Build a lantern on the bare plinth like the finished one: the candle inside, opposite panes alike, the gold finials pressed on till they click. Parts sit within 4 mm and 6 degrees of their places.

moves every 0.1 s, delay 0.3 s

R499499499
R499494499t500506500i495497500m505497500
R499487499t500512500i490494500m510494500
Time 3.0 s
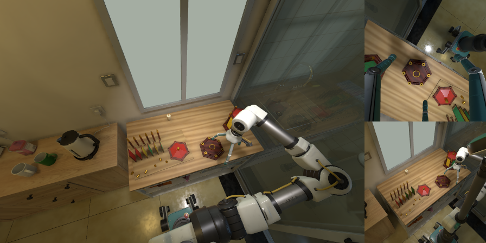C555 R570691328500600500405500468175t500404700i583548700m417548700e638633273

R498485499t500512500i490494500m510494500
R498488499t500511500i491495500m509495500
Rt500511500i490495500m510495500
Rt500511500i491495500m509495500
Rt500511500i491495500m509495500
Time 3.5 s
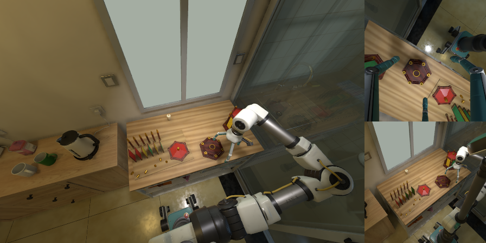C555 R570689328500600500405500468157t500415700i574542700m426542700e637631272

Rt500511500i491494500m509494500
Rt500511500i491494500m509494500
Rt500511500i490494500m510494500
R498498498t500511500i490495500m510495500
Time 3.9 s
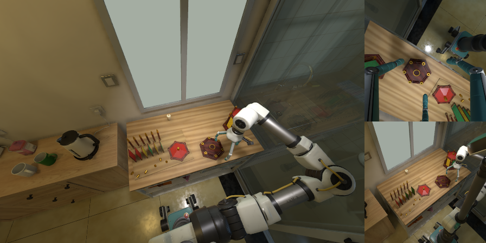C555 R570687328500600500405500468130t500429700i562536700m438536700e637630272

Rt500511500i490495500m510495500
Rt500512500i490494500m510494500
Rt500512500i490494500m510494500
R499498499t500512500i490494500m510494500
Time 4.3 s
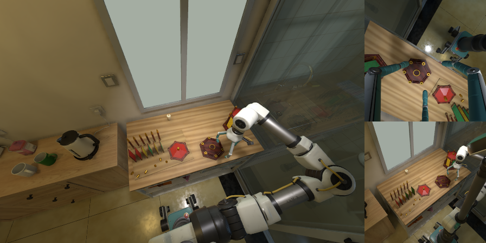C555 R570687328500600500405500468101t500444700i550529700m450529700e637630272

Rt500511500i490494500m510494500
Rt500505500i495497500m505497500
Rt500503500i495497500m505497500
Rt500506499i493496499m507496499 B500501500
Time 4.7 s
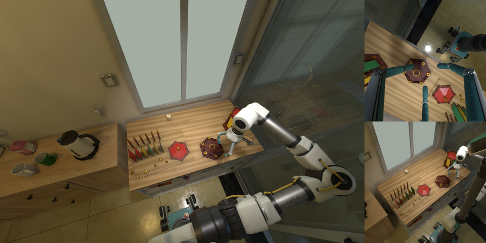C555 R570687328500600500405500468072t500460700i537522700m463522700e637629272

Rt500501500i497499500m503499500 B500510500
B499525500
Ri502501500m498501500 B498541500
Ri501500500m499500500 B498551500
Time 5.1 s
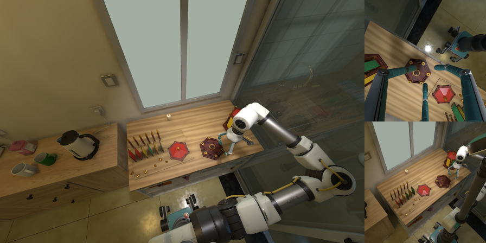C555 R570687328500600500405500468054t500467700i529517700m471517700e637629272

B498554499
B498548499
B498536500
B499520500
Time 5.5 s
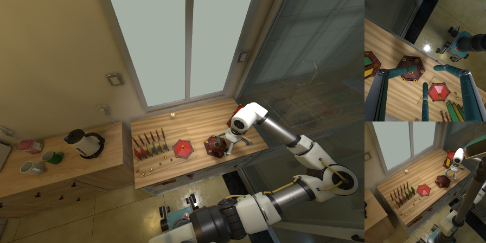C555 R566687327499600500405499468054t500467700i529517700m471517700e631626271

hold
hold
hold
hold
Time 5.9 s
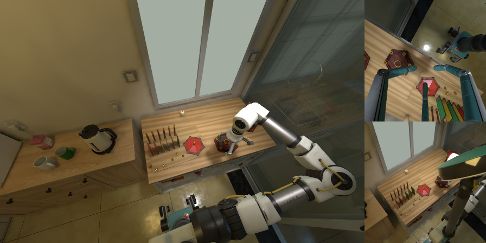C555 R572686329501600500405501468054t500467700i529517700m471517700e642630274

hold
hold
R495498498 B500499500
R498499500
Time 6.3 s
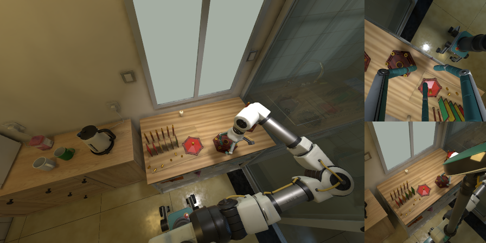C555 R571688329499600499405499468054t500467700i529517700m471517700e637631272

R502501502500501502500
R503502504500502503500
R502503505501503504500e506518498
R502504507501504504500
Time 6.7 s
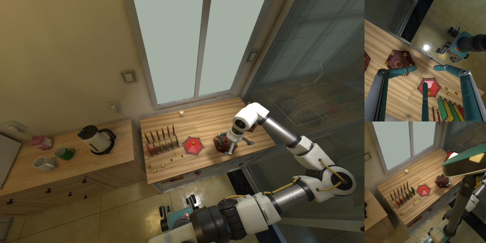C555 R571687328500600500405500468054t500467700i529517700m471517700e638629273

R502506509501505505500
R502509512501506506500e506526501
R502511515501506507500
R500513517500506508500
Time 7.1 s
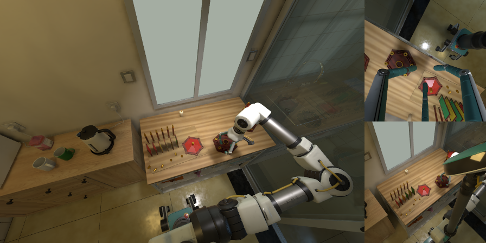C555 R571688330496600500404496471054t500467700i529517700m471517700e639633272

R498515520500506509500e504533506
R495517522500505509500e502535510
R492518524500505509500e501536512
R487519526500504509500e497532516
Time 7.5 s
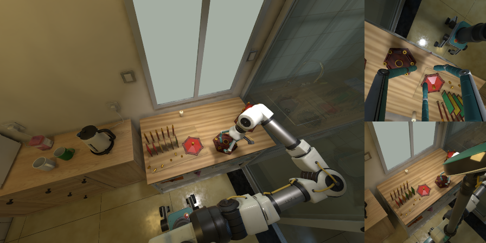C555 R571692335489599501403489477054t500467700i529517700m471517700e640641272

R483520528500504508500e495531519
R479520529500503507500e492528523
R474520530500502507500e488524527
R470518531501501506500e486520528
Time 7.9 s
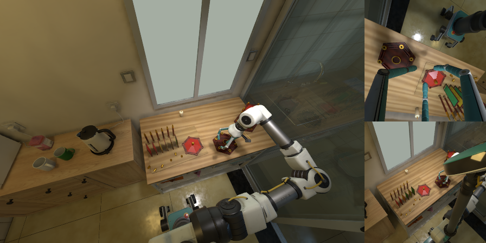C555 R569698342478598501404479483054t500467700i529517700m471517700e640653277

R466516532501500504500e482516533
R463514532502499502500e480512534
R461511532502498501500e478506535
R460508532503497499500e475501537
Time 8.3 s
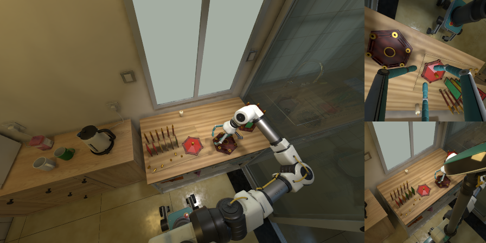C555 R561705352470595501406471485054t500467700i529517700m471517700e636663286

R461505531503497498500e474496536
R462502531504497496500e473491535
R464499530505497495500e473486532
R467496528506497493500e473481530
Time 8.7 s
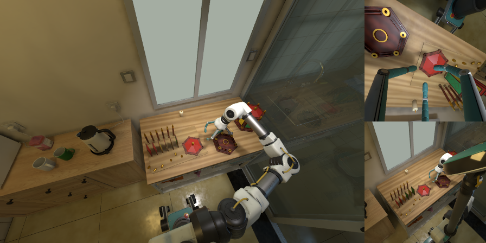C555 R549709363468595502406469483054t500467700i529517700m471517700e628665297

R471493527507498492500e474478527
R475490526507498492500e475477524
R479488526507499492500e477475520
R483486524508499492500e478474517
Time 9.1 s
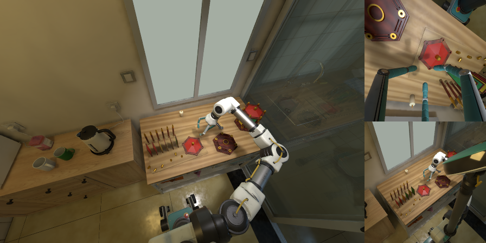C555 R537710373473596505406474478054t500467700i529517700m471517700e619662309

R487485522508499492500e480474514
R490485520507500492500e483475510
R493486518507500492500e484478509
R494486516506500493500e487479506
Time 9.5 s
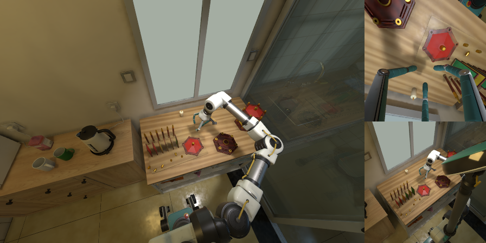C555 R531707381481597512404485475054t500467700i529517700m471517700e611653316

R497488513505501494500e488482505
R498489509504501496500
R499491506503501497500
R499494503502500498500
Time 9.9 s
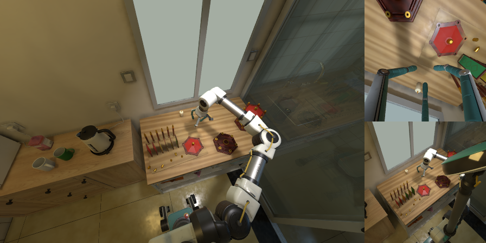C555 R529703388490598519404495474054t500467700i529517700m471517700e605645319

R499497501
hold
hold
hold
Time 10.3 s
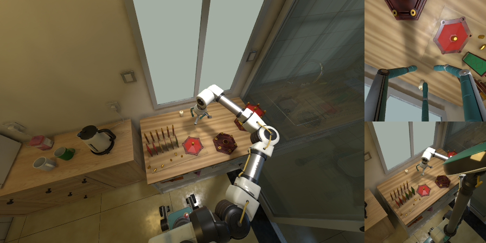C555 R529701393493597523403499475054t500467700i529517700m471517700e602642321

hold
R491502507502500500500
R482506517503500501500
R468512531505500501500
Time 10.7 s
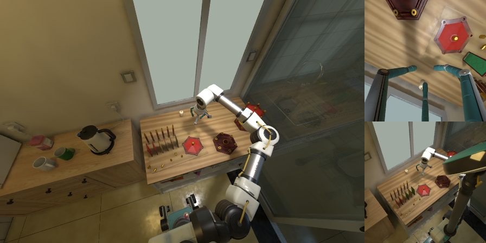C555 R529701393494597523403500474054t500467700i529517700m471517700e602642321

R458517542506500502500
R453521549508500502500e453506525
R452524552508500502500
R458527552508500502500
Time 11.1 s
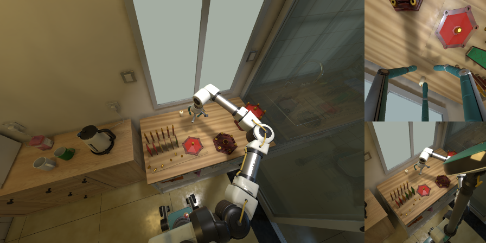C555 R522704399493596526403500474054t500467700i529517700m471517700e598643324

R464530551507500501500
R473533549506500501500
R480535546
R486532539503500501500
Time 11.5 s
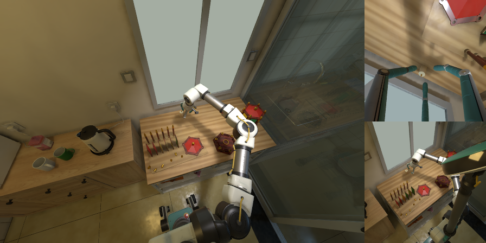C555 R508711416491594533403500475054t500467700i529517700m471517700e582644331

R491526530503500501500
R495516518
hold
R499502502
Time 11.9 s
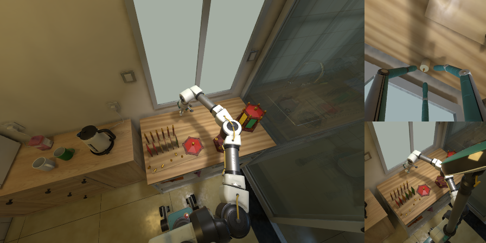C555 R501722431490593536403500474054t500467700i529517700m471517700e567651335

hold
hold
hold
R498506503
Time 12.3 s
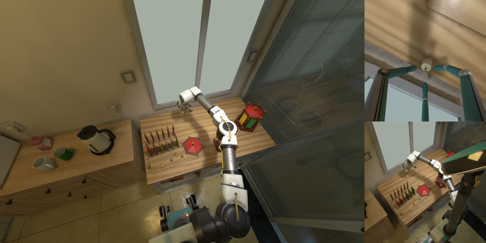C555 R500725434490592538403500474054t500467700i529517700m471517700e563654336

R497515507
R496527508
R497534505
R498535502
R500530500
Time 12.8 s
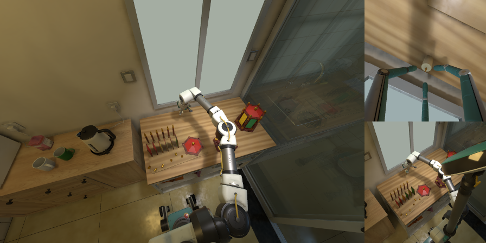C555 R500727436490592538403500474054t500467700i529517700m471517700e561655336

R500520499
hold
hold
R499499498
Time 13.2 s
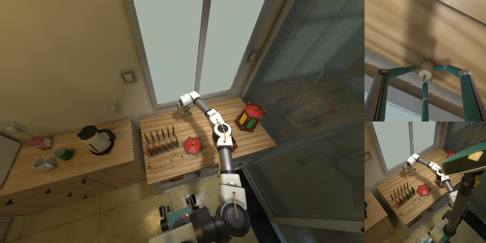C555 R499738437490592538403500474054t500467700i529517700m471517700e558661336

hold
hold
hold
hold
R499498497
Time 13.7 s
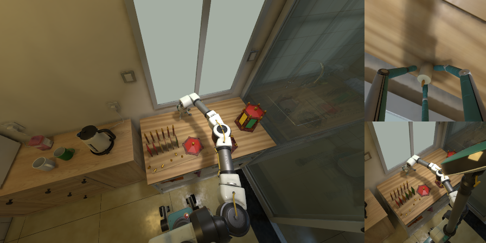C555 R499741438490592538403500474054t500467700i529517700m471517700e558663336

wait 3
R500498498t500503500i497499500m503499500
Rt500509500i493496500m507496500
Rt500502500i498499500m502499500
Rt500506498i492495498m508495498
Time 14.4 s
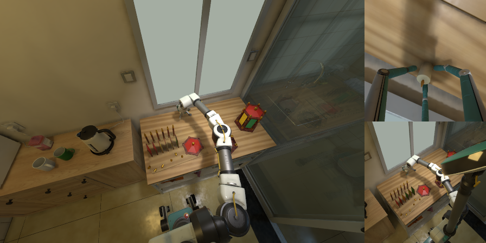C555 R499741437490592538403500474054t500467700i529517700m471517700e558663336

Rt500503500i498499500m502499500
Rt500505500i496498500m504498500
Rt500503501i497498501m503498501
Rt500503499i496497499m504497499
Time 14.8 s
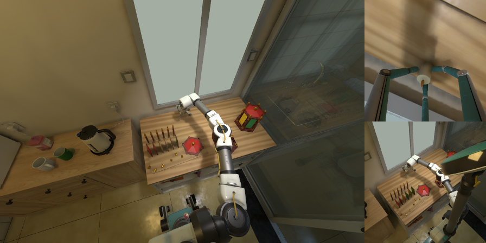C555 R499741437490592538403500474039t500474699i522513699m478513699e558663336

Rt500508498i490494497m511494497
Rt500513496i484490494m517490494
R500496498t500513496i484490494
R500487498
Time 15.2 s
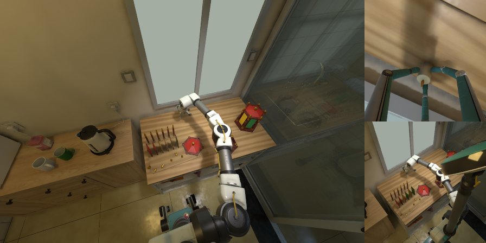C555 R499741437490592538403500474035t500476699i520512699m479512700e558663336

R501475497
R509465491500499500500
R520461481500497500500
R539466468499495500500
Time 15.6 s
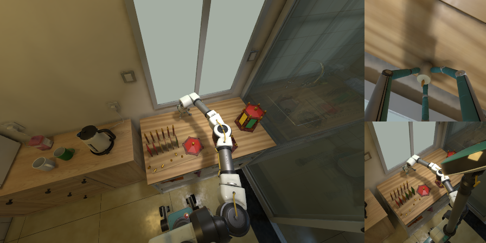C555 R500739437490592538403500474032t500478699i519511699m481512699e558662336

R555474455499492500500
R566480447499491500500
R570484443499490500500
R570486441498490500500e584496456
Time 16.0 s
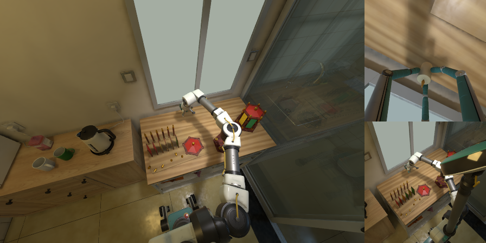C555 R508729431489592538404500471032t500478699i519512699m481512699e569656335

R570488441498490500500e578499451
R570489441498490500500e573502446
R570491441499490500500e568505441
R571492441499490500500
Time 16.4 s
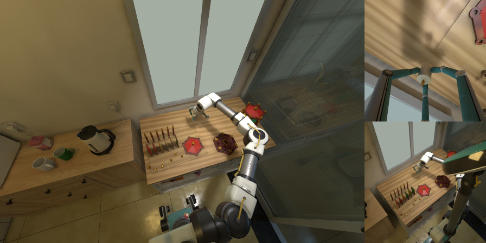C555 R529724414485592536408500461032t500478699i519512699m481512699e598654324

R571494441499490500500
R571496441499490500500
R571498441499490500500
R570499442499490501500
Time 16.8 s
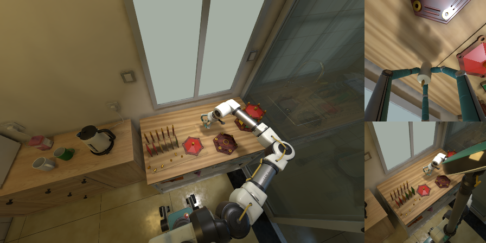C555 R552721396481592534413499451032t500478699i519512699m481512699e621654306

R569500443499490501500
R562506448499491500500
R551513457500493500500
R533521472e510506464
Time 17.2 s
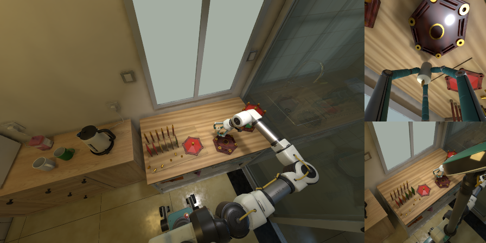C555 R575721378477592531419499442032t500478699i519512699m481512699e637658283

R517524485e505506482
R506519494499499500500
hold
Rt500511497m515489494
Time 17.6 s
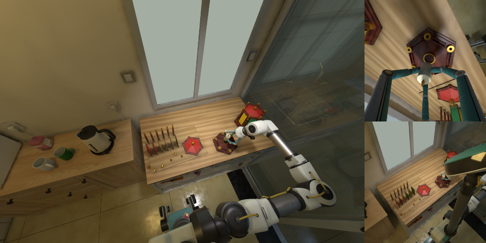C555 R590726366474592529423498436032t500478699i519512699m481512699e644660264

hold
hold
hold
hold
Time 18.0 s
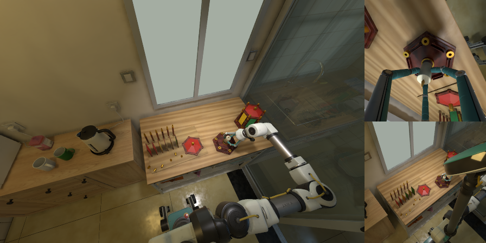C555 R591730365474592528423498436032t500478699i519511699m481511699e644661262

hold
R498499500
hold
hold
R499498499
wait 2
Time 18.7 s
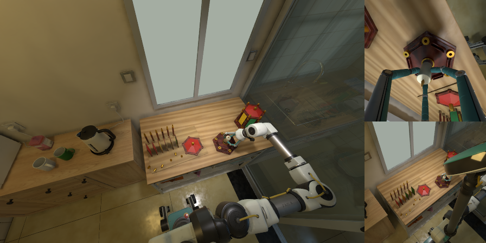C555 R591730366474592528423498436032t500478699i519511699m481511699e644661262

R499502498500500498500
R498506498500500497500
R498508498
R498509499
R499510499
R499511498
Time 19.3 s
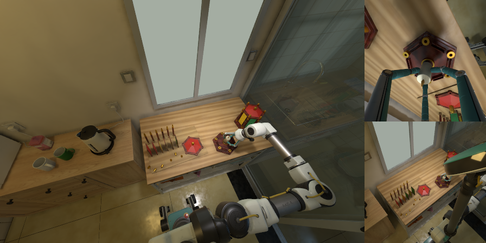C555 R591732366476593528423499436032t500478699i519511699m481511699e644661263

R499509498
hold
hold
Ri486489495m516491495
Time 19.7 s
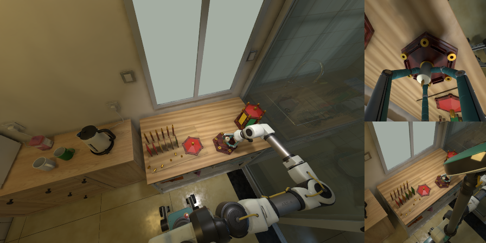C555 R591735365476593528423500436032t500478699i519511699m481511699e644661263

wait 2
Rt500506499i493495498m508495498
Rt500501500i499500500m500499500
Rt500499500i501501500m499500500
Rt500498500i501501500m499501500
Rt500498500i502501500m499501500
Rt500498500i503501500m498501500
Rt500498500i503501500m498501500
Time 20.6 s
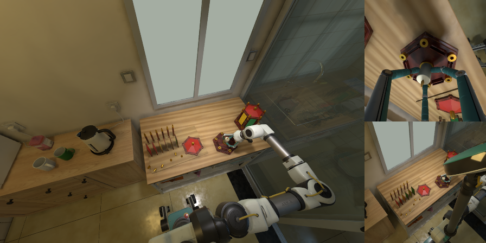C555 R591736366476593528423500436035t500476699i520512699m479511699e644661264

Rt500498500i502501500m498502500
Rt500498500i502501500m498502500
hold
Rt500499500
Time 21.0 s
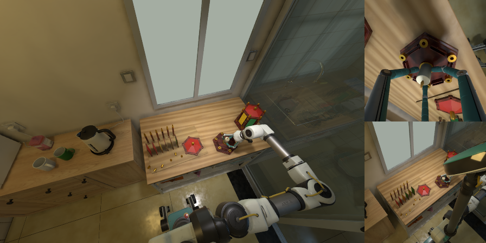C555 R591736365476593528423500436041t500473699i523513699m477513699e644661263

R499498499
R499490499
R499478499
R499467499
R499462498
R499467498
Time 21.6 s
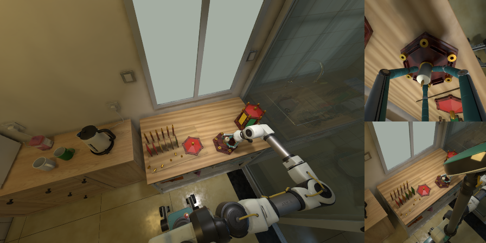C555 R591735365476593528423500436045t500471699i525514699m475515699e644661263

R499478499
R499489499
hold
hold
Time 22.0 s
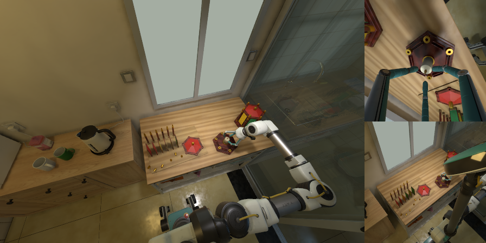C555 R591725365476593528423500436045t500471699i525514699m475515699e644660263

hold
R499496498
R499490498e500487500
R499482498e500474500
R499473499e500461500
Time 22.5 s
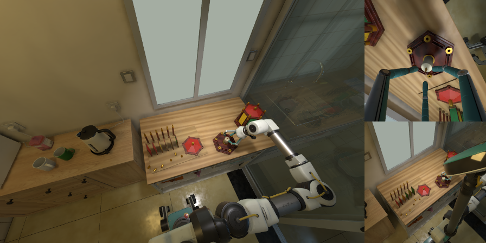C555 R591723365476593528423500436045t500471699i525514699m475515699e644660263

R499467498e500455500
R499462499e500454500
R499460499e500456501
R499462499e500460501
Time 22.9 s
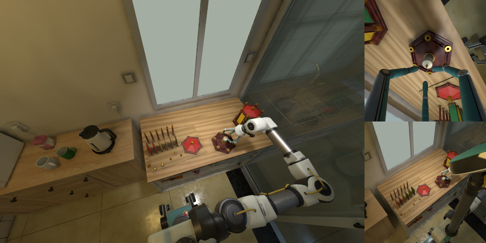C555 R589723370476593528423500436045t500471699i525514699m475515699e643660268

R499466499e500462501
R499468499e500464501
R499469499e500463501
R499471499e499463501
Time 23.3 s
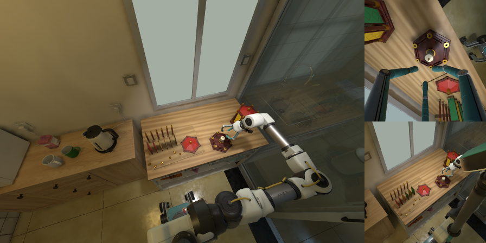C555 R587721376476593528423500436045t500471699i525514699m475515699e641655274

R499476499e499464501
R499484499e499472501
R499491499500500500500e499481501
Re500492500
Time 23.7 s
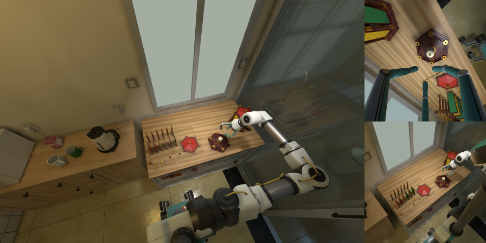C555 R586722380476593528423499436045t500471699i525514699m475515699e639653278

hold
hold
hold
hold
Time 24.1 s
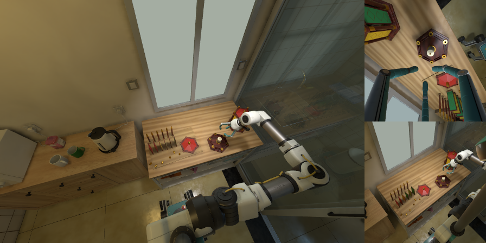C555 R585724381476593528423499436045t500471699i525514699m475515699e638650280

R495488499500498499500t500503500i498499500m503498500
R488479501500496498500t500504500i497498500m504497500
R468477505500489496500t500504500
R448483509499482493500t500504500i497498500m504498500
R429491513499476490500t500504500i497498500m504498500
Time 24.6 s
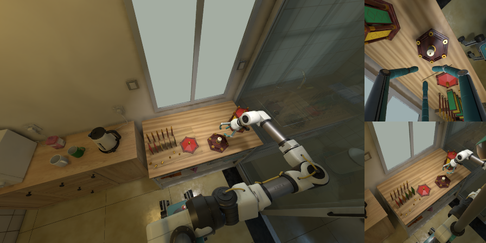C555 R585723381476593527424499436044t500472699i525514699m475514699e638650280

R419495515499472489500t500504500i497499501
R413497515500470488500t500500501i500500501m501500500
R411497515500469488500t500507498i491495497m510494497
R411499515499469488500t500501500i498499500m500500501
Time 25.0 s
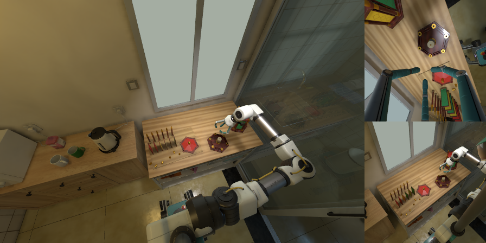C555 R572718384478595523435504424033t500478699i520511699m481511699e634659292

R411501515499468489500m498501500
R411503514498468490500t500497501m495503501
R411505514498468491500m498501500
R411507514498468491500
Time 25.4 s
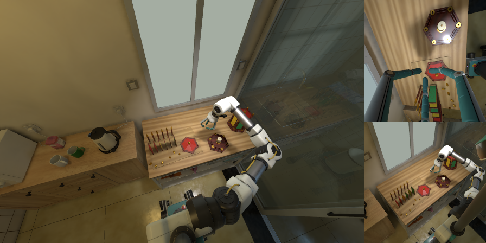C555 R545718388484597516466509407020t500483698i514508698m487507698e616673316

R411509514497468492500
R412510514497468492500
R413511514497469492500
R421515512497471493500
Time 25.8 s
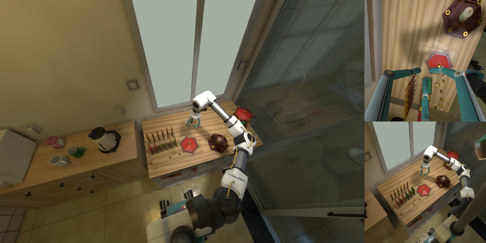C555 R517720392490599508502508400028t500480699i517510699m482510699e591676335

R432519510498475494500
R455523506499483497500
R476525503
R492519500
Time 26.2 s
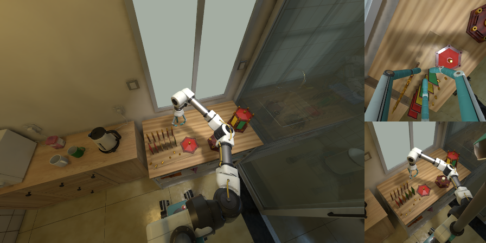C555 R490724396497600501537502407028t500480699i517510699m482510699e562674345

hold
hold
hold
hold
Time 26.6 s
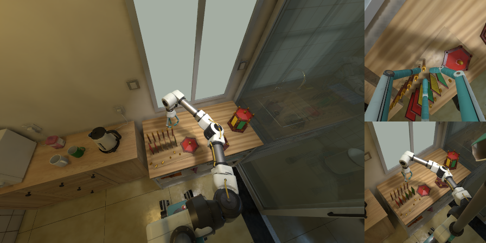C555 R480732398500600499550499413028t500480699i517510699m482510699e551675346

hold
hold
hold
R500499498
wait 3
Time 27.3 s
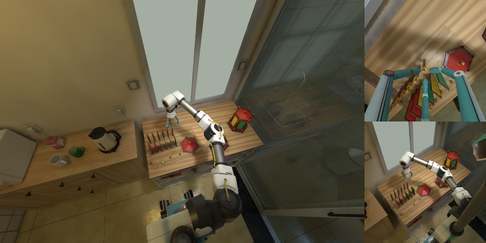C555 R480733398500600500550500413028t500480699i517510699m482510699e551675346

R497508499
R495519500
R495534500
R497544500
R499550499
R499550499
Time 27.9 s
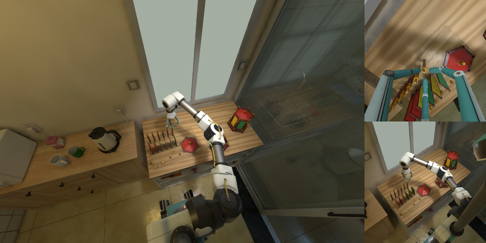C555 R479736398500600500550500413028t500480699i517510699m482510699e551676346

R499543498
R499534498
R500521498
hold
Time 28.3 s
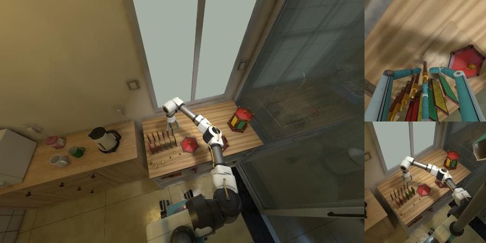C555 R479751398500600500550500413028t500480699i517510699m482510699e550683344

hold
hold
hold
Rt500502500i498499500m502499500
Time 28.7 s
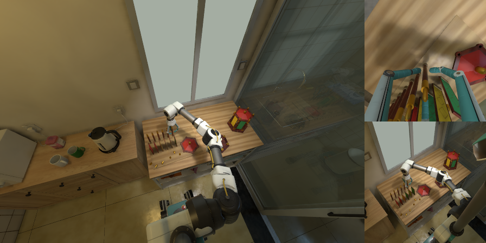C555 R479760398500600500550500413028t500480699i517510699m482510699e549687343

Rt500504500i496498500m504498500
Rt500504500
Rt500504500i496497500m504498500
Rt500504500i496497500m504498500
Rt500504500i497498500m504498500
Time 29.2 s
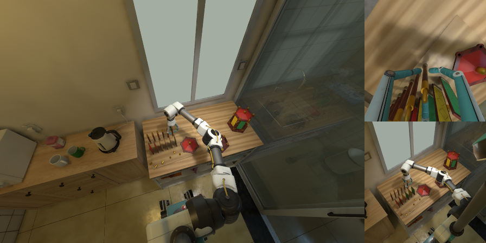C555 R479760398500600500550500413022t500483699i515509699m485509699e549687343

Rt500503499i496498499m504498499
Rt500507498i491495497m508495497
R499497499i490494496m508495497
R499487499t500507498i490494496m508495497
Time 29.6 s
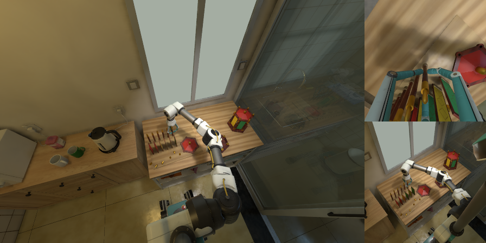C555 R479760398500600500550500413013t500487699i511506700m489506699e549687343

R501475498
R511464496500498500500
R526459493500495499500
R549465488500491499500
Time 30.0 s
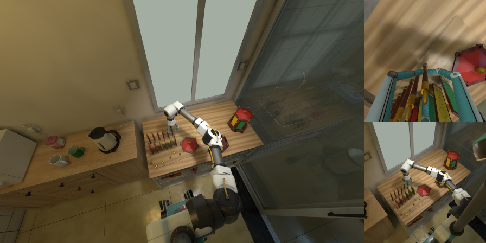C555 R479759398500600500550500413010t500488699i510506699m491506699e549686343

R569473483500487499500
R583480480499484500500
R588483479499483500500
R589485478499483500500t500508497i489492495m510495496
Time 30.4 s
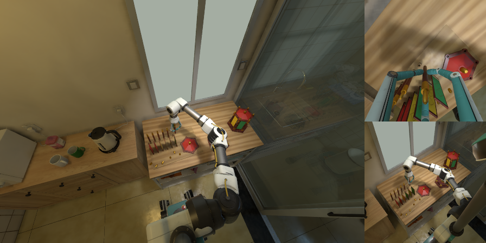C555 R489747397500600500555500417010t500488699i510506699m491506699e558682344

R589486478499483499500t500509497i488491495m512494496
R589487478499482499500t500506498i492493496m508496497
R590488477499482499500
R590489478499482499500i491494496
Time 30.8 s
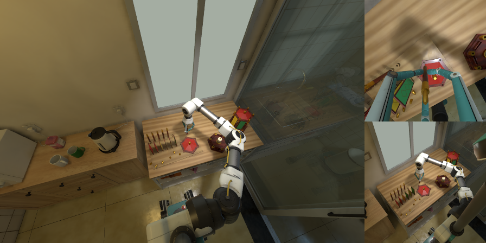C555 R516742391500600501570500428009t500489699i510506699m491506699e584680338

R590491478499483500500
R590493478499483500500
R590494478499483499500
R590495478499483499500
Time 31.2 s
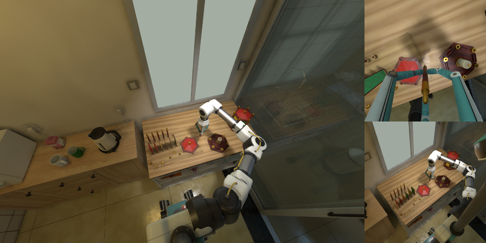C555 R545739385501600500583499444010t500488699i510505699m491506699e607676325

R590496478499483499500
R590497478499482500500
R588499478500483499500
R576509481500485499500
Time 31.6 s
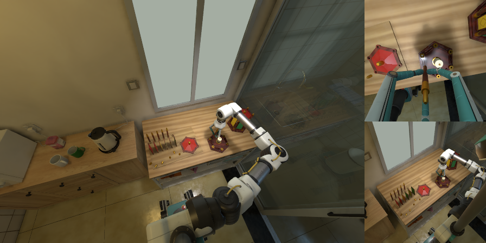C555 R574738379501600499592499460010t500488699i510505699m491506699e624669309

R560520485500488499500
R538528490500492500500
R520529495
R507521497
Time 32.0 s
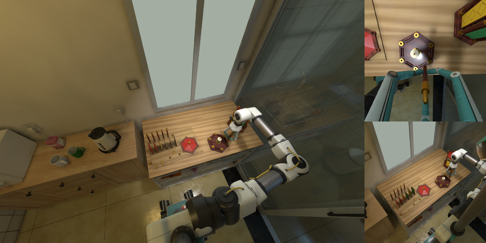C555 R601739373501600499597498477010t500488699i510505699m491506699e634660293

hold
hold
hold
hold
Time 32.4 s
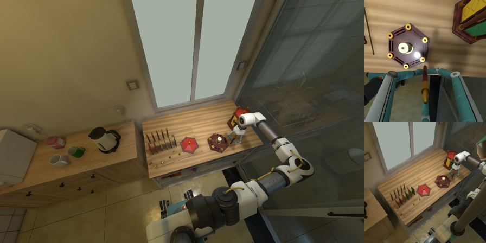C555 R608748372501600499598499483010t500488699i510505699m491506699e635659288

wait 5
R494499504
R489501508501500500500m506495497
R486503511
R487504510
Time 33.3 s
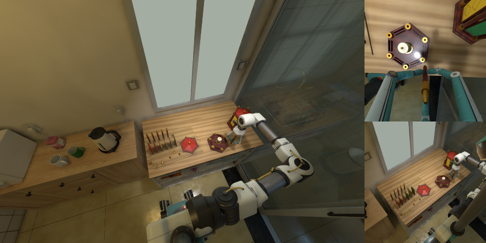C555 R609748372501600499598499483010t500488699i510505699m491506699e636659288

R491505506
R495506502
R498507500501500500500
R499508499
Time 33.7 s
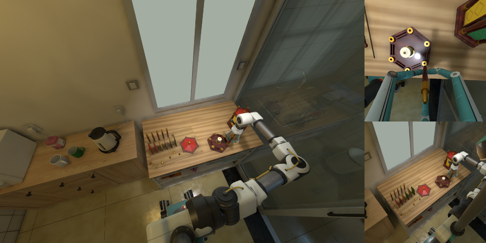C555 R605750375501600500598499483010t500488699i510505699m491505698e634661291

R499508499
R499507499
hold
hold
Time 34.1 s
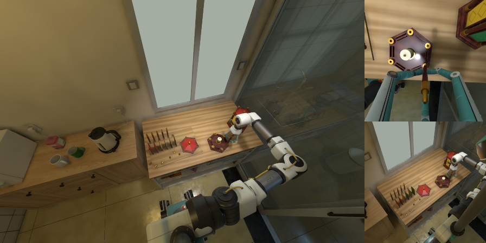C555 R604752376501600500598499483010t500488699i510505699m491505698e634662293

hold
hold
R499502498
R500505498
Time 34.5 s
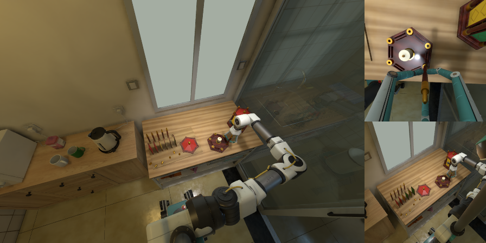C555 R604754376501600501598499482010t500488699i510505699m491505698e633663293

R500507498
R499506499m507496498
R499504499
hold
hold
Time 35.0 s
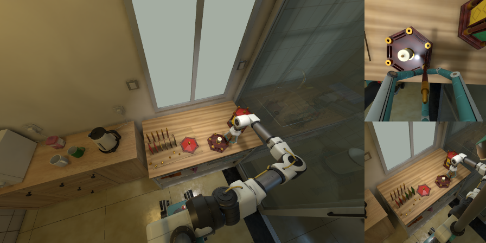C555 R604756376501600501598499482010t500488699i510505699m491505698e633663293

Ri492495497
Rt500502499i497498499m502499499
Rt500499500i501500500m499500500
Rt500498500i501501500m499501500
Rt500498500i502501500m498501500
Rt500498500i502501500m498501500
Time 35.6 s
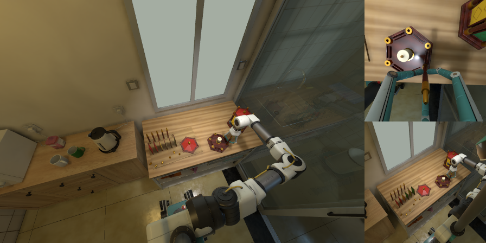C555 R604757376501600501598499482010t500488699i510506699m491506699e633663293

Rt500495500i505503500m495503500
Rt500495500i505503500m495503500
Rm495502500
Rt500498501m497501501
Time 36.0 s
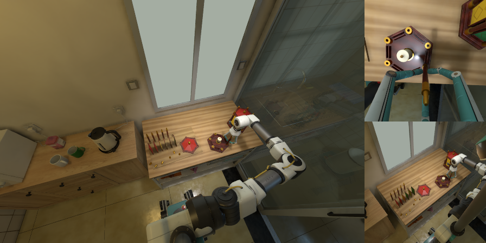C555 R604757376501600501598499482015t500486699i512507699m489507699e633663293

hold
hold
R499495499
R499485499
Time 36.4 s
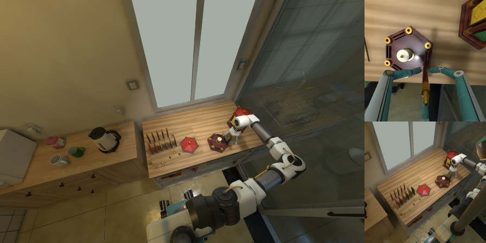C555 R604757376501600501598499482027t500480700i517510699m482510700e633663293

R499472499
R499454498
R499440498
R498429499
R493427499
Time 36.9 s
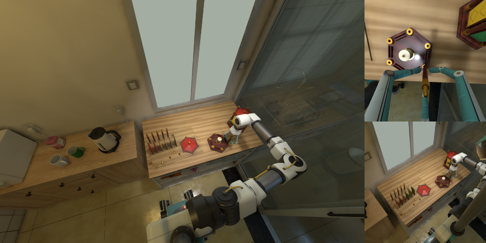C555 R604752376501600501598499482027t500480700i517510699m482510700e634662293

R471440503499502500500
R445459507499503500500
R424477511499504500500
R414486513500504500500e470519550
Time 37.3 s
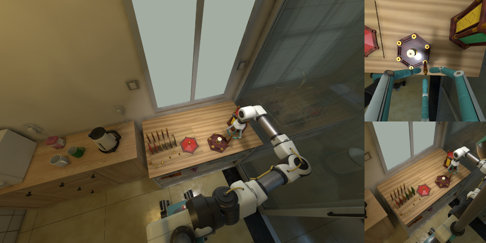C555 R603731376501600501598499482027t500480700i517510699m482510700e634659291

R411490512500505500500
R410491512500505500500
R409492512500505500500
R409494512500505500500
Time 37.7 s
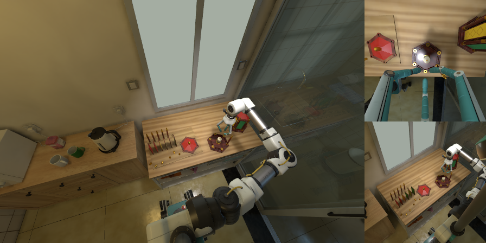C555 R580723379501600500598499478027t500480700i517510699m482510700e628664303

R409495512500505500500
R409496512501505500500e444502546
R409497512501505500500e441497543
R409499512501505500500e440490539
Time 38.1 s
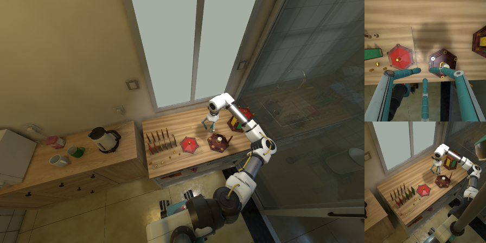C555 R552721383501600500596499473027t500480700i517510699m482510700e614669320

R409501512500505501500e435492536
R410502512500505501500e432492532
R410503512501505501500e427497528
R410504512501505500500
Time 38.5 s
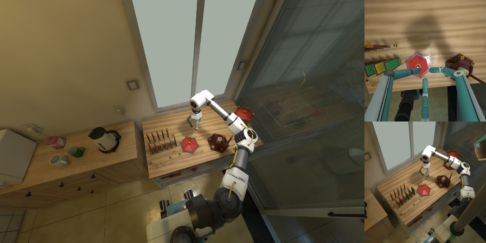C555 R523721387501600500594499467027t500480700i517510699m482510700e594669335

R410504512501505500500
R412507512501504500500
R424521510501504501500
R441539507
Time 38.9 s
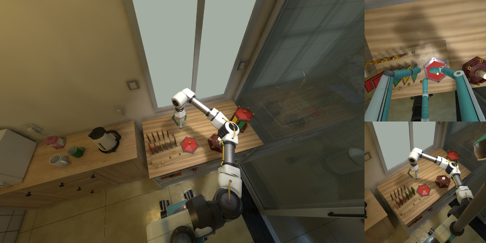C555 R494722391501600499592499462027t500480700i517510699m482510700e570668344

R465554503
R483562501
R494564500
R499562499
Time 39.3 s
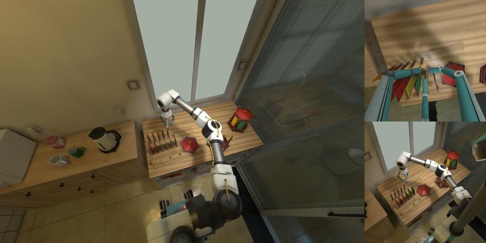C555 R471730394501600499591499458027t500480700i517510699m482510700e547668347

R500554498
R500542498
R499526498
hold
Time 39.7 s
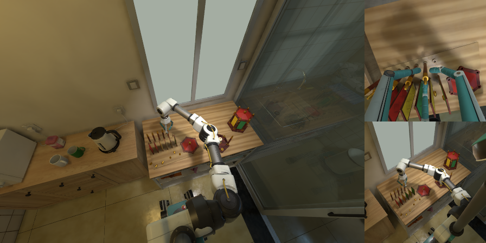C555 R469751395500600499591499458027t500480700i517510699m482510700e543677345

hold
hold
hold
hold
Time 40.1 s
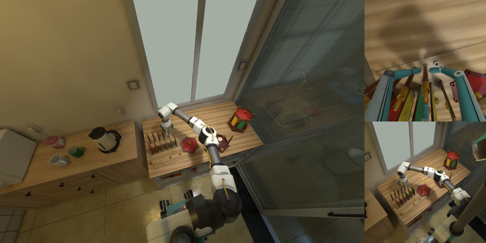C555 R469760395500600500591500458027t500480700i517510699m482510700e542682344

hold
hold
R500499498
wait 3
Rt500503500i498499501m503499500
Rt500506500i496498501m505498500
Ri496498500m505497500
Rt500506500i495497500m505497500
Rt500503499i495497499m503498499
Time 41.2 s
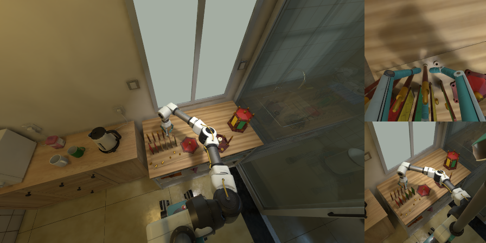C555 R469760395500600500591500458026t500481700i517510699m483510700e543683344

Rt500507498i490494497m508495497
R500497499t500501500i498499500m502499500
R500488499i498499499m501500500
R501476499t500504499i494496498m506497498
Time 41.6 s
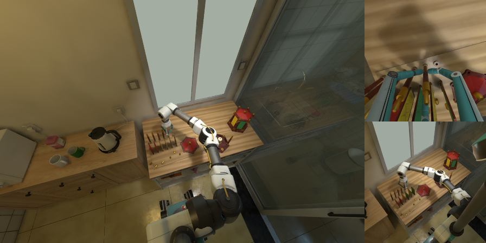C555 R469760395500600500591500458013t500488700i511507700m489507700e543683344

R506462499500499500500t500509496i488493495m512493495
R515454498500497500500t500507497i490494496m509495496
R537460498500491500500t500505498i492496497m507496497
R560471498500486499500t500507498i490494496m510494496
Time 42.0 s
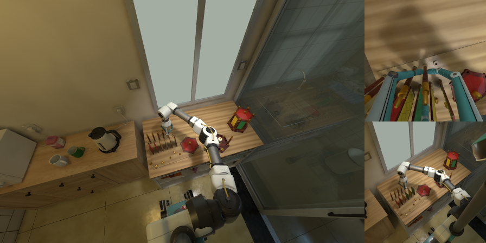C555 R469758395500600500591500458011t500488700i510506700m489506699e543681344

R578482498500482499500t500509497i487493495m512493495
R585487497500480500500m513492495
R587488497499480500500
R587489497499480500500t500510497
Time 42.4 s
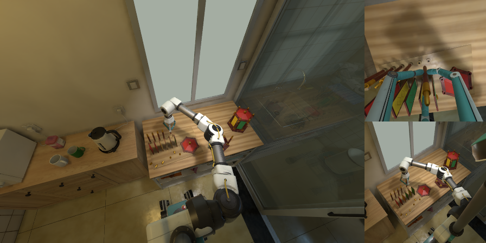C555 R479745395500600500594500465010t500489699i510506699m490506699e554676346

R586490497499479499500
R586491497500479499500
R586492497500479499500
R587493497500480499500t500508497i488493495m512493495
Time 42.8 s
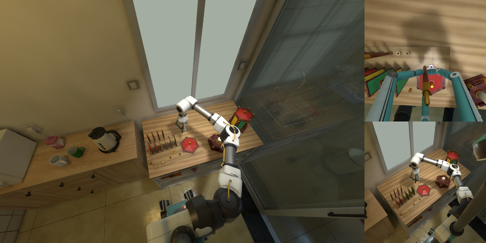C555 R506742395500600501599500487009t500489699i509505699m490505699e578674341

R587494497499479499500i489493495m511493495
R587495498499479500500m511494496
R587497498499479500500m511493495
R587498497500480499500t500509497i488493495m513493495
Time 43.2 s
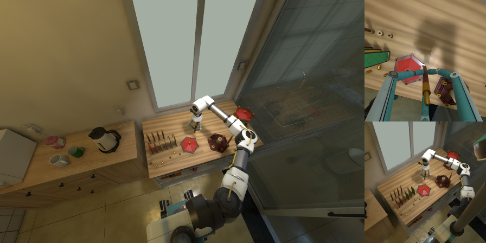C555 R534739395500600501600500510009t500489699i509506699m490506699e598672332

R588499497500480499500i487493495m513492495
R588500497500479499500
R587501497500479499500
R585502498500479500500
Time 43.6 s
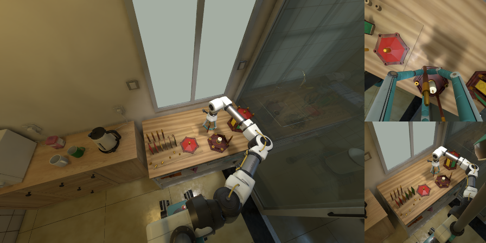C555 R562739395500600500595500533009t500489699i509505699m490506699e612669321

R575508498500482499500
R561516498501485499500
R538522498
R519524498
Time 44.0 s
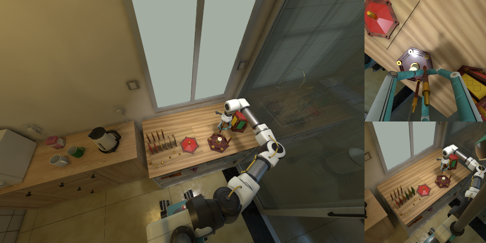C555 R590740395500600500585500553009t500489699i509505699m490505699e622666312

R507518498
hold
hold
hold
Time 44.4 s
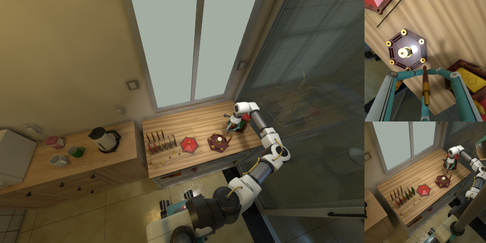C555 R605746396501600500577499564009t500489699i509505699m490506699e624667308

R499498498500500500500
hold
R495499498
R488500498501500500500
R483501497
R481503497
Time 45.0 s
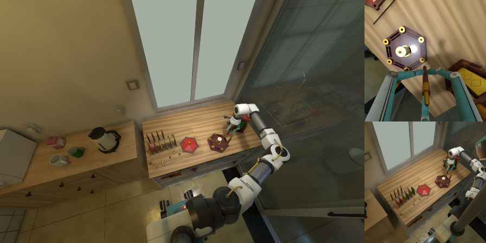C555 R606749395501600501577499564009t500489699i509505699m490505699e624667307

R484504497501500499500
R490505497
R495506498
R498507498
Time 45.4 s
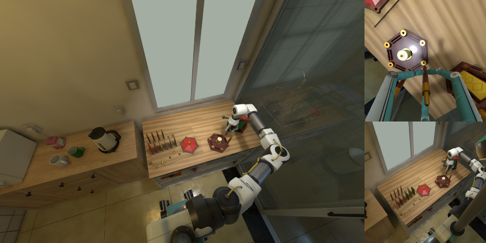C555 R602750395501600501577498564009t500489699i509505699m490505699e624668308

R499507498
R499507499
R499505499
hold
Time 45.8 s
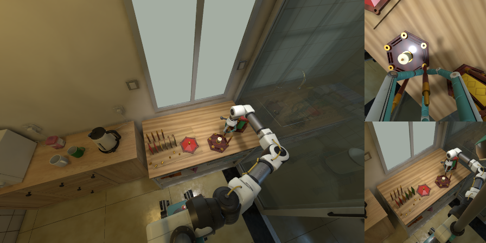C555 R600752395502600502577497564009t500489699i509505699m490505699e624668308

hold
hold
hold
R499502498
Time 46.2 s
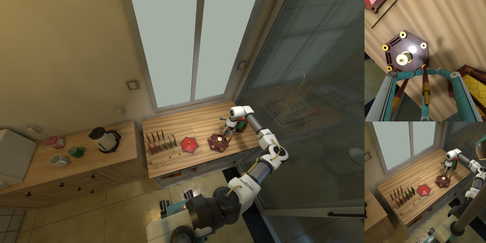C555 R600754395502600502577497564009t500489699i509505699m490505699e624669308

R499505498
R500507498
R500506499
hold
R499501499
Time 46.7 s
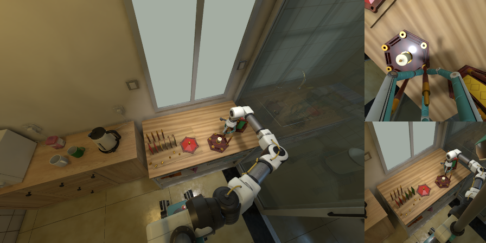C555 R600756395502600502577497564009t500489699i509505699m490505699e624669308

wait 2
Rt500505499i494496498m506496498
Rt500499500i500500501m500500501
Ri501500500m499500500
Rt500498500i501501500m499501500
Rt500498500i502501499m498501499
Rt500497500i502501500
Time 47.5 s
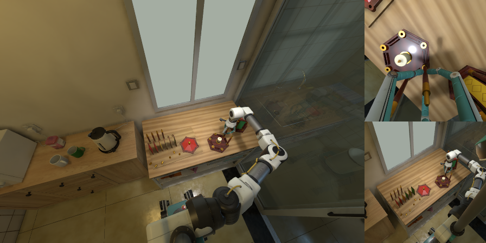C555 R600757395502600502577497564011t500488699i510506700m489506700e624670308

Rt500494500i506504500m495503500
hold
Rt500496500
Ri502501500
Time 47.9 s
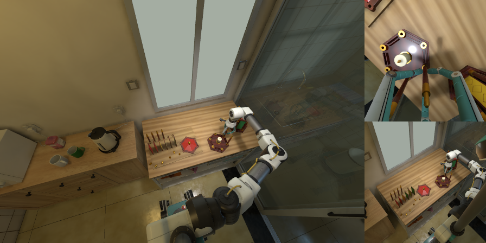C555 R600757395502600502577497564016t500485699i512507699m487507699e624670308

Rm499501500
hold
R499491498
R499479498
R499462499
R499445499
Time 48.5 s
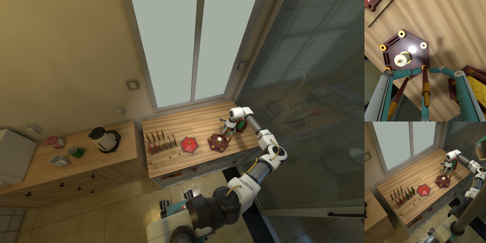C555 R600757395502600502577497564028t500480699i517510700m482510699e624670308

R498432499
R498424498
R483432497500503500500
R457450497500509501500
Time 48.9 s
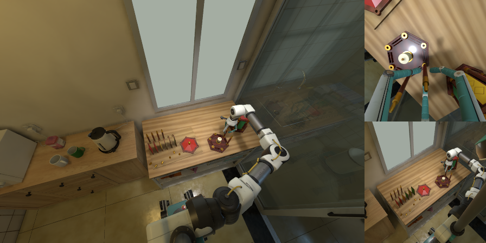C555 R600748395502600502577497564028t500480699i518510700m482510699e624667307

R431470498499515501500e482497524
R416484498499519500500e475501531
R409490498499520500500
R408493497500521500500
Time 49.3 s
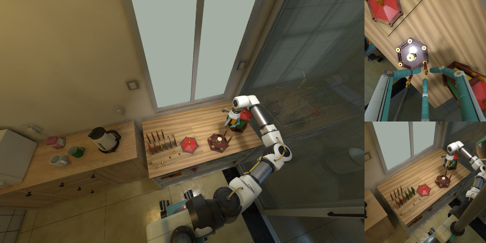C555 R595727395501600503579497561028t500480699i518510700m482510699e623663309

R408494497500521501500
R407495497500521501500
R407496497500521501500
R407497497500521501500
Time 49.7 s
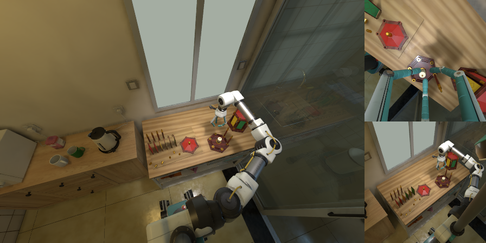C555 R568722394502600501590498543028t500480699i518510700m482510699e615664319

R407498496500521501500
R407500496500522501500
R407502497500522500500
R407503497500521500500
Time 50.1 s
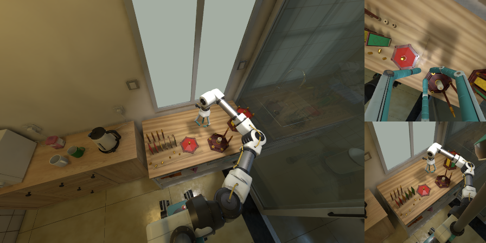C555 R538722393501600501598499521028t500480699i518510700m482510699e600666331

R408504497500521500500
R408505497501521501500
R408506497501521501500
R408506496501521501500
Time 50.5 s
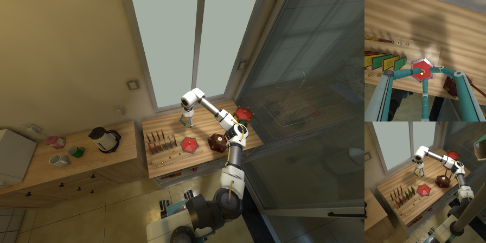C555 R509722392501600500600499497028t500480699i518510700m482510699e579668342

R413512497501520501500
R423523496501517501500
R442538497501513500500
R466552498
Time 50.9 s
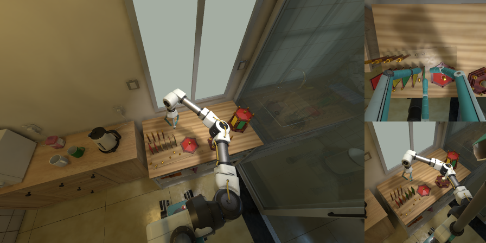C555 R480724391501600500597499474028t500480699i518510700m482510699e554668347

R485561498
R496564499
R500559498
R500549498500500501500
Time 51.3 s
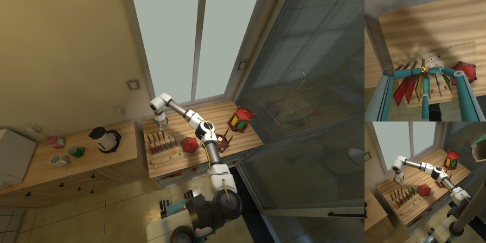C555 R460735391501600500591499459028t500480699i518510700m482510699e536671346

R500535498
hold
hold
hold
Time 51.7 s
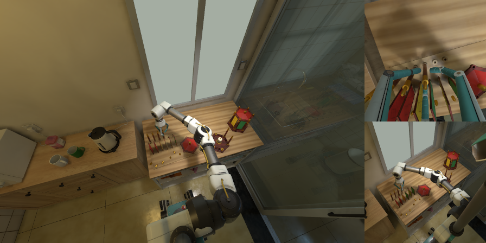C555 R459755391501600500591499458028t500480699i518510700m482510699e535680344

hold
hold
Rt500504500i496497500m504498500
hold
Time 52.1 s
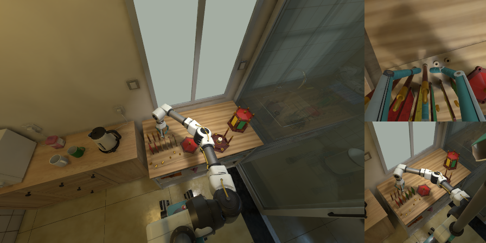C555 R459760391500600500591500458028t500480699i518510700m482510699e535683343

Ri496497500m504498500
R499499499t500504500i496498500m504498500
Ri496498500m504498500
Rt500504500m503498500
Ri496498499m504498499
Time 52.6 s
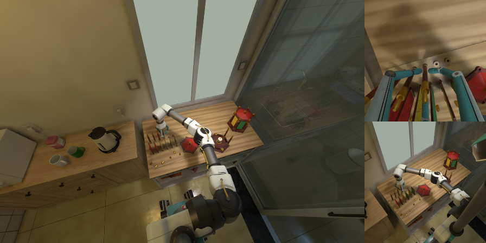C555 R459760391500600500591500458019t500484699i514508699m486508699e535683343

Rt500506498i491495496m508495496
Rt500509496i486492494m513492494
Rt500509496
R500492498i488493495m512493496
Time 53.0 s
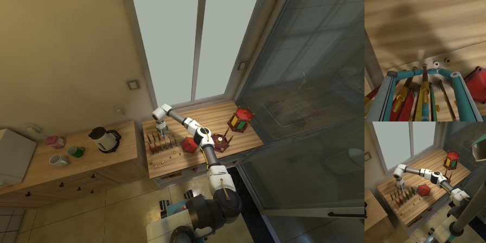C555 R459760391500600500591500458012t500487699i510506700m489507699e534683343

R500481498
R499464498
R499447498
R501431498
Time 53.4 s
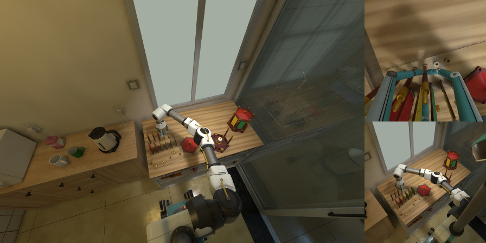C555 R459760391500600500591500458009t500489698i509505699m491506698e534683343

R505419497
R519419493500501499500
R539429487500502499500
R561448482500504500500
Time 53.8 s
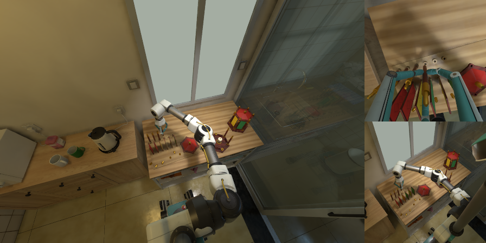C555 R458745390500600500591500458009t500489698i509505699m491506699e536676345

R577470478500505500500e581490497
R586487475499505500500
R589496472499505499500
R590501471499505499500
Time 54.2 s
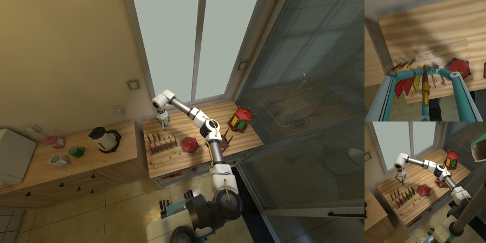C555 R469722388500600501590500456009t500489698i509505699m491506699e547666347

R590503472499505499500
R590504472499505499500t500508498m511492495
R590505473499505499500
R589507472499505499500
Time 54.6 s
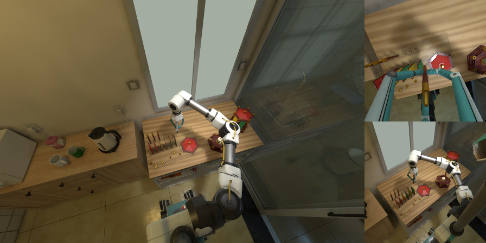C555 R496720381500600501587501451009t500489698i509505699m491506699e575666343

R589508473499505499500
R589510472499505499500
R589510473499505499500
R589512473499505499500
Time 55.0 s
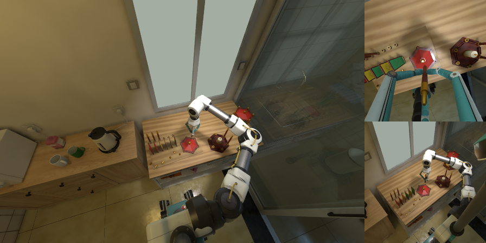C555 R526722373500600501584500446009t500488698i509505699m490505699e602667331

R588512473499505499500
R588514473499505499500
R587516473500505499500
R574527477500505499500
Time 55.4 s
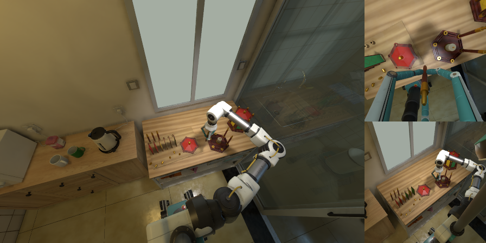C555 R554726365501600500581500441009t500488698i509505699m490505699e623665311

R553543483
R530551490
R514548496
R505534498
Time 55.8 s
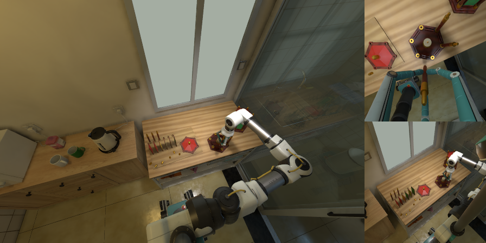C555 R582732358501600500578499437009t500488698i509505699m490505699e636658288

R501519498
hold
hold
hold
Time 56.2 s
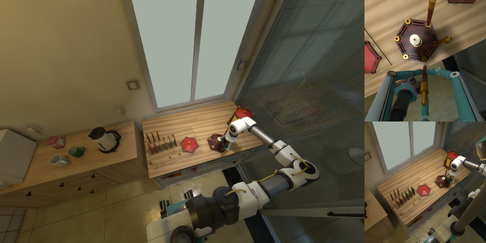C555 R590747356502600499577498436009t500488698i509505699m490505699e637656284

hold
hold
hold
hold
R498498499
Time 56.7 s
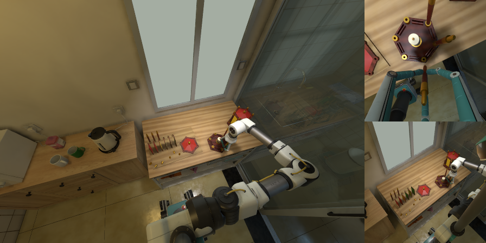C555 R590749356502600499577498436009t500488698i509505699m490505699e637657284

hold
hold
Rt500509497i489494496
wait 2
R500500505500500501500
R500501512500500502500
R501503517
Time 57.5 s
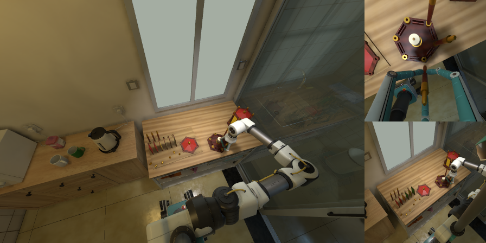C555 R590749356502600499577498436009t500488698i509505699m490505699e637657285

R501504517500500502500
R501505511
R500505505
R500506500
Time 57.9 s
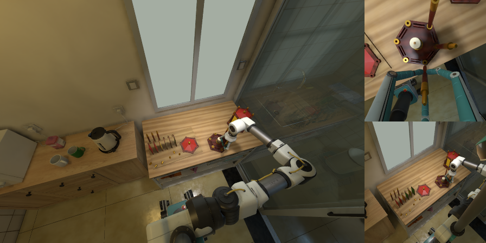C555 R590750360500600499577499436009t500488698i509505699m490505699e637658286

R499506499
R499506499
R499506499
hold
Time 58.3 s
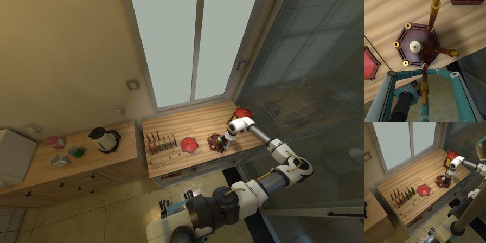C555 R590752362499600499577500436009t500488698i509505699m490505699e636659288

hold
hold
hold
R499502499
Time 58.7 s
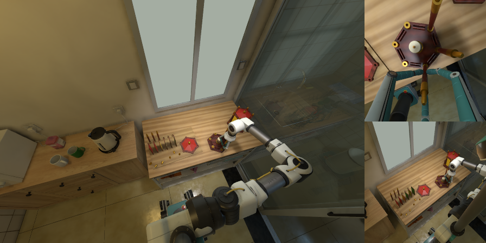C555 R590754362499600499577500436009t500488698i509505699m490505699e636660289

R499505498
R499507498
R499507499
hold
hold
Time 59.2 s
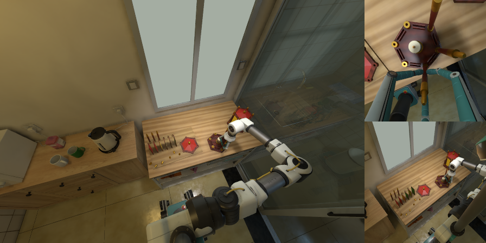C555 R590756362499600499577500436009t500488698i509505699m490505699e635660289

hold
Rt500507498i492495497m509494496
Rt500502499i497498499m503498499
Rt500499500i501500500m499500500
Rt500499500i501501500m499501500
Rt500498500i502501500m498501500
Rt500498500i502501500m498501500
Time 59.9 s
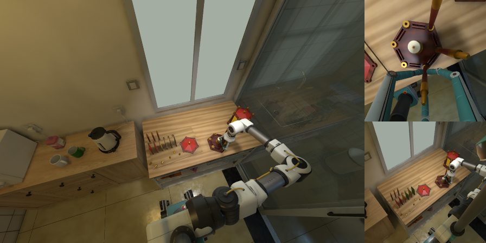C555 R590757362499600499577500436010t500488698i509505699m490506699e635660289

Rt500494500i506503500m495503500
Ri506504500m495503500
Rt500496501
Rm498501501
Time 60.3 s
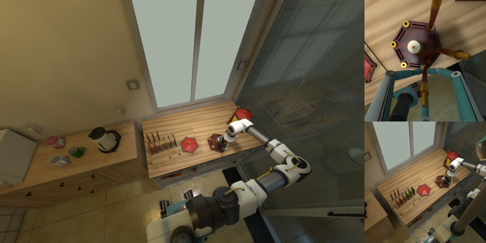C555 R590757362499600499577500436016t500485698i512506699m488507699e635660289

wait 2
R499496498i500500501
R499485498
R499471498
R500453499
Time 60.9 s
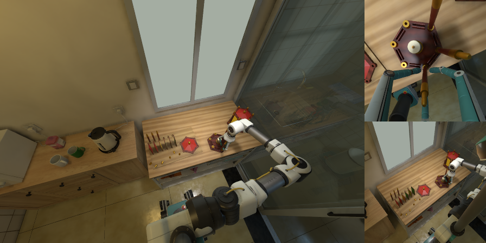C555 R590757362499600499577500436027t500480699i517510699m482510700e635660289

R499439499
R498428499
R492426499
R470442504500502500500
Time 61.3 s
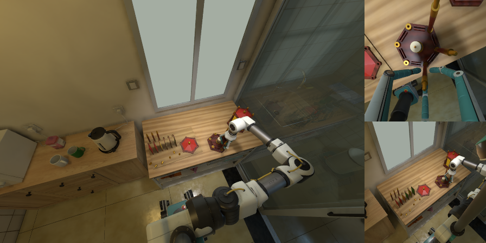C555 R590748362499600499577500436027t500480699i517510700m482510700e636659288

R444463509499504500500
R422481513499506499500e473519557
R412490516500506499500e465519563
R409493516500506499500e458517565
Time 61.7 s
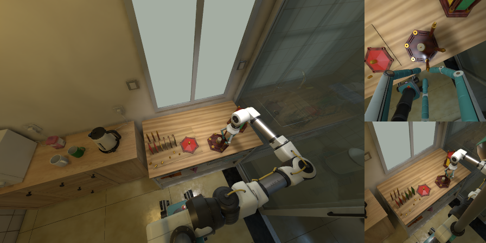C555 R585727363499600500576501435027t500480699i517510700m482510700e636657288

R409494515501506500500e452517563
R408495515500506500500
R408497515501507500500
R408499515501507500500
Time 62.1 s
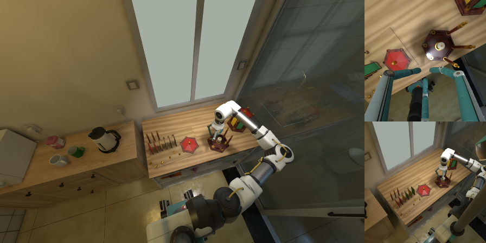C555 R558723368500600499571500430027t500480699i517510700m482510700e625663307

R408500515501507500500
R408501515500506500500
R408502515501506500500
R409503514501506500500
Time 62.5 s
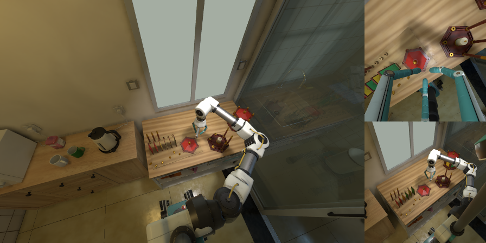C555 R529723373500600499566500425027t500480699i517510700m482510700e606668327

R409504514501506500500
R409505514501506500500
R409507515501506500500
R409508515501506500500
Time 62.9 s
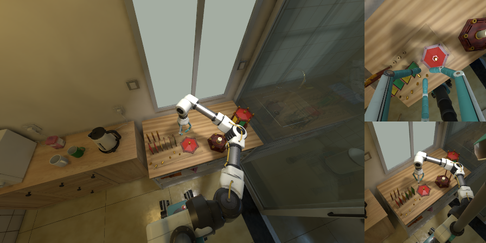C555 R500724378500600499561499421027t500480699i517510700m482510700e582671340

R410509515501506501500
R415514514502506501500
R425523512502506500500
R448538508
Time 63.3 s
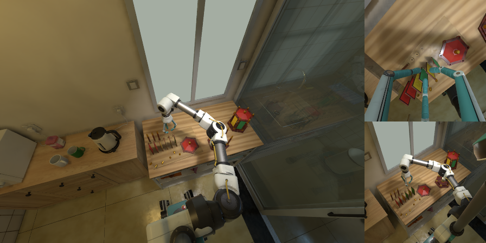C555 R471727383501600499555499417027t500480699i517510700m482510700e554670347

R472552504
R491562501
R499563500
R501555499
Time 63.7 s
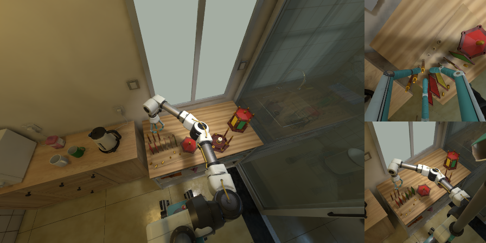C555 R450736386501600499550499413027t500480699i517510700m482510700e529670345

R500543498
R500527498
hold
hold
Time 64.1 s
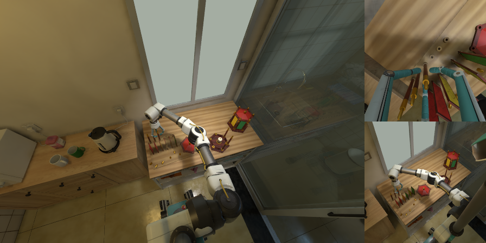C555 R448755387501600500550500413027t500480699i517510700m482510700e526679343

hold
hold
hold
Rt500505500i495497500m505497500
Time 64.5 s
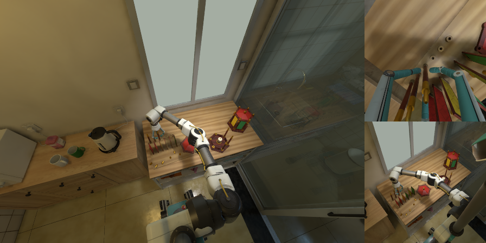C555 R448760387500600500550500413027t500480699i517510700m482510700e525682342

hold
Rt500505500i495497500m505497500
Rt500501500i499499500m501499500
Rt500505499i493496498m506496498
Rt500502500i498499500m502499500
Rt500502500i496498499m504498499
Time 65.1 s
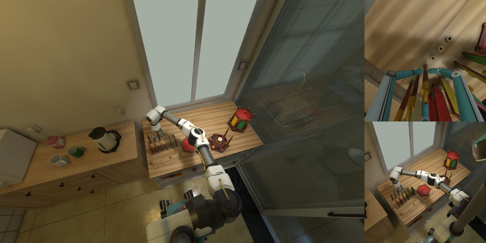C555 R448760387500600500550500413017t500485699i513507700m487507700e525682342

Rt500506498i492496497m508496497
Rt500510496i486492494m514493494
hold
R499493498m512493495
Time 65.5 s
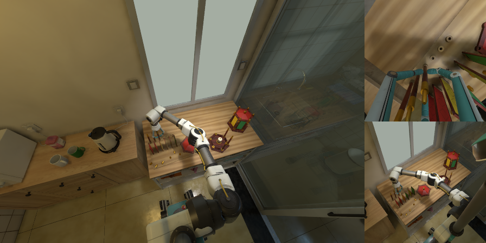C555 R448760387500600500550500413012t500487700i510506700m489506700e525682342

R499482498
R506470500500502500500
R517463501500506500500
R537464503500512500500
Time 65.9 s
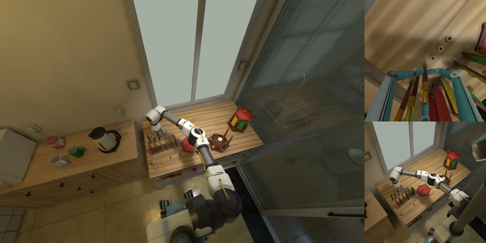C555 R448760387500600500550500413009t500489698i509505699m491506699e525682342

R559471506500519500500
R577479508500524500500
R586484509499527500500
R588487510499529500500
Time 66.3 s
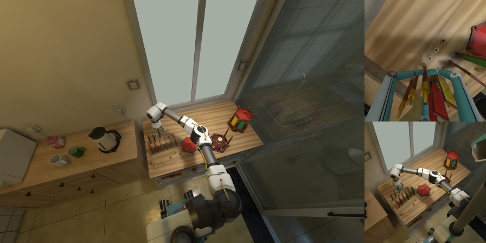C555 R453750388500600500545500411009t500489698i509505699m491505699e532678344

R588488510499529500500
R588489509499529500500
R589489509500529500500
R589491509500529499500
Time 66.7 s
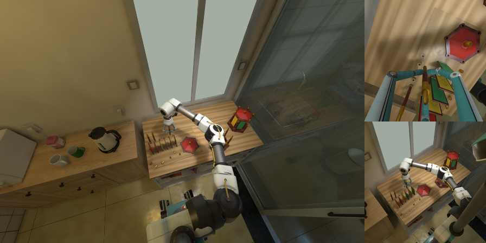C555 R478744391500600500518500402009t500489698i509505699m491505699e555677345

R589492510500529499500
R589494510499529499500
R589495510499529499500
R590497509500530499500
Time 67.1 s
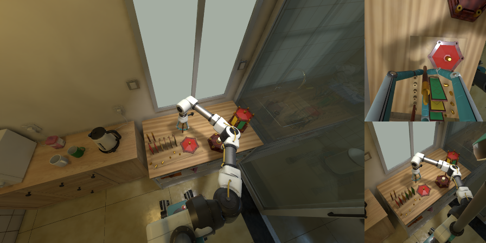C555 R507741395499600500485500401009t500489698i509505699m491505699e578676341

R590498509500530499500
R590499509500529499500
R589499510500529500500
R583504509500527500500
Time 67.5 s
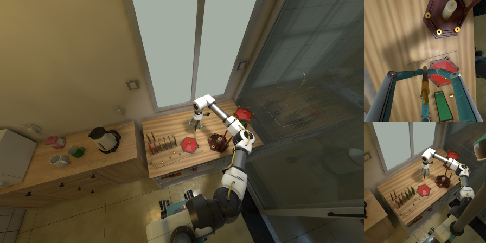C555 R535740399500600500454500411009t500489698i509505699m491505699e595675333

R573511508500524499500
R554518505500518499500
R531523503
R513522500
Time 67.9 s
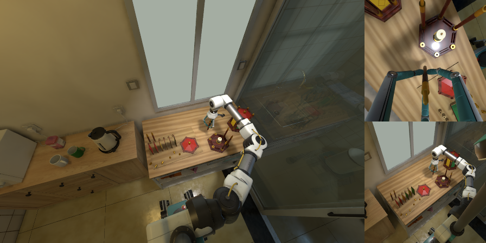C555 R563741403500600499428499430009t500489698i509505699m491505699e607673325

hold
R500506498
R499501498501500500500
hold
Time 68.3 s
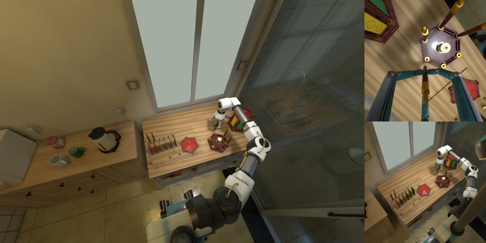C555 R577748405500600499418499442009t500489698i509505699m491505699e610674322

R499498499
R500498498
R503499494
R508500489
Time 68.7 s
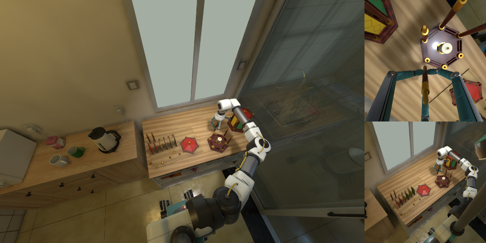C555 R577750405500600499418500443009t500489698i509505699m491505699e610674322

R510501485
R510502485
R507504489
R503505494i487491494
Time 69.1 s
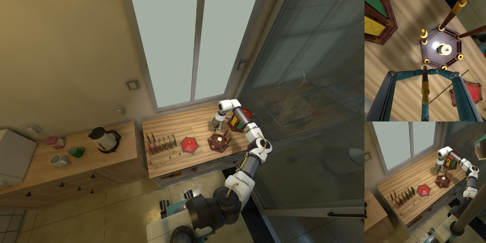C555 R579750404500600500418500442009t500489698i509505699m491505699e612674321

R500505497
R499506498
R499506499
R499506499
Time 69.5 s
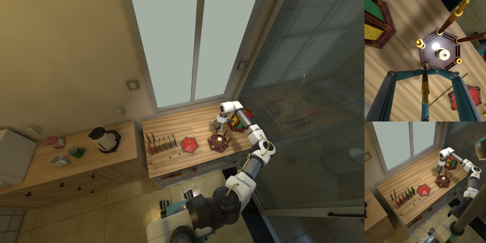C555 R581752401500600500418500442009t500489698i509505699m491505699e615674318

hold
hold
hold
hold
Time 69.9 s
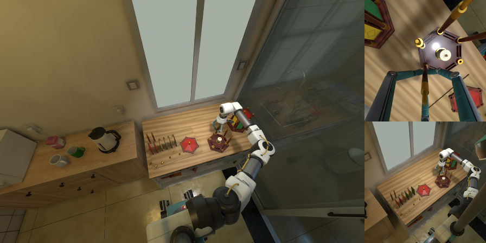C555 R581754401500600500418500442009t500488698i509505699m491505699e614675318

R499502498
R499505498
R499507498
R499506499
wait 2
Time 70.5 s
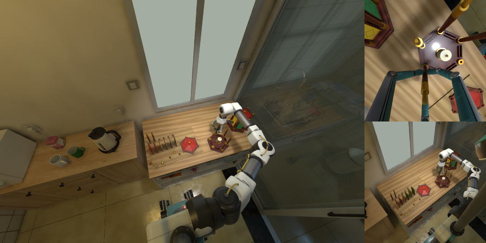C555 R581755401500600500418500442009t500488698i509505699m491505699e614675318

hold
hold
hold
Rt500504499i493496498m506496498
Rt500501500i500500501m500500501
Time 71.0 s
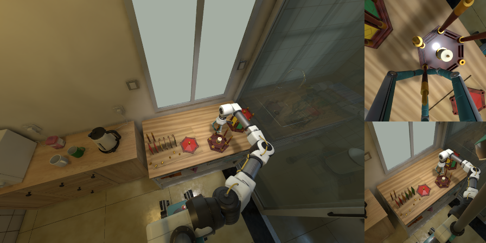C555 R581757401500600500418500442009t500488698i509505699m491505699e614676318

Rt500499500i501500500m499501500
Rt500498500i501501500m499501500
Rt500498500i501501499m498501499
Rt500497500i502501500m498501500
Rt500495500i506503500m494503500
Ri506503500
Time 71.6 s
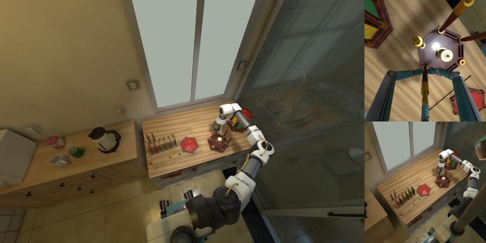C555 R581757401500600500418500442013t500486699i511506699m489506699e614676318

Rt500497500i504503500m496503500
hold
hold
Rt500499500
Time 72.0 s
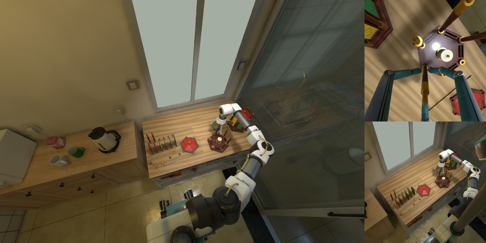C555 R581757401500600500418500442025t500481699i517509699m483509699e614676318

R500491499i501500500
R500479499
R499462499
R499446498
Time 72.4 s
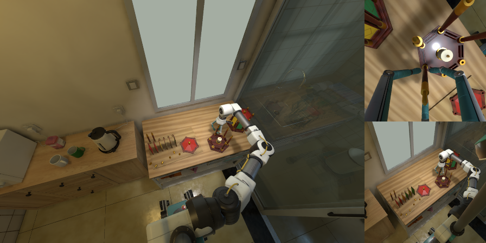C555 R581757401500600500418500442027t500480699i517510699m483510699e614676318

R499433498
R498424498
R482432497499495500500
R456451493499488500500
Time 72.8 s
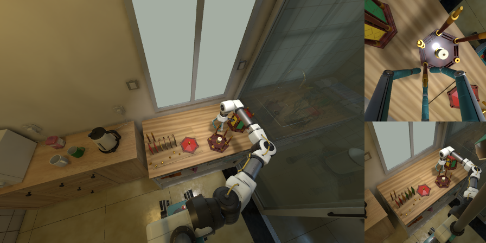C555 R581745401500600500418500442028t500480699i518510699m483510699e615673318

R430472491499480500500
R415485490500476500500
R409492489500474500500
R408494488500473500500
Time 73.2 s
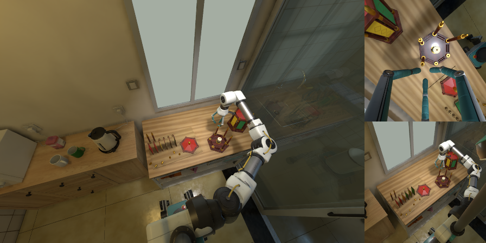C555 R573726400500600500423499437028t500480699i518510699m483510699e613668320

R408496488500473500500
R408497488500473500500
R408498488500473501500
R407498488500473501500e446499527
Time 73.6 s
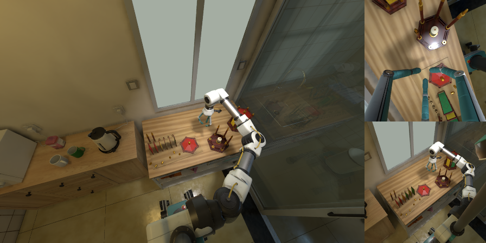C555 R545723396500600499444500417028t500480699i518510699m483510699e603669329

R407500487500473501500e442500525
R408501488501473501500
R408503488501473500500
R408504488501473500500
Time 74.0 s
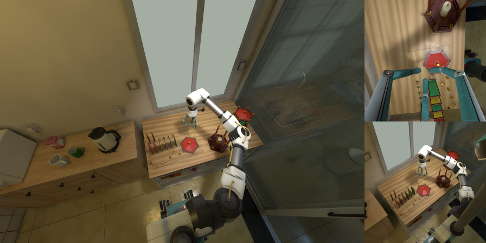C555 R516723393500600499471499404028t500480699i518510699m483510699e586670338

R408505488501473500500
R408506488500473501500
R408507488500473501500
R408507488501473501500
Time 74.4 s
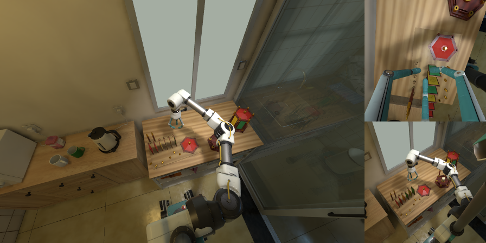C555 R487724389500600500501500400028t500480699i518510699m483510699e565669345

R412511488501474500500
R417518489501476500500
R435531491501481500500
R460545494
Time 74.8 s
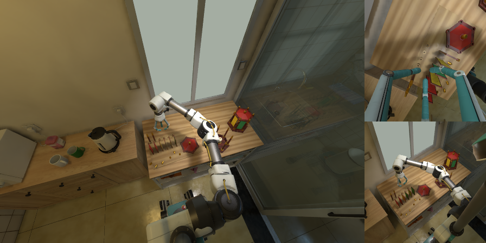C555 R458727385500600499531499405028t500480699i518510699m483510699e540668346

R483557496
R496563498
R500560499
R499550498
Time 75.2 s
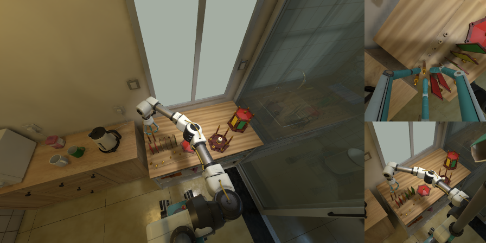C555 R439738383501600499549499413028t500480699i518510699m483510699e519669342

R499535498
R499519498
hold
hold
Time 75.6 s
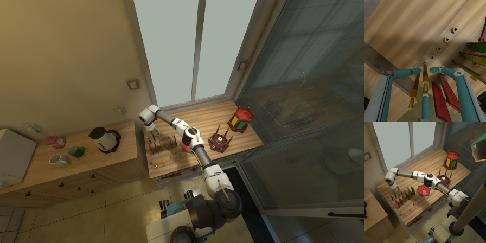C555 R438756383500600500550499413028t500480699i518510699m483510699e517678340

hold
hold
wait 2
R500499498
R501499498
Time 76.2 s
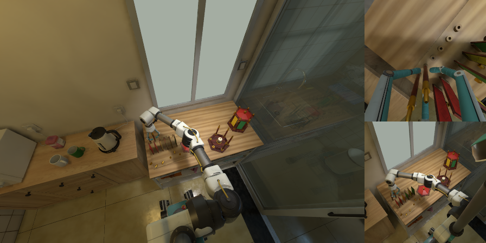C555 R438760383500600500550500413028t500480699i518510699m483510699e516680339

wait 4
Rt500504500i496498500m503498500
Rt500509500
Rt500503500i496498500m503498500
Rt500503500i496498500m503498500
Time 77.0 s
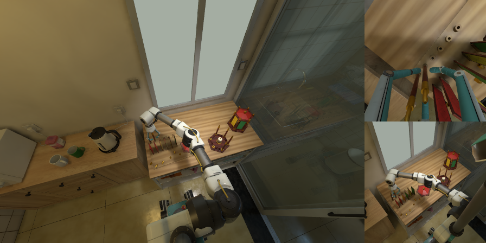C555 R438760383500600500550500413028t500480699i518510699m483510699e517680339

Rt500502500i496498500m503498500
Rm503498500
Rt500501500
Rt500505499i493496498m507496498
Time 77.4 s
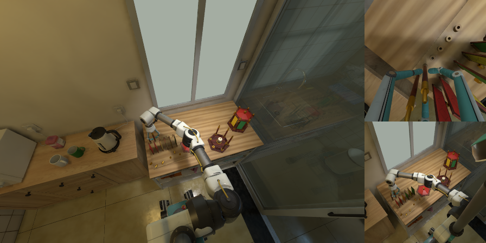C555 R438760383500600500550500413018t500485699i513508699m486508699e517680339

Rt500509497i488493495m512493495
Rt500509497i487492495m513493495
R500492499
R500481499t500508497
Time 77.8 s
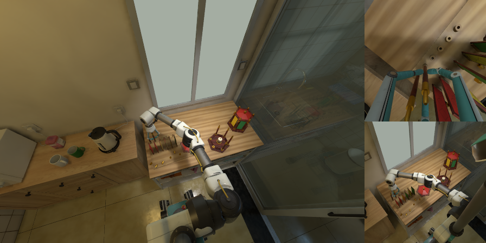C555 R438760383500600500550500413012t500488699i510506699m489506699e517680339

R499465499
R499448498
R502433498
R508421497
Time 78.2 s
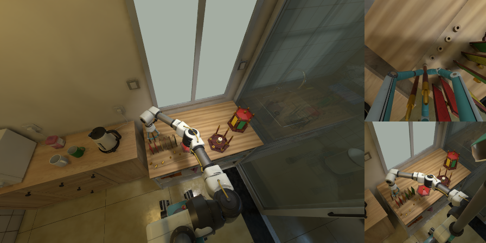C555 R438758383500600500550500413009t500489698i509505699m490506699e517680340

R524422494500499500500
R546434491e549480514
R567454487e568494514
R581472486499499500500e582501510
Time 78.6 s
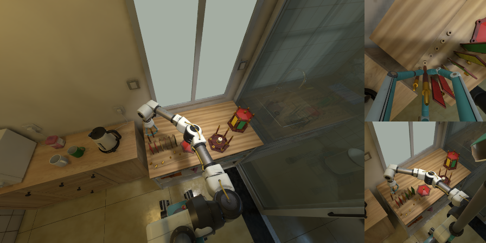C555 R439739383500600500550500413009t500490698i509505699m490506699e519671342

R588485484499498499500e590498504
R591491483499498499500e590496498
R592494482499498499500
R592496481499498499500i487494495
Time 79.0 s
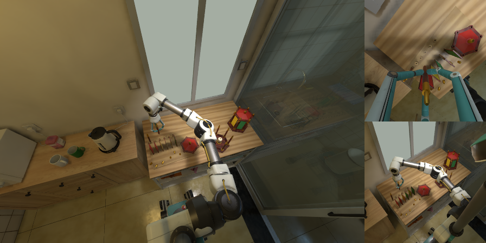C555 R457722380499600501551501414009t500490698i509505699m490506699e539666347

R591499481
R591500482499498499500
R590500483
R591502483499498499500
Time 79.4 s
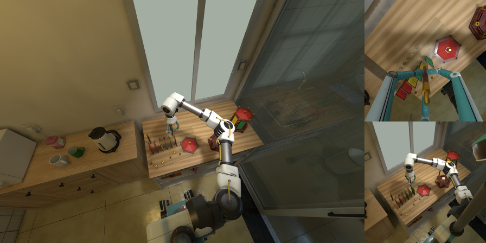C555 R486719376500600501553501415009t500490698i509505699m490506699e568665345

R591503483499498499500
R591505482499498499500
R590505483499498499500
R590506483
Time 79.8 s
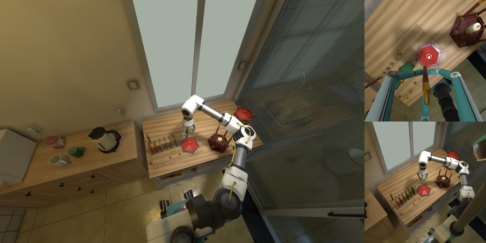C555 R515720371500600501554501416009t500490698i509506699m490506699e595666335

R586514484
R578528485500498499500
R560544488
R537558492
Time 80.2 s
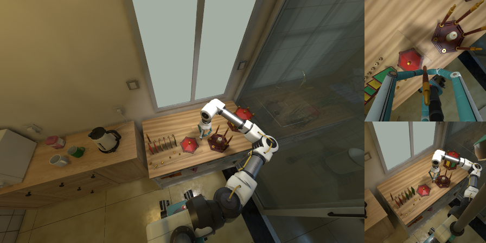C555 R544722367500600500556500417009t500490698i509506699m490506699e617665318

R517560496
R505552498
R501535498
R500519498
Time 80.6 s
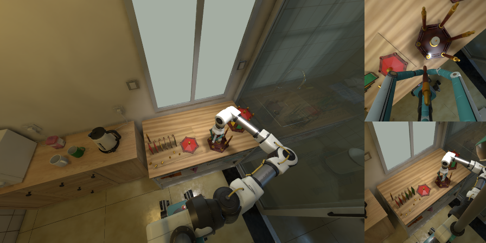C555 R565734364500600500557500418009t500490698i509506699m490506699e629663302

R499507498
hold
hold
hold
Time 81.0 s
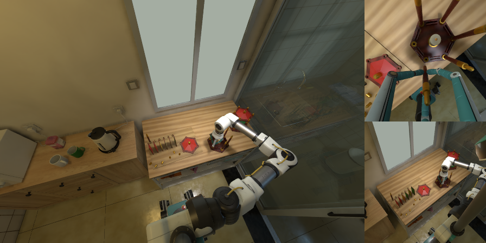C555 R567749363501600499558499418009t500490698i509506699m490506699e629665301

R503499504
R507500510499500499500
R510502514498500499500
R510503513498500499500
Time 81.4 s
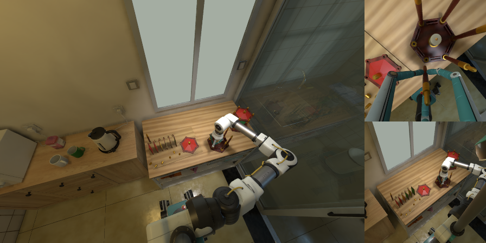C555 R567749363501600500557499418009t500490698i509506699m490506699e629666301

R507504509
R503504504
R500505500
R499506499
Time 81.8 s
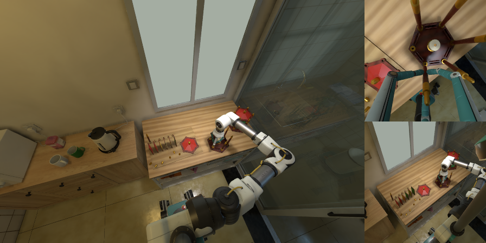C555 R570750367502600498557497418009t500490698i509506699m490506699e628666303

R499506499
R500506499
hold
hold
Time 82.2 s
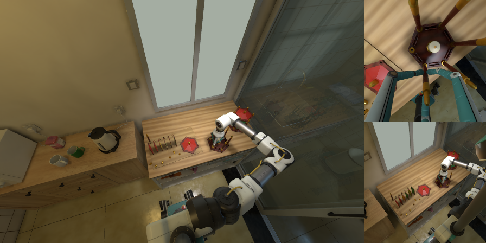C555 R571753368502600498557497418009t500490698i509506699m490506699e628667303

Rt500507498i488493495m513495495
R499499498
hold
hold
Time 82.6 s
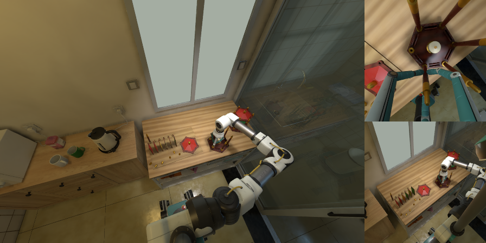C555 R571754368502600498557497418009t500490698i509506699m490506699e627668303

R499502499
R499505499
R499507499
R499507499
hold
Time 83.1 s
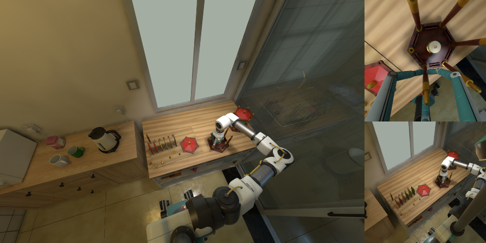C555 R571754368502600498557497418009t500489698i509505699m490506699e628668303

hold
R499500498
hold
hold
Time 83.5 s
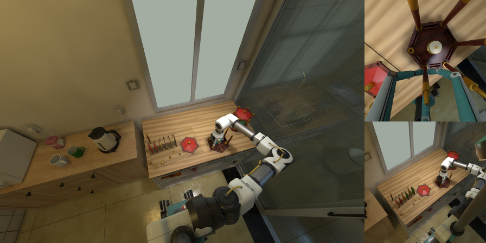C555 R571757368502600498557497418009t500490698i509505699m490506698e627668304

Rt500504499i493497498m506497498
Rt500499500i500500501m500500501
Ri501500500m499500500
Rt500498500i501501500m499501500
Rt500498500i502501499m499501499
Rt500497500m498501500
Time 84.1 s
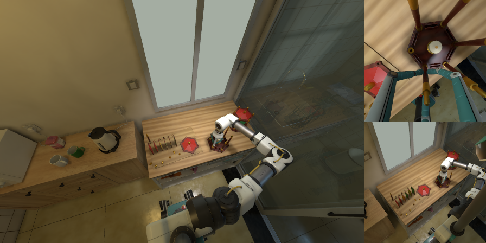C555 R571757368502600498557497418010t500489698i510506699m490506699e627668304

Rt500494500i506503500m495503500
Rt500494501
Rm496502501
Ri501501500
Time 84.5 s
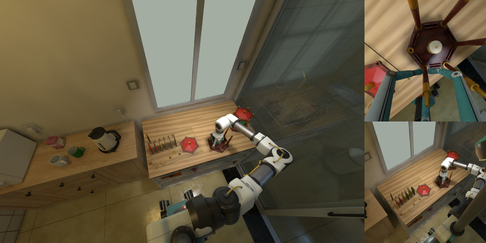C555 R571757368502600498557497418015t500486699i512507699m488507699e627668304

Rt500499500
hold
R499491499
R499479499
R499462499
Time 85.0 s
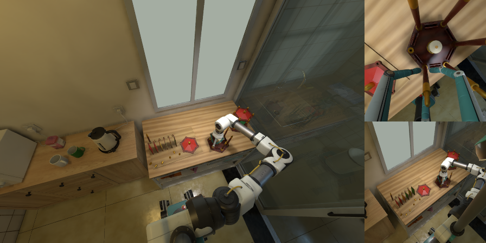C555 R571757368502600498557497418027t500480699i517510699m482510700e627668304

R499446498
R499433499
R498425498
R483433500
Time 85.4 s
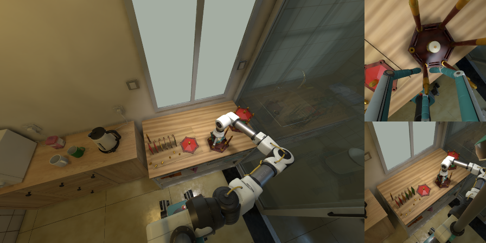C555 R571750368502600498557497418027t500480699i517510699m482510700e628667303

R456452502e480497530
R431472505e467505545
R415486507
R409492507500500500500
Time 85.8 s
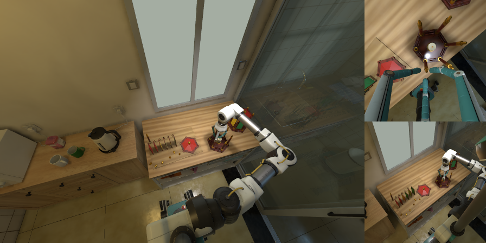C555 R568728369502600498557498418027t500480699i517510699m482510700e628664304

R408494506
R408495506501500501500
R408496506
R408498506
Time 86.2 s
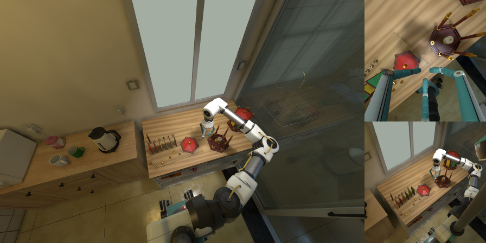C555 R542723370502600498557497418027t500480699i517510699m482510700e615666319

R407499506
R407500506
R407502506501500501500
R408502506502500501500
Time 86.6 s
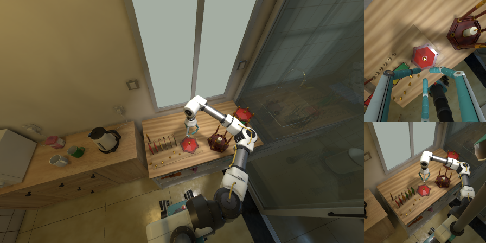C555 R513723372501600498558497418027t500480699i517510699m482510700e593669335

R408504506
R408505505
R408507505
R408507506
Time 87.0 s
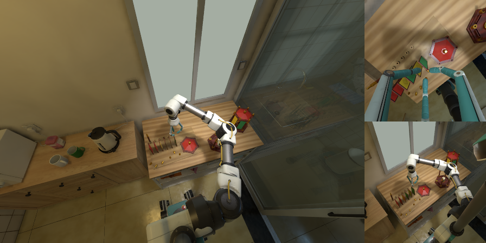C555 R484723375501600498557498418027t500480699i517510699m482510700e568669345

R409507506502500501500
R412511505
R418518505
R436531504
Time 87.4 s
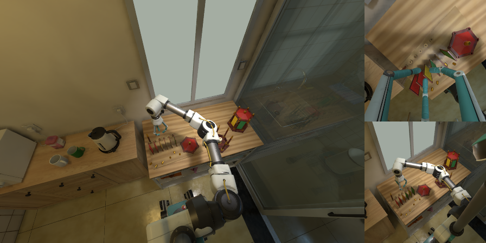C555 R455726377501600498557498418027t500480699i517510699m482510700e540668347

R461546502
R483558501
R496563500
R500559500
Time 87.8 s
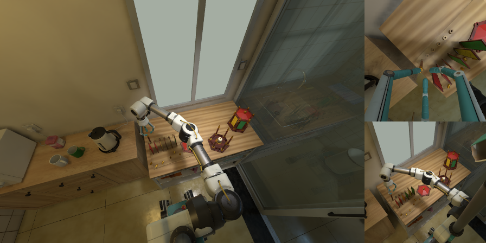C555 R431733378501600499557499418027t500480699i517510699m482510700e512666340

R500550499501500501500
R499535498
R499519498
hold
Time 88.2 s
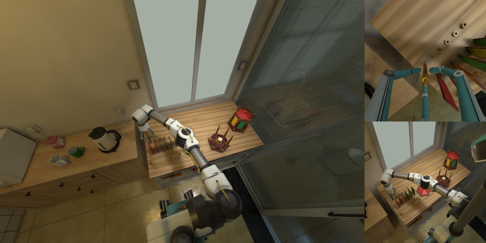C555 R428753379501600500557499418027t500480699i517510699m482510700e507674336

hold
R500500498
hold
hold
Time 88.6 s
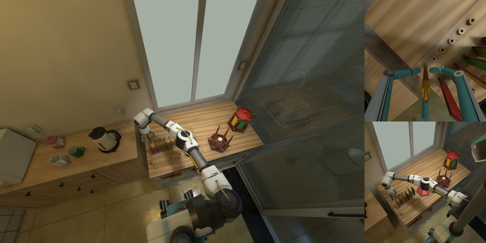C555 R428759379500600500557500418027t500480699i517510699m482510700e506678335

hold
Rt500505500i496498500m505497500
hold
Rt500505500i496498500m505497500
Rt500505500i496498500m504498500
Rt500502500i498499500m503498499
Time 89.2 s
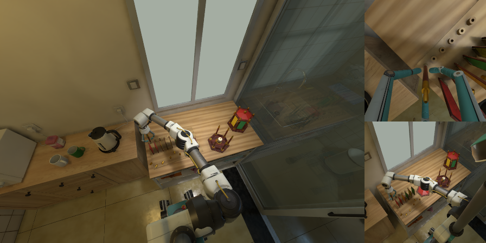C555 R428760379500600500557500418022t500483699i515509699m485509700e506679335

Rt500506498i492495497m508495497
Rt500501500i499499500m501499500
Rt500505499i495497498m506497498
Rt500508497i490494496m511494496
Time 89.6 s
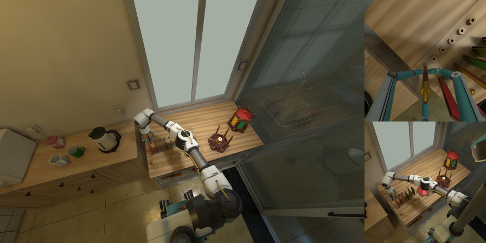C555 R428760379500600500557500418013t500487699i512507699m490506699e506679335

Rt500511496i486492495m514492494
R500493499
R500483499t500509497
R500467499i487493495
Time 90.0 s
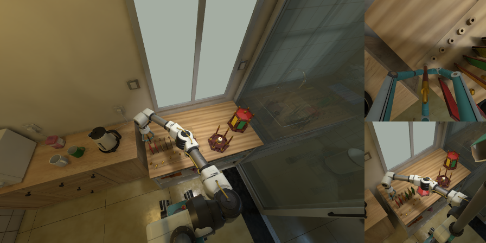C555 R428760379500600500557500418010t500489699i511506699m491506699e506679335

R500452498
R502438499
R506426498500501500500
R521426499500502500500
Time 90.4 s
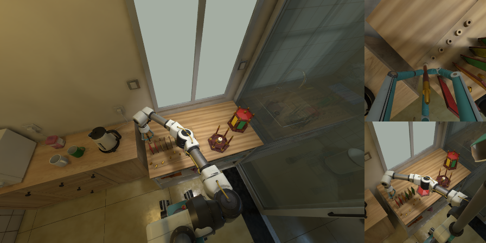C555 R428754379500600500557500418009t500490699i510506699m491505699e507677336

R541435500500505500500
R562453501499507500500
R577469502499509500500
R584481502499509500500
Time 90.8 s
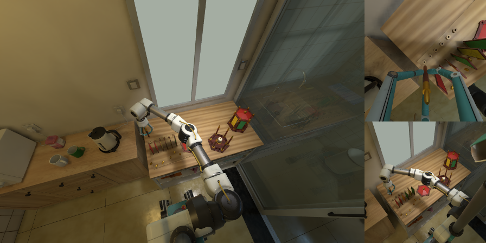C555 R432732379500600501556501417009t500490699i510506699m491505699e511667340

R587488501499509499500
R587490501499510499500e579508502
R587491501499510499500
R587493501499510500500
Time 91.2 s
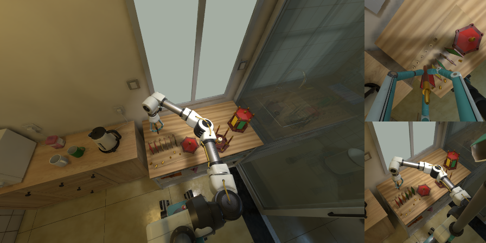C555 R455722381499600501548501412009t500490699i510506699m491505699e534664346

R587495501500510499500
R587496502500510499500t500508497i486494494m514493494
R587497502500510499500
R588498502499510500500
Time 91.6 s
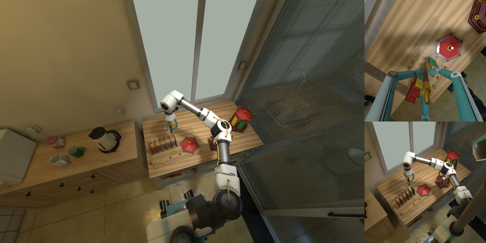C555 R483720382499600500538501408009t500490699i510506699m491505699e560666346

R588499502499509500500
R588500502499510500500
R587501501500510499500
R587503501500510499500
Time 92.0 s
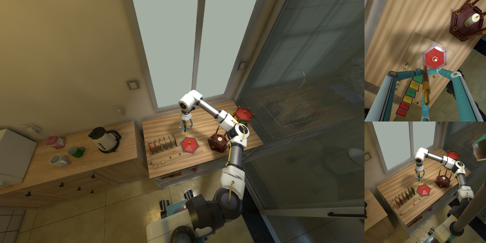C555 R511719384499600500528501404009t500490698i510506699m491505699e584667340

R586505501500509499500
R578518502500509499500
R564537501500507499500
R545555500500505499500
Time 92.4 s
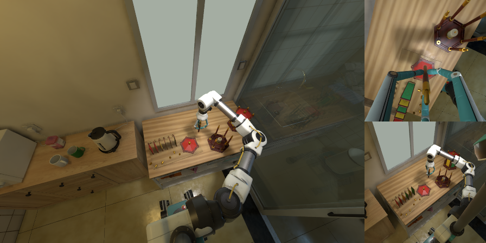C555 R539720385499600500517500401009t500490698i510506699m491505699e603666329

R525564500
R510559499
R502548499
R500533498
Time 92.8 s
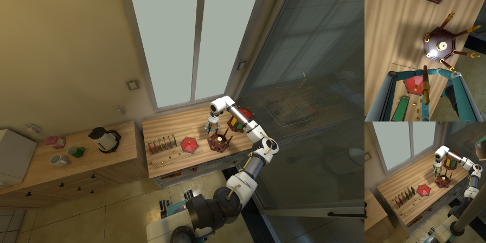C555 R559733386499600500509500400009t500490698i510506699m491505699e615668319

hold
hold
hold
hold
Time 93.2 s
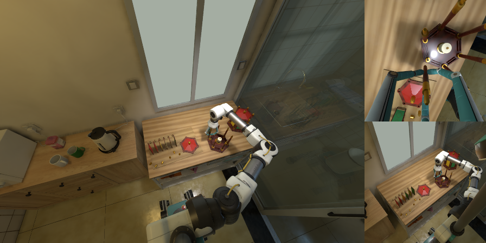C555 R561748386500600500509500400009t500490698i510506699m491505699e616672316

R499499499
hold
hold
hold
R498498499
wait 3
R506499500499500501500
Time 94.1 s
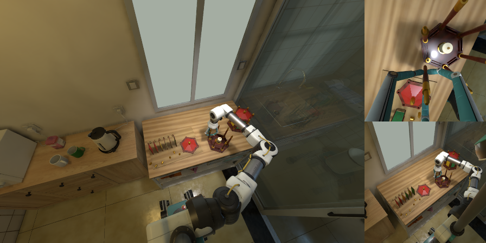C555 R561749386500600500509500400009t500490698i510506699m491505699e616673316

R513500501
R517502502498500500500
R517503502
R511504501
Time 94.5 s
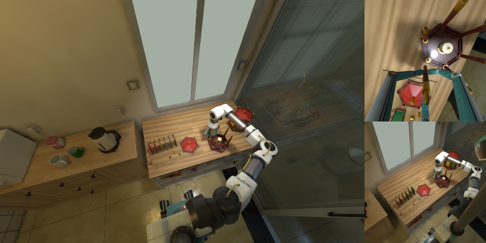C555 R561749387499600500509500400009t500490698i510506699m491505699e617673317

R506505500
R501505499
R500505498
R499506498
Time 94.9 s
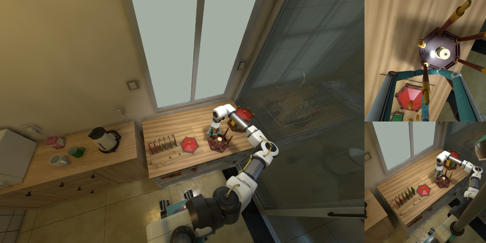C555 R566751387499600498509498400009t500490698i510506699m491505699e617673315

R499506498
hold
Rt500507498i486494495m515493494
hold
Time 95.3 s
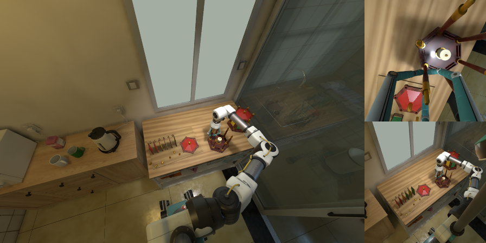C555 R566753387499600498509498400009t500490698i510506699m491505699e617673315

hold
R499502499
R499505499
R499507499
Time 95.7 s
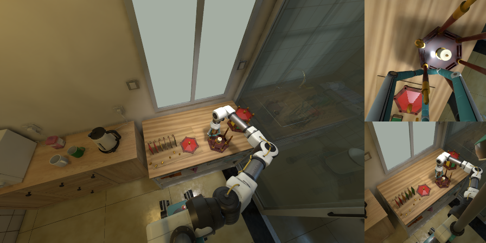C555 R566754387499600498509498400009t500489699i510506699m491505699e617674315

R499506499
R499504498
hold
hold
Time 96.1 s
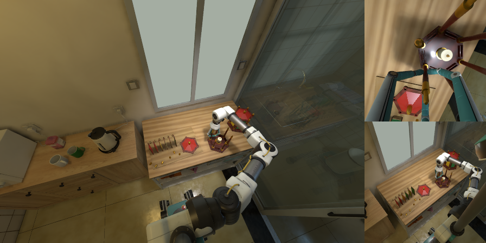C555 R566756387499600498509498400009t500489699i510506699m491505699e617674315

R500500499
hold
hold
Rt500504499i493497498m508497497
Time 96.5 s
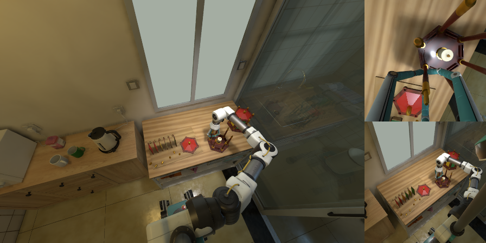C555 R566757388499600498509498400009t500489699i510506699m491505699e617675316

Rt500499500i500500501m501500500
Ri501500500m499500500
Rt500498500i501501500m499501500
Rt500498500i501501499m498501500
Rt500497500i502501500m498501500
Rt500494500i505503500m494503500
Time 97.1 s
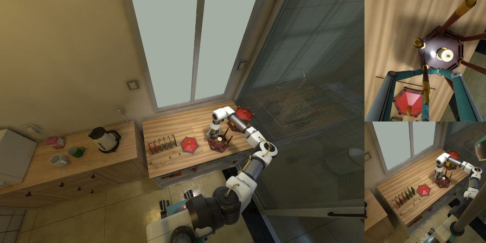C555 R566757388499600498509498400012t500488699i512507699m490506699e617675316

Rt500494500
Ri504502500
Rm498501500
hold
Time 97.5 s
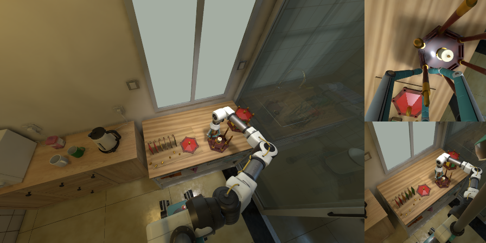C555 R566757388499600498509498400022t500483699i515509699m486508699e617675315

R499497499
R499490499
R499478499
R499461498
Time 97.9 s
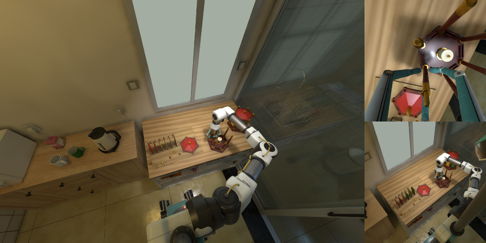C555 R566757388499600498509498400027t500480699i518510699m483510699e617675315

R499444498e502482502
R498431498499501500500
R495423498499502500500
R478433496500510500500
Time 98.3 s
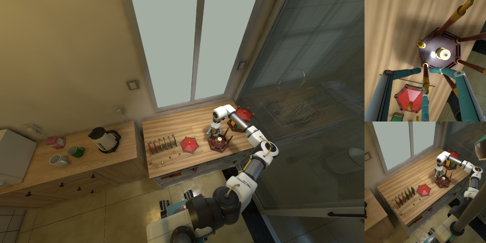C555 R566750387499600498509498400028t500480699i518510699m483510699e617673315

R451455493500524499500
R427479489500536499500
R411493489500543499500
R407500488500546499500
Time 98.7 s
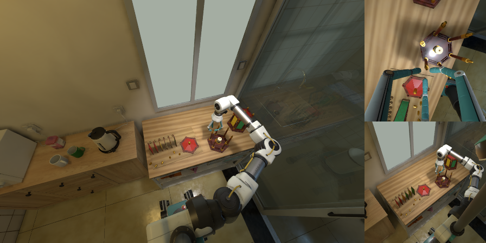C555 R563727387499600498503498400028t500480699i518510699m483510699e617667317

R405503487501547499500
R406506486501547499500
R406510486501547500500e442510532
R409512487501545500500e439511529
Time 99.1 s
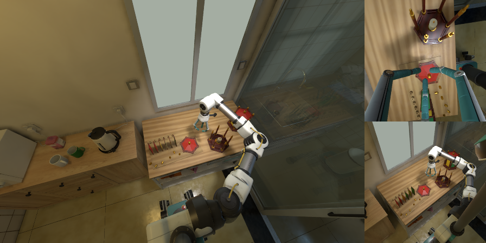C555 R536725384500600499458499409028t500480699i518510699m483510699e605668327

R414514488501543500500
R432519490501534500500
R456525493500522501500
R479524496
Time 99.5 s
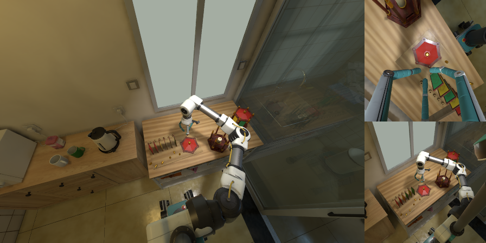C555 R507728379500600500419500442028t500480699i518510699m483510699e586672338

R493516497500505501500
hold
hold
hold
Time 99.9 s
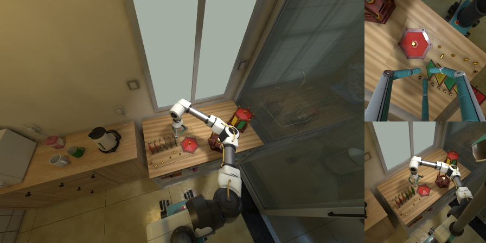C555 R493736378500600500407500463028t500480699i518510699m483510699e574676342

hold
R491500496t500501500i498499500m502499500
R483502494t500503500i495497499m505497499
R477506491t500513496i482490494m518490494
R476511491t500501500i498499500m502499500
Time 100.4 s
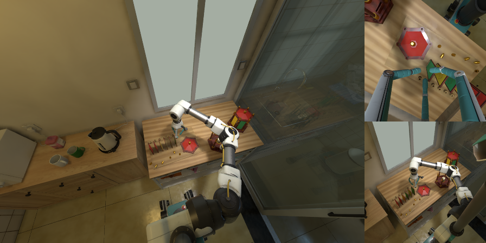C555 R493737377500600500407500464028t500480699i518510699m483510699e574677342

R483519493t500497502i505503502m495503502
R490526495t500493503
R496529498
R499527498
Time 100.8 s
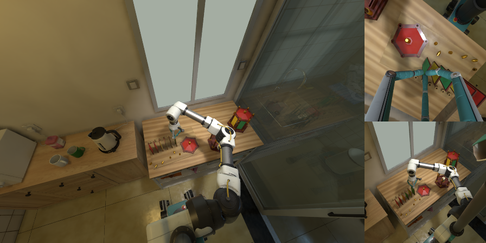C555 R486740375500600500407500464010t500486698i509505697m492505697e569679343

R499517499
R500509498
hold
hold
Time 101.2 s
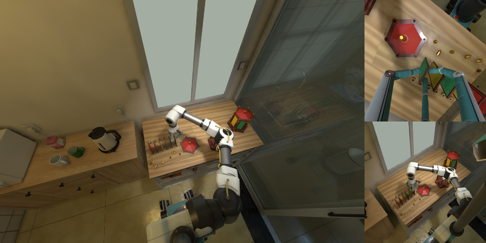C555 R485749375500600500407500464023t500482700i515509699m485509699e567683342

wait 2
Rt500505500i496497500m504498500
hold
Rt500505500i496497500m504498500
Rt500505500i496498500m504497500
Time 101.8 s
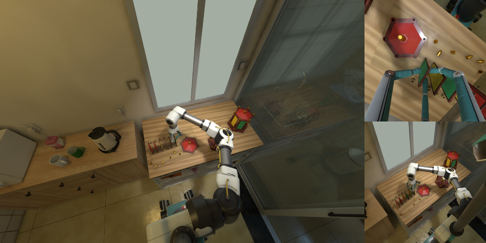C555 R485750375500600500407500464023t500482700i516509699m485509699e568684342

Rt500505500i496498500m504497500
Rt500505500i496498500m504497500
Rt500500499i496497500m505497500
Ri495497500m505497500
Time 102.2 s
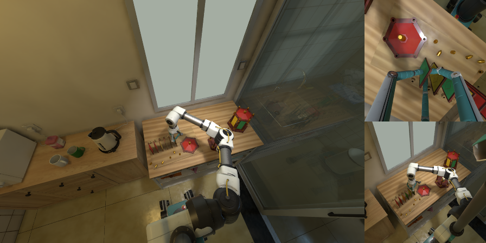C555 R485750375500600500407500464012t500488700i511506699m489506699e568684342

Rt500500499i495497499m506496499
Rt500502500i498499499m502498499
Rt500507498i495496497m506496497
Rt500511496i489493494m511493494
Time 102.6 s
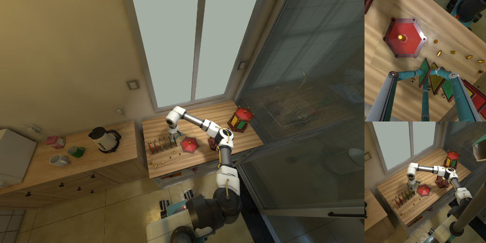C555 R485750375500600500407500464006t500488700i507504700m493504700e568684342

Rt500512495i486492493m513492493
Rt500511496i487492494m513492494
R499493499
R499482499
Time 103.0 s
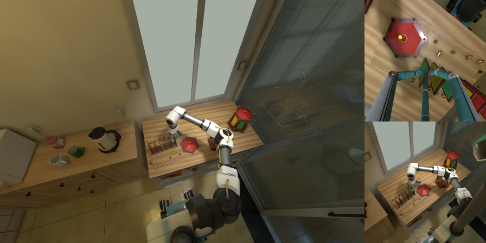C555 R485750375500600500407500464002t500490699i505503699m495503699e568684342

R499467499
R499453498
R507441499500498500500
R520432502500495500500e515463503
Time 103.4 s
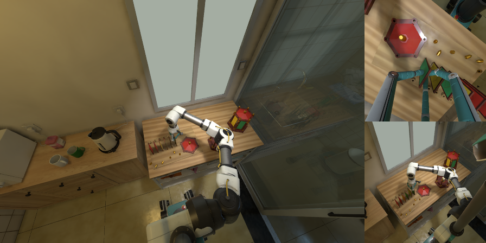C555 R485747375500600500407500464001t500490699i504504699m496503699e568683342

R538433506500491500500e531458498
R556441510500486500500e543462492
R569450512500483499500e553463485
R575456513499482500500e554467481
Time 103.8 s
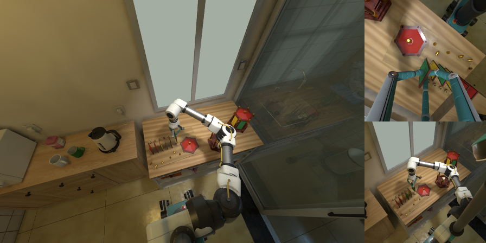C555 R489729375499600500408500461001t500490699i504504699m496503699e569675344

R578458513499481500500e552471478
R578459513499481500500
R579460513500480500500e546476474
R579461514500480499500e542478473
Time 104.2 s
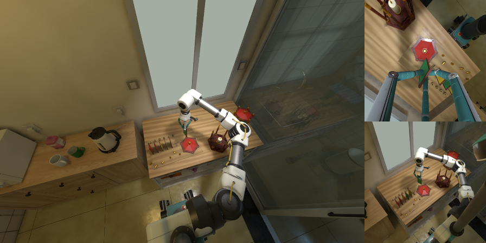C555 R510713380499600500416499445001t500490699i504504699m496503699e584663340

R580463514500480499500e538479472
R580464514500480500500
R581466514500480500500
R581467514500480500500
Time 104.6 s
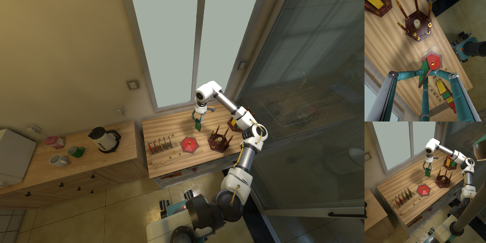C555 R535700385499600499430499428001t500490699i504504699m496503699e599655332

R582471514500480499500
R583478514500479499500
R577498513500481499500
R566526511500483499500
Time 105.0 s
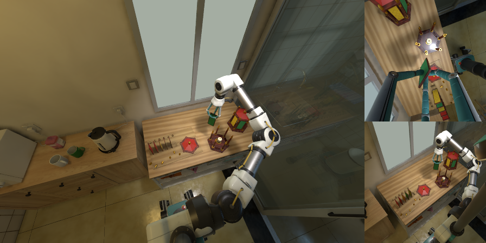C555 R561690391499600499448498415001t500490699i504504699m496503699e609650325

R548553507501488499500
R528572504
R512582501
R503585499
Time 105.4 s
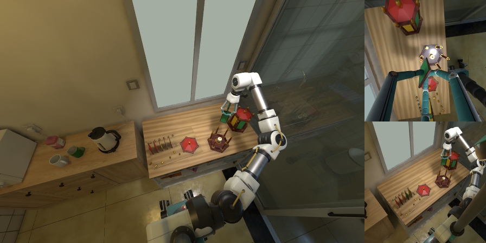C555 R585691396499600498466498406001t500490699i504503699m496503699e614649320

R500581498500499500500e507519492
R499572498e504518494
R499559498e501516498
R499545498
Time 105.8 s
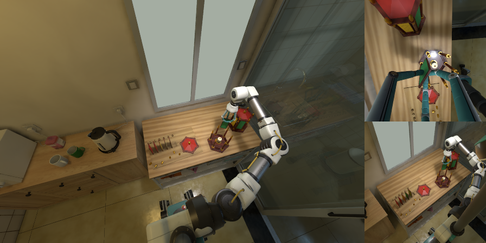C555 R590718397500600499470499405001t500490699i504503699m496503699e619657315

R499530498
R499516498
hold
hold
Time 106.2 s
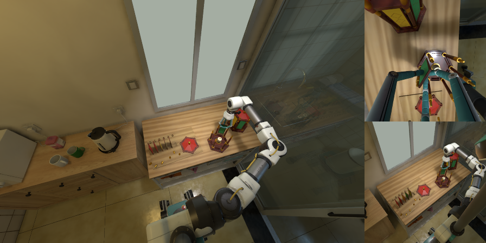C555 R590737397500600498471498404001t500490699i504504699m496503699e620662314

hold
hold
R501499499499500501500
R501501499498500501500
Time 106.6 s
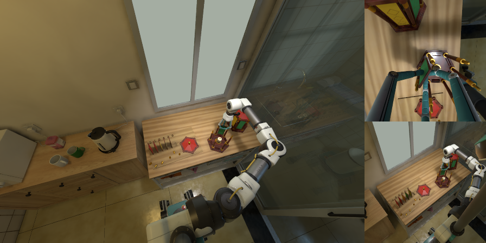C555 R590740397500600498471498404001t500490699i504504699m496503699e620664313

R501502499
R500503499498500500500
R499504498
R499504498
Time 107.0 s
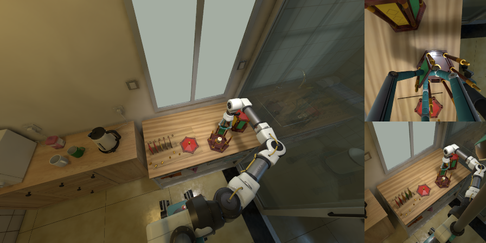C555 R590741397499600497471497404001t500490699i504504699m496503699e620664314

R499505498
R499505499
hold
hold
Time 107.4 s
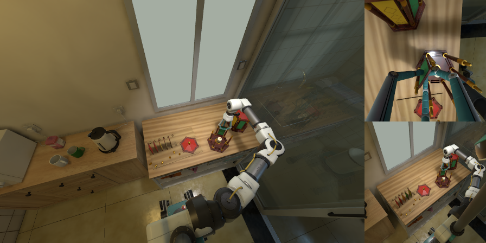C555 R590742397499600496471496405001t500490699i504504699m496503699e619664315

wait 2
R499500498t500509497i489493495m512492495
R499503497500499500500t500507498i492494497m509494496
R499504497500497500500t500506498i493495497m507495497
R499504497500496500500t500505499i495496498m506496498
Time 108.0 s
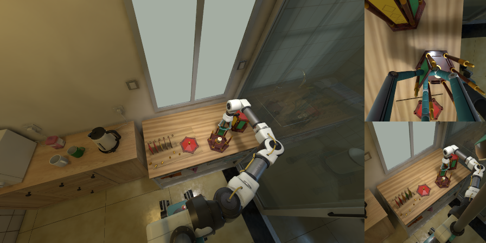C555 R590744397499600496471496404001t500490699i504504699m496503699e619665315

R499503497500496500500t500504499m505496498
Ri496497498
R499500498t500504499m504497498
Ri497497499
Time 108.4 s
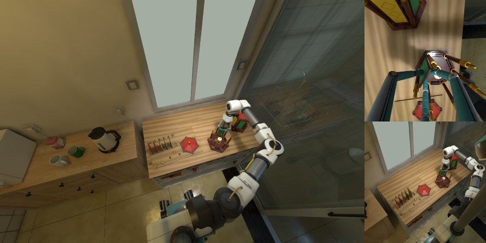C555 R590745397499600495473495404002t500490699i505504699m495504699e619665315

hold
Rt500503499
Rm503497499
hold
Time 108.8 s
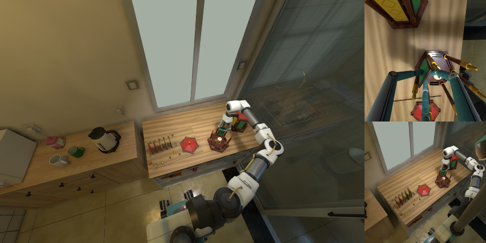C555 R590746397499600495475495403003t500489700i505504699m495504699e619665315

Rt500502499i499499499m502499499
Rt500501500i500501500m501500500
Rt500499500i501501500m499501500
Rt500498500i502501500m498501500
Rt500497500i502501500m498501500
Rt500497500i503501500m497501500
Rt500499500i504502500m495502500
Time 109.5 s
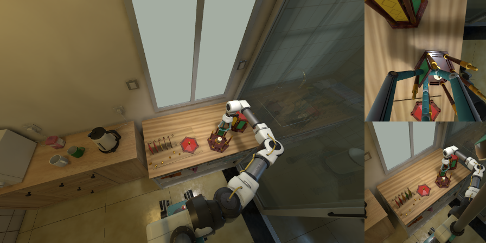C555 R590746397499600495475495403006t500488700i506505700m494505700e619665315

Rt500501500i504501500
hold
hold
hold
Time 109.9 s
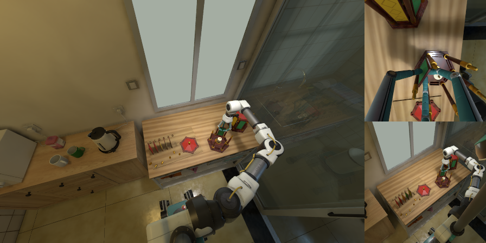C555 R590746397499600495475495403013t500485700i510507700m490506700e619665315

hold
hold
Rt500495500i504503500m495502500
Rt500494500i505503500m494503500
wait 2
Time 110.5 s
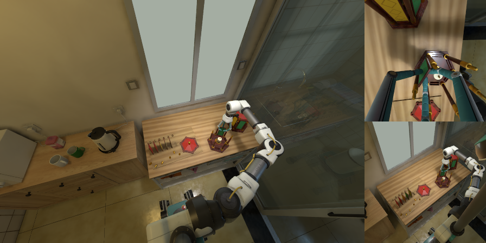C555 R590746397499600495475495403015t500486700i512507700m488507700e619665315

hold
Ri501500500
hold
hold
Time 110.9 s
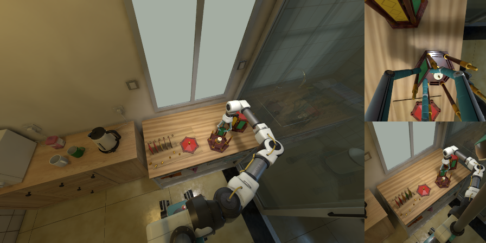C555 R590746397499600495475495403027t500480700i517510700m483510700e619665315

R499498498
R499496498
R499490497
R499479498
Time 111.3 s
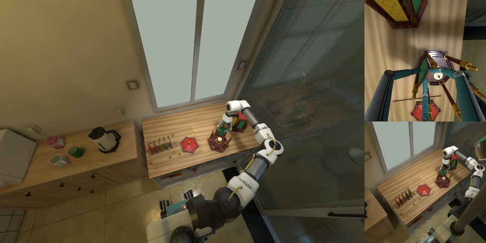C555 R590746397499600495475495403027t500480700i517510700m482510700e619665315

R499466498
R499453499
R487450496501503500500
R466453491501507500500
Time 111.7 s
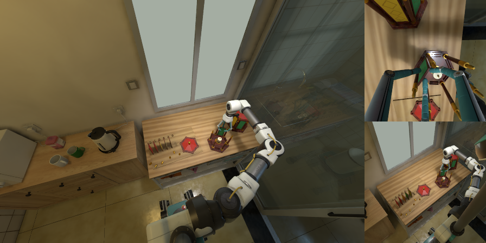C555 R590744396499600495475495403027t500480700i517510700m482510700e619665314

R443464486500513499500
R425476483500517499500
R416485482500519499500
R412490481501520499500
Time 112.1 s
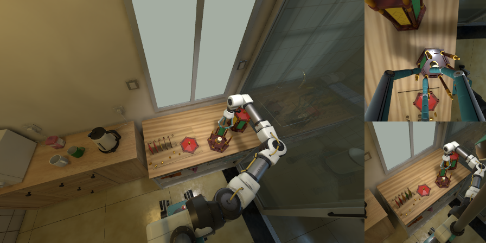C555 R587730396499600496472496404027t500480700i517510700m482510700e619661314

R412493480501520500500e473500526
R411495479500521500500
R411497479500521500500
R411498480500521500500
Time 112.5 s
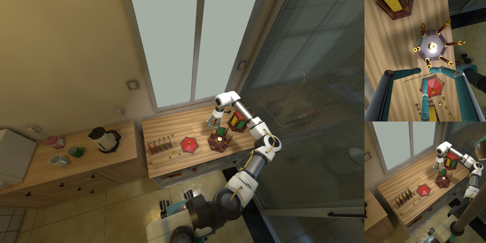C555 R562724390500600497454497411027t500480700i517510700m482510700e614661320

R411500480501521500500
R411501480501521500500
R411503479501521500500
R411505479501521500500
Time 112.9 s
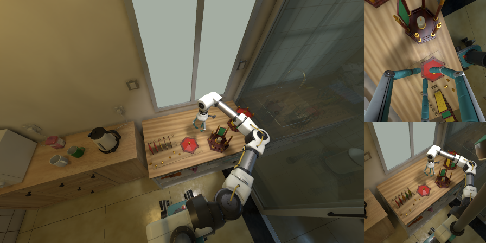C555 R534723384500600498435498424027t500480700i517510700m482510700e602662330

R412506479501521500500e438503525
R412507480501521500500
R421516482501519500500
R435533485501515500500
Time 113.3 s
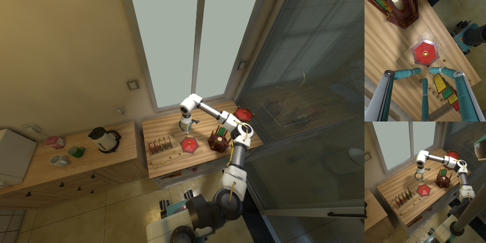C555 R506724378500600499419499441027t500480700i517510700m482510700e585664340

R456547489501510501500
R477553493
R491550497
R497543498500501501500
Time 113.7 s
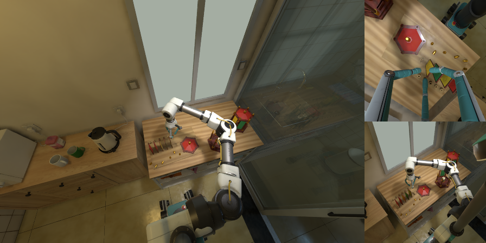C555 R481729372501600500409500459027t500480700i517510700m482510700e565665346

R499531498
R499518498
hold
hold
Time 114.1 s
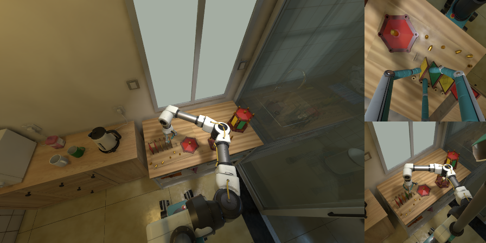C555 R475746371500600500407500464027t500480700i517510700m482510700e561673346

hold
hold
Rt500505500i495498500m505497500
hold
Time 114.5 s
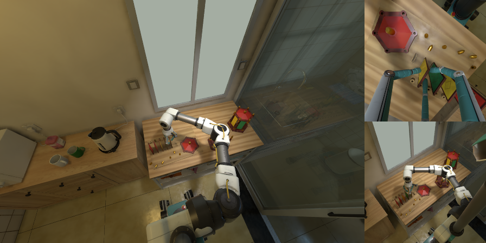C555 R475751370500600500407500464027t500480700i517510700m482510700e560676345

Rt500505500i495497500m505497500
Rt500505500i495497500m505497500
Rt500505500i495497500m505497500
Rt500505500i495497500m505497500
Rt500502500i495497500m506497500
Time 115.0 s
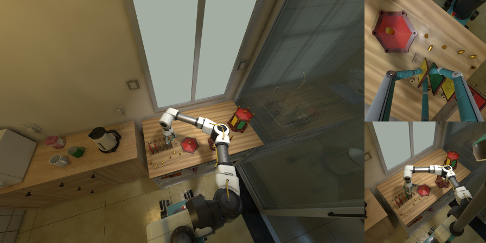C555 R475751370500600500407500464017t500485700i513508700m487507700e560676345

Rt500500499i495497499m506497499
Ri494496499m506496499
Rt500506498i495497497m505496497
Rt500511497i491494495m510494495
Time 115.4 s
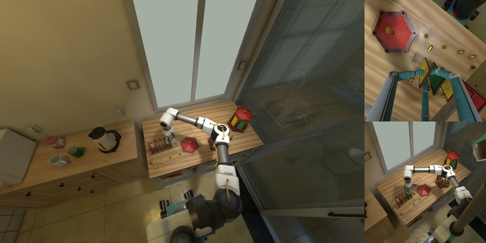C555 R475750370500600500407500464007t500489700i508505700m492505701e560676345

Rt500515495i487492493m514492492
R499493499m514491493
R499482499
R503467499t500512496m513491494
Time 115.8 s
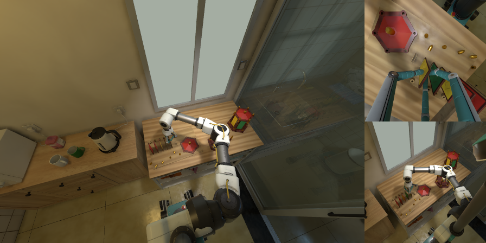C555 R475750370500600500407500464002t500490699i505504699m495504700e560676345

R509455499
R527454500500501500500
R551462502500503500500
R573473503500504500500
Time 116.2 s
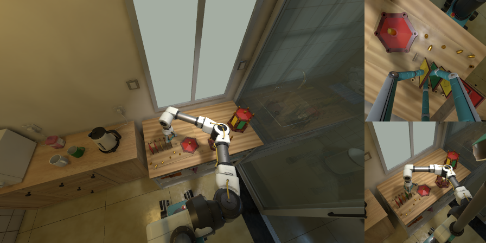C555 R475746370499600500407499464001t500491699i505504699m496504699e561674345

R585480504500504500500
R590483503499504500500
R590485503499504499500e572490466
R590488503499504499500e570489461
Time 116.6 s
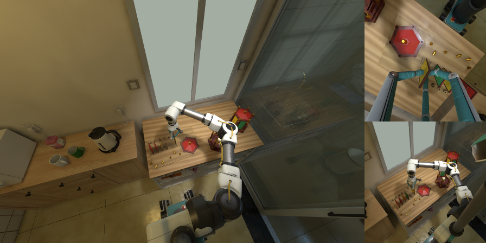C555 R488734372499600500406499466001t500491699i505504699m496504699e574668344

R589490503500504500500
R590492503500504500500
R590494503500504500500
R591495503500504499500
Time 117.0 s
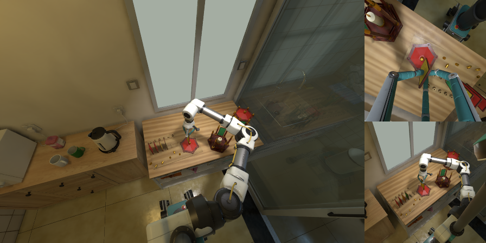C555 R517729374499600500404499470001t500491699i505504699m496504699e597665334

R591497504500504499500
R578506503
R556522501500502500500
R532533500500502500500
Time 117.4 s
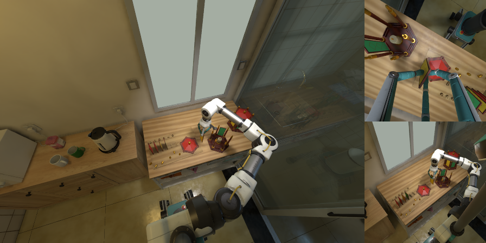C555 R546728376498600500403498475001t500491699i505504699m496504699e615663319

R514536500
R505528499
R501516499
hold
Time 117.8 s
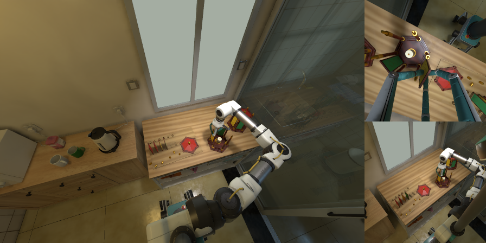C555 R566733377498600500403498478001t500491699i505504699m496504699e624663309

hold
hold
hold
R500500498
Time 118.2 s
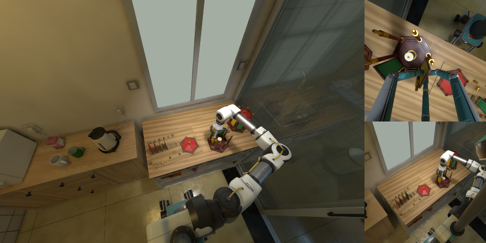C555 R568741378498600500402498478001t500491699i505504699m496504699e624664308

R500502498499500501500
R500503498
R500504499
R499504499500500501500
R499505499
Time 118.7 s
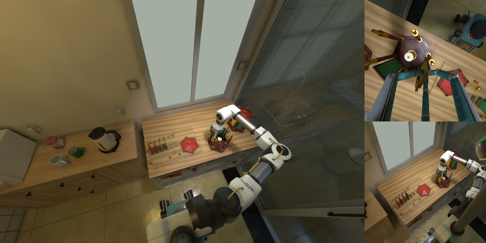C555 R568741377498600500402498478001t500491699i505504699m496504699e625664308

R499505499
R500505498
hold
R499501498
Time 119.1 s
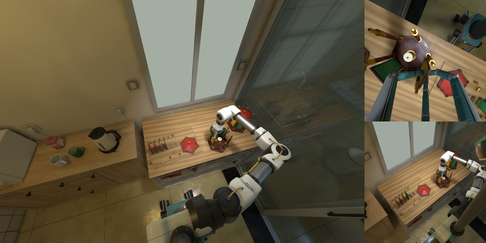C555 R568743377497600499402497478001t500491699i505504699m496504699e625665308

hold
R499499499
hold
hold
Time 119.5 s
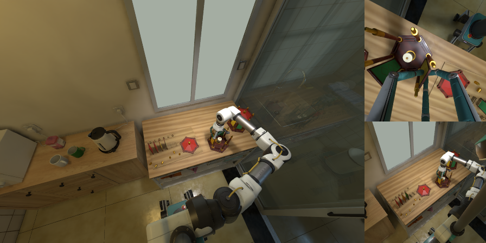C555 R568745377497600499402497478001t500491699i505504699m496504699e625665308

R499501499500499500500t500510497i490493495m510493495
R499503499500498500500t500508498i492495497m508494497
R499504499500497500500t500507498i494495497m506495497
R499504498500496500500t500506498i495496498m505495497
R499503498m505496497
R499502498500498500500t500505499i496496499m504496498
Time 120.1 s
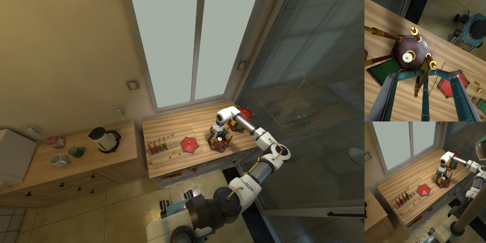C555 R568745378497600499403497478002t500490699i505504699m496504699e625665308

hold
Ri497497499
Ri497497498m504497498
Rt500505498
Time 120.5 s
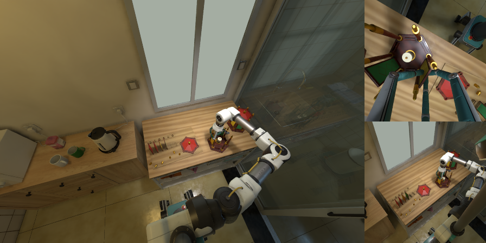C555 R568747377497600498403496474003t500490700i505504699m495504699e624666308

hold
Rm503497499
Rt500502499i498498499m502498499
Rt500500501i500500501m500499500
Rt500499500i501500500m499500500
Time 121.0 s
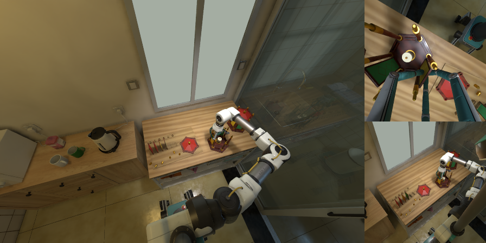C555 R568747377497600498404496474003t500490700i505505699m495505699e624666308

Rt500499500i502501500m498501500
Rt500498500m498501500
Rt500497500i503501500m497502500
Rt500497500i504502500m496502500
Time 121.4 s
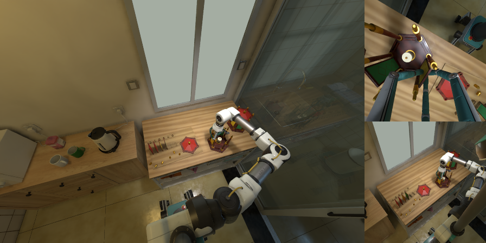C555 R568747377497600498404496474006t500488700i506505700m494505700e624666308

Rt500499500
Ri503501500m497500500
hold
hold
hold
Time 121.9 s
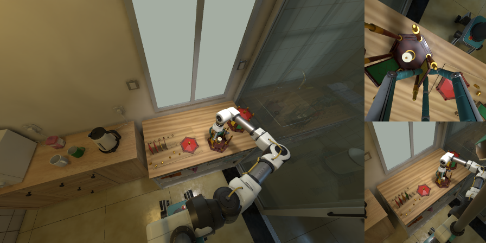C555 R568747377497600498404496474014t500485700i510507700m490507700e624666308

hold
Ri500499500
hold
Rt500501499
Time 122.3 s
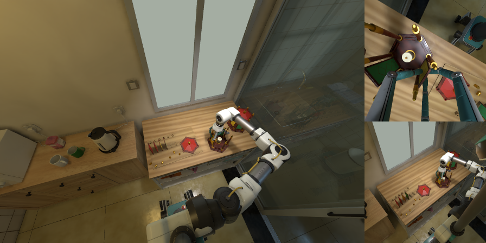C555 R568747377497600498404496474015t500486700i512507700m488507700e624666308

hold
hold
Rt500494500i505503500m495503500
Rt500493500
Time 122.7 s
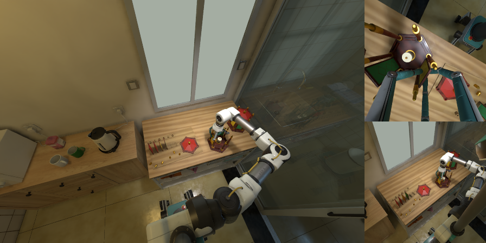C555 R568747377497600498404496474015t500486700i512507700m488507700e624666308

hold
Rm498501500
hold
hold
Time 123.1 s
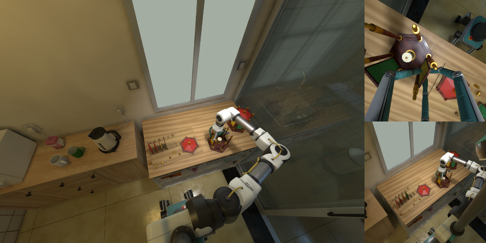C555 R568747377497600498404496474023t500482699i515509700m485509700e624666308

R499497499
R499496499
R498489499
R498479498
R498466498
R496455498
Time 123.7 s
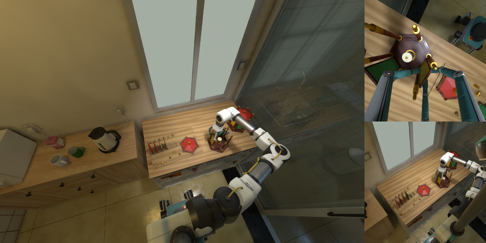C555 R568747377497600498404496474027t500480699i517510700m483510700e624666308

R480457497500499500500e495491508
R455466495500498499500e484493522
R432477493e474498533
R418483492500498499500
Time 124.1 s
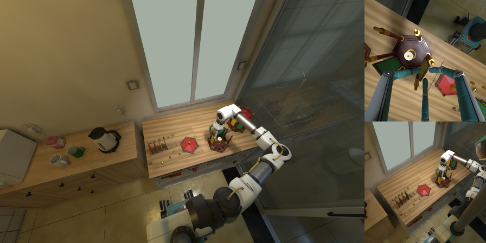C555 R567738377497600499404496474027t500480699i517510700m483510700e625664308

R413487491501498499500
R412489490501497499500
R412491490
R412492490500497500500
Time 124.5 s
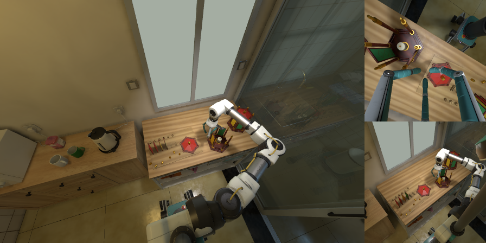C555 R550729376497600499404497472027t500480699i517510700m483510700e617663317

R412494491
R412496490501498500500
R411498490501498499500e430499533
R411500490501497499500
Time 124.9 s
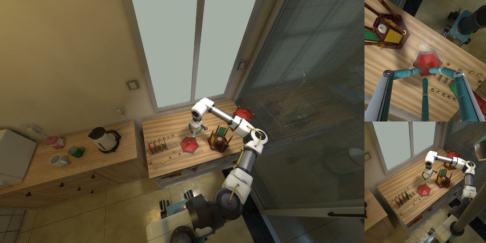C555 R522726373499600499405498469027t500480699i517510700m483510700e601664331

R411501490
R412503490501497500500
R423514491
R439533493501498500500
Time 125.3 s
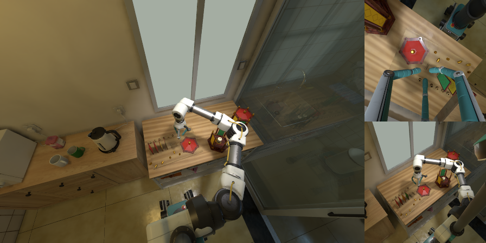C555 R494726370500600499406500467027t500480699i517510700m483510700e578664342

R461547495
R480552497
R493548498
R498541498
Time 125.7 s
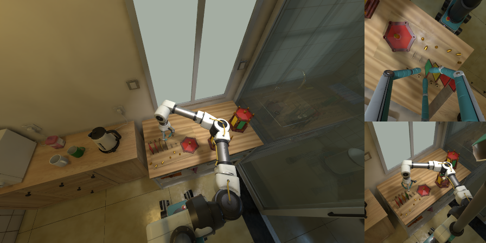C555 R470730367500600500407500464027t500480699i517510700m483510700e556666347

R499528498
R499516498
hold
hold
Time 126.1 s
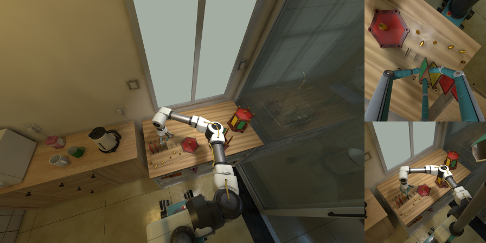C555 R465746367500600500407500464027t500480699i517510700m483510700e552673346

hold
R500499499
hold
hold
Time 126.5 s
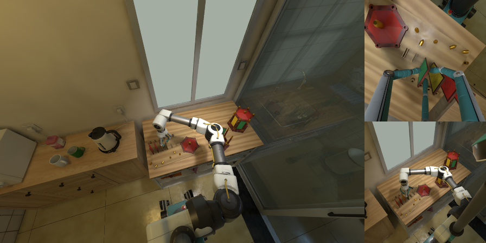C555 R465750366500600500407500464027t500480699i517510700m483510700e551675346

hold
R500499499
hold
hold
R500499498
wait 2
Rt500503500i497498500m504498500
Rt500504500i495497500m505497500
Rt500504500m505497500
Rt500504500i495497500m505497500
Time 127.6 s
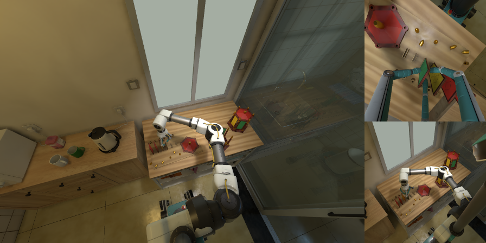C555 R465750366500600500407500464027t500480699i517510700m483510700e552675346

Rt500504500i495497500m505497500
Rt500504500i495497500m505497500
Rt500504501i495497500m505497500
Rt500504501i495497500m505497500
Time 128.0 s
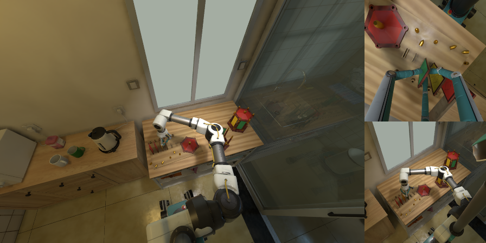C555 R465750366500600500407500464013t500486699i511506700m489506700e552675346

Rt500501499i498499499m502499499
Rt500505497i494496497m506496497
Rt500509496i490493495m510493495
Rt500512496i486492494m514492494
R499496499t500511496i487492494m513492494
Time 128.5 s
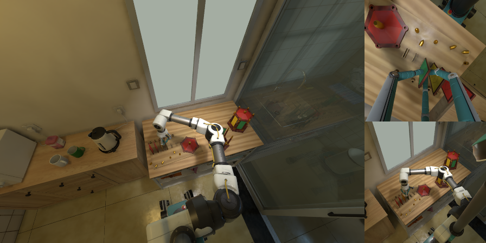C555 R465750366500600500407500464005t500488700i506504700m494504700e552675346

R499486499i487492494
R501474499
R508461498500498500500t500510497
R519452498500496500500
R540449497500491500500
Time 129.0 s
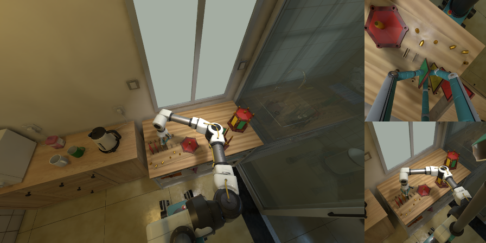C555 R465748366500600500407500464001t500490699i505503699m496503699e552675346

R558450497500487500500
R571452496500484500500
R576452496499483500500
R578453495499483499500
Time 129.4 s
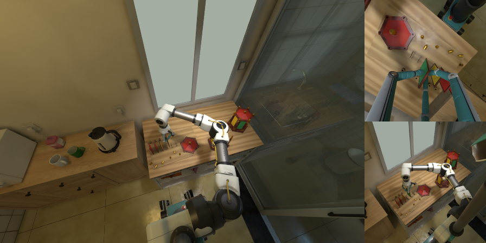C555 R473734366500600500409500458001t500490699i505503699m496503699e558669347

R578453495499483499500
R578455495499482499500
R578455495499482499500
R579457495499482499500e559483464
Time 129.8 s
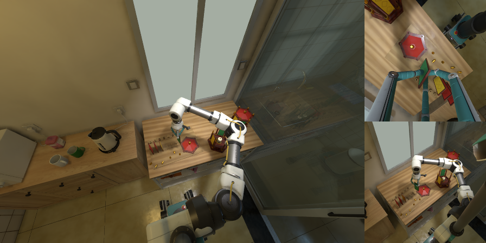C555 R497719366499600500418499442001t500490699i505503699m496503699e579662342

R579457495500482500500
R580459495500482500500
R581460495500482500500
R581461495499482499500
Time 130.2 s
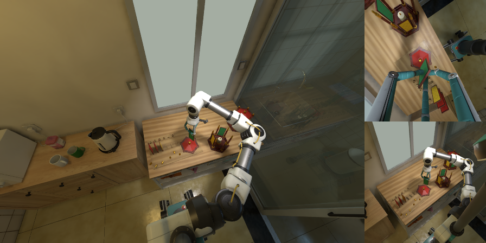C555 R522705365499600499431499427001t500490699i505503699m496503699e599657333

R582463495499481499500
R583469495500481499500e537495455
R582482495500481500500e536494451
R572510495500484500500e534501451
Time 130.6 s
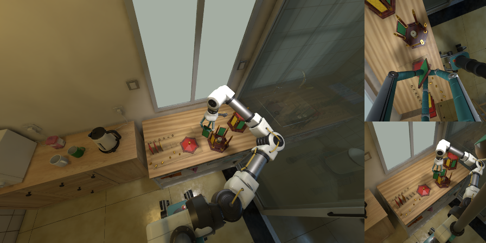C555 R548693365499600499447499415001t500490699i505503699m496503699e615654320

R557540495500487500500
R535566497500492499500
R517579498
R506585498
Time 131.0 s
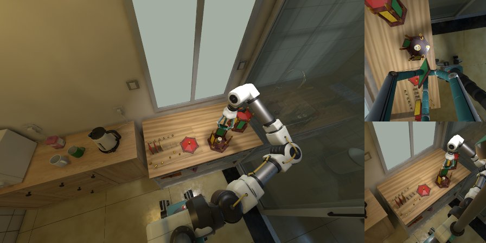C555 R574690365499600499465498406001t500490699i505503699m496503699e626652306

R501585498
R500577498
R499566498
R499551498
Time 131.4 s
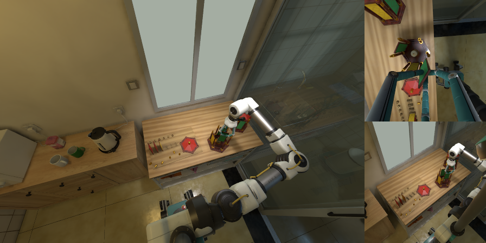C555 R580715364500600498470498405001t500490699i505503699m496503699e632656296

R499537498
R499522498
hold
hold
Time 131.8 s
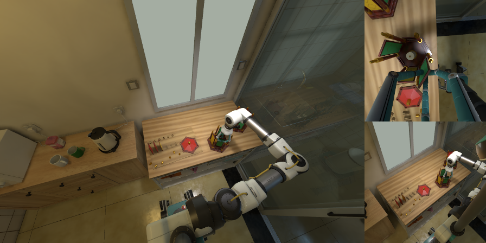C555 R580736364500600498470498405001t500490699i505503699m496503699e633659294

hold
hold
hold
hold
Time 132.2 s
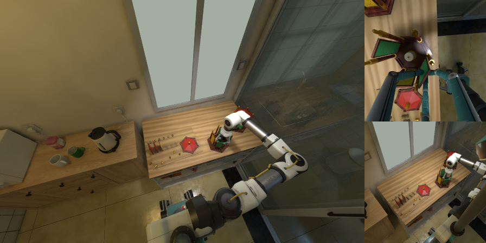C555 R580741364500600499470499405001t500490699i505503699m496503699e633660294

hold
R499498498
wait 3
R500500499499499501500
R500502499497499501500
R500503499
R500504499
R499504499
R499505498
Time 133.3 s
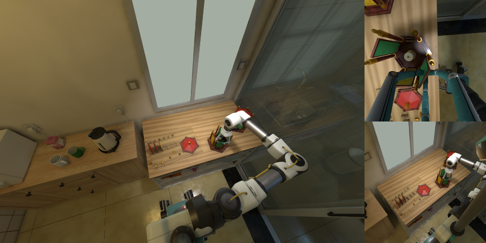C555 R580741364499600498471497404001t500490699i505503699m496503699e633660294

R499505498
R499505499
R499503499
hold
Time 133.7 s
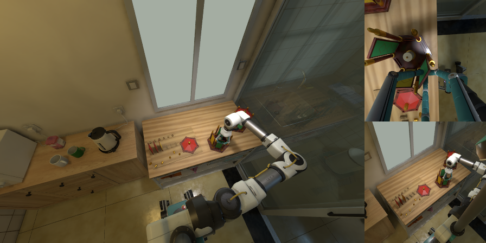C555 R580743364499600496471496404001t500490699i505503699m496503699e633660295

hold
hold
R499501498t500508497i489492495m511492495
R499503498500498500500t500506498i491494496m508494496
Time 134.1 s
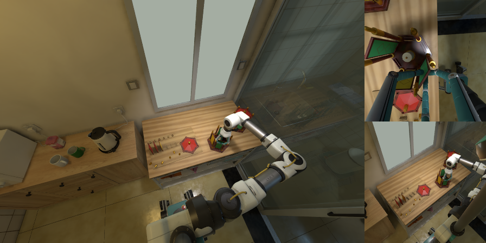C555 R580744364499600496471496404001t500490699i505503699m496503699e633660295

R499504498500497500500t500505499i493495497m507495497
R499504499500496500500t500504499i494496497m505496497
R499503499500496500500i495497498m505497498
R499502499i496497498m504497498
Rt500504499
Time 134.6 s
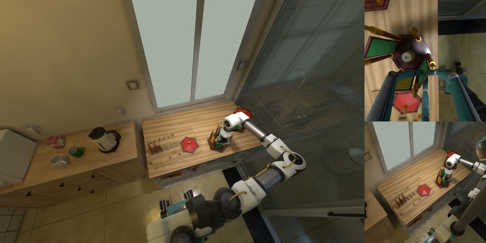C555 R580746364499600496472496404002t500489699i505503699m495503699e633660295

Rm504498499
Rt500503499i497497499
Rm503498499
hold
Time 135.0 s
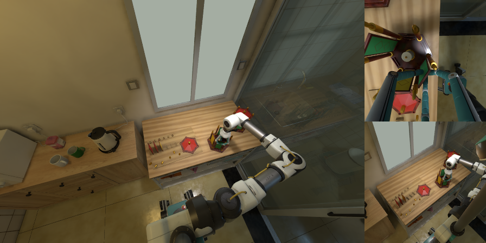C555 R580747364499600496476495403003t500489699i505503699m495503699e632661295

hold
Rt500502499i498499499m502499499
Rt500501500i501500500m501500500
Rt500499500m499500500
Rt500498500i502501500m498501500
Rt500497500i502501500m497501500
Rt500497500i503501500m497502500
Rt500498500i505502500m495503500
Rt500501500i504502500m496502500
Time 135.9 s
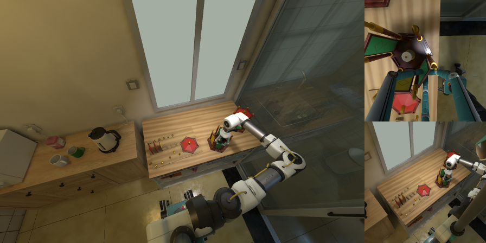C555 R580747364499600496476495403006t500487700i507504700m494504700e632661295

Rt500502500
hold
hold
hold
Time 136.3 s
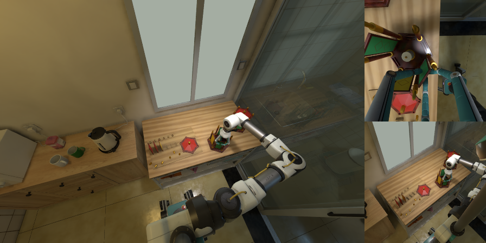C555 R580747364499600496476496403015t500485700i511506700m489507700e633661295

hold
hold
hold
hold
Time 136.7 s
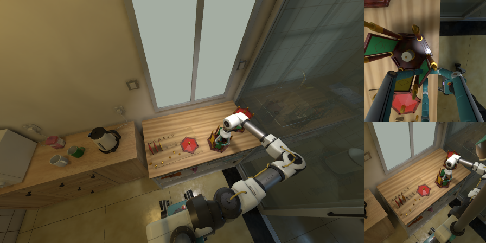C555 R580747364499600496476496403015t500486700i512507700m488507700e633661295

hold
Rt500498500i502501500m498501500
Rt500494500i505503500m495503500
hold
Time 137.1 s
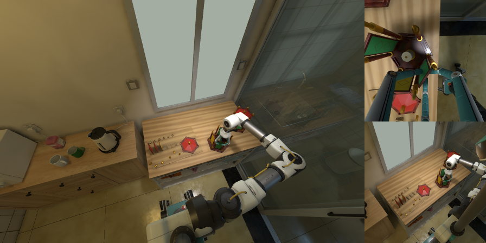C555 R580747364499600496476496403015t500486700i512507700m488507700e633661295

hold
hold
hold
hold
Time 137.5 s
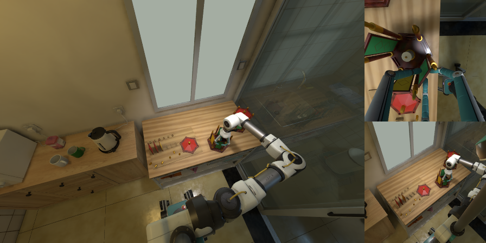C555 R580747364499600496476496403025t500481700i516509700m484510700e633661295

hold
R499498498
R499497498
R499494498
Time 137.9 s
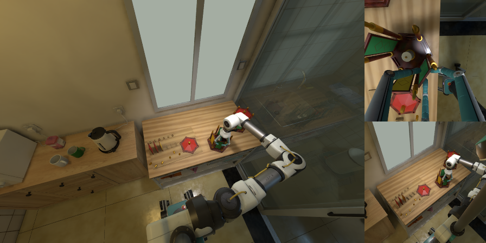C555 R580747364499600496476496403027t500480700i517510700m483510700e633661295

R499485498
R499474498
R499461498
R496452498500501500500
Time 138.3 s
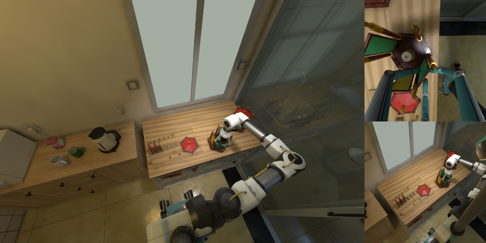C555 R580746364499600496476496403027t500480700i517510700m483510700e633661295

R479450498500504500500
R459455499501509500500e490495522
R437467499500513499500e481495536
R423478500500516499500e474494545
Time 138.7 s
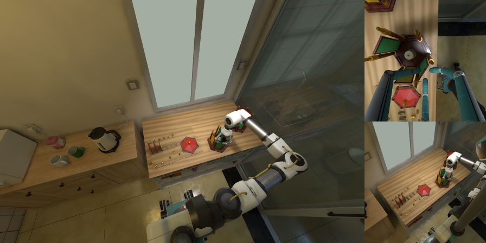C555 R580736364499600496475496403027t500480700i517510700m483510700e633659294

R415486499500518499500e466495551
R412490499501519499500e459498553
R411491498501519499500e455498553
R411493498501519499500e448498553
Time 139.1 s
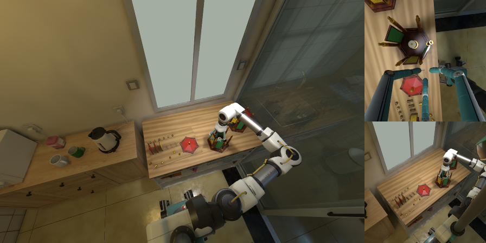C555 R563725364499600497464496407027t500480700i517510700m483510700e627658304

R411495498501519500500e444497550
R411497499501519500500
R411498499501519500500
R411500498501519500500
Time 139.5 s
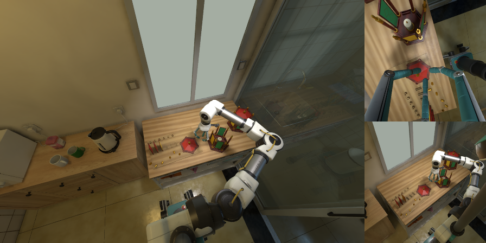C555 R536722363500600498445498416027t500480700i517510700m483510700e613657322

R411501498501519500500
R411502498501519500500e426499530
R411503498501519500500e423500525
R411504498501519500500e423500519
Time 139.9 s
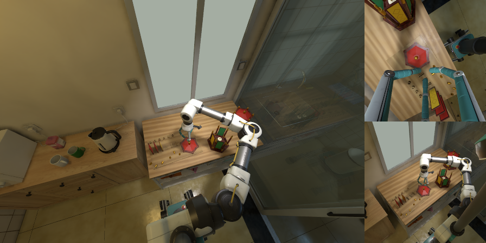C555 R507722363500600498429499430027t500480700i517510700m483510700e591656337

R411507498501519500500e421501513
R415512499502519501500
R433530498502515501500
R455549498501510501500
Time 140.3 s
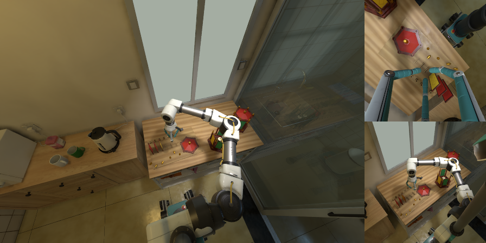C555 R480723363501600499416500446027t500480700i517510700m483510700e566655346

R476557499501505501500
R490555499
R497546499
R499537498
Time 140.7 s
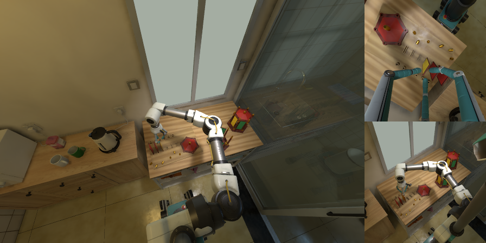C555 R457732363501600499407500462027t500480700i517510700m483510700e545660348

R500523498
hold
R499503499
hold
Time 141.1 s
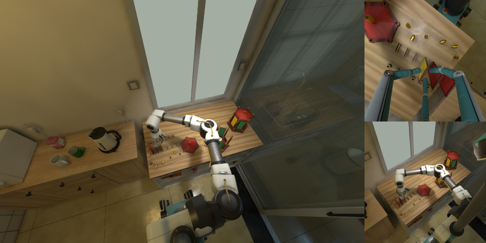C555 R454749363500600500407500464027t500480700i517510700m483510700e542668347

hold
hold
Rt500505500i495497500m505497500
R500499498
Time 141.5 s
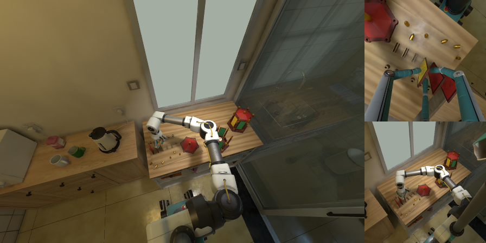C555 R454752363500600500407500464027t500480700i517510700m483510700e542670347

Rt500505500i495497500m505497500
Rt500505500i495497500m505497500
Rt500505500i495497500m505497500
Rt500505500i495497500m505497500
Rt500501500i495497500m505497500
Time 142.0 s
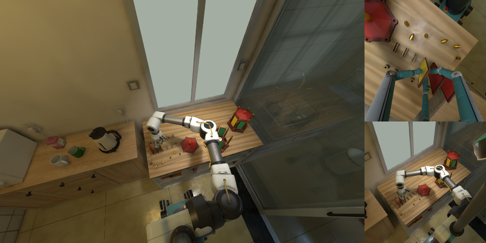C555 R454752363500600500407500464016t500485700i512507700m488507700e542670347

Ri494496499m501499499
Rt500504499i496497498m504497498
Rt500510497i493495496m507495496
Rt500513495i487492493m513492494
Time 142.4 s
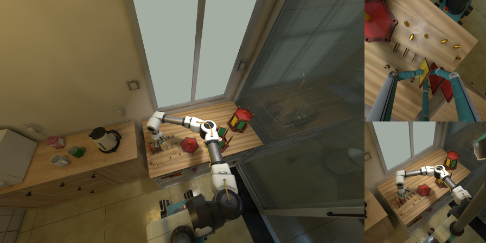C555 R454752363500600500407500464006t500489700i507505700m493505700e542670347

Ri486491493m514491494
R499492499
R499482499
R499465499
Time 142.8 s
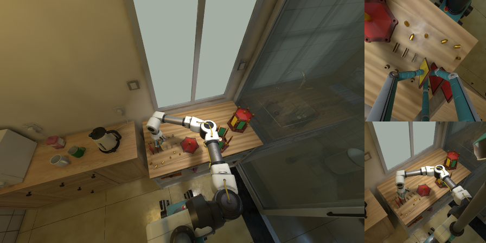C555 R454752363500600500407500464002t500491699i505504699m495504699e542670347

R500450499
R510440500500494499500
R527436502500484499500
R549442505500472499500
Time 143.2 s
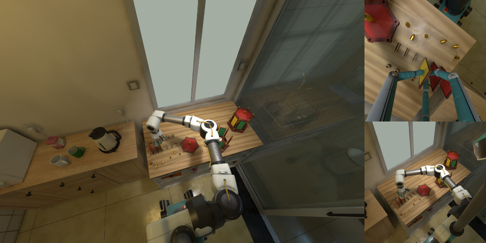C555 R454747363500600500407500464001t500491699i504504699m496504699e542667347

R569454508499461500500
R582466509499454499500
R587472510499451499500
R588475510500449499500
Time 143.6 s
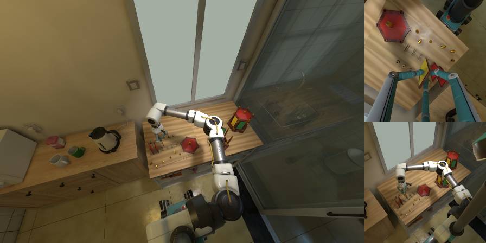C555 R462728364500600501413500451001t500491699i504504699m496504699e550658348

R588475510500449499500
R588476510500448499500
R588477510499448499500
R589479510499448499500
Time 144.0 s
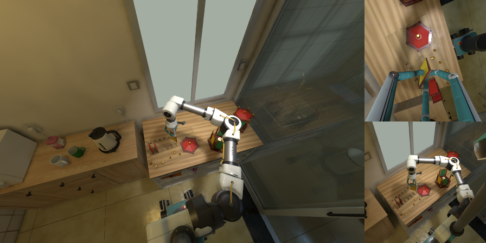C555 R488718368500600500449500414001t500491699i504504699m496504699e573654344

R589480510499448499500e560495461
R589481510500447499500
R590481510500447499500
R590483510500447499500
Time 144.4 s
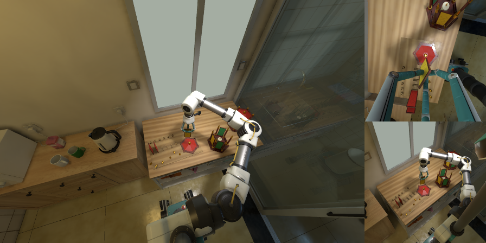C555 R516711372500600500504500400001t500491699i504504699m496504699e595653335

R590484510500447499500
R590485510500447499500
R590485510500447499500
R590488511499447499500
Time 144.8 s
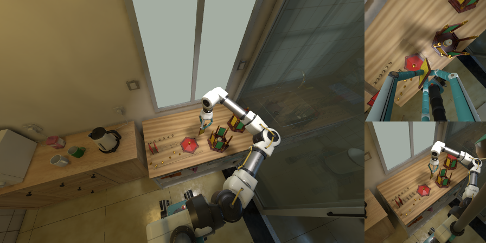C555 R545705377500600500558500419001t500491699i504504699m496504699e612652322

R591492511499447499500
R584507510500450499500
R573529508500456499500
R554554504500467499500
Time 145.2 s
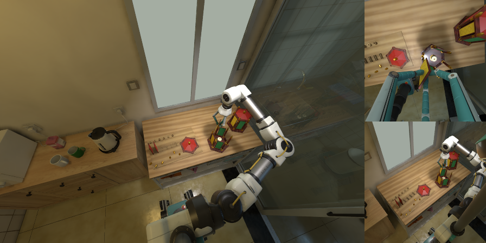C555 R574701381501600500593499464001t500491699i504504699m496504699e623653311

R533572502500480499500
R516578500501490499500
R505574499
R501562498e502508497
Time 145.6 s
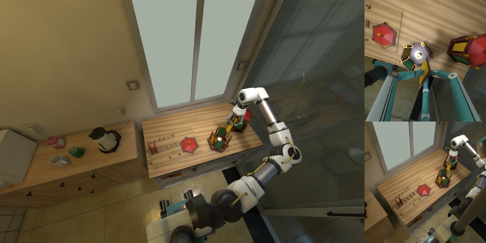C555 R598708385501600500599499513001t500491699i504504699m496504699e628655303

R499548498e501504501
R499532498
hold
R499506499
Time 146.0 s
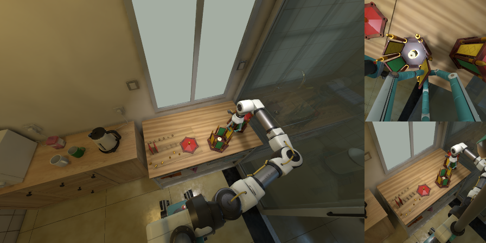C555 R603733386502600500598498522001t500491699i504504699m496504699e630659300

hold
hold
hold
R498500499500500498500
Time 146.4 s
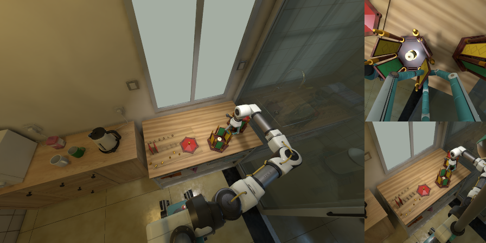C555 R603741385502600500598498522001t500491699i504504699m496504699e630660300

R498501500500499496500
R498502500
R498503500
R499504499500500499500
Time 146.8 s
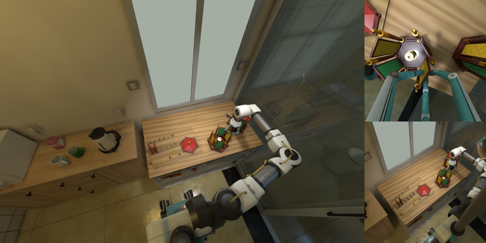C555 R603742386502600500598498522001t500491699i504504699m496504699e629660301

R499505498
R499505498
R499505498
hold
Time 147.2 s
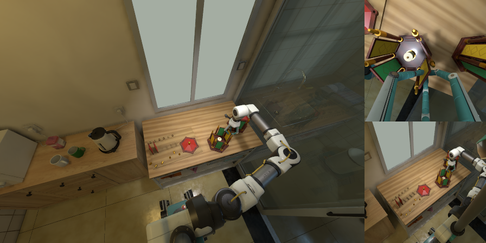C555 R603743386505600500597495523001t500491699i504504699m496504699e629660302

hold
hold
hold
R500501499500501500500t500510497i489492495m511492495
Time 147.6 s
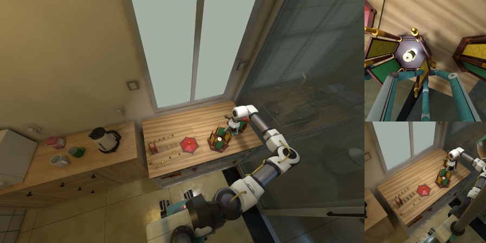C555 R603745386505600500597495523001t500491699i504504699m496504699e629660302

R500503499500502500500t500508497i492494496m508494496
R499504499500504500500t500507498i493495497m507495497
R499504499500504500500t500506498i495496497m505495497
R499503498500504500500t500505499i495496498m505496498
R499502498i496496498m504496498
Rt500505499
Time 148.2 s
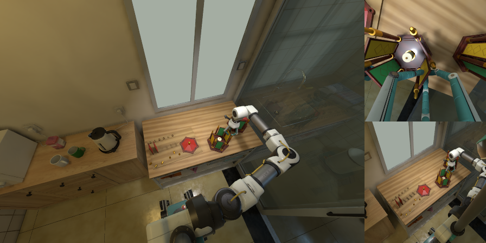C555 R603746386505600500598495521002t500491699i505504699m495504699e629661302

Ri496497499m503497499
Ri497497499
Rt500504499
hold
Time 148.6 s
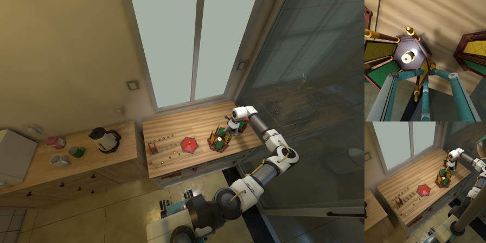C555 R603748386505600500598495517003t500490700i505504699m495504699e628661302

Rt500504498
Rt500502499i498499499m501498499
Rt500501500i500501500m500501500
Rt500499500i501501500m499501500
Rt500498500i502501500m498501500
Rt500497500i502500500
Rt500497500i503501500m497501500
Ri505502500m496502500
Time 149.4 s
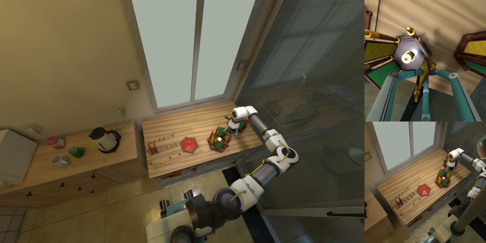C555 R603748386505600500598495517006t500489700i506506700m494506700e628661302

Rm496501500
Rt500501500i502500500
hold
hold
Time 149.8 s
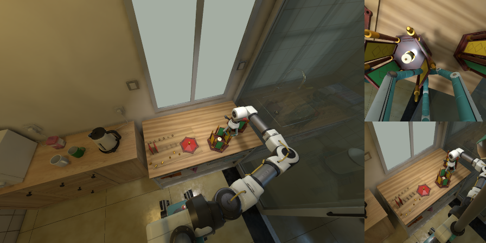C555 R603748386505600500598495517013t500485700i510507700m490507699e628661302

hold
hold
hold
hold
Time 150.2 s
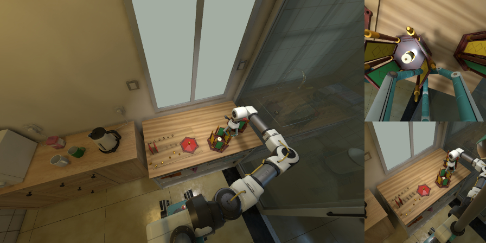C555 R603748386505600500598495517014t500487700i512507700m489507700e628661302

hold
Rt500495500i504502500m496502500
Rt500494500i506503500m494503500
hold
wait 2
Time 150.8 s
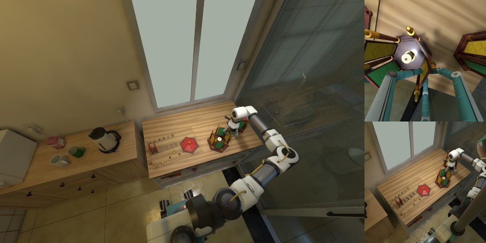C555 R603748386505600500598495517019t500484700i513508700m487508700e628661302

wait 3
R500497499
R500496499
R500489499
R500479498
R499465498
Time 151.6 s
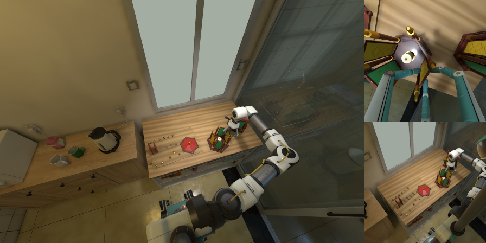C555 R603748386505600500598495517027t500481700i517510700m483510700e628661302

R497452498
R482451496
R457461492500499500500
R433475488500498500500
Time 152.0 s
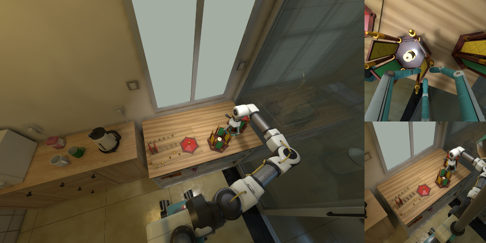C555 R603741386505600500598495517027t500481700i517510700m483510700e629660302

R417485485500497500500
R410491483499497501500e482499527
R408493482499497501500e477498532
R408494482499497501500e473497535
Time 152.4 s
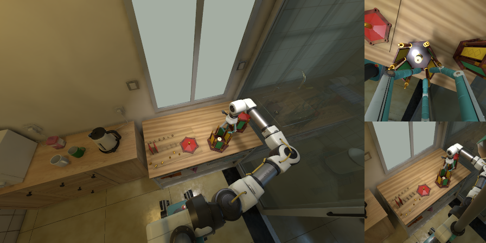C555 R589729384505600500598495518027t500481700i517510700m483510700e628658303

R408495482500497501500
R408496483500497501500
R408497482500497501500
R408498482500497501500
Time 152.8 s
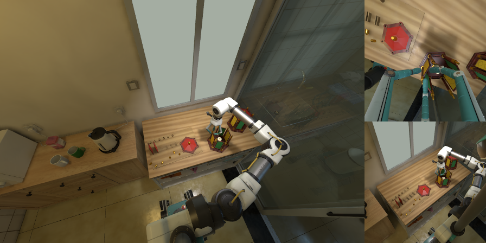C555 R560727378505600500597496522027t500481700i517510700m483510700e621657313

R409498482500497502500
R409499482500497502500e444500538
R408500482500497502500
R408501483500497501500
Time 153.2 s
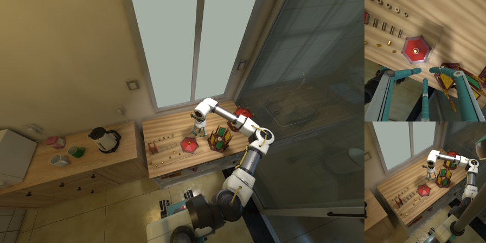C555 R531726373504600500597496525027t500481700i517510700m483510700e607657327

R408502483500497501500
R408502483500497501500
R408503482500497502500
R408504482500497502500
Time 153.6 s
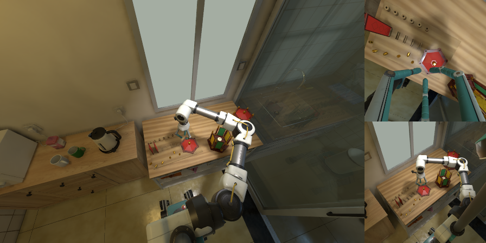C555 R502728367503600500596497528027t500481700i517510700m483510700e587658339

R409505482501497502500e422503510
R409505482501497501500e418501505
R409505482501497501500e417501499
R412506483
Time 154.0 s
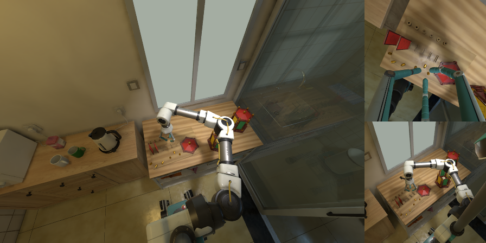C555 R473729362502600499595499532027t500481700i517510700m483510700e562659347

R417508484501498502500
R434514486501498502500
R458521490
R480521495
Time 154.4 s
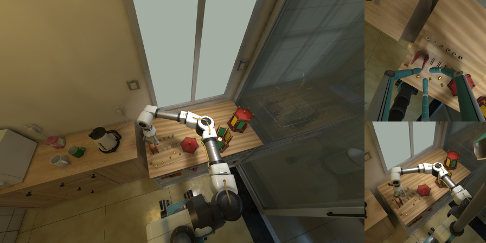C555 R445731356501600500594499534027t500481700i517510700m483510700e535659347

R494515498
hold
R500502499500500500500
hold
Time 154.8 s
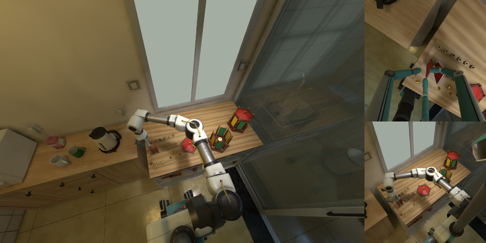C555 R432737354500600500593500536027t500481700i517510700m483510700e521662344

hold
hold
R509501501
R517506503
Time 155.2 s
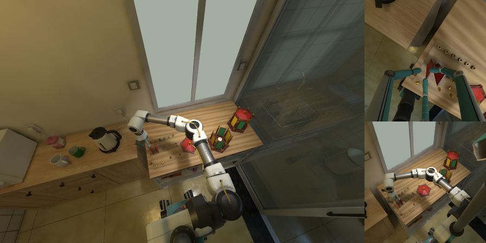C555 R431738354500600500593500536027t500481700i517510700m483510700e520663343

R518517504
R512527502
R505532500
R501531499
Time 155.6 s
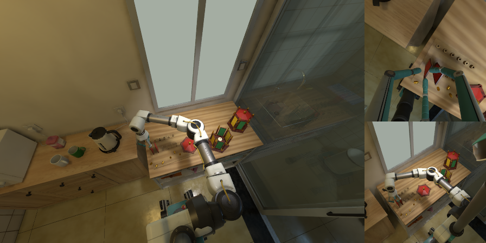C555 R435740355500600500593500536027t500481700i517510700m483510700e522664344

R500521499
hold
hold
hold
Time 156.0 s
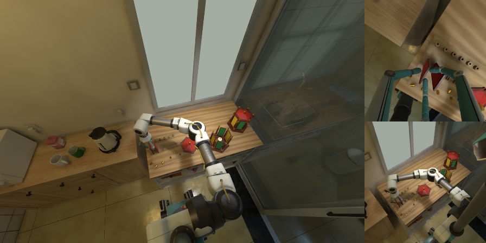C555 R436749355500600500593500536027t500481700i517510700m483510700e525668344

R499500499
hold
Rt500506500i495497500m504497500
hold
Rt500506500i495497500m504497500
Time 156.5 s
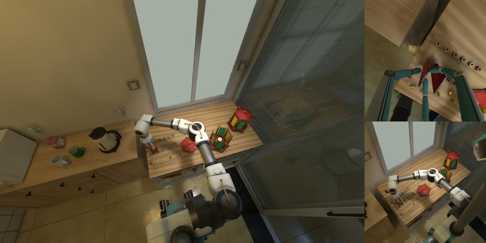C555 R437751355500600500593500536027t500481700i517510700m483510700e524670344

Rt500506500i495497500m505498500
Rt500506500i495497500m505498500
Rt500506500i495497500m505498500
Rt500501499i499500499m504497500
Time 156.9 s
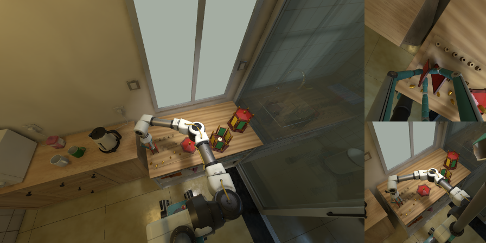C555 R436751355500600500593500536015t500487700i512507700m487507700e524670344

Rm505496500
Rm505496499
Rt500504499i497497499m502498499
Rt500509497i492494497m506495496
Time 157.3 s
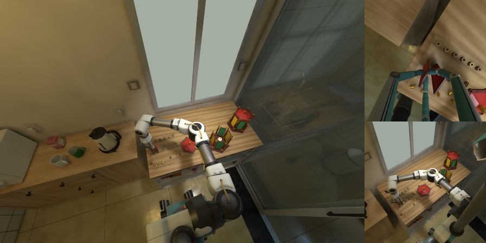C555 R436751355500600500593500536008t500490700i509506700m492506700e524670344

Rt500513495i487492495m511492494
R500493498t500513495i487492494m513491493
R500482498i489492495m511491495
R499466499
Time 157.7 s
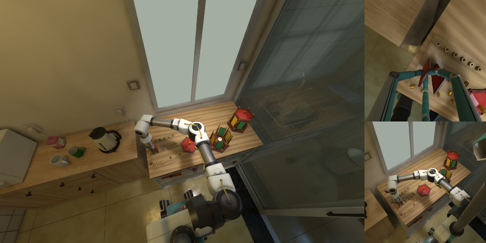C555 R437751355500600500593500536004t500491699i506505699m495505699e524670344

R499451499i491491496
R500436498
R501423498
R510417499500502500500
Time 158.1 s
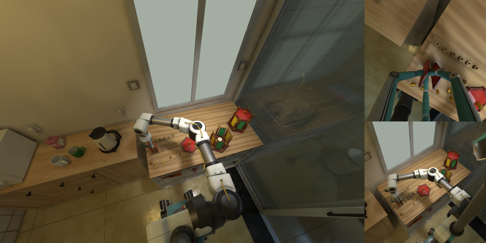C555 R437745355500600500593500536002t500492699i505505698m495505699e525668344

R525418500500505500500
R545429502500509500500
R564445503500513499500
R577460503499516499500i491491495m510490495
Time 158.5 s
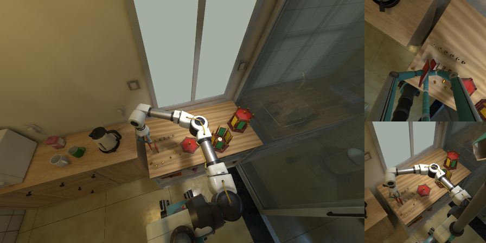C555 R438722355500600500594500535002t500492699i505505698m495505699e526656345

R584471504499518499500
R587476504499519499500
R588479504500519499500
R588479503500519499500
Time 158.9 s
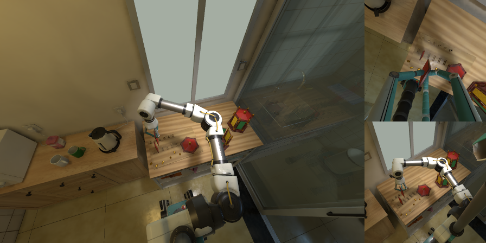C555 R458704357500600500598500521002t500492699i505505698m495505699e543647347

R588480503500518499500e579490477
R588481503499519499500i491490495m509489495e579486470
R588482503499519499500e575490466
R588483504499519499500e571497463
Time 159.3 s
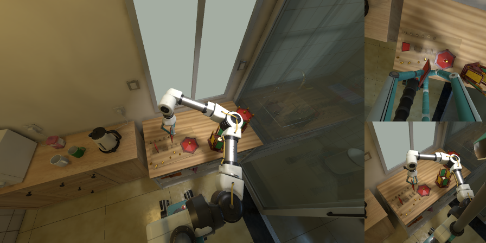C555 R486697359500600500600500500002t500492699i505504698m495505699e568646345

R589484504499519499500
R589485504499519499500
R589486503500519499500
R589487503500519499500
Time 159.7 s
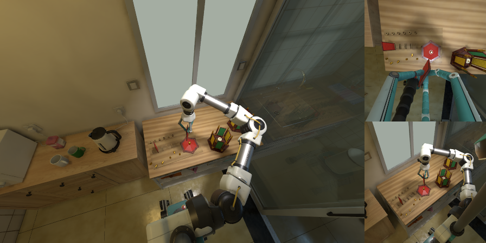C555 R515692362500600500598500479002t500491699i505504698m495504699e593642335

R589487504500519499500i489493495m512492494
R590488504500519499500
R590489504500519499500
R590493503500519499500
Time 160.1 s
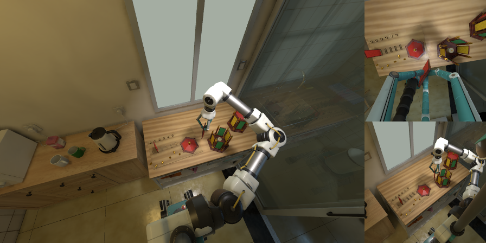C555 R543688364500600499591500458002t500491699i505504698m495504699e612645322

R589498503500519498500e529509457
R582514503500517498500e525510460
R571535503500515499500
R553557502500511499500
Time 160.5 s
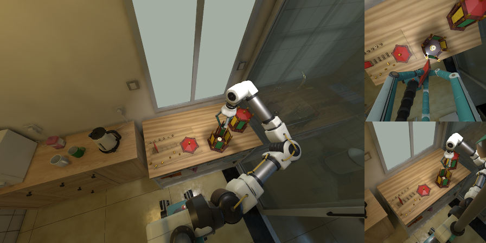C555 R572685366500600499580500440002t500492699i505505698m496505699e625649308

R533574501500507499500
R515583499
R505587498i490491495m511491495
R501583498
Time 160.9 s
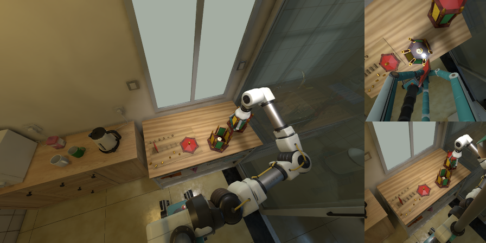C555 R594697368500600499569499428002t500492699i505505698m496505699e632653296

R500574498
R499561498
R499546498
R499531498
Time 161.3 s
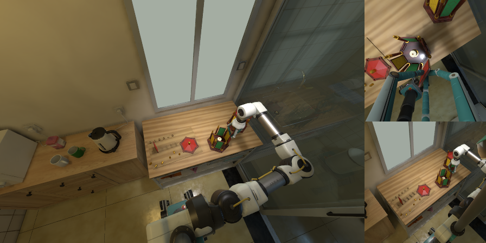C555 R597725368501600498568498427002t500492699i505505698m496505699e635657290

R499516498
hold
R499501498
hold
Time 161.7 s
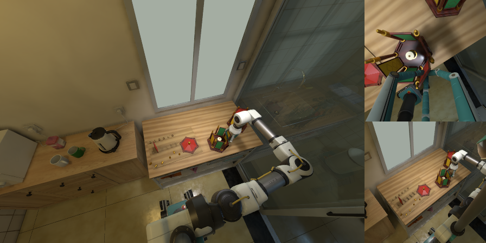C555 R597740368501600498568498427002t500492699i505505698m496505699e635659289

hold
R499499499503502502500
R499500499506503504500m510490495
R499500499
R500501499
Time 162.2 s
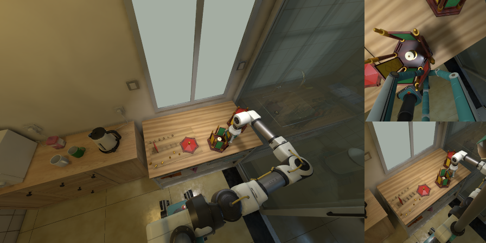C555 R597741368501600499568498427002t500492699i505505698m496505699e635659289

R499502499
R499503499501500501500
R499504499
R499504498
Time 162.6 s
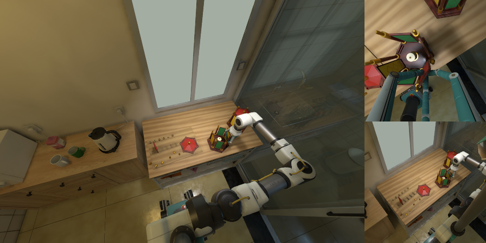C555 R597742369498600504566504425002t500491699i505504698m495504699e636659286

R499505498
R499505499
hold
Ri490492495m511492494
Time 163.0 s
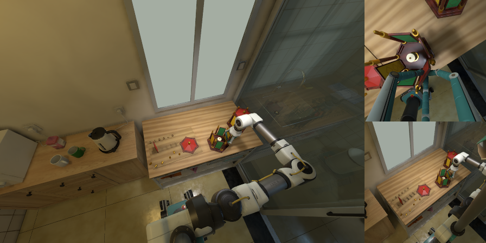C555 R597743369497600504566505425002t500491699i505504698m495504699e637659285

hold
hold
R500498498
R500494498
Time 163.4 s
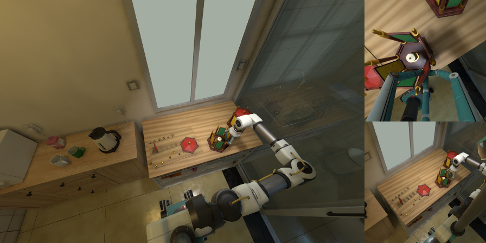C555 R597744369497600505566506425001t500492699i505505698m495505698e637659286

R500490498
R499488499
hold
hold
hold
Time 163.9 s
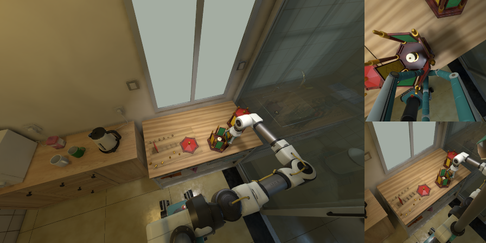C555 R597743369497600504566506425002t500492699i505505698m495505698e637659285

hold
R499499498
R499500497501500500500
R500502497
R500503497
R499503498
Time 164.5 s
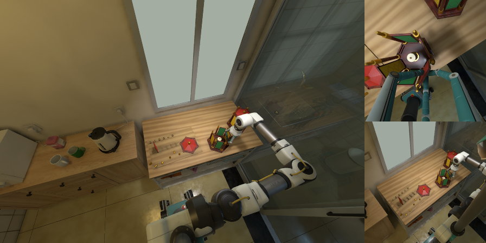C555 R597742369497600504566506425002t500492699i505505698m495505698e637659285

R499504499
R499504499
R499505499
hold
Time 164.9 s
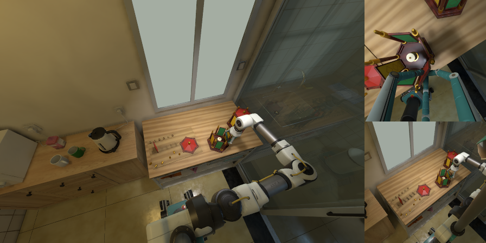C555 R597743369497600505566506425002t500492699i505505698m495505698e637659284

hold
hold
hold
R499501498t500510497i491493496m509492496
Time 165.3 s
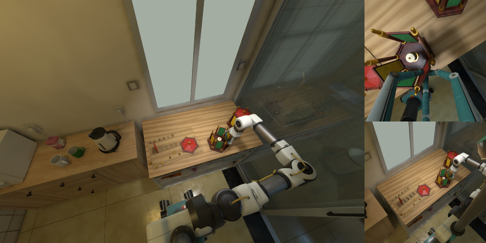C555 R597745369497600505566506425002t500492699i505505698m495505698e637659285

R499503498500501500500t500508497i494495497m507494497
R500504498500503500500t500507498i495496498m505495498
R500504498500504500500t500506498i497496499m504495498
R500503498501504500500t500505499i497496499m503496499
R499502498i498497499
Rt500505499
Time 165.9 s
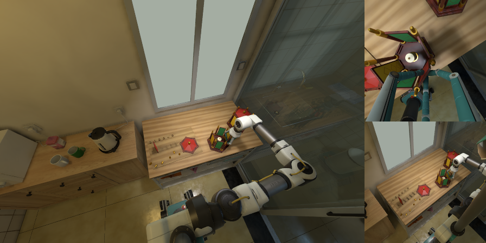C555 R597746368497600505565506425002t500491699i505505698m495505699e637659285

Rm502496498
Ri498498499
Rt500505498m502496499
Ri499498499
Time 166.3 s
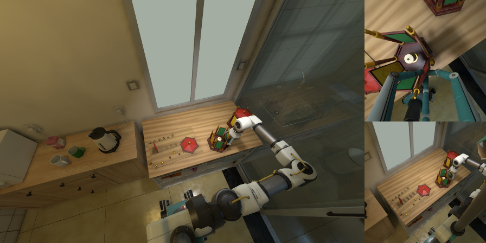C555 R597747368497600506563507422003t500491700i506505699m495505699e637660284

hold
Rt500502500i499499500m501498500
Rt500500501i499500500m500500499
Rt500499500i501500500m499500499
Rt500499500i502501500m498501500
Rt500498499m498501500
Rt500497499i503501500m497501500
Ri502501500
Ri502500500m497500500
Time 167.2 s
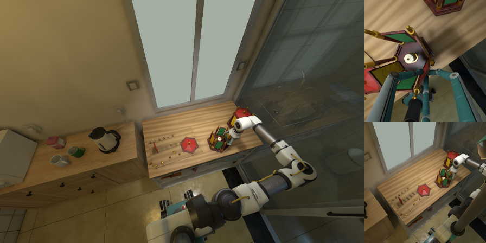C555 R597747368497600506563507422006t500489700i507506699m494506699e637660284

Ri502500500
Rm498500501
Ri502500501
hold
hold
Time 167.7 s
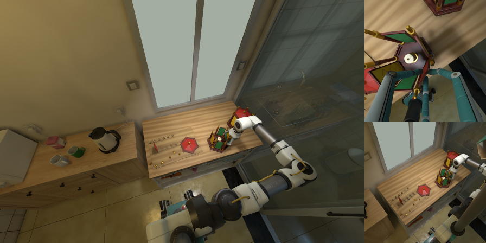C555 R597747368497600506563507422013t500486699i510507699m490507699e637660284

Rt500494500i505503500m494503500
hold
hold
hold
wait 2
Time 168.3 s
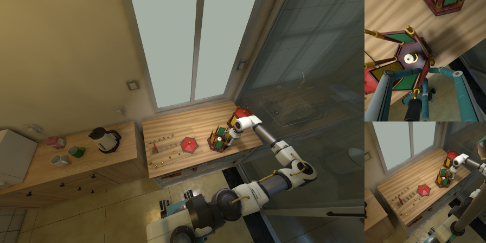C555 R597747368497600506563507422025t500481699i516509700m484510700e637660284

R500498498
R500496498
R500490498
R499479498
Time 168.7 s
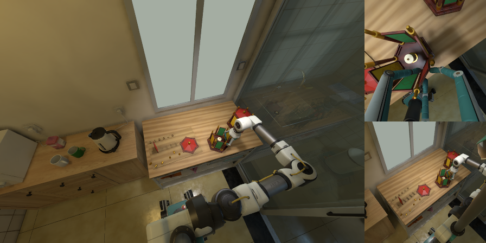C555 R597747368497600506563507422027t500480699i517510700m483510700e637660284

R499465499
R499452499
R487448498500497500500
R465452497499492500500
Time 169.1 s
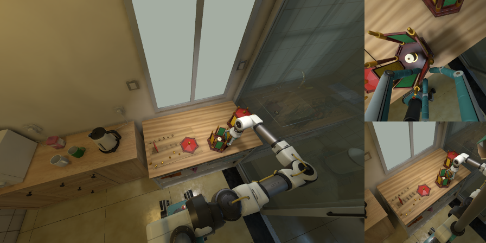C555 R597744368497600506563507422027t500480699i517510700m483510700e637659284

R442463496499487499500
R423476497499483498500
R414487496499480498500
R410493495499479498500
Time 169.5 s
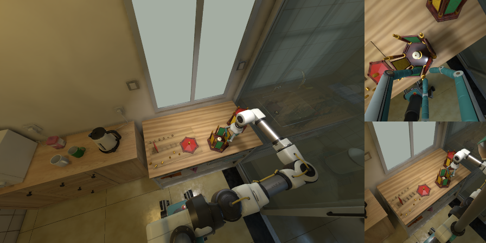C555 R591729368496600506566507425027t500480699i517510700m483510700e637658285

R408496495500478499500
R408497494500478499500
R408498494499478499500
R408499494499479499500
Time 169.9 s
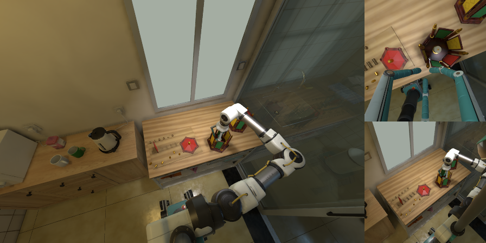C555 R565724367498600504581504441027t500480699i517510700m483510700e630657299

R407499495499479500500
R407500495500479500500
R408502494500478500500
R408503494500478499500
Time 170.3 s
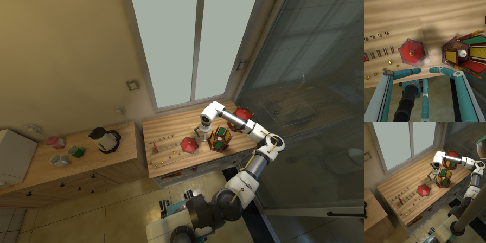C555 R536724365499600503593502463027t500480699i517510700m483510700e616657318

R408505494500478499500
R408505495500478499500
R408507495500479500500e421470528
R409507494500479500500e419468522
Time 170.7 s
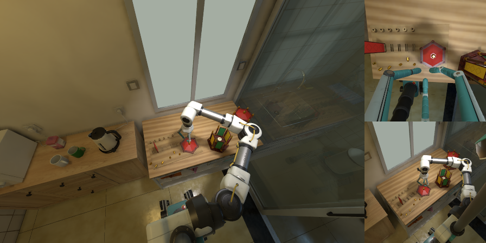C555 R506725363499600502599501486027t500480699i517510700m483510700e595658335

R410506495500479500500
R410508495500479500500
R415515496500480500500
R426527496500482500500
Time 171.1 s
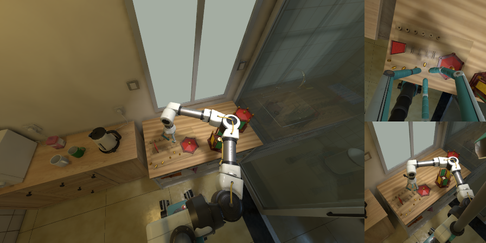C555 R477728361500600501599500510027t500480699i517510700m483510700e568653345

R446538496500487500500
R469546497
R487547498
R496543498
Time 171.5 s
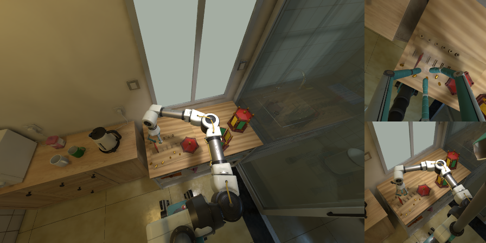C555 R452733360501600500595499532027t500480699i517510700m483510700e542654348

R499531498
R499518498
hold
hold
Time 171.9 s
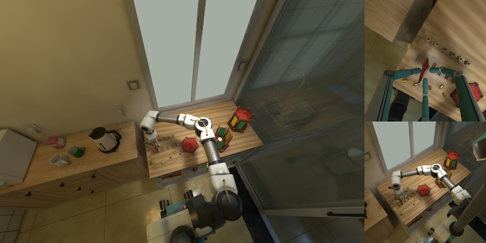C555 R447748360501600500593499536027t500480699i517510700m483510700e534662347

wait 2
Rt500504500i495497500m505497500
hold
Rt500504500i495497500
Rt500504500i495497500m505497500
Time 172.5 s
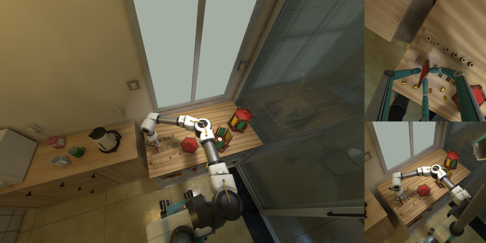C555 R447752360500600500593500536027t500480699i517510700m483510700e533664346

Rt500504500i495497500
Rt500504500i495497500m505497500
Rt500504500i495497500m505497500
Rt500504500i495497500m505497500
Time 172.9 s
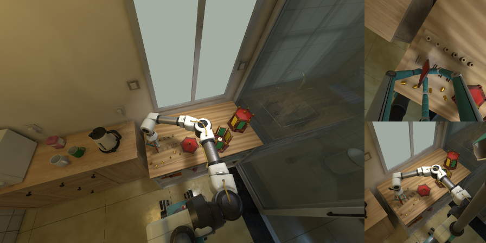C555 R447752360500600500593500536014t500485699i511506700m488507700e533664346

Rt500499500i500499500m505497500
Rt500504499i495496498m504497498
Rt500508497i490494495m508494496
Rt500513495i485491493m512492493
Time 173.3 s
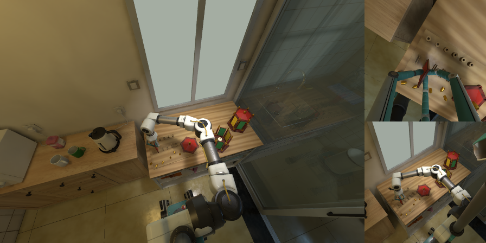C555 R446751360500600500593500536005t500489700i506504700m494504700e533664346

R500493499
R500482499t500512496m512492494
R504468500500504500500
R511458501500511500500m512491494
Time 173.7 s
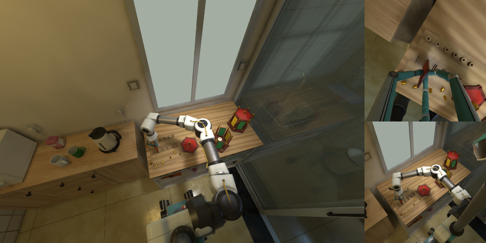C555 R447752360500600500593500536001t500490699i505503700m496503699e533664346

R524455505500524500500
R539459509500538500500
R550464512500548500500i487490493
R556468513500553500500e555482499
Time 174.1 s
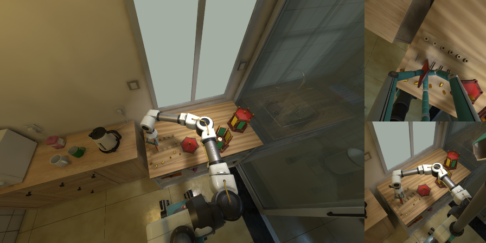C555 R449742360500600500596500529001t500490699i505503700m496503699e535660347

R558469514500556500500e555482497
R558470513500557500500e553484494
R557470513500557500500i488490494e553484491
R557471513500557500500
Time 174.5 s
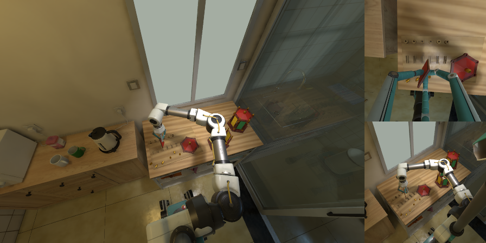C555 R464730365500600500598500478001t500490699i504503699m496503699e550654348

R557471513499557500500
R558471513499557500500
R557471513500557500500
R558472513500557499500
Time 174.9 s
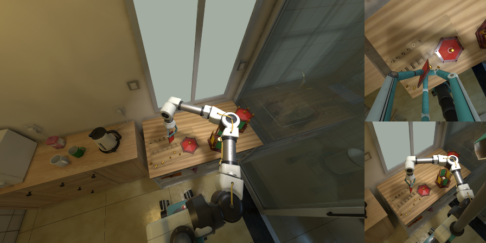C555 R483722370499600501565501424001t500490699i505503699m496503699e567648346

R557473513500557500500
R557474513499557500500
R557475514499557500500i489489494m511490494e538492479
R558475514499557500500e535492479
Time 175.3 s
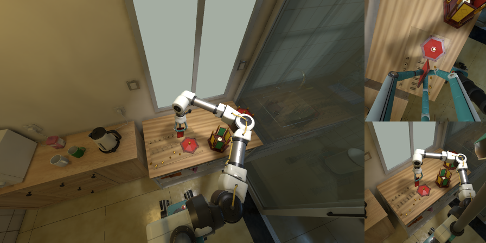C555 R501713375499600501508501400001t500490699i505503699m496503699e582645341

R557475514500557500500e534493478
R557476513500556500500e531496479
R557477513500556500500e529497479
R558478513499557500500
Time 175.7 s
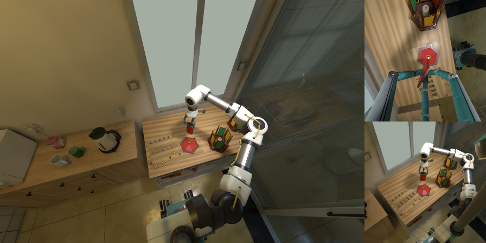C555 R520705380499600500447500415001t500490699i505502699m496503699e594642334

R558478513499557500500
R558478513500557500500
R557480513500557500500
R557483513500557500500
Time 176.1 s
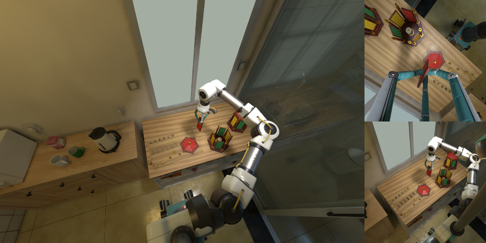C555 R538698385499600501407499463001t500490699i505502699m496503699e604641328

R557494513500556500500
R556509513500555500500m510491495e517506485
R548531511500548500500
R536555508500536499500
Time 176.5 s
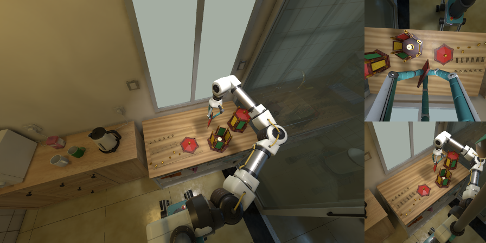C555 R557692390499600501403498526001t500490699i505502699m496503699e610641322

R521574504500522499500
R510585501i490489495
R503585499
R501577498
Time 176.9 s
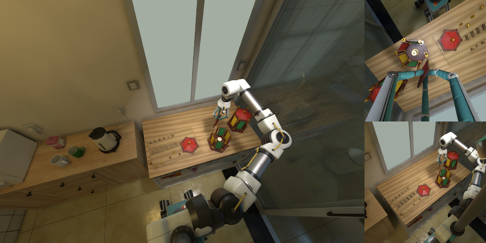C555 R571703395499600501428499569001t500490699i505502699m496503699e615644318

R499563498e502517501
R499549498e500512501
R499533498e499507502
hold
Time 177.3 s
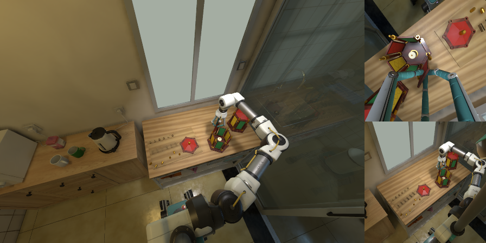C555 R573730395500600501432499574001t500490699i505502700m496503699e618652317

hold
hold
R499499498
hold
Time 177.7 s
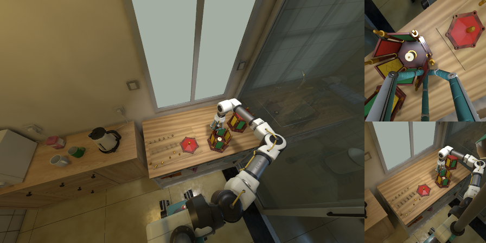C555 R573741395500600501432499574001t500490699i505502700m496503699e617655317

hold
R499499499497501499500t500513495m509491495
R499500500495502498500
R498501500
hold
R499501498499501499500
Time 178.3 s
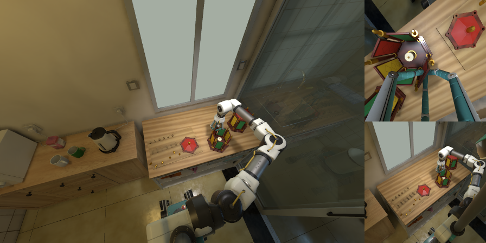C555 R573741395500600501432499574001t500490699i505502700m496503699e617655317

R500502498
R499504498
R499505499
R499505498
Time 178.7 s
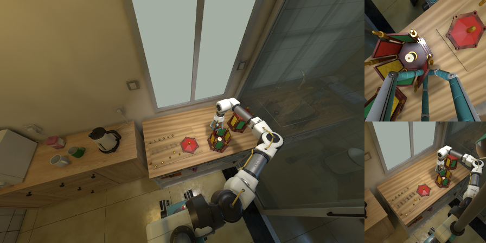C555 R573742395501600497434503575001t500490699i505502700m496503699e615655320

R500505498
hold
Rm508491496
R499499499
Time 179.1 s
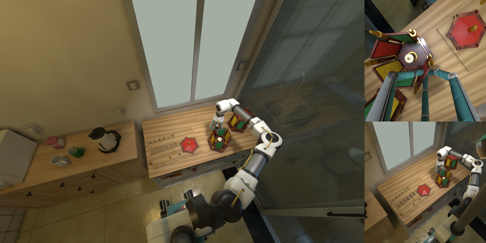C555 R573744395502600496434504575001t500490699i505502700m496503699e614656320

hold
hold
R499500499500499500500t500511496i493491496m505492497
R499503499500498500500t500509497i494493497m504493498
R499504499500496500500t500507498i495494498m503495499
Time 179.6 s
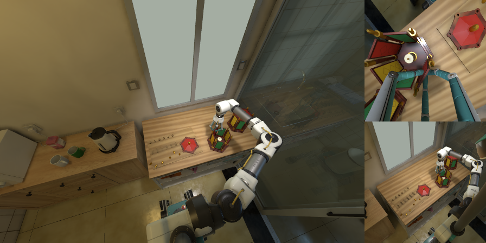C555 R573745395502600497434504575001t500490699i505502700m495503699e614656320

R499504499500496500500i496495498m503496498
R499503498500496500500t500506498i496496498m502496498
R499502498i497496498
Rt500505499m502497499
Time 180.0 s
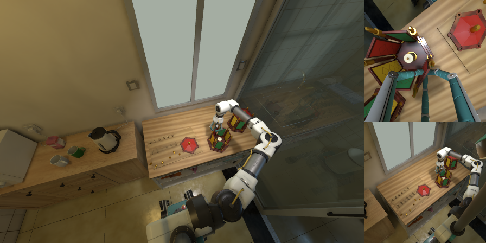C555 R573747395502600496432504573002t500489699i505503700m495503700e614656320

hold
Ri497496499
Ri498497499m502497499
hold
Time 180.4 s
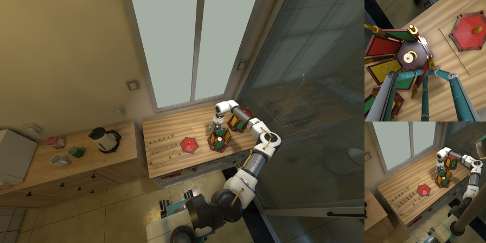C555 R573748395502600496430504571003t500489700i505503700m494503699e614657320

hold
Rt500502499i499498499m501499499
Rt500499500i500499500m500499500
Ri501500500m499500500
Rt500499500i502501500m498501500
Rt500498500i502501500m498501500
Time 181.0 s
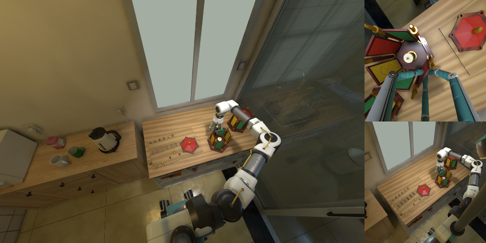C555 R573748395502600496430504571004t500488700i505503700m494504699e614657320

Rt500497500i503502500m497502500
Rt500497500i504502500m496502500
Rt500500499i505503500m496502500
Rt500502500i503502500
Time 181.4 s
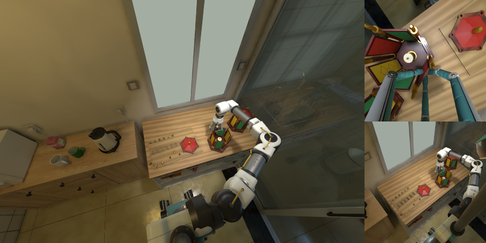C555 R573748395502600496430504571008t500486700i507504700m492504700e614657320

Rt500502500
hold
hold
Rt500498500i502501500m498501500
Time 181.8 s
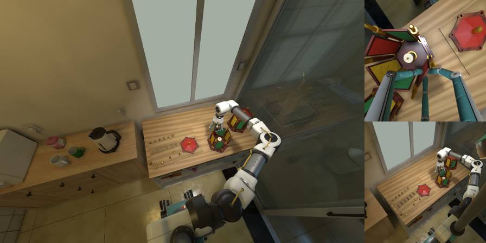C555 R573748395502600496430504571015t500486700i512507700m488507700e614657320

Rt500494500i505503500m495503500
Rm495503500
hold
hold
hold
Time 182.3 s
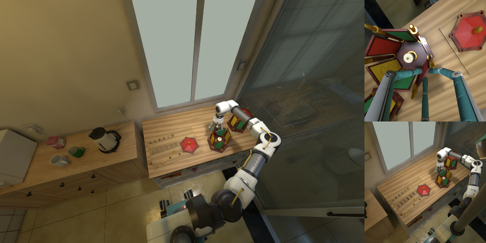C555 R573748395502600496430504571023t500482700i515509700m485509700e614657320

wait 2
R499498499
R499497499
R498494499
R498484499
R498472499
R499457499500499500500
R500447497500495500500
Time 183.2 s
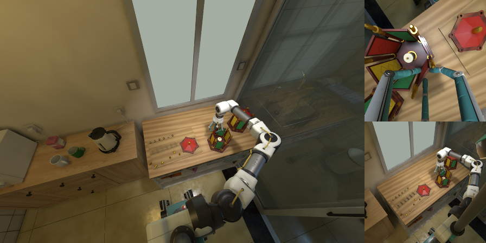C555 R573747395502600496430504571027t500480700i517510700m483510700e614657320

R500448492500480501500
R499455486500462501500
R499468481500448501500
R499478479500441501500e511496487
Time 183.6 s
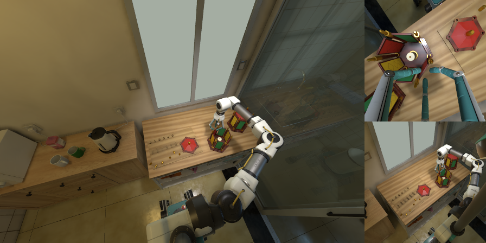C555 R573736395502600497429504570027t500480700i517510700m483510700e615654320

R500485478500438502500e512498486
R500488478500437502500e512500486
R500490477500437502500e512501485
R499490478500437501500
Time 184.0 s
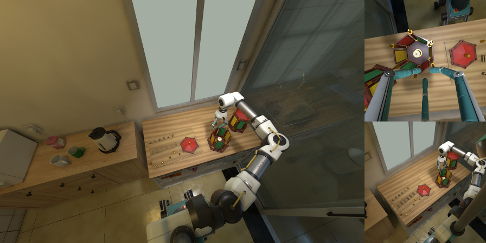C555 R573725391502600498404502529027t500480700i517510700m483510700e618652316

R499491478500437501500
R499491478500437501500
R500492478500437501500
R500492478500437501500
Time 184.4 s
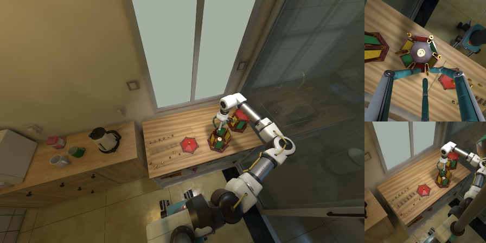C555 R573721384501600499408500460027t500480700i517510700m483510700e622651311

R499492478500438500500
R499494479500441500500
R499501484500454500500
R500508489500468501500
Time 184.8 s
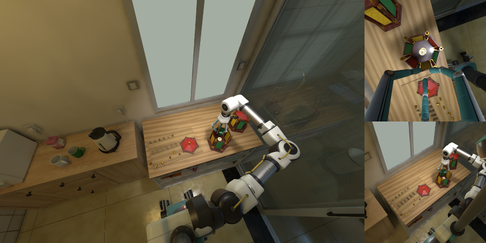C555 R573719377500600500455500410027t500480700i517510700m483510700e626652306

R499509493500482501500
hold
hold
hold
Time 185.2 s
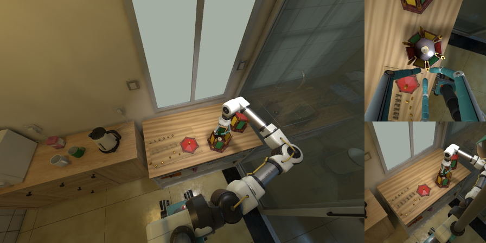C555 R573719372500600500509500400027t500480700i517510700m483510700e628654303

hold
R494489499t500498500i502501500m498501500
R484482500500502500500t500495500i505503500m495503500e494493508
R462487501500504500500t500495500e486488520
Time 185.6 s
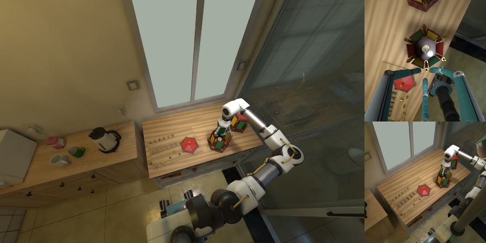C555 R573721372500600500517500401027t500480700i517510700m483510700e629654302

R441501502500505499500e477490533
R424515503500507499500e468491542
R415524503500508500500e459493548
R412530502500508500500e454496549
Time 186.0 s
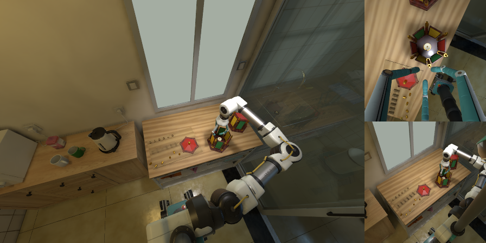C555 R566717372499600500514500401037t500475700i521513700m478512700e626652305

R413535502501508500500
R420546502501507501500
R432557501501506501500
R454567500500504501500
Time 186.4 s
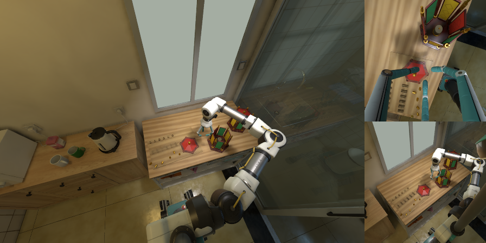C555 R540725373501600500506500400038t500475700i522513700m478513700e614649320

R474571499
R490563499
R497549498
R499529498
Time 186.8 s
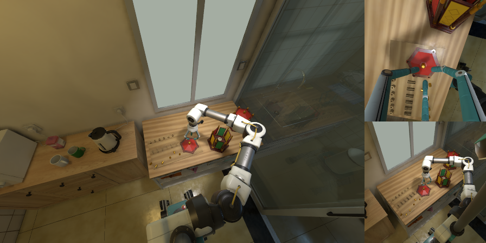C555 R520744374501600500500500400038t500475700i522513700m478513700e599653333

R499514498
hold
hold
hold
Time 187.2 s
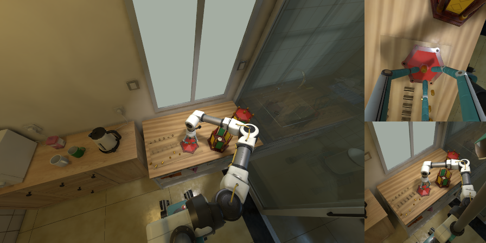C555 R519759373500600499499499400038t500475700i522513700m478513700e595661335

hold
R498507500e498502501
R497515501e496505502
R497522501e494508503
R498523501
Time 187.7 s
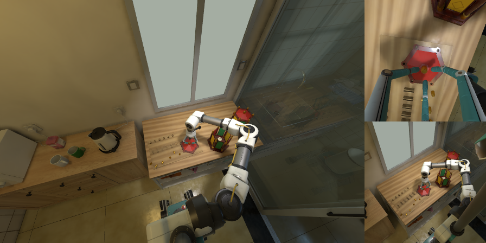C555 R519760374500600500499500400038t500475700i522513700m478513700e595662335

R499516500
hold
hold
hold
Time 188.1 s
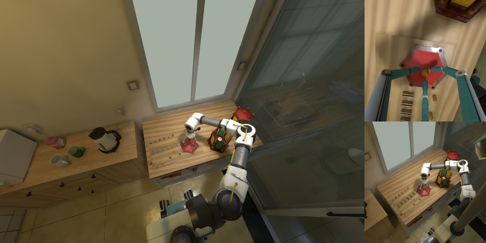C555 R518767374500600500499500400038t500475700i522513700m478513700e593663336

hold
Rt500506500i494496500m505497500
Rt500511500m510495500
Rt500506500i494496500m505497500
Rt500505500i495497500m505497500
Rt500508497i489494496m509495496
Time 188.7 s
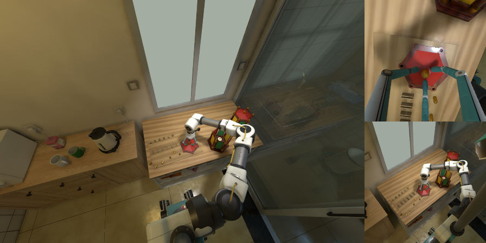C555 R518769374500600500499500400036t500476700i521512700m479512700e592664337

Rt500515495i481489492m518490493
R500494498t500512496i484490493m515491494
R500485498t500510497i486491494m513493495
R499472499
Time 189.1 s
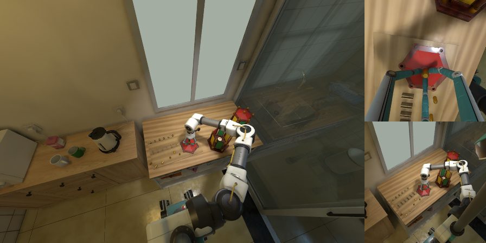C555 R518769374500600500499500400019t500485700i514508700m487508699e592664337

R499459499t500509497m512493496
R500444499t500510496m513493495
R501431499t500511496i484490493m515492494
R509424498500501500500t500513495i482489492m517491493e517471490
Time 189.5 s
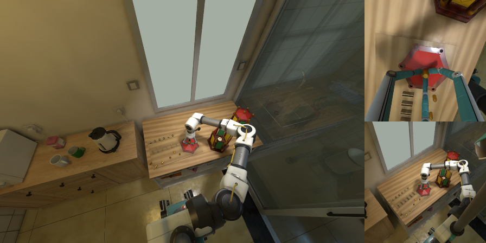C555 R518765374500600500499500400017t500486699i513508700m487507699e593663336

R522423498500502500500t500517494i478486490m521488491e524472483
R539430499500503500500t500518494i476485489m523487490e532475476
R556441500500504500500i475484488m524487489
R567452500499505500500
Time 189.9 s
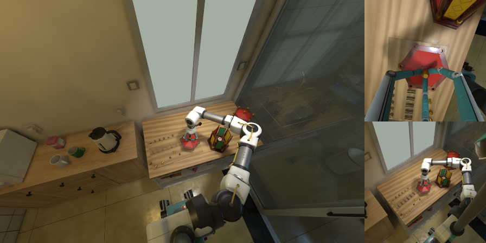C555 R519746374500600500499500400017t500486698i513508699m487507699e597656334

R575461501499505499500i476485489m523488490
R578467501499506499500t500517494
R579471501500506499500
R576475500500506499500
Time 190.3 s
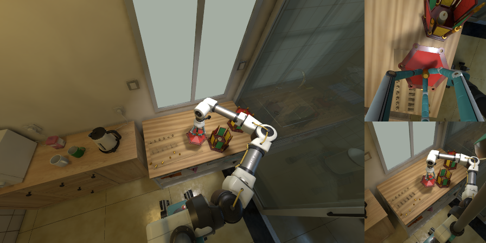C555 R534725375499600501495500400016t500486698i513508699m488507699e609649325

R571481500500505499500
R556493500500504499500
R534507500
R515514499
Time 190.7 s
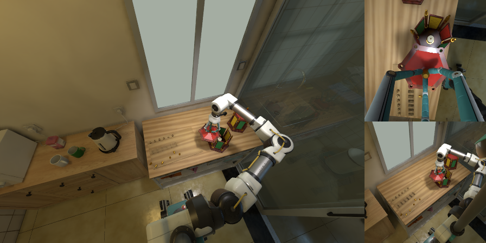C555 R559716376499600500488500401016t500486698i513508699m488507699e621650312

hold
R500505498
hold
hold
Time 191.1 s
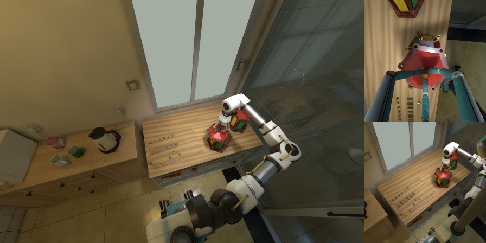C555 R573716377500600500485500401016t500486698i513508699m488507699e626652306

hold
R508500503
R517501507499500500500
R526502510498500500500
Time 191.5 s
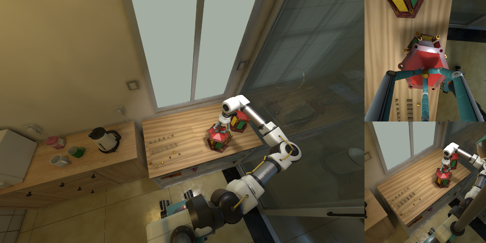C555 R574718377500600500485500401016t500486698i513508699m488507699e626653305

R529503511e500499499
R524506509
R517508506500500499500
R509510502
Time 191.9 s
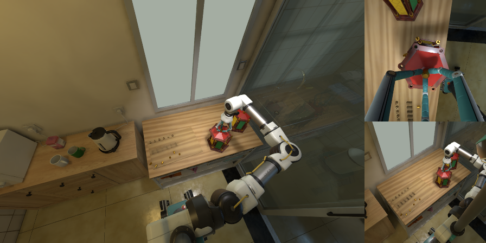C555 R579719379500600498485498401016t500486698i513508699m488507699e627653305

R504509500500500499500
R501510499
R499511498
R499513498
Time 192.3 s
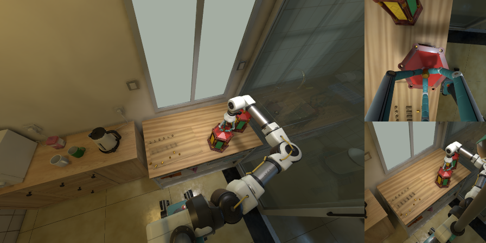C555 R585722382501600498485498401016t500486698i513508699m488507699e627653305

R499513499
R499510499
hold
hold
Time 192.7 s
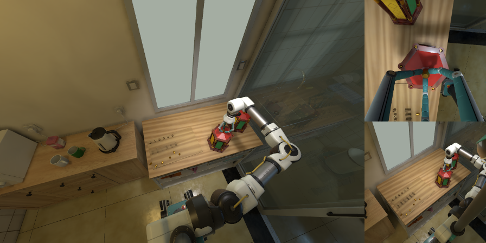C555 R585727382501600498485498401016t500486698i513508699m488507699e627654305

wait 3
Rt500508497i488492495m512494495
Rt500499500i500500501m500500501
Ri501500500m499500500
Rt500499500i501501500m499501500
Rt500499500i501501499m499501499
Rt500498500i502501500m498501500
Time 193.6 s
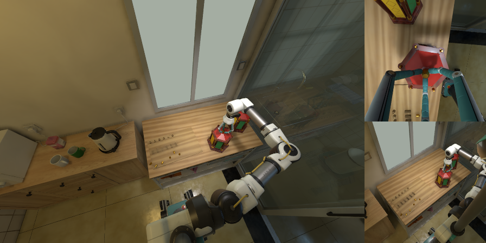C555 R585729382501600498485498401019t500484699i515509700m487508699e627654305

Rt500493500i506503500m494504500
Rt500493501
Rm495502501
hold
Rt500499500m499500500
hold
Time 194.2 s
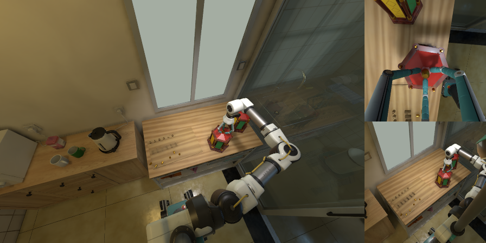C555 R585729382501600498485498401032t500478699i520512700m481511699e627654305

R499491498
R499480498
R493470496500498500500
R481465492500496500500
R462473487500492500500
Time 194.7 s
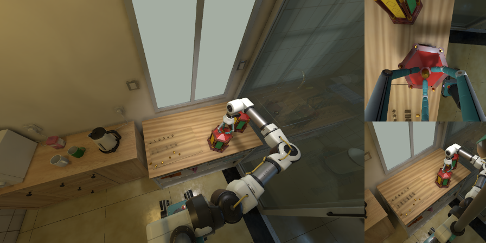C555 R585728382501600498485498401036t500476699i521512700m479512699e627654305

R443489481500489500500
R428504475500486500500e487496518
R421514473500484501500e483495522
R418517471500483501500e479494526
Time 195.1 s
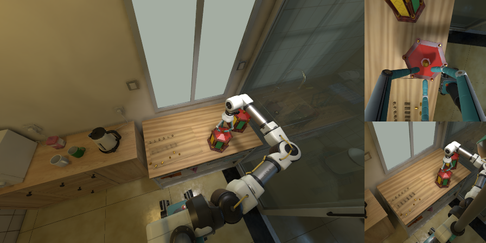C555 R578719380501600498490498400036t500476699i521512700m479512699e626653306

R417519471500483501500
R417520471500484501500
R418523470500484501500
R418524470500484501500
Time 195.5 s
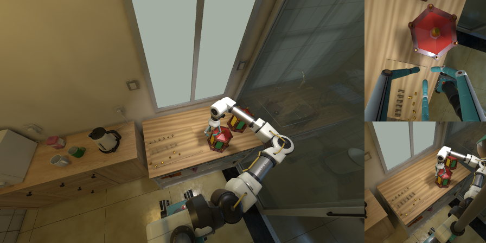C555 R553723371501600498508498400036t500476699i521512700m479512699e621651313

R419525471501483501500e454503538
R419527471501483501500e448502538
R420528471500484501500
R420529472500484501500
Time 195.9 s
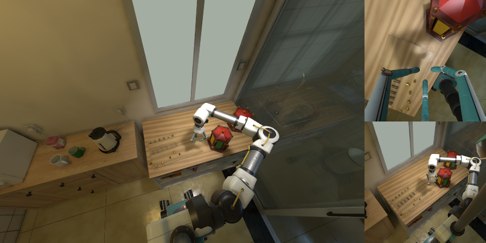C555 R528731362501600499526498403036t500476699i521512700m479512699e609650325

R421530472500484501500
R422533473501484502500
R424537473501485502500e431518523
R437544477501487501500
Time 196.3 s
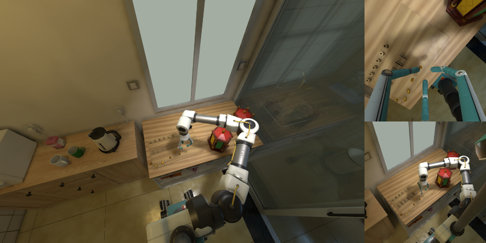C555 R502740353501600499543499410036t500476699i521512700m479512699e590651338

R457554484501491501500
R477556491
R490549495
R497534497
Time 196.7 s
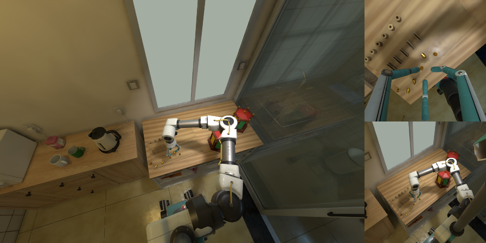C555 R480752345501600500557499418036t500476699i521512700m479512699e568656346

R499519498
hold
R500501499500500500500
hold
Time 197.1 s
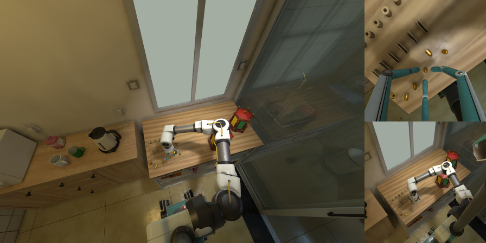C555 R477767344500600500559500420036t500476699i521512700m479512699e560665347

hold
R499506498
R498514497
R498520497
R499520497
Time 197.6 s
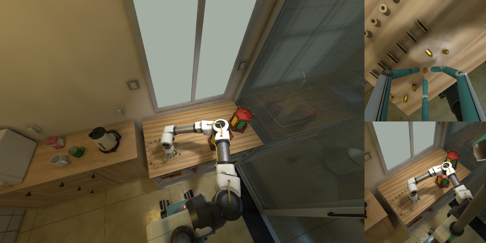C555 R477768344500600500559500420036t500476699i521512700m479512699e560666347

R500514498
hold
hold
hold
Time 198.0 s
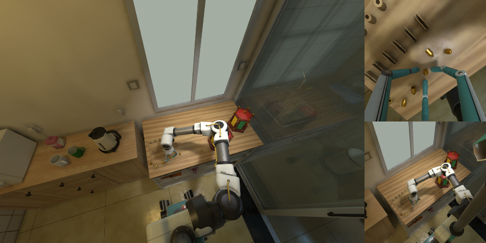C555 R476774343500600500559500420036t500476699i521512700m479512699e559669347

hold
hold
hold
Rt500505500i495497500m504498500
Rt500511500i490494500m509495500
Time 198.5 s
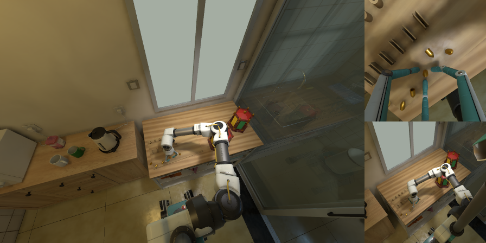C555 R476776343500600500559500420036t500476699i521512700m479512699e559670346

Rt500512500i489494500m510495500
Rt500503499i496498498m504498499
Rt500507498i490495496m509495497
Rt500511496i486492494m513492495
hold
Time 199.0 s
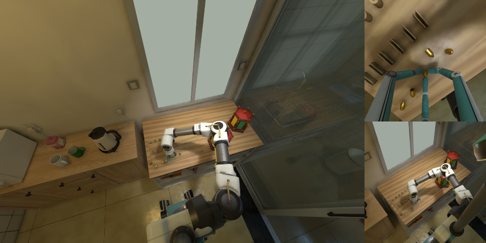C555 R476776343500600500559500420015t500487699i512507700m488507699e559670346

Rm513493496
R499498499m513493495
R499497499
R499490499m512492495
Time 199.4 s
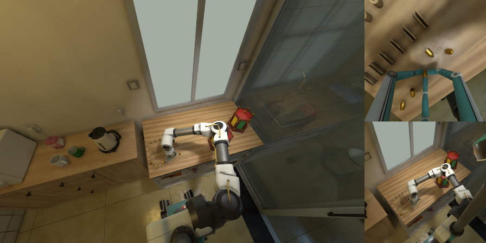C555 R476776343500600500559500420011t500488698i510506698m489506698e559670346

R499478499
R504462500
R513446502e523470498
R531441506e540464494
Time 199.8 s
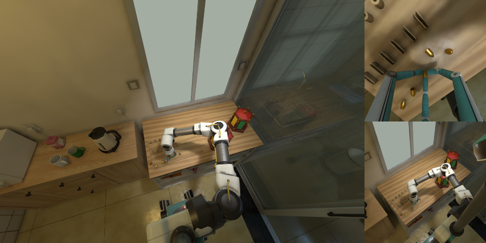C555 R476774343500600500559500420011t500488698i510506698m489506699e559670346

R553447511
R571456514
R581462516
R585465517
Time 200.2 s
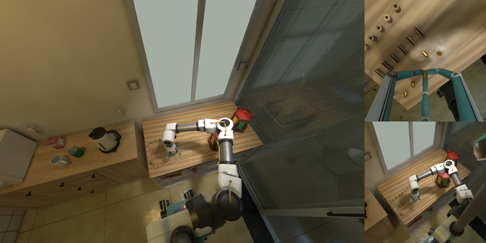C555 R482759345500600501559501420011t500488698i510506698m489506699e565662346

R586466517
R586467517
R586468518e567492447
R586470517
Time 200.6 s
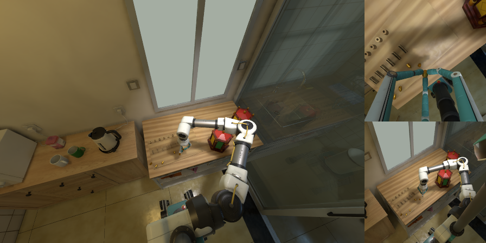C555 R507747351499600500559501420011t500488698i510506698m489506699e590655338

R586471517
R587473517
R588474518
R588475518
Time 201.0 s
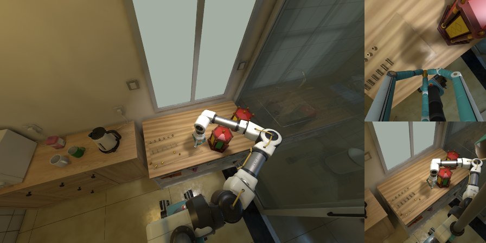C555 R535737358499600500559501420011t500488698i510506698m489506699e613652322

R589476518
R589477518
R589478518
R585482517
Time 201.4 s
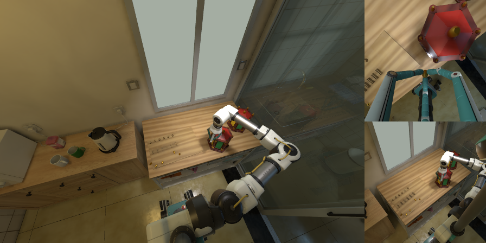C555 R563729365499600500559501420011t500488698i510506698m489506699e627654305

R578489515
R560502511
R536515506
R516520502
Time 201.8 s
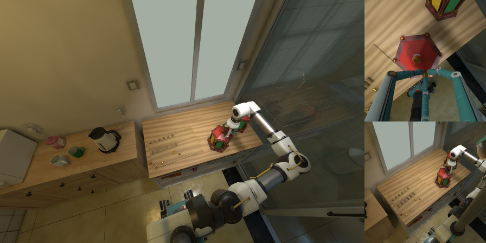C555 R591723371499600500559501420011t500488698i510506698m489506699e633657294

hold
hold
R499501499
hold
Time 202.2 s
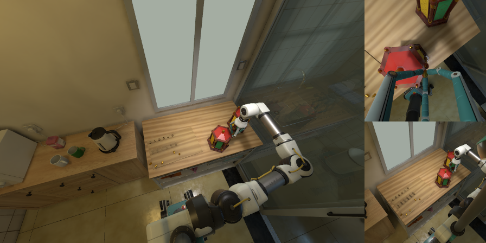C555 R603727374500600500559500420011t500488698i510506698m489506699e635658290

hold
R500501502
R501503505t500509497m513493495
R501505504
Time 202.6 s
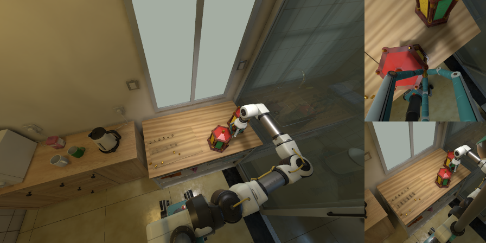C555 R603728374500600500559500420011t500488698i510506698m489506699e635658290

R501506502
R500507500
R500507499
R499507499
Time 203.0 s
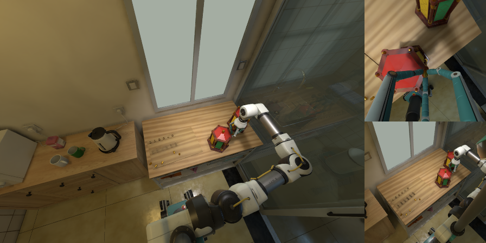C555 R604730376500600500559500420011t500488698i510506698m489506699e634658291

R499506499
R499504498
hold
hold
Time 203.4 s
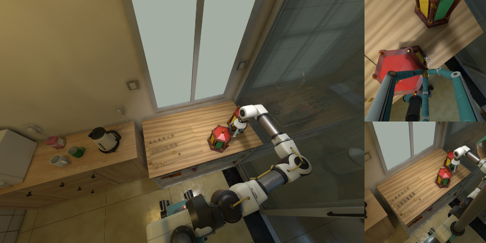C555 R604732376500600500559500420011t500488698i510506698m489507699e634658291

hold
hold
Rt500505498i494497498m507496497
R499499499t500499500i500500501m500500501
Ri501500500m499500500
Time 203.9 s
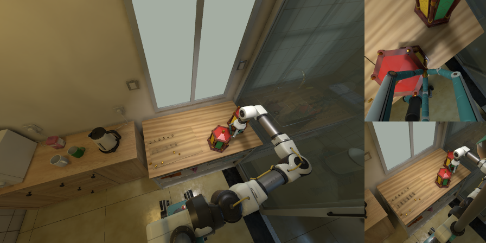C555 R604733376500600500559500420011t500488698i510506698m489507699e634658291

Rt500498500i501501500m499501500
Rt500498500i501501499m498501499
Rt500497500i502501500m498501500
R499499498t500497500i503502500m497502500
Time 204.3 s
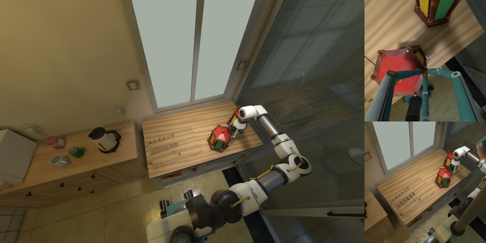C555 R604733376500600500559500420014t500487699i511506699m488507699e634658291

Rt500497500i504502500m497502500
Rt500497500m497501500
Rt500498501i503501501
Ri502501501m499500501
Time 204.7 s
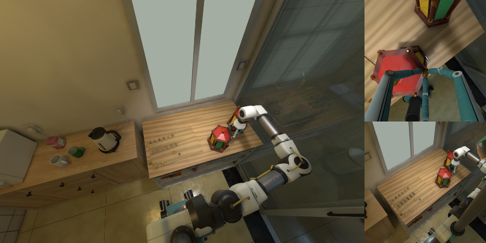C555 R604734376500600500559500420021t500483699i514508699m485509699e634658291

Rt500499501
R499495499
R499489499
R499483499
R499480499
R499482499
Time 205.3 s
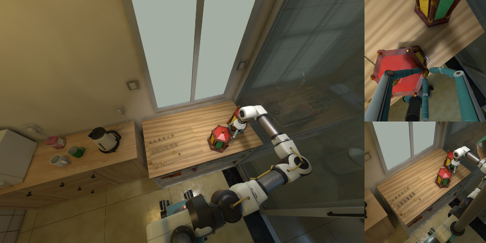C555 R604734376500600500559500420027t500480700i517510699m483510700e634658291

R499488499
hold
hold
hold
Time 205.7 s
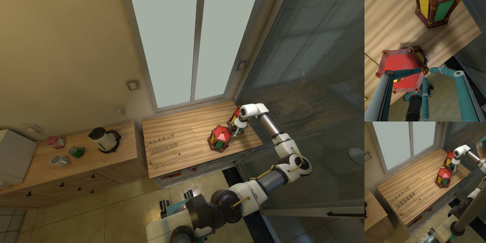C555 R604728376500600500559500420027t500480700i517510699m483510700e634658291

hold
Rt500506500i496498500m505497500
hold
Rt500506500i496498500m505497500
Rt500506500i496498500m505497500
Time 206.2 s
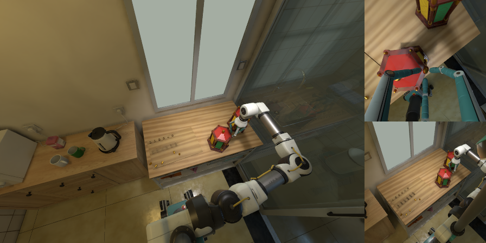C555 R604727376500600500559500420027t500480700i517510699m483510700e634658292

Rt500506500i496498500m505497500
Rt500506500i496498500m505497500
Rt500506500i496497500m505497500
Rt500506500i496497500m505497500
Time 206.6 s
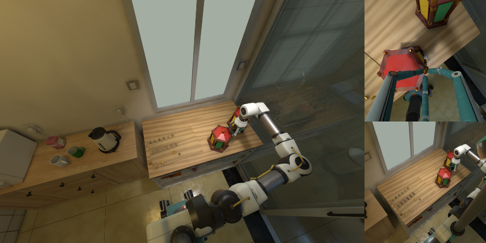C555 R604727376500600500559500420011t500489700i512507699m490506700e634658292

Ri496497500
Ri495498500
R499500498t500503499i498499500
R499503498t500507497i494497497m508495496
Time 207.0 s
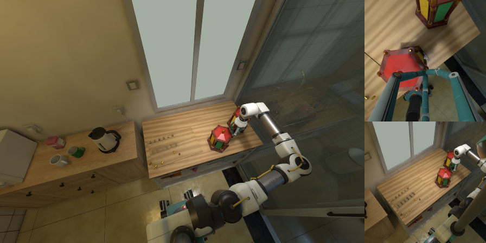C555 R604727376500600500559500420000t500495700i507504700m495504701e634658292

R499508498t500506497i495497497m508495496
R499512499t500506497i494496497
R499515499t500509497i491494496m510494496
R500518498i492496497m510493496
R501520498t500508498i492495497
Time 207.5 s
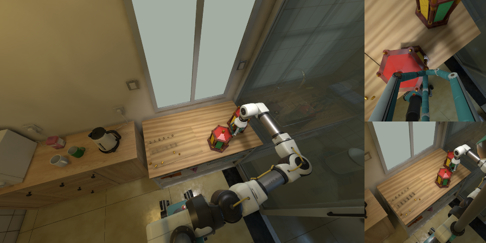C555 R604728376500600500559500420000t500497699i506504700m497503699e634658292

hold
R502515499
R503509499
R503503499
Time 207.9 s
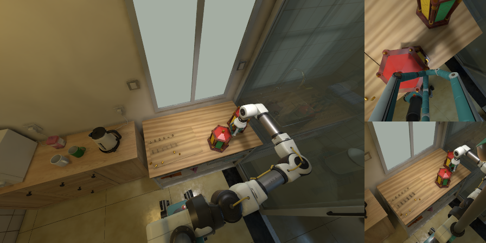C555 R604730378500600501559501420000t500498699i506504699m497504699e635658294

R502496499
R501494499
R500494499
Rt500508497i492495497
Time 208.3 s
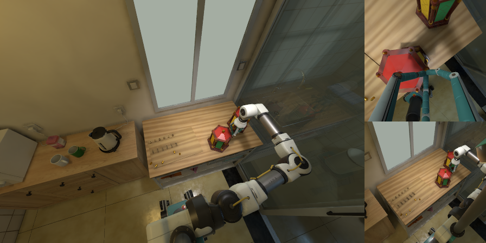C555 R605729378500600501559501420000t500498699i507505699m496504699e636658293

Rt500508497
Rt500507497
Rt500508497i490494496m511491495
Rt500510496i488493495m513490494
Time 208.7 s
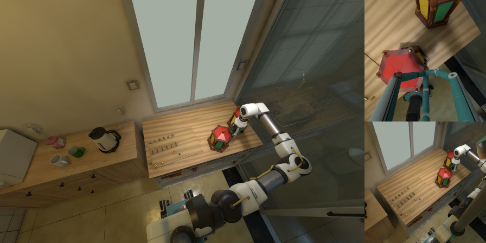C555 R604728377500600500559500419000t500498699i505503699m497504700e634658292

Rt500511495i487493494m514489493
Rt500509496i489494495m512491494
Rt500499498i497499498m502496497
Rt500488500i507505500m491503499
Rt500485501i510507501m487505500
Rt500488501i509506501
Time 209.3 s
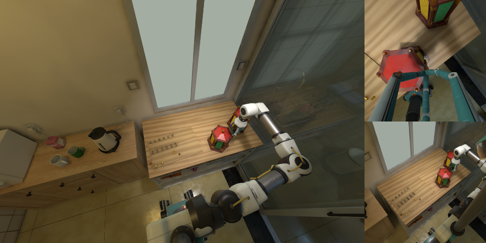C555 R604728376500600500559500420000t500497699i506503699m497504700e634658292

hold
hold
hold
R499502498
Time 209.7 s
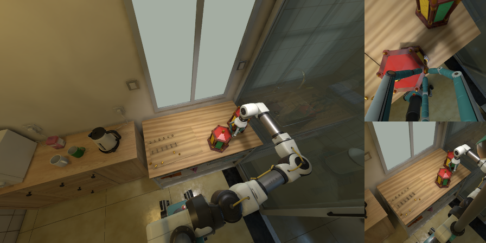C555 R604728376500600500559500420022t500482700i515508700m485508699e634658292

R499508498
R499513497
R500515498
R500512498
R500507498
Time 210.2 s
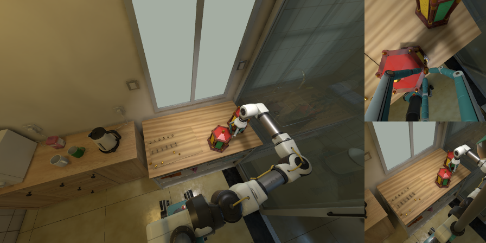C555 R604730376500600500559500420025t500481700i516509700m484509700e634658292

R499503498
hold
hold
hold
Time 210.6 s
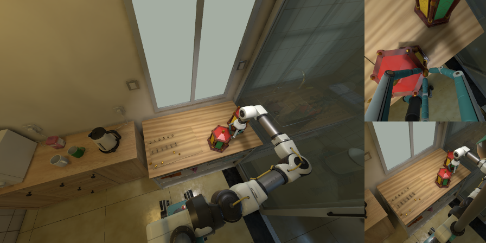C555 R604734376500600500559500420025t500481700i516509700m484509700e634658291

Rt500503500i497498500m503499500
Rt500505500i495497500m505498500
Rt500505500m505497500
Rt500501500i499500500m501499500
Rt500505499i494497498m506496498
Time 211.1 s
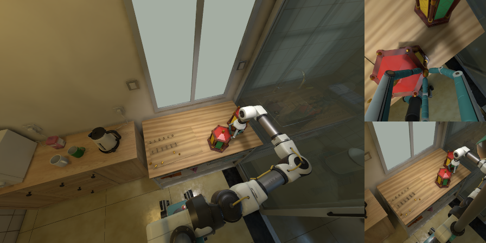C555 R604734376500600500559500420021t500483700i514508700m485509700e634658291

Rt500509497i489494496m511494496
Rt500512496i485491494m514492494
hold
R499497499i487492495
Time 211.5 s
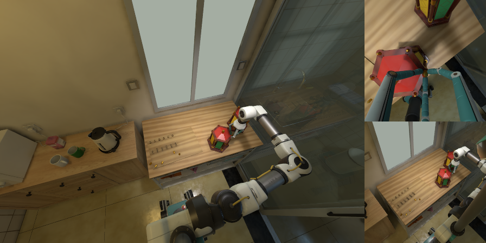C555 R604734376500600500559500420013t500487699i511506699m489506699e634658291

R499496499i488492495
R499494499
Rm512492495
hold
hold
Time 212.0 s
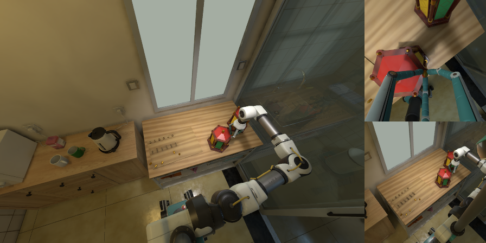C555 R604734376500600500559500420010t500488699i509506699m490506699e634658291

hold
R499501498
R499503498
R499503498
hold
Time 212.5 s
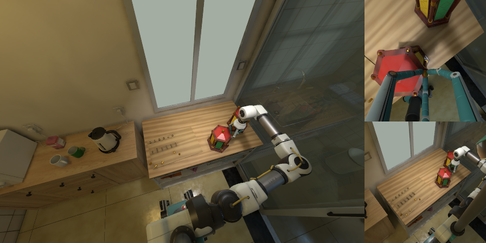C555 R604733376500600500559500420010t500488699i509506699m490506699e634658291

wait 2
Rt500505499i494496498m506496498
Rt500501500i500500501m500500501
Rt500499500i501500500m499500500
Rt500498500i501501500m499501500
Rt500498499i502501499m498501499
Rt500497500i502501500
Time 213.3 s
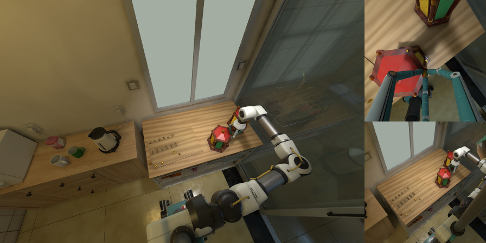C555 R604734376500600500559500420012t500487699i510506699m490506699e634658291

Rt500493500i507504500m493504500
Ri507503500
hold
Rt500498500m498501500
hold
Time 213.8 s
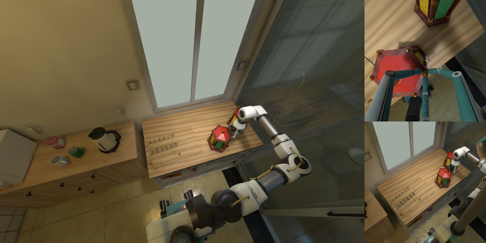C555 R604734376500600500559500420020t500482699i514509699m486508699e634658291

hold
R499491499
R499478499
R494463498
R485451495500499500500
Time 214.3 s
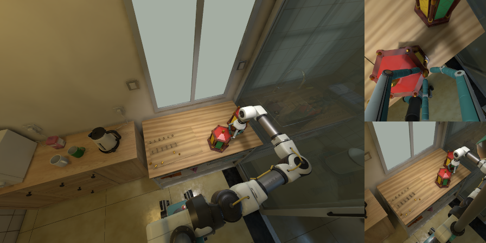C555 R604734376500600500559500420031t500478699i519511699m481511699e634658291

R466457491500497500500
R443479486500496500500
R425502483499495499500
R414516481499494500500
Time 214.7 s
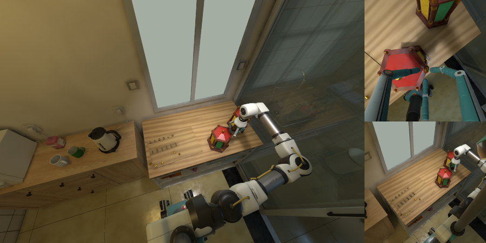C555 R602725376500600500560501420031t500477699i519511699m481511699e634657292

R411522480500494500500
R410525479500494501500
R411526478500494501500
R411528478500494501500
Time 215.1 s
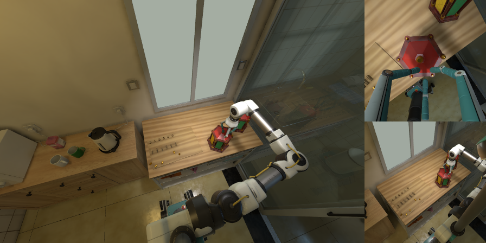C555 R582722371501600500564500423031t500477699i519511699m481511699e631657297

R412530479500494501500e463496547
R412531479500494501500e456496549
R413532480500494500500e451497550
R414534480500494500500
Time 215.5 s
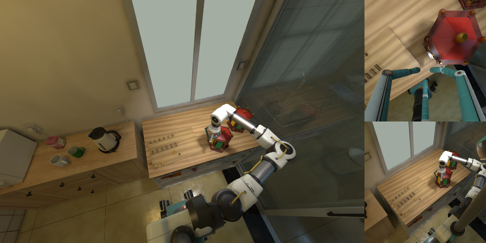C555 R554731365501600500569500427031t500477699i519511699m481511699e623658310

R414535480500494501500
R414535480500494501500
R423540481500495501500
R439550485500496501500
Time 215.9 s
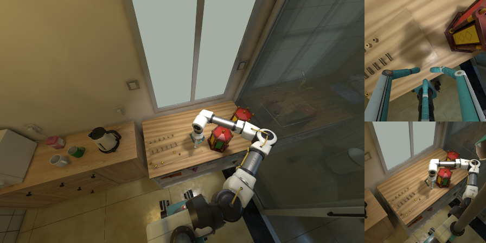C555 R526741358501600500573499432031t500477699i519511699m481511699e607657327

R460553489500497501500e464525515
R479548493
R492535497
R498520498
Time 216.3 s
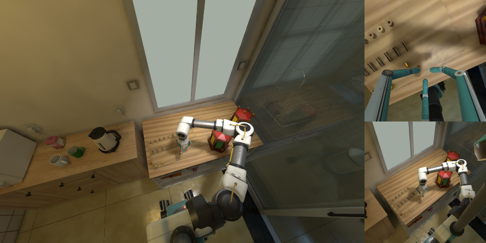C555 R502754352501600500577499437031t500477699i519511699m481511699e587663339

hold
hold
hold
hold
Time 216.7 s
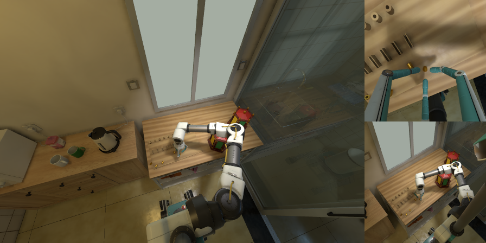C555 R497768351500600500578499438031t500477699i519511699m481511699e581669341

R499506498
R498514498
R498519498
R498520499
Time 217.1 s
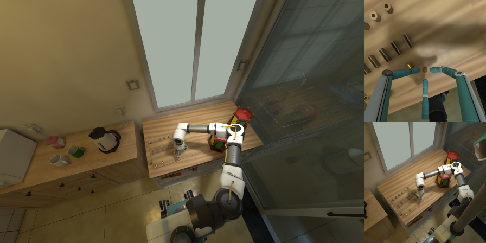C555 R497769351500600500578500438031t500477699i519511699m481511699e581669341

R499514500
hold
hold
hold
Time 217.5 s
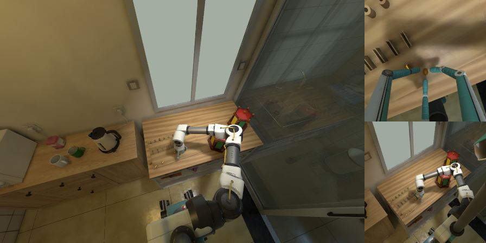C555 R496775351500600500578500438031t500477699i519511699m481511699e580672341

hold
Rt500502500i498499500m502499500
Rt500507500i493496500m507496500
Rt500503500i499500500m501499500
Rt500504499i494497498m506496498
Rt500501500i499499500m501499500
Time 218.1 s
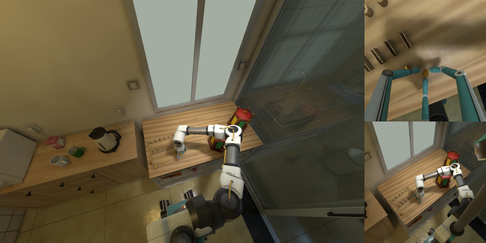C555 R496776351500600500578500438031t500478699i519511699m481511699e579673341

Rt500503501i497498501m503498501
Rt500503501i498499501m502499501
Rt500504500i497498500m503498500
Rt500503499i496498499m504498499
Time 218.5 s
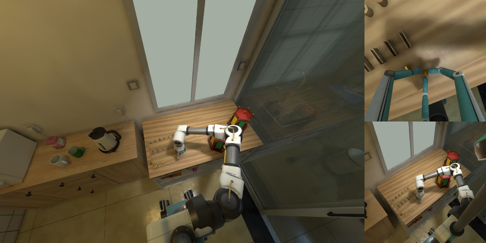C555 R496776351500600500578500438018t500483699i513508698m487507698e579673341

Rt500507498i491495497m509495497
Rt500510496i486492494m514492494
Rt500510496
hold
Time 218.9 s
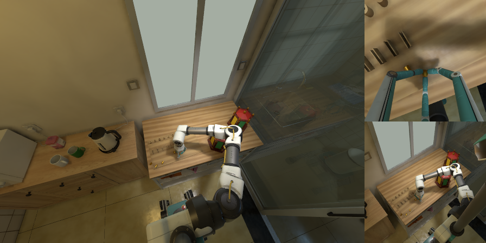C555 R496776351500600500578500438014t500486699i511507699m489506699e579673341

hold
hold
R499498498
R499495498
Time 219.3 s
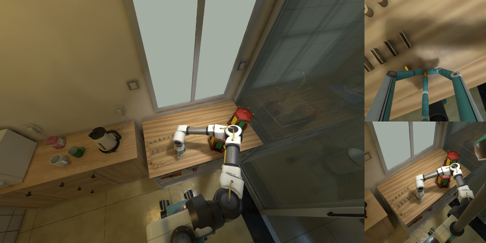C555 R496776351500600500578500438011t500488698i510506699m490506699e579673341

R499485499
R500472499
R501454499
R505439501500501500500
R520434507500503500500e527468491
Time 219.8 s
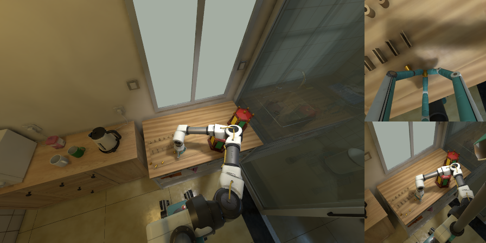C555 R496774351500600500578500438011t500488698i510506699m490506699e580673341

R539437514500506499500
R557447521500508499500
R568455525500510500500
R573461527500510500500
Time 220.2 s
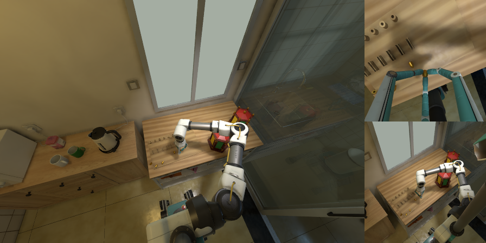C555 R500756352500600500577500436011t500488698i510506699m490506699e585665340

R575464528500511500500
R576465528500511499500e547489462
R576466529500511499500e541490463
R576468529500511499500
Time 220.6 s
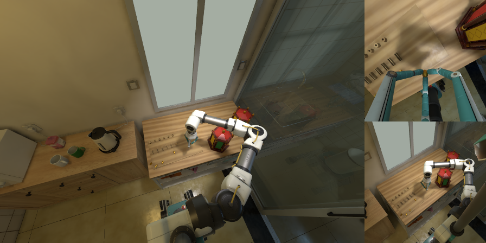C555 R521741361500600500570501429011t500488698i510506699m490506699e602658331

R577469529500511500500
R578471530500511500500
R579473529500511499500
R578474530500512499500
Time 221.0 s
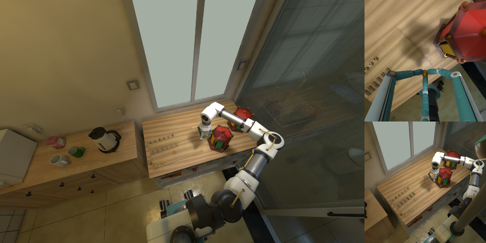C555 R545731371500600500561500420011t500488698i510506699m490506699e615655320

R578475530500512499500t500509498i488492495m512492495
R579475530500512499500
R577479528500511499500e504495493
R565497523501509499500
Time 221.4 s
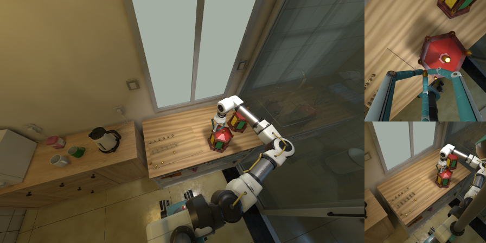C555 R570722382499600500550500413011t500488698i510506699m490506699e623654311

R548516517501507499500
R528529509
R513531504
R504522501
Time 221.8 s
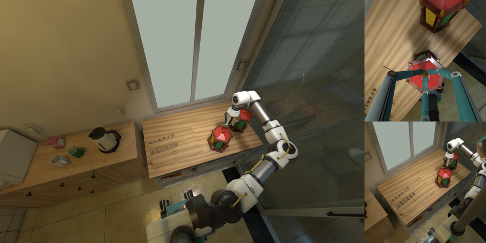C555 R594719392499600500539500408011t500487699i510506699m490506699e625654308

hold
hold
hold
hold
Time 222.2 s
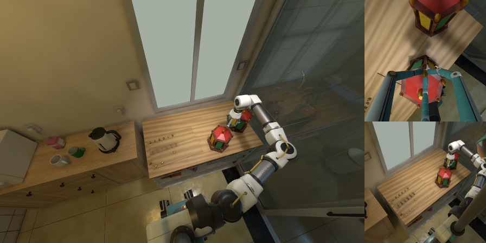C555 R599728394500600500537500407011t500487699i510506699m490506699e625656308

R501500500
R503502502
R503504502
R501505501t500509497m511491496
R499506499
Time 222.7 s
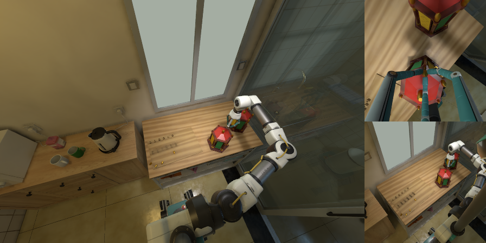C555 R599729394500600500537500407011t500487699i510506699m490506699e625656308

R499506498
R499507498
R499507498
hold
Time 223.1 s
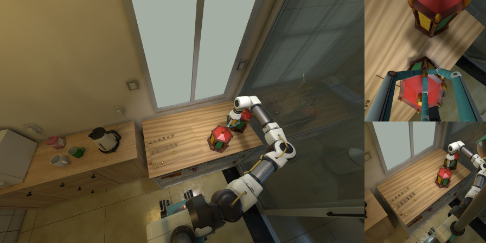C555 R600731395500600500537500407011t500487699i510506699m490505699e624657308

hold
hold
hold
R500499499t500505499i494496498m506496498
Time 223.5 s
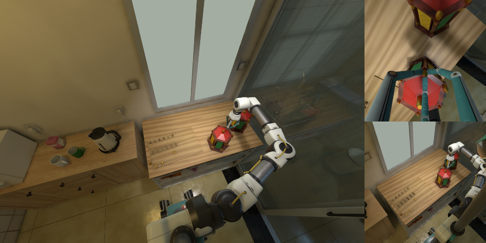C555 R600733395500600500537500407011t500487699i510506699m490505699e624657308

Rt500501500i500500501m500500501
R499499499t500499500i501500500m499500500
Rt500498500i501501500m499501500
R499493498t500498499i502501499m498501499
R499486498t500497499m498501499
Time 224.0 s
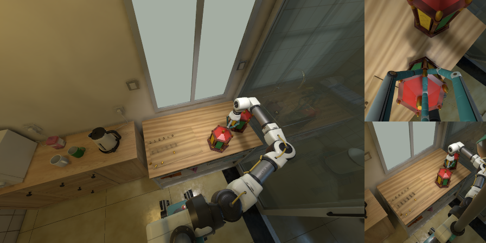C555 R600734395500600500537500407013t500486700i511507700m489506700e624657308

R498481499t500496500i504502500m495503500
R497479500i504502500
R497484500
Ri502501500m498501500
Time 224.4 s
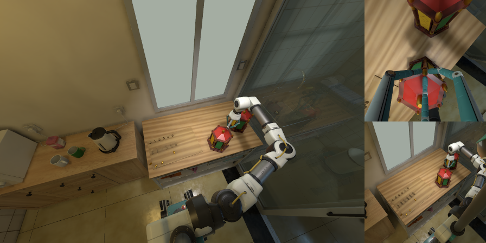C555 R600732395500600500537500407018t500483699i513508699m487507699e624657308

Rm499501500
hold
hold
Rt500502500i499499500m502499500
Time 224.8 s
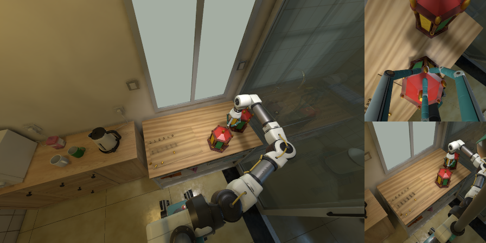C555 R599727395500600500537500407026t500481699i517510699m483509699e624656309

Rt500505500i497498500m504498500
Rm504498500
Rt500505500i497498500m504498500
Rt500505500i497498500m504498500
Rt500505500i497498500m504498500
Rt500505500i497498500m504498500
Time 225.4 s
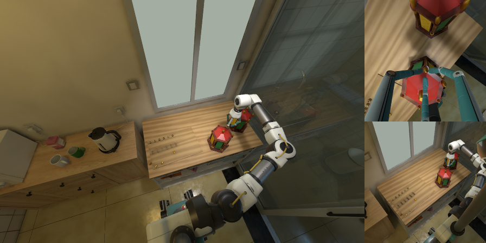C555 R599727395500600500537500407019t500485699i515508699m486508699e624656309

Rt500505500i497498500m504498500
Rt500505500i497499500m504497500
Rt500505500i497499500m504497500
Ri497499501m504497500
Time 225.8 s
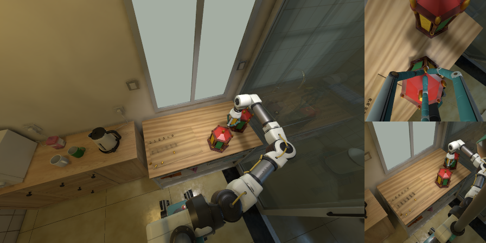C555 R599727395500600500537500407009t500491699i511506699m491505699e624656309

Ri497498501m504497500
R500499499i496498500
R500502499t500502499i498499499m503498498
R499506498t500507498i494496497m508495496
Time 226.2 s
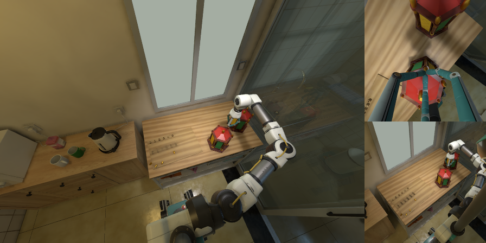C555 R599727395500600500537500407001t500496700i508505699m494504700e624656309

R499511498i494496497
R499514498
R499515498t500507497i492495497m510493496
R500519498m509494496
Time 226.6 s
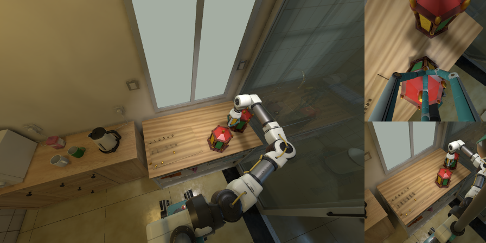C555 R599728395500600500537500407000t500496700i506504700m495504700e624656309

R501518499
hold
R503511499
R503505499
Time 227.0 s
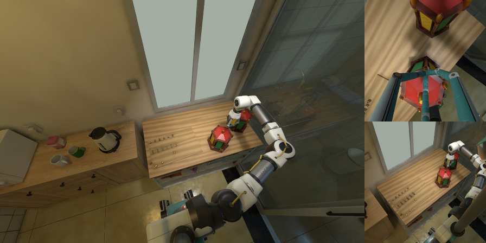C555 R599730397500600501537501407000t500497699i506503698m497503699e625657310

R503499499
R502493499
R501492498
Rt500507498
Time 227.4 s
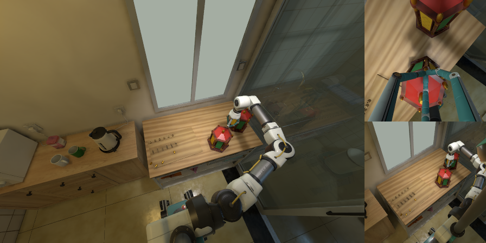C555 R600730397500600501537501407000t500498699i507504699m497503699e625657311

hold
Rt500508497i492495497m510493496
Rt500510496i490494496m511492495
Rt500511496i488493495m513490494
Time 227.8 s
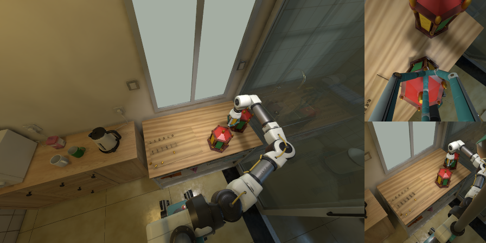C555 R600729396500600500537500407000t500497699i504503699m497504699e624657309

Rt500512495i487492494m515490493
Rt500513495i485491493m516489493
Rm516489492
Rt500506496i491495495m509492494
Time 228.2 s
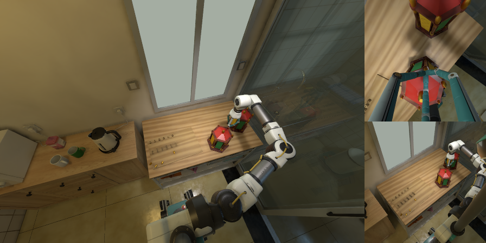C555 R599728395500600500537500407000t500497700i505503699m496504700e624656309

Rt500493498i503502498m496500498
Rt500485500i511507500m488506500
Rt500486501m488507501
hold
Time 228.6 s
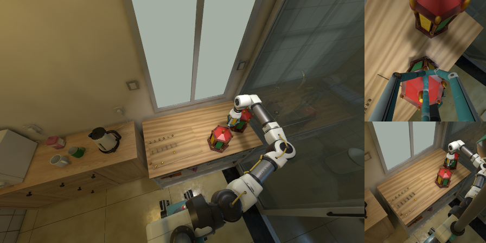C555 R599728395500600500537500407000t500496699i505503699m497504700e624656309

Rm497501501
Rm499500500
R499500499
R499505498
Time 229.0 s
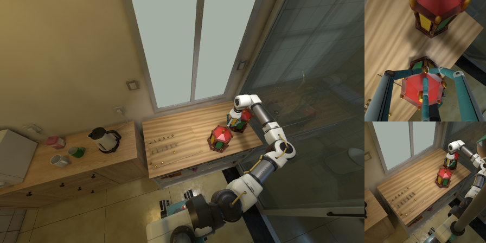C555 R599728395500600500537500407024t500481699i516509699m485510699e624656309

R499511498
R500514498
R500514498
R500510498
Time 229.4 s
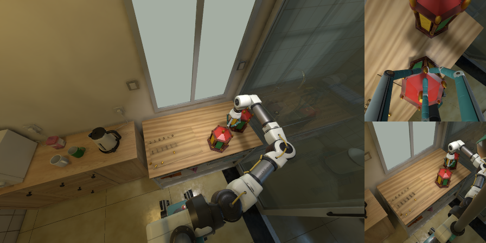C555 R599729395500600500537500407025t500481699i516510699m484510699e624657309

hold
hold
hold
hold
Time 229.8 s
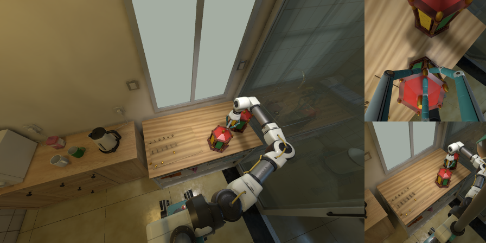C555 R600733395500600500537500407025t500481699i516510699m484510699e624658309

Rt500505500i496498500m504497500
hold
Rt500505500i496498500m504497500
Rt500504500i497498500m504498500
Rt500504499i496497499m505497499
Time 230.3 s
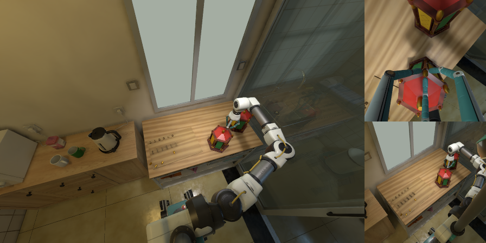C555 R600734395500600500537500407021t500483699i514509699m486508699e624658309

Rt500507497i490494496m510494496
Rt500510496i487492494m513492494
hold
Ri488493495m512493495
hold
R499497498i489493496
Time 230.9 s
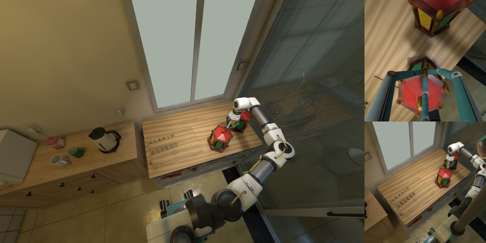C555 R600734395500600500537500407011t500488698i510506698m490506699e624658308

R499495498
hold
hold
R498497499
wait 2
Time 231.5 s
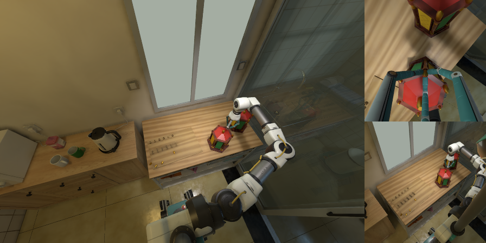C555 R600733395500600500537500407011t500488698i510506699m490506699e624658308

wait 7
Ri489492495m511492495
hold
hold
R500499498
R500501498
R499502498
hold
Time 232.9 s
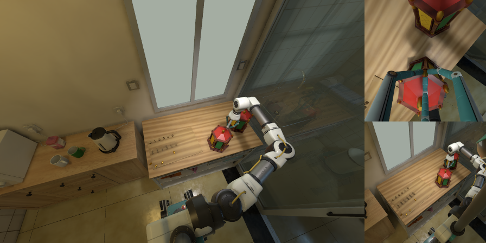C555 R599733395500600500537500407011t500488699i510506698m490506699e624658309

hold
hold
Rt500508497i490493496m510493496
Rt500504499i496497498m504497498
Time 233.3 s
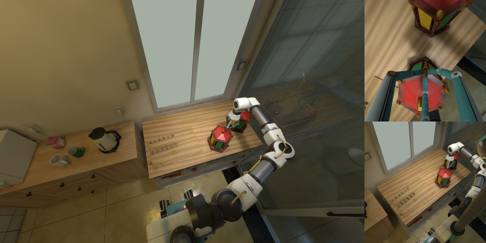C555 R599734395500600500537500407011t500488699i510506698m490506699e624658308

Rt500499500i501500500m499500500
Ri501501500m499501500
Rt500498500i501501500m499501500
Rt500498500i502501500m498501500
Rt500496500i503502500m497502500
Rt500494500i506503500m493504500
Rt500494500
Rt500496501i504502501
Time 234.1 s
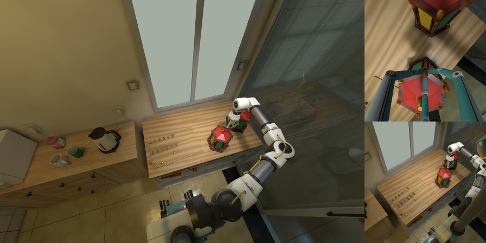C555 R599734395500600500537500407017t500485699i513508699m488507699e624658308

hold
hold
R500497499
R500489499
R499476498m499500501
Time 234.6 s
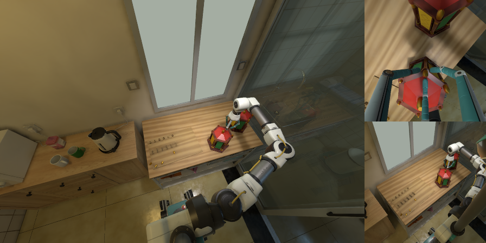C555 R599734395500600500537500407031t500478700i519511699m482511699e624658309

R493461497500498500500
R486448494500494500500
R466459489500484500500
R444481482500473500500
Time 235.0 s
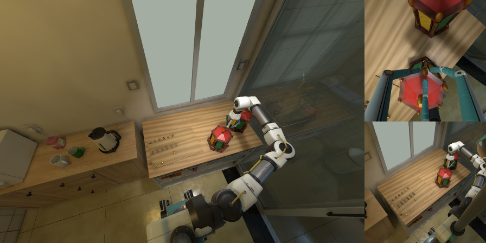C555 R599730395500600500537500407032t500478700i519511700m481511699e624657308

R427504477500464500500
R418516474500460500500
R415520473500458500500
R414522472499458500500
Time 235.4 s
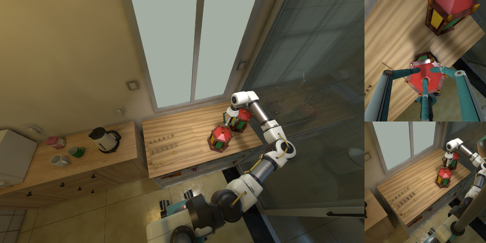C555 R588720392500600500554500416032t500478700i519511700m481511700e624655309

R415524472499458500500e479496526
R415526473499459501500e474494529
R416526473500459501500
R416528473500459501500
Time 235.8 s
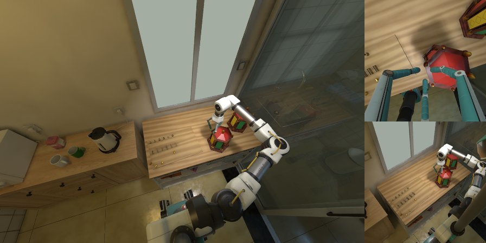C555 R561727383501600500586500449032t500478700i519511700m481511700e620657314

R417529473500459501500
R417531473500459501500
R418532473500460500500e449510535
R418533473500460500500
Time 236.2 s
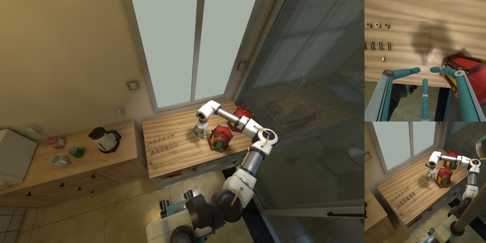C555 R534735375501600500600499493032t500478700i519511700m481511700e610655324

R418534474500460500500
R419535474500460501500
R428539476500464501500
R442544480500471501500
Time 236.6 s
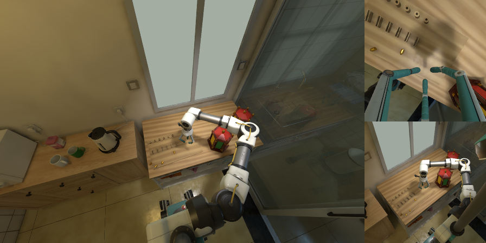C555 R509746366501600500593499538032t500478700i519511700m481511700e593658336

R461545487500481501500
R479541492500490501500
R492529496
hold
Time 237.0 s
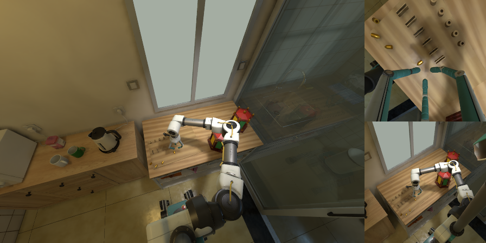C555 R487759359501600500572499570032t500478700i519511700m481511700e574665344

hold
hold
hold
hold
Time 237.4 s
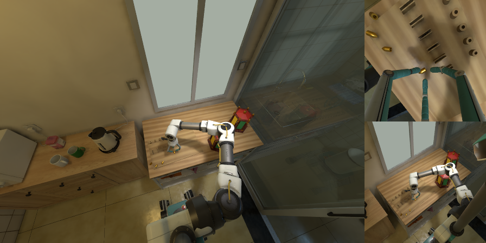C555 R484768358500600500567500574032t500478700i519511700m481511700e568671345

R500497498500508500500
R500495496500518500500
R500495494500531500500e501497500
R500495492500542500500
R501496491500549500500
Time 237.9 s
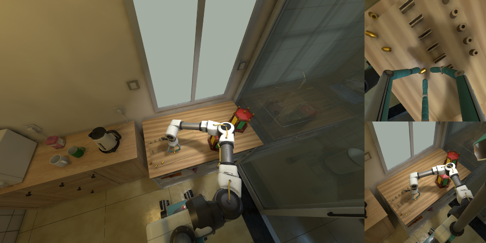C555 R484768358500600500569500573032t500478700i519511700m481511700e568671345

R501497491500553500500
R502497491500554500500
R501498491500551499500
R501502492500540499500
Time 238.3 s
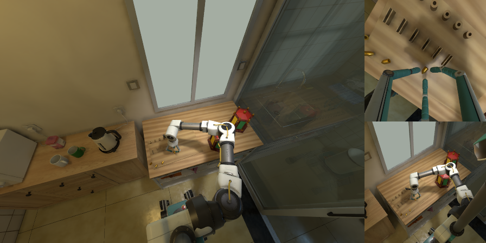C555 R484767356500600500592500540032t500478700i519511700m481511700e569670345

R500505495500528500500
R500505497500516500500
hold
hold
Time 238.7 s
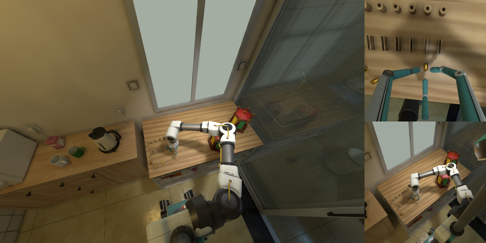C555 R485767354500600500599500485032t500478700i519511700m481511700e570671344

hold
hold
hold
hold
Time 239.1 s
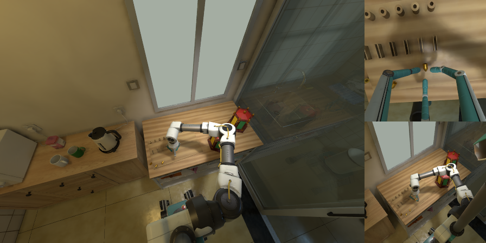C555 R485769353500600500596500471032t500478700i519511700m481511700e570673344

R498499503
R497499507
hold
R498499503
R499499500501500500500
hold
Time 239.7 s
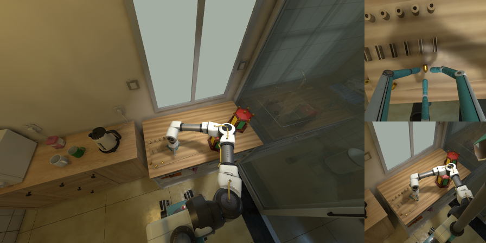C555 R485769355500600500596500471032t500478700i519511700m481511700e570673344

R499499499
hold
R499503499
R499510499
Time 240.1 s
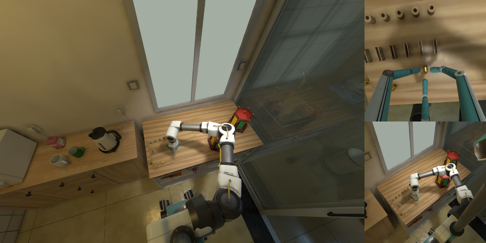C555 R484769355500600500596500471032t500478700i519511700m481511700e569673344

R499517499
R500520500
R500517500
hold
hold
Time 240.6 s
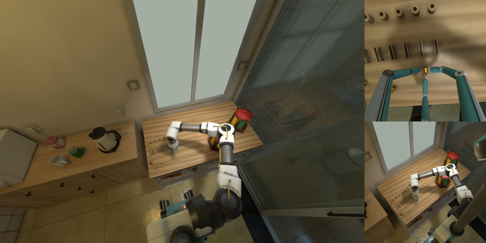C555 R484771355500600500596500471032t500478700i519511700m481511700e569674344

hold
hold
hold
hold
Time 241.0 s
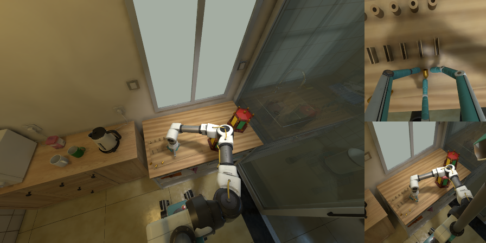C555 R484776356500600500596500471032t500478700i519511700m481511700e568676344

Rt500503500i497498500m503498500
Rt500509500i493496500m505497500
Rt500506500i491495500m505497500
Rt500506500i495497500m505497500
Rt500504500i497498500m505497500
Rt500505499i495497498m506497498
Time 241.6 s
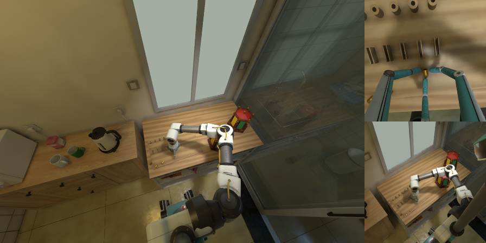C555 R484776356500600500596500471025t500482700i516509700m483509700e568676344

Rt500507497i490495496m509495496
hold
Rt500507498i489493496m509496497
R499498498t500507498i489492496m510496497
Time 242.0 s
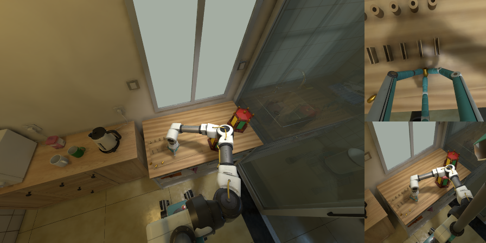C555 R484776356500600500596500471016t500487700i512507700m487507700e568676344

R499495498
R499485499t500507498m510497497
R500471499i488493496
R501452499e508474502
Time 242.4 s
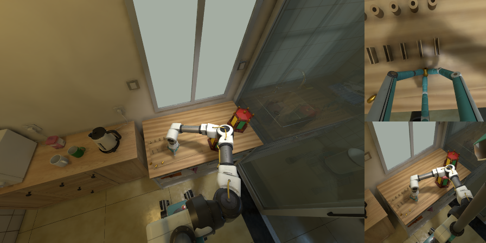C555 R484776356500600500596500471012t500489699i511507699m488506699e568676344

R507438499
R524434499
R545438499
R565447500
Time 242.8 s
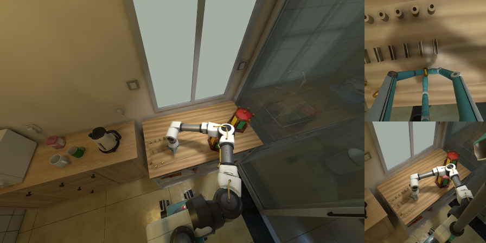C555 R485769355500600500596500471012t500489699i511507700m489506699e570673344

R577456500
R583463501t500508497i486491494m512496496
R584466501t500506498i488492495m510497497
R584468501t500508498i486491494m512496496
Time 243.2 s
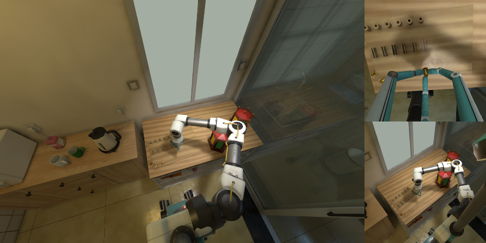C555 R496749356500600501596501471012t500489699i511507700m489506699e583662341

R585469500t500506499i487492495m510497497e564490445
R585471500t500506498
R586472500
R587474500i489494496m509497497
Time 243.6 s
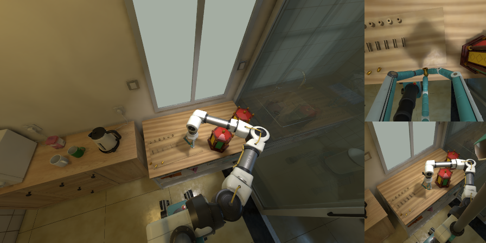C555 R523737357499600501596501471012t500489699i512507700m489507699e607658328

R587476501i487493495
R588477500
R587479500i486492494
R580486500
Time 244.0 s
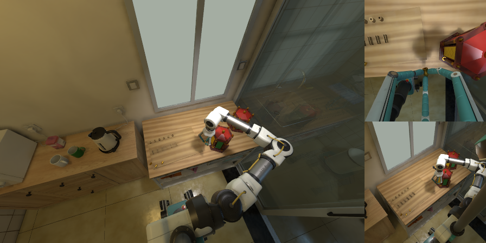C555 R550729359499600501596501471012t500489699i512507700m489507699e625656309

R568496500
R545510499
R524519499
R508518499
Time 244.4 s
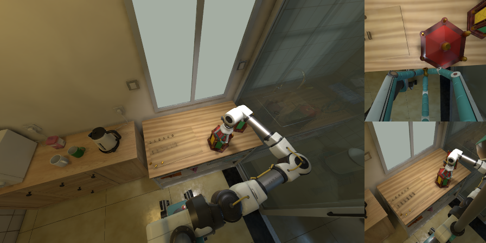C555 R578722360499600500596501471012t500489699i511507700m489507699e635657291

hold
hold
hold
hold
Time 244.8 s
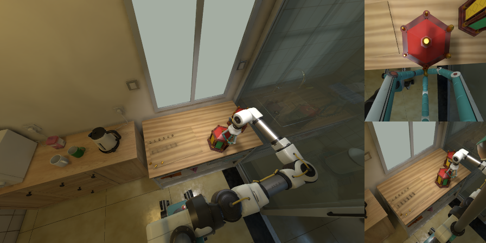C555 R590727360500600500596500471012t500489699i511507699m489507699e637658285

R498501502
R497503505
R497504505
R498505503
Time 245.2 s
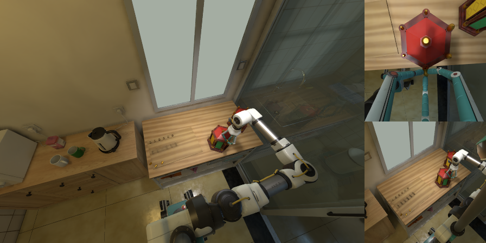C555 R590728360500600500596500471012t500489699i511507699m489507699e637658285

R499505500
R499505499
R499506499
R499506499i488493495m510498497
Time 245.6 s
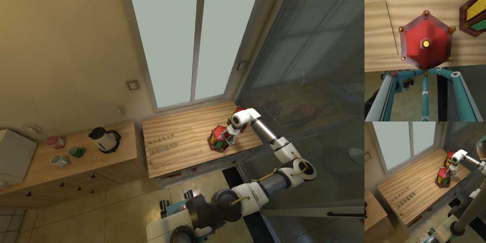C555 R589730362500600500596500471012t500489699i511507699m489507699e637658286

R500506499t501507498i487492495m511498497
R500506499t501508497i485491494m512498496
Rt501509497i484490494m514497496
Rt501509497
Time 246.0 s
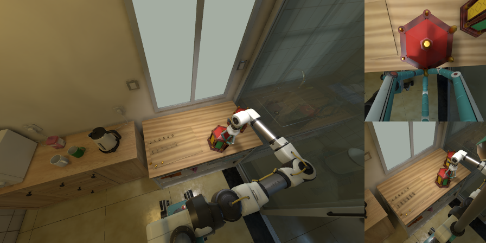C555 R589731363500600501596500471012t500489699i512507699m489506699e637658287

Rt501508498
Rt501508498
R500502499
R500497498
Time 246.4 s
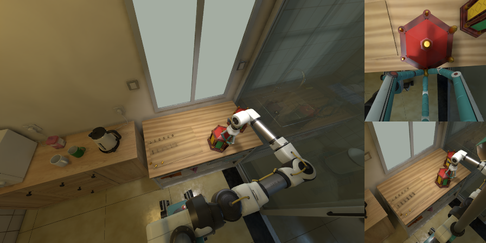C555 R589731363500600501596500471011t500490698i512507699m490506698e637658287

R500493499
R500488498
R499487498t501506498i485492494m510498496
Rt501504498i487493495m508498497
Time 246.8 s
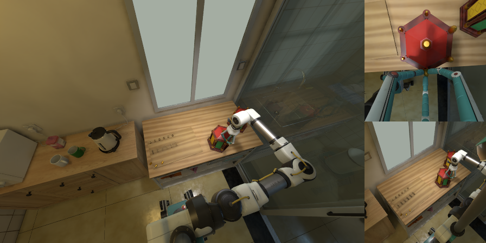C555 R590731363500600500596500471011t500490699i512507699m490507699e637658287

Ri486493495
Rt501505499i485492495
Rt501505499i484492494
R499498499
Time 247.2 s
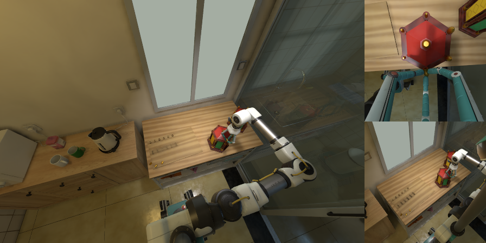C555 R589728362500600500596500471012t500490699i512507699m490508699e637658286

hold
R500499496
R500499493
R500499492
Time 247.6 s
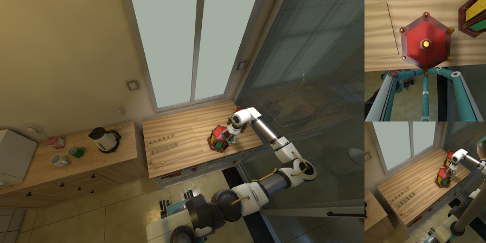C555 R589728362500600500596500471012t500489699i512507699m490507699e637658286

hold
hold
hold
R499499499
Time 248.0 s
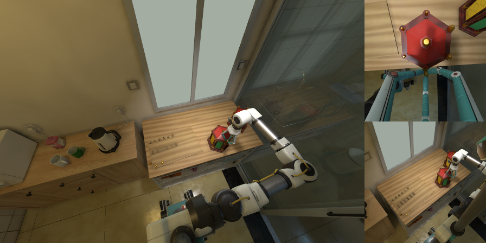C555 R589728361500600500596500471012t500489699i512507699m490507699e637658285

hold
R499500501
R498502503
R498504504
R499505503
R499505501
R499506499
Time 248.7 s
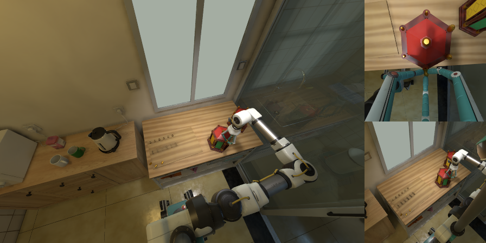C555 R589728361500600500596500471012t500489699i512507699m490507699e637658285

R499506499
R499507499
R499506499t501506498i486493495m509497498
R500506499t501507497i484493494m510497497
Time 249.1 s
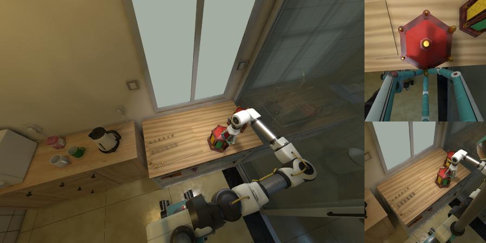C555 R589730362500600500596500471012t500489699i512507699m490507699e637658286

Rt501508497i483491493m512497496
Rt501508497i482490493m513496496
Rt501508498i483490493
Rt501508498m513497497
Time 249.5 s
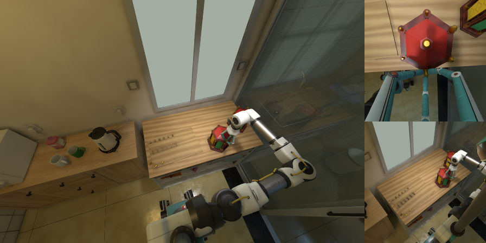C555 R589731363500600501596500471012t500490699i512508699m489507699e637658287

R500504498t501507498
R500500498
R500495498
R500490499
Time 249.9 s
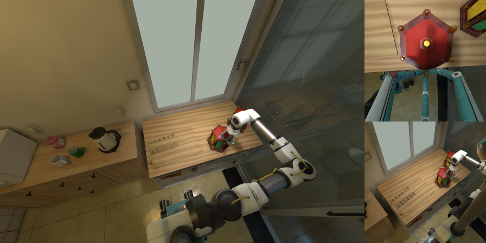C555 R590731363500600501596500471011t500490698i511508699m489507699e637658287

R499487499
R499488499t501504499i487492496m509498497
R499492498t501504499
Rt501504499i486492495
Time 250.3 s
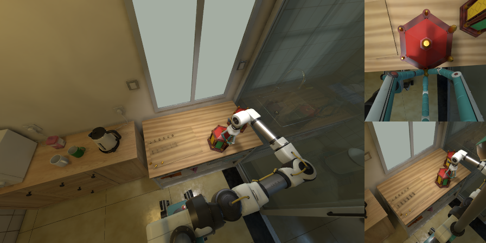C555 R590730362500600500596500471011t500490698i511508699m490507699e637658287

Rt501505499i484491494
hold
hold
R499499495t501505498i488494495m508499497
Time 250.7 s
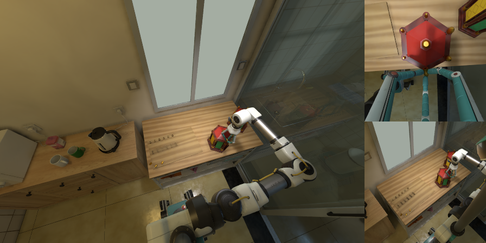C555 R589728362500600500596500471012t500489699i512507699m490507699e637658286

R500499492i489494496
Rt501504498m507499498
R500499495t501505498i485492494m508498497
Ri485491494m509498498
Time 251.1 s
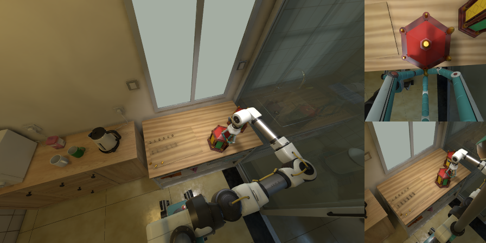C555 R589728362500600500596500471012t500489699i511507699m489507699e637658286

Rm509498497
hold
hold
R499501502
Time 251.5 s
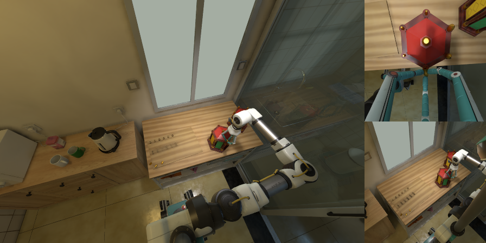C555 R590728361500600500596500471012t500489699i511507699m489507699e637658285

R500503505
R500504505
R500505503
R499505500
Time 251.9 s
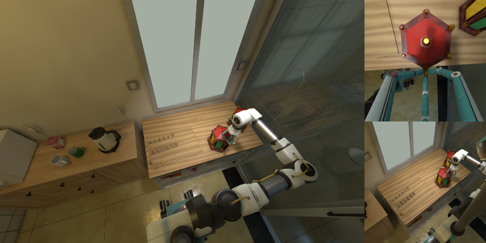C555 R590728361500600500596500471012t500489699i511507699m489507699e637658285

R499506498
R499506498
R499506499
R500506499t501506499i486492495m511498497
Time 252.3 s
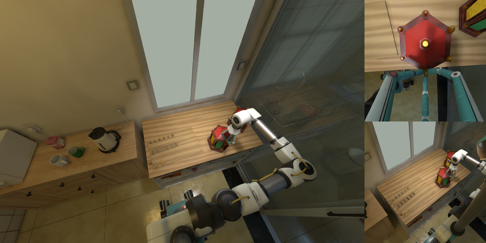C555 R590730362500600500596500471012t500489699i511507699m489507699e637658286

Rt501508498i485491494m512498497
Rt501509497i483490493m513497496
Rt501508497
Rt501508497
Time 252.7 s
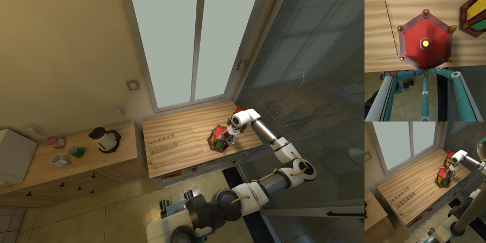C555 R590731363500600501596500471012t500489699i511507699m489506699e637658287

R500505498t501507498m513498496
R500502498
R500497498
R500492499
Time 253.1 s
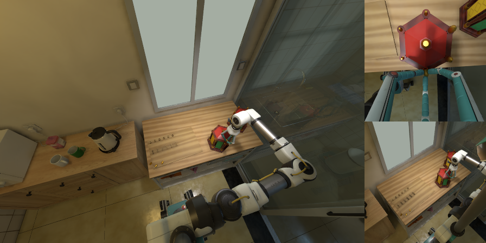C555 R590731363500600501596500471011t500490698i512508699m490506699e637658287

R500488499
R499487498t501506498i484492494m510498497
Rt501504499i487493495m508498498
R499494498t501504499
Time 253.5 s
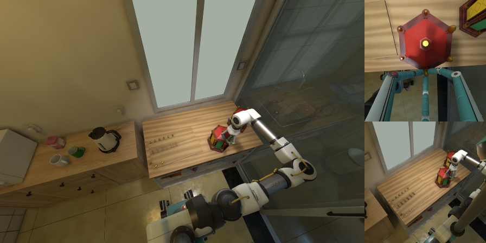C555 R590731362500600500596500471011t500490699i512507699m490507699e637658286

Rt501504499i485492495
Rt501505499i484492494
hold
R499498498
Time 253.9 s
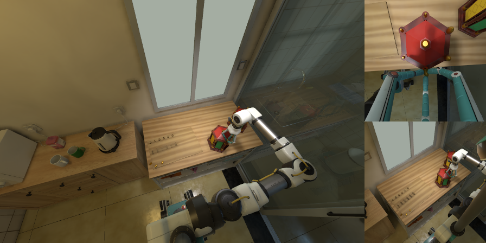C555 R590728362500600500596500471012t500490699i512507699m490507699e637658286

R499499495t501505498i487493495
R500499492i488493495m508499497
Rt501504499i489494496m507499498
R500499495i486492494m508498497
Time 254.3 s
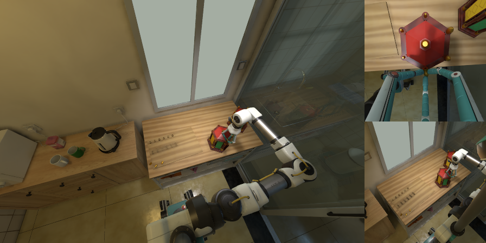C555 R590728362500600500596500471012t500490699i511507699m489507699e637658286

Rt501505498i484491494m509498497
Rt501505498i485492494
Rt501505498i488493496m508499498
Ri486493495
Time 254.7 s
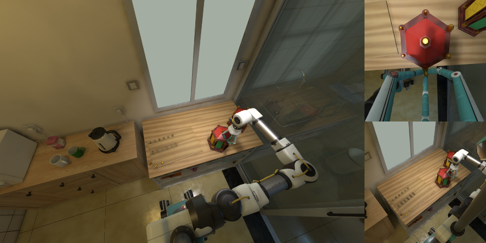C555 R590728361500600500596500471012t500489699i511507699m489507699e637658285

R498500501
R496502506t501505498i484491493m509498497
R496504507
R497505505i486491494m509499497
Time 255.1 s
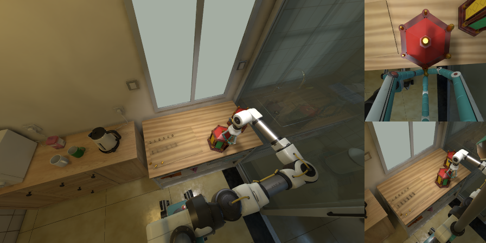C555 R590728361500600500596500471012t500490699i511507699m489507699e637658285

R498506502t501505499i487492495
R499506500
R499506499
R499507499
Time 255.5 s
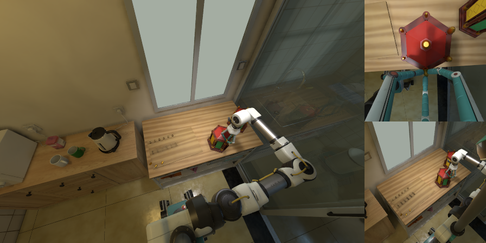C555 R589729362500600500596500471011t500489699i511507699m489507699e636658287

R499507498
Rt501507497i485492494m511498497
Rt501508497i483491494m512498497
Rt501509497
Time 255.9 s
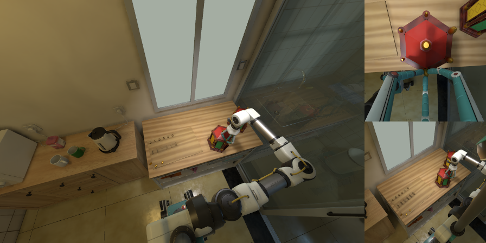C555 R589731363500600500596500471011t500489699i512507699m490506699e636658287

R500505499t501508498m512498497
Rt501508498
Rt501507498
R500500499
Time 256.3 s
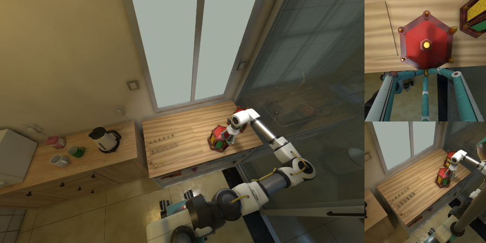C555 R589731364500600501596500471011t500490698i512507699m490506698e637658288

R500495498
R500490498
R499487498
R499488498t501504499i487493495m508499498
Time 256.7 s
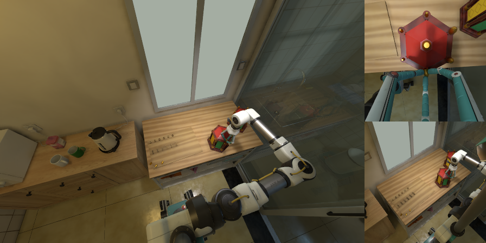C555 R589731364500600501596500471011t500490699i512507699m490507698e637658288

R499492498t501504499
Rt501504499i486492495
Rt501505498i484491494
hold
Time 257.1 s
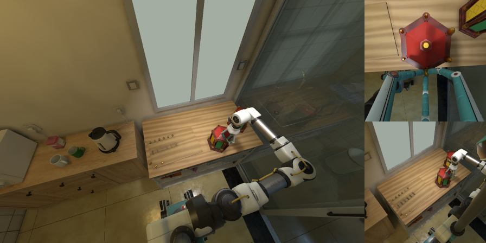C555 R589728363500600500596500471011t500490699i512507699m490507699e636658287

Rt501505498i486492494
R499499497
R500499494
R500500492
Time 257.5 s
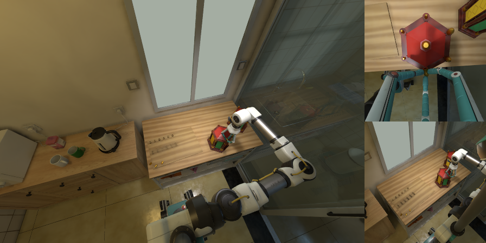C555 R589728363500600500596500471011t500490699i511507699m489507699e636658287

hold
R500499496
hold
hold
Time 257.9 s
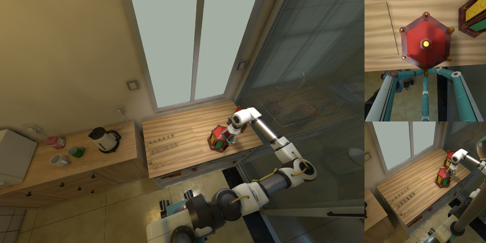C555 R589728362500600500596500471011t500490699i511507699m490507699e637658286

hold
R499487499
R496477500500499500500
R481476505500493500500
R464485510500486500500
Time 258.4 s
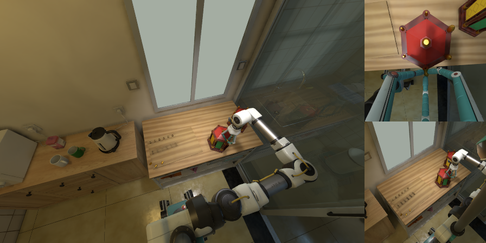C555 R590728361500600500596500471011t500490699i511507699m490507699e637658285

R448498515500480500500
R440508518500476499500
R436514519500474500500
R435516519500474500500e471501549
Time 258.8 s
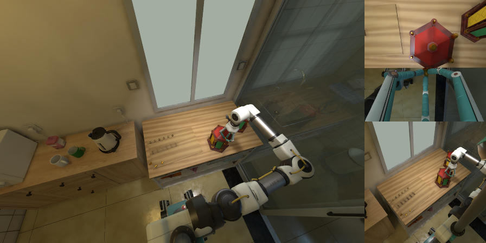C555 R583722364500600500598500480011t500490699i511507699m490507699e635657290

R434518519500474500500
R434519519500474500500
R435520519500474500500
R436522518500474501500
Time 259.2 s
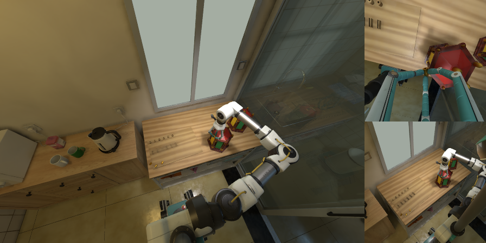C555 R563727369500600500600500508011t500490699i511507699m490507699e627658305

R436523519501475501500
R437525518501475501500t501504499i486493495m509498497
R438528518501476500500
R442533517501477500500
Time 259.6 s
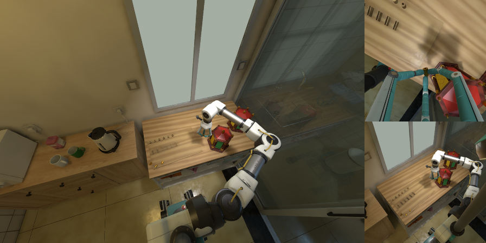C555 R542733375500600499593500536011t500490699i511507699m490507699e614659320

R451542514501480500500i485492494e459517525
R463552510501485500500e468520517
R477559505500490501500e477524510
R488563502e484527505
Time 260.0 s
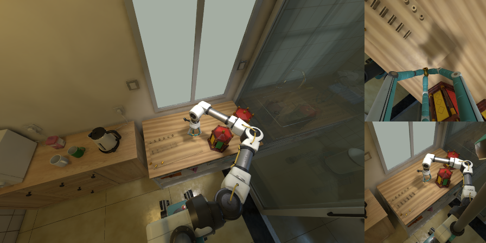C555 R523743381501600500580500560012t500490699i511507699m489507699e599663332

R495557500
R498548499
R499536498501500500500
R500527498
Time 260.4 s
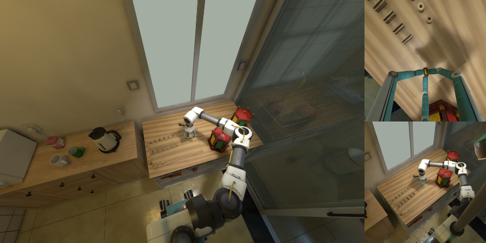C555 R516763384500600499573501568012t500490699i511507699m489507699e590670337

R500516498
hold
R499502499
Ri487493495
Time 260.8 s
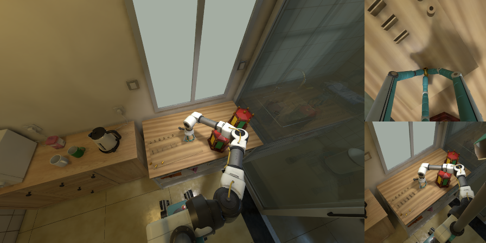C555 R516775384500600499573500568012t500490699i511507699m489507699e587676337

hold
Rt501506498i485492494m511498497
Rt500503499i492496497m505499498
Rt500499500i499500500m500500501
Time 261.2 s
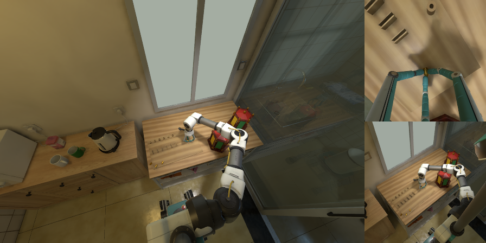C555 R516776384500600500573500568012t500489699i511507699m489507699e587677337

Ri501500500m499501500
Rt500498500i501501500m498501500
Rt500498500i501501500m498502500
Rt500497500i502501500m497502500
Rt500491500i507504500m492505500
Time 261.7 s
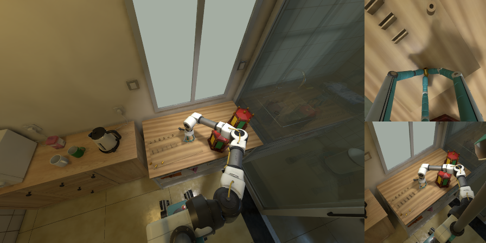C555 R516776384500600500573500568014t500488699i513508700m489506700e587677337

Ri508504500m494504500
Rt500494500i504502500m496502500
Ri500499500
hold
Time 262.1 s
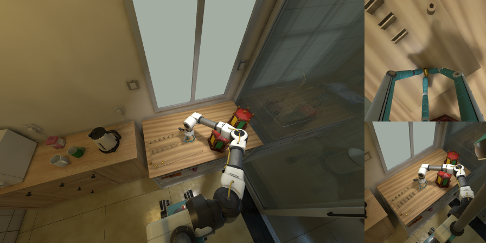C555 R516776384500600500573500568022t500484699i516510700m485509699e587677337

Ri499499500
R500496499
R500493499
R499488499
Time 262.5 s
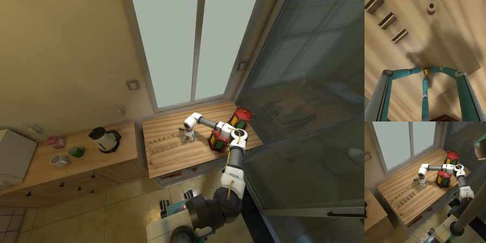C555 R516776384500600500573500568032t500478699i520511700m481511699e587677337

R499485498
R499486498
hold
R500494499
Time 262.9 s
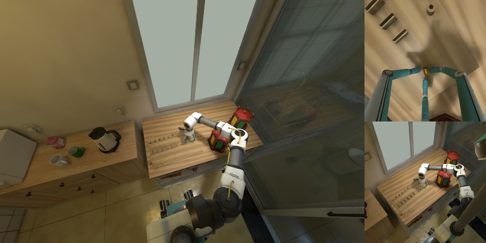C555 R516775384500600500573500568032t500478699i519511699m481511699e587677337

hold
hold
hold
R501502500501492500500
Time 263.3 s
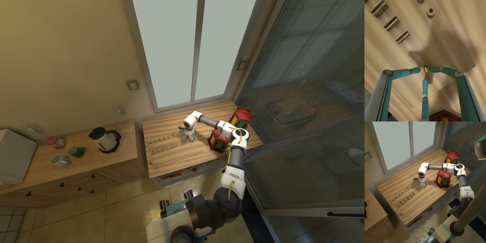C555 R516772384500600500573500568032t500478699i519511699m481511699e588675337

R503506501501484500500
R504513501500483500500
R503516500500486500500
R502514499
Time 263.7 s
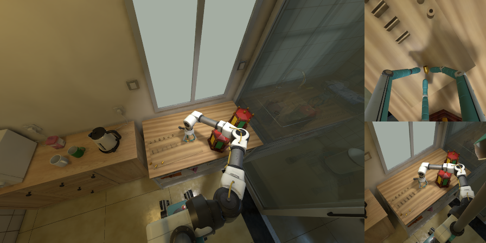C555 R516772384500600500572500570032t500478699i519511699m481511699e588675337

R500508499
hold
hold
hold
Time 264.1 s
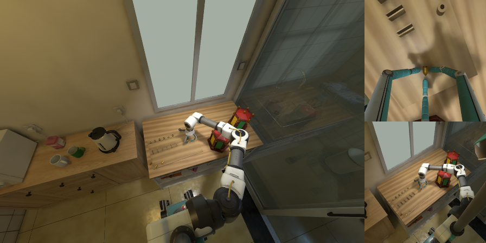C555 R517776384500600500559500580032t500478699i519511699m481511699e588677337

hold
Rt500503501i496498501
hold
Rt500503501i496498501
Rt500505501i496498501
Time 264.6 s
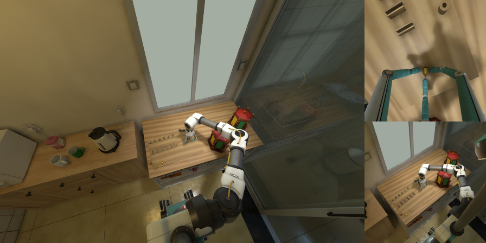C555 R517777384500600500559500581032t500478699i519511700m481511699e588678337

Rt500505500i496497501
Rt500506500i496497501
Rt500507499i495496500
Rt500507499
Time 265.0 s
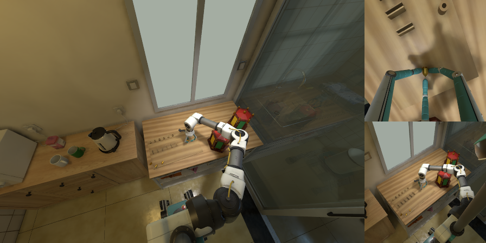C555 R517777385500600500559500581025t500483701i515509701m481511699e588678337

Rt500508498
Rt500508498i495496499
Rt500509498
Rt500509498i495496499
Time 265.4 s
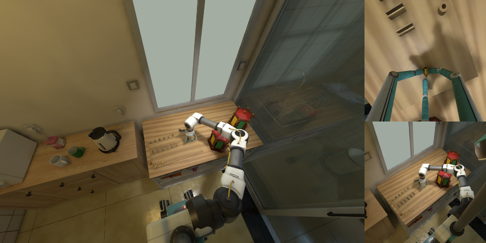C555 R517777385500600500559500581021t500488701i514508702m481511699e588678337

Rt500510497
Rt500511496
hold
Rt500510496
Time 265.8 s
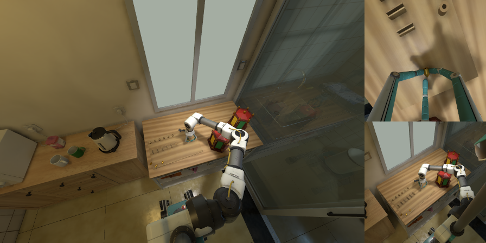C555 R517777385500600500559500581019t500491700i514510703m481511699e588678337

hold
Rt500508497
Rt500507498
Rt500504499
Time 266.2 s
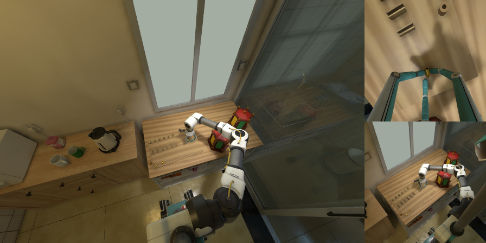C555 R517777385500600500559500581018t500494699i515511703m481511699e588678337

R500494499t500502500i496496499
R500484499t500502500
R500478504502496491500t500502500
R499478511505490477500t500502500
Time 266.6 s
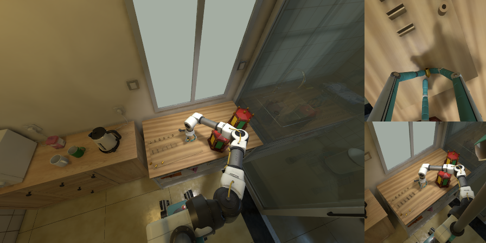C555 R517777385500600500559500581019t500494699i515511703m481511699e588678337

R498484518507485462500
R498490524508482453500t500503499
R499494528507481448500t500504498
R501496529506482445500t500503498
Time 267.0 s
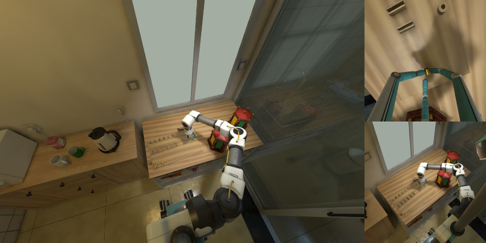C555 R518771387513599503553490584020t500493700i515512703m481511699e584675339

R501501527505484448500
R501507523504486455500
R501512516502490467500
R501517508
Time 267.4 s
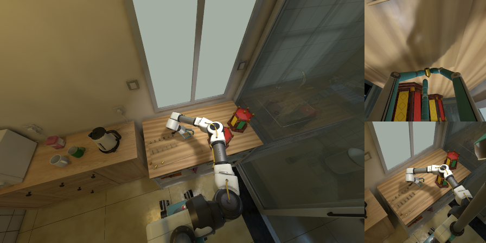C555 R522769397561577518521463590019t500494699i515512703m481511699e553673346

R501516503501497491500
R501512500
R500506499
R500503498
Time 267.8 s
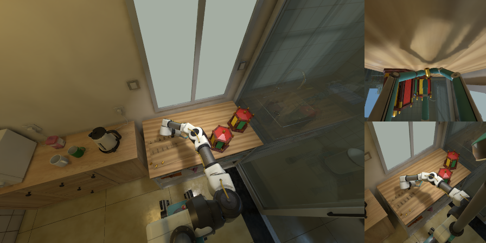C555 R525772403582552526498457590019t500494699i515512703m481511699e528682342

R498502498
R497504498
R495504497
R493504497
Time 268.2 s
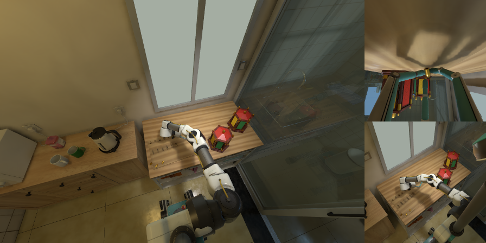C555 R525775403582550527496457590019t500494699i515512703m481511699e525685341

R493503497
hold
hold
hold
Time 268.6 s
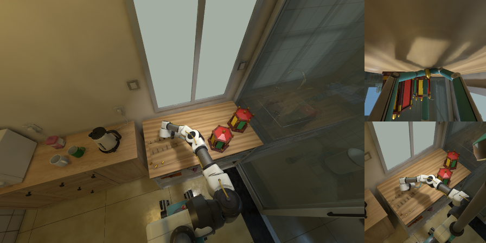C555 R523776403582550528496457590019t500494699i514512703m481511699e523686340

hold
Rt500500501i499496499
Rt500500501i500499500
R500499498t500500499i501500500
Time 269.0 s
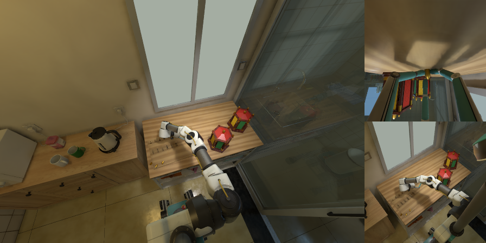C555 R522776402582550528496457590019t500493699i513513703m481511699e522687340

Rt500500499i502501500m498501500
Rt500498499i503501500
R500498499t500497500i503501500m497502500
Rt500491500i507502499m494503500
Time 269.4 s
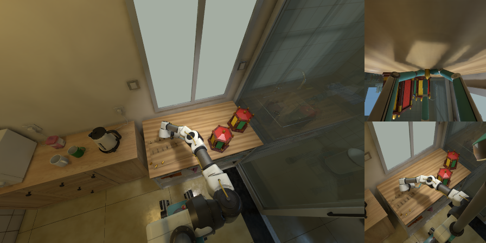C555 R522777402582550528496457590020t500492699i513514703m481511699e522687339

R500496499t500488500i510501497m493504500
R500488499499500503500t500490500i510498497m496503500
R501479499497500508500t500494500i507496497m499500500
R504476500493500520500i504496498m502499500
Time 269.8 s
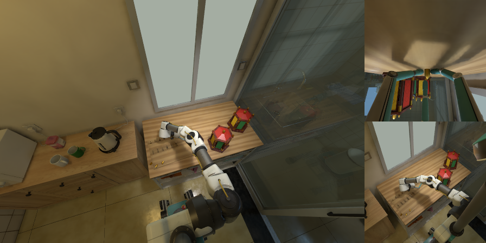C555 R523776402582550528496457590031t500485699i516515702m476514699e522687340

R507478501490500532500i497498500m503498500
R509482501487501542500i496500501m504498500
R509485501485501546500i496500501m504498500
R509486502485501548500m504498500
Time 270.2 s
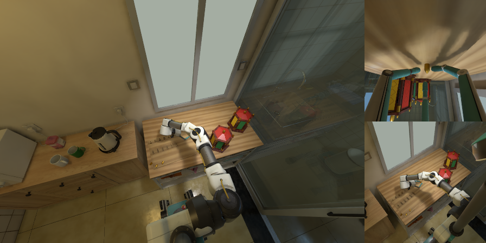C555 R523772402575561525501461592040t500478699i524511698m474515699e530681343

R509488502486500547500i499500500m504498500
R508490503488500541500
R507492503490500534500
R504494503494500522500
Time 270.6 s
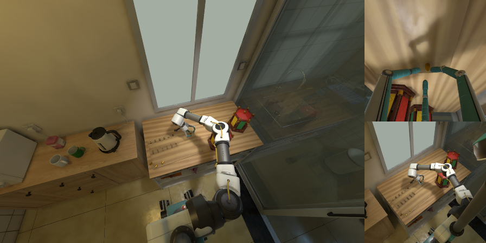C555 R523770402537592511516482597034t500478699i520511699m479512699e561671346

R502496501497500512500
hold
hold
hold
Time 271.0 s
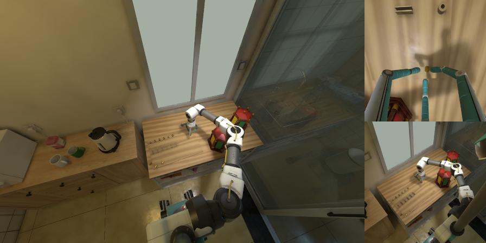C555 R522769402502600501520499598033t500478699i520512699m481511699e580673340

hold
hold
R499506501
R498514502
R498519502
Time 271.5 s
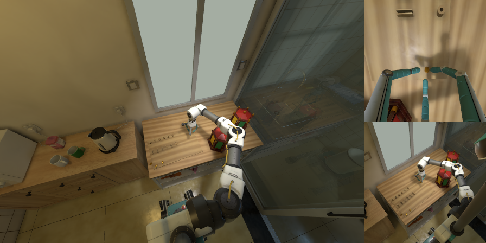C555 R522769402500600500520500598033t500478699i520512699m481511699e582674340

R498520501
R499514499
hold
hold
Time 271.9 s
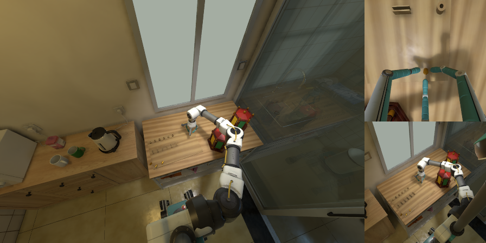C555 R522773403500600500520500598033t500478699i520512699m481511699e581676340

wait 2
Rt500504500i496498500m504497500
Rt500510500i491495500m509495500
Rt500503500i499499500m501499500
Rt500504499i494496498m506497498
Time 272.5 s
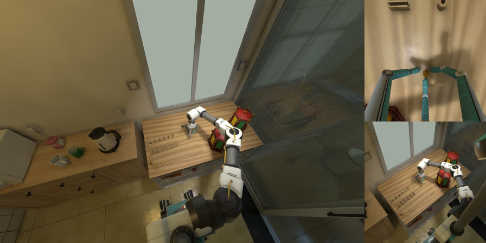C555 R522776403500600500520500598033t500478699i520512699m481511699e580678340

Rt500501500i499499500m502499500
Rt500503501i497498501
Rt500503501i498499501m502499501
Rt500501500i499499500
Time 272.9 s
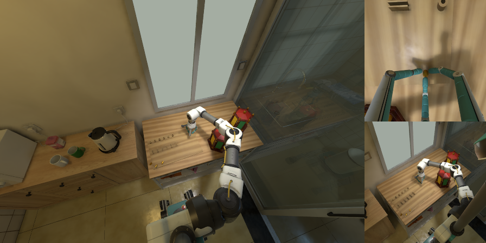C555 R522776403500600500520500598021t500484699i515508699m486508699e580678340

Rt500505498i493496497m507496497
Rt500509496i488493495m512493495
Rt500510496i486493494m513492494
Ri487493495m512493495
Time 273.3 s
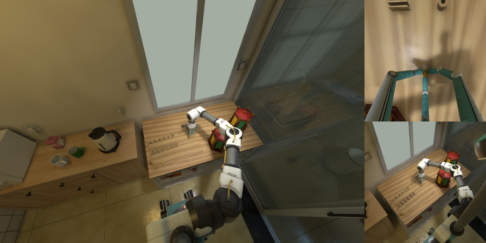C555 R522776403500600500520500598014t500487700i512507700m489507700e580678340

R499498499
R499497499i488492495
R499490499
R499479499
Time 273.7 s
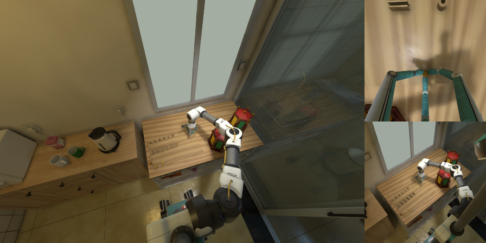C555 R522776403500600500520500598011t500489698i511507699m490505698e580678340

R500463499
R500446498
R505433495500503500500
R514425489500508500500
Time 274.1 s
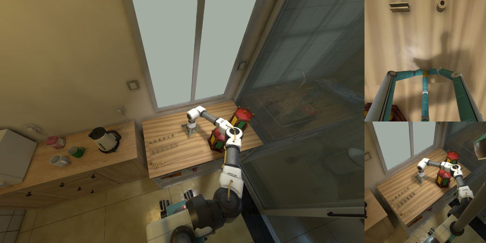C555 R522774403500600500520500598011t500489698i511507699m490505698e580677340

R529428480499516500500
R545439469499525500500i488491495m513494495e549472476
R558451461499531500500
R565460457499535500500
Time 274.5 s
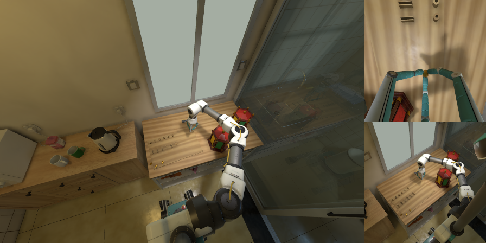C555 R523755402500600501522499597011t500489698i511506699m490505698e586668339

R567465455499537500500
R568469454499538499500
R569471453499538499500
R570472453499539499500
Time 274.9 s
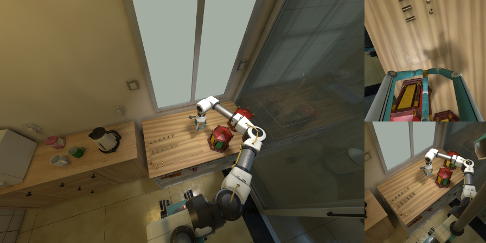C555 R540738392499600501551500586011t500488698i511506699m491506698e604660329

R570474453499539500500
R570476453499539500500
R566482455500537500500
R559491459500533499500
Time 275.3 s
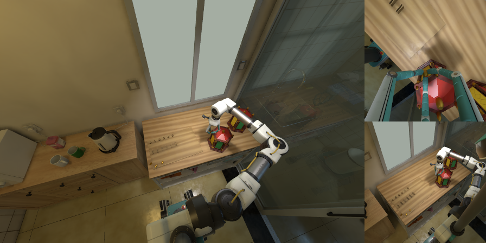C555 R562729379500600500582500557011t500488698i511506699m491506698e622658312

R544504469499525499500
R525516482
R510519492
hold
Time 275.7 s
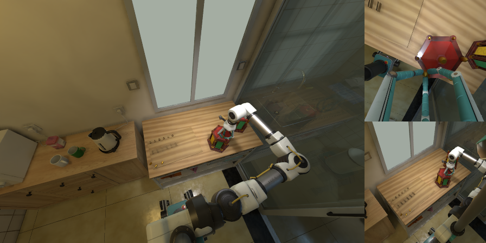C555 R584723365500600501598500519011t500488698i511506699m491506698e634657291

R500506498
R500501498501500500500
hold
hold
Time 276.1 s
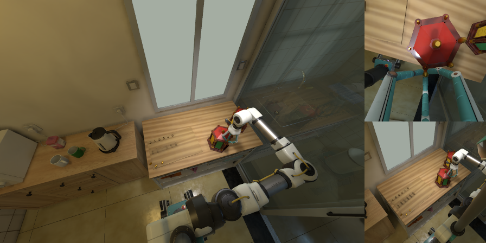C555 R590728361500600499600500507011t500488698i511506699m491506698e637658285

R497501501
R495502504
R495504504
R497505502
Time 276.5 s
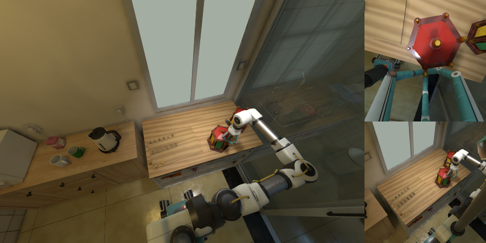C555 R591729361500600500600500506011t500488698i511506699m491506698e637658285

R499506500t500508498i487493495m512493495
R499506498
R499506499
R499506499
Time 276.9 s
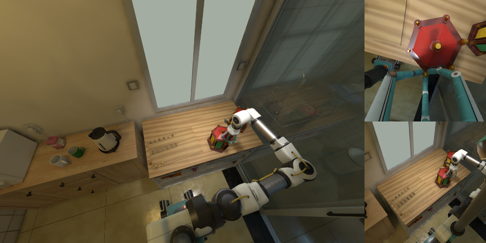C555 R590730362500600500600500507011t500488698i511506699m491506698e637658286

R499504499
hold
hold
hold
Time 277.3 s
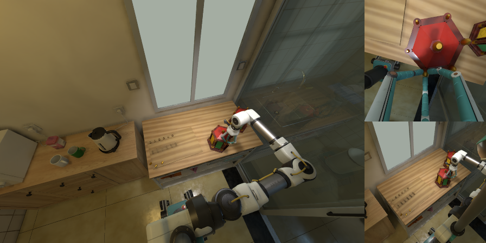C555 R590733362500600500600500507011t500488699i511506699m491505698e637658286

Rt500506498i491494497m509495497
R499499498t500502499i497498499m503498499
Rt500499500i501500500m499500500
Rt500499500i501501500m499501500
Rt500498500i502501500m498501500
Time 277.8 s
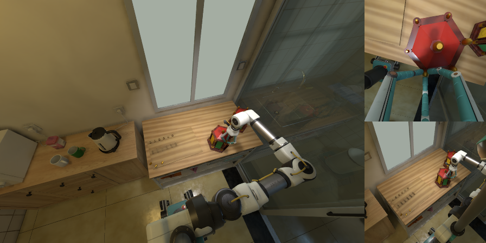C555 R590733362500600500600500507011t500488699i511506699m490505698e637658287

R499499499t500498500i502501500m498501500
Rt500496500i504502500m496502500
Rt500496500m496503500
Rm496502500
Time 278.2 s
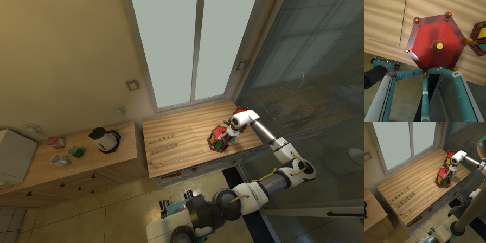C555 R589733362500600500600500507015t500486699i513507699m489507699e637658286

Rt500498501
Rm499501501
hold
Ri501501501
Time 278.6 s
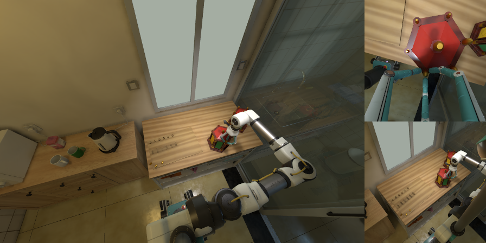C555 R589734362500600500600500507024t500481699i516509699m484509699e637658286

R500493499
R500487498
R499482499
R498481499
R498485499
hold
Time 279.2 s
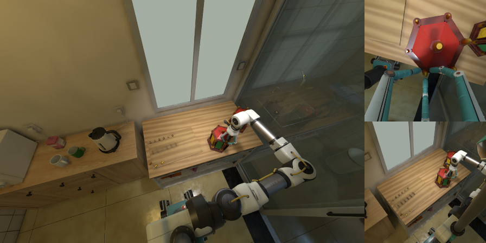C555 R590732362500600500600500507027t500480700i518510700m483510700e637658286

hold
hold
hold
R499499499t500504500i497498500m503498500
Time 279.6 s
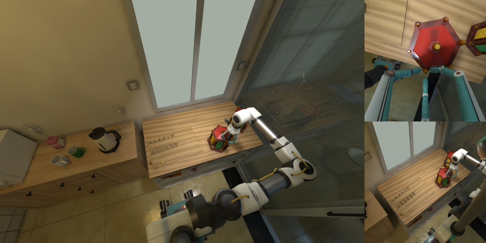C555 R589728362500600500600500507027t500480700i518510700m483510700e636658287

Rt500506500i495497500m505497500
Rt500506500i495497500m505497500
Rt500506500i495497500m505497500
Rt500506500i495497500m505497500
Rt500506500i495497500m505497500
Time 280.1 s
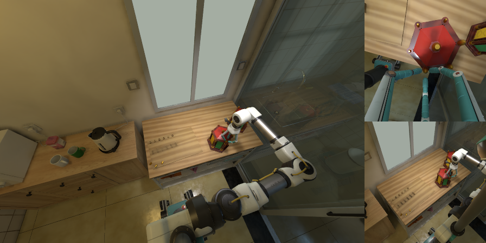C555 R589727363500600500600500507021t500484700i515509700m486509700e636658287

Rt500506500i495497500m505497500
Rt500506500i495497500m505497500
Ri495497500m504497500
R499502499t500506498i493496497m507495497
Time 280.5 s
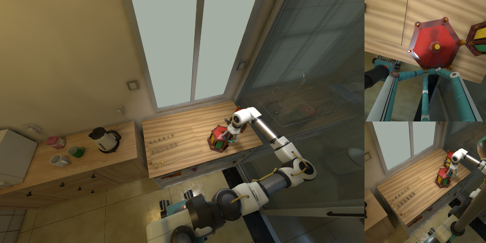C555 R589728363500600500600500507006t500492700i509505700m492505700e636658287

R499506499t500506498i493496497
R499511499
R499514498t500507497i493496497m507496497
R500517498t500509497i491495497m510494497
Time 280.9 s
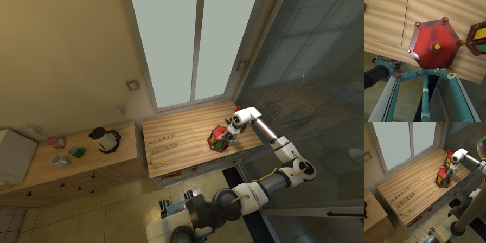C555 R589728363500600500600500507000t500495701i506503701m495504701e636658287

R500520498t500508497
R501520499
R502519499m510493496
R502513499
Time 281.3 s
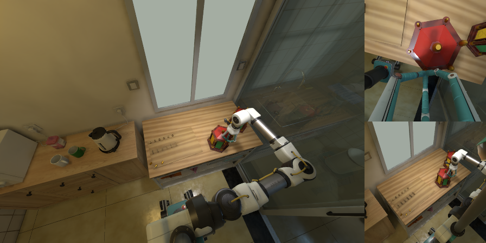C555 R589730364500600501600500507000t500498699i504503699m496503699e637658288

R502507499
R502500499
R501495499
R500494499
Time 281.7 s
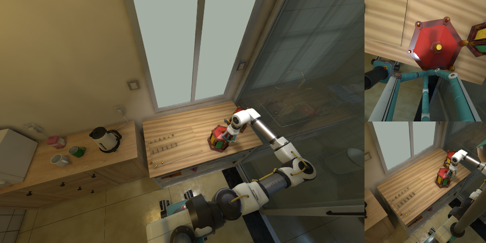C555 R590730365500600502600500506000t500498698i506505699m495504699e638658289

hold
Ri490494496
hold
hold
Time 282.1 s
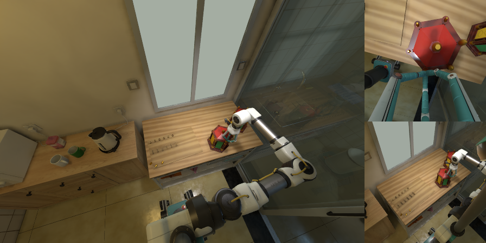C555 R590729363500600500600500507000t500498699i504503700m495503699e637658287

hold
Ri491492495
Rm512493495
Rt500502498i496495496m506496496
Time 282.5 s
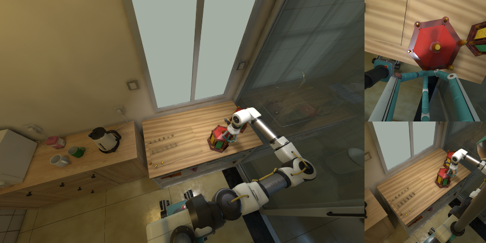C555 R589729363500600500600500507000t500497699i503505700m495503700e636658287

Rt500492500i505500499m496502499
Rt500485500i512504499m490506499
Ri511505500m490506500
hold
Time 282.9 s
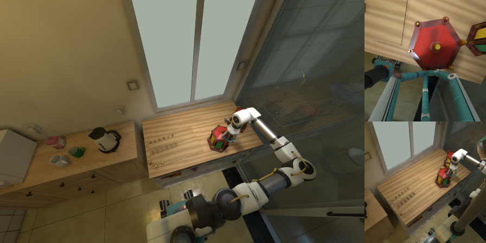C555 R589728363500600500600500507000t500497699i504505700m495503700e636658287

Rt500498500
hold
hold
R500505499
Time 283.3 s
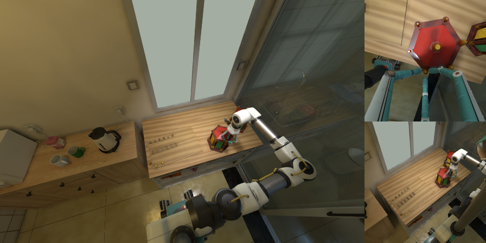C555 R589728362500600500600500507023t500482699i515509699m484509699e636658287

R500511499
R500515498
R500515498
R499510498
R499505499
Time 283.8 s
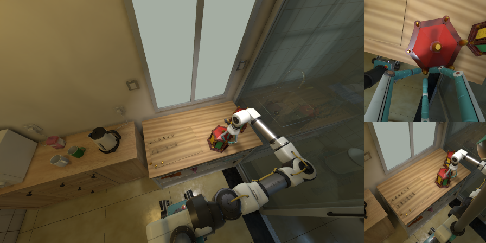C555 R590731363500600500600500507024t500481699i516509699m484509699e636658287

R499501499
hold
hold
Rt500502500i498499500m502499500
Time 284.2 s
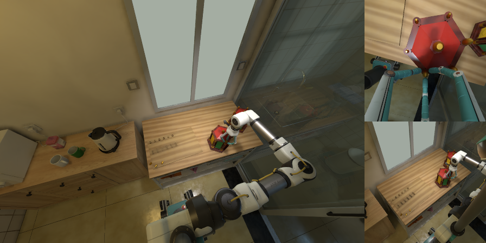C555 R590734362500600500600500507024t500481699i516509699m484509699e636658287

Rt500505500i496498500m504498500
hold
Rt500505500i496498500m504498500
Rt500502499
Rt500506498i493496497m507496497
Rt500509497i488493495m512493495
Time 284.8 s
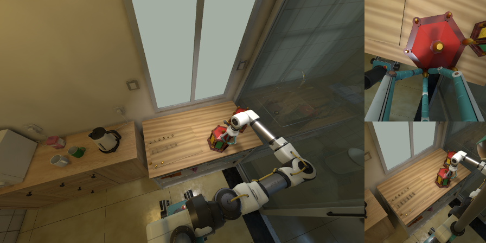C555 R590734363500600500600500507017t500486699i513507699m487507699e636658287

Rt500510497i487493495m513492495
hold
hold
Rm512493495
R499496499
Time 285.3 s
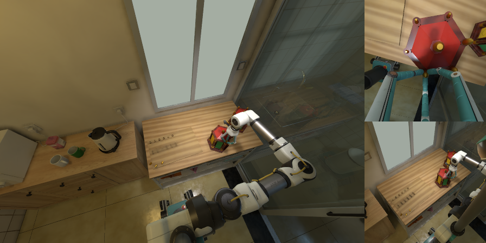C555 R590734362500600500600500507011t500489699i510506699m489506699e636658287

R499495499
R499495499
hold
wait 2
R499500498
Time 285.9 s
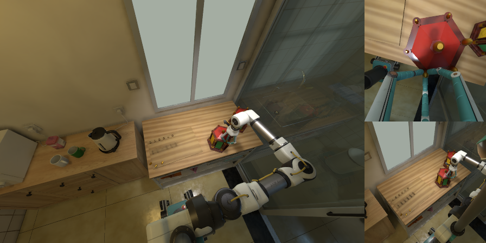C555 R590734363500600500600500507011t500489699i510506699m489506699e636658287

R499502498
hold
hold
hold
hold
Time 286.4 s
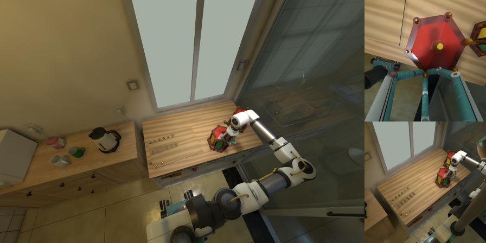C555 R589734362500600500600500507011t500489699i510506699m489506699e636658287

hold
Rt500504499i494496498m506496498
Rt500501500i500500501m500500501
Rt500499500i501501500m499501500
Rt500498500i501501500m499501500
Rt500498500i502501499m498501499
Rt500497500
Rt500493500i506503500m494503500
Rt500493500
Ri505503501m495503501
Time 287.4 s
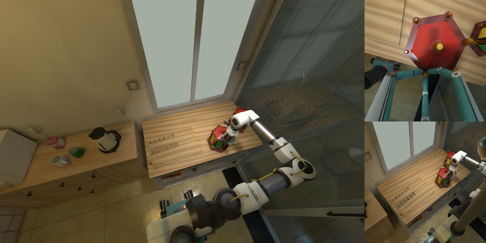C555 R590734362500600500600500507015t500486699i512507699m488508699e636658287

Rt500498500
hold
R499498499
R499491499
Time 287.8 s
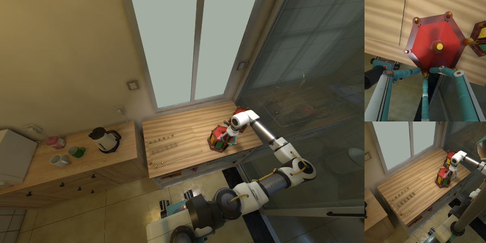C555 R590734362500600500600500507030t500479699i518511699m481511699e636658287

R499479499
R490470497500502500500
R475467493500505500500
R454476489500509500500t500499501
R434492484500514500500
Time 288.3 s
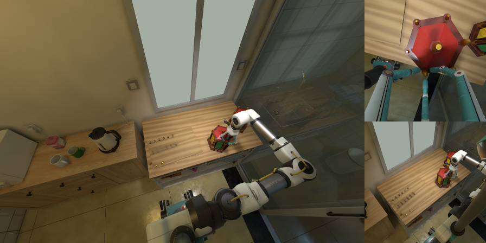C555 R589731363500600500600500506031t500478699i519511700m481511700e636658287

R421507481500517500500
R413515478500518500500
R411518478500518500500
R410520477499519501500e467498553
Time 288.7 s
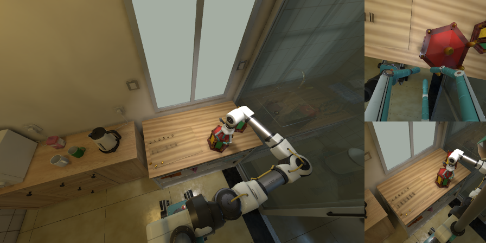C555 R575725359500600500600500496032t500477700i519511700m481511700e634658292

R410521477500519501500
R411522478500519501500
R412524477500519500500
R412526477500519500500
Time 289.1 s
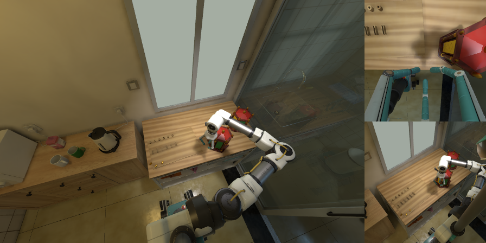C555 R546731352500600500597500476032t500477700i519511700m481511700e625660307

R412527478500519501500e431512552
R412527478500519501500
R413529478500519501500
R413530478500518501500
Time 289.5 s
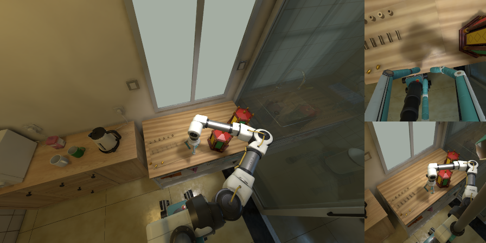C555 R519739345501600500590499456032t500477700i519511700m481511700e607660327

R413531478501518501500
R413531478501518501500
R417532478501518501500
R424534480500516501500e426523506
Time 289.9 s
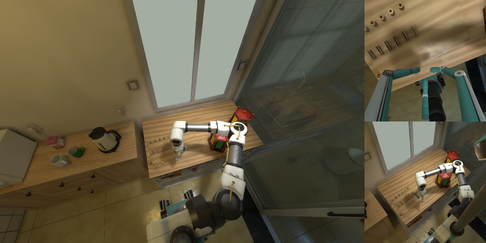C555 R491749338501600499579499439032t500477700i519511700m481511700e582665341

R442535484500512501500e443523500
R465535490
R484528495501504501500
R495517498
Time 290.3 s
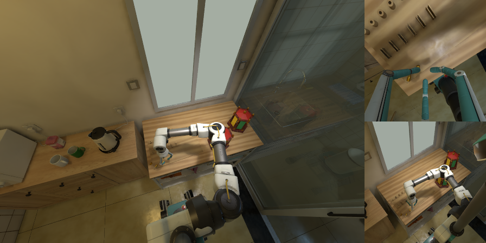C555 R466760331501600499566499425032t500477700i519511700m481511700e555674346

hold
R499502499
hold
hold
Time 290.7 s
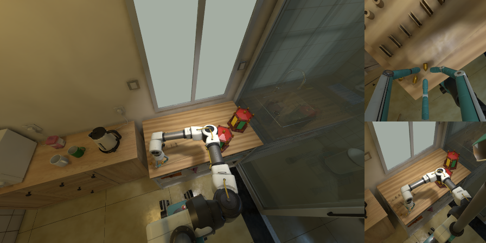C555 R460768330500600500562500421032t500477700i519511700m481511700e546679346

hold
hold
R500499498
hold
R500500499
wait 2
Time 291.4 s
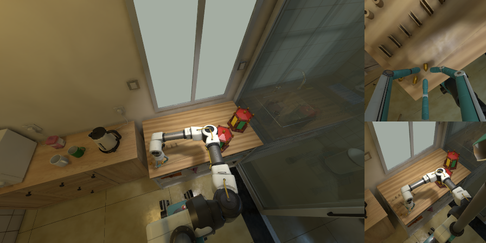C555 R460769330500600500562500421032t500477700i519511700m481511700e546680346

hold
R500507498500499500500
R500515498500498500500
R500521498
R499521498
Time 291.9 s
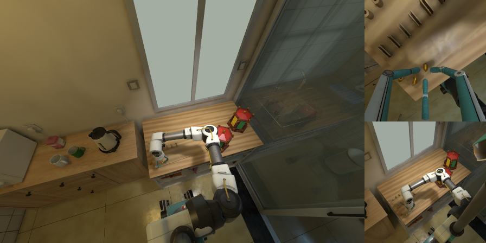C555 R460769330500600500562500421032t500477700i519511700m481511700e546680345

R499515499500499500500
hold
R500503499
hold
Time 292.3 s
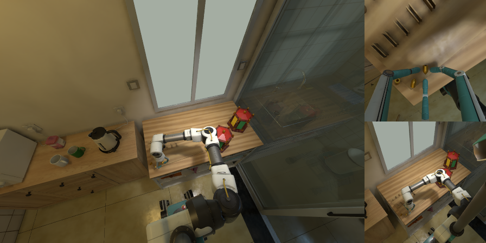C555 R460775330500600500563500423032t500477700i519511700m481511700e546683345

hold
hold
Rt500504501i496498501
hold
Rt500505501i495497501
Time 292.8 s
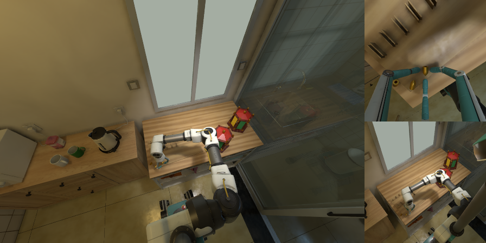C555 R460777330500600500564500423032t500477700i519511700m481511700e545684344

Rt500507500i494496500
Rt500507500i494496500
Rt500508499i493496499
Rt500510498i492495498
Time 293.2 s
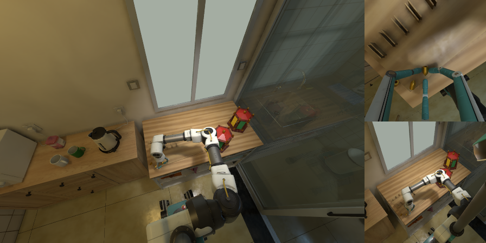C555 R460777330500600500564500423025t500482701i514509701m481511700e545684344

Rt500511497
Rt500511496
Rt500511496
Rt500511496
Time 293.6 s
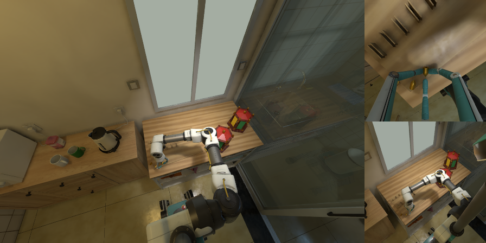C555 R460777330500600500564500423020t500488701i511509701m481511700e545684344

hold
hold
R500489499499502501500t500506499i495493498
R502480501497505504500
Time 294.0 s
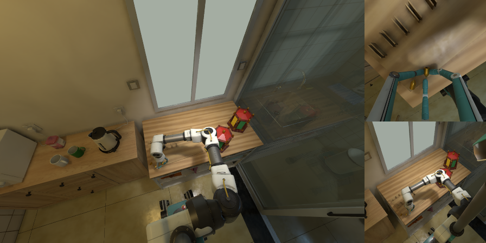C555 R460777330500600500564500423019t500491700i511511702m481511700e545684345

R506479505491514515500
R511486509484524526500t500508498
R516493512477533534500t500508497
R518496514473536538500
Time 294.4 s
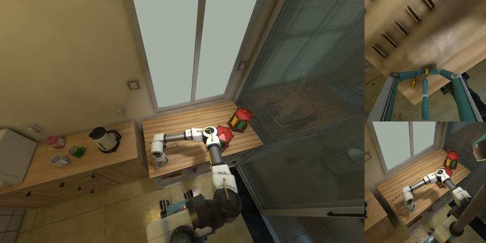C555 R461773330497600498561500421019t500491701i512512702m481511700e547683345

R517497515468537538500
R517500516465535537500
R515502517465532534500
R514507516468528530500
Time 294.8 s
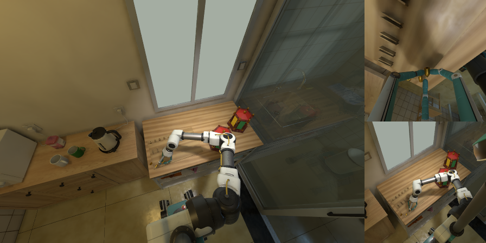C555 R462771332459589480532493405019t500493700i513513702m481511700e575691338

R509514512477519522500
R505520506
R501517502495505506500
R499511499
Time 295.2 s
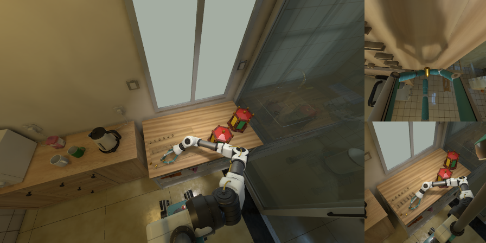C555 R463769336424558471507463407019t500493700i513513702m481511700e595705321

R499505498
R499503499
R500504499
R502505500
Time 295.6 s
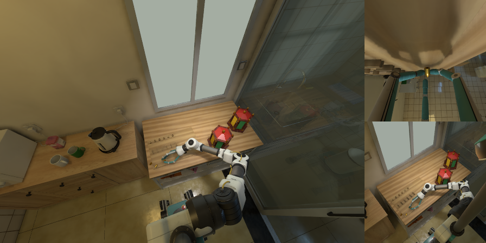C555 R464774337418550472504456410019t500493700i513513702m481511700e597713314

R505505500
R506505500
R505504500
hold
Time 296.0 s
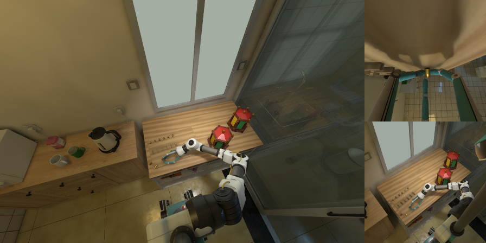C555 R464775338418550472504456410019t500493700i512514702m481511700e597713313

hold
hold
hold
Rt500500501i497495499
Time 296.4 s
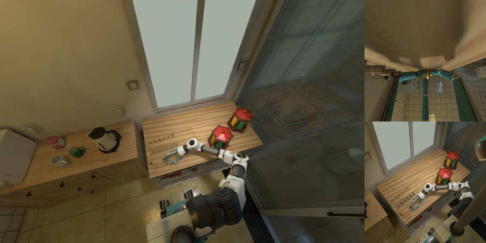C555 R466776338418550472504456410018t500494699i511514702m481511700e598714313

Rt500499500i500500501
Ri501500500m499501500
Rt500499499i502501500m498501500
Rt500498500i503501499m497502500
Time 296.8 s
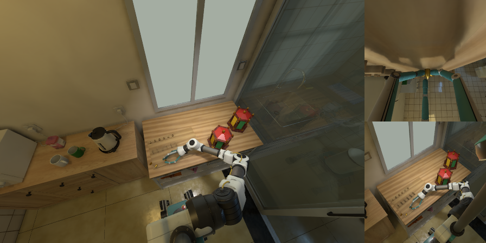C555 R466776338418550472504456410019t500493700i511514702m481511700e598714313

R499498499t500497500i503501500m497502500
Rt500488500i508501499m493504500
R499496499501500499500t500487500i507499498
R499488499501500496500i505497498m497501500
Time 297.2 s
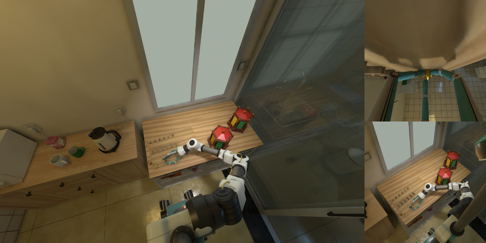C555 R466777338418550472504456410024t500491699i513515702m478513700e598714313

R499480498503500491500t500493501i503496499m501499500
R495476496506499481500t500497500i500496499e498466528
R493478496510499469500t500499500m505497500e484454543
R491483496513499460500t500501500i499499500m505497500
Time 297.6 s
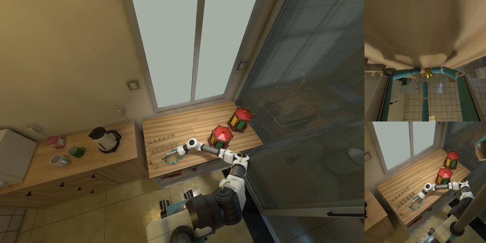C555 R466775338419552473503457410039t500478699i520514700m473516700e598713313

R490487498515500455500m505497500
R491490500516501453500t500504499i495498499m504497499
R491491501517502453500t500501500i500501500m502499500
R491492501515502457500i501501500
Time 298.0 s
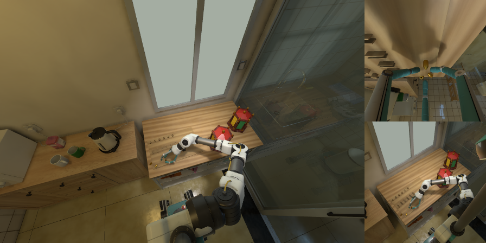C555 R465771336440577478493467406035t500477700i520511699m478513700e593700325

R492493500513501464500
R495494499509501476500t500499500
R498496499505500487500
hold
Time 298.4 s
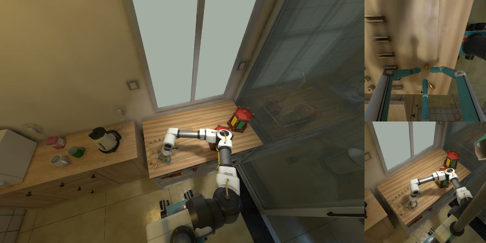C555 R465770337484599494481491402031t500478699i519511699m480511700e568686341

hold
hold
hold
R502506495
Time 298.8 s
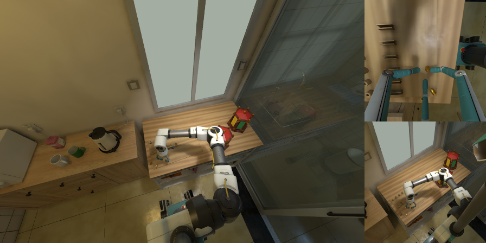C555 R466769338500600500480500402032t500478699i519511699m480511700e554682345

R504512492
R504519492
R502520495
R500515497
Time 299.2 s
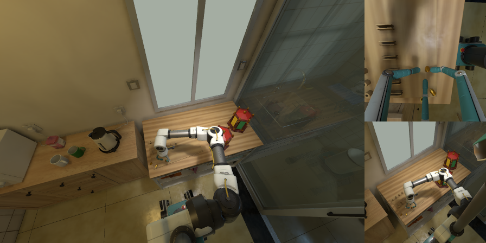C555 R467770338500600500481500402032t500478699i519511699m480511700e554682345

hold
hold
hold
hold
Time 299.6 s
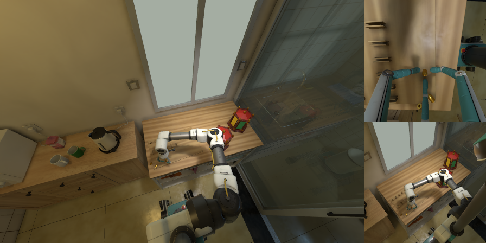C555 R468776336500600500481500402032t500478699i519511699m480511700e554686344

Rt500503500i498499500m503498500
Rt500508500i493496500m508495500
Rt500501499i498499499m503498499
Rt500506498i492495497m508496497
Rt500504500i497498500m503498500
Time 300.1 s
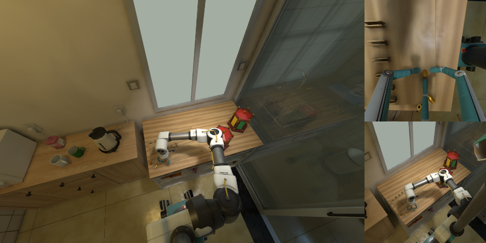C555 R467776336500600500481500402029t500479699i519511699m482510700e554686344

Rt500502501i498499501
Rt500497501i499500502m501499501
Rt500501500i499500500
Rt500506498i494496497m507496497
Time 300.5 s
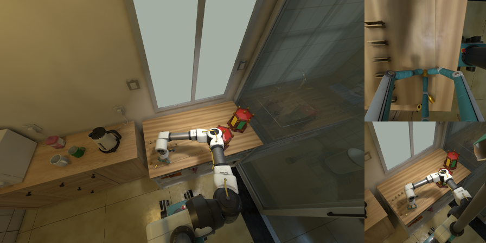C555 R467776336500600500481500402015t500486699i512507698m489507699e554686344

Rt500511497i489493495m511494495
Rt500511497i488493495m513493495
Rt500510497
hold
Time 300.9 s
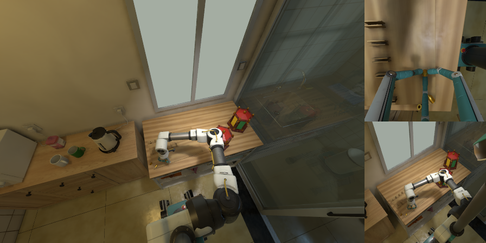C555 R467776336500600500481500402012t500486699i511507698m490505699e554686344

R499498499
R499495499
R499484499
R501470500
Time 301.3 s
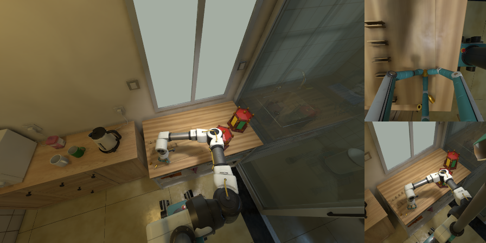C555 R467776336500600500481500402011t500487699i510507698m491506698e554686344

R507453503
R516441508
R535442518e540465502
R554451528
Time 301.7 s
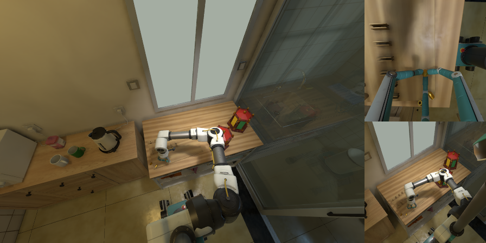C555 R468771336500600500481500402011t500487699i510507698m491506699e555684344

R568460536
R575464539
R576465540
R576466540500500499500
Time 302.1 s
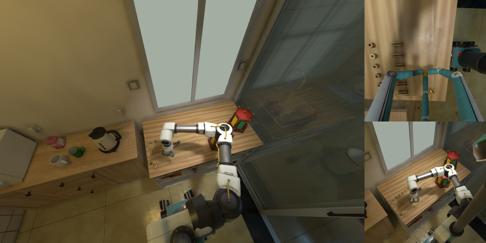C555 R480753343499600500481500402011t500487699i510507698m491506699e566674345

R576468540
R577469541
R577470541e551483468
R578471541
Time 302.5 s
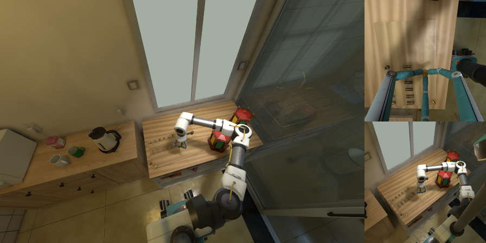C555 R503742357499600500481500402011t500487699i510507698m491506699e588667339

R578473541
R578474542
R579476542
R579476542m511492495
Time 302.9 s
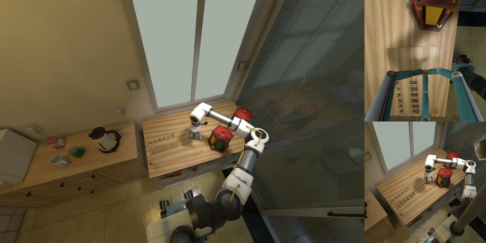C555 R528733371500600500481500402011t500487699i510507698m491506698e604662329

R580478541
R578479541
R573486538
R563495532e503496497
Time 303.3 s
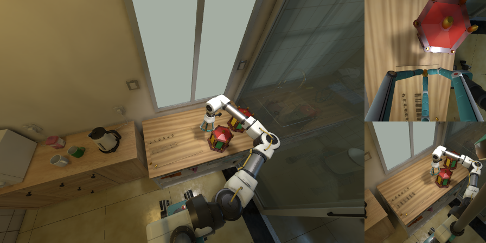C555 R553726386500600499481499402011t500487699i510507698m491505698e613659321

R542509521
R522519511
R507517503
hold
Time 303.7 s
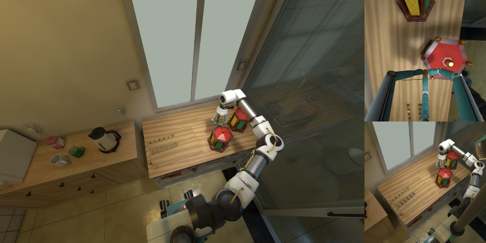C555 R576722398499600499481499402011t500487699i510507698m491505698e616658319

hold
R499500498
hold
hold
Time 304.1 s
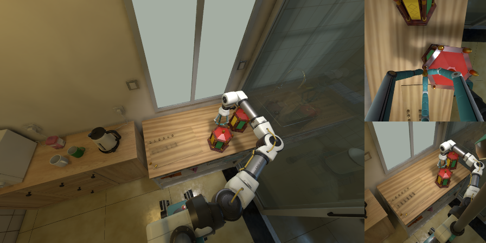C555 R579727400500600500481500402011t500487699i510507698m491505698e616658318

R502501499
R504503500
R505505500
R503506499
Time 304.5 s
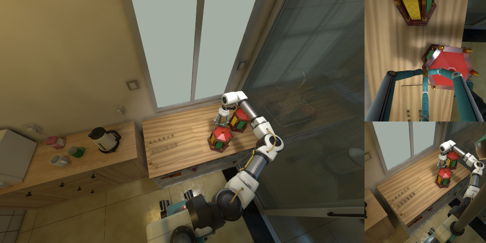C555 R579728400500600500481500402011t500487699i510507698m491505698e616658318

R500507499
R499507498
R499507498i489494496
R499506498
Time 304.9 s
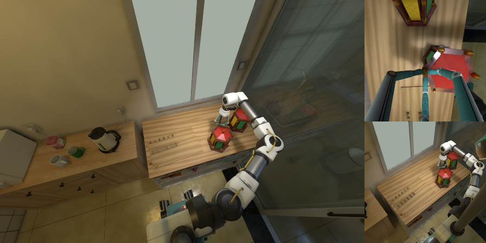C555 R581730401500600500481500402011t500487699i510507698m491505698e616659318

R499504498
hold
R499500499
hold
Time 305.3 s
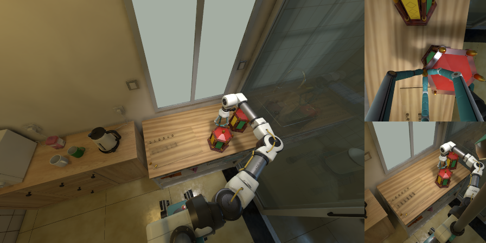C555 R581733400500600500481500402011t500487699i510507698m491505698e616660318

hold
hold
Rt500505498i494497498m506496498
Rt500499500i500500501m500500501
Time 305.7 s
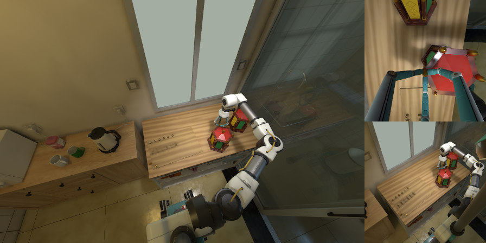C555 R581733401500600500481500402011t500487699i510507698m491505698e616660318

Ri501500500m499500500
Rt500498500i501501500m499501500
Rt500498500i502501499m498501499
Rt500498500i502501500m498501500
R499499498t500497500i503502500m496503500
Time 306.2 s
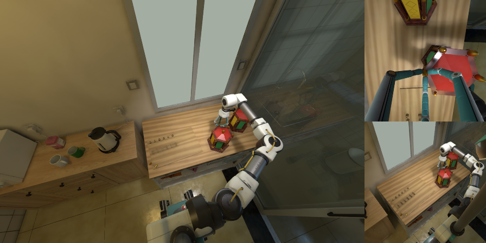C555 R581733401500600500481500402014t500485699i511508699m490506699e616660318

Rt500497500i504501500m495503500
Rt500497501i504501501
Rm497501501
hold
hold
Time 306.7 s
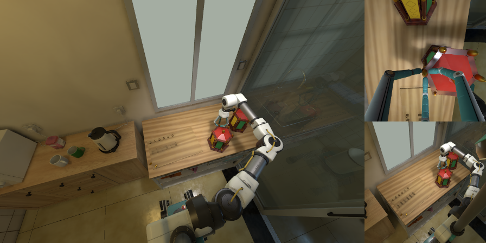C555 R581733400500600500481500402022t500482699i515509699m485509699e616660318

R499495499
R499489499
R500482499
R500479499
R500481499
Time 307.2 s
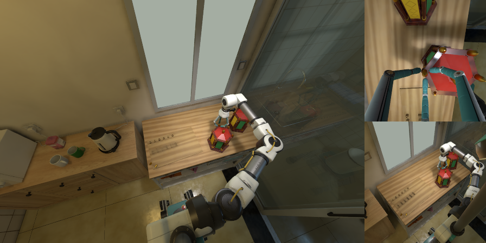C555 R581733400500600500481500402027t500480700i517510699m482510700e616660318

hold
hold
hold
hold
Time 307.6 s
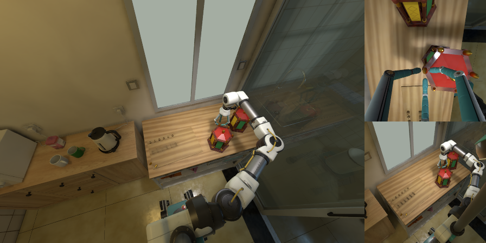C555 R581727401500600500481500402027t500480700i517510699m482510700e616659318

R500498499
Rt500503500i498499500m503498500
Rt500506500i496498500m505497500
Ri496498500m505497500
Rt500506500i496498500m505497500
Rt500506500i496498500m505497500
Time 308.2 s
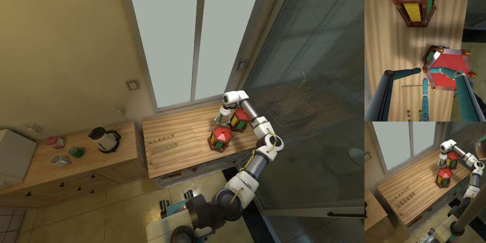C555 R581727401500600500481500402026t500481700i517510699m483510700e616658318

Rt500506500i496498500m505497500
Rt500506500i496497500m505497500
Rt500506500i496497500m505497500
Rt500505500i496497500m505497500
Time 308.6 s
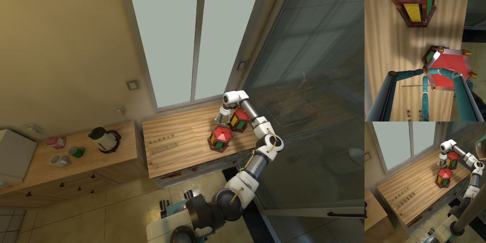C555 R581727401500600500481500402012t500489700i512507699m490506700e616658318

Ri496498500
R499499498i495498500
R499502498t500505498i497498498m505497497
R499506498t500507497i494497497m508495496
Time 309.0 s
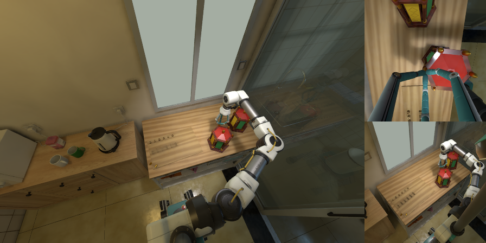C555 R581727401500600500481500402000t500495700i507504700m495504701e616658318

R499510498
R499513498i494496498m508494497
R499515498t500508497i493495497m510493496
R500519499
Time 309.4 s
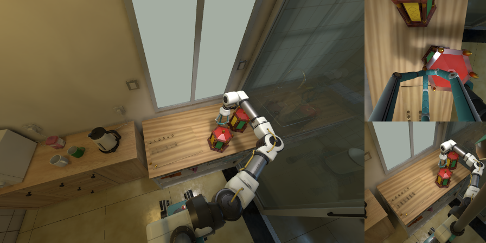C555 R581728401500600500481500402000t500497700i506504699m496503700e616659318

R501519499i492495497
R502518499
R502512499
R502506499
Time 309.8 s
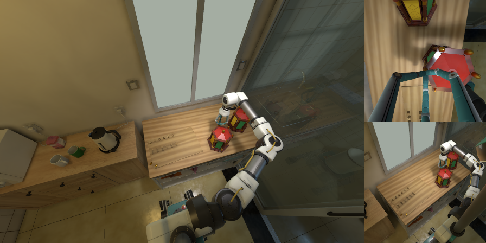C555 R581729403500600501481501402000t500498699i505503698m497503699e617659320

R502500499
R501494499
R501493498
hold
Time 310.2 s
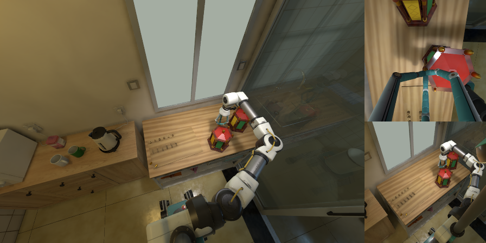C555 R582729403500600500480500402000t500498699i505503698m497503699e617660320

hold
Ri491495496m510492495
R498497498t500509497i489494496m512491495
Rt500511496i487492494m514490493
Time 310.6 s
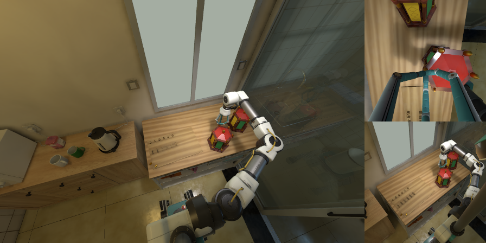C555 R581728401500600500481500402000t500497699i505503699m497504700e616659319

Rt500512496i486492494m515489493
Rt500513495i484491493m517488492
Rt500514494i483490492m518487490
R498498498t500511495i486492494m515489492
Rt500504498i495497498m506494497
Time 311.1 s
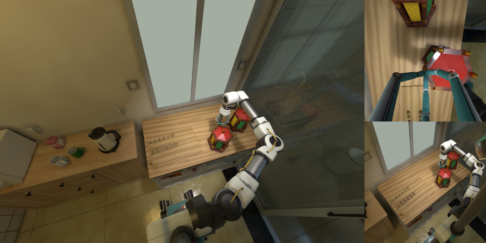C555 R581727401500600500481500402000t500497699i506503699m497504700e616659318

Rm506495497
R499498499i495498498m506495497
Rt500505498m506495497
hold
Rt500502498i496498498m504496497
Rt500495499i502502499m497500498
Rt500487500i508505500m489505499
Rt500485501i510507501m487507500
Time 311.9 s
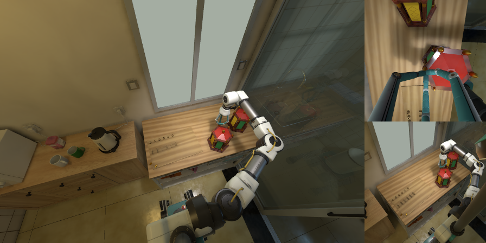C555 R581727401500600500481500402000t500496699i506504699m496504700e616659318

Ri508505501
Rt500496500m496502500
R499502498
R499508498t500501500m500499500
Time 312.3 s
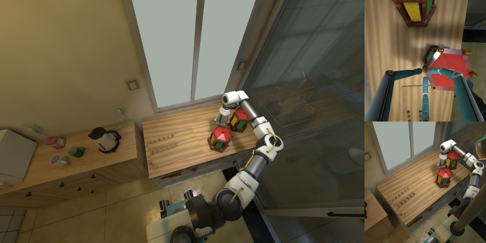C555 R581727401500600500481500402023t500482699i515509699m485510699e616659318

R499513497i500499500
R500515497
R500513498m501499500
hold
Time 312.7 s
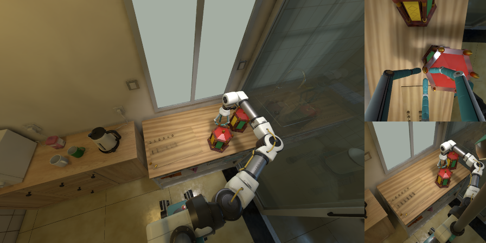C555 R581729401500600500481500402027t500480699i517510700m483510699e616659318

hold
hold
hold
hold
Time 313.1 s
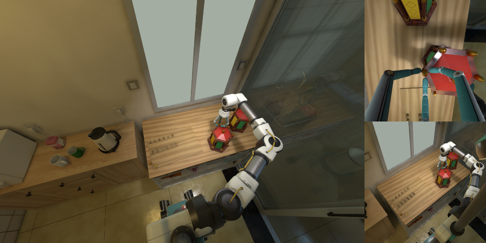C555 R581733401500600500481500402025t500481699i517509700m484509699e616660318

Rt500504500i495498500m504498500
hold
Rt500504500i495497500m504498500
Rt500504500i497498500m503498500
Rt500502500i497498499
Rt500506498i492495496m507496497
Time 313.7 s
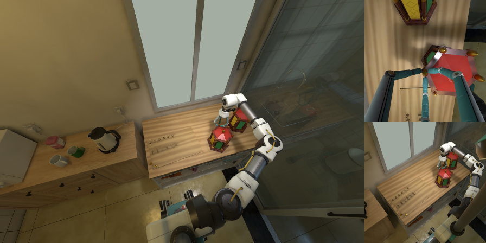C555 R581733401500600500481500402018t500484699i513508700m487508699e616661318

Ri491494496m507496497
Rt500506498m508495497
Rt500506498
Rm507496497
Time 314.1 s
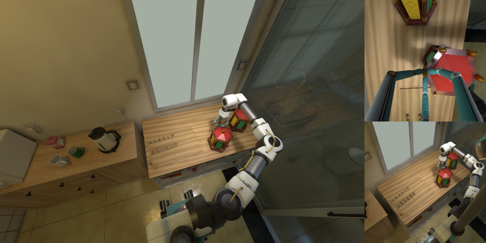C555 R581733401500600500481500402012t500487699i510506699m490506699e616661318

R499497498
R499495498
hold
hold
hold
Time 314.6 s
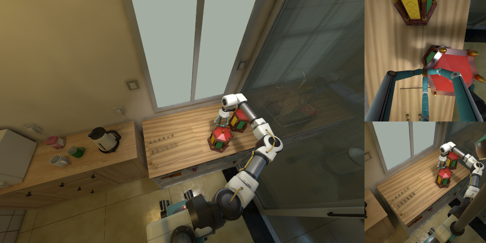C555 R581733401500600500481500402012t500487699i510506699m490506699e616661318

R499497499
hold
hold
R499500498
R499501498
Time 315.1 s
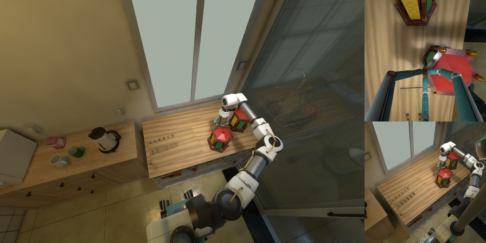C555 R581732401500600500481500402012t500487699i510506699m490506699e616660318

R499502498
hold
hold
hold
Rt500505498i494495498m505497498
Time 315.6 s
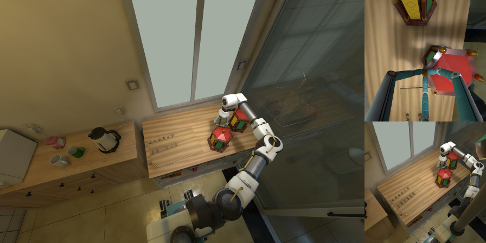C555 R581733401500600500481500402012t500487699i510506699m490506699e616660318

Rt500502499i498498499m502499499
Rt500499500i501500500m499500500
Rt500499500i501501500m499501500
Rt500498500i502501500m498501500
Rt500498500i502501500m498501500
Rt500494500i506503500m495503500
Ri506503500m494504500
Rt500496500i505503500
Rt500498501m497502501
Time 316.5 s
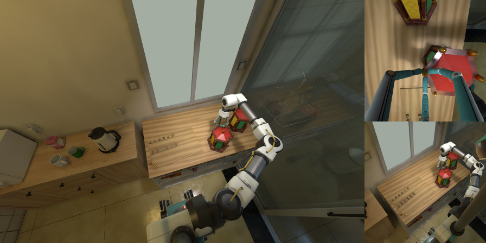C555 R581733401500600500481500402017t500484699i513508699m488507699e616661318

hold
hold
R499495499
R499485498
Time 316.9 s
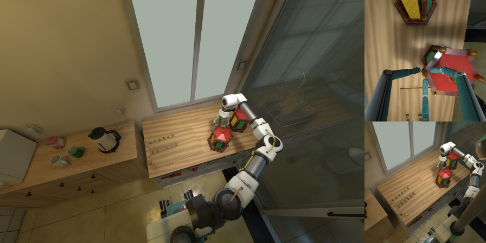C555 R581733401500600500481500402031t500478700i519511699m481511700e616661318

R497474497500499500500
R488467492500491500500
R475467486500481500500e500489500
R456480476500466500500
R440496467500454500500
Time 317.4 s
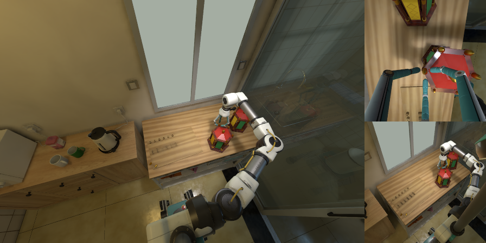C555 R580729400500600500481500402032t500478700i519511699m481511700e616660318

R430508461500445500500
R426514459499442500500
R425515458499440500500
R425516458499440500500
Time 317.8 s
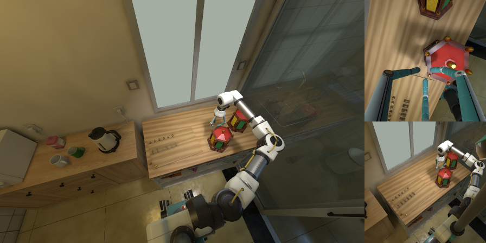C555 R567723393500600500519500402032t500478700i519511699m481511700e616657318

R425517458500440500500e479505519
R425518457500441501500
R425519457499441501500
R425519458499441501500
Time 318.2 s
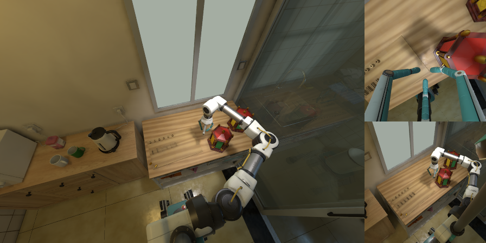C555 R543729380501600500576499435032t500478700i519511699m481511700e612659322

R426520458499440500500
R426521458500440500500
R426523458500440500500e449511527
R425524458499440501500e444511526
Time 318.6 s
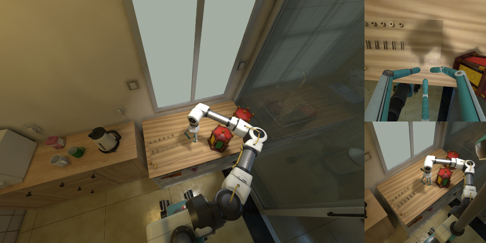C555 R519735366501600500600499495032t500478700i519511699m481511700e602662330

R425524458499441501500
R426525458499441501500
R426526458500441501500
R426527458500440501500
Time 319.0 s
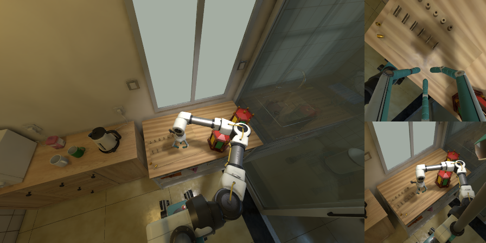C555 R496743353501600500581499559032t500478700i519511699m481511700e585665340

R425527458500440501500
R427527459500441500500
R433529462500446500500
R442530467500454501500
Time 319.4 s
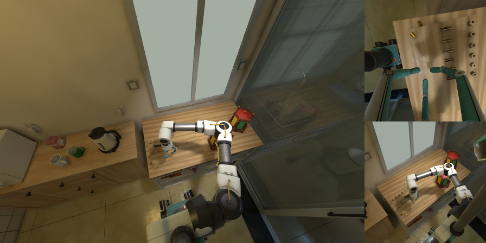C555 R473752340501600500527500596032t500478700i519511699m481511700e563670346

R461531477500468501500
R479530487
R493521495
hold
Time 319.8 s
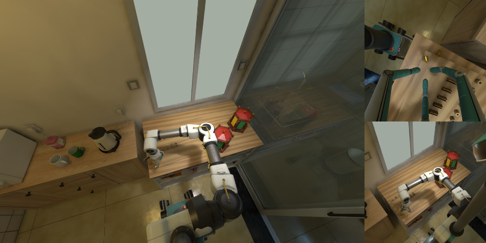C555 R453761328501600500470501595032t500478700i519511699m481511700e540675346

hold
hold
hold
hold
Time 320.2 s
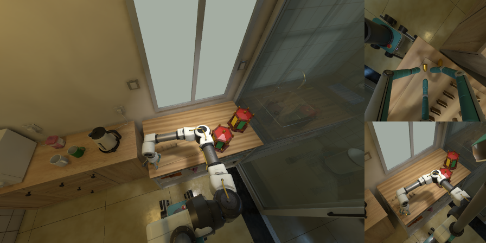C555 R450768326500600500460500592032t500478700i519511699m481511700e535679345

hold
R499500499
R500500499
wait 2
R500507499500499500500
R500516499500498500500
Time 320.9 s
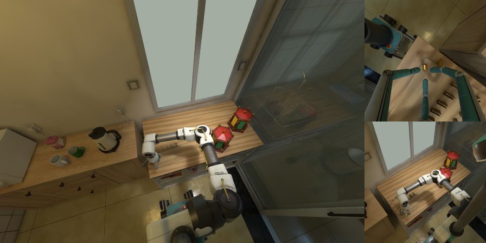C555 R450768326500600500461500592032t500478700i519511699m481511700e535679345

R500522499
R500523499
R500516499
R500509499
hold
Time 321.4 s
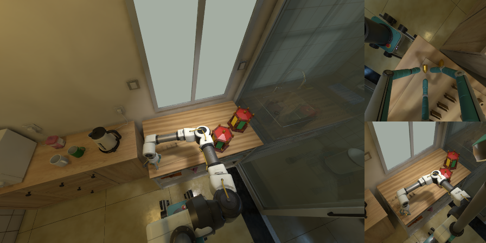C555 R450772326500600500459500591032t500478700i519511699m481511700e535681344

hold
hold
R499499499
Rt500504501i496498501
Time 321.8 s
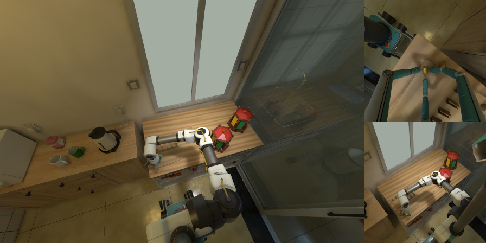C555 R450777326500600500459500591032t500478700i519511699m481511700e535684344

hold
Rt500505501i496497501
Rt500506500i495497500
Rt500506500i494496500
Rt500507500i494496500
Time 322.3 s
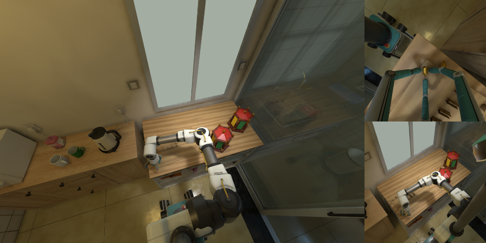C555 R450777326500600500459500591027t500480701i516509700m481511700e535684344

Rt500508499i494496499
Rt500510498i493494498
Rt500511496i492492497
Rt500511496i492490496
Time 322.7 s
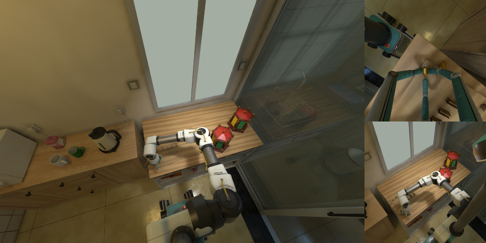C555 R450777327500600500459500591021t500485702i512508701m481511700e535684344

Rt500511496i493488496
Rt500511496i494487496
Rt500511496
hold
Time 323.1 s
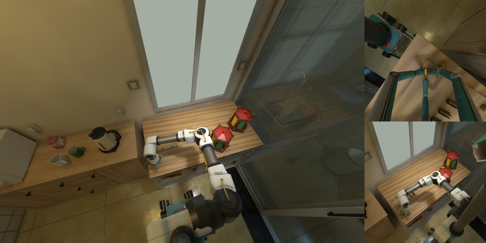C555 R450777327500600500459500591019t500489701i511509701m481511700e535684344

R499498498t500504499
R499488498t500503500i494490497
R501476501501500499500
R510468513505500496500t500506499i492493497
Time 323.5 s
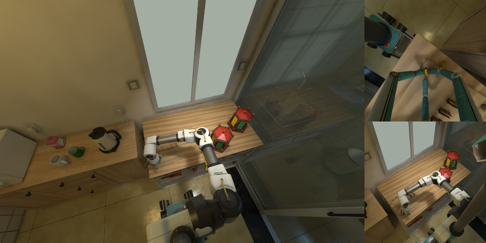C555 R450777327500600500459500591019t500490700i513509701m481511700e535684344

R523467527510501491500
R536474542516502486500t500506498
R545482554520502483500
R550488561522503481500
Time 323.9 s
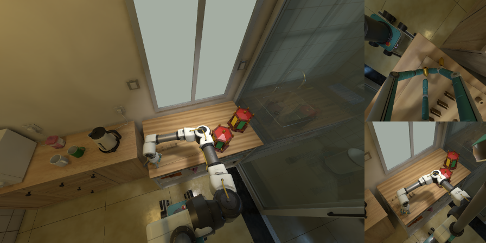C555 R452770329502600502459499591020t500488701i513508701m481511700e535680345

R553491564523503480500
R554494566524503479500
R555497566525503479500
R555500566525502479500
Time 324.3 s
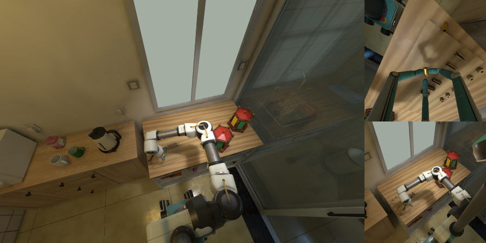C555 R467764348520595523460486591020t500489701i513508701m481511700e536670346

R555503566525502480500
R555505566525502480500
R553508563524502481500
R544515552520501484500
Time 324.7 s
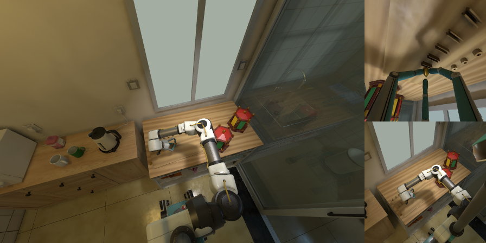C555 R486763371540579546458471586020t500489701i513508701m481511700e535665347

R532524539515501489500
R519529523509500493500
R509528510
R503520502
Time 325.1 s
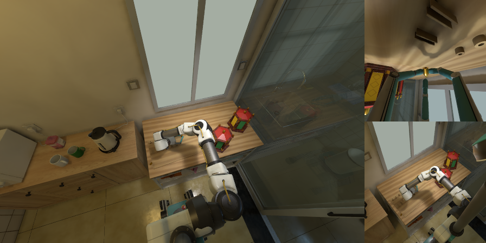C555 R503765392555556562453460578020t500489701i513508701m481511700e533666346

hold
R499505499
R499502499
R498503497
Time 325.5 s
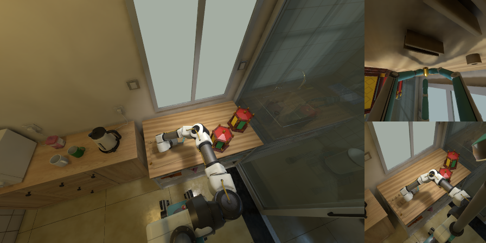C555 R507773397558550565451457576020t500489701i513508701m481511700e529674344

R497504496
R496505494
R495504494
R496503495
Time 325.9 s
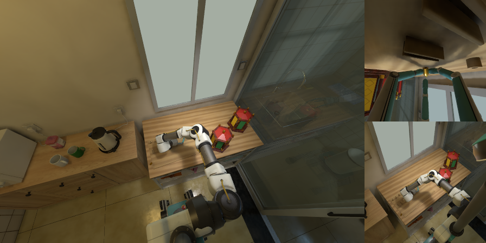C555 R506774397557550565451457576020t500489701i513508701m481511700e529675344

hold
hold
hold
Rt500502499i497495499
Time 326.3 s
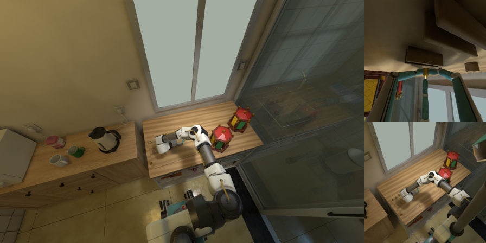C555 R505776395557550565451457576019t500489701i511509701m481511700e527677344

Rt500499500i500499500
Ri501500500m499501500
Rt500498500i502500500m498501500
Rt500498500i503500500m497502500
Rt500497500i503501500m497502500
Rt500488499i508503499m493504500
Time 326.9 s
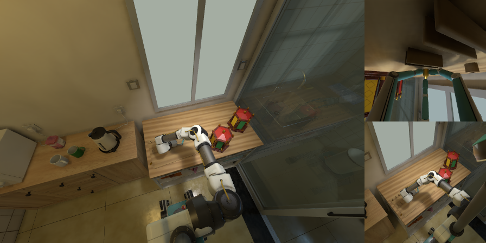C555 R505776395557550565451457576021t500488701i511511701m481512700e527677344

R500496499500500501500t500486499i507502499m495503500
R500488499498500503500t500487499i506500499m498501500
R501480499494500506500t500490500m502499500
R503477502484501514500t500500501i500499499m505497499
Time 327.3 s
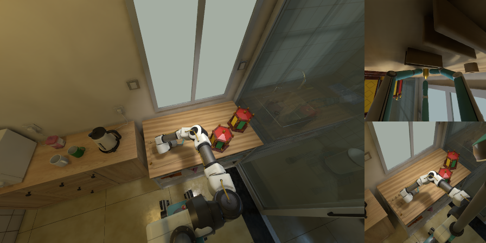C555 R505776395557550565451457576032t500483699i516513700m475515700e527677344

R505478504475501522500m505497500
R506482506468501529500t500504500m504497500
R506485506465500532500t500504499i495497499m505497499
R505487507464500534500t500513496i484490495m515491495
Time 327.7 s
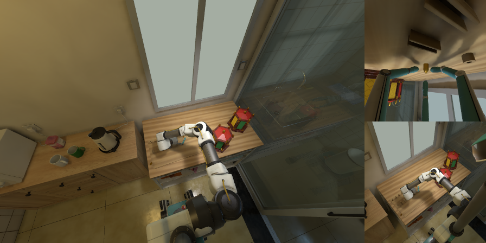C555 R506772395553561559455461580038t500474700i520512699m477514699e534671346

R505488509465500534500t500504499i496498499m504497499
R505490509469500531500t500497501i506503502m496502502
R505492508475500525500
R502495505484500517500
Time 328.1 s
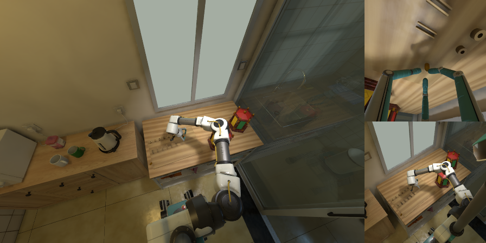C555 R505770395527592528466482592015t500484697i510506696m488507697e559664347

R501497502
hold
hold
hold
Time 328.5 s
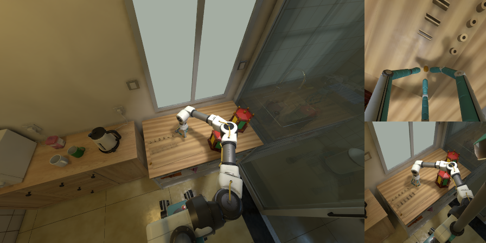C555 R504768395502600501468499595032t500478699i519511700m481511700e571668344

hold
R498506498
R497513498
R497519498
R498519498
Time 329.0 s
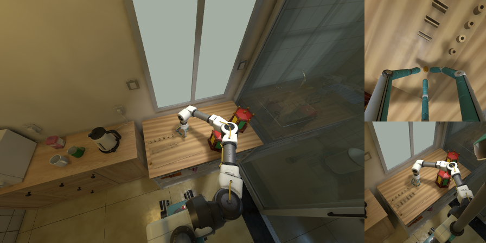C555 R505768395500600500468500595032t500478699i519511700m481511700e572669344

R499514498
hold
hold
hold
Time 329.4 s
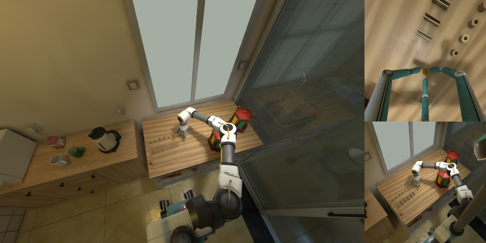C555 R504774395500600500468500595032t500478699i519511700m481511700e571672344

hold
Rt500502500i497499500m503498500
Rt500508500i492496500m508496500
Rt500501500i498499499m502499499
Rt500505499i493496498m507496498
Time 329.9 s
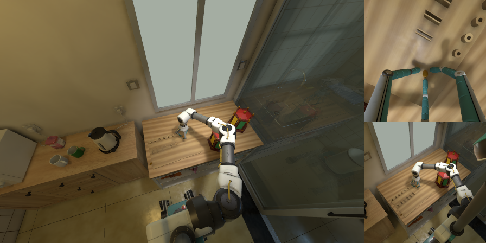C555 R504776395500600500468500595032t500478699i519511700m481511700e571673344

Rt500502500i498499500m502499500
Ri497498501m503498501
Rt500503501i498499501m502499501
Rt500501500i499499500m501499500
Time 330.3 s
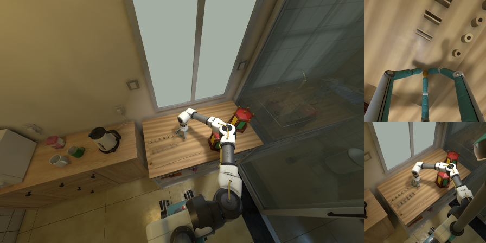C555 R504776395500600500468500595018t500483699i513507698m487507699e571673344

Rt500505498i494496497m507496497
Rt500508497i489493495m512493495
Rt500510496i487492494m514492494
Ri488493495m513493495
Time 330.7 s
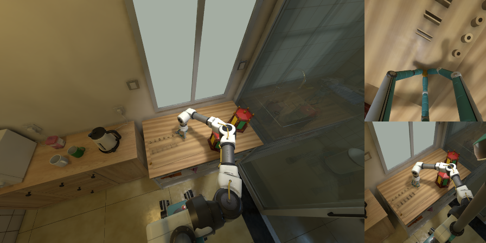C555 R504776395500600500468500595014t500486699i511507700m489507700e571673344

Rm512493495
R499497499
R499495499m512492495
R499484499
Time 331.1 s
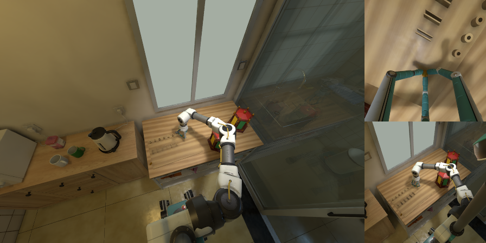C555 R504776395500600500468500595011t500487698i510506698m490506699e571673344

R500471499
R500452499
R502437498500501500500
R509426494500506500500
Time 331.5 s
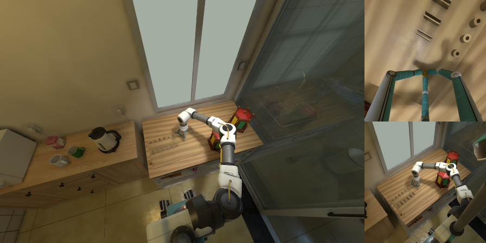C555 R504773395500600500468500595011t500487698i510506698m490506699e571673343

R521423489500514499500
R537431482500525500500
R552443475499534500500
R562456471499540500500
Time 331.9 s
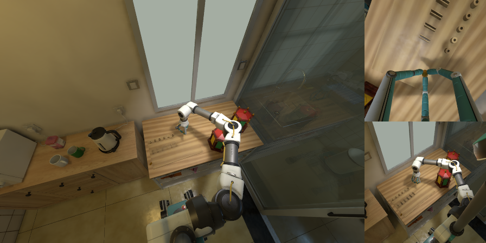C555 R506754395500600500471500596011t500487698i510506698m490506699e576664343

R566463469499543500500
R567468469499545499500e560489461
R567471469500546499500e556491457
R568474468499546499500e554495454
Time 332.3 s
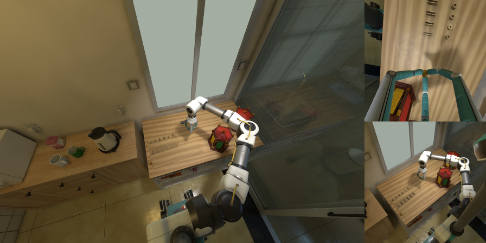C555 R522736388500600500508500600011t500487698i510506698m490506699e592656337

R567476468499545500500e551499451
R568477468499545500500e548502448
R566480469500545500500e544504447
R562488471500542499500
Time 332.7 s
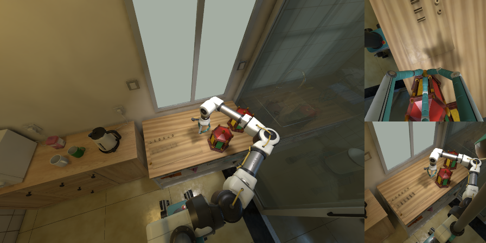C555 R544728379500600500556500583011t500487698i510506698m490506699e611653324

R554497474500537499500
R536510482499525499500
R519519490
R506517495
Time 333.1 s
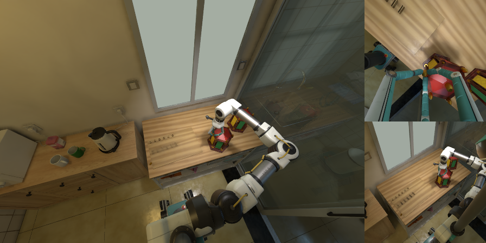C555 R565722370500600501588500547011t500487698i510506698m490506699e625654308

R501510498
hold
hold
R499499499
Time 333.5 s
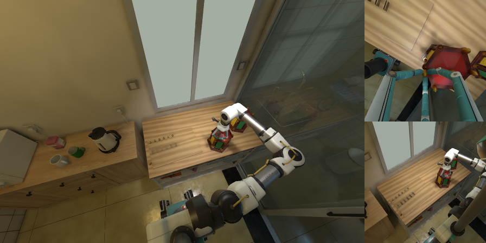C555 R572727367500600500595500532011t500487698i510506698m490506699e630656300

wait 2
R496501501
R494503503
R494505503
R496506502
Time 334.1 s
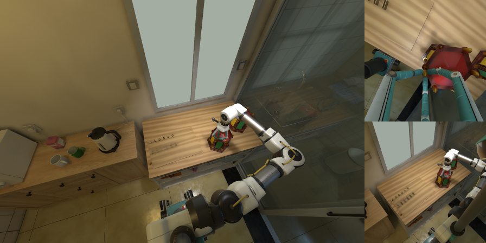C555 R572728367500600500595500532011t500487698i510506698m490506699e630656300

R498506500
R500507499
R500507498t500508498i488494496m513492495
R500507498
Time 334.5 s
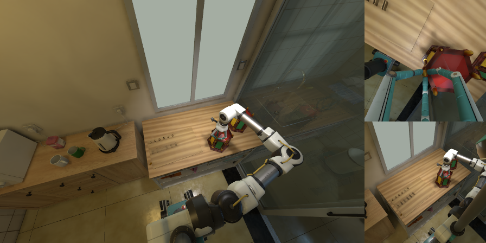C555 R571730368501600499595500532011t500487698i510506698m490506699e629656302

hold
hold
hold
R499499499
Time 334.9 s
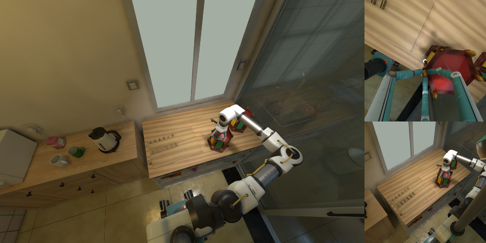C555 R571732368501600500595500532011t500487698i510506699m490506699e629657302

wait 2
Rt500505499i494497498m506496498
R499499499t500499500i500500501m500500501
Ri501500500m499500500
Rt500498500i501501500m499501500
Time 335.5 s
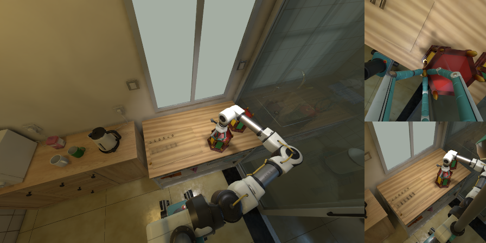C555 R571733368500600500595500532011t500487699i510506699m490506699e629657302

R499493498t500498500i502501499m499501499
R499487498t500497500m498501500
R498481498t500496500i505503500m495503500
R498480498
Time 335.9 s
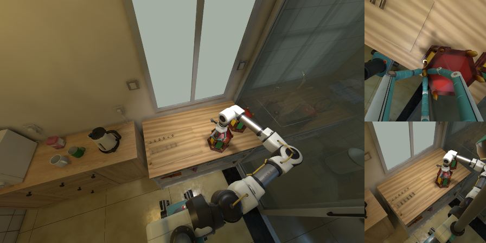C555 R571733368500600500595500532015t500485699i511507699m488507700e629657302

R498485498
Ri502501500
hold
hold
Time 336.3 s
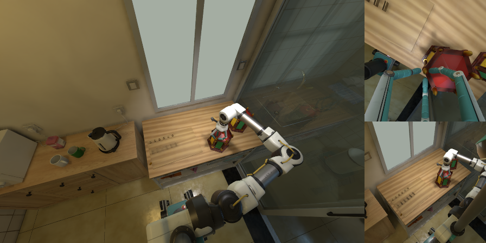C555 R571728368500600500595500532025t500481699i516510699m484509699e629656302

R499498499m499500500
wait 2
Rt500501500i498499500m503499500
Rt500504500i496498500m505498500
hold
Rt500503500i497498500m504497500
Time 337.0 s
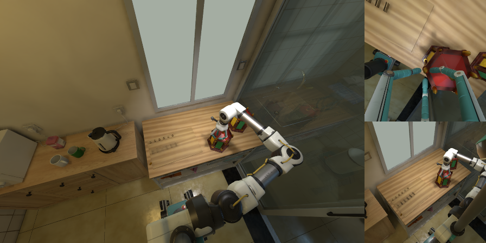C555 R570727368500600500595500532027t500480699i517510699m482510700e629656302

Rt500503500i497498500m504497500
Rt500503500i497498500m504497500
Rt500503500i497498500m504498500
Rt500503500i497498500m504498500
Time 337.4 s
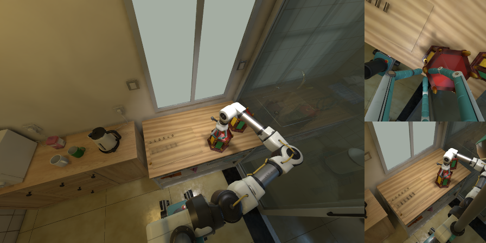C555 R570727368500600500595500532017t500485699i513508699m488507700e629656302

Rt500503500i497498500m504498500
Rt500503501i497498501m504498500
Rt500503501i497498501m504498500
Rt500504500i496498500
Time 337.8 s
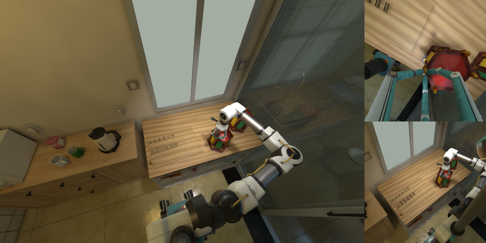C555 R570727368500600500595500532007t500489699i509506699m493504700e629656302

Rt500506500i495497500
R499502499t500505498i494497497m506497497
R499506499t500518492i477487488m523487488
R499511498t500512495i484491493m516491493
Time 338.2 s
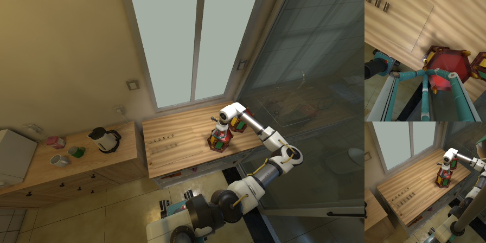C555 R570727368500600500595500532001t500492700i506504700m496502700e629656302

R499514498t500504499i493496498m507496498
R500516498i495497498m506495498
R501520499500500500500i495497498
R501519499t500506498i491496497m509495497
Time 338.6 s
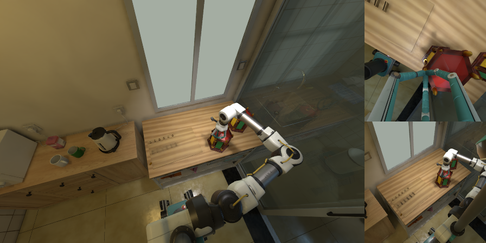C555 R570729369500600500595500532000t500495699i504502699m497503699e629656302

hold
R502511499m510493497
R502505499
R502499499
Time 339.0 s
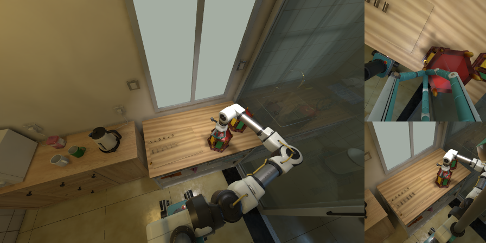C555 R571730370500600501595500532000t500495699i506502698m497503699e630657304

R501493499
R500493498
Rt500507498m510494496
Rt500506498i490496497
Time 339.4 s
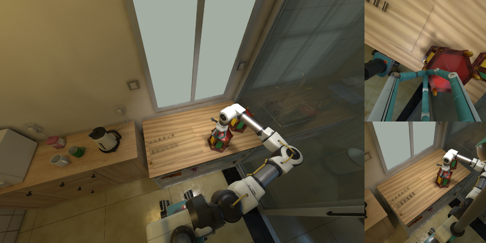C555 R571729369500600500595500532000t500495699i505502699m497502700e630657303

Rt500507497i490495496
Rt500508497i488494495m512492494
Rt500510496i486493494m513491493
R499498499t500511496i484492493m515490492
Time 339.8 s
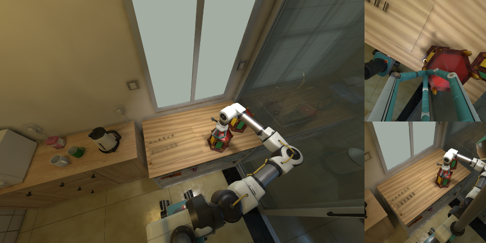C555 R571728368500600500595500532000t500495699i505502700m497502700e629656302

hold
Rt500505497i490496495m509494495
Rt500495499i502503498m496501498
Rt500487501i510507500m488506500
Rt500488501i511507500m488507500
Rt500492501i509505501
hold
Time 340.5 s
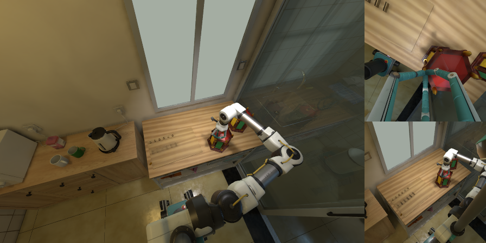C555 R570728368500600500595500532000t500493698i506502699m496503699e629656302

hold
R499500498
R499505498
R500511499
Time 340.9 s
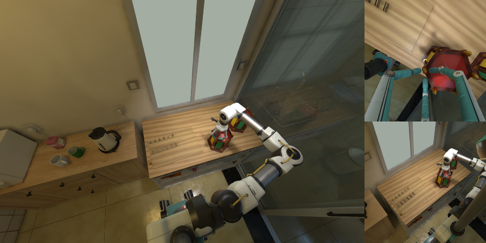C555 R570728368500600500595500532025t500481699i516509699m484510699e629656302

R500515499
R500515499
R500510498
hold
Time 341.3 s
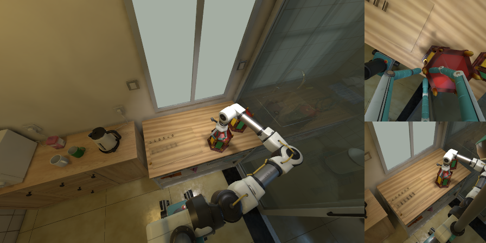C555 R570730368500600500595500532025t500481699i516509699m484510699e629657302

hold
hold
R499499499
hold
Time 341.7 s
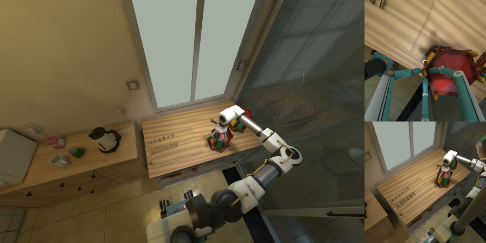C555 R571734368500600500595500532025t500481699i516509699m484510699e629657302

Rt500505500i496498500m504497500
hold
Rt500505500i496498500m504497500
Rt500503500i496498500m503498500
Rt500504499i495497499m505497499
Rt500508497i490495496m510494496
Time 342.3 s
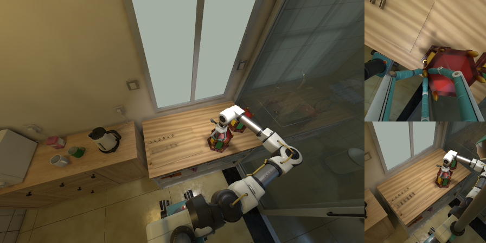C555 R571734368500600500595500532016t500486699i513507699m487507699e629657302

Rt500511496i487493495m514492494
Ri488493495
Rt500509497
hold
R499497499
R499495499
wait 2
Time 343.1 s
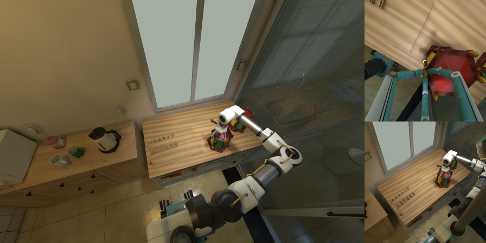C555 R571734368500600500595500532011t500489699i511506699m489506699e629657302

R499497498
hold
hold
hold
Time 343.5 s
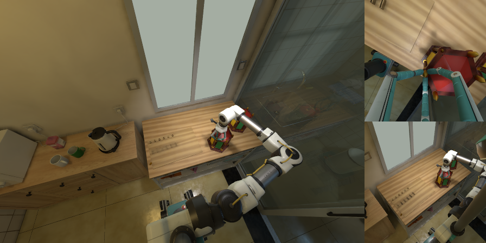C555 R571733368500600500595500532011t500489699i511506699m490506699e629657302

hold
R498497498
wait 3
Ri487494495m513491494
R499499499
R499501499
R499503498
hold
hold
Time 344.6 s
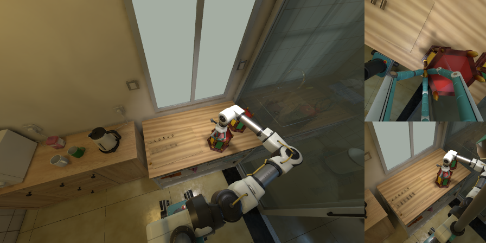C555 R570733368500600500595500532011t500489699i510506699m489506699e629657301

hold
hold
hold
Rt500506498i491496496m510494496
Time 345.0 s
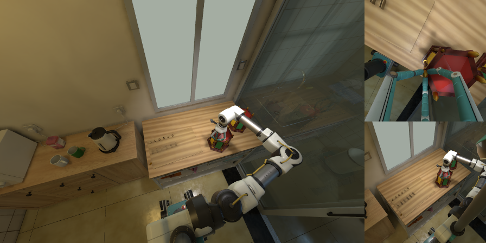C555 R570734368500600500595500532011t500489699i510506699m489506699e629657302

Rt500502499i497498499m503498499
Rt500499500i501500500m499500500
R499498499t500499500i501501500m499501500
Rt500498500i502501500m499501500
Rt500498500i502501500m498501500
Rt500494500i505503500m495503500
Rt500493500i506504500m494503500
Rt500494500m495503500
hold
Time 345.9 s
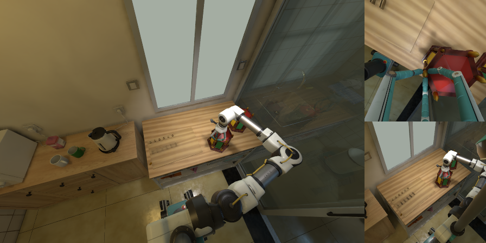C555 R570734368500600500595500532017t500485699i513507699m487508699e629657302

Rt500498501
hold
R500496499
R500486498
R497474498i501500501
R485467495500499500500
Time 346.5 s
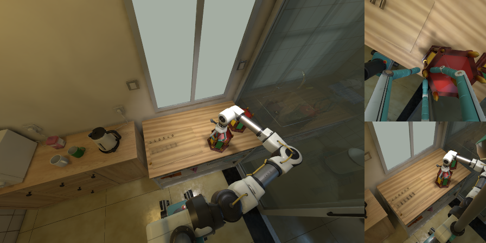C555 R570734368500600500595500532032t500477700i519511699m481511699e629657302

R470468491499498499500
R448482486499496499500
R431499481498494498500
R420511477498492498500
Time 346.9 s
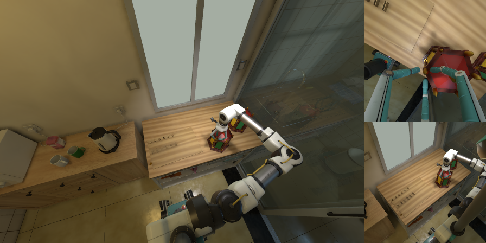C555 R569728368500600500595500532032t500477700i520511700m481511699e629657302

R415516476498492498500
R414517476498492499500
R414519475497492499500
R414520475497492499500
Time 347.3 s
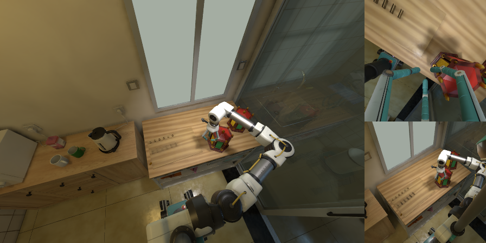C555 R551725363502600498593499538032t500477700i520511700m481511699e621655313

R414521475498492499500e435487546
R414522475498493499500e429486542
R416522476498493499500
R416524476498493500500
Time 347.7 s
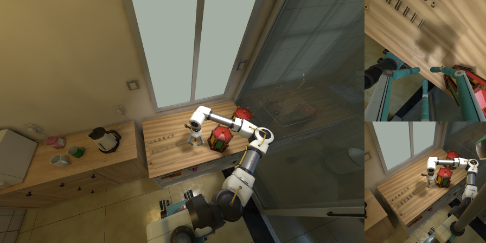C555 R524732355505600496589498546032t500477700i520511700m481511699e604657329

R416526476498492500500
R416526476498492500500
R416527476498493499500
R417528476498493500500e417518508
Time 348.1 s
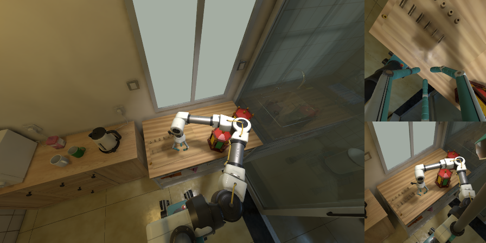C555 R497740347507600494585498553032t500477700i520511700m481511699e579655343

R417529476498493500500e415521501
R417530476498492500500e415523494
R419529476498492500500e418524488
R425531477498493500500
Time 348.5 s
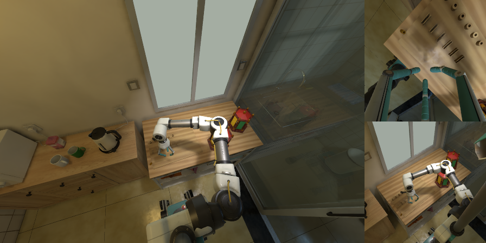C555 R471749339509599491580498560032t500477700i520511700m481511699e552661348

R435532480498494500500
R456533486
R476531493
R492522497
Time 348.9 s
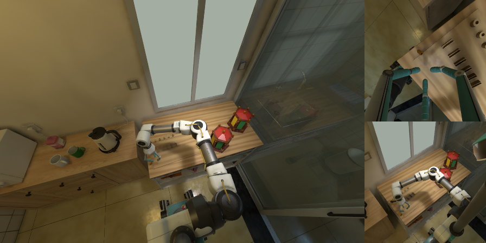C555 R446758332511599489574499567032t500477700i520511700m481511699e525667344

hold
hold
hold
hold
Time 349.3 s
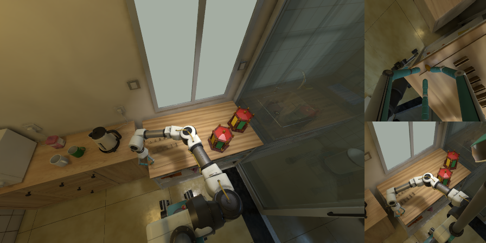C555 R435768328511599488572500569032t500477700i520511700m481511699e514674340

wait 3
R500500499
hold
hold
R499508499501503500500
R499517499501505500500
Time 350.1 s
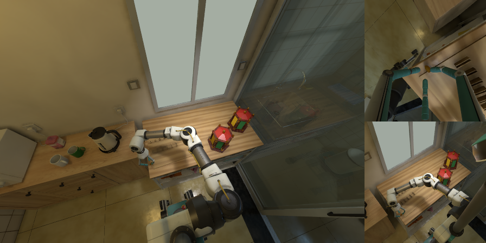C555 R435769328511599488572500569032t500477700i520511700m481511699e514675340

R499523499501505500500
R500524499
R500517499500502500500
hold
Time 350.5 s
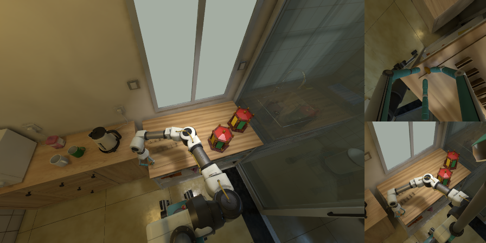C555 R435772329510599489574500567032t500477700i520511700m481511699e513676340

hold
hold
hold
Ri494497500
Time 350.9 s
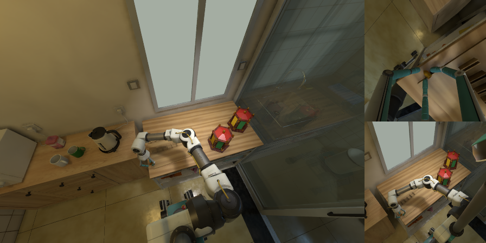C555 R435778329510599488576500565032t500477700i520511700m481511699e513680338

Ri496498501m504498501
Ri495498501
Ri495497500m504498501
Ri494496500
Ri493496499
Ri494496499
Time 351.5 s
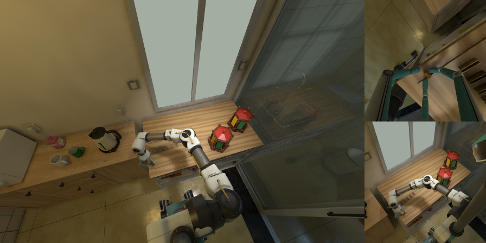C555 R435778329510599488576500565029t500477700i516509701m481511700e513680339

Ri496498499
Ri496498499
Ri495499499
Ri494499498
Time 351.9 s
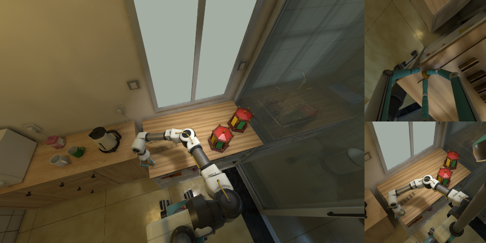C555 R435778329510599488576500565023t500477700i508504700m482510701e513680339

Ri494499498
R499501499i494500498
Ri495502499
Ri497503499
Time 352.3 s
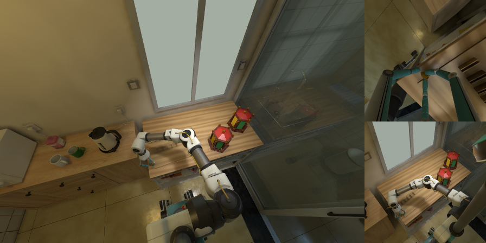C555 R435778329510599488576500565021t500477700i505502700m481510701e513680339

Ri498504500
Ri499504500
Ri499503500
Ri499500500
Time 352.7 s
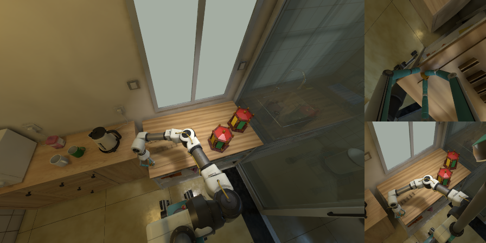C555 R435778329510599488576500565020t500477700i504503699m481511701e513680339

Ri498498500
Ri498495499
Ri497494499
Ri496494498
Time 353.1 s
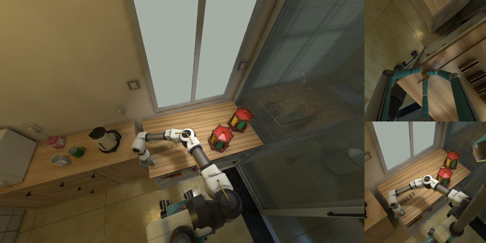C555 R435778329510599488576500565023t500477700i506506700m481510701e513680339

Ri496498498
Ri498502499
Ri500508500
Ri502510501
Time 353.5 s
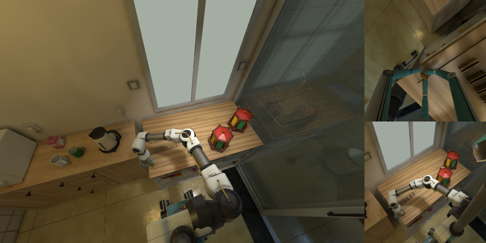C555 R435778329510599488576500565020t500477700i505499699m481510701e513680339

Ri502510501
hold
R499500499i499500500
R499499499i497493500
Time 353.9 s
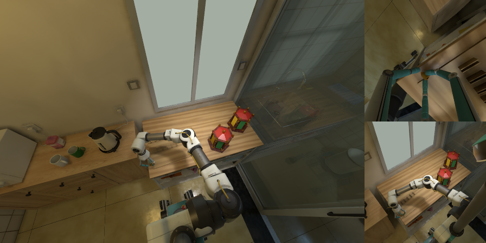C555 R435778329510599488576500565022t500477700i506505699m481510701e513680339

R499498499i499490500
Ri498490500
Ri497491499
Ri494496498m502499500
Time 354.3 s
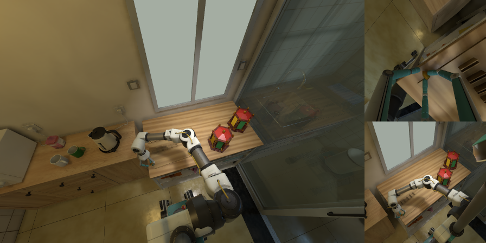C555 R435778329510599488576500565024t500477700i508508700m481510701e513680338

Ri494504498
Ri499509499m503499501
Ri500509499m507496499
Ri500509499m507496499
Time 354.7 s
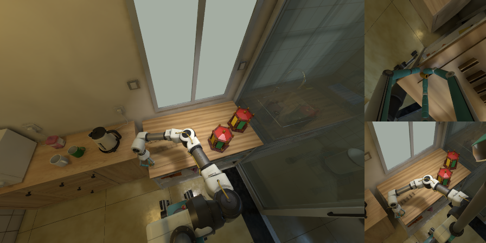C555 R435777329510599488576500565020t500477700i506496700m484509701e513679338

Ri496506498
Ri491502497
Ri490497497
Ri492494497
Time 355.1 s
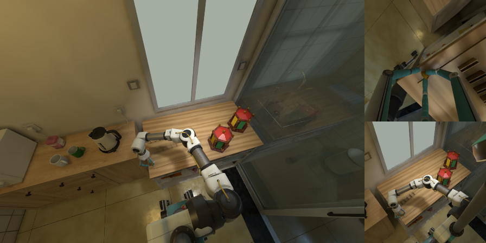C555 R435777329510599488576500565021t500477700i508505699m484509702e513679339

Ri494492498
Ri495491498
hold
hold
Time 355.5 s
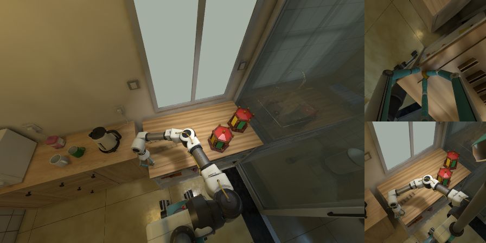C555 R435777329510599488576500565021t500477700i506505698m483508702e513679339

hold
R503496501i498508501
R506493504i499509502
R510490507i500509502
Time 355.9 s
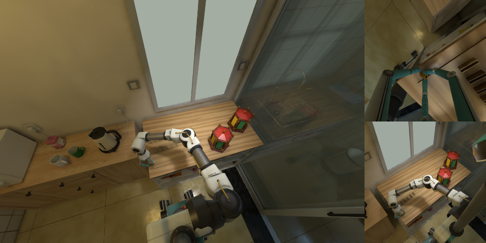C555 R435777329510599488576500565019t500477700i504496697m483508702e513679339

R512489507i496507500
R515491507i491503497
R517493508i488500496
R520495508i489497496
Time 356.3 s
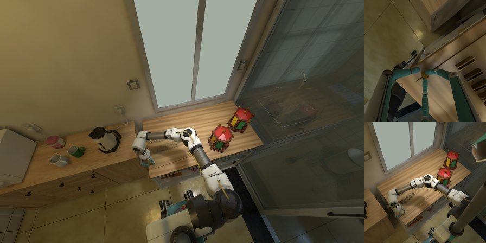C555 R437776330510599488576500565020t500477700i508504700m484508702e515678339

R522497508i490494496
R522498507
R520498506
R514498504
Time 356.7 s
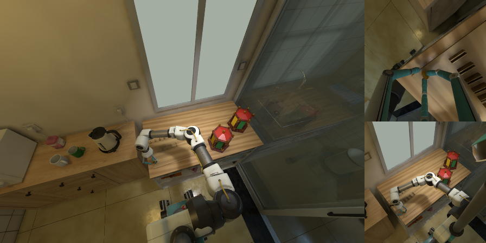C555 R442773333510599489576500565021t500477700i505506699m482508703e520677342

R507499502500500499500
hold
R500499499
hold
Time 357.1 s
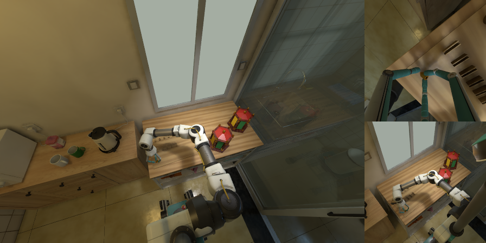C555 R448773335510599488576500565018t500477700i503500697m482509703e527676344

hold
R504499502495504504500
R510500505490509508500
R517501509485515512500
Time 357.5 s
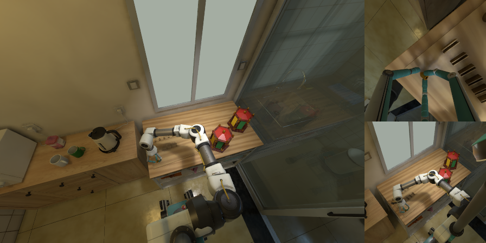C555 R449773336511599488576499565018t500477700i503500697m482509703e527676344

R521502511482518514500
R521502512481520516500
R522503512480520517500
R522503512480520517500
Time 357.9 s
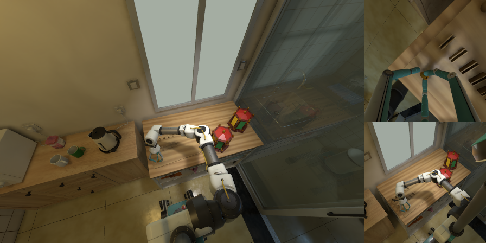C555 R452773337500597477582513556018t500477700i503500697m482509703e535679345

R522504512480520516500
R521505511481519516500
R520507510482518514500
R515510506487513511500
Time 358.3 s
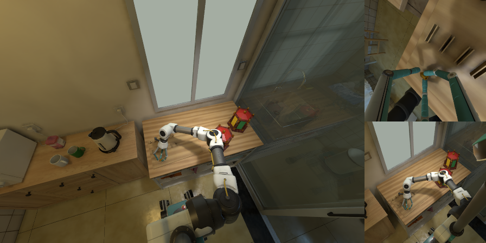C555 R457774339476588458587538532018t500477700i503500697m482509703e554688343

R508511503492508506500
R502509500
R500504500499502501500
hold
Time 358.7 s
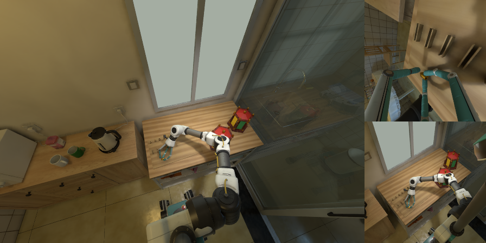C555 R461775342456574449584554507018t500477700i503500697m482509703e567698337

R500500499
hold
hold
Ri500501500m504499499
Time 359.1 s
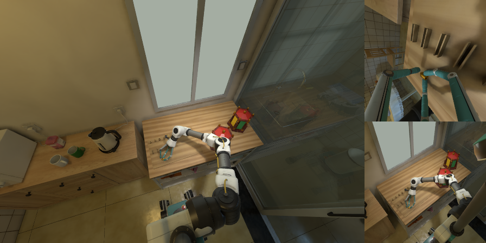C555 R461777342454572449583556504018t500477700i503500697m482509703e569700336

Ri501500500m501500500
Rt500499500i501501500m499501500
R499499499t500498500i501502500m498501500
Rt500497500i502502500m498502500
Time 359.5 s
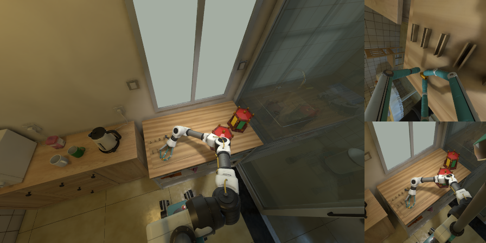C555 R461777342454572449583556504018t500477700i503499697m482509703e569700336

Rt500496500i503503501m498502500
R500498499t500496500i511508502m496503498
R500497499501499500500t500499500i518513503m499502498
R499489497504498497500t500502500i521515503m501500498
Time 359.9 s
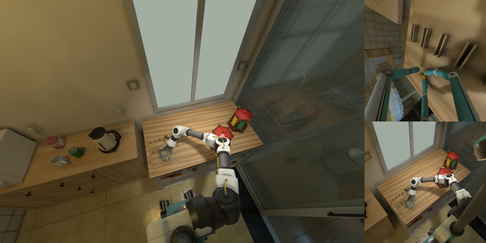C555 R461777342454572449583556504022t500475700i504500697m479510703e569700336

R497483495510496493500t500504500i521516504m503499499
R493481491520491486500t500505500i519515504m502499499
R489483487529487480500i513512503m502499499
R486486483535485476500e457443526
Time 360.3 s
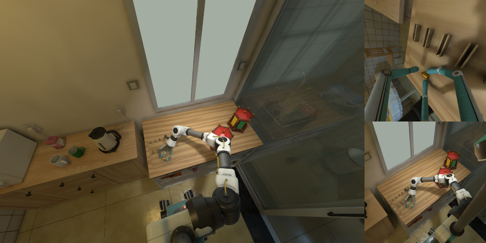C555 R461775342455574450584555506032t500474700i515507697m478512701e569699336

R487489483536484475500i495496500e445443523
R489491485533486477500i490492499
R492493489528488481500i490492499
R495495494519493488500
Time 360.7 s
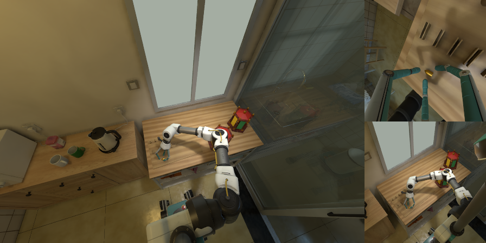C555 R459772339478593471590530532042t500478700i530520701m480511700e562686342

R497496497510496494500
hold
hold
hold
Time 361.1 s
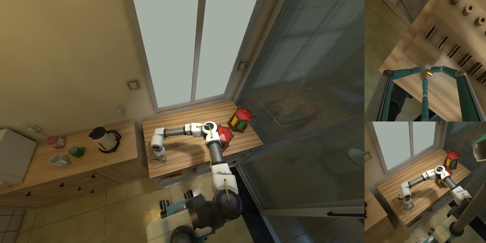C555 R459771338499600499588502547033t500478700i520512700m480511700e546673347

hold
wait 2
R499500498
R499500497
hold
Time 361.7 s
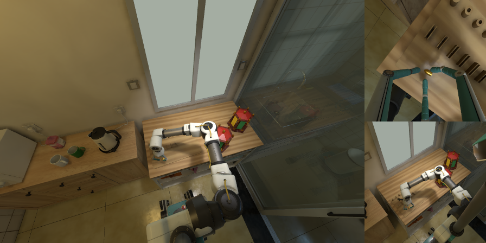C555 R459771338500600500588500548032t500478700i520512700m480511700e544671347

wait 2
R501505500500498500500
R502511501500495500500
R503516501
R502517500
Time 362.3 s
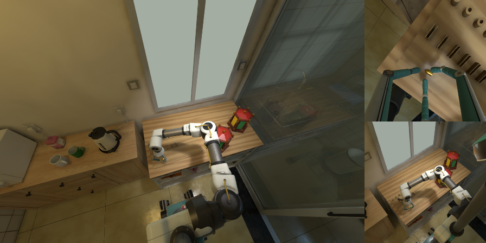C555 R459771338500600500588500548032t500478700i520512700m480511700e543672347

R501512499
hold
hold
hold
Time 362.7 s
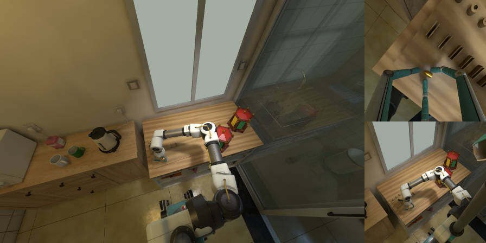C555 R460775338500600500586500552032t500478700i520512700m480511700e543674346

hold
hold
hold
R500499500
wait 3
Ri495497501m505497501
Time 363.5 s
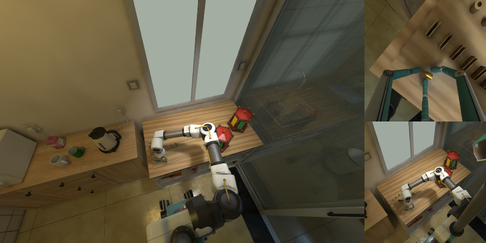C555 R460777338500600500585500552032t500478700i520512700m480511700e543675346

Ri496497501m504498501
Ri495497501m505498501
Ri494496500m506497500
Ri493496499m506496499
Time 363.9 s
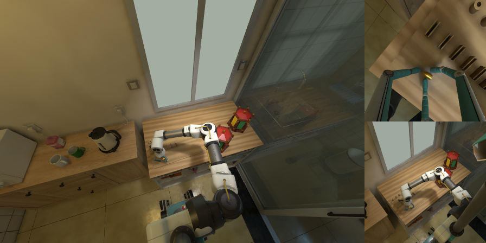C555 R460777339500600500586500552029t500478700i517510701m483510700e544675346

Ri493496499m507496499
Ri492496498m508496499
Rm509498498
Rm511498497
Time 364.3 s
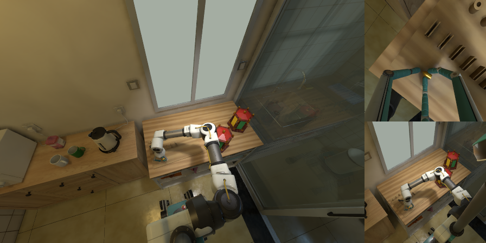C555 R460777339500600500586500552021t500478700i513506701m487506701e544675346

Rm513499496
Rm513500496
Rm514501496
hold
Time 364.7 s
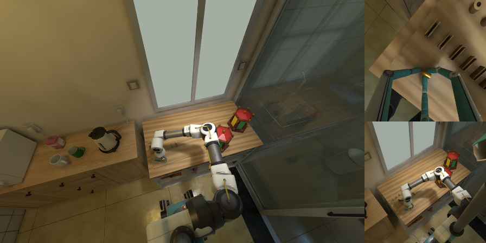C555 R460777339500600500586500552019t500478700i513504701m489505701e544675346

hold
R499489498499500502500i494500499m502495499
R500480498497501507500i494501499m501494499
R501480497491505522500m502495499
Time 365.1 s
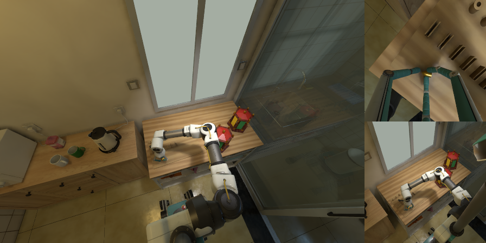C555 R460777339500600500586500552020t500478700i514503701m491509701e544675346

R504487495485508537500i495501499m505499499
R505494494480510547500i496500499m506502499
R506497495478511551500i496499499m506501499
R504499497479511549500
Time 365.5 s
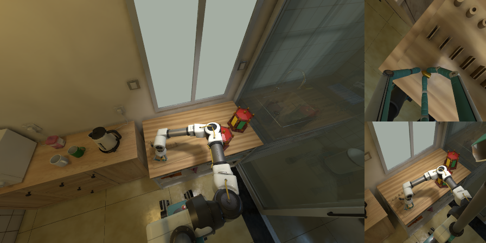C555 R460772338487599494586514549019t500478700i513504701m488504701e551674347

R504502499480510546500e566568438
R503507501484509538500
R502515502490507526500
R501519502495505514500
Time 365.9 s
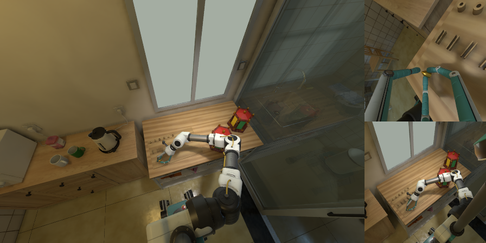C555 R456770333438575475568567530020t500478700i514503701m489507701e582692335

R500516501
R499509499
R499505499
R500503499
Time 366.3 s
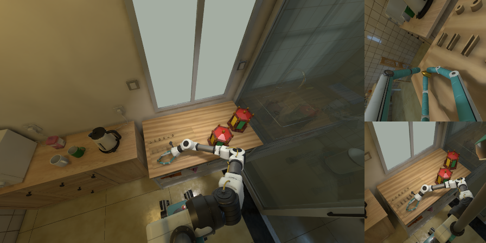C555 R455773334419551472549586517020t500478700i514503701m489507701e592708321

R501504499
R503505500
R505505500
R506504501
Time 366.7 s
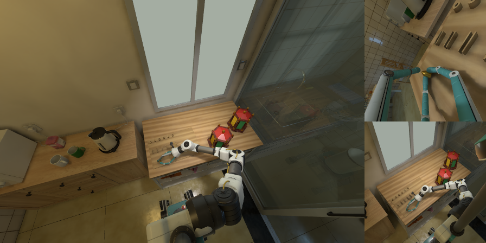C555 R455775334418550472548586516020t500478700i514503701m489507701e592711319

R505503500500500500500
hold
hold
hold
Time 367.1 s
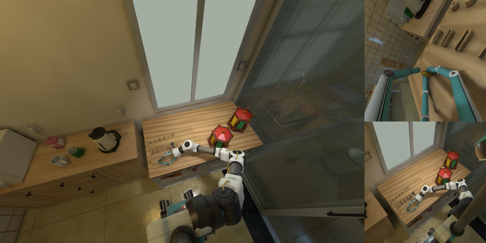C555 R457776335418550473548586516019t500478700i514502701m490505701e593712318

Ri497501499m503500499
Ri499500500m501500500
R499499499t500499500i501501500m499501500
Rt500498500i501501500m498502500
Rt500497500i502502500m498502500
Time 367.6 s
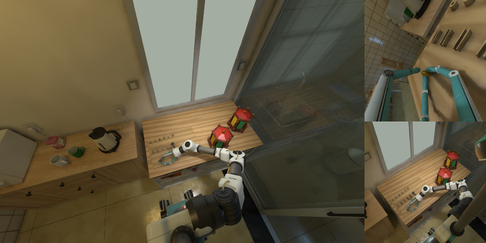C555 R457777335418550472547587516019t500478700i514501701m490505701e593712318

R499498499t500497500i502502500m497502500
Rt500495500i506506499m492506499
R500496499t500497500i505507499m489508499
R499488499501500497500t500500499i503506499m489508499
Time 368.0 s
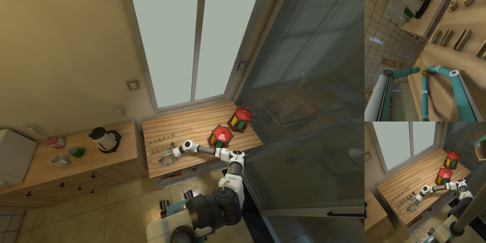C555 R457777335418550472548586516023t500476700i516502701m488505701e593712318

R498480498503500492500t500503499i500504499m492507499
R495477497506499482500t500504500i499502499m497504500e494461531
R493479495509499471500t500504500m503499500e480454541
R491483496512500462500i499500500m504497501e460448550
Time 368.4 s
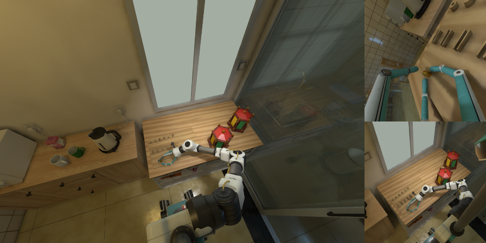C555 R457776335418551472548586516037t500472700i521509700m479511699e593711318

R491487498514501456500m504497500e438444554
R491490501516501453500e418443552
R491491502517501452500e402446544
R491492501516501456500e400456531
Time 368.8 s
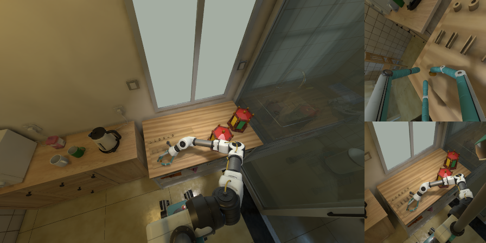C555 R456770333434572476568570524035t500477699i520511699m479513699e587698330

R492492500514501463500e408466518
R495494499510501474500e436476509
Re463487503
hold
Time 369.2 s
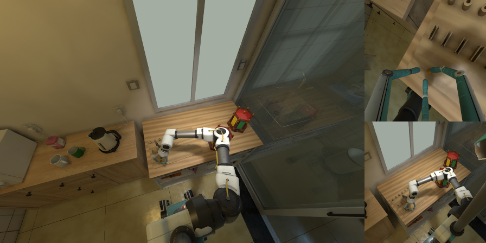C555 R457770334477597491592524532033t500477699i519511700m480512699e559681344

R500498499
hold
hold
hold
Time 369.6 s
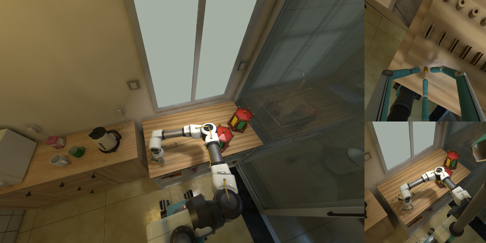C555 R458769335499600500595501532033t500477699i519511700m480512699e544675347

hold
R499500498
hold
R499500498
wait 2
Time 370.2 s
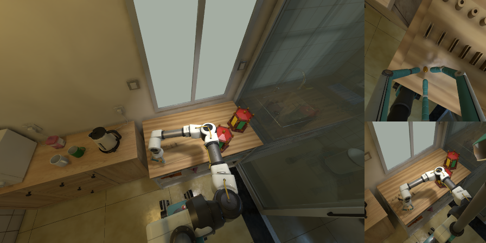C555 R458769335500600500595500532033t500477699i519511700m480512699e543675346

R499507499
R499514500
R499519500
R499519500
R499513499
hold
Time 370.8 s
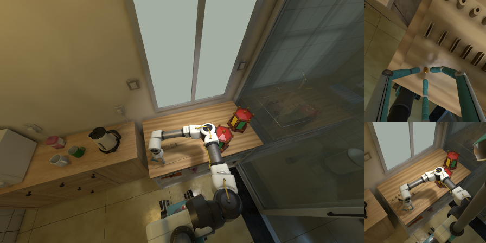C555 R457771335500600500595500532033t500477699i519511700m480512699e543677346

R500502499
hold
hold
hold
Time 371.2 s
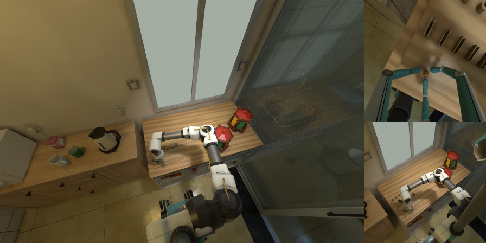C555 R457776335500600500595500532033t500477699i519511700m480512699e542679345

hold
hold
R500499499
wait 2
Rt500505500i495497500m504497500
Rt500510500i490495500m509494500
Rt500501500i498499499m501499500
Rt500504499i493496498m507496498
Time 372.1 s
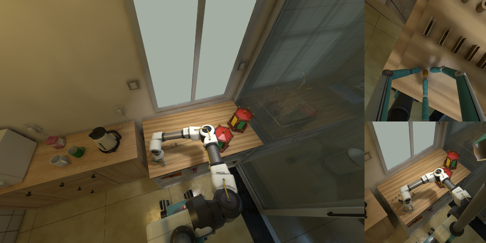C555 R458776335500600500595500532033t500477699i519511700m480512699e543679345

Rt500502500i498499500m502499500
hold
Rt500498501i502501501m499501501
Rt500502499i496497498m505498498
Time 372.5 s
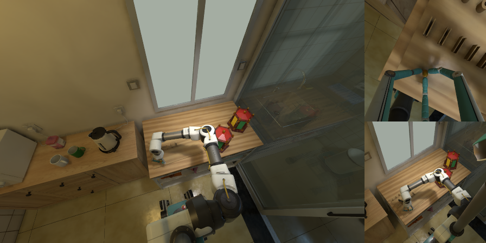C555 R458776335500600500595500532020t500483699i513508699m486508699e543679345

R500499499t500508497i489493496m511494496
Rt500512497i486492495m514492495
Rt500510497
hold
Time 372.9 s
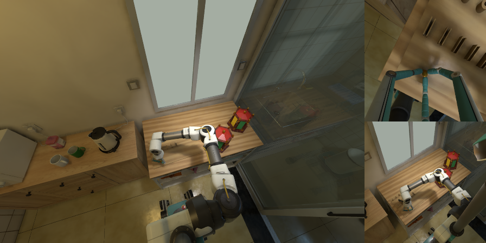C555 R458776335500600500595500532015t500485699i511506699m488507699e543679345

Ri488492495
hold
R499498499
R499497499
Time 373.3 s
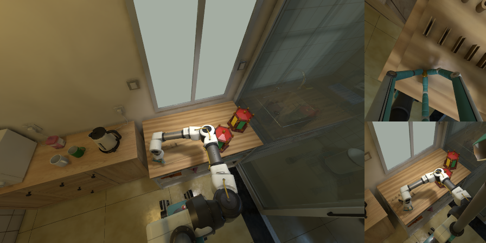C555 R458776335500600500595500532011t500487699i509506699m490506699e543679345

R499490499
R499479499
R501463500500501499500
R504446501
R518439507500505499500
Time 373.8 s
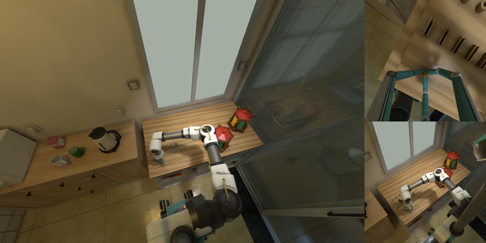C555 R458775335500600500595500532011t500487699i509506699m490506699e543679346

R538442515500510500500
R557451524500516500500
R569459529500519500500
R574464532500520500500
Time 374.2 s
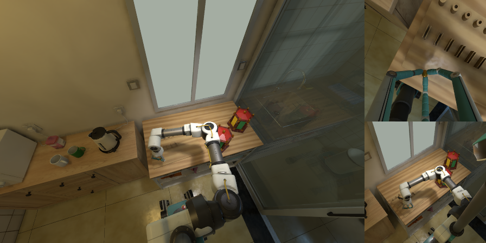C555 R460761336500600500595500531011t500487699i509506699m490506699e546671347

R576466532500520499500
R576467532500521499500e573483477
R576468532500521499500e569483473
R576470533500521499500e567485469
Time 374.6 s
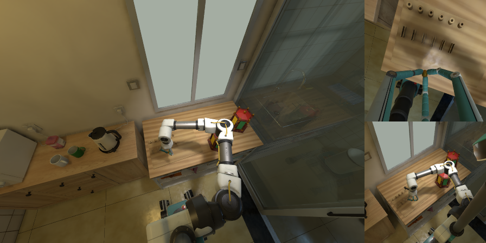C555 R479747345500600500599500512011t500487699i509506699m490506699e568664346

R577472533500521499500e561488467
R578473533500521499500e557490465
R578474533500522500500
R578475533500522500500
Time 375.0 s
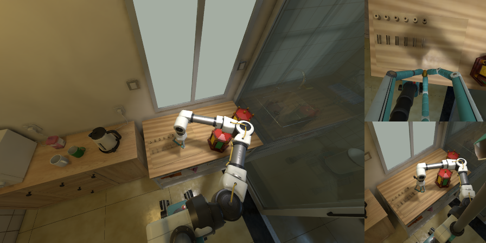C555 R503737356500600500599500489011t500487699i509506699m490506699e590658338

R579477533500522499500
R579478534500522499500
R579479534500521499500
R575484532500520499500e523498475
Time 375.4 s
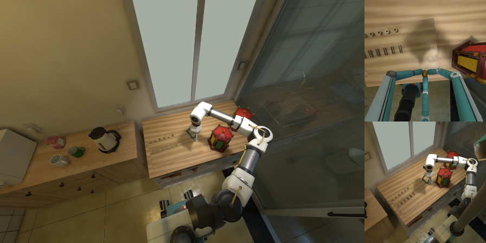C555 R528728368499600500594501465011t500487699i509506699m490506699e607655327

R567492528500518499500e518499480
R551504521500514499500e512501486
R530516512
R513519504501504499500
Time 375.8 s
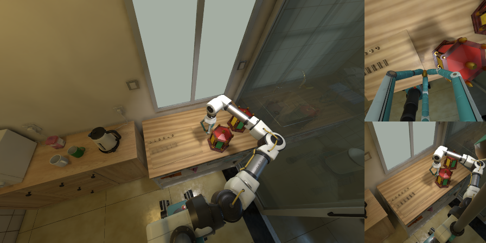C555 R553722380500600500583500444011t500487699i509506699m490506699e617655318

R503514500
hold
hold
hold
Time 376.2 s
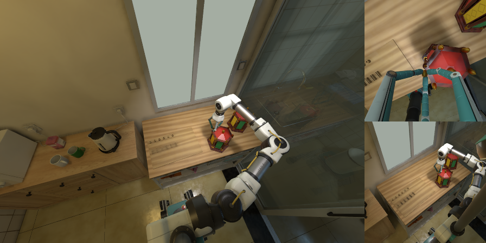C555 R566726386500600499575500434011t500487699i509506699m490506699e619656315

hold
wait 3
R498497498
hold
hold
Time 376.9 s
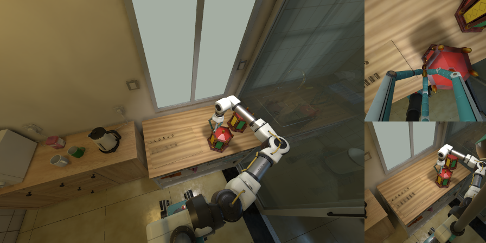C555 R566728386501600500575500434011t500487699i509506699m490506699e620656314

R499498499
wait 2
R500502502
R501505504
R501507504
R501507502
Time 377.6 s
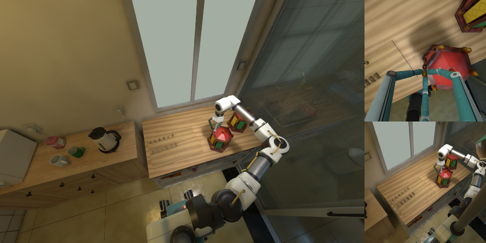C555 R566727386501600500575500434011t500487699i509506699m490506699e620656315

R500507500
R500507499
R499508499
R499507499
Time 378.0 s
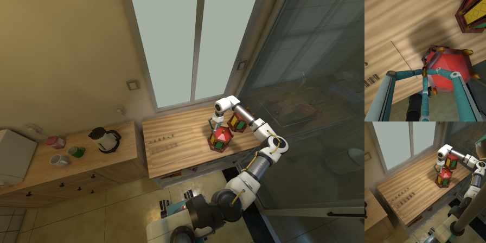C555 R566730387501600500575500434011t500487699i509506699m490506699e619657315

hold
hold
hold
R499499498
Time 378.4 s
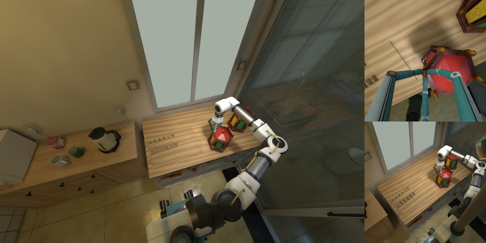C555 R566733387501600500575500434011t500487699i509506699m490506699e619657315

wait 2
R499499499t500504499i494496498m506496498
Rt500501500i500500501m500500501
R499500499t500499500i501500500m499500500
R499498498t500498500i501501500m499501500
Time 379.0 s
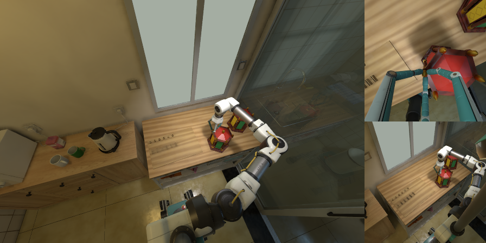C555 R566733387501600500575500434011t500487699i509506699m490506699e619657315

R499493498t500498500i502501499m498501499
R499485498t500497500i502501500
R499480499t500496500i505503500m495502500
R498478499i505503500
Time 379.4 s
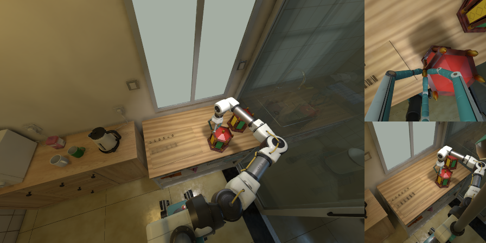C555 R566733387501600500575500434015t500485699i511507699m488507699e619658315

R498484499i504502500
Rm498501500
hold
hold
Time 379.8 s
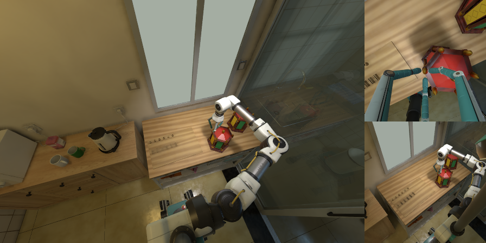C555 R566728387500600500575500434025t500480699i516510699m484509699e619657315

hold
R499498499t500502500i499499500m502499500
Rt500504500i497498500m503498500
hold
Rt500504500i497498500m503498500
Rt500504500i497498500m503498500
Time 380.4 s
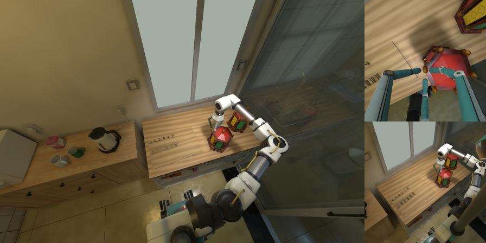C555 R566727387501600500575500434026t500481699i517510699m483510699e619656316

Rt500504500i497498500m503499500
Rt500504500i497498500m503499500
Rt500504501i497498501m503499501
Rt500504501i497498501m503498501
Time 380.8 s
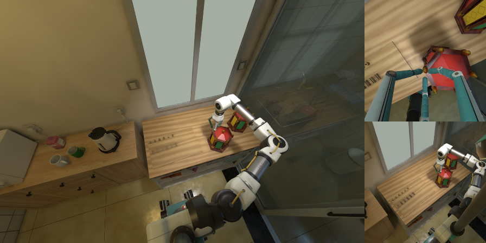C555 R566727388501600500575500434016t500486699i513507699m487507699e619656316

Rt500505500i496498500m504498500
Rt500506500i495497500m505497500
Ri495497500m505497500
Rt500503500i495497500m504497500
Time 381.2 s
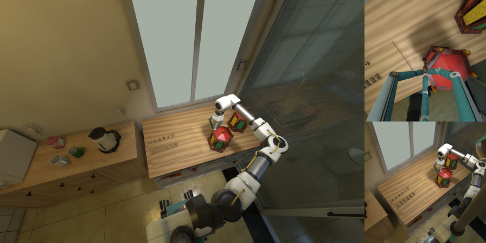C555 R566727388501600500575500434008t500491700i509505700m490506700e619656316

R499502498t500505498i495497498m504497498
R500506498t500506497i493496497m506496497
R500511498
R500514499t500506498i493495497m507496497
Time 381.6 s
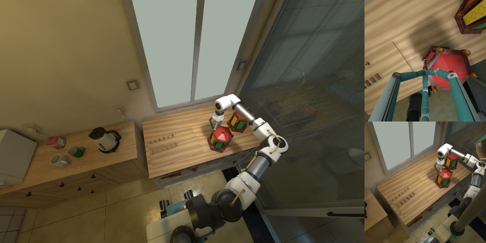C555 R566727388501600500575500434000t500495701i506503701m494504700e619656316

R499515499t500509497i490494496m510494496
R499518499
R500518499
hold
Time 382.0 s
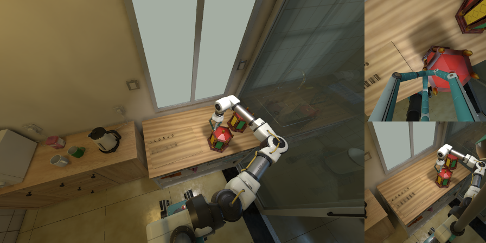C555 R566729388500600501575500434000t500497699i504503699m496503699e619657316

R502511499
R503505499
R502499499
R501493499499500500500
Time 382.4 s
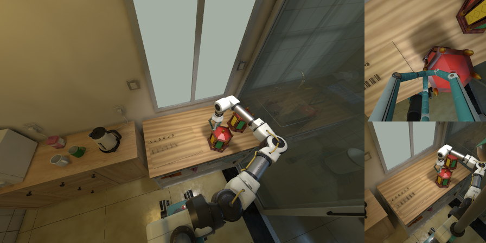C555 R566729390500600501575501434000t500498698i504504699m495504699e619657318

R500492498
hold
hold
Rt500508497i489492494m510493495
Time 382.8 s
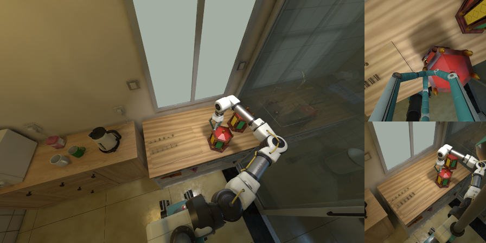C555 R567729388501600500575500434000t500498699i504503700m496503699e619657317

Rt500510497i488491494m512492495
Rt500511496i486490493m514491494
Rt500508496i488491494m512492494
Rt500499498i498497497m503498497
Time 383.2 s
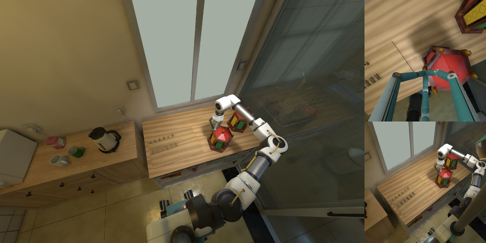C555 R566727388500600500575500434000t500497699i504504700m495504700e619657316

Rt500488500i508503499m492504499
Rt500485501i512506500m489506500
hold
Ri506503500
hold
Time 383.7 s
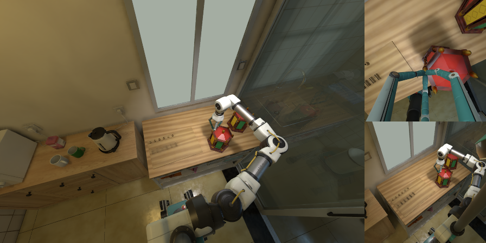C555 R566727387500600500575500434007t500490699i508505699m491505699e619657316

hold
R499502499
R500508498
R500513498
R500515498
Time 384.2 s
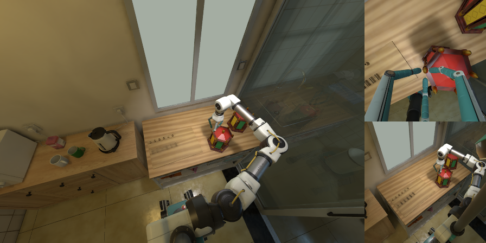C555 R566727387500600500575500434025t500481700i517509699m484509699e619657316

R500513498
Re501500499
hold
hold
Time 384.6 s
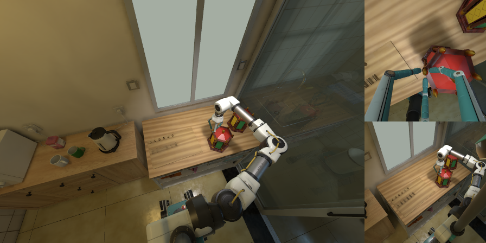C555 R566732387500600500575500434025t500481700i517509699m484509699e619658315

hold
hold
Rt500504500i498499500m502499500
Rt500506500i496498500m504498500
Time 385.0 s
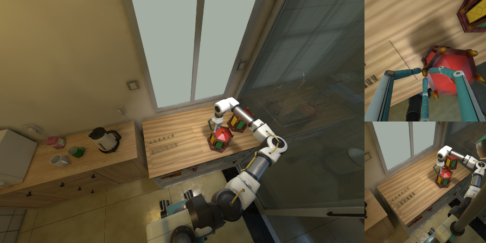C555 R566734387500600500575500434025t500481700i517509699m484509699e619658315

Rt500506500
Rt500504500i496498500m504498500
Rt500502499i498499499m502499499
Rt500506498i493496498m507496498
Rt500510496i488493495m512493495
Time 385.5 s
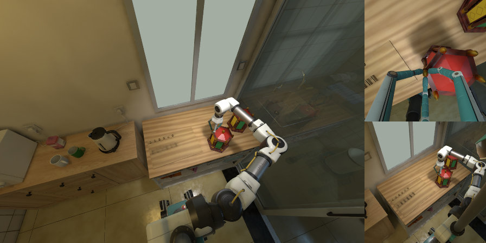C555 R566734387500600500575500434016t500487700i513508699m487507699e619658315

Rt500511496i487492495m513492495
hold
hold
R499498499
R499496499
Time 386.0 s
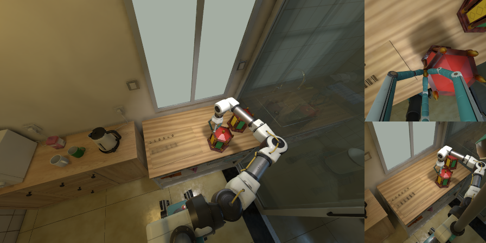C555 R566734387500600500575500434011t500489699i511507699m490506699e619658315

R499495499
hold
hold
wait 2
R499499498
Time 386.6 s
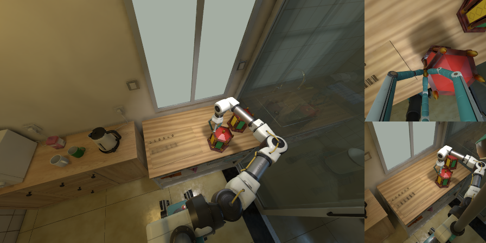C555 R566733387500600500575500434011t500489699i511507699m490506699e619658315

R499500498
hold
hold
R499499499
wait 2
Rt500505499i493496498m506496498
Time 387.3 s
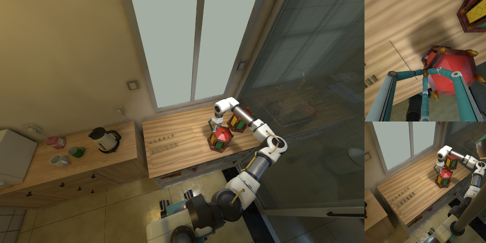C555 R566733387500600500575500434011t500489699i511507699m490506699e619658315

Rt500501500i500500501m500500501
Rt500499500i501500500m499500500
Rt500498500i501501500m499501500
Rt500498499i502501499m498501499
Rt500498499i502501499
Rt500491500i507504500m493504500
Rt500486501i512507501m488507501
Rt500482501i515509501m485509501
Rt500482500i516509500m484509500
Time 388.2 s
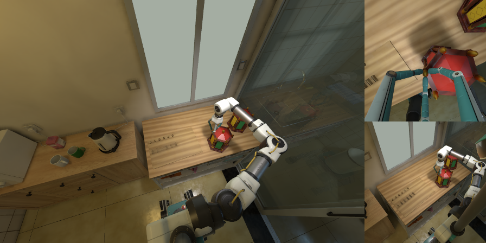C555 R566733387500600500575500434017t500486698i514508699m487508699e619658316

Rt500487500m488507500
Rt500493500
hold
hold
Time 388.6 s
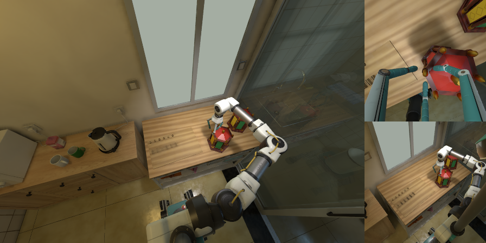C555 R566733387500600500575500434055t500466699i530517700m471517700e619658316

R499498498
hold
R499492498
R499481499
R499466499
R499450499
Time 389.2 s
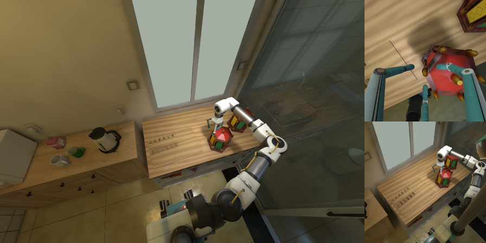C555 R566733387500600500575500434069t500459699i536521699m464521700e619658315

R500436497
R502425495
R511426485
R524436470
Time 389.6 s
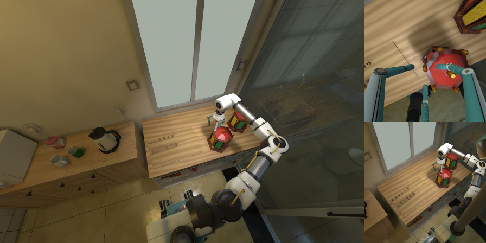C555 R566723388500600500575500434070t500459699i536521699m464521700e619656315

R536450458
R541463452
R536479458
R524496470
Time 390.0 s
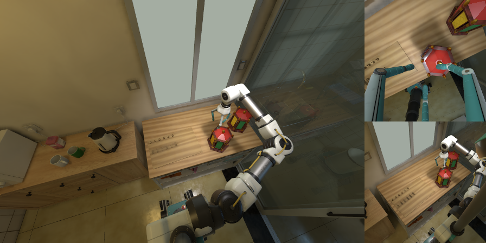C555 R571700382500600500575500434070t500459699i536521699m464521700e621651313

R512506483
R504507492
R501503496
hold
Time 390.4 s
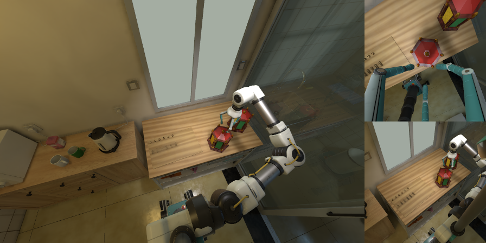C555 R582694371500600501575500434070t500459699i536521699m464521700e628652303

hold
hold
hold
hold
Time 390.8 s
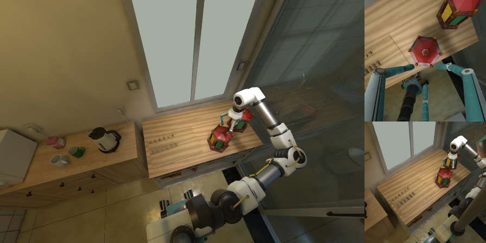C555 R583696370500600500575500434070t500459699i536521699m464521700e630653300

hold
hold
hold
hold
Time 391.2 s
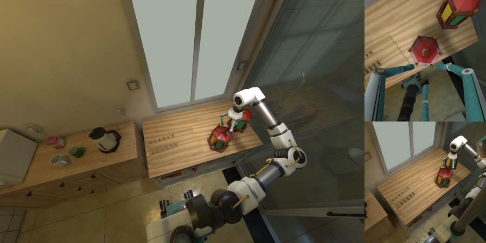C555 R583696370500600500575500434070t500459699i536521699m464521700e630653300

hold
hold
hold
hold
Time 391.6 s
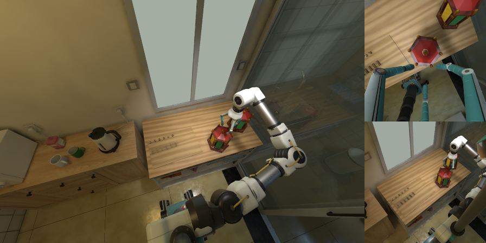C555 R583696370500600500575500434070t500459699i536521699m464521700e630653300

done
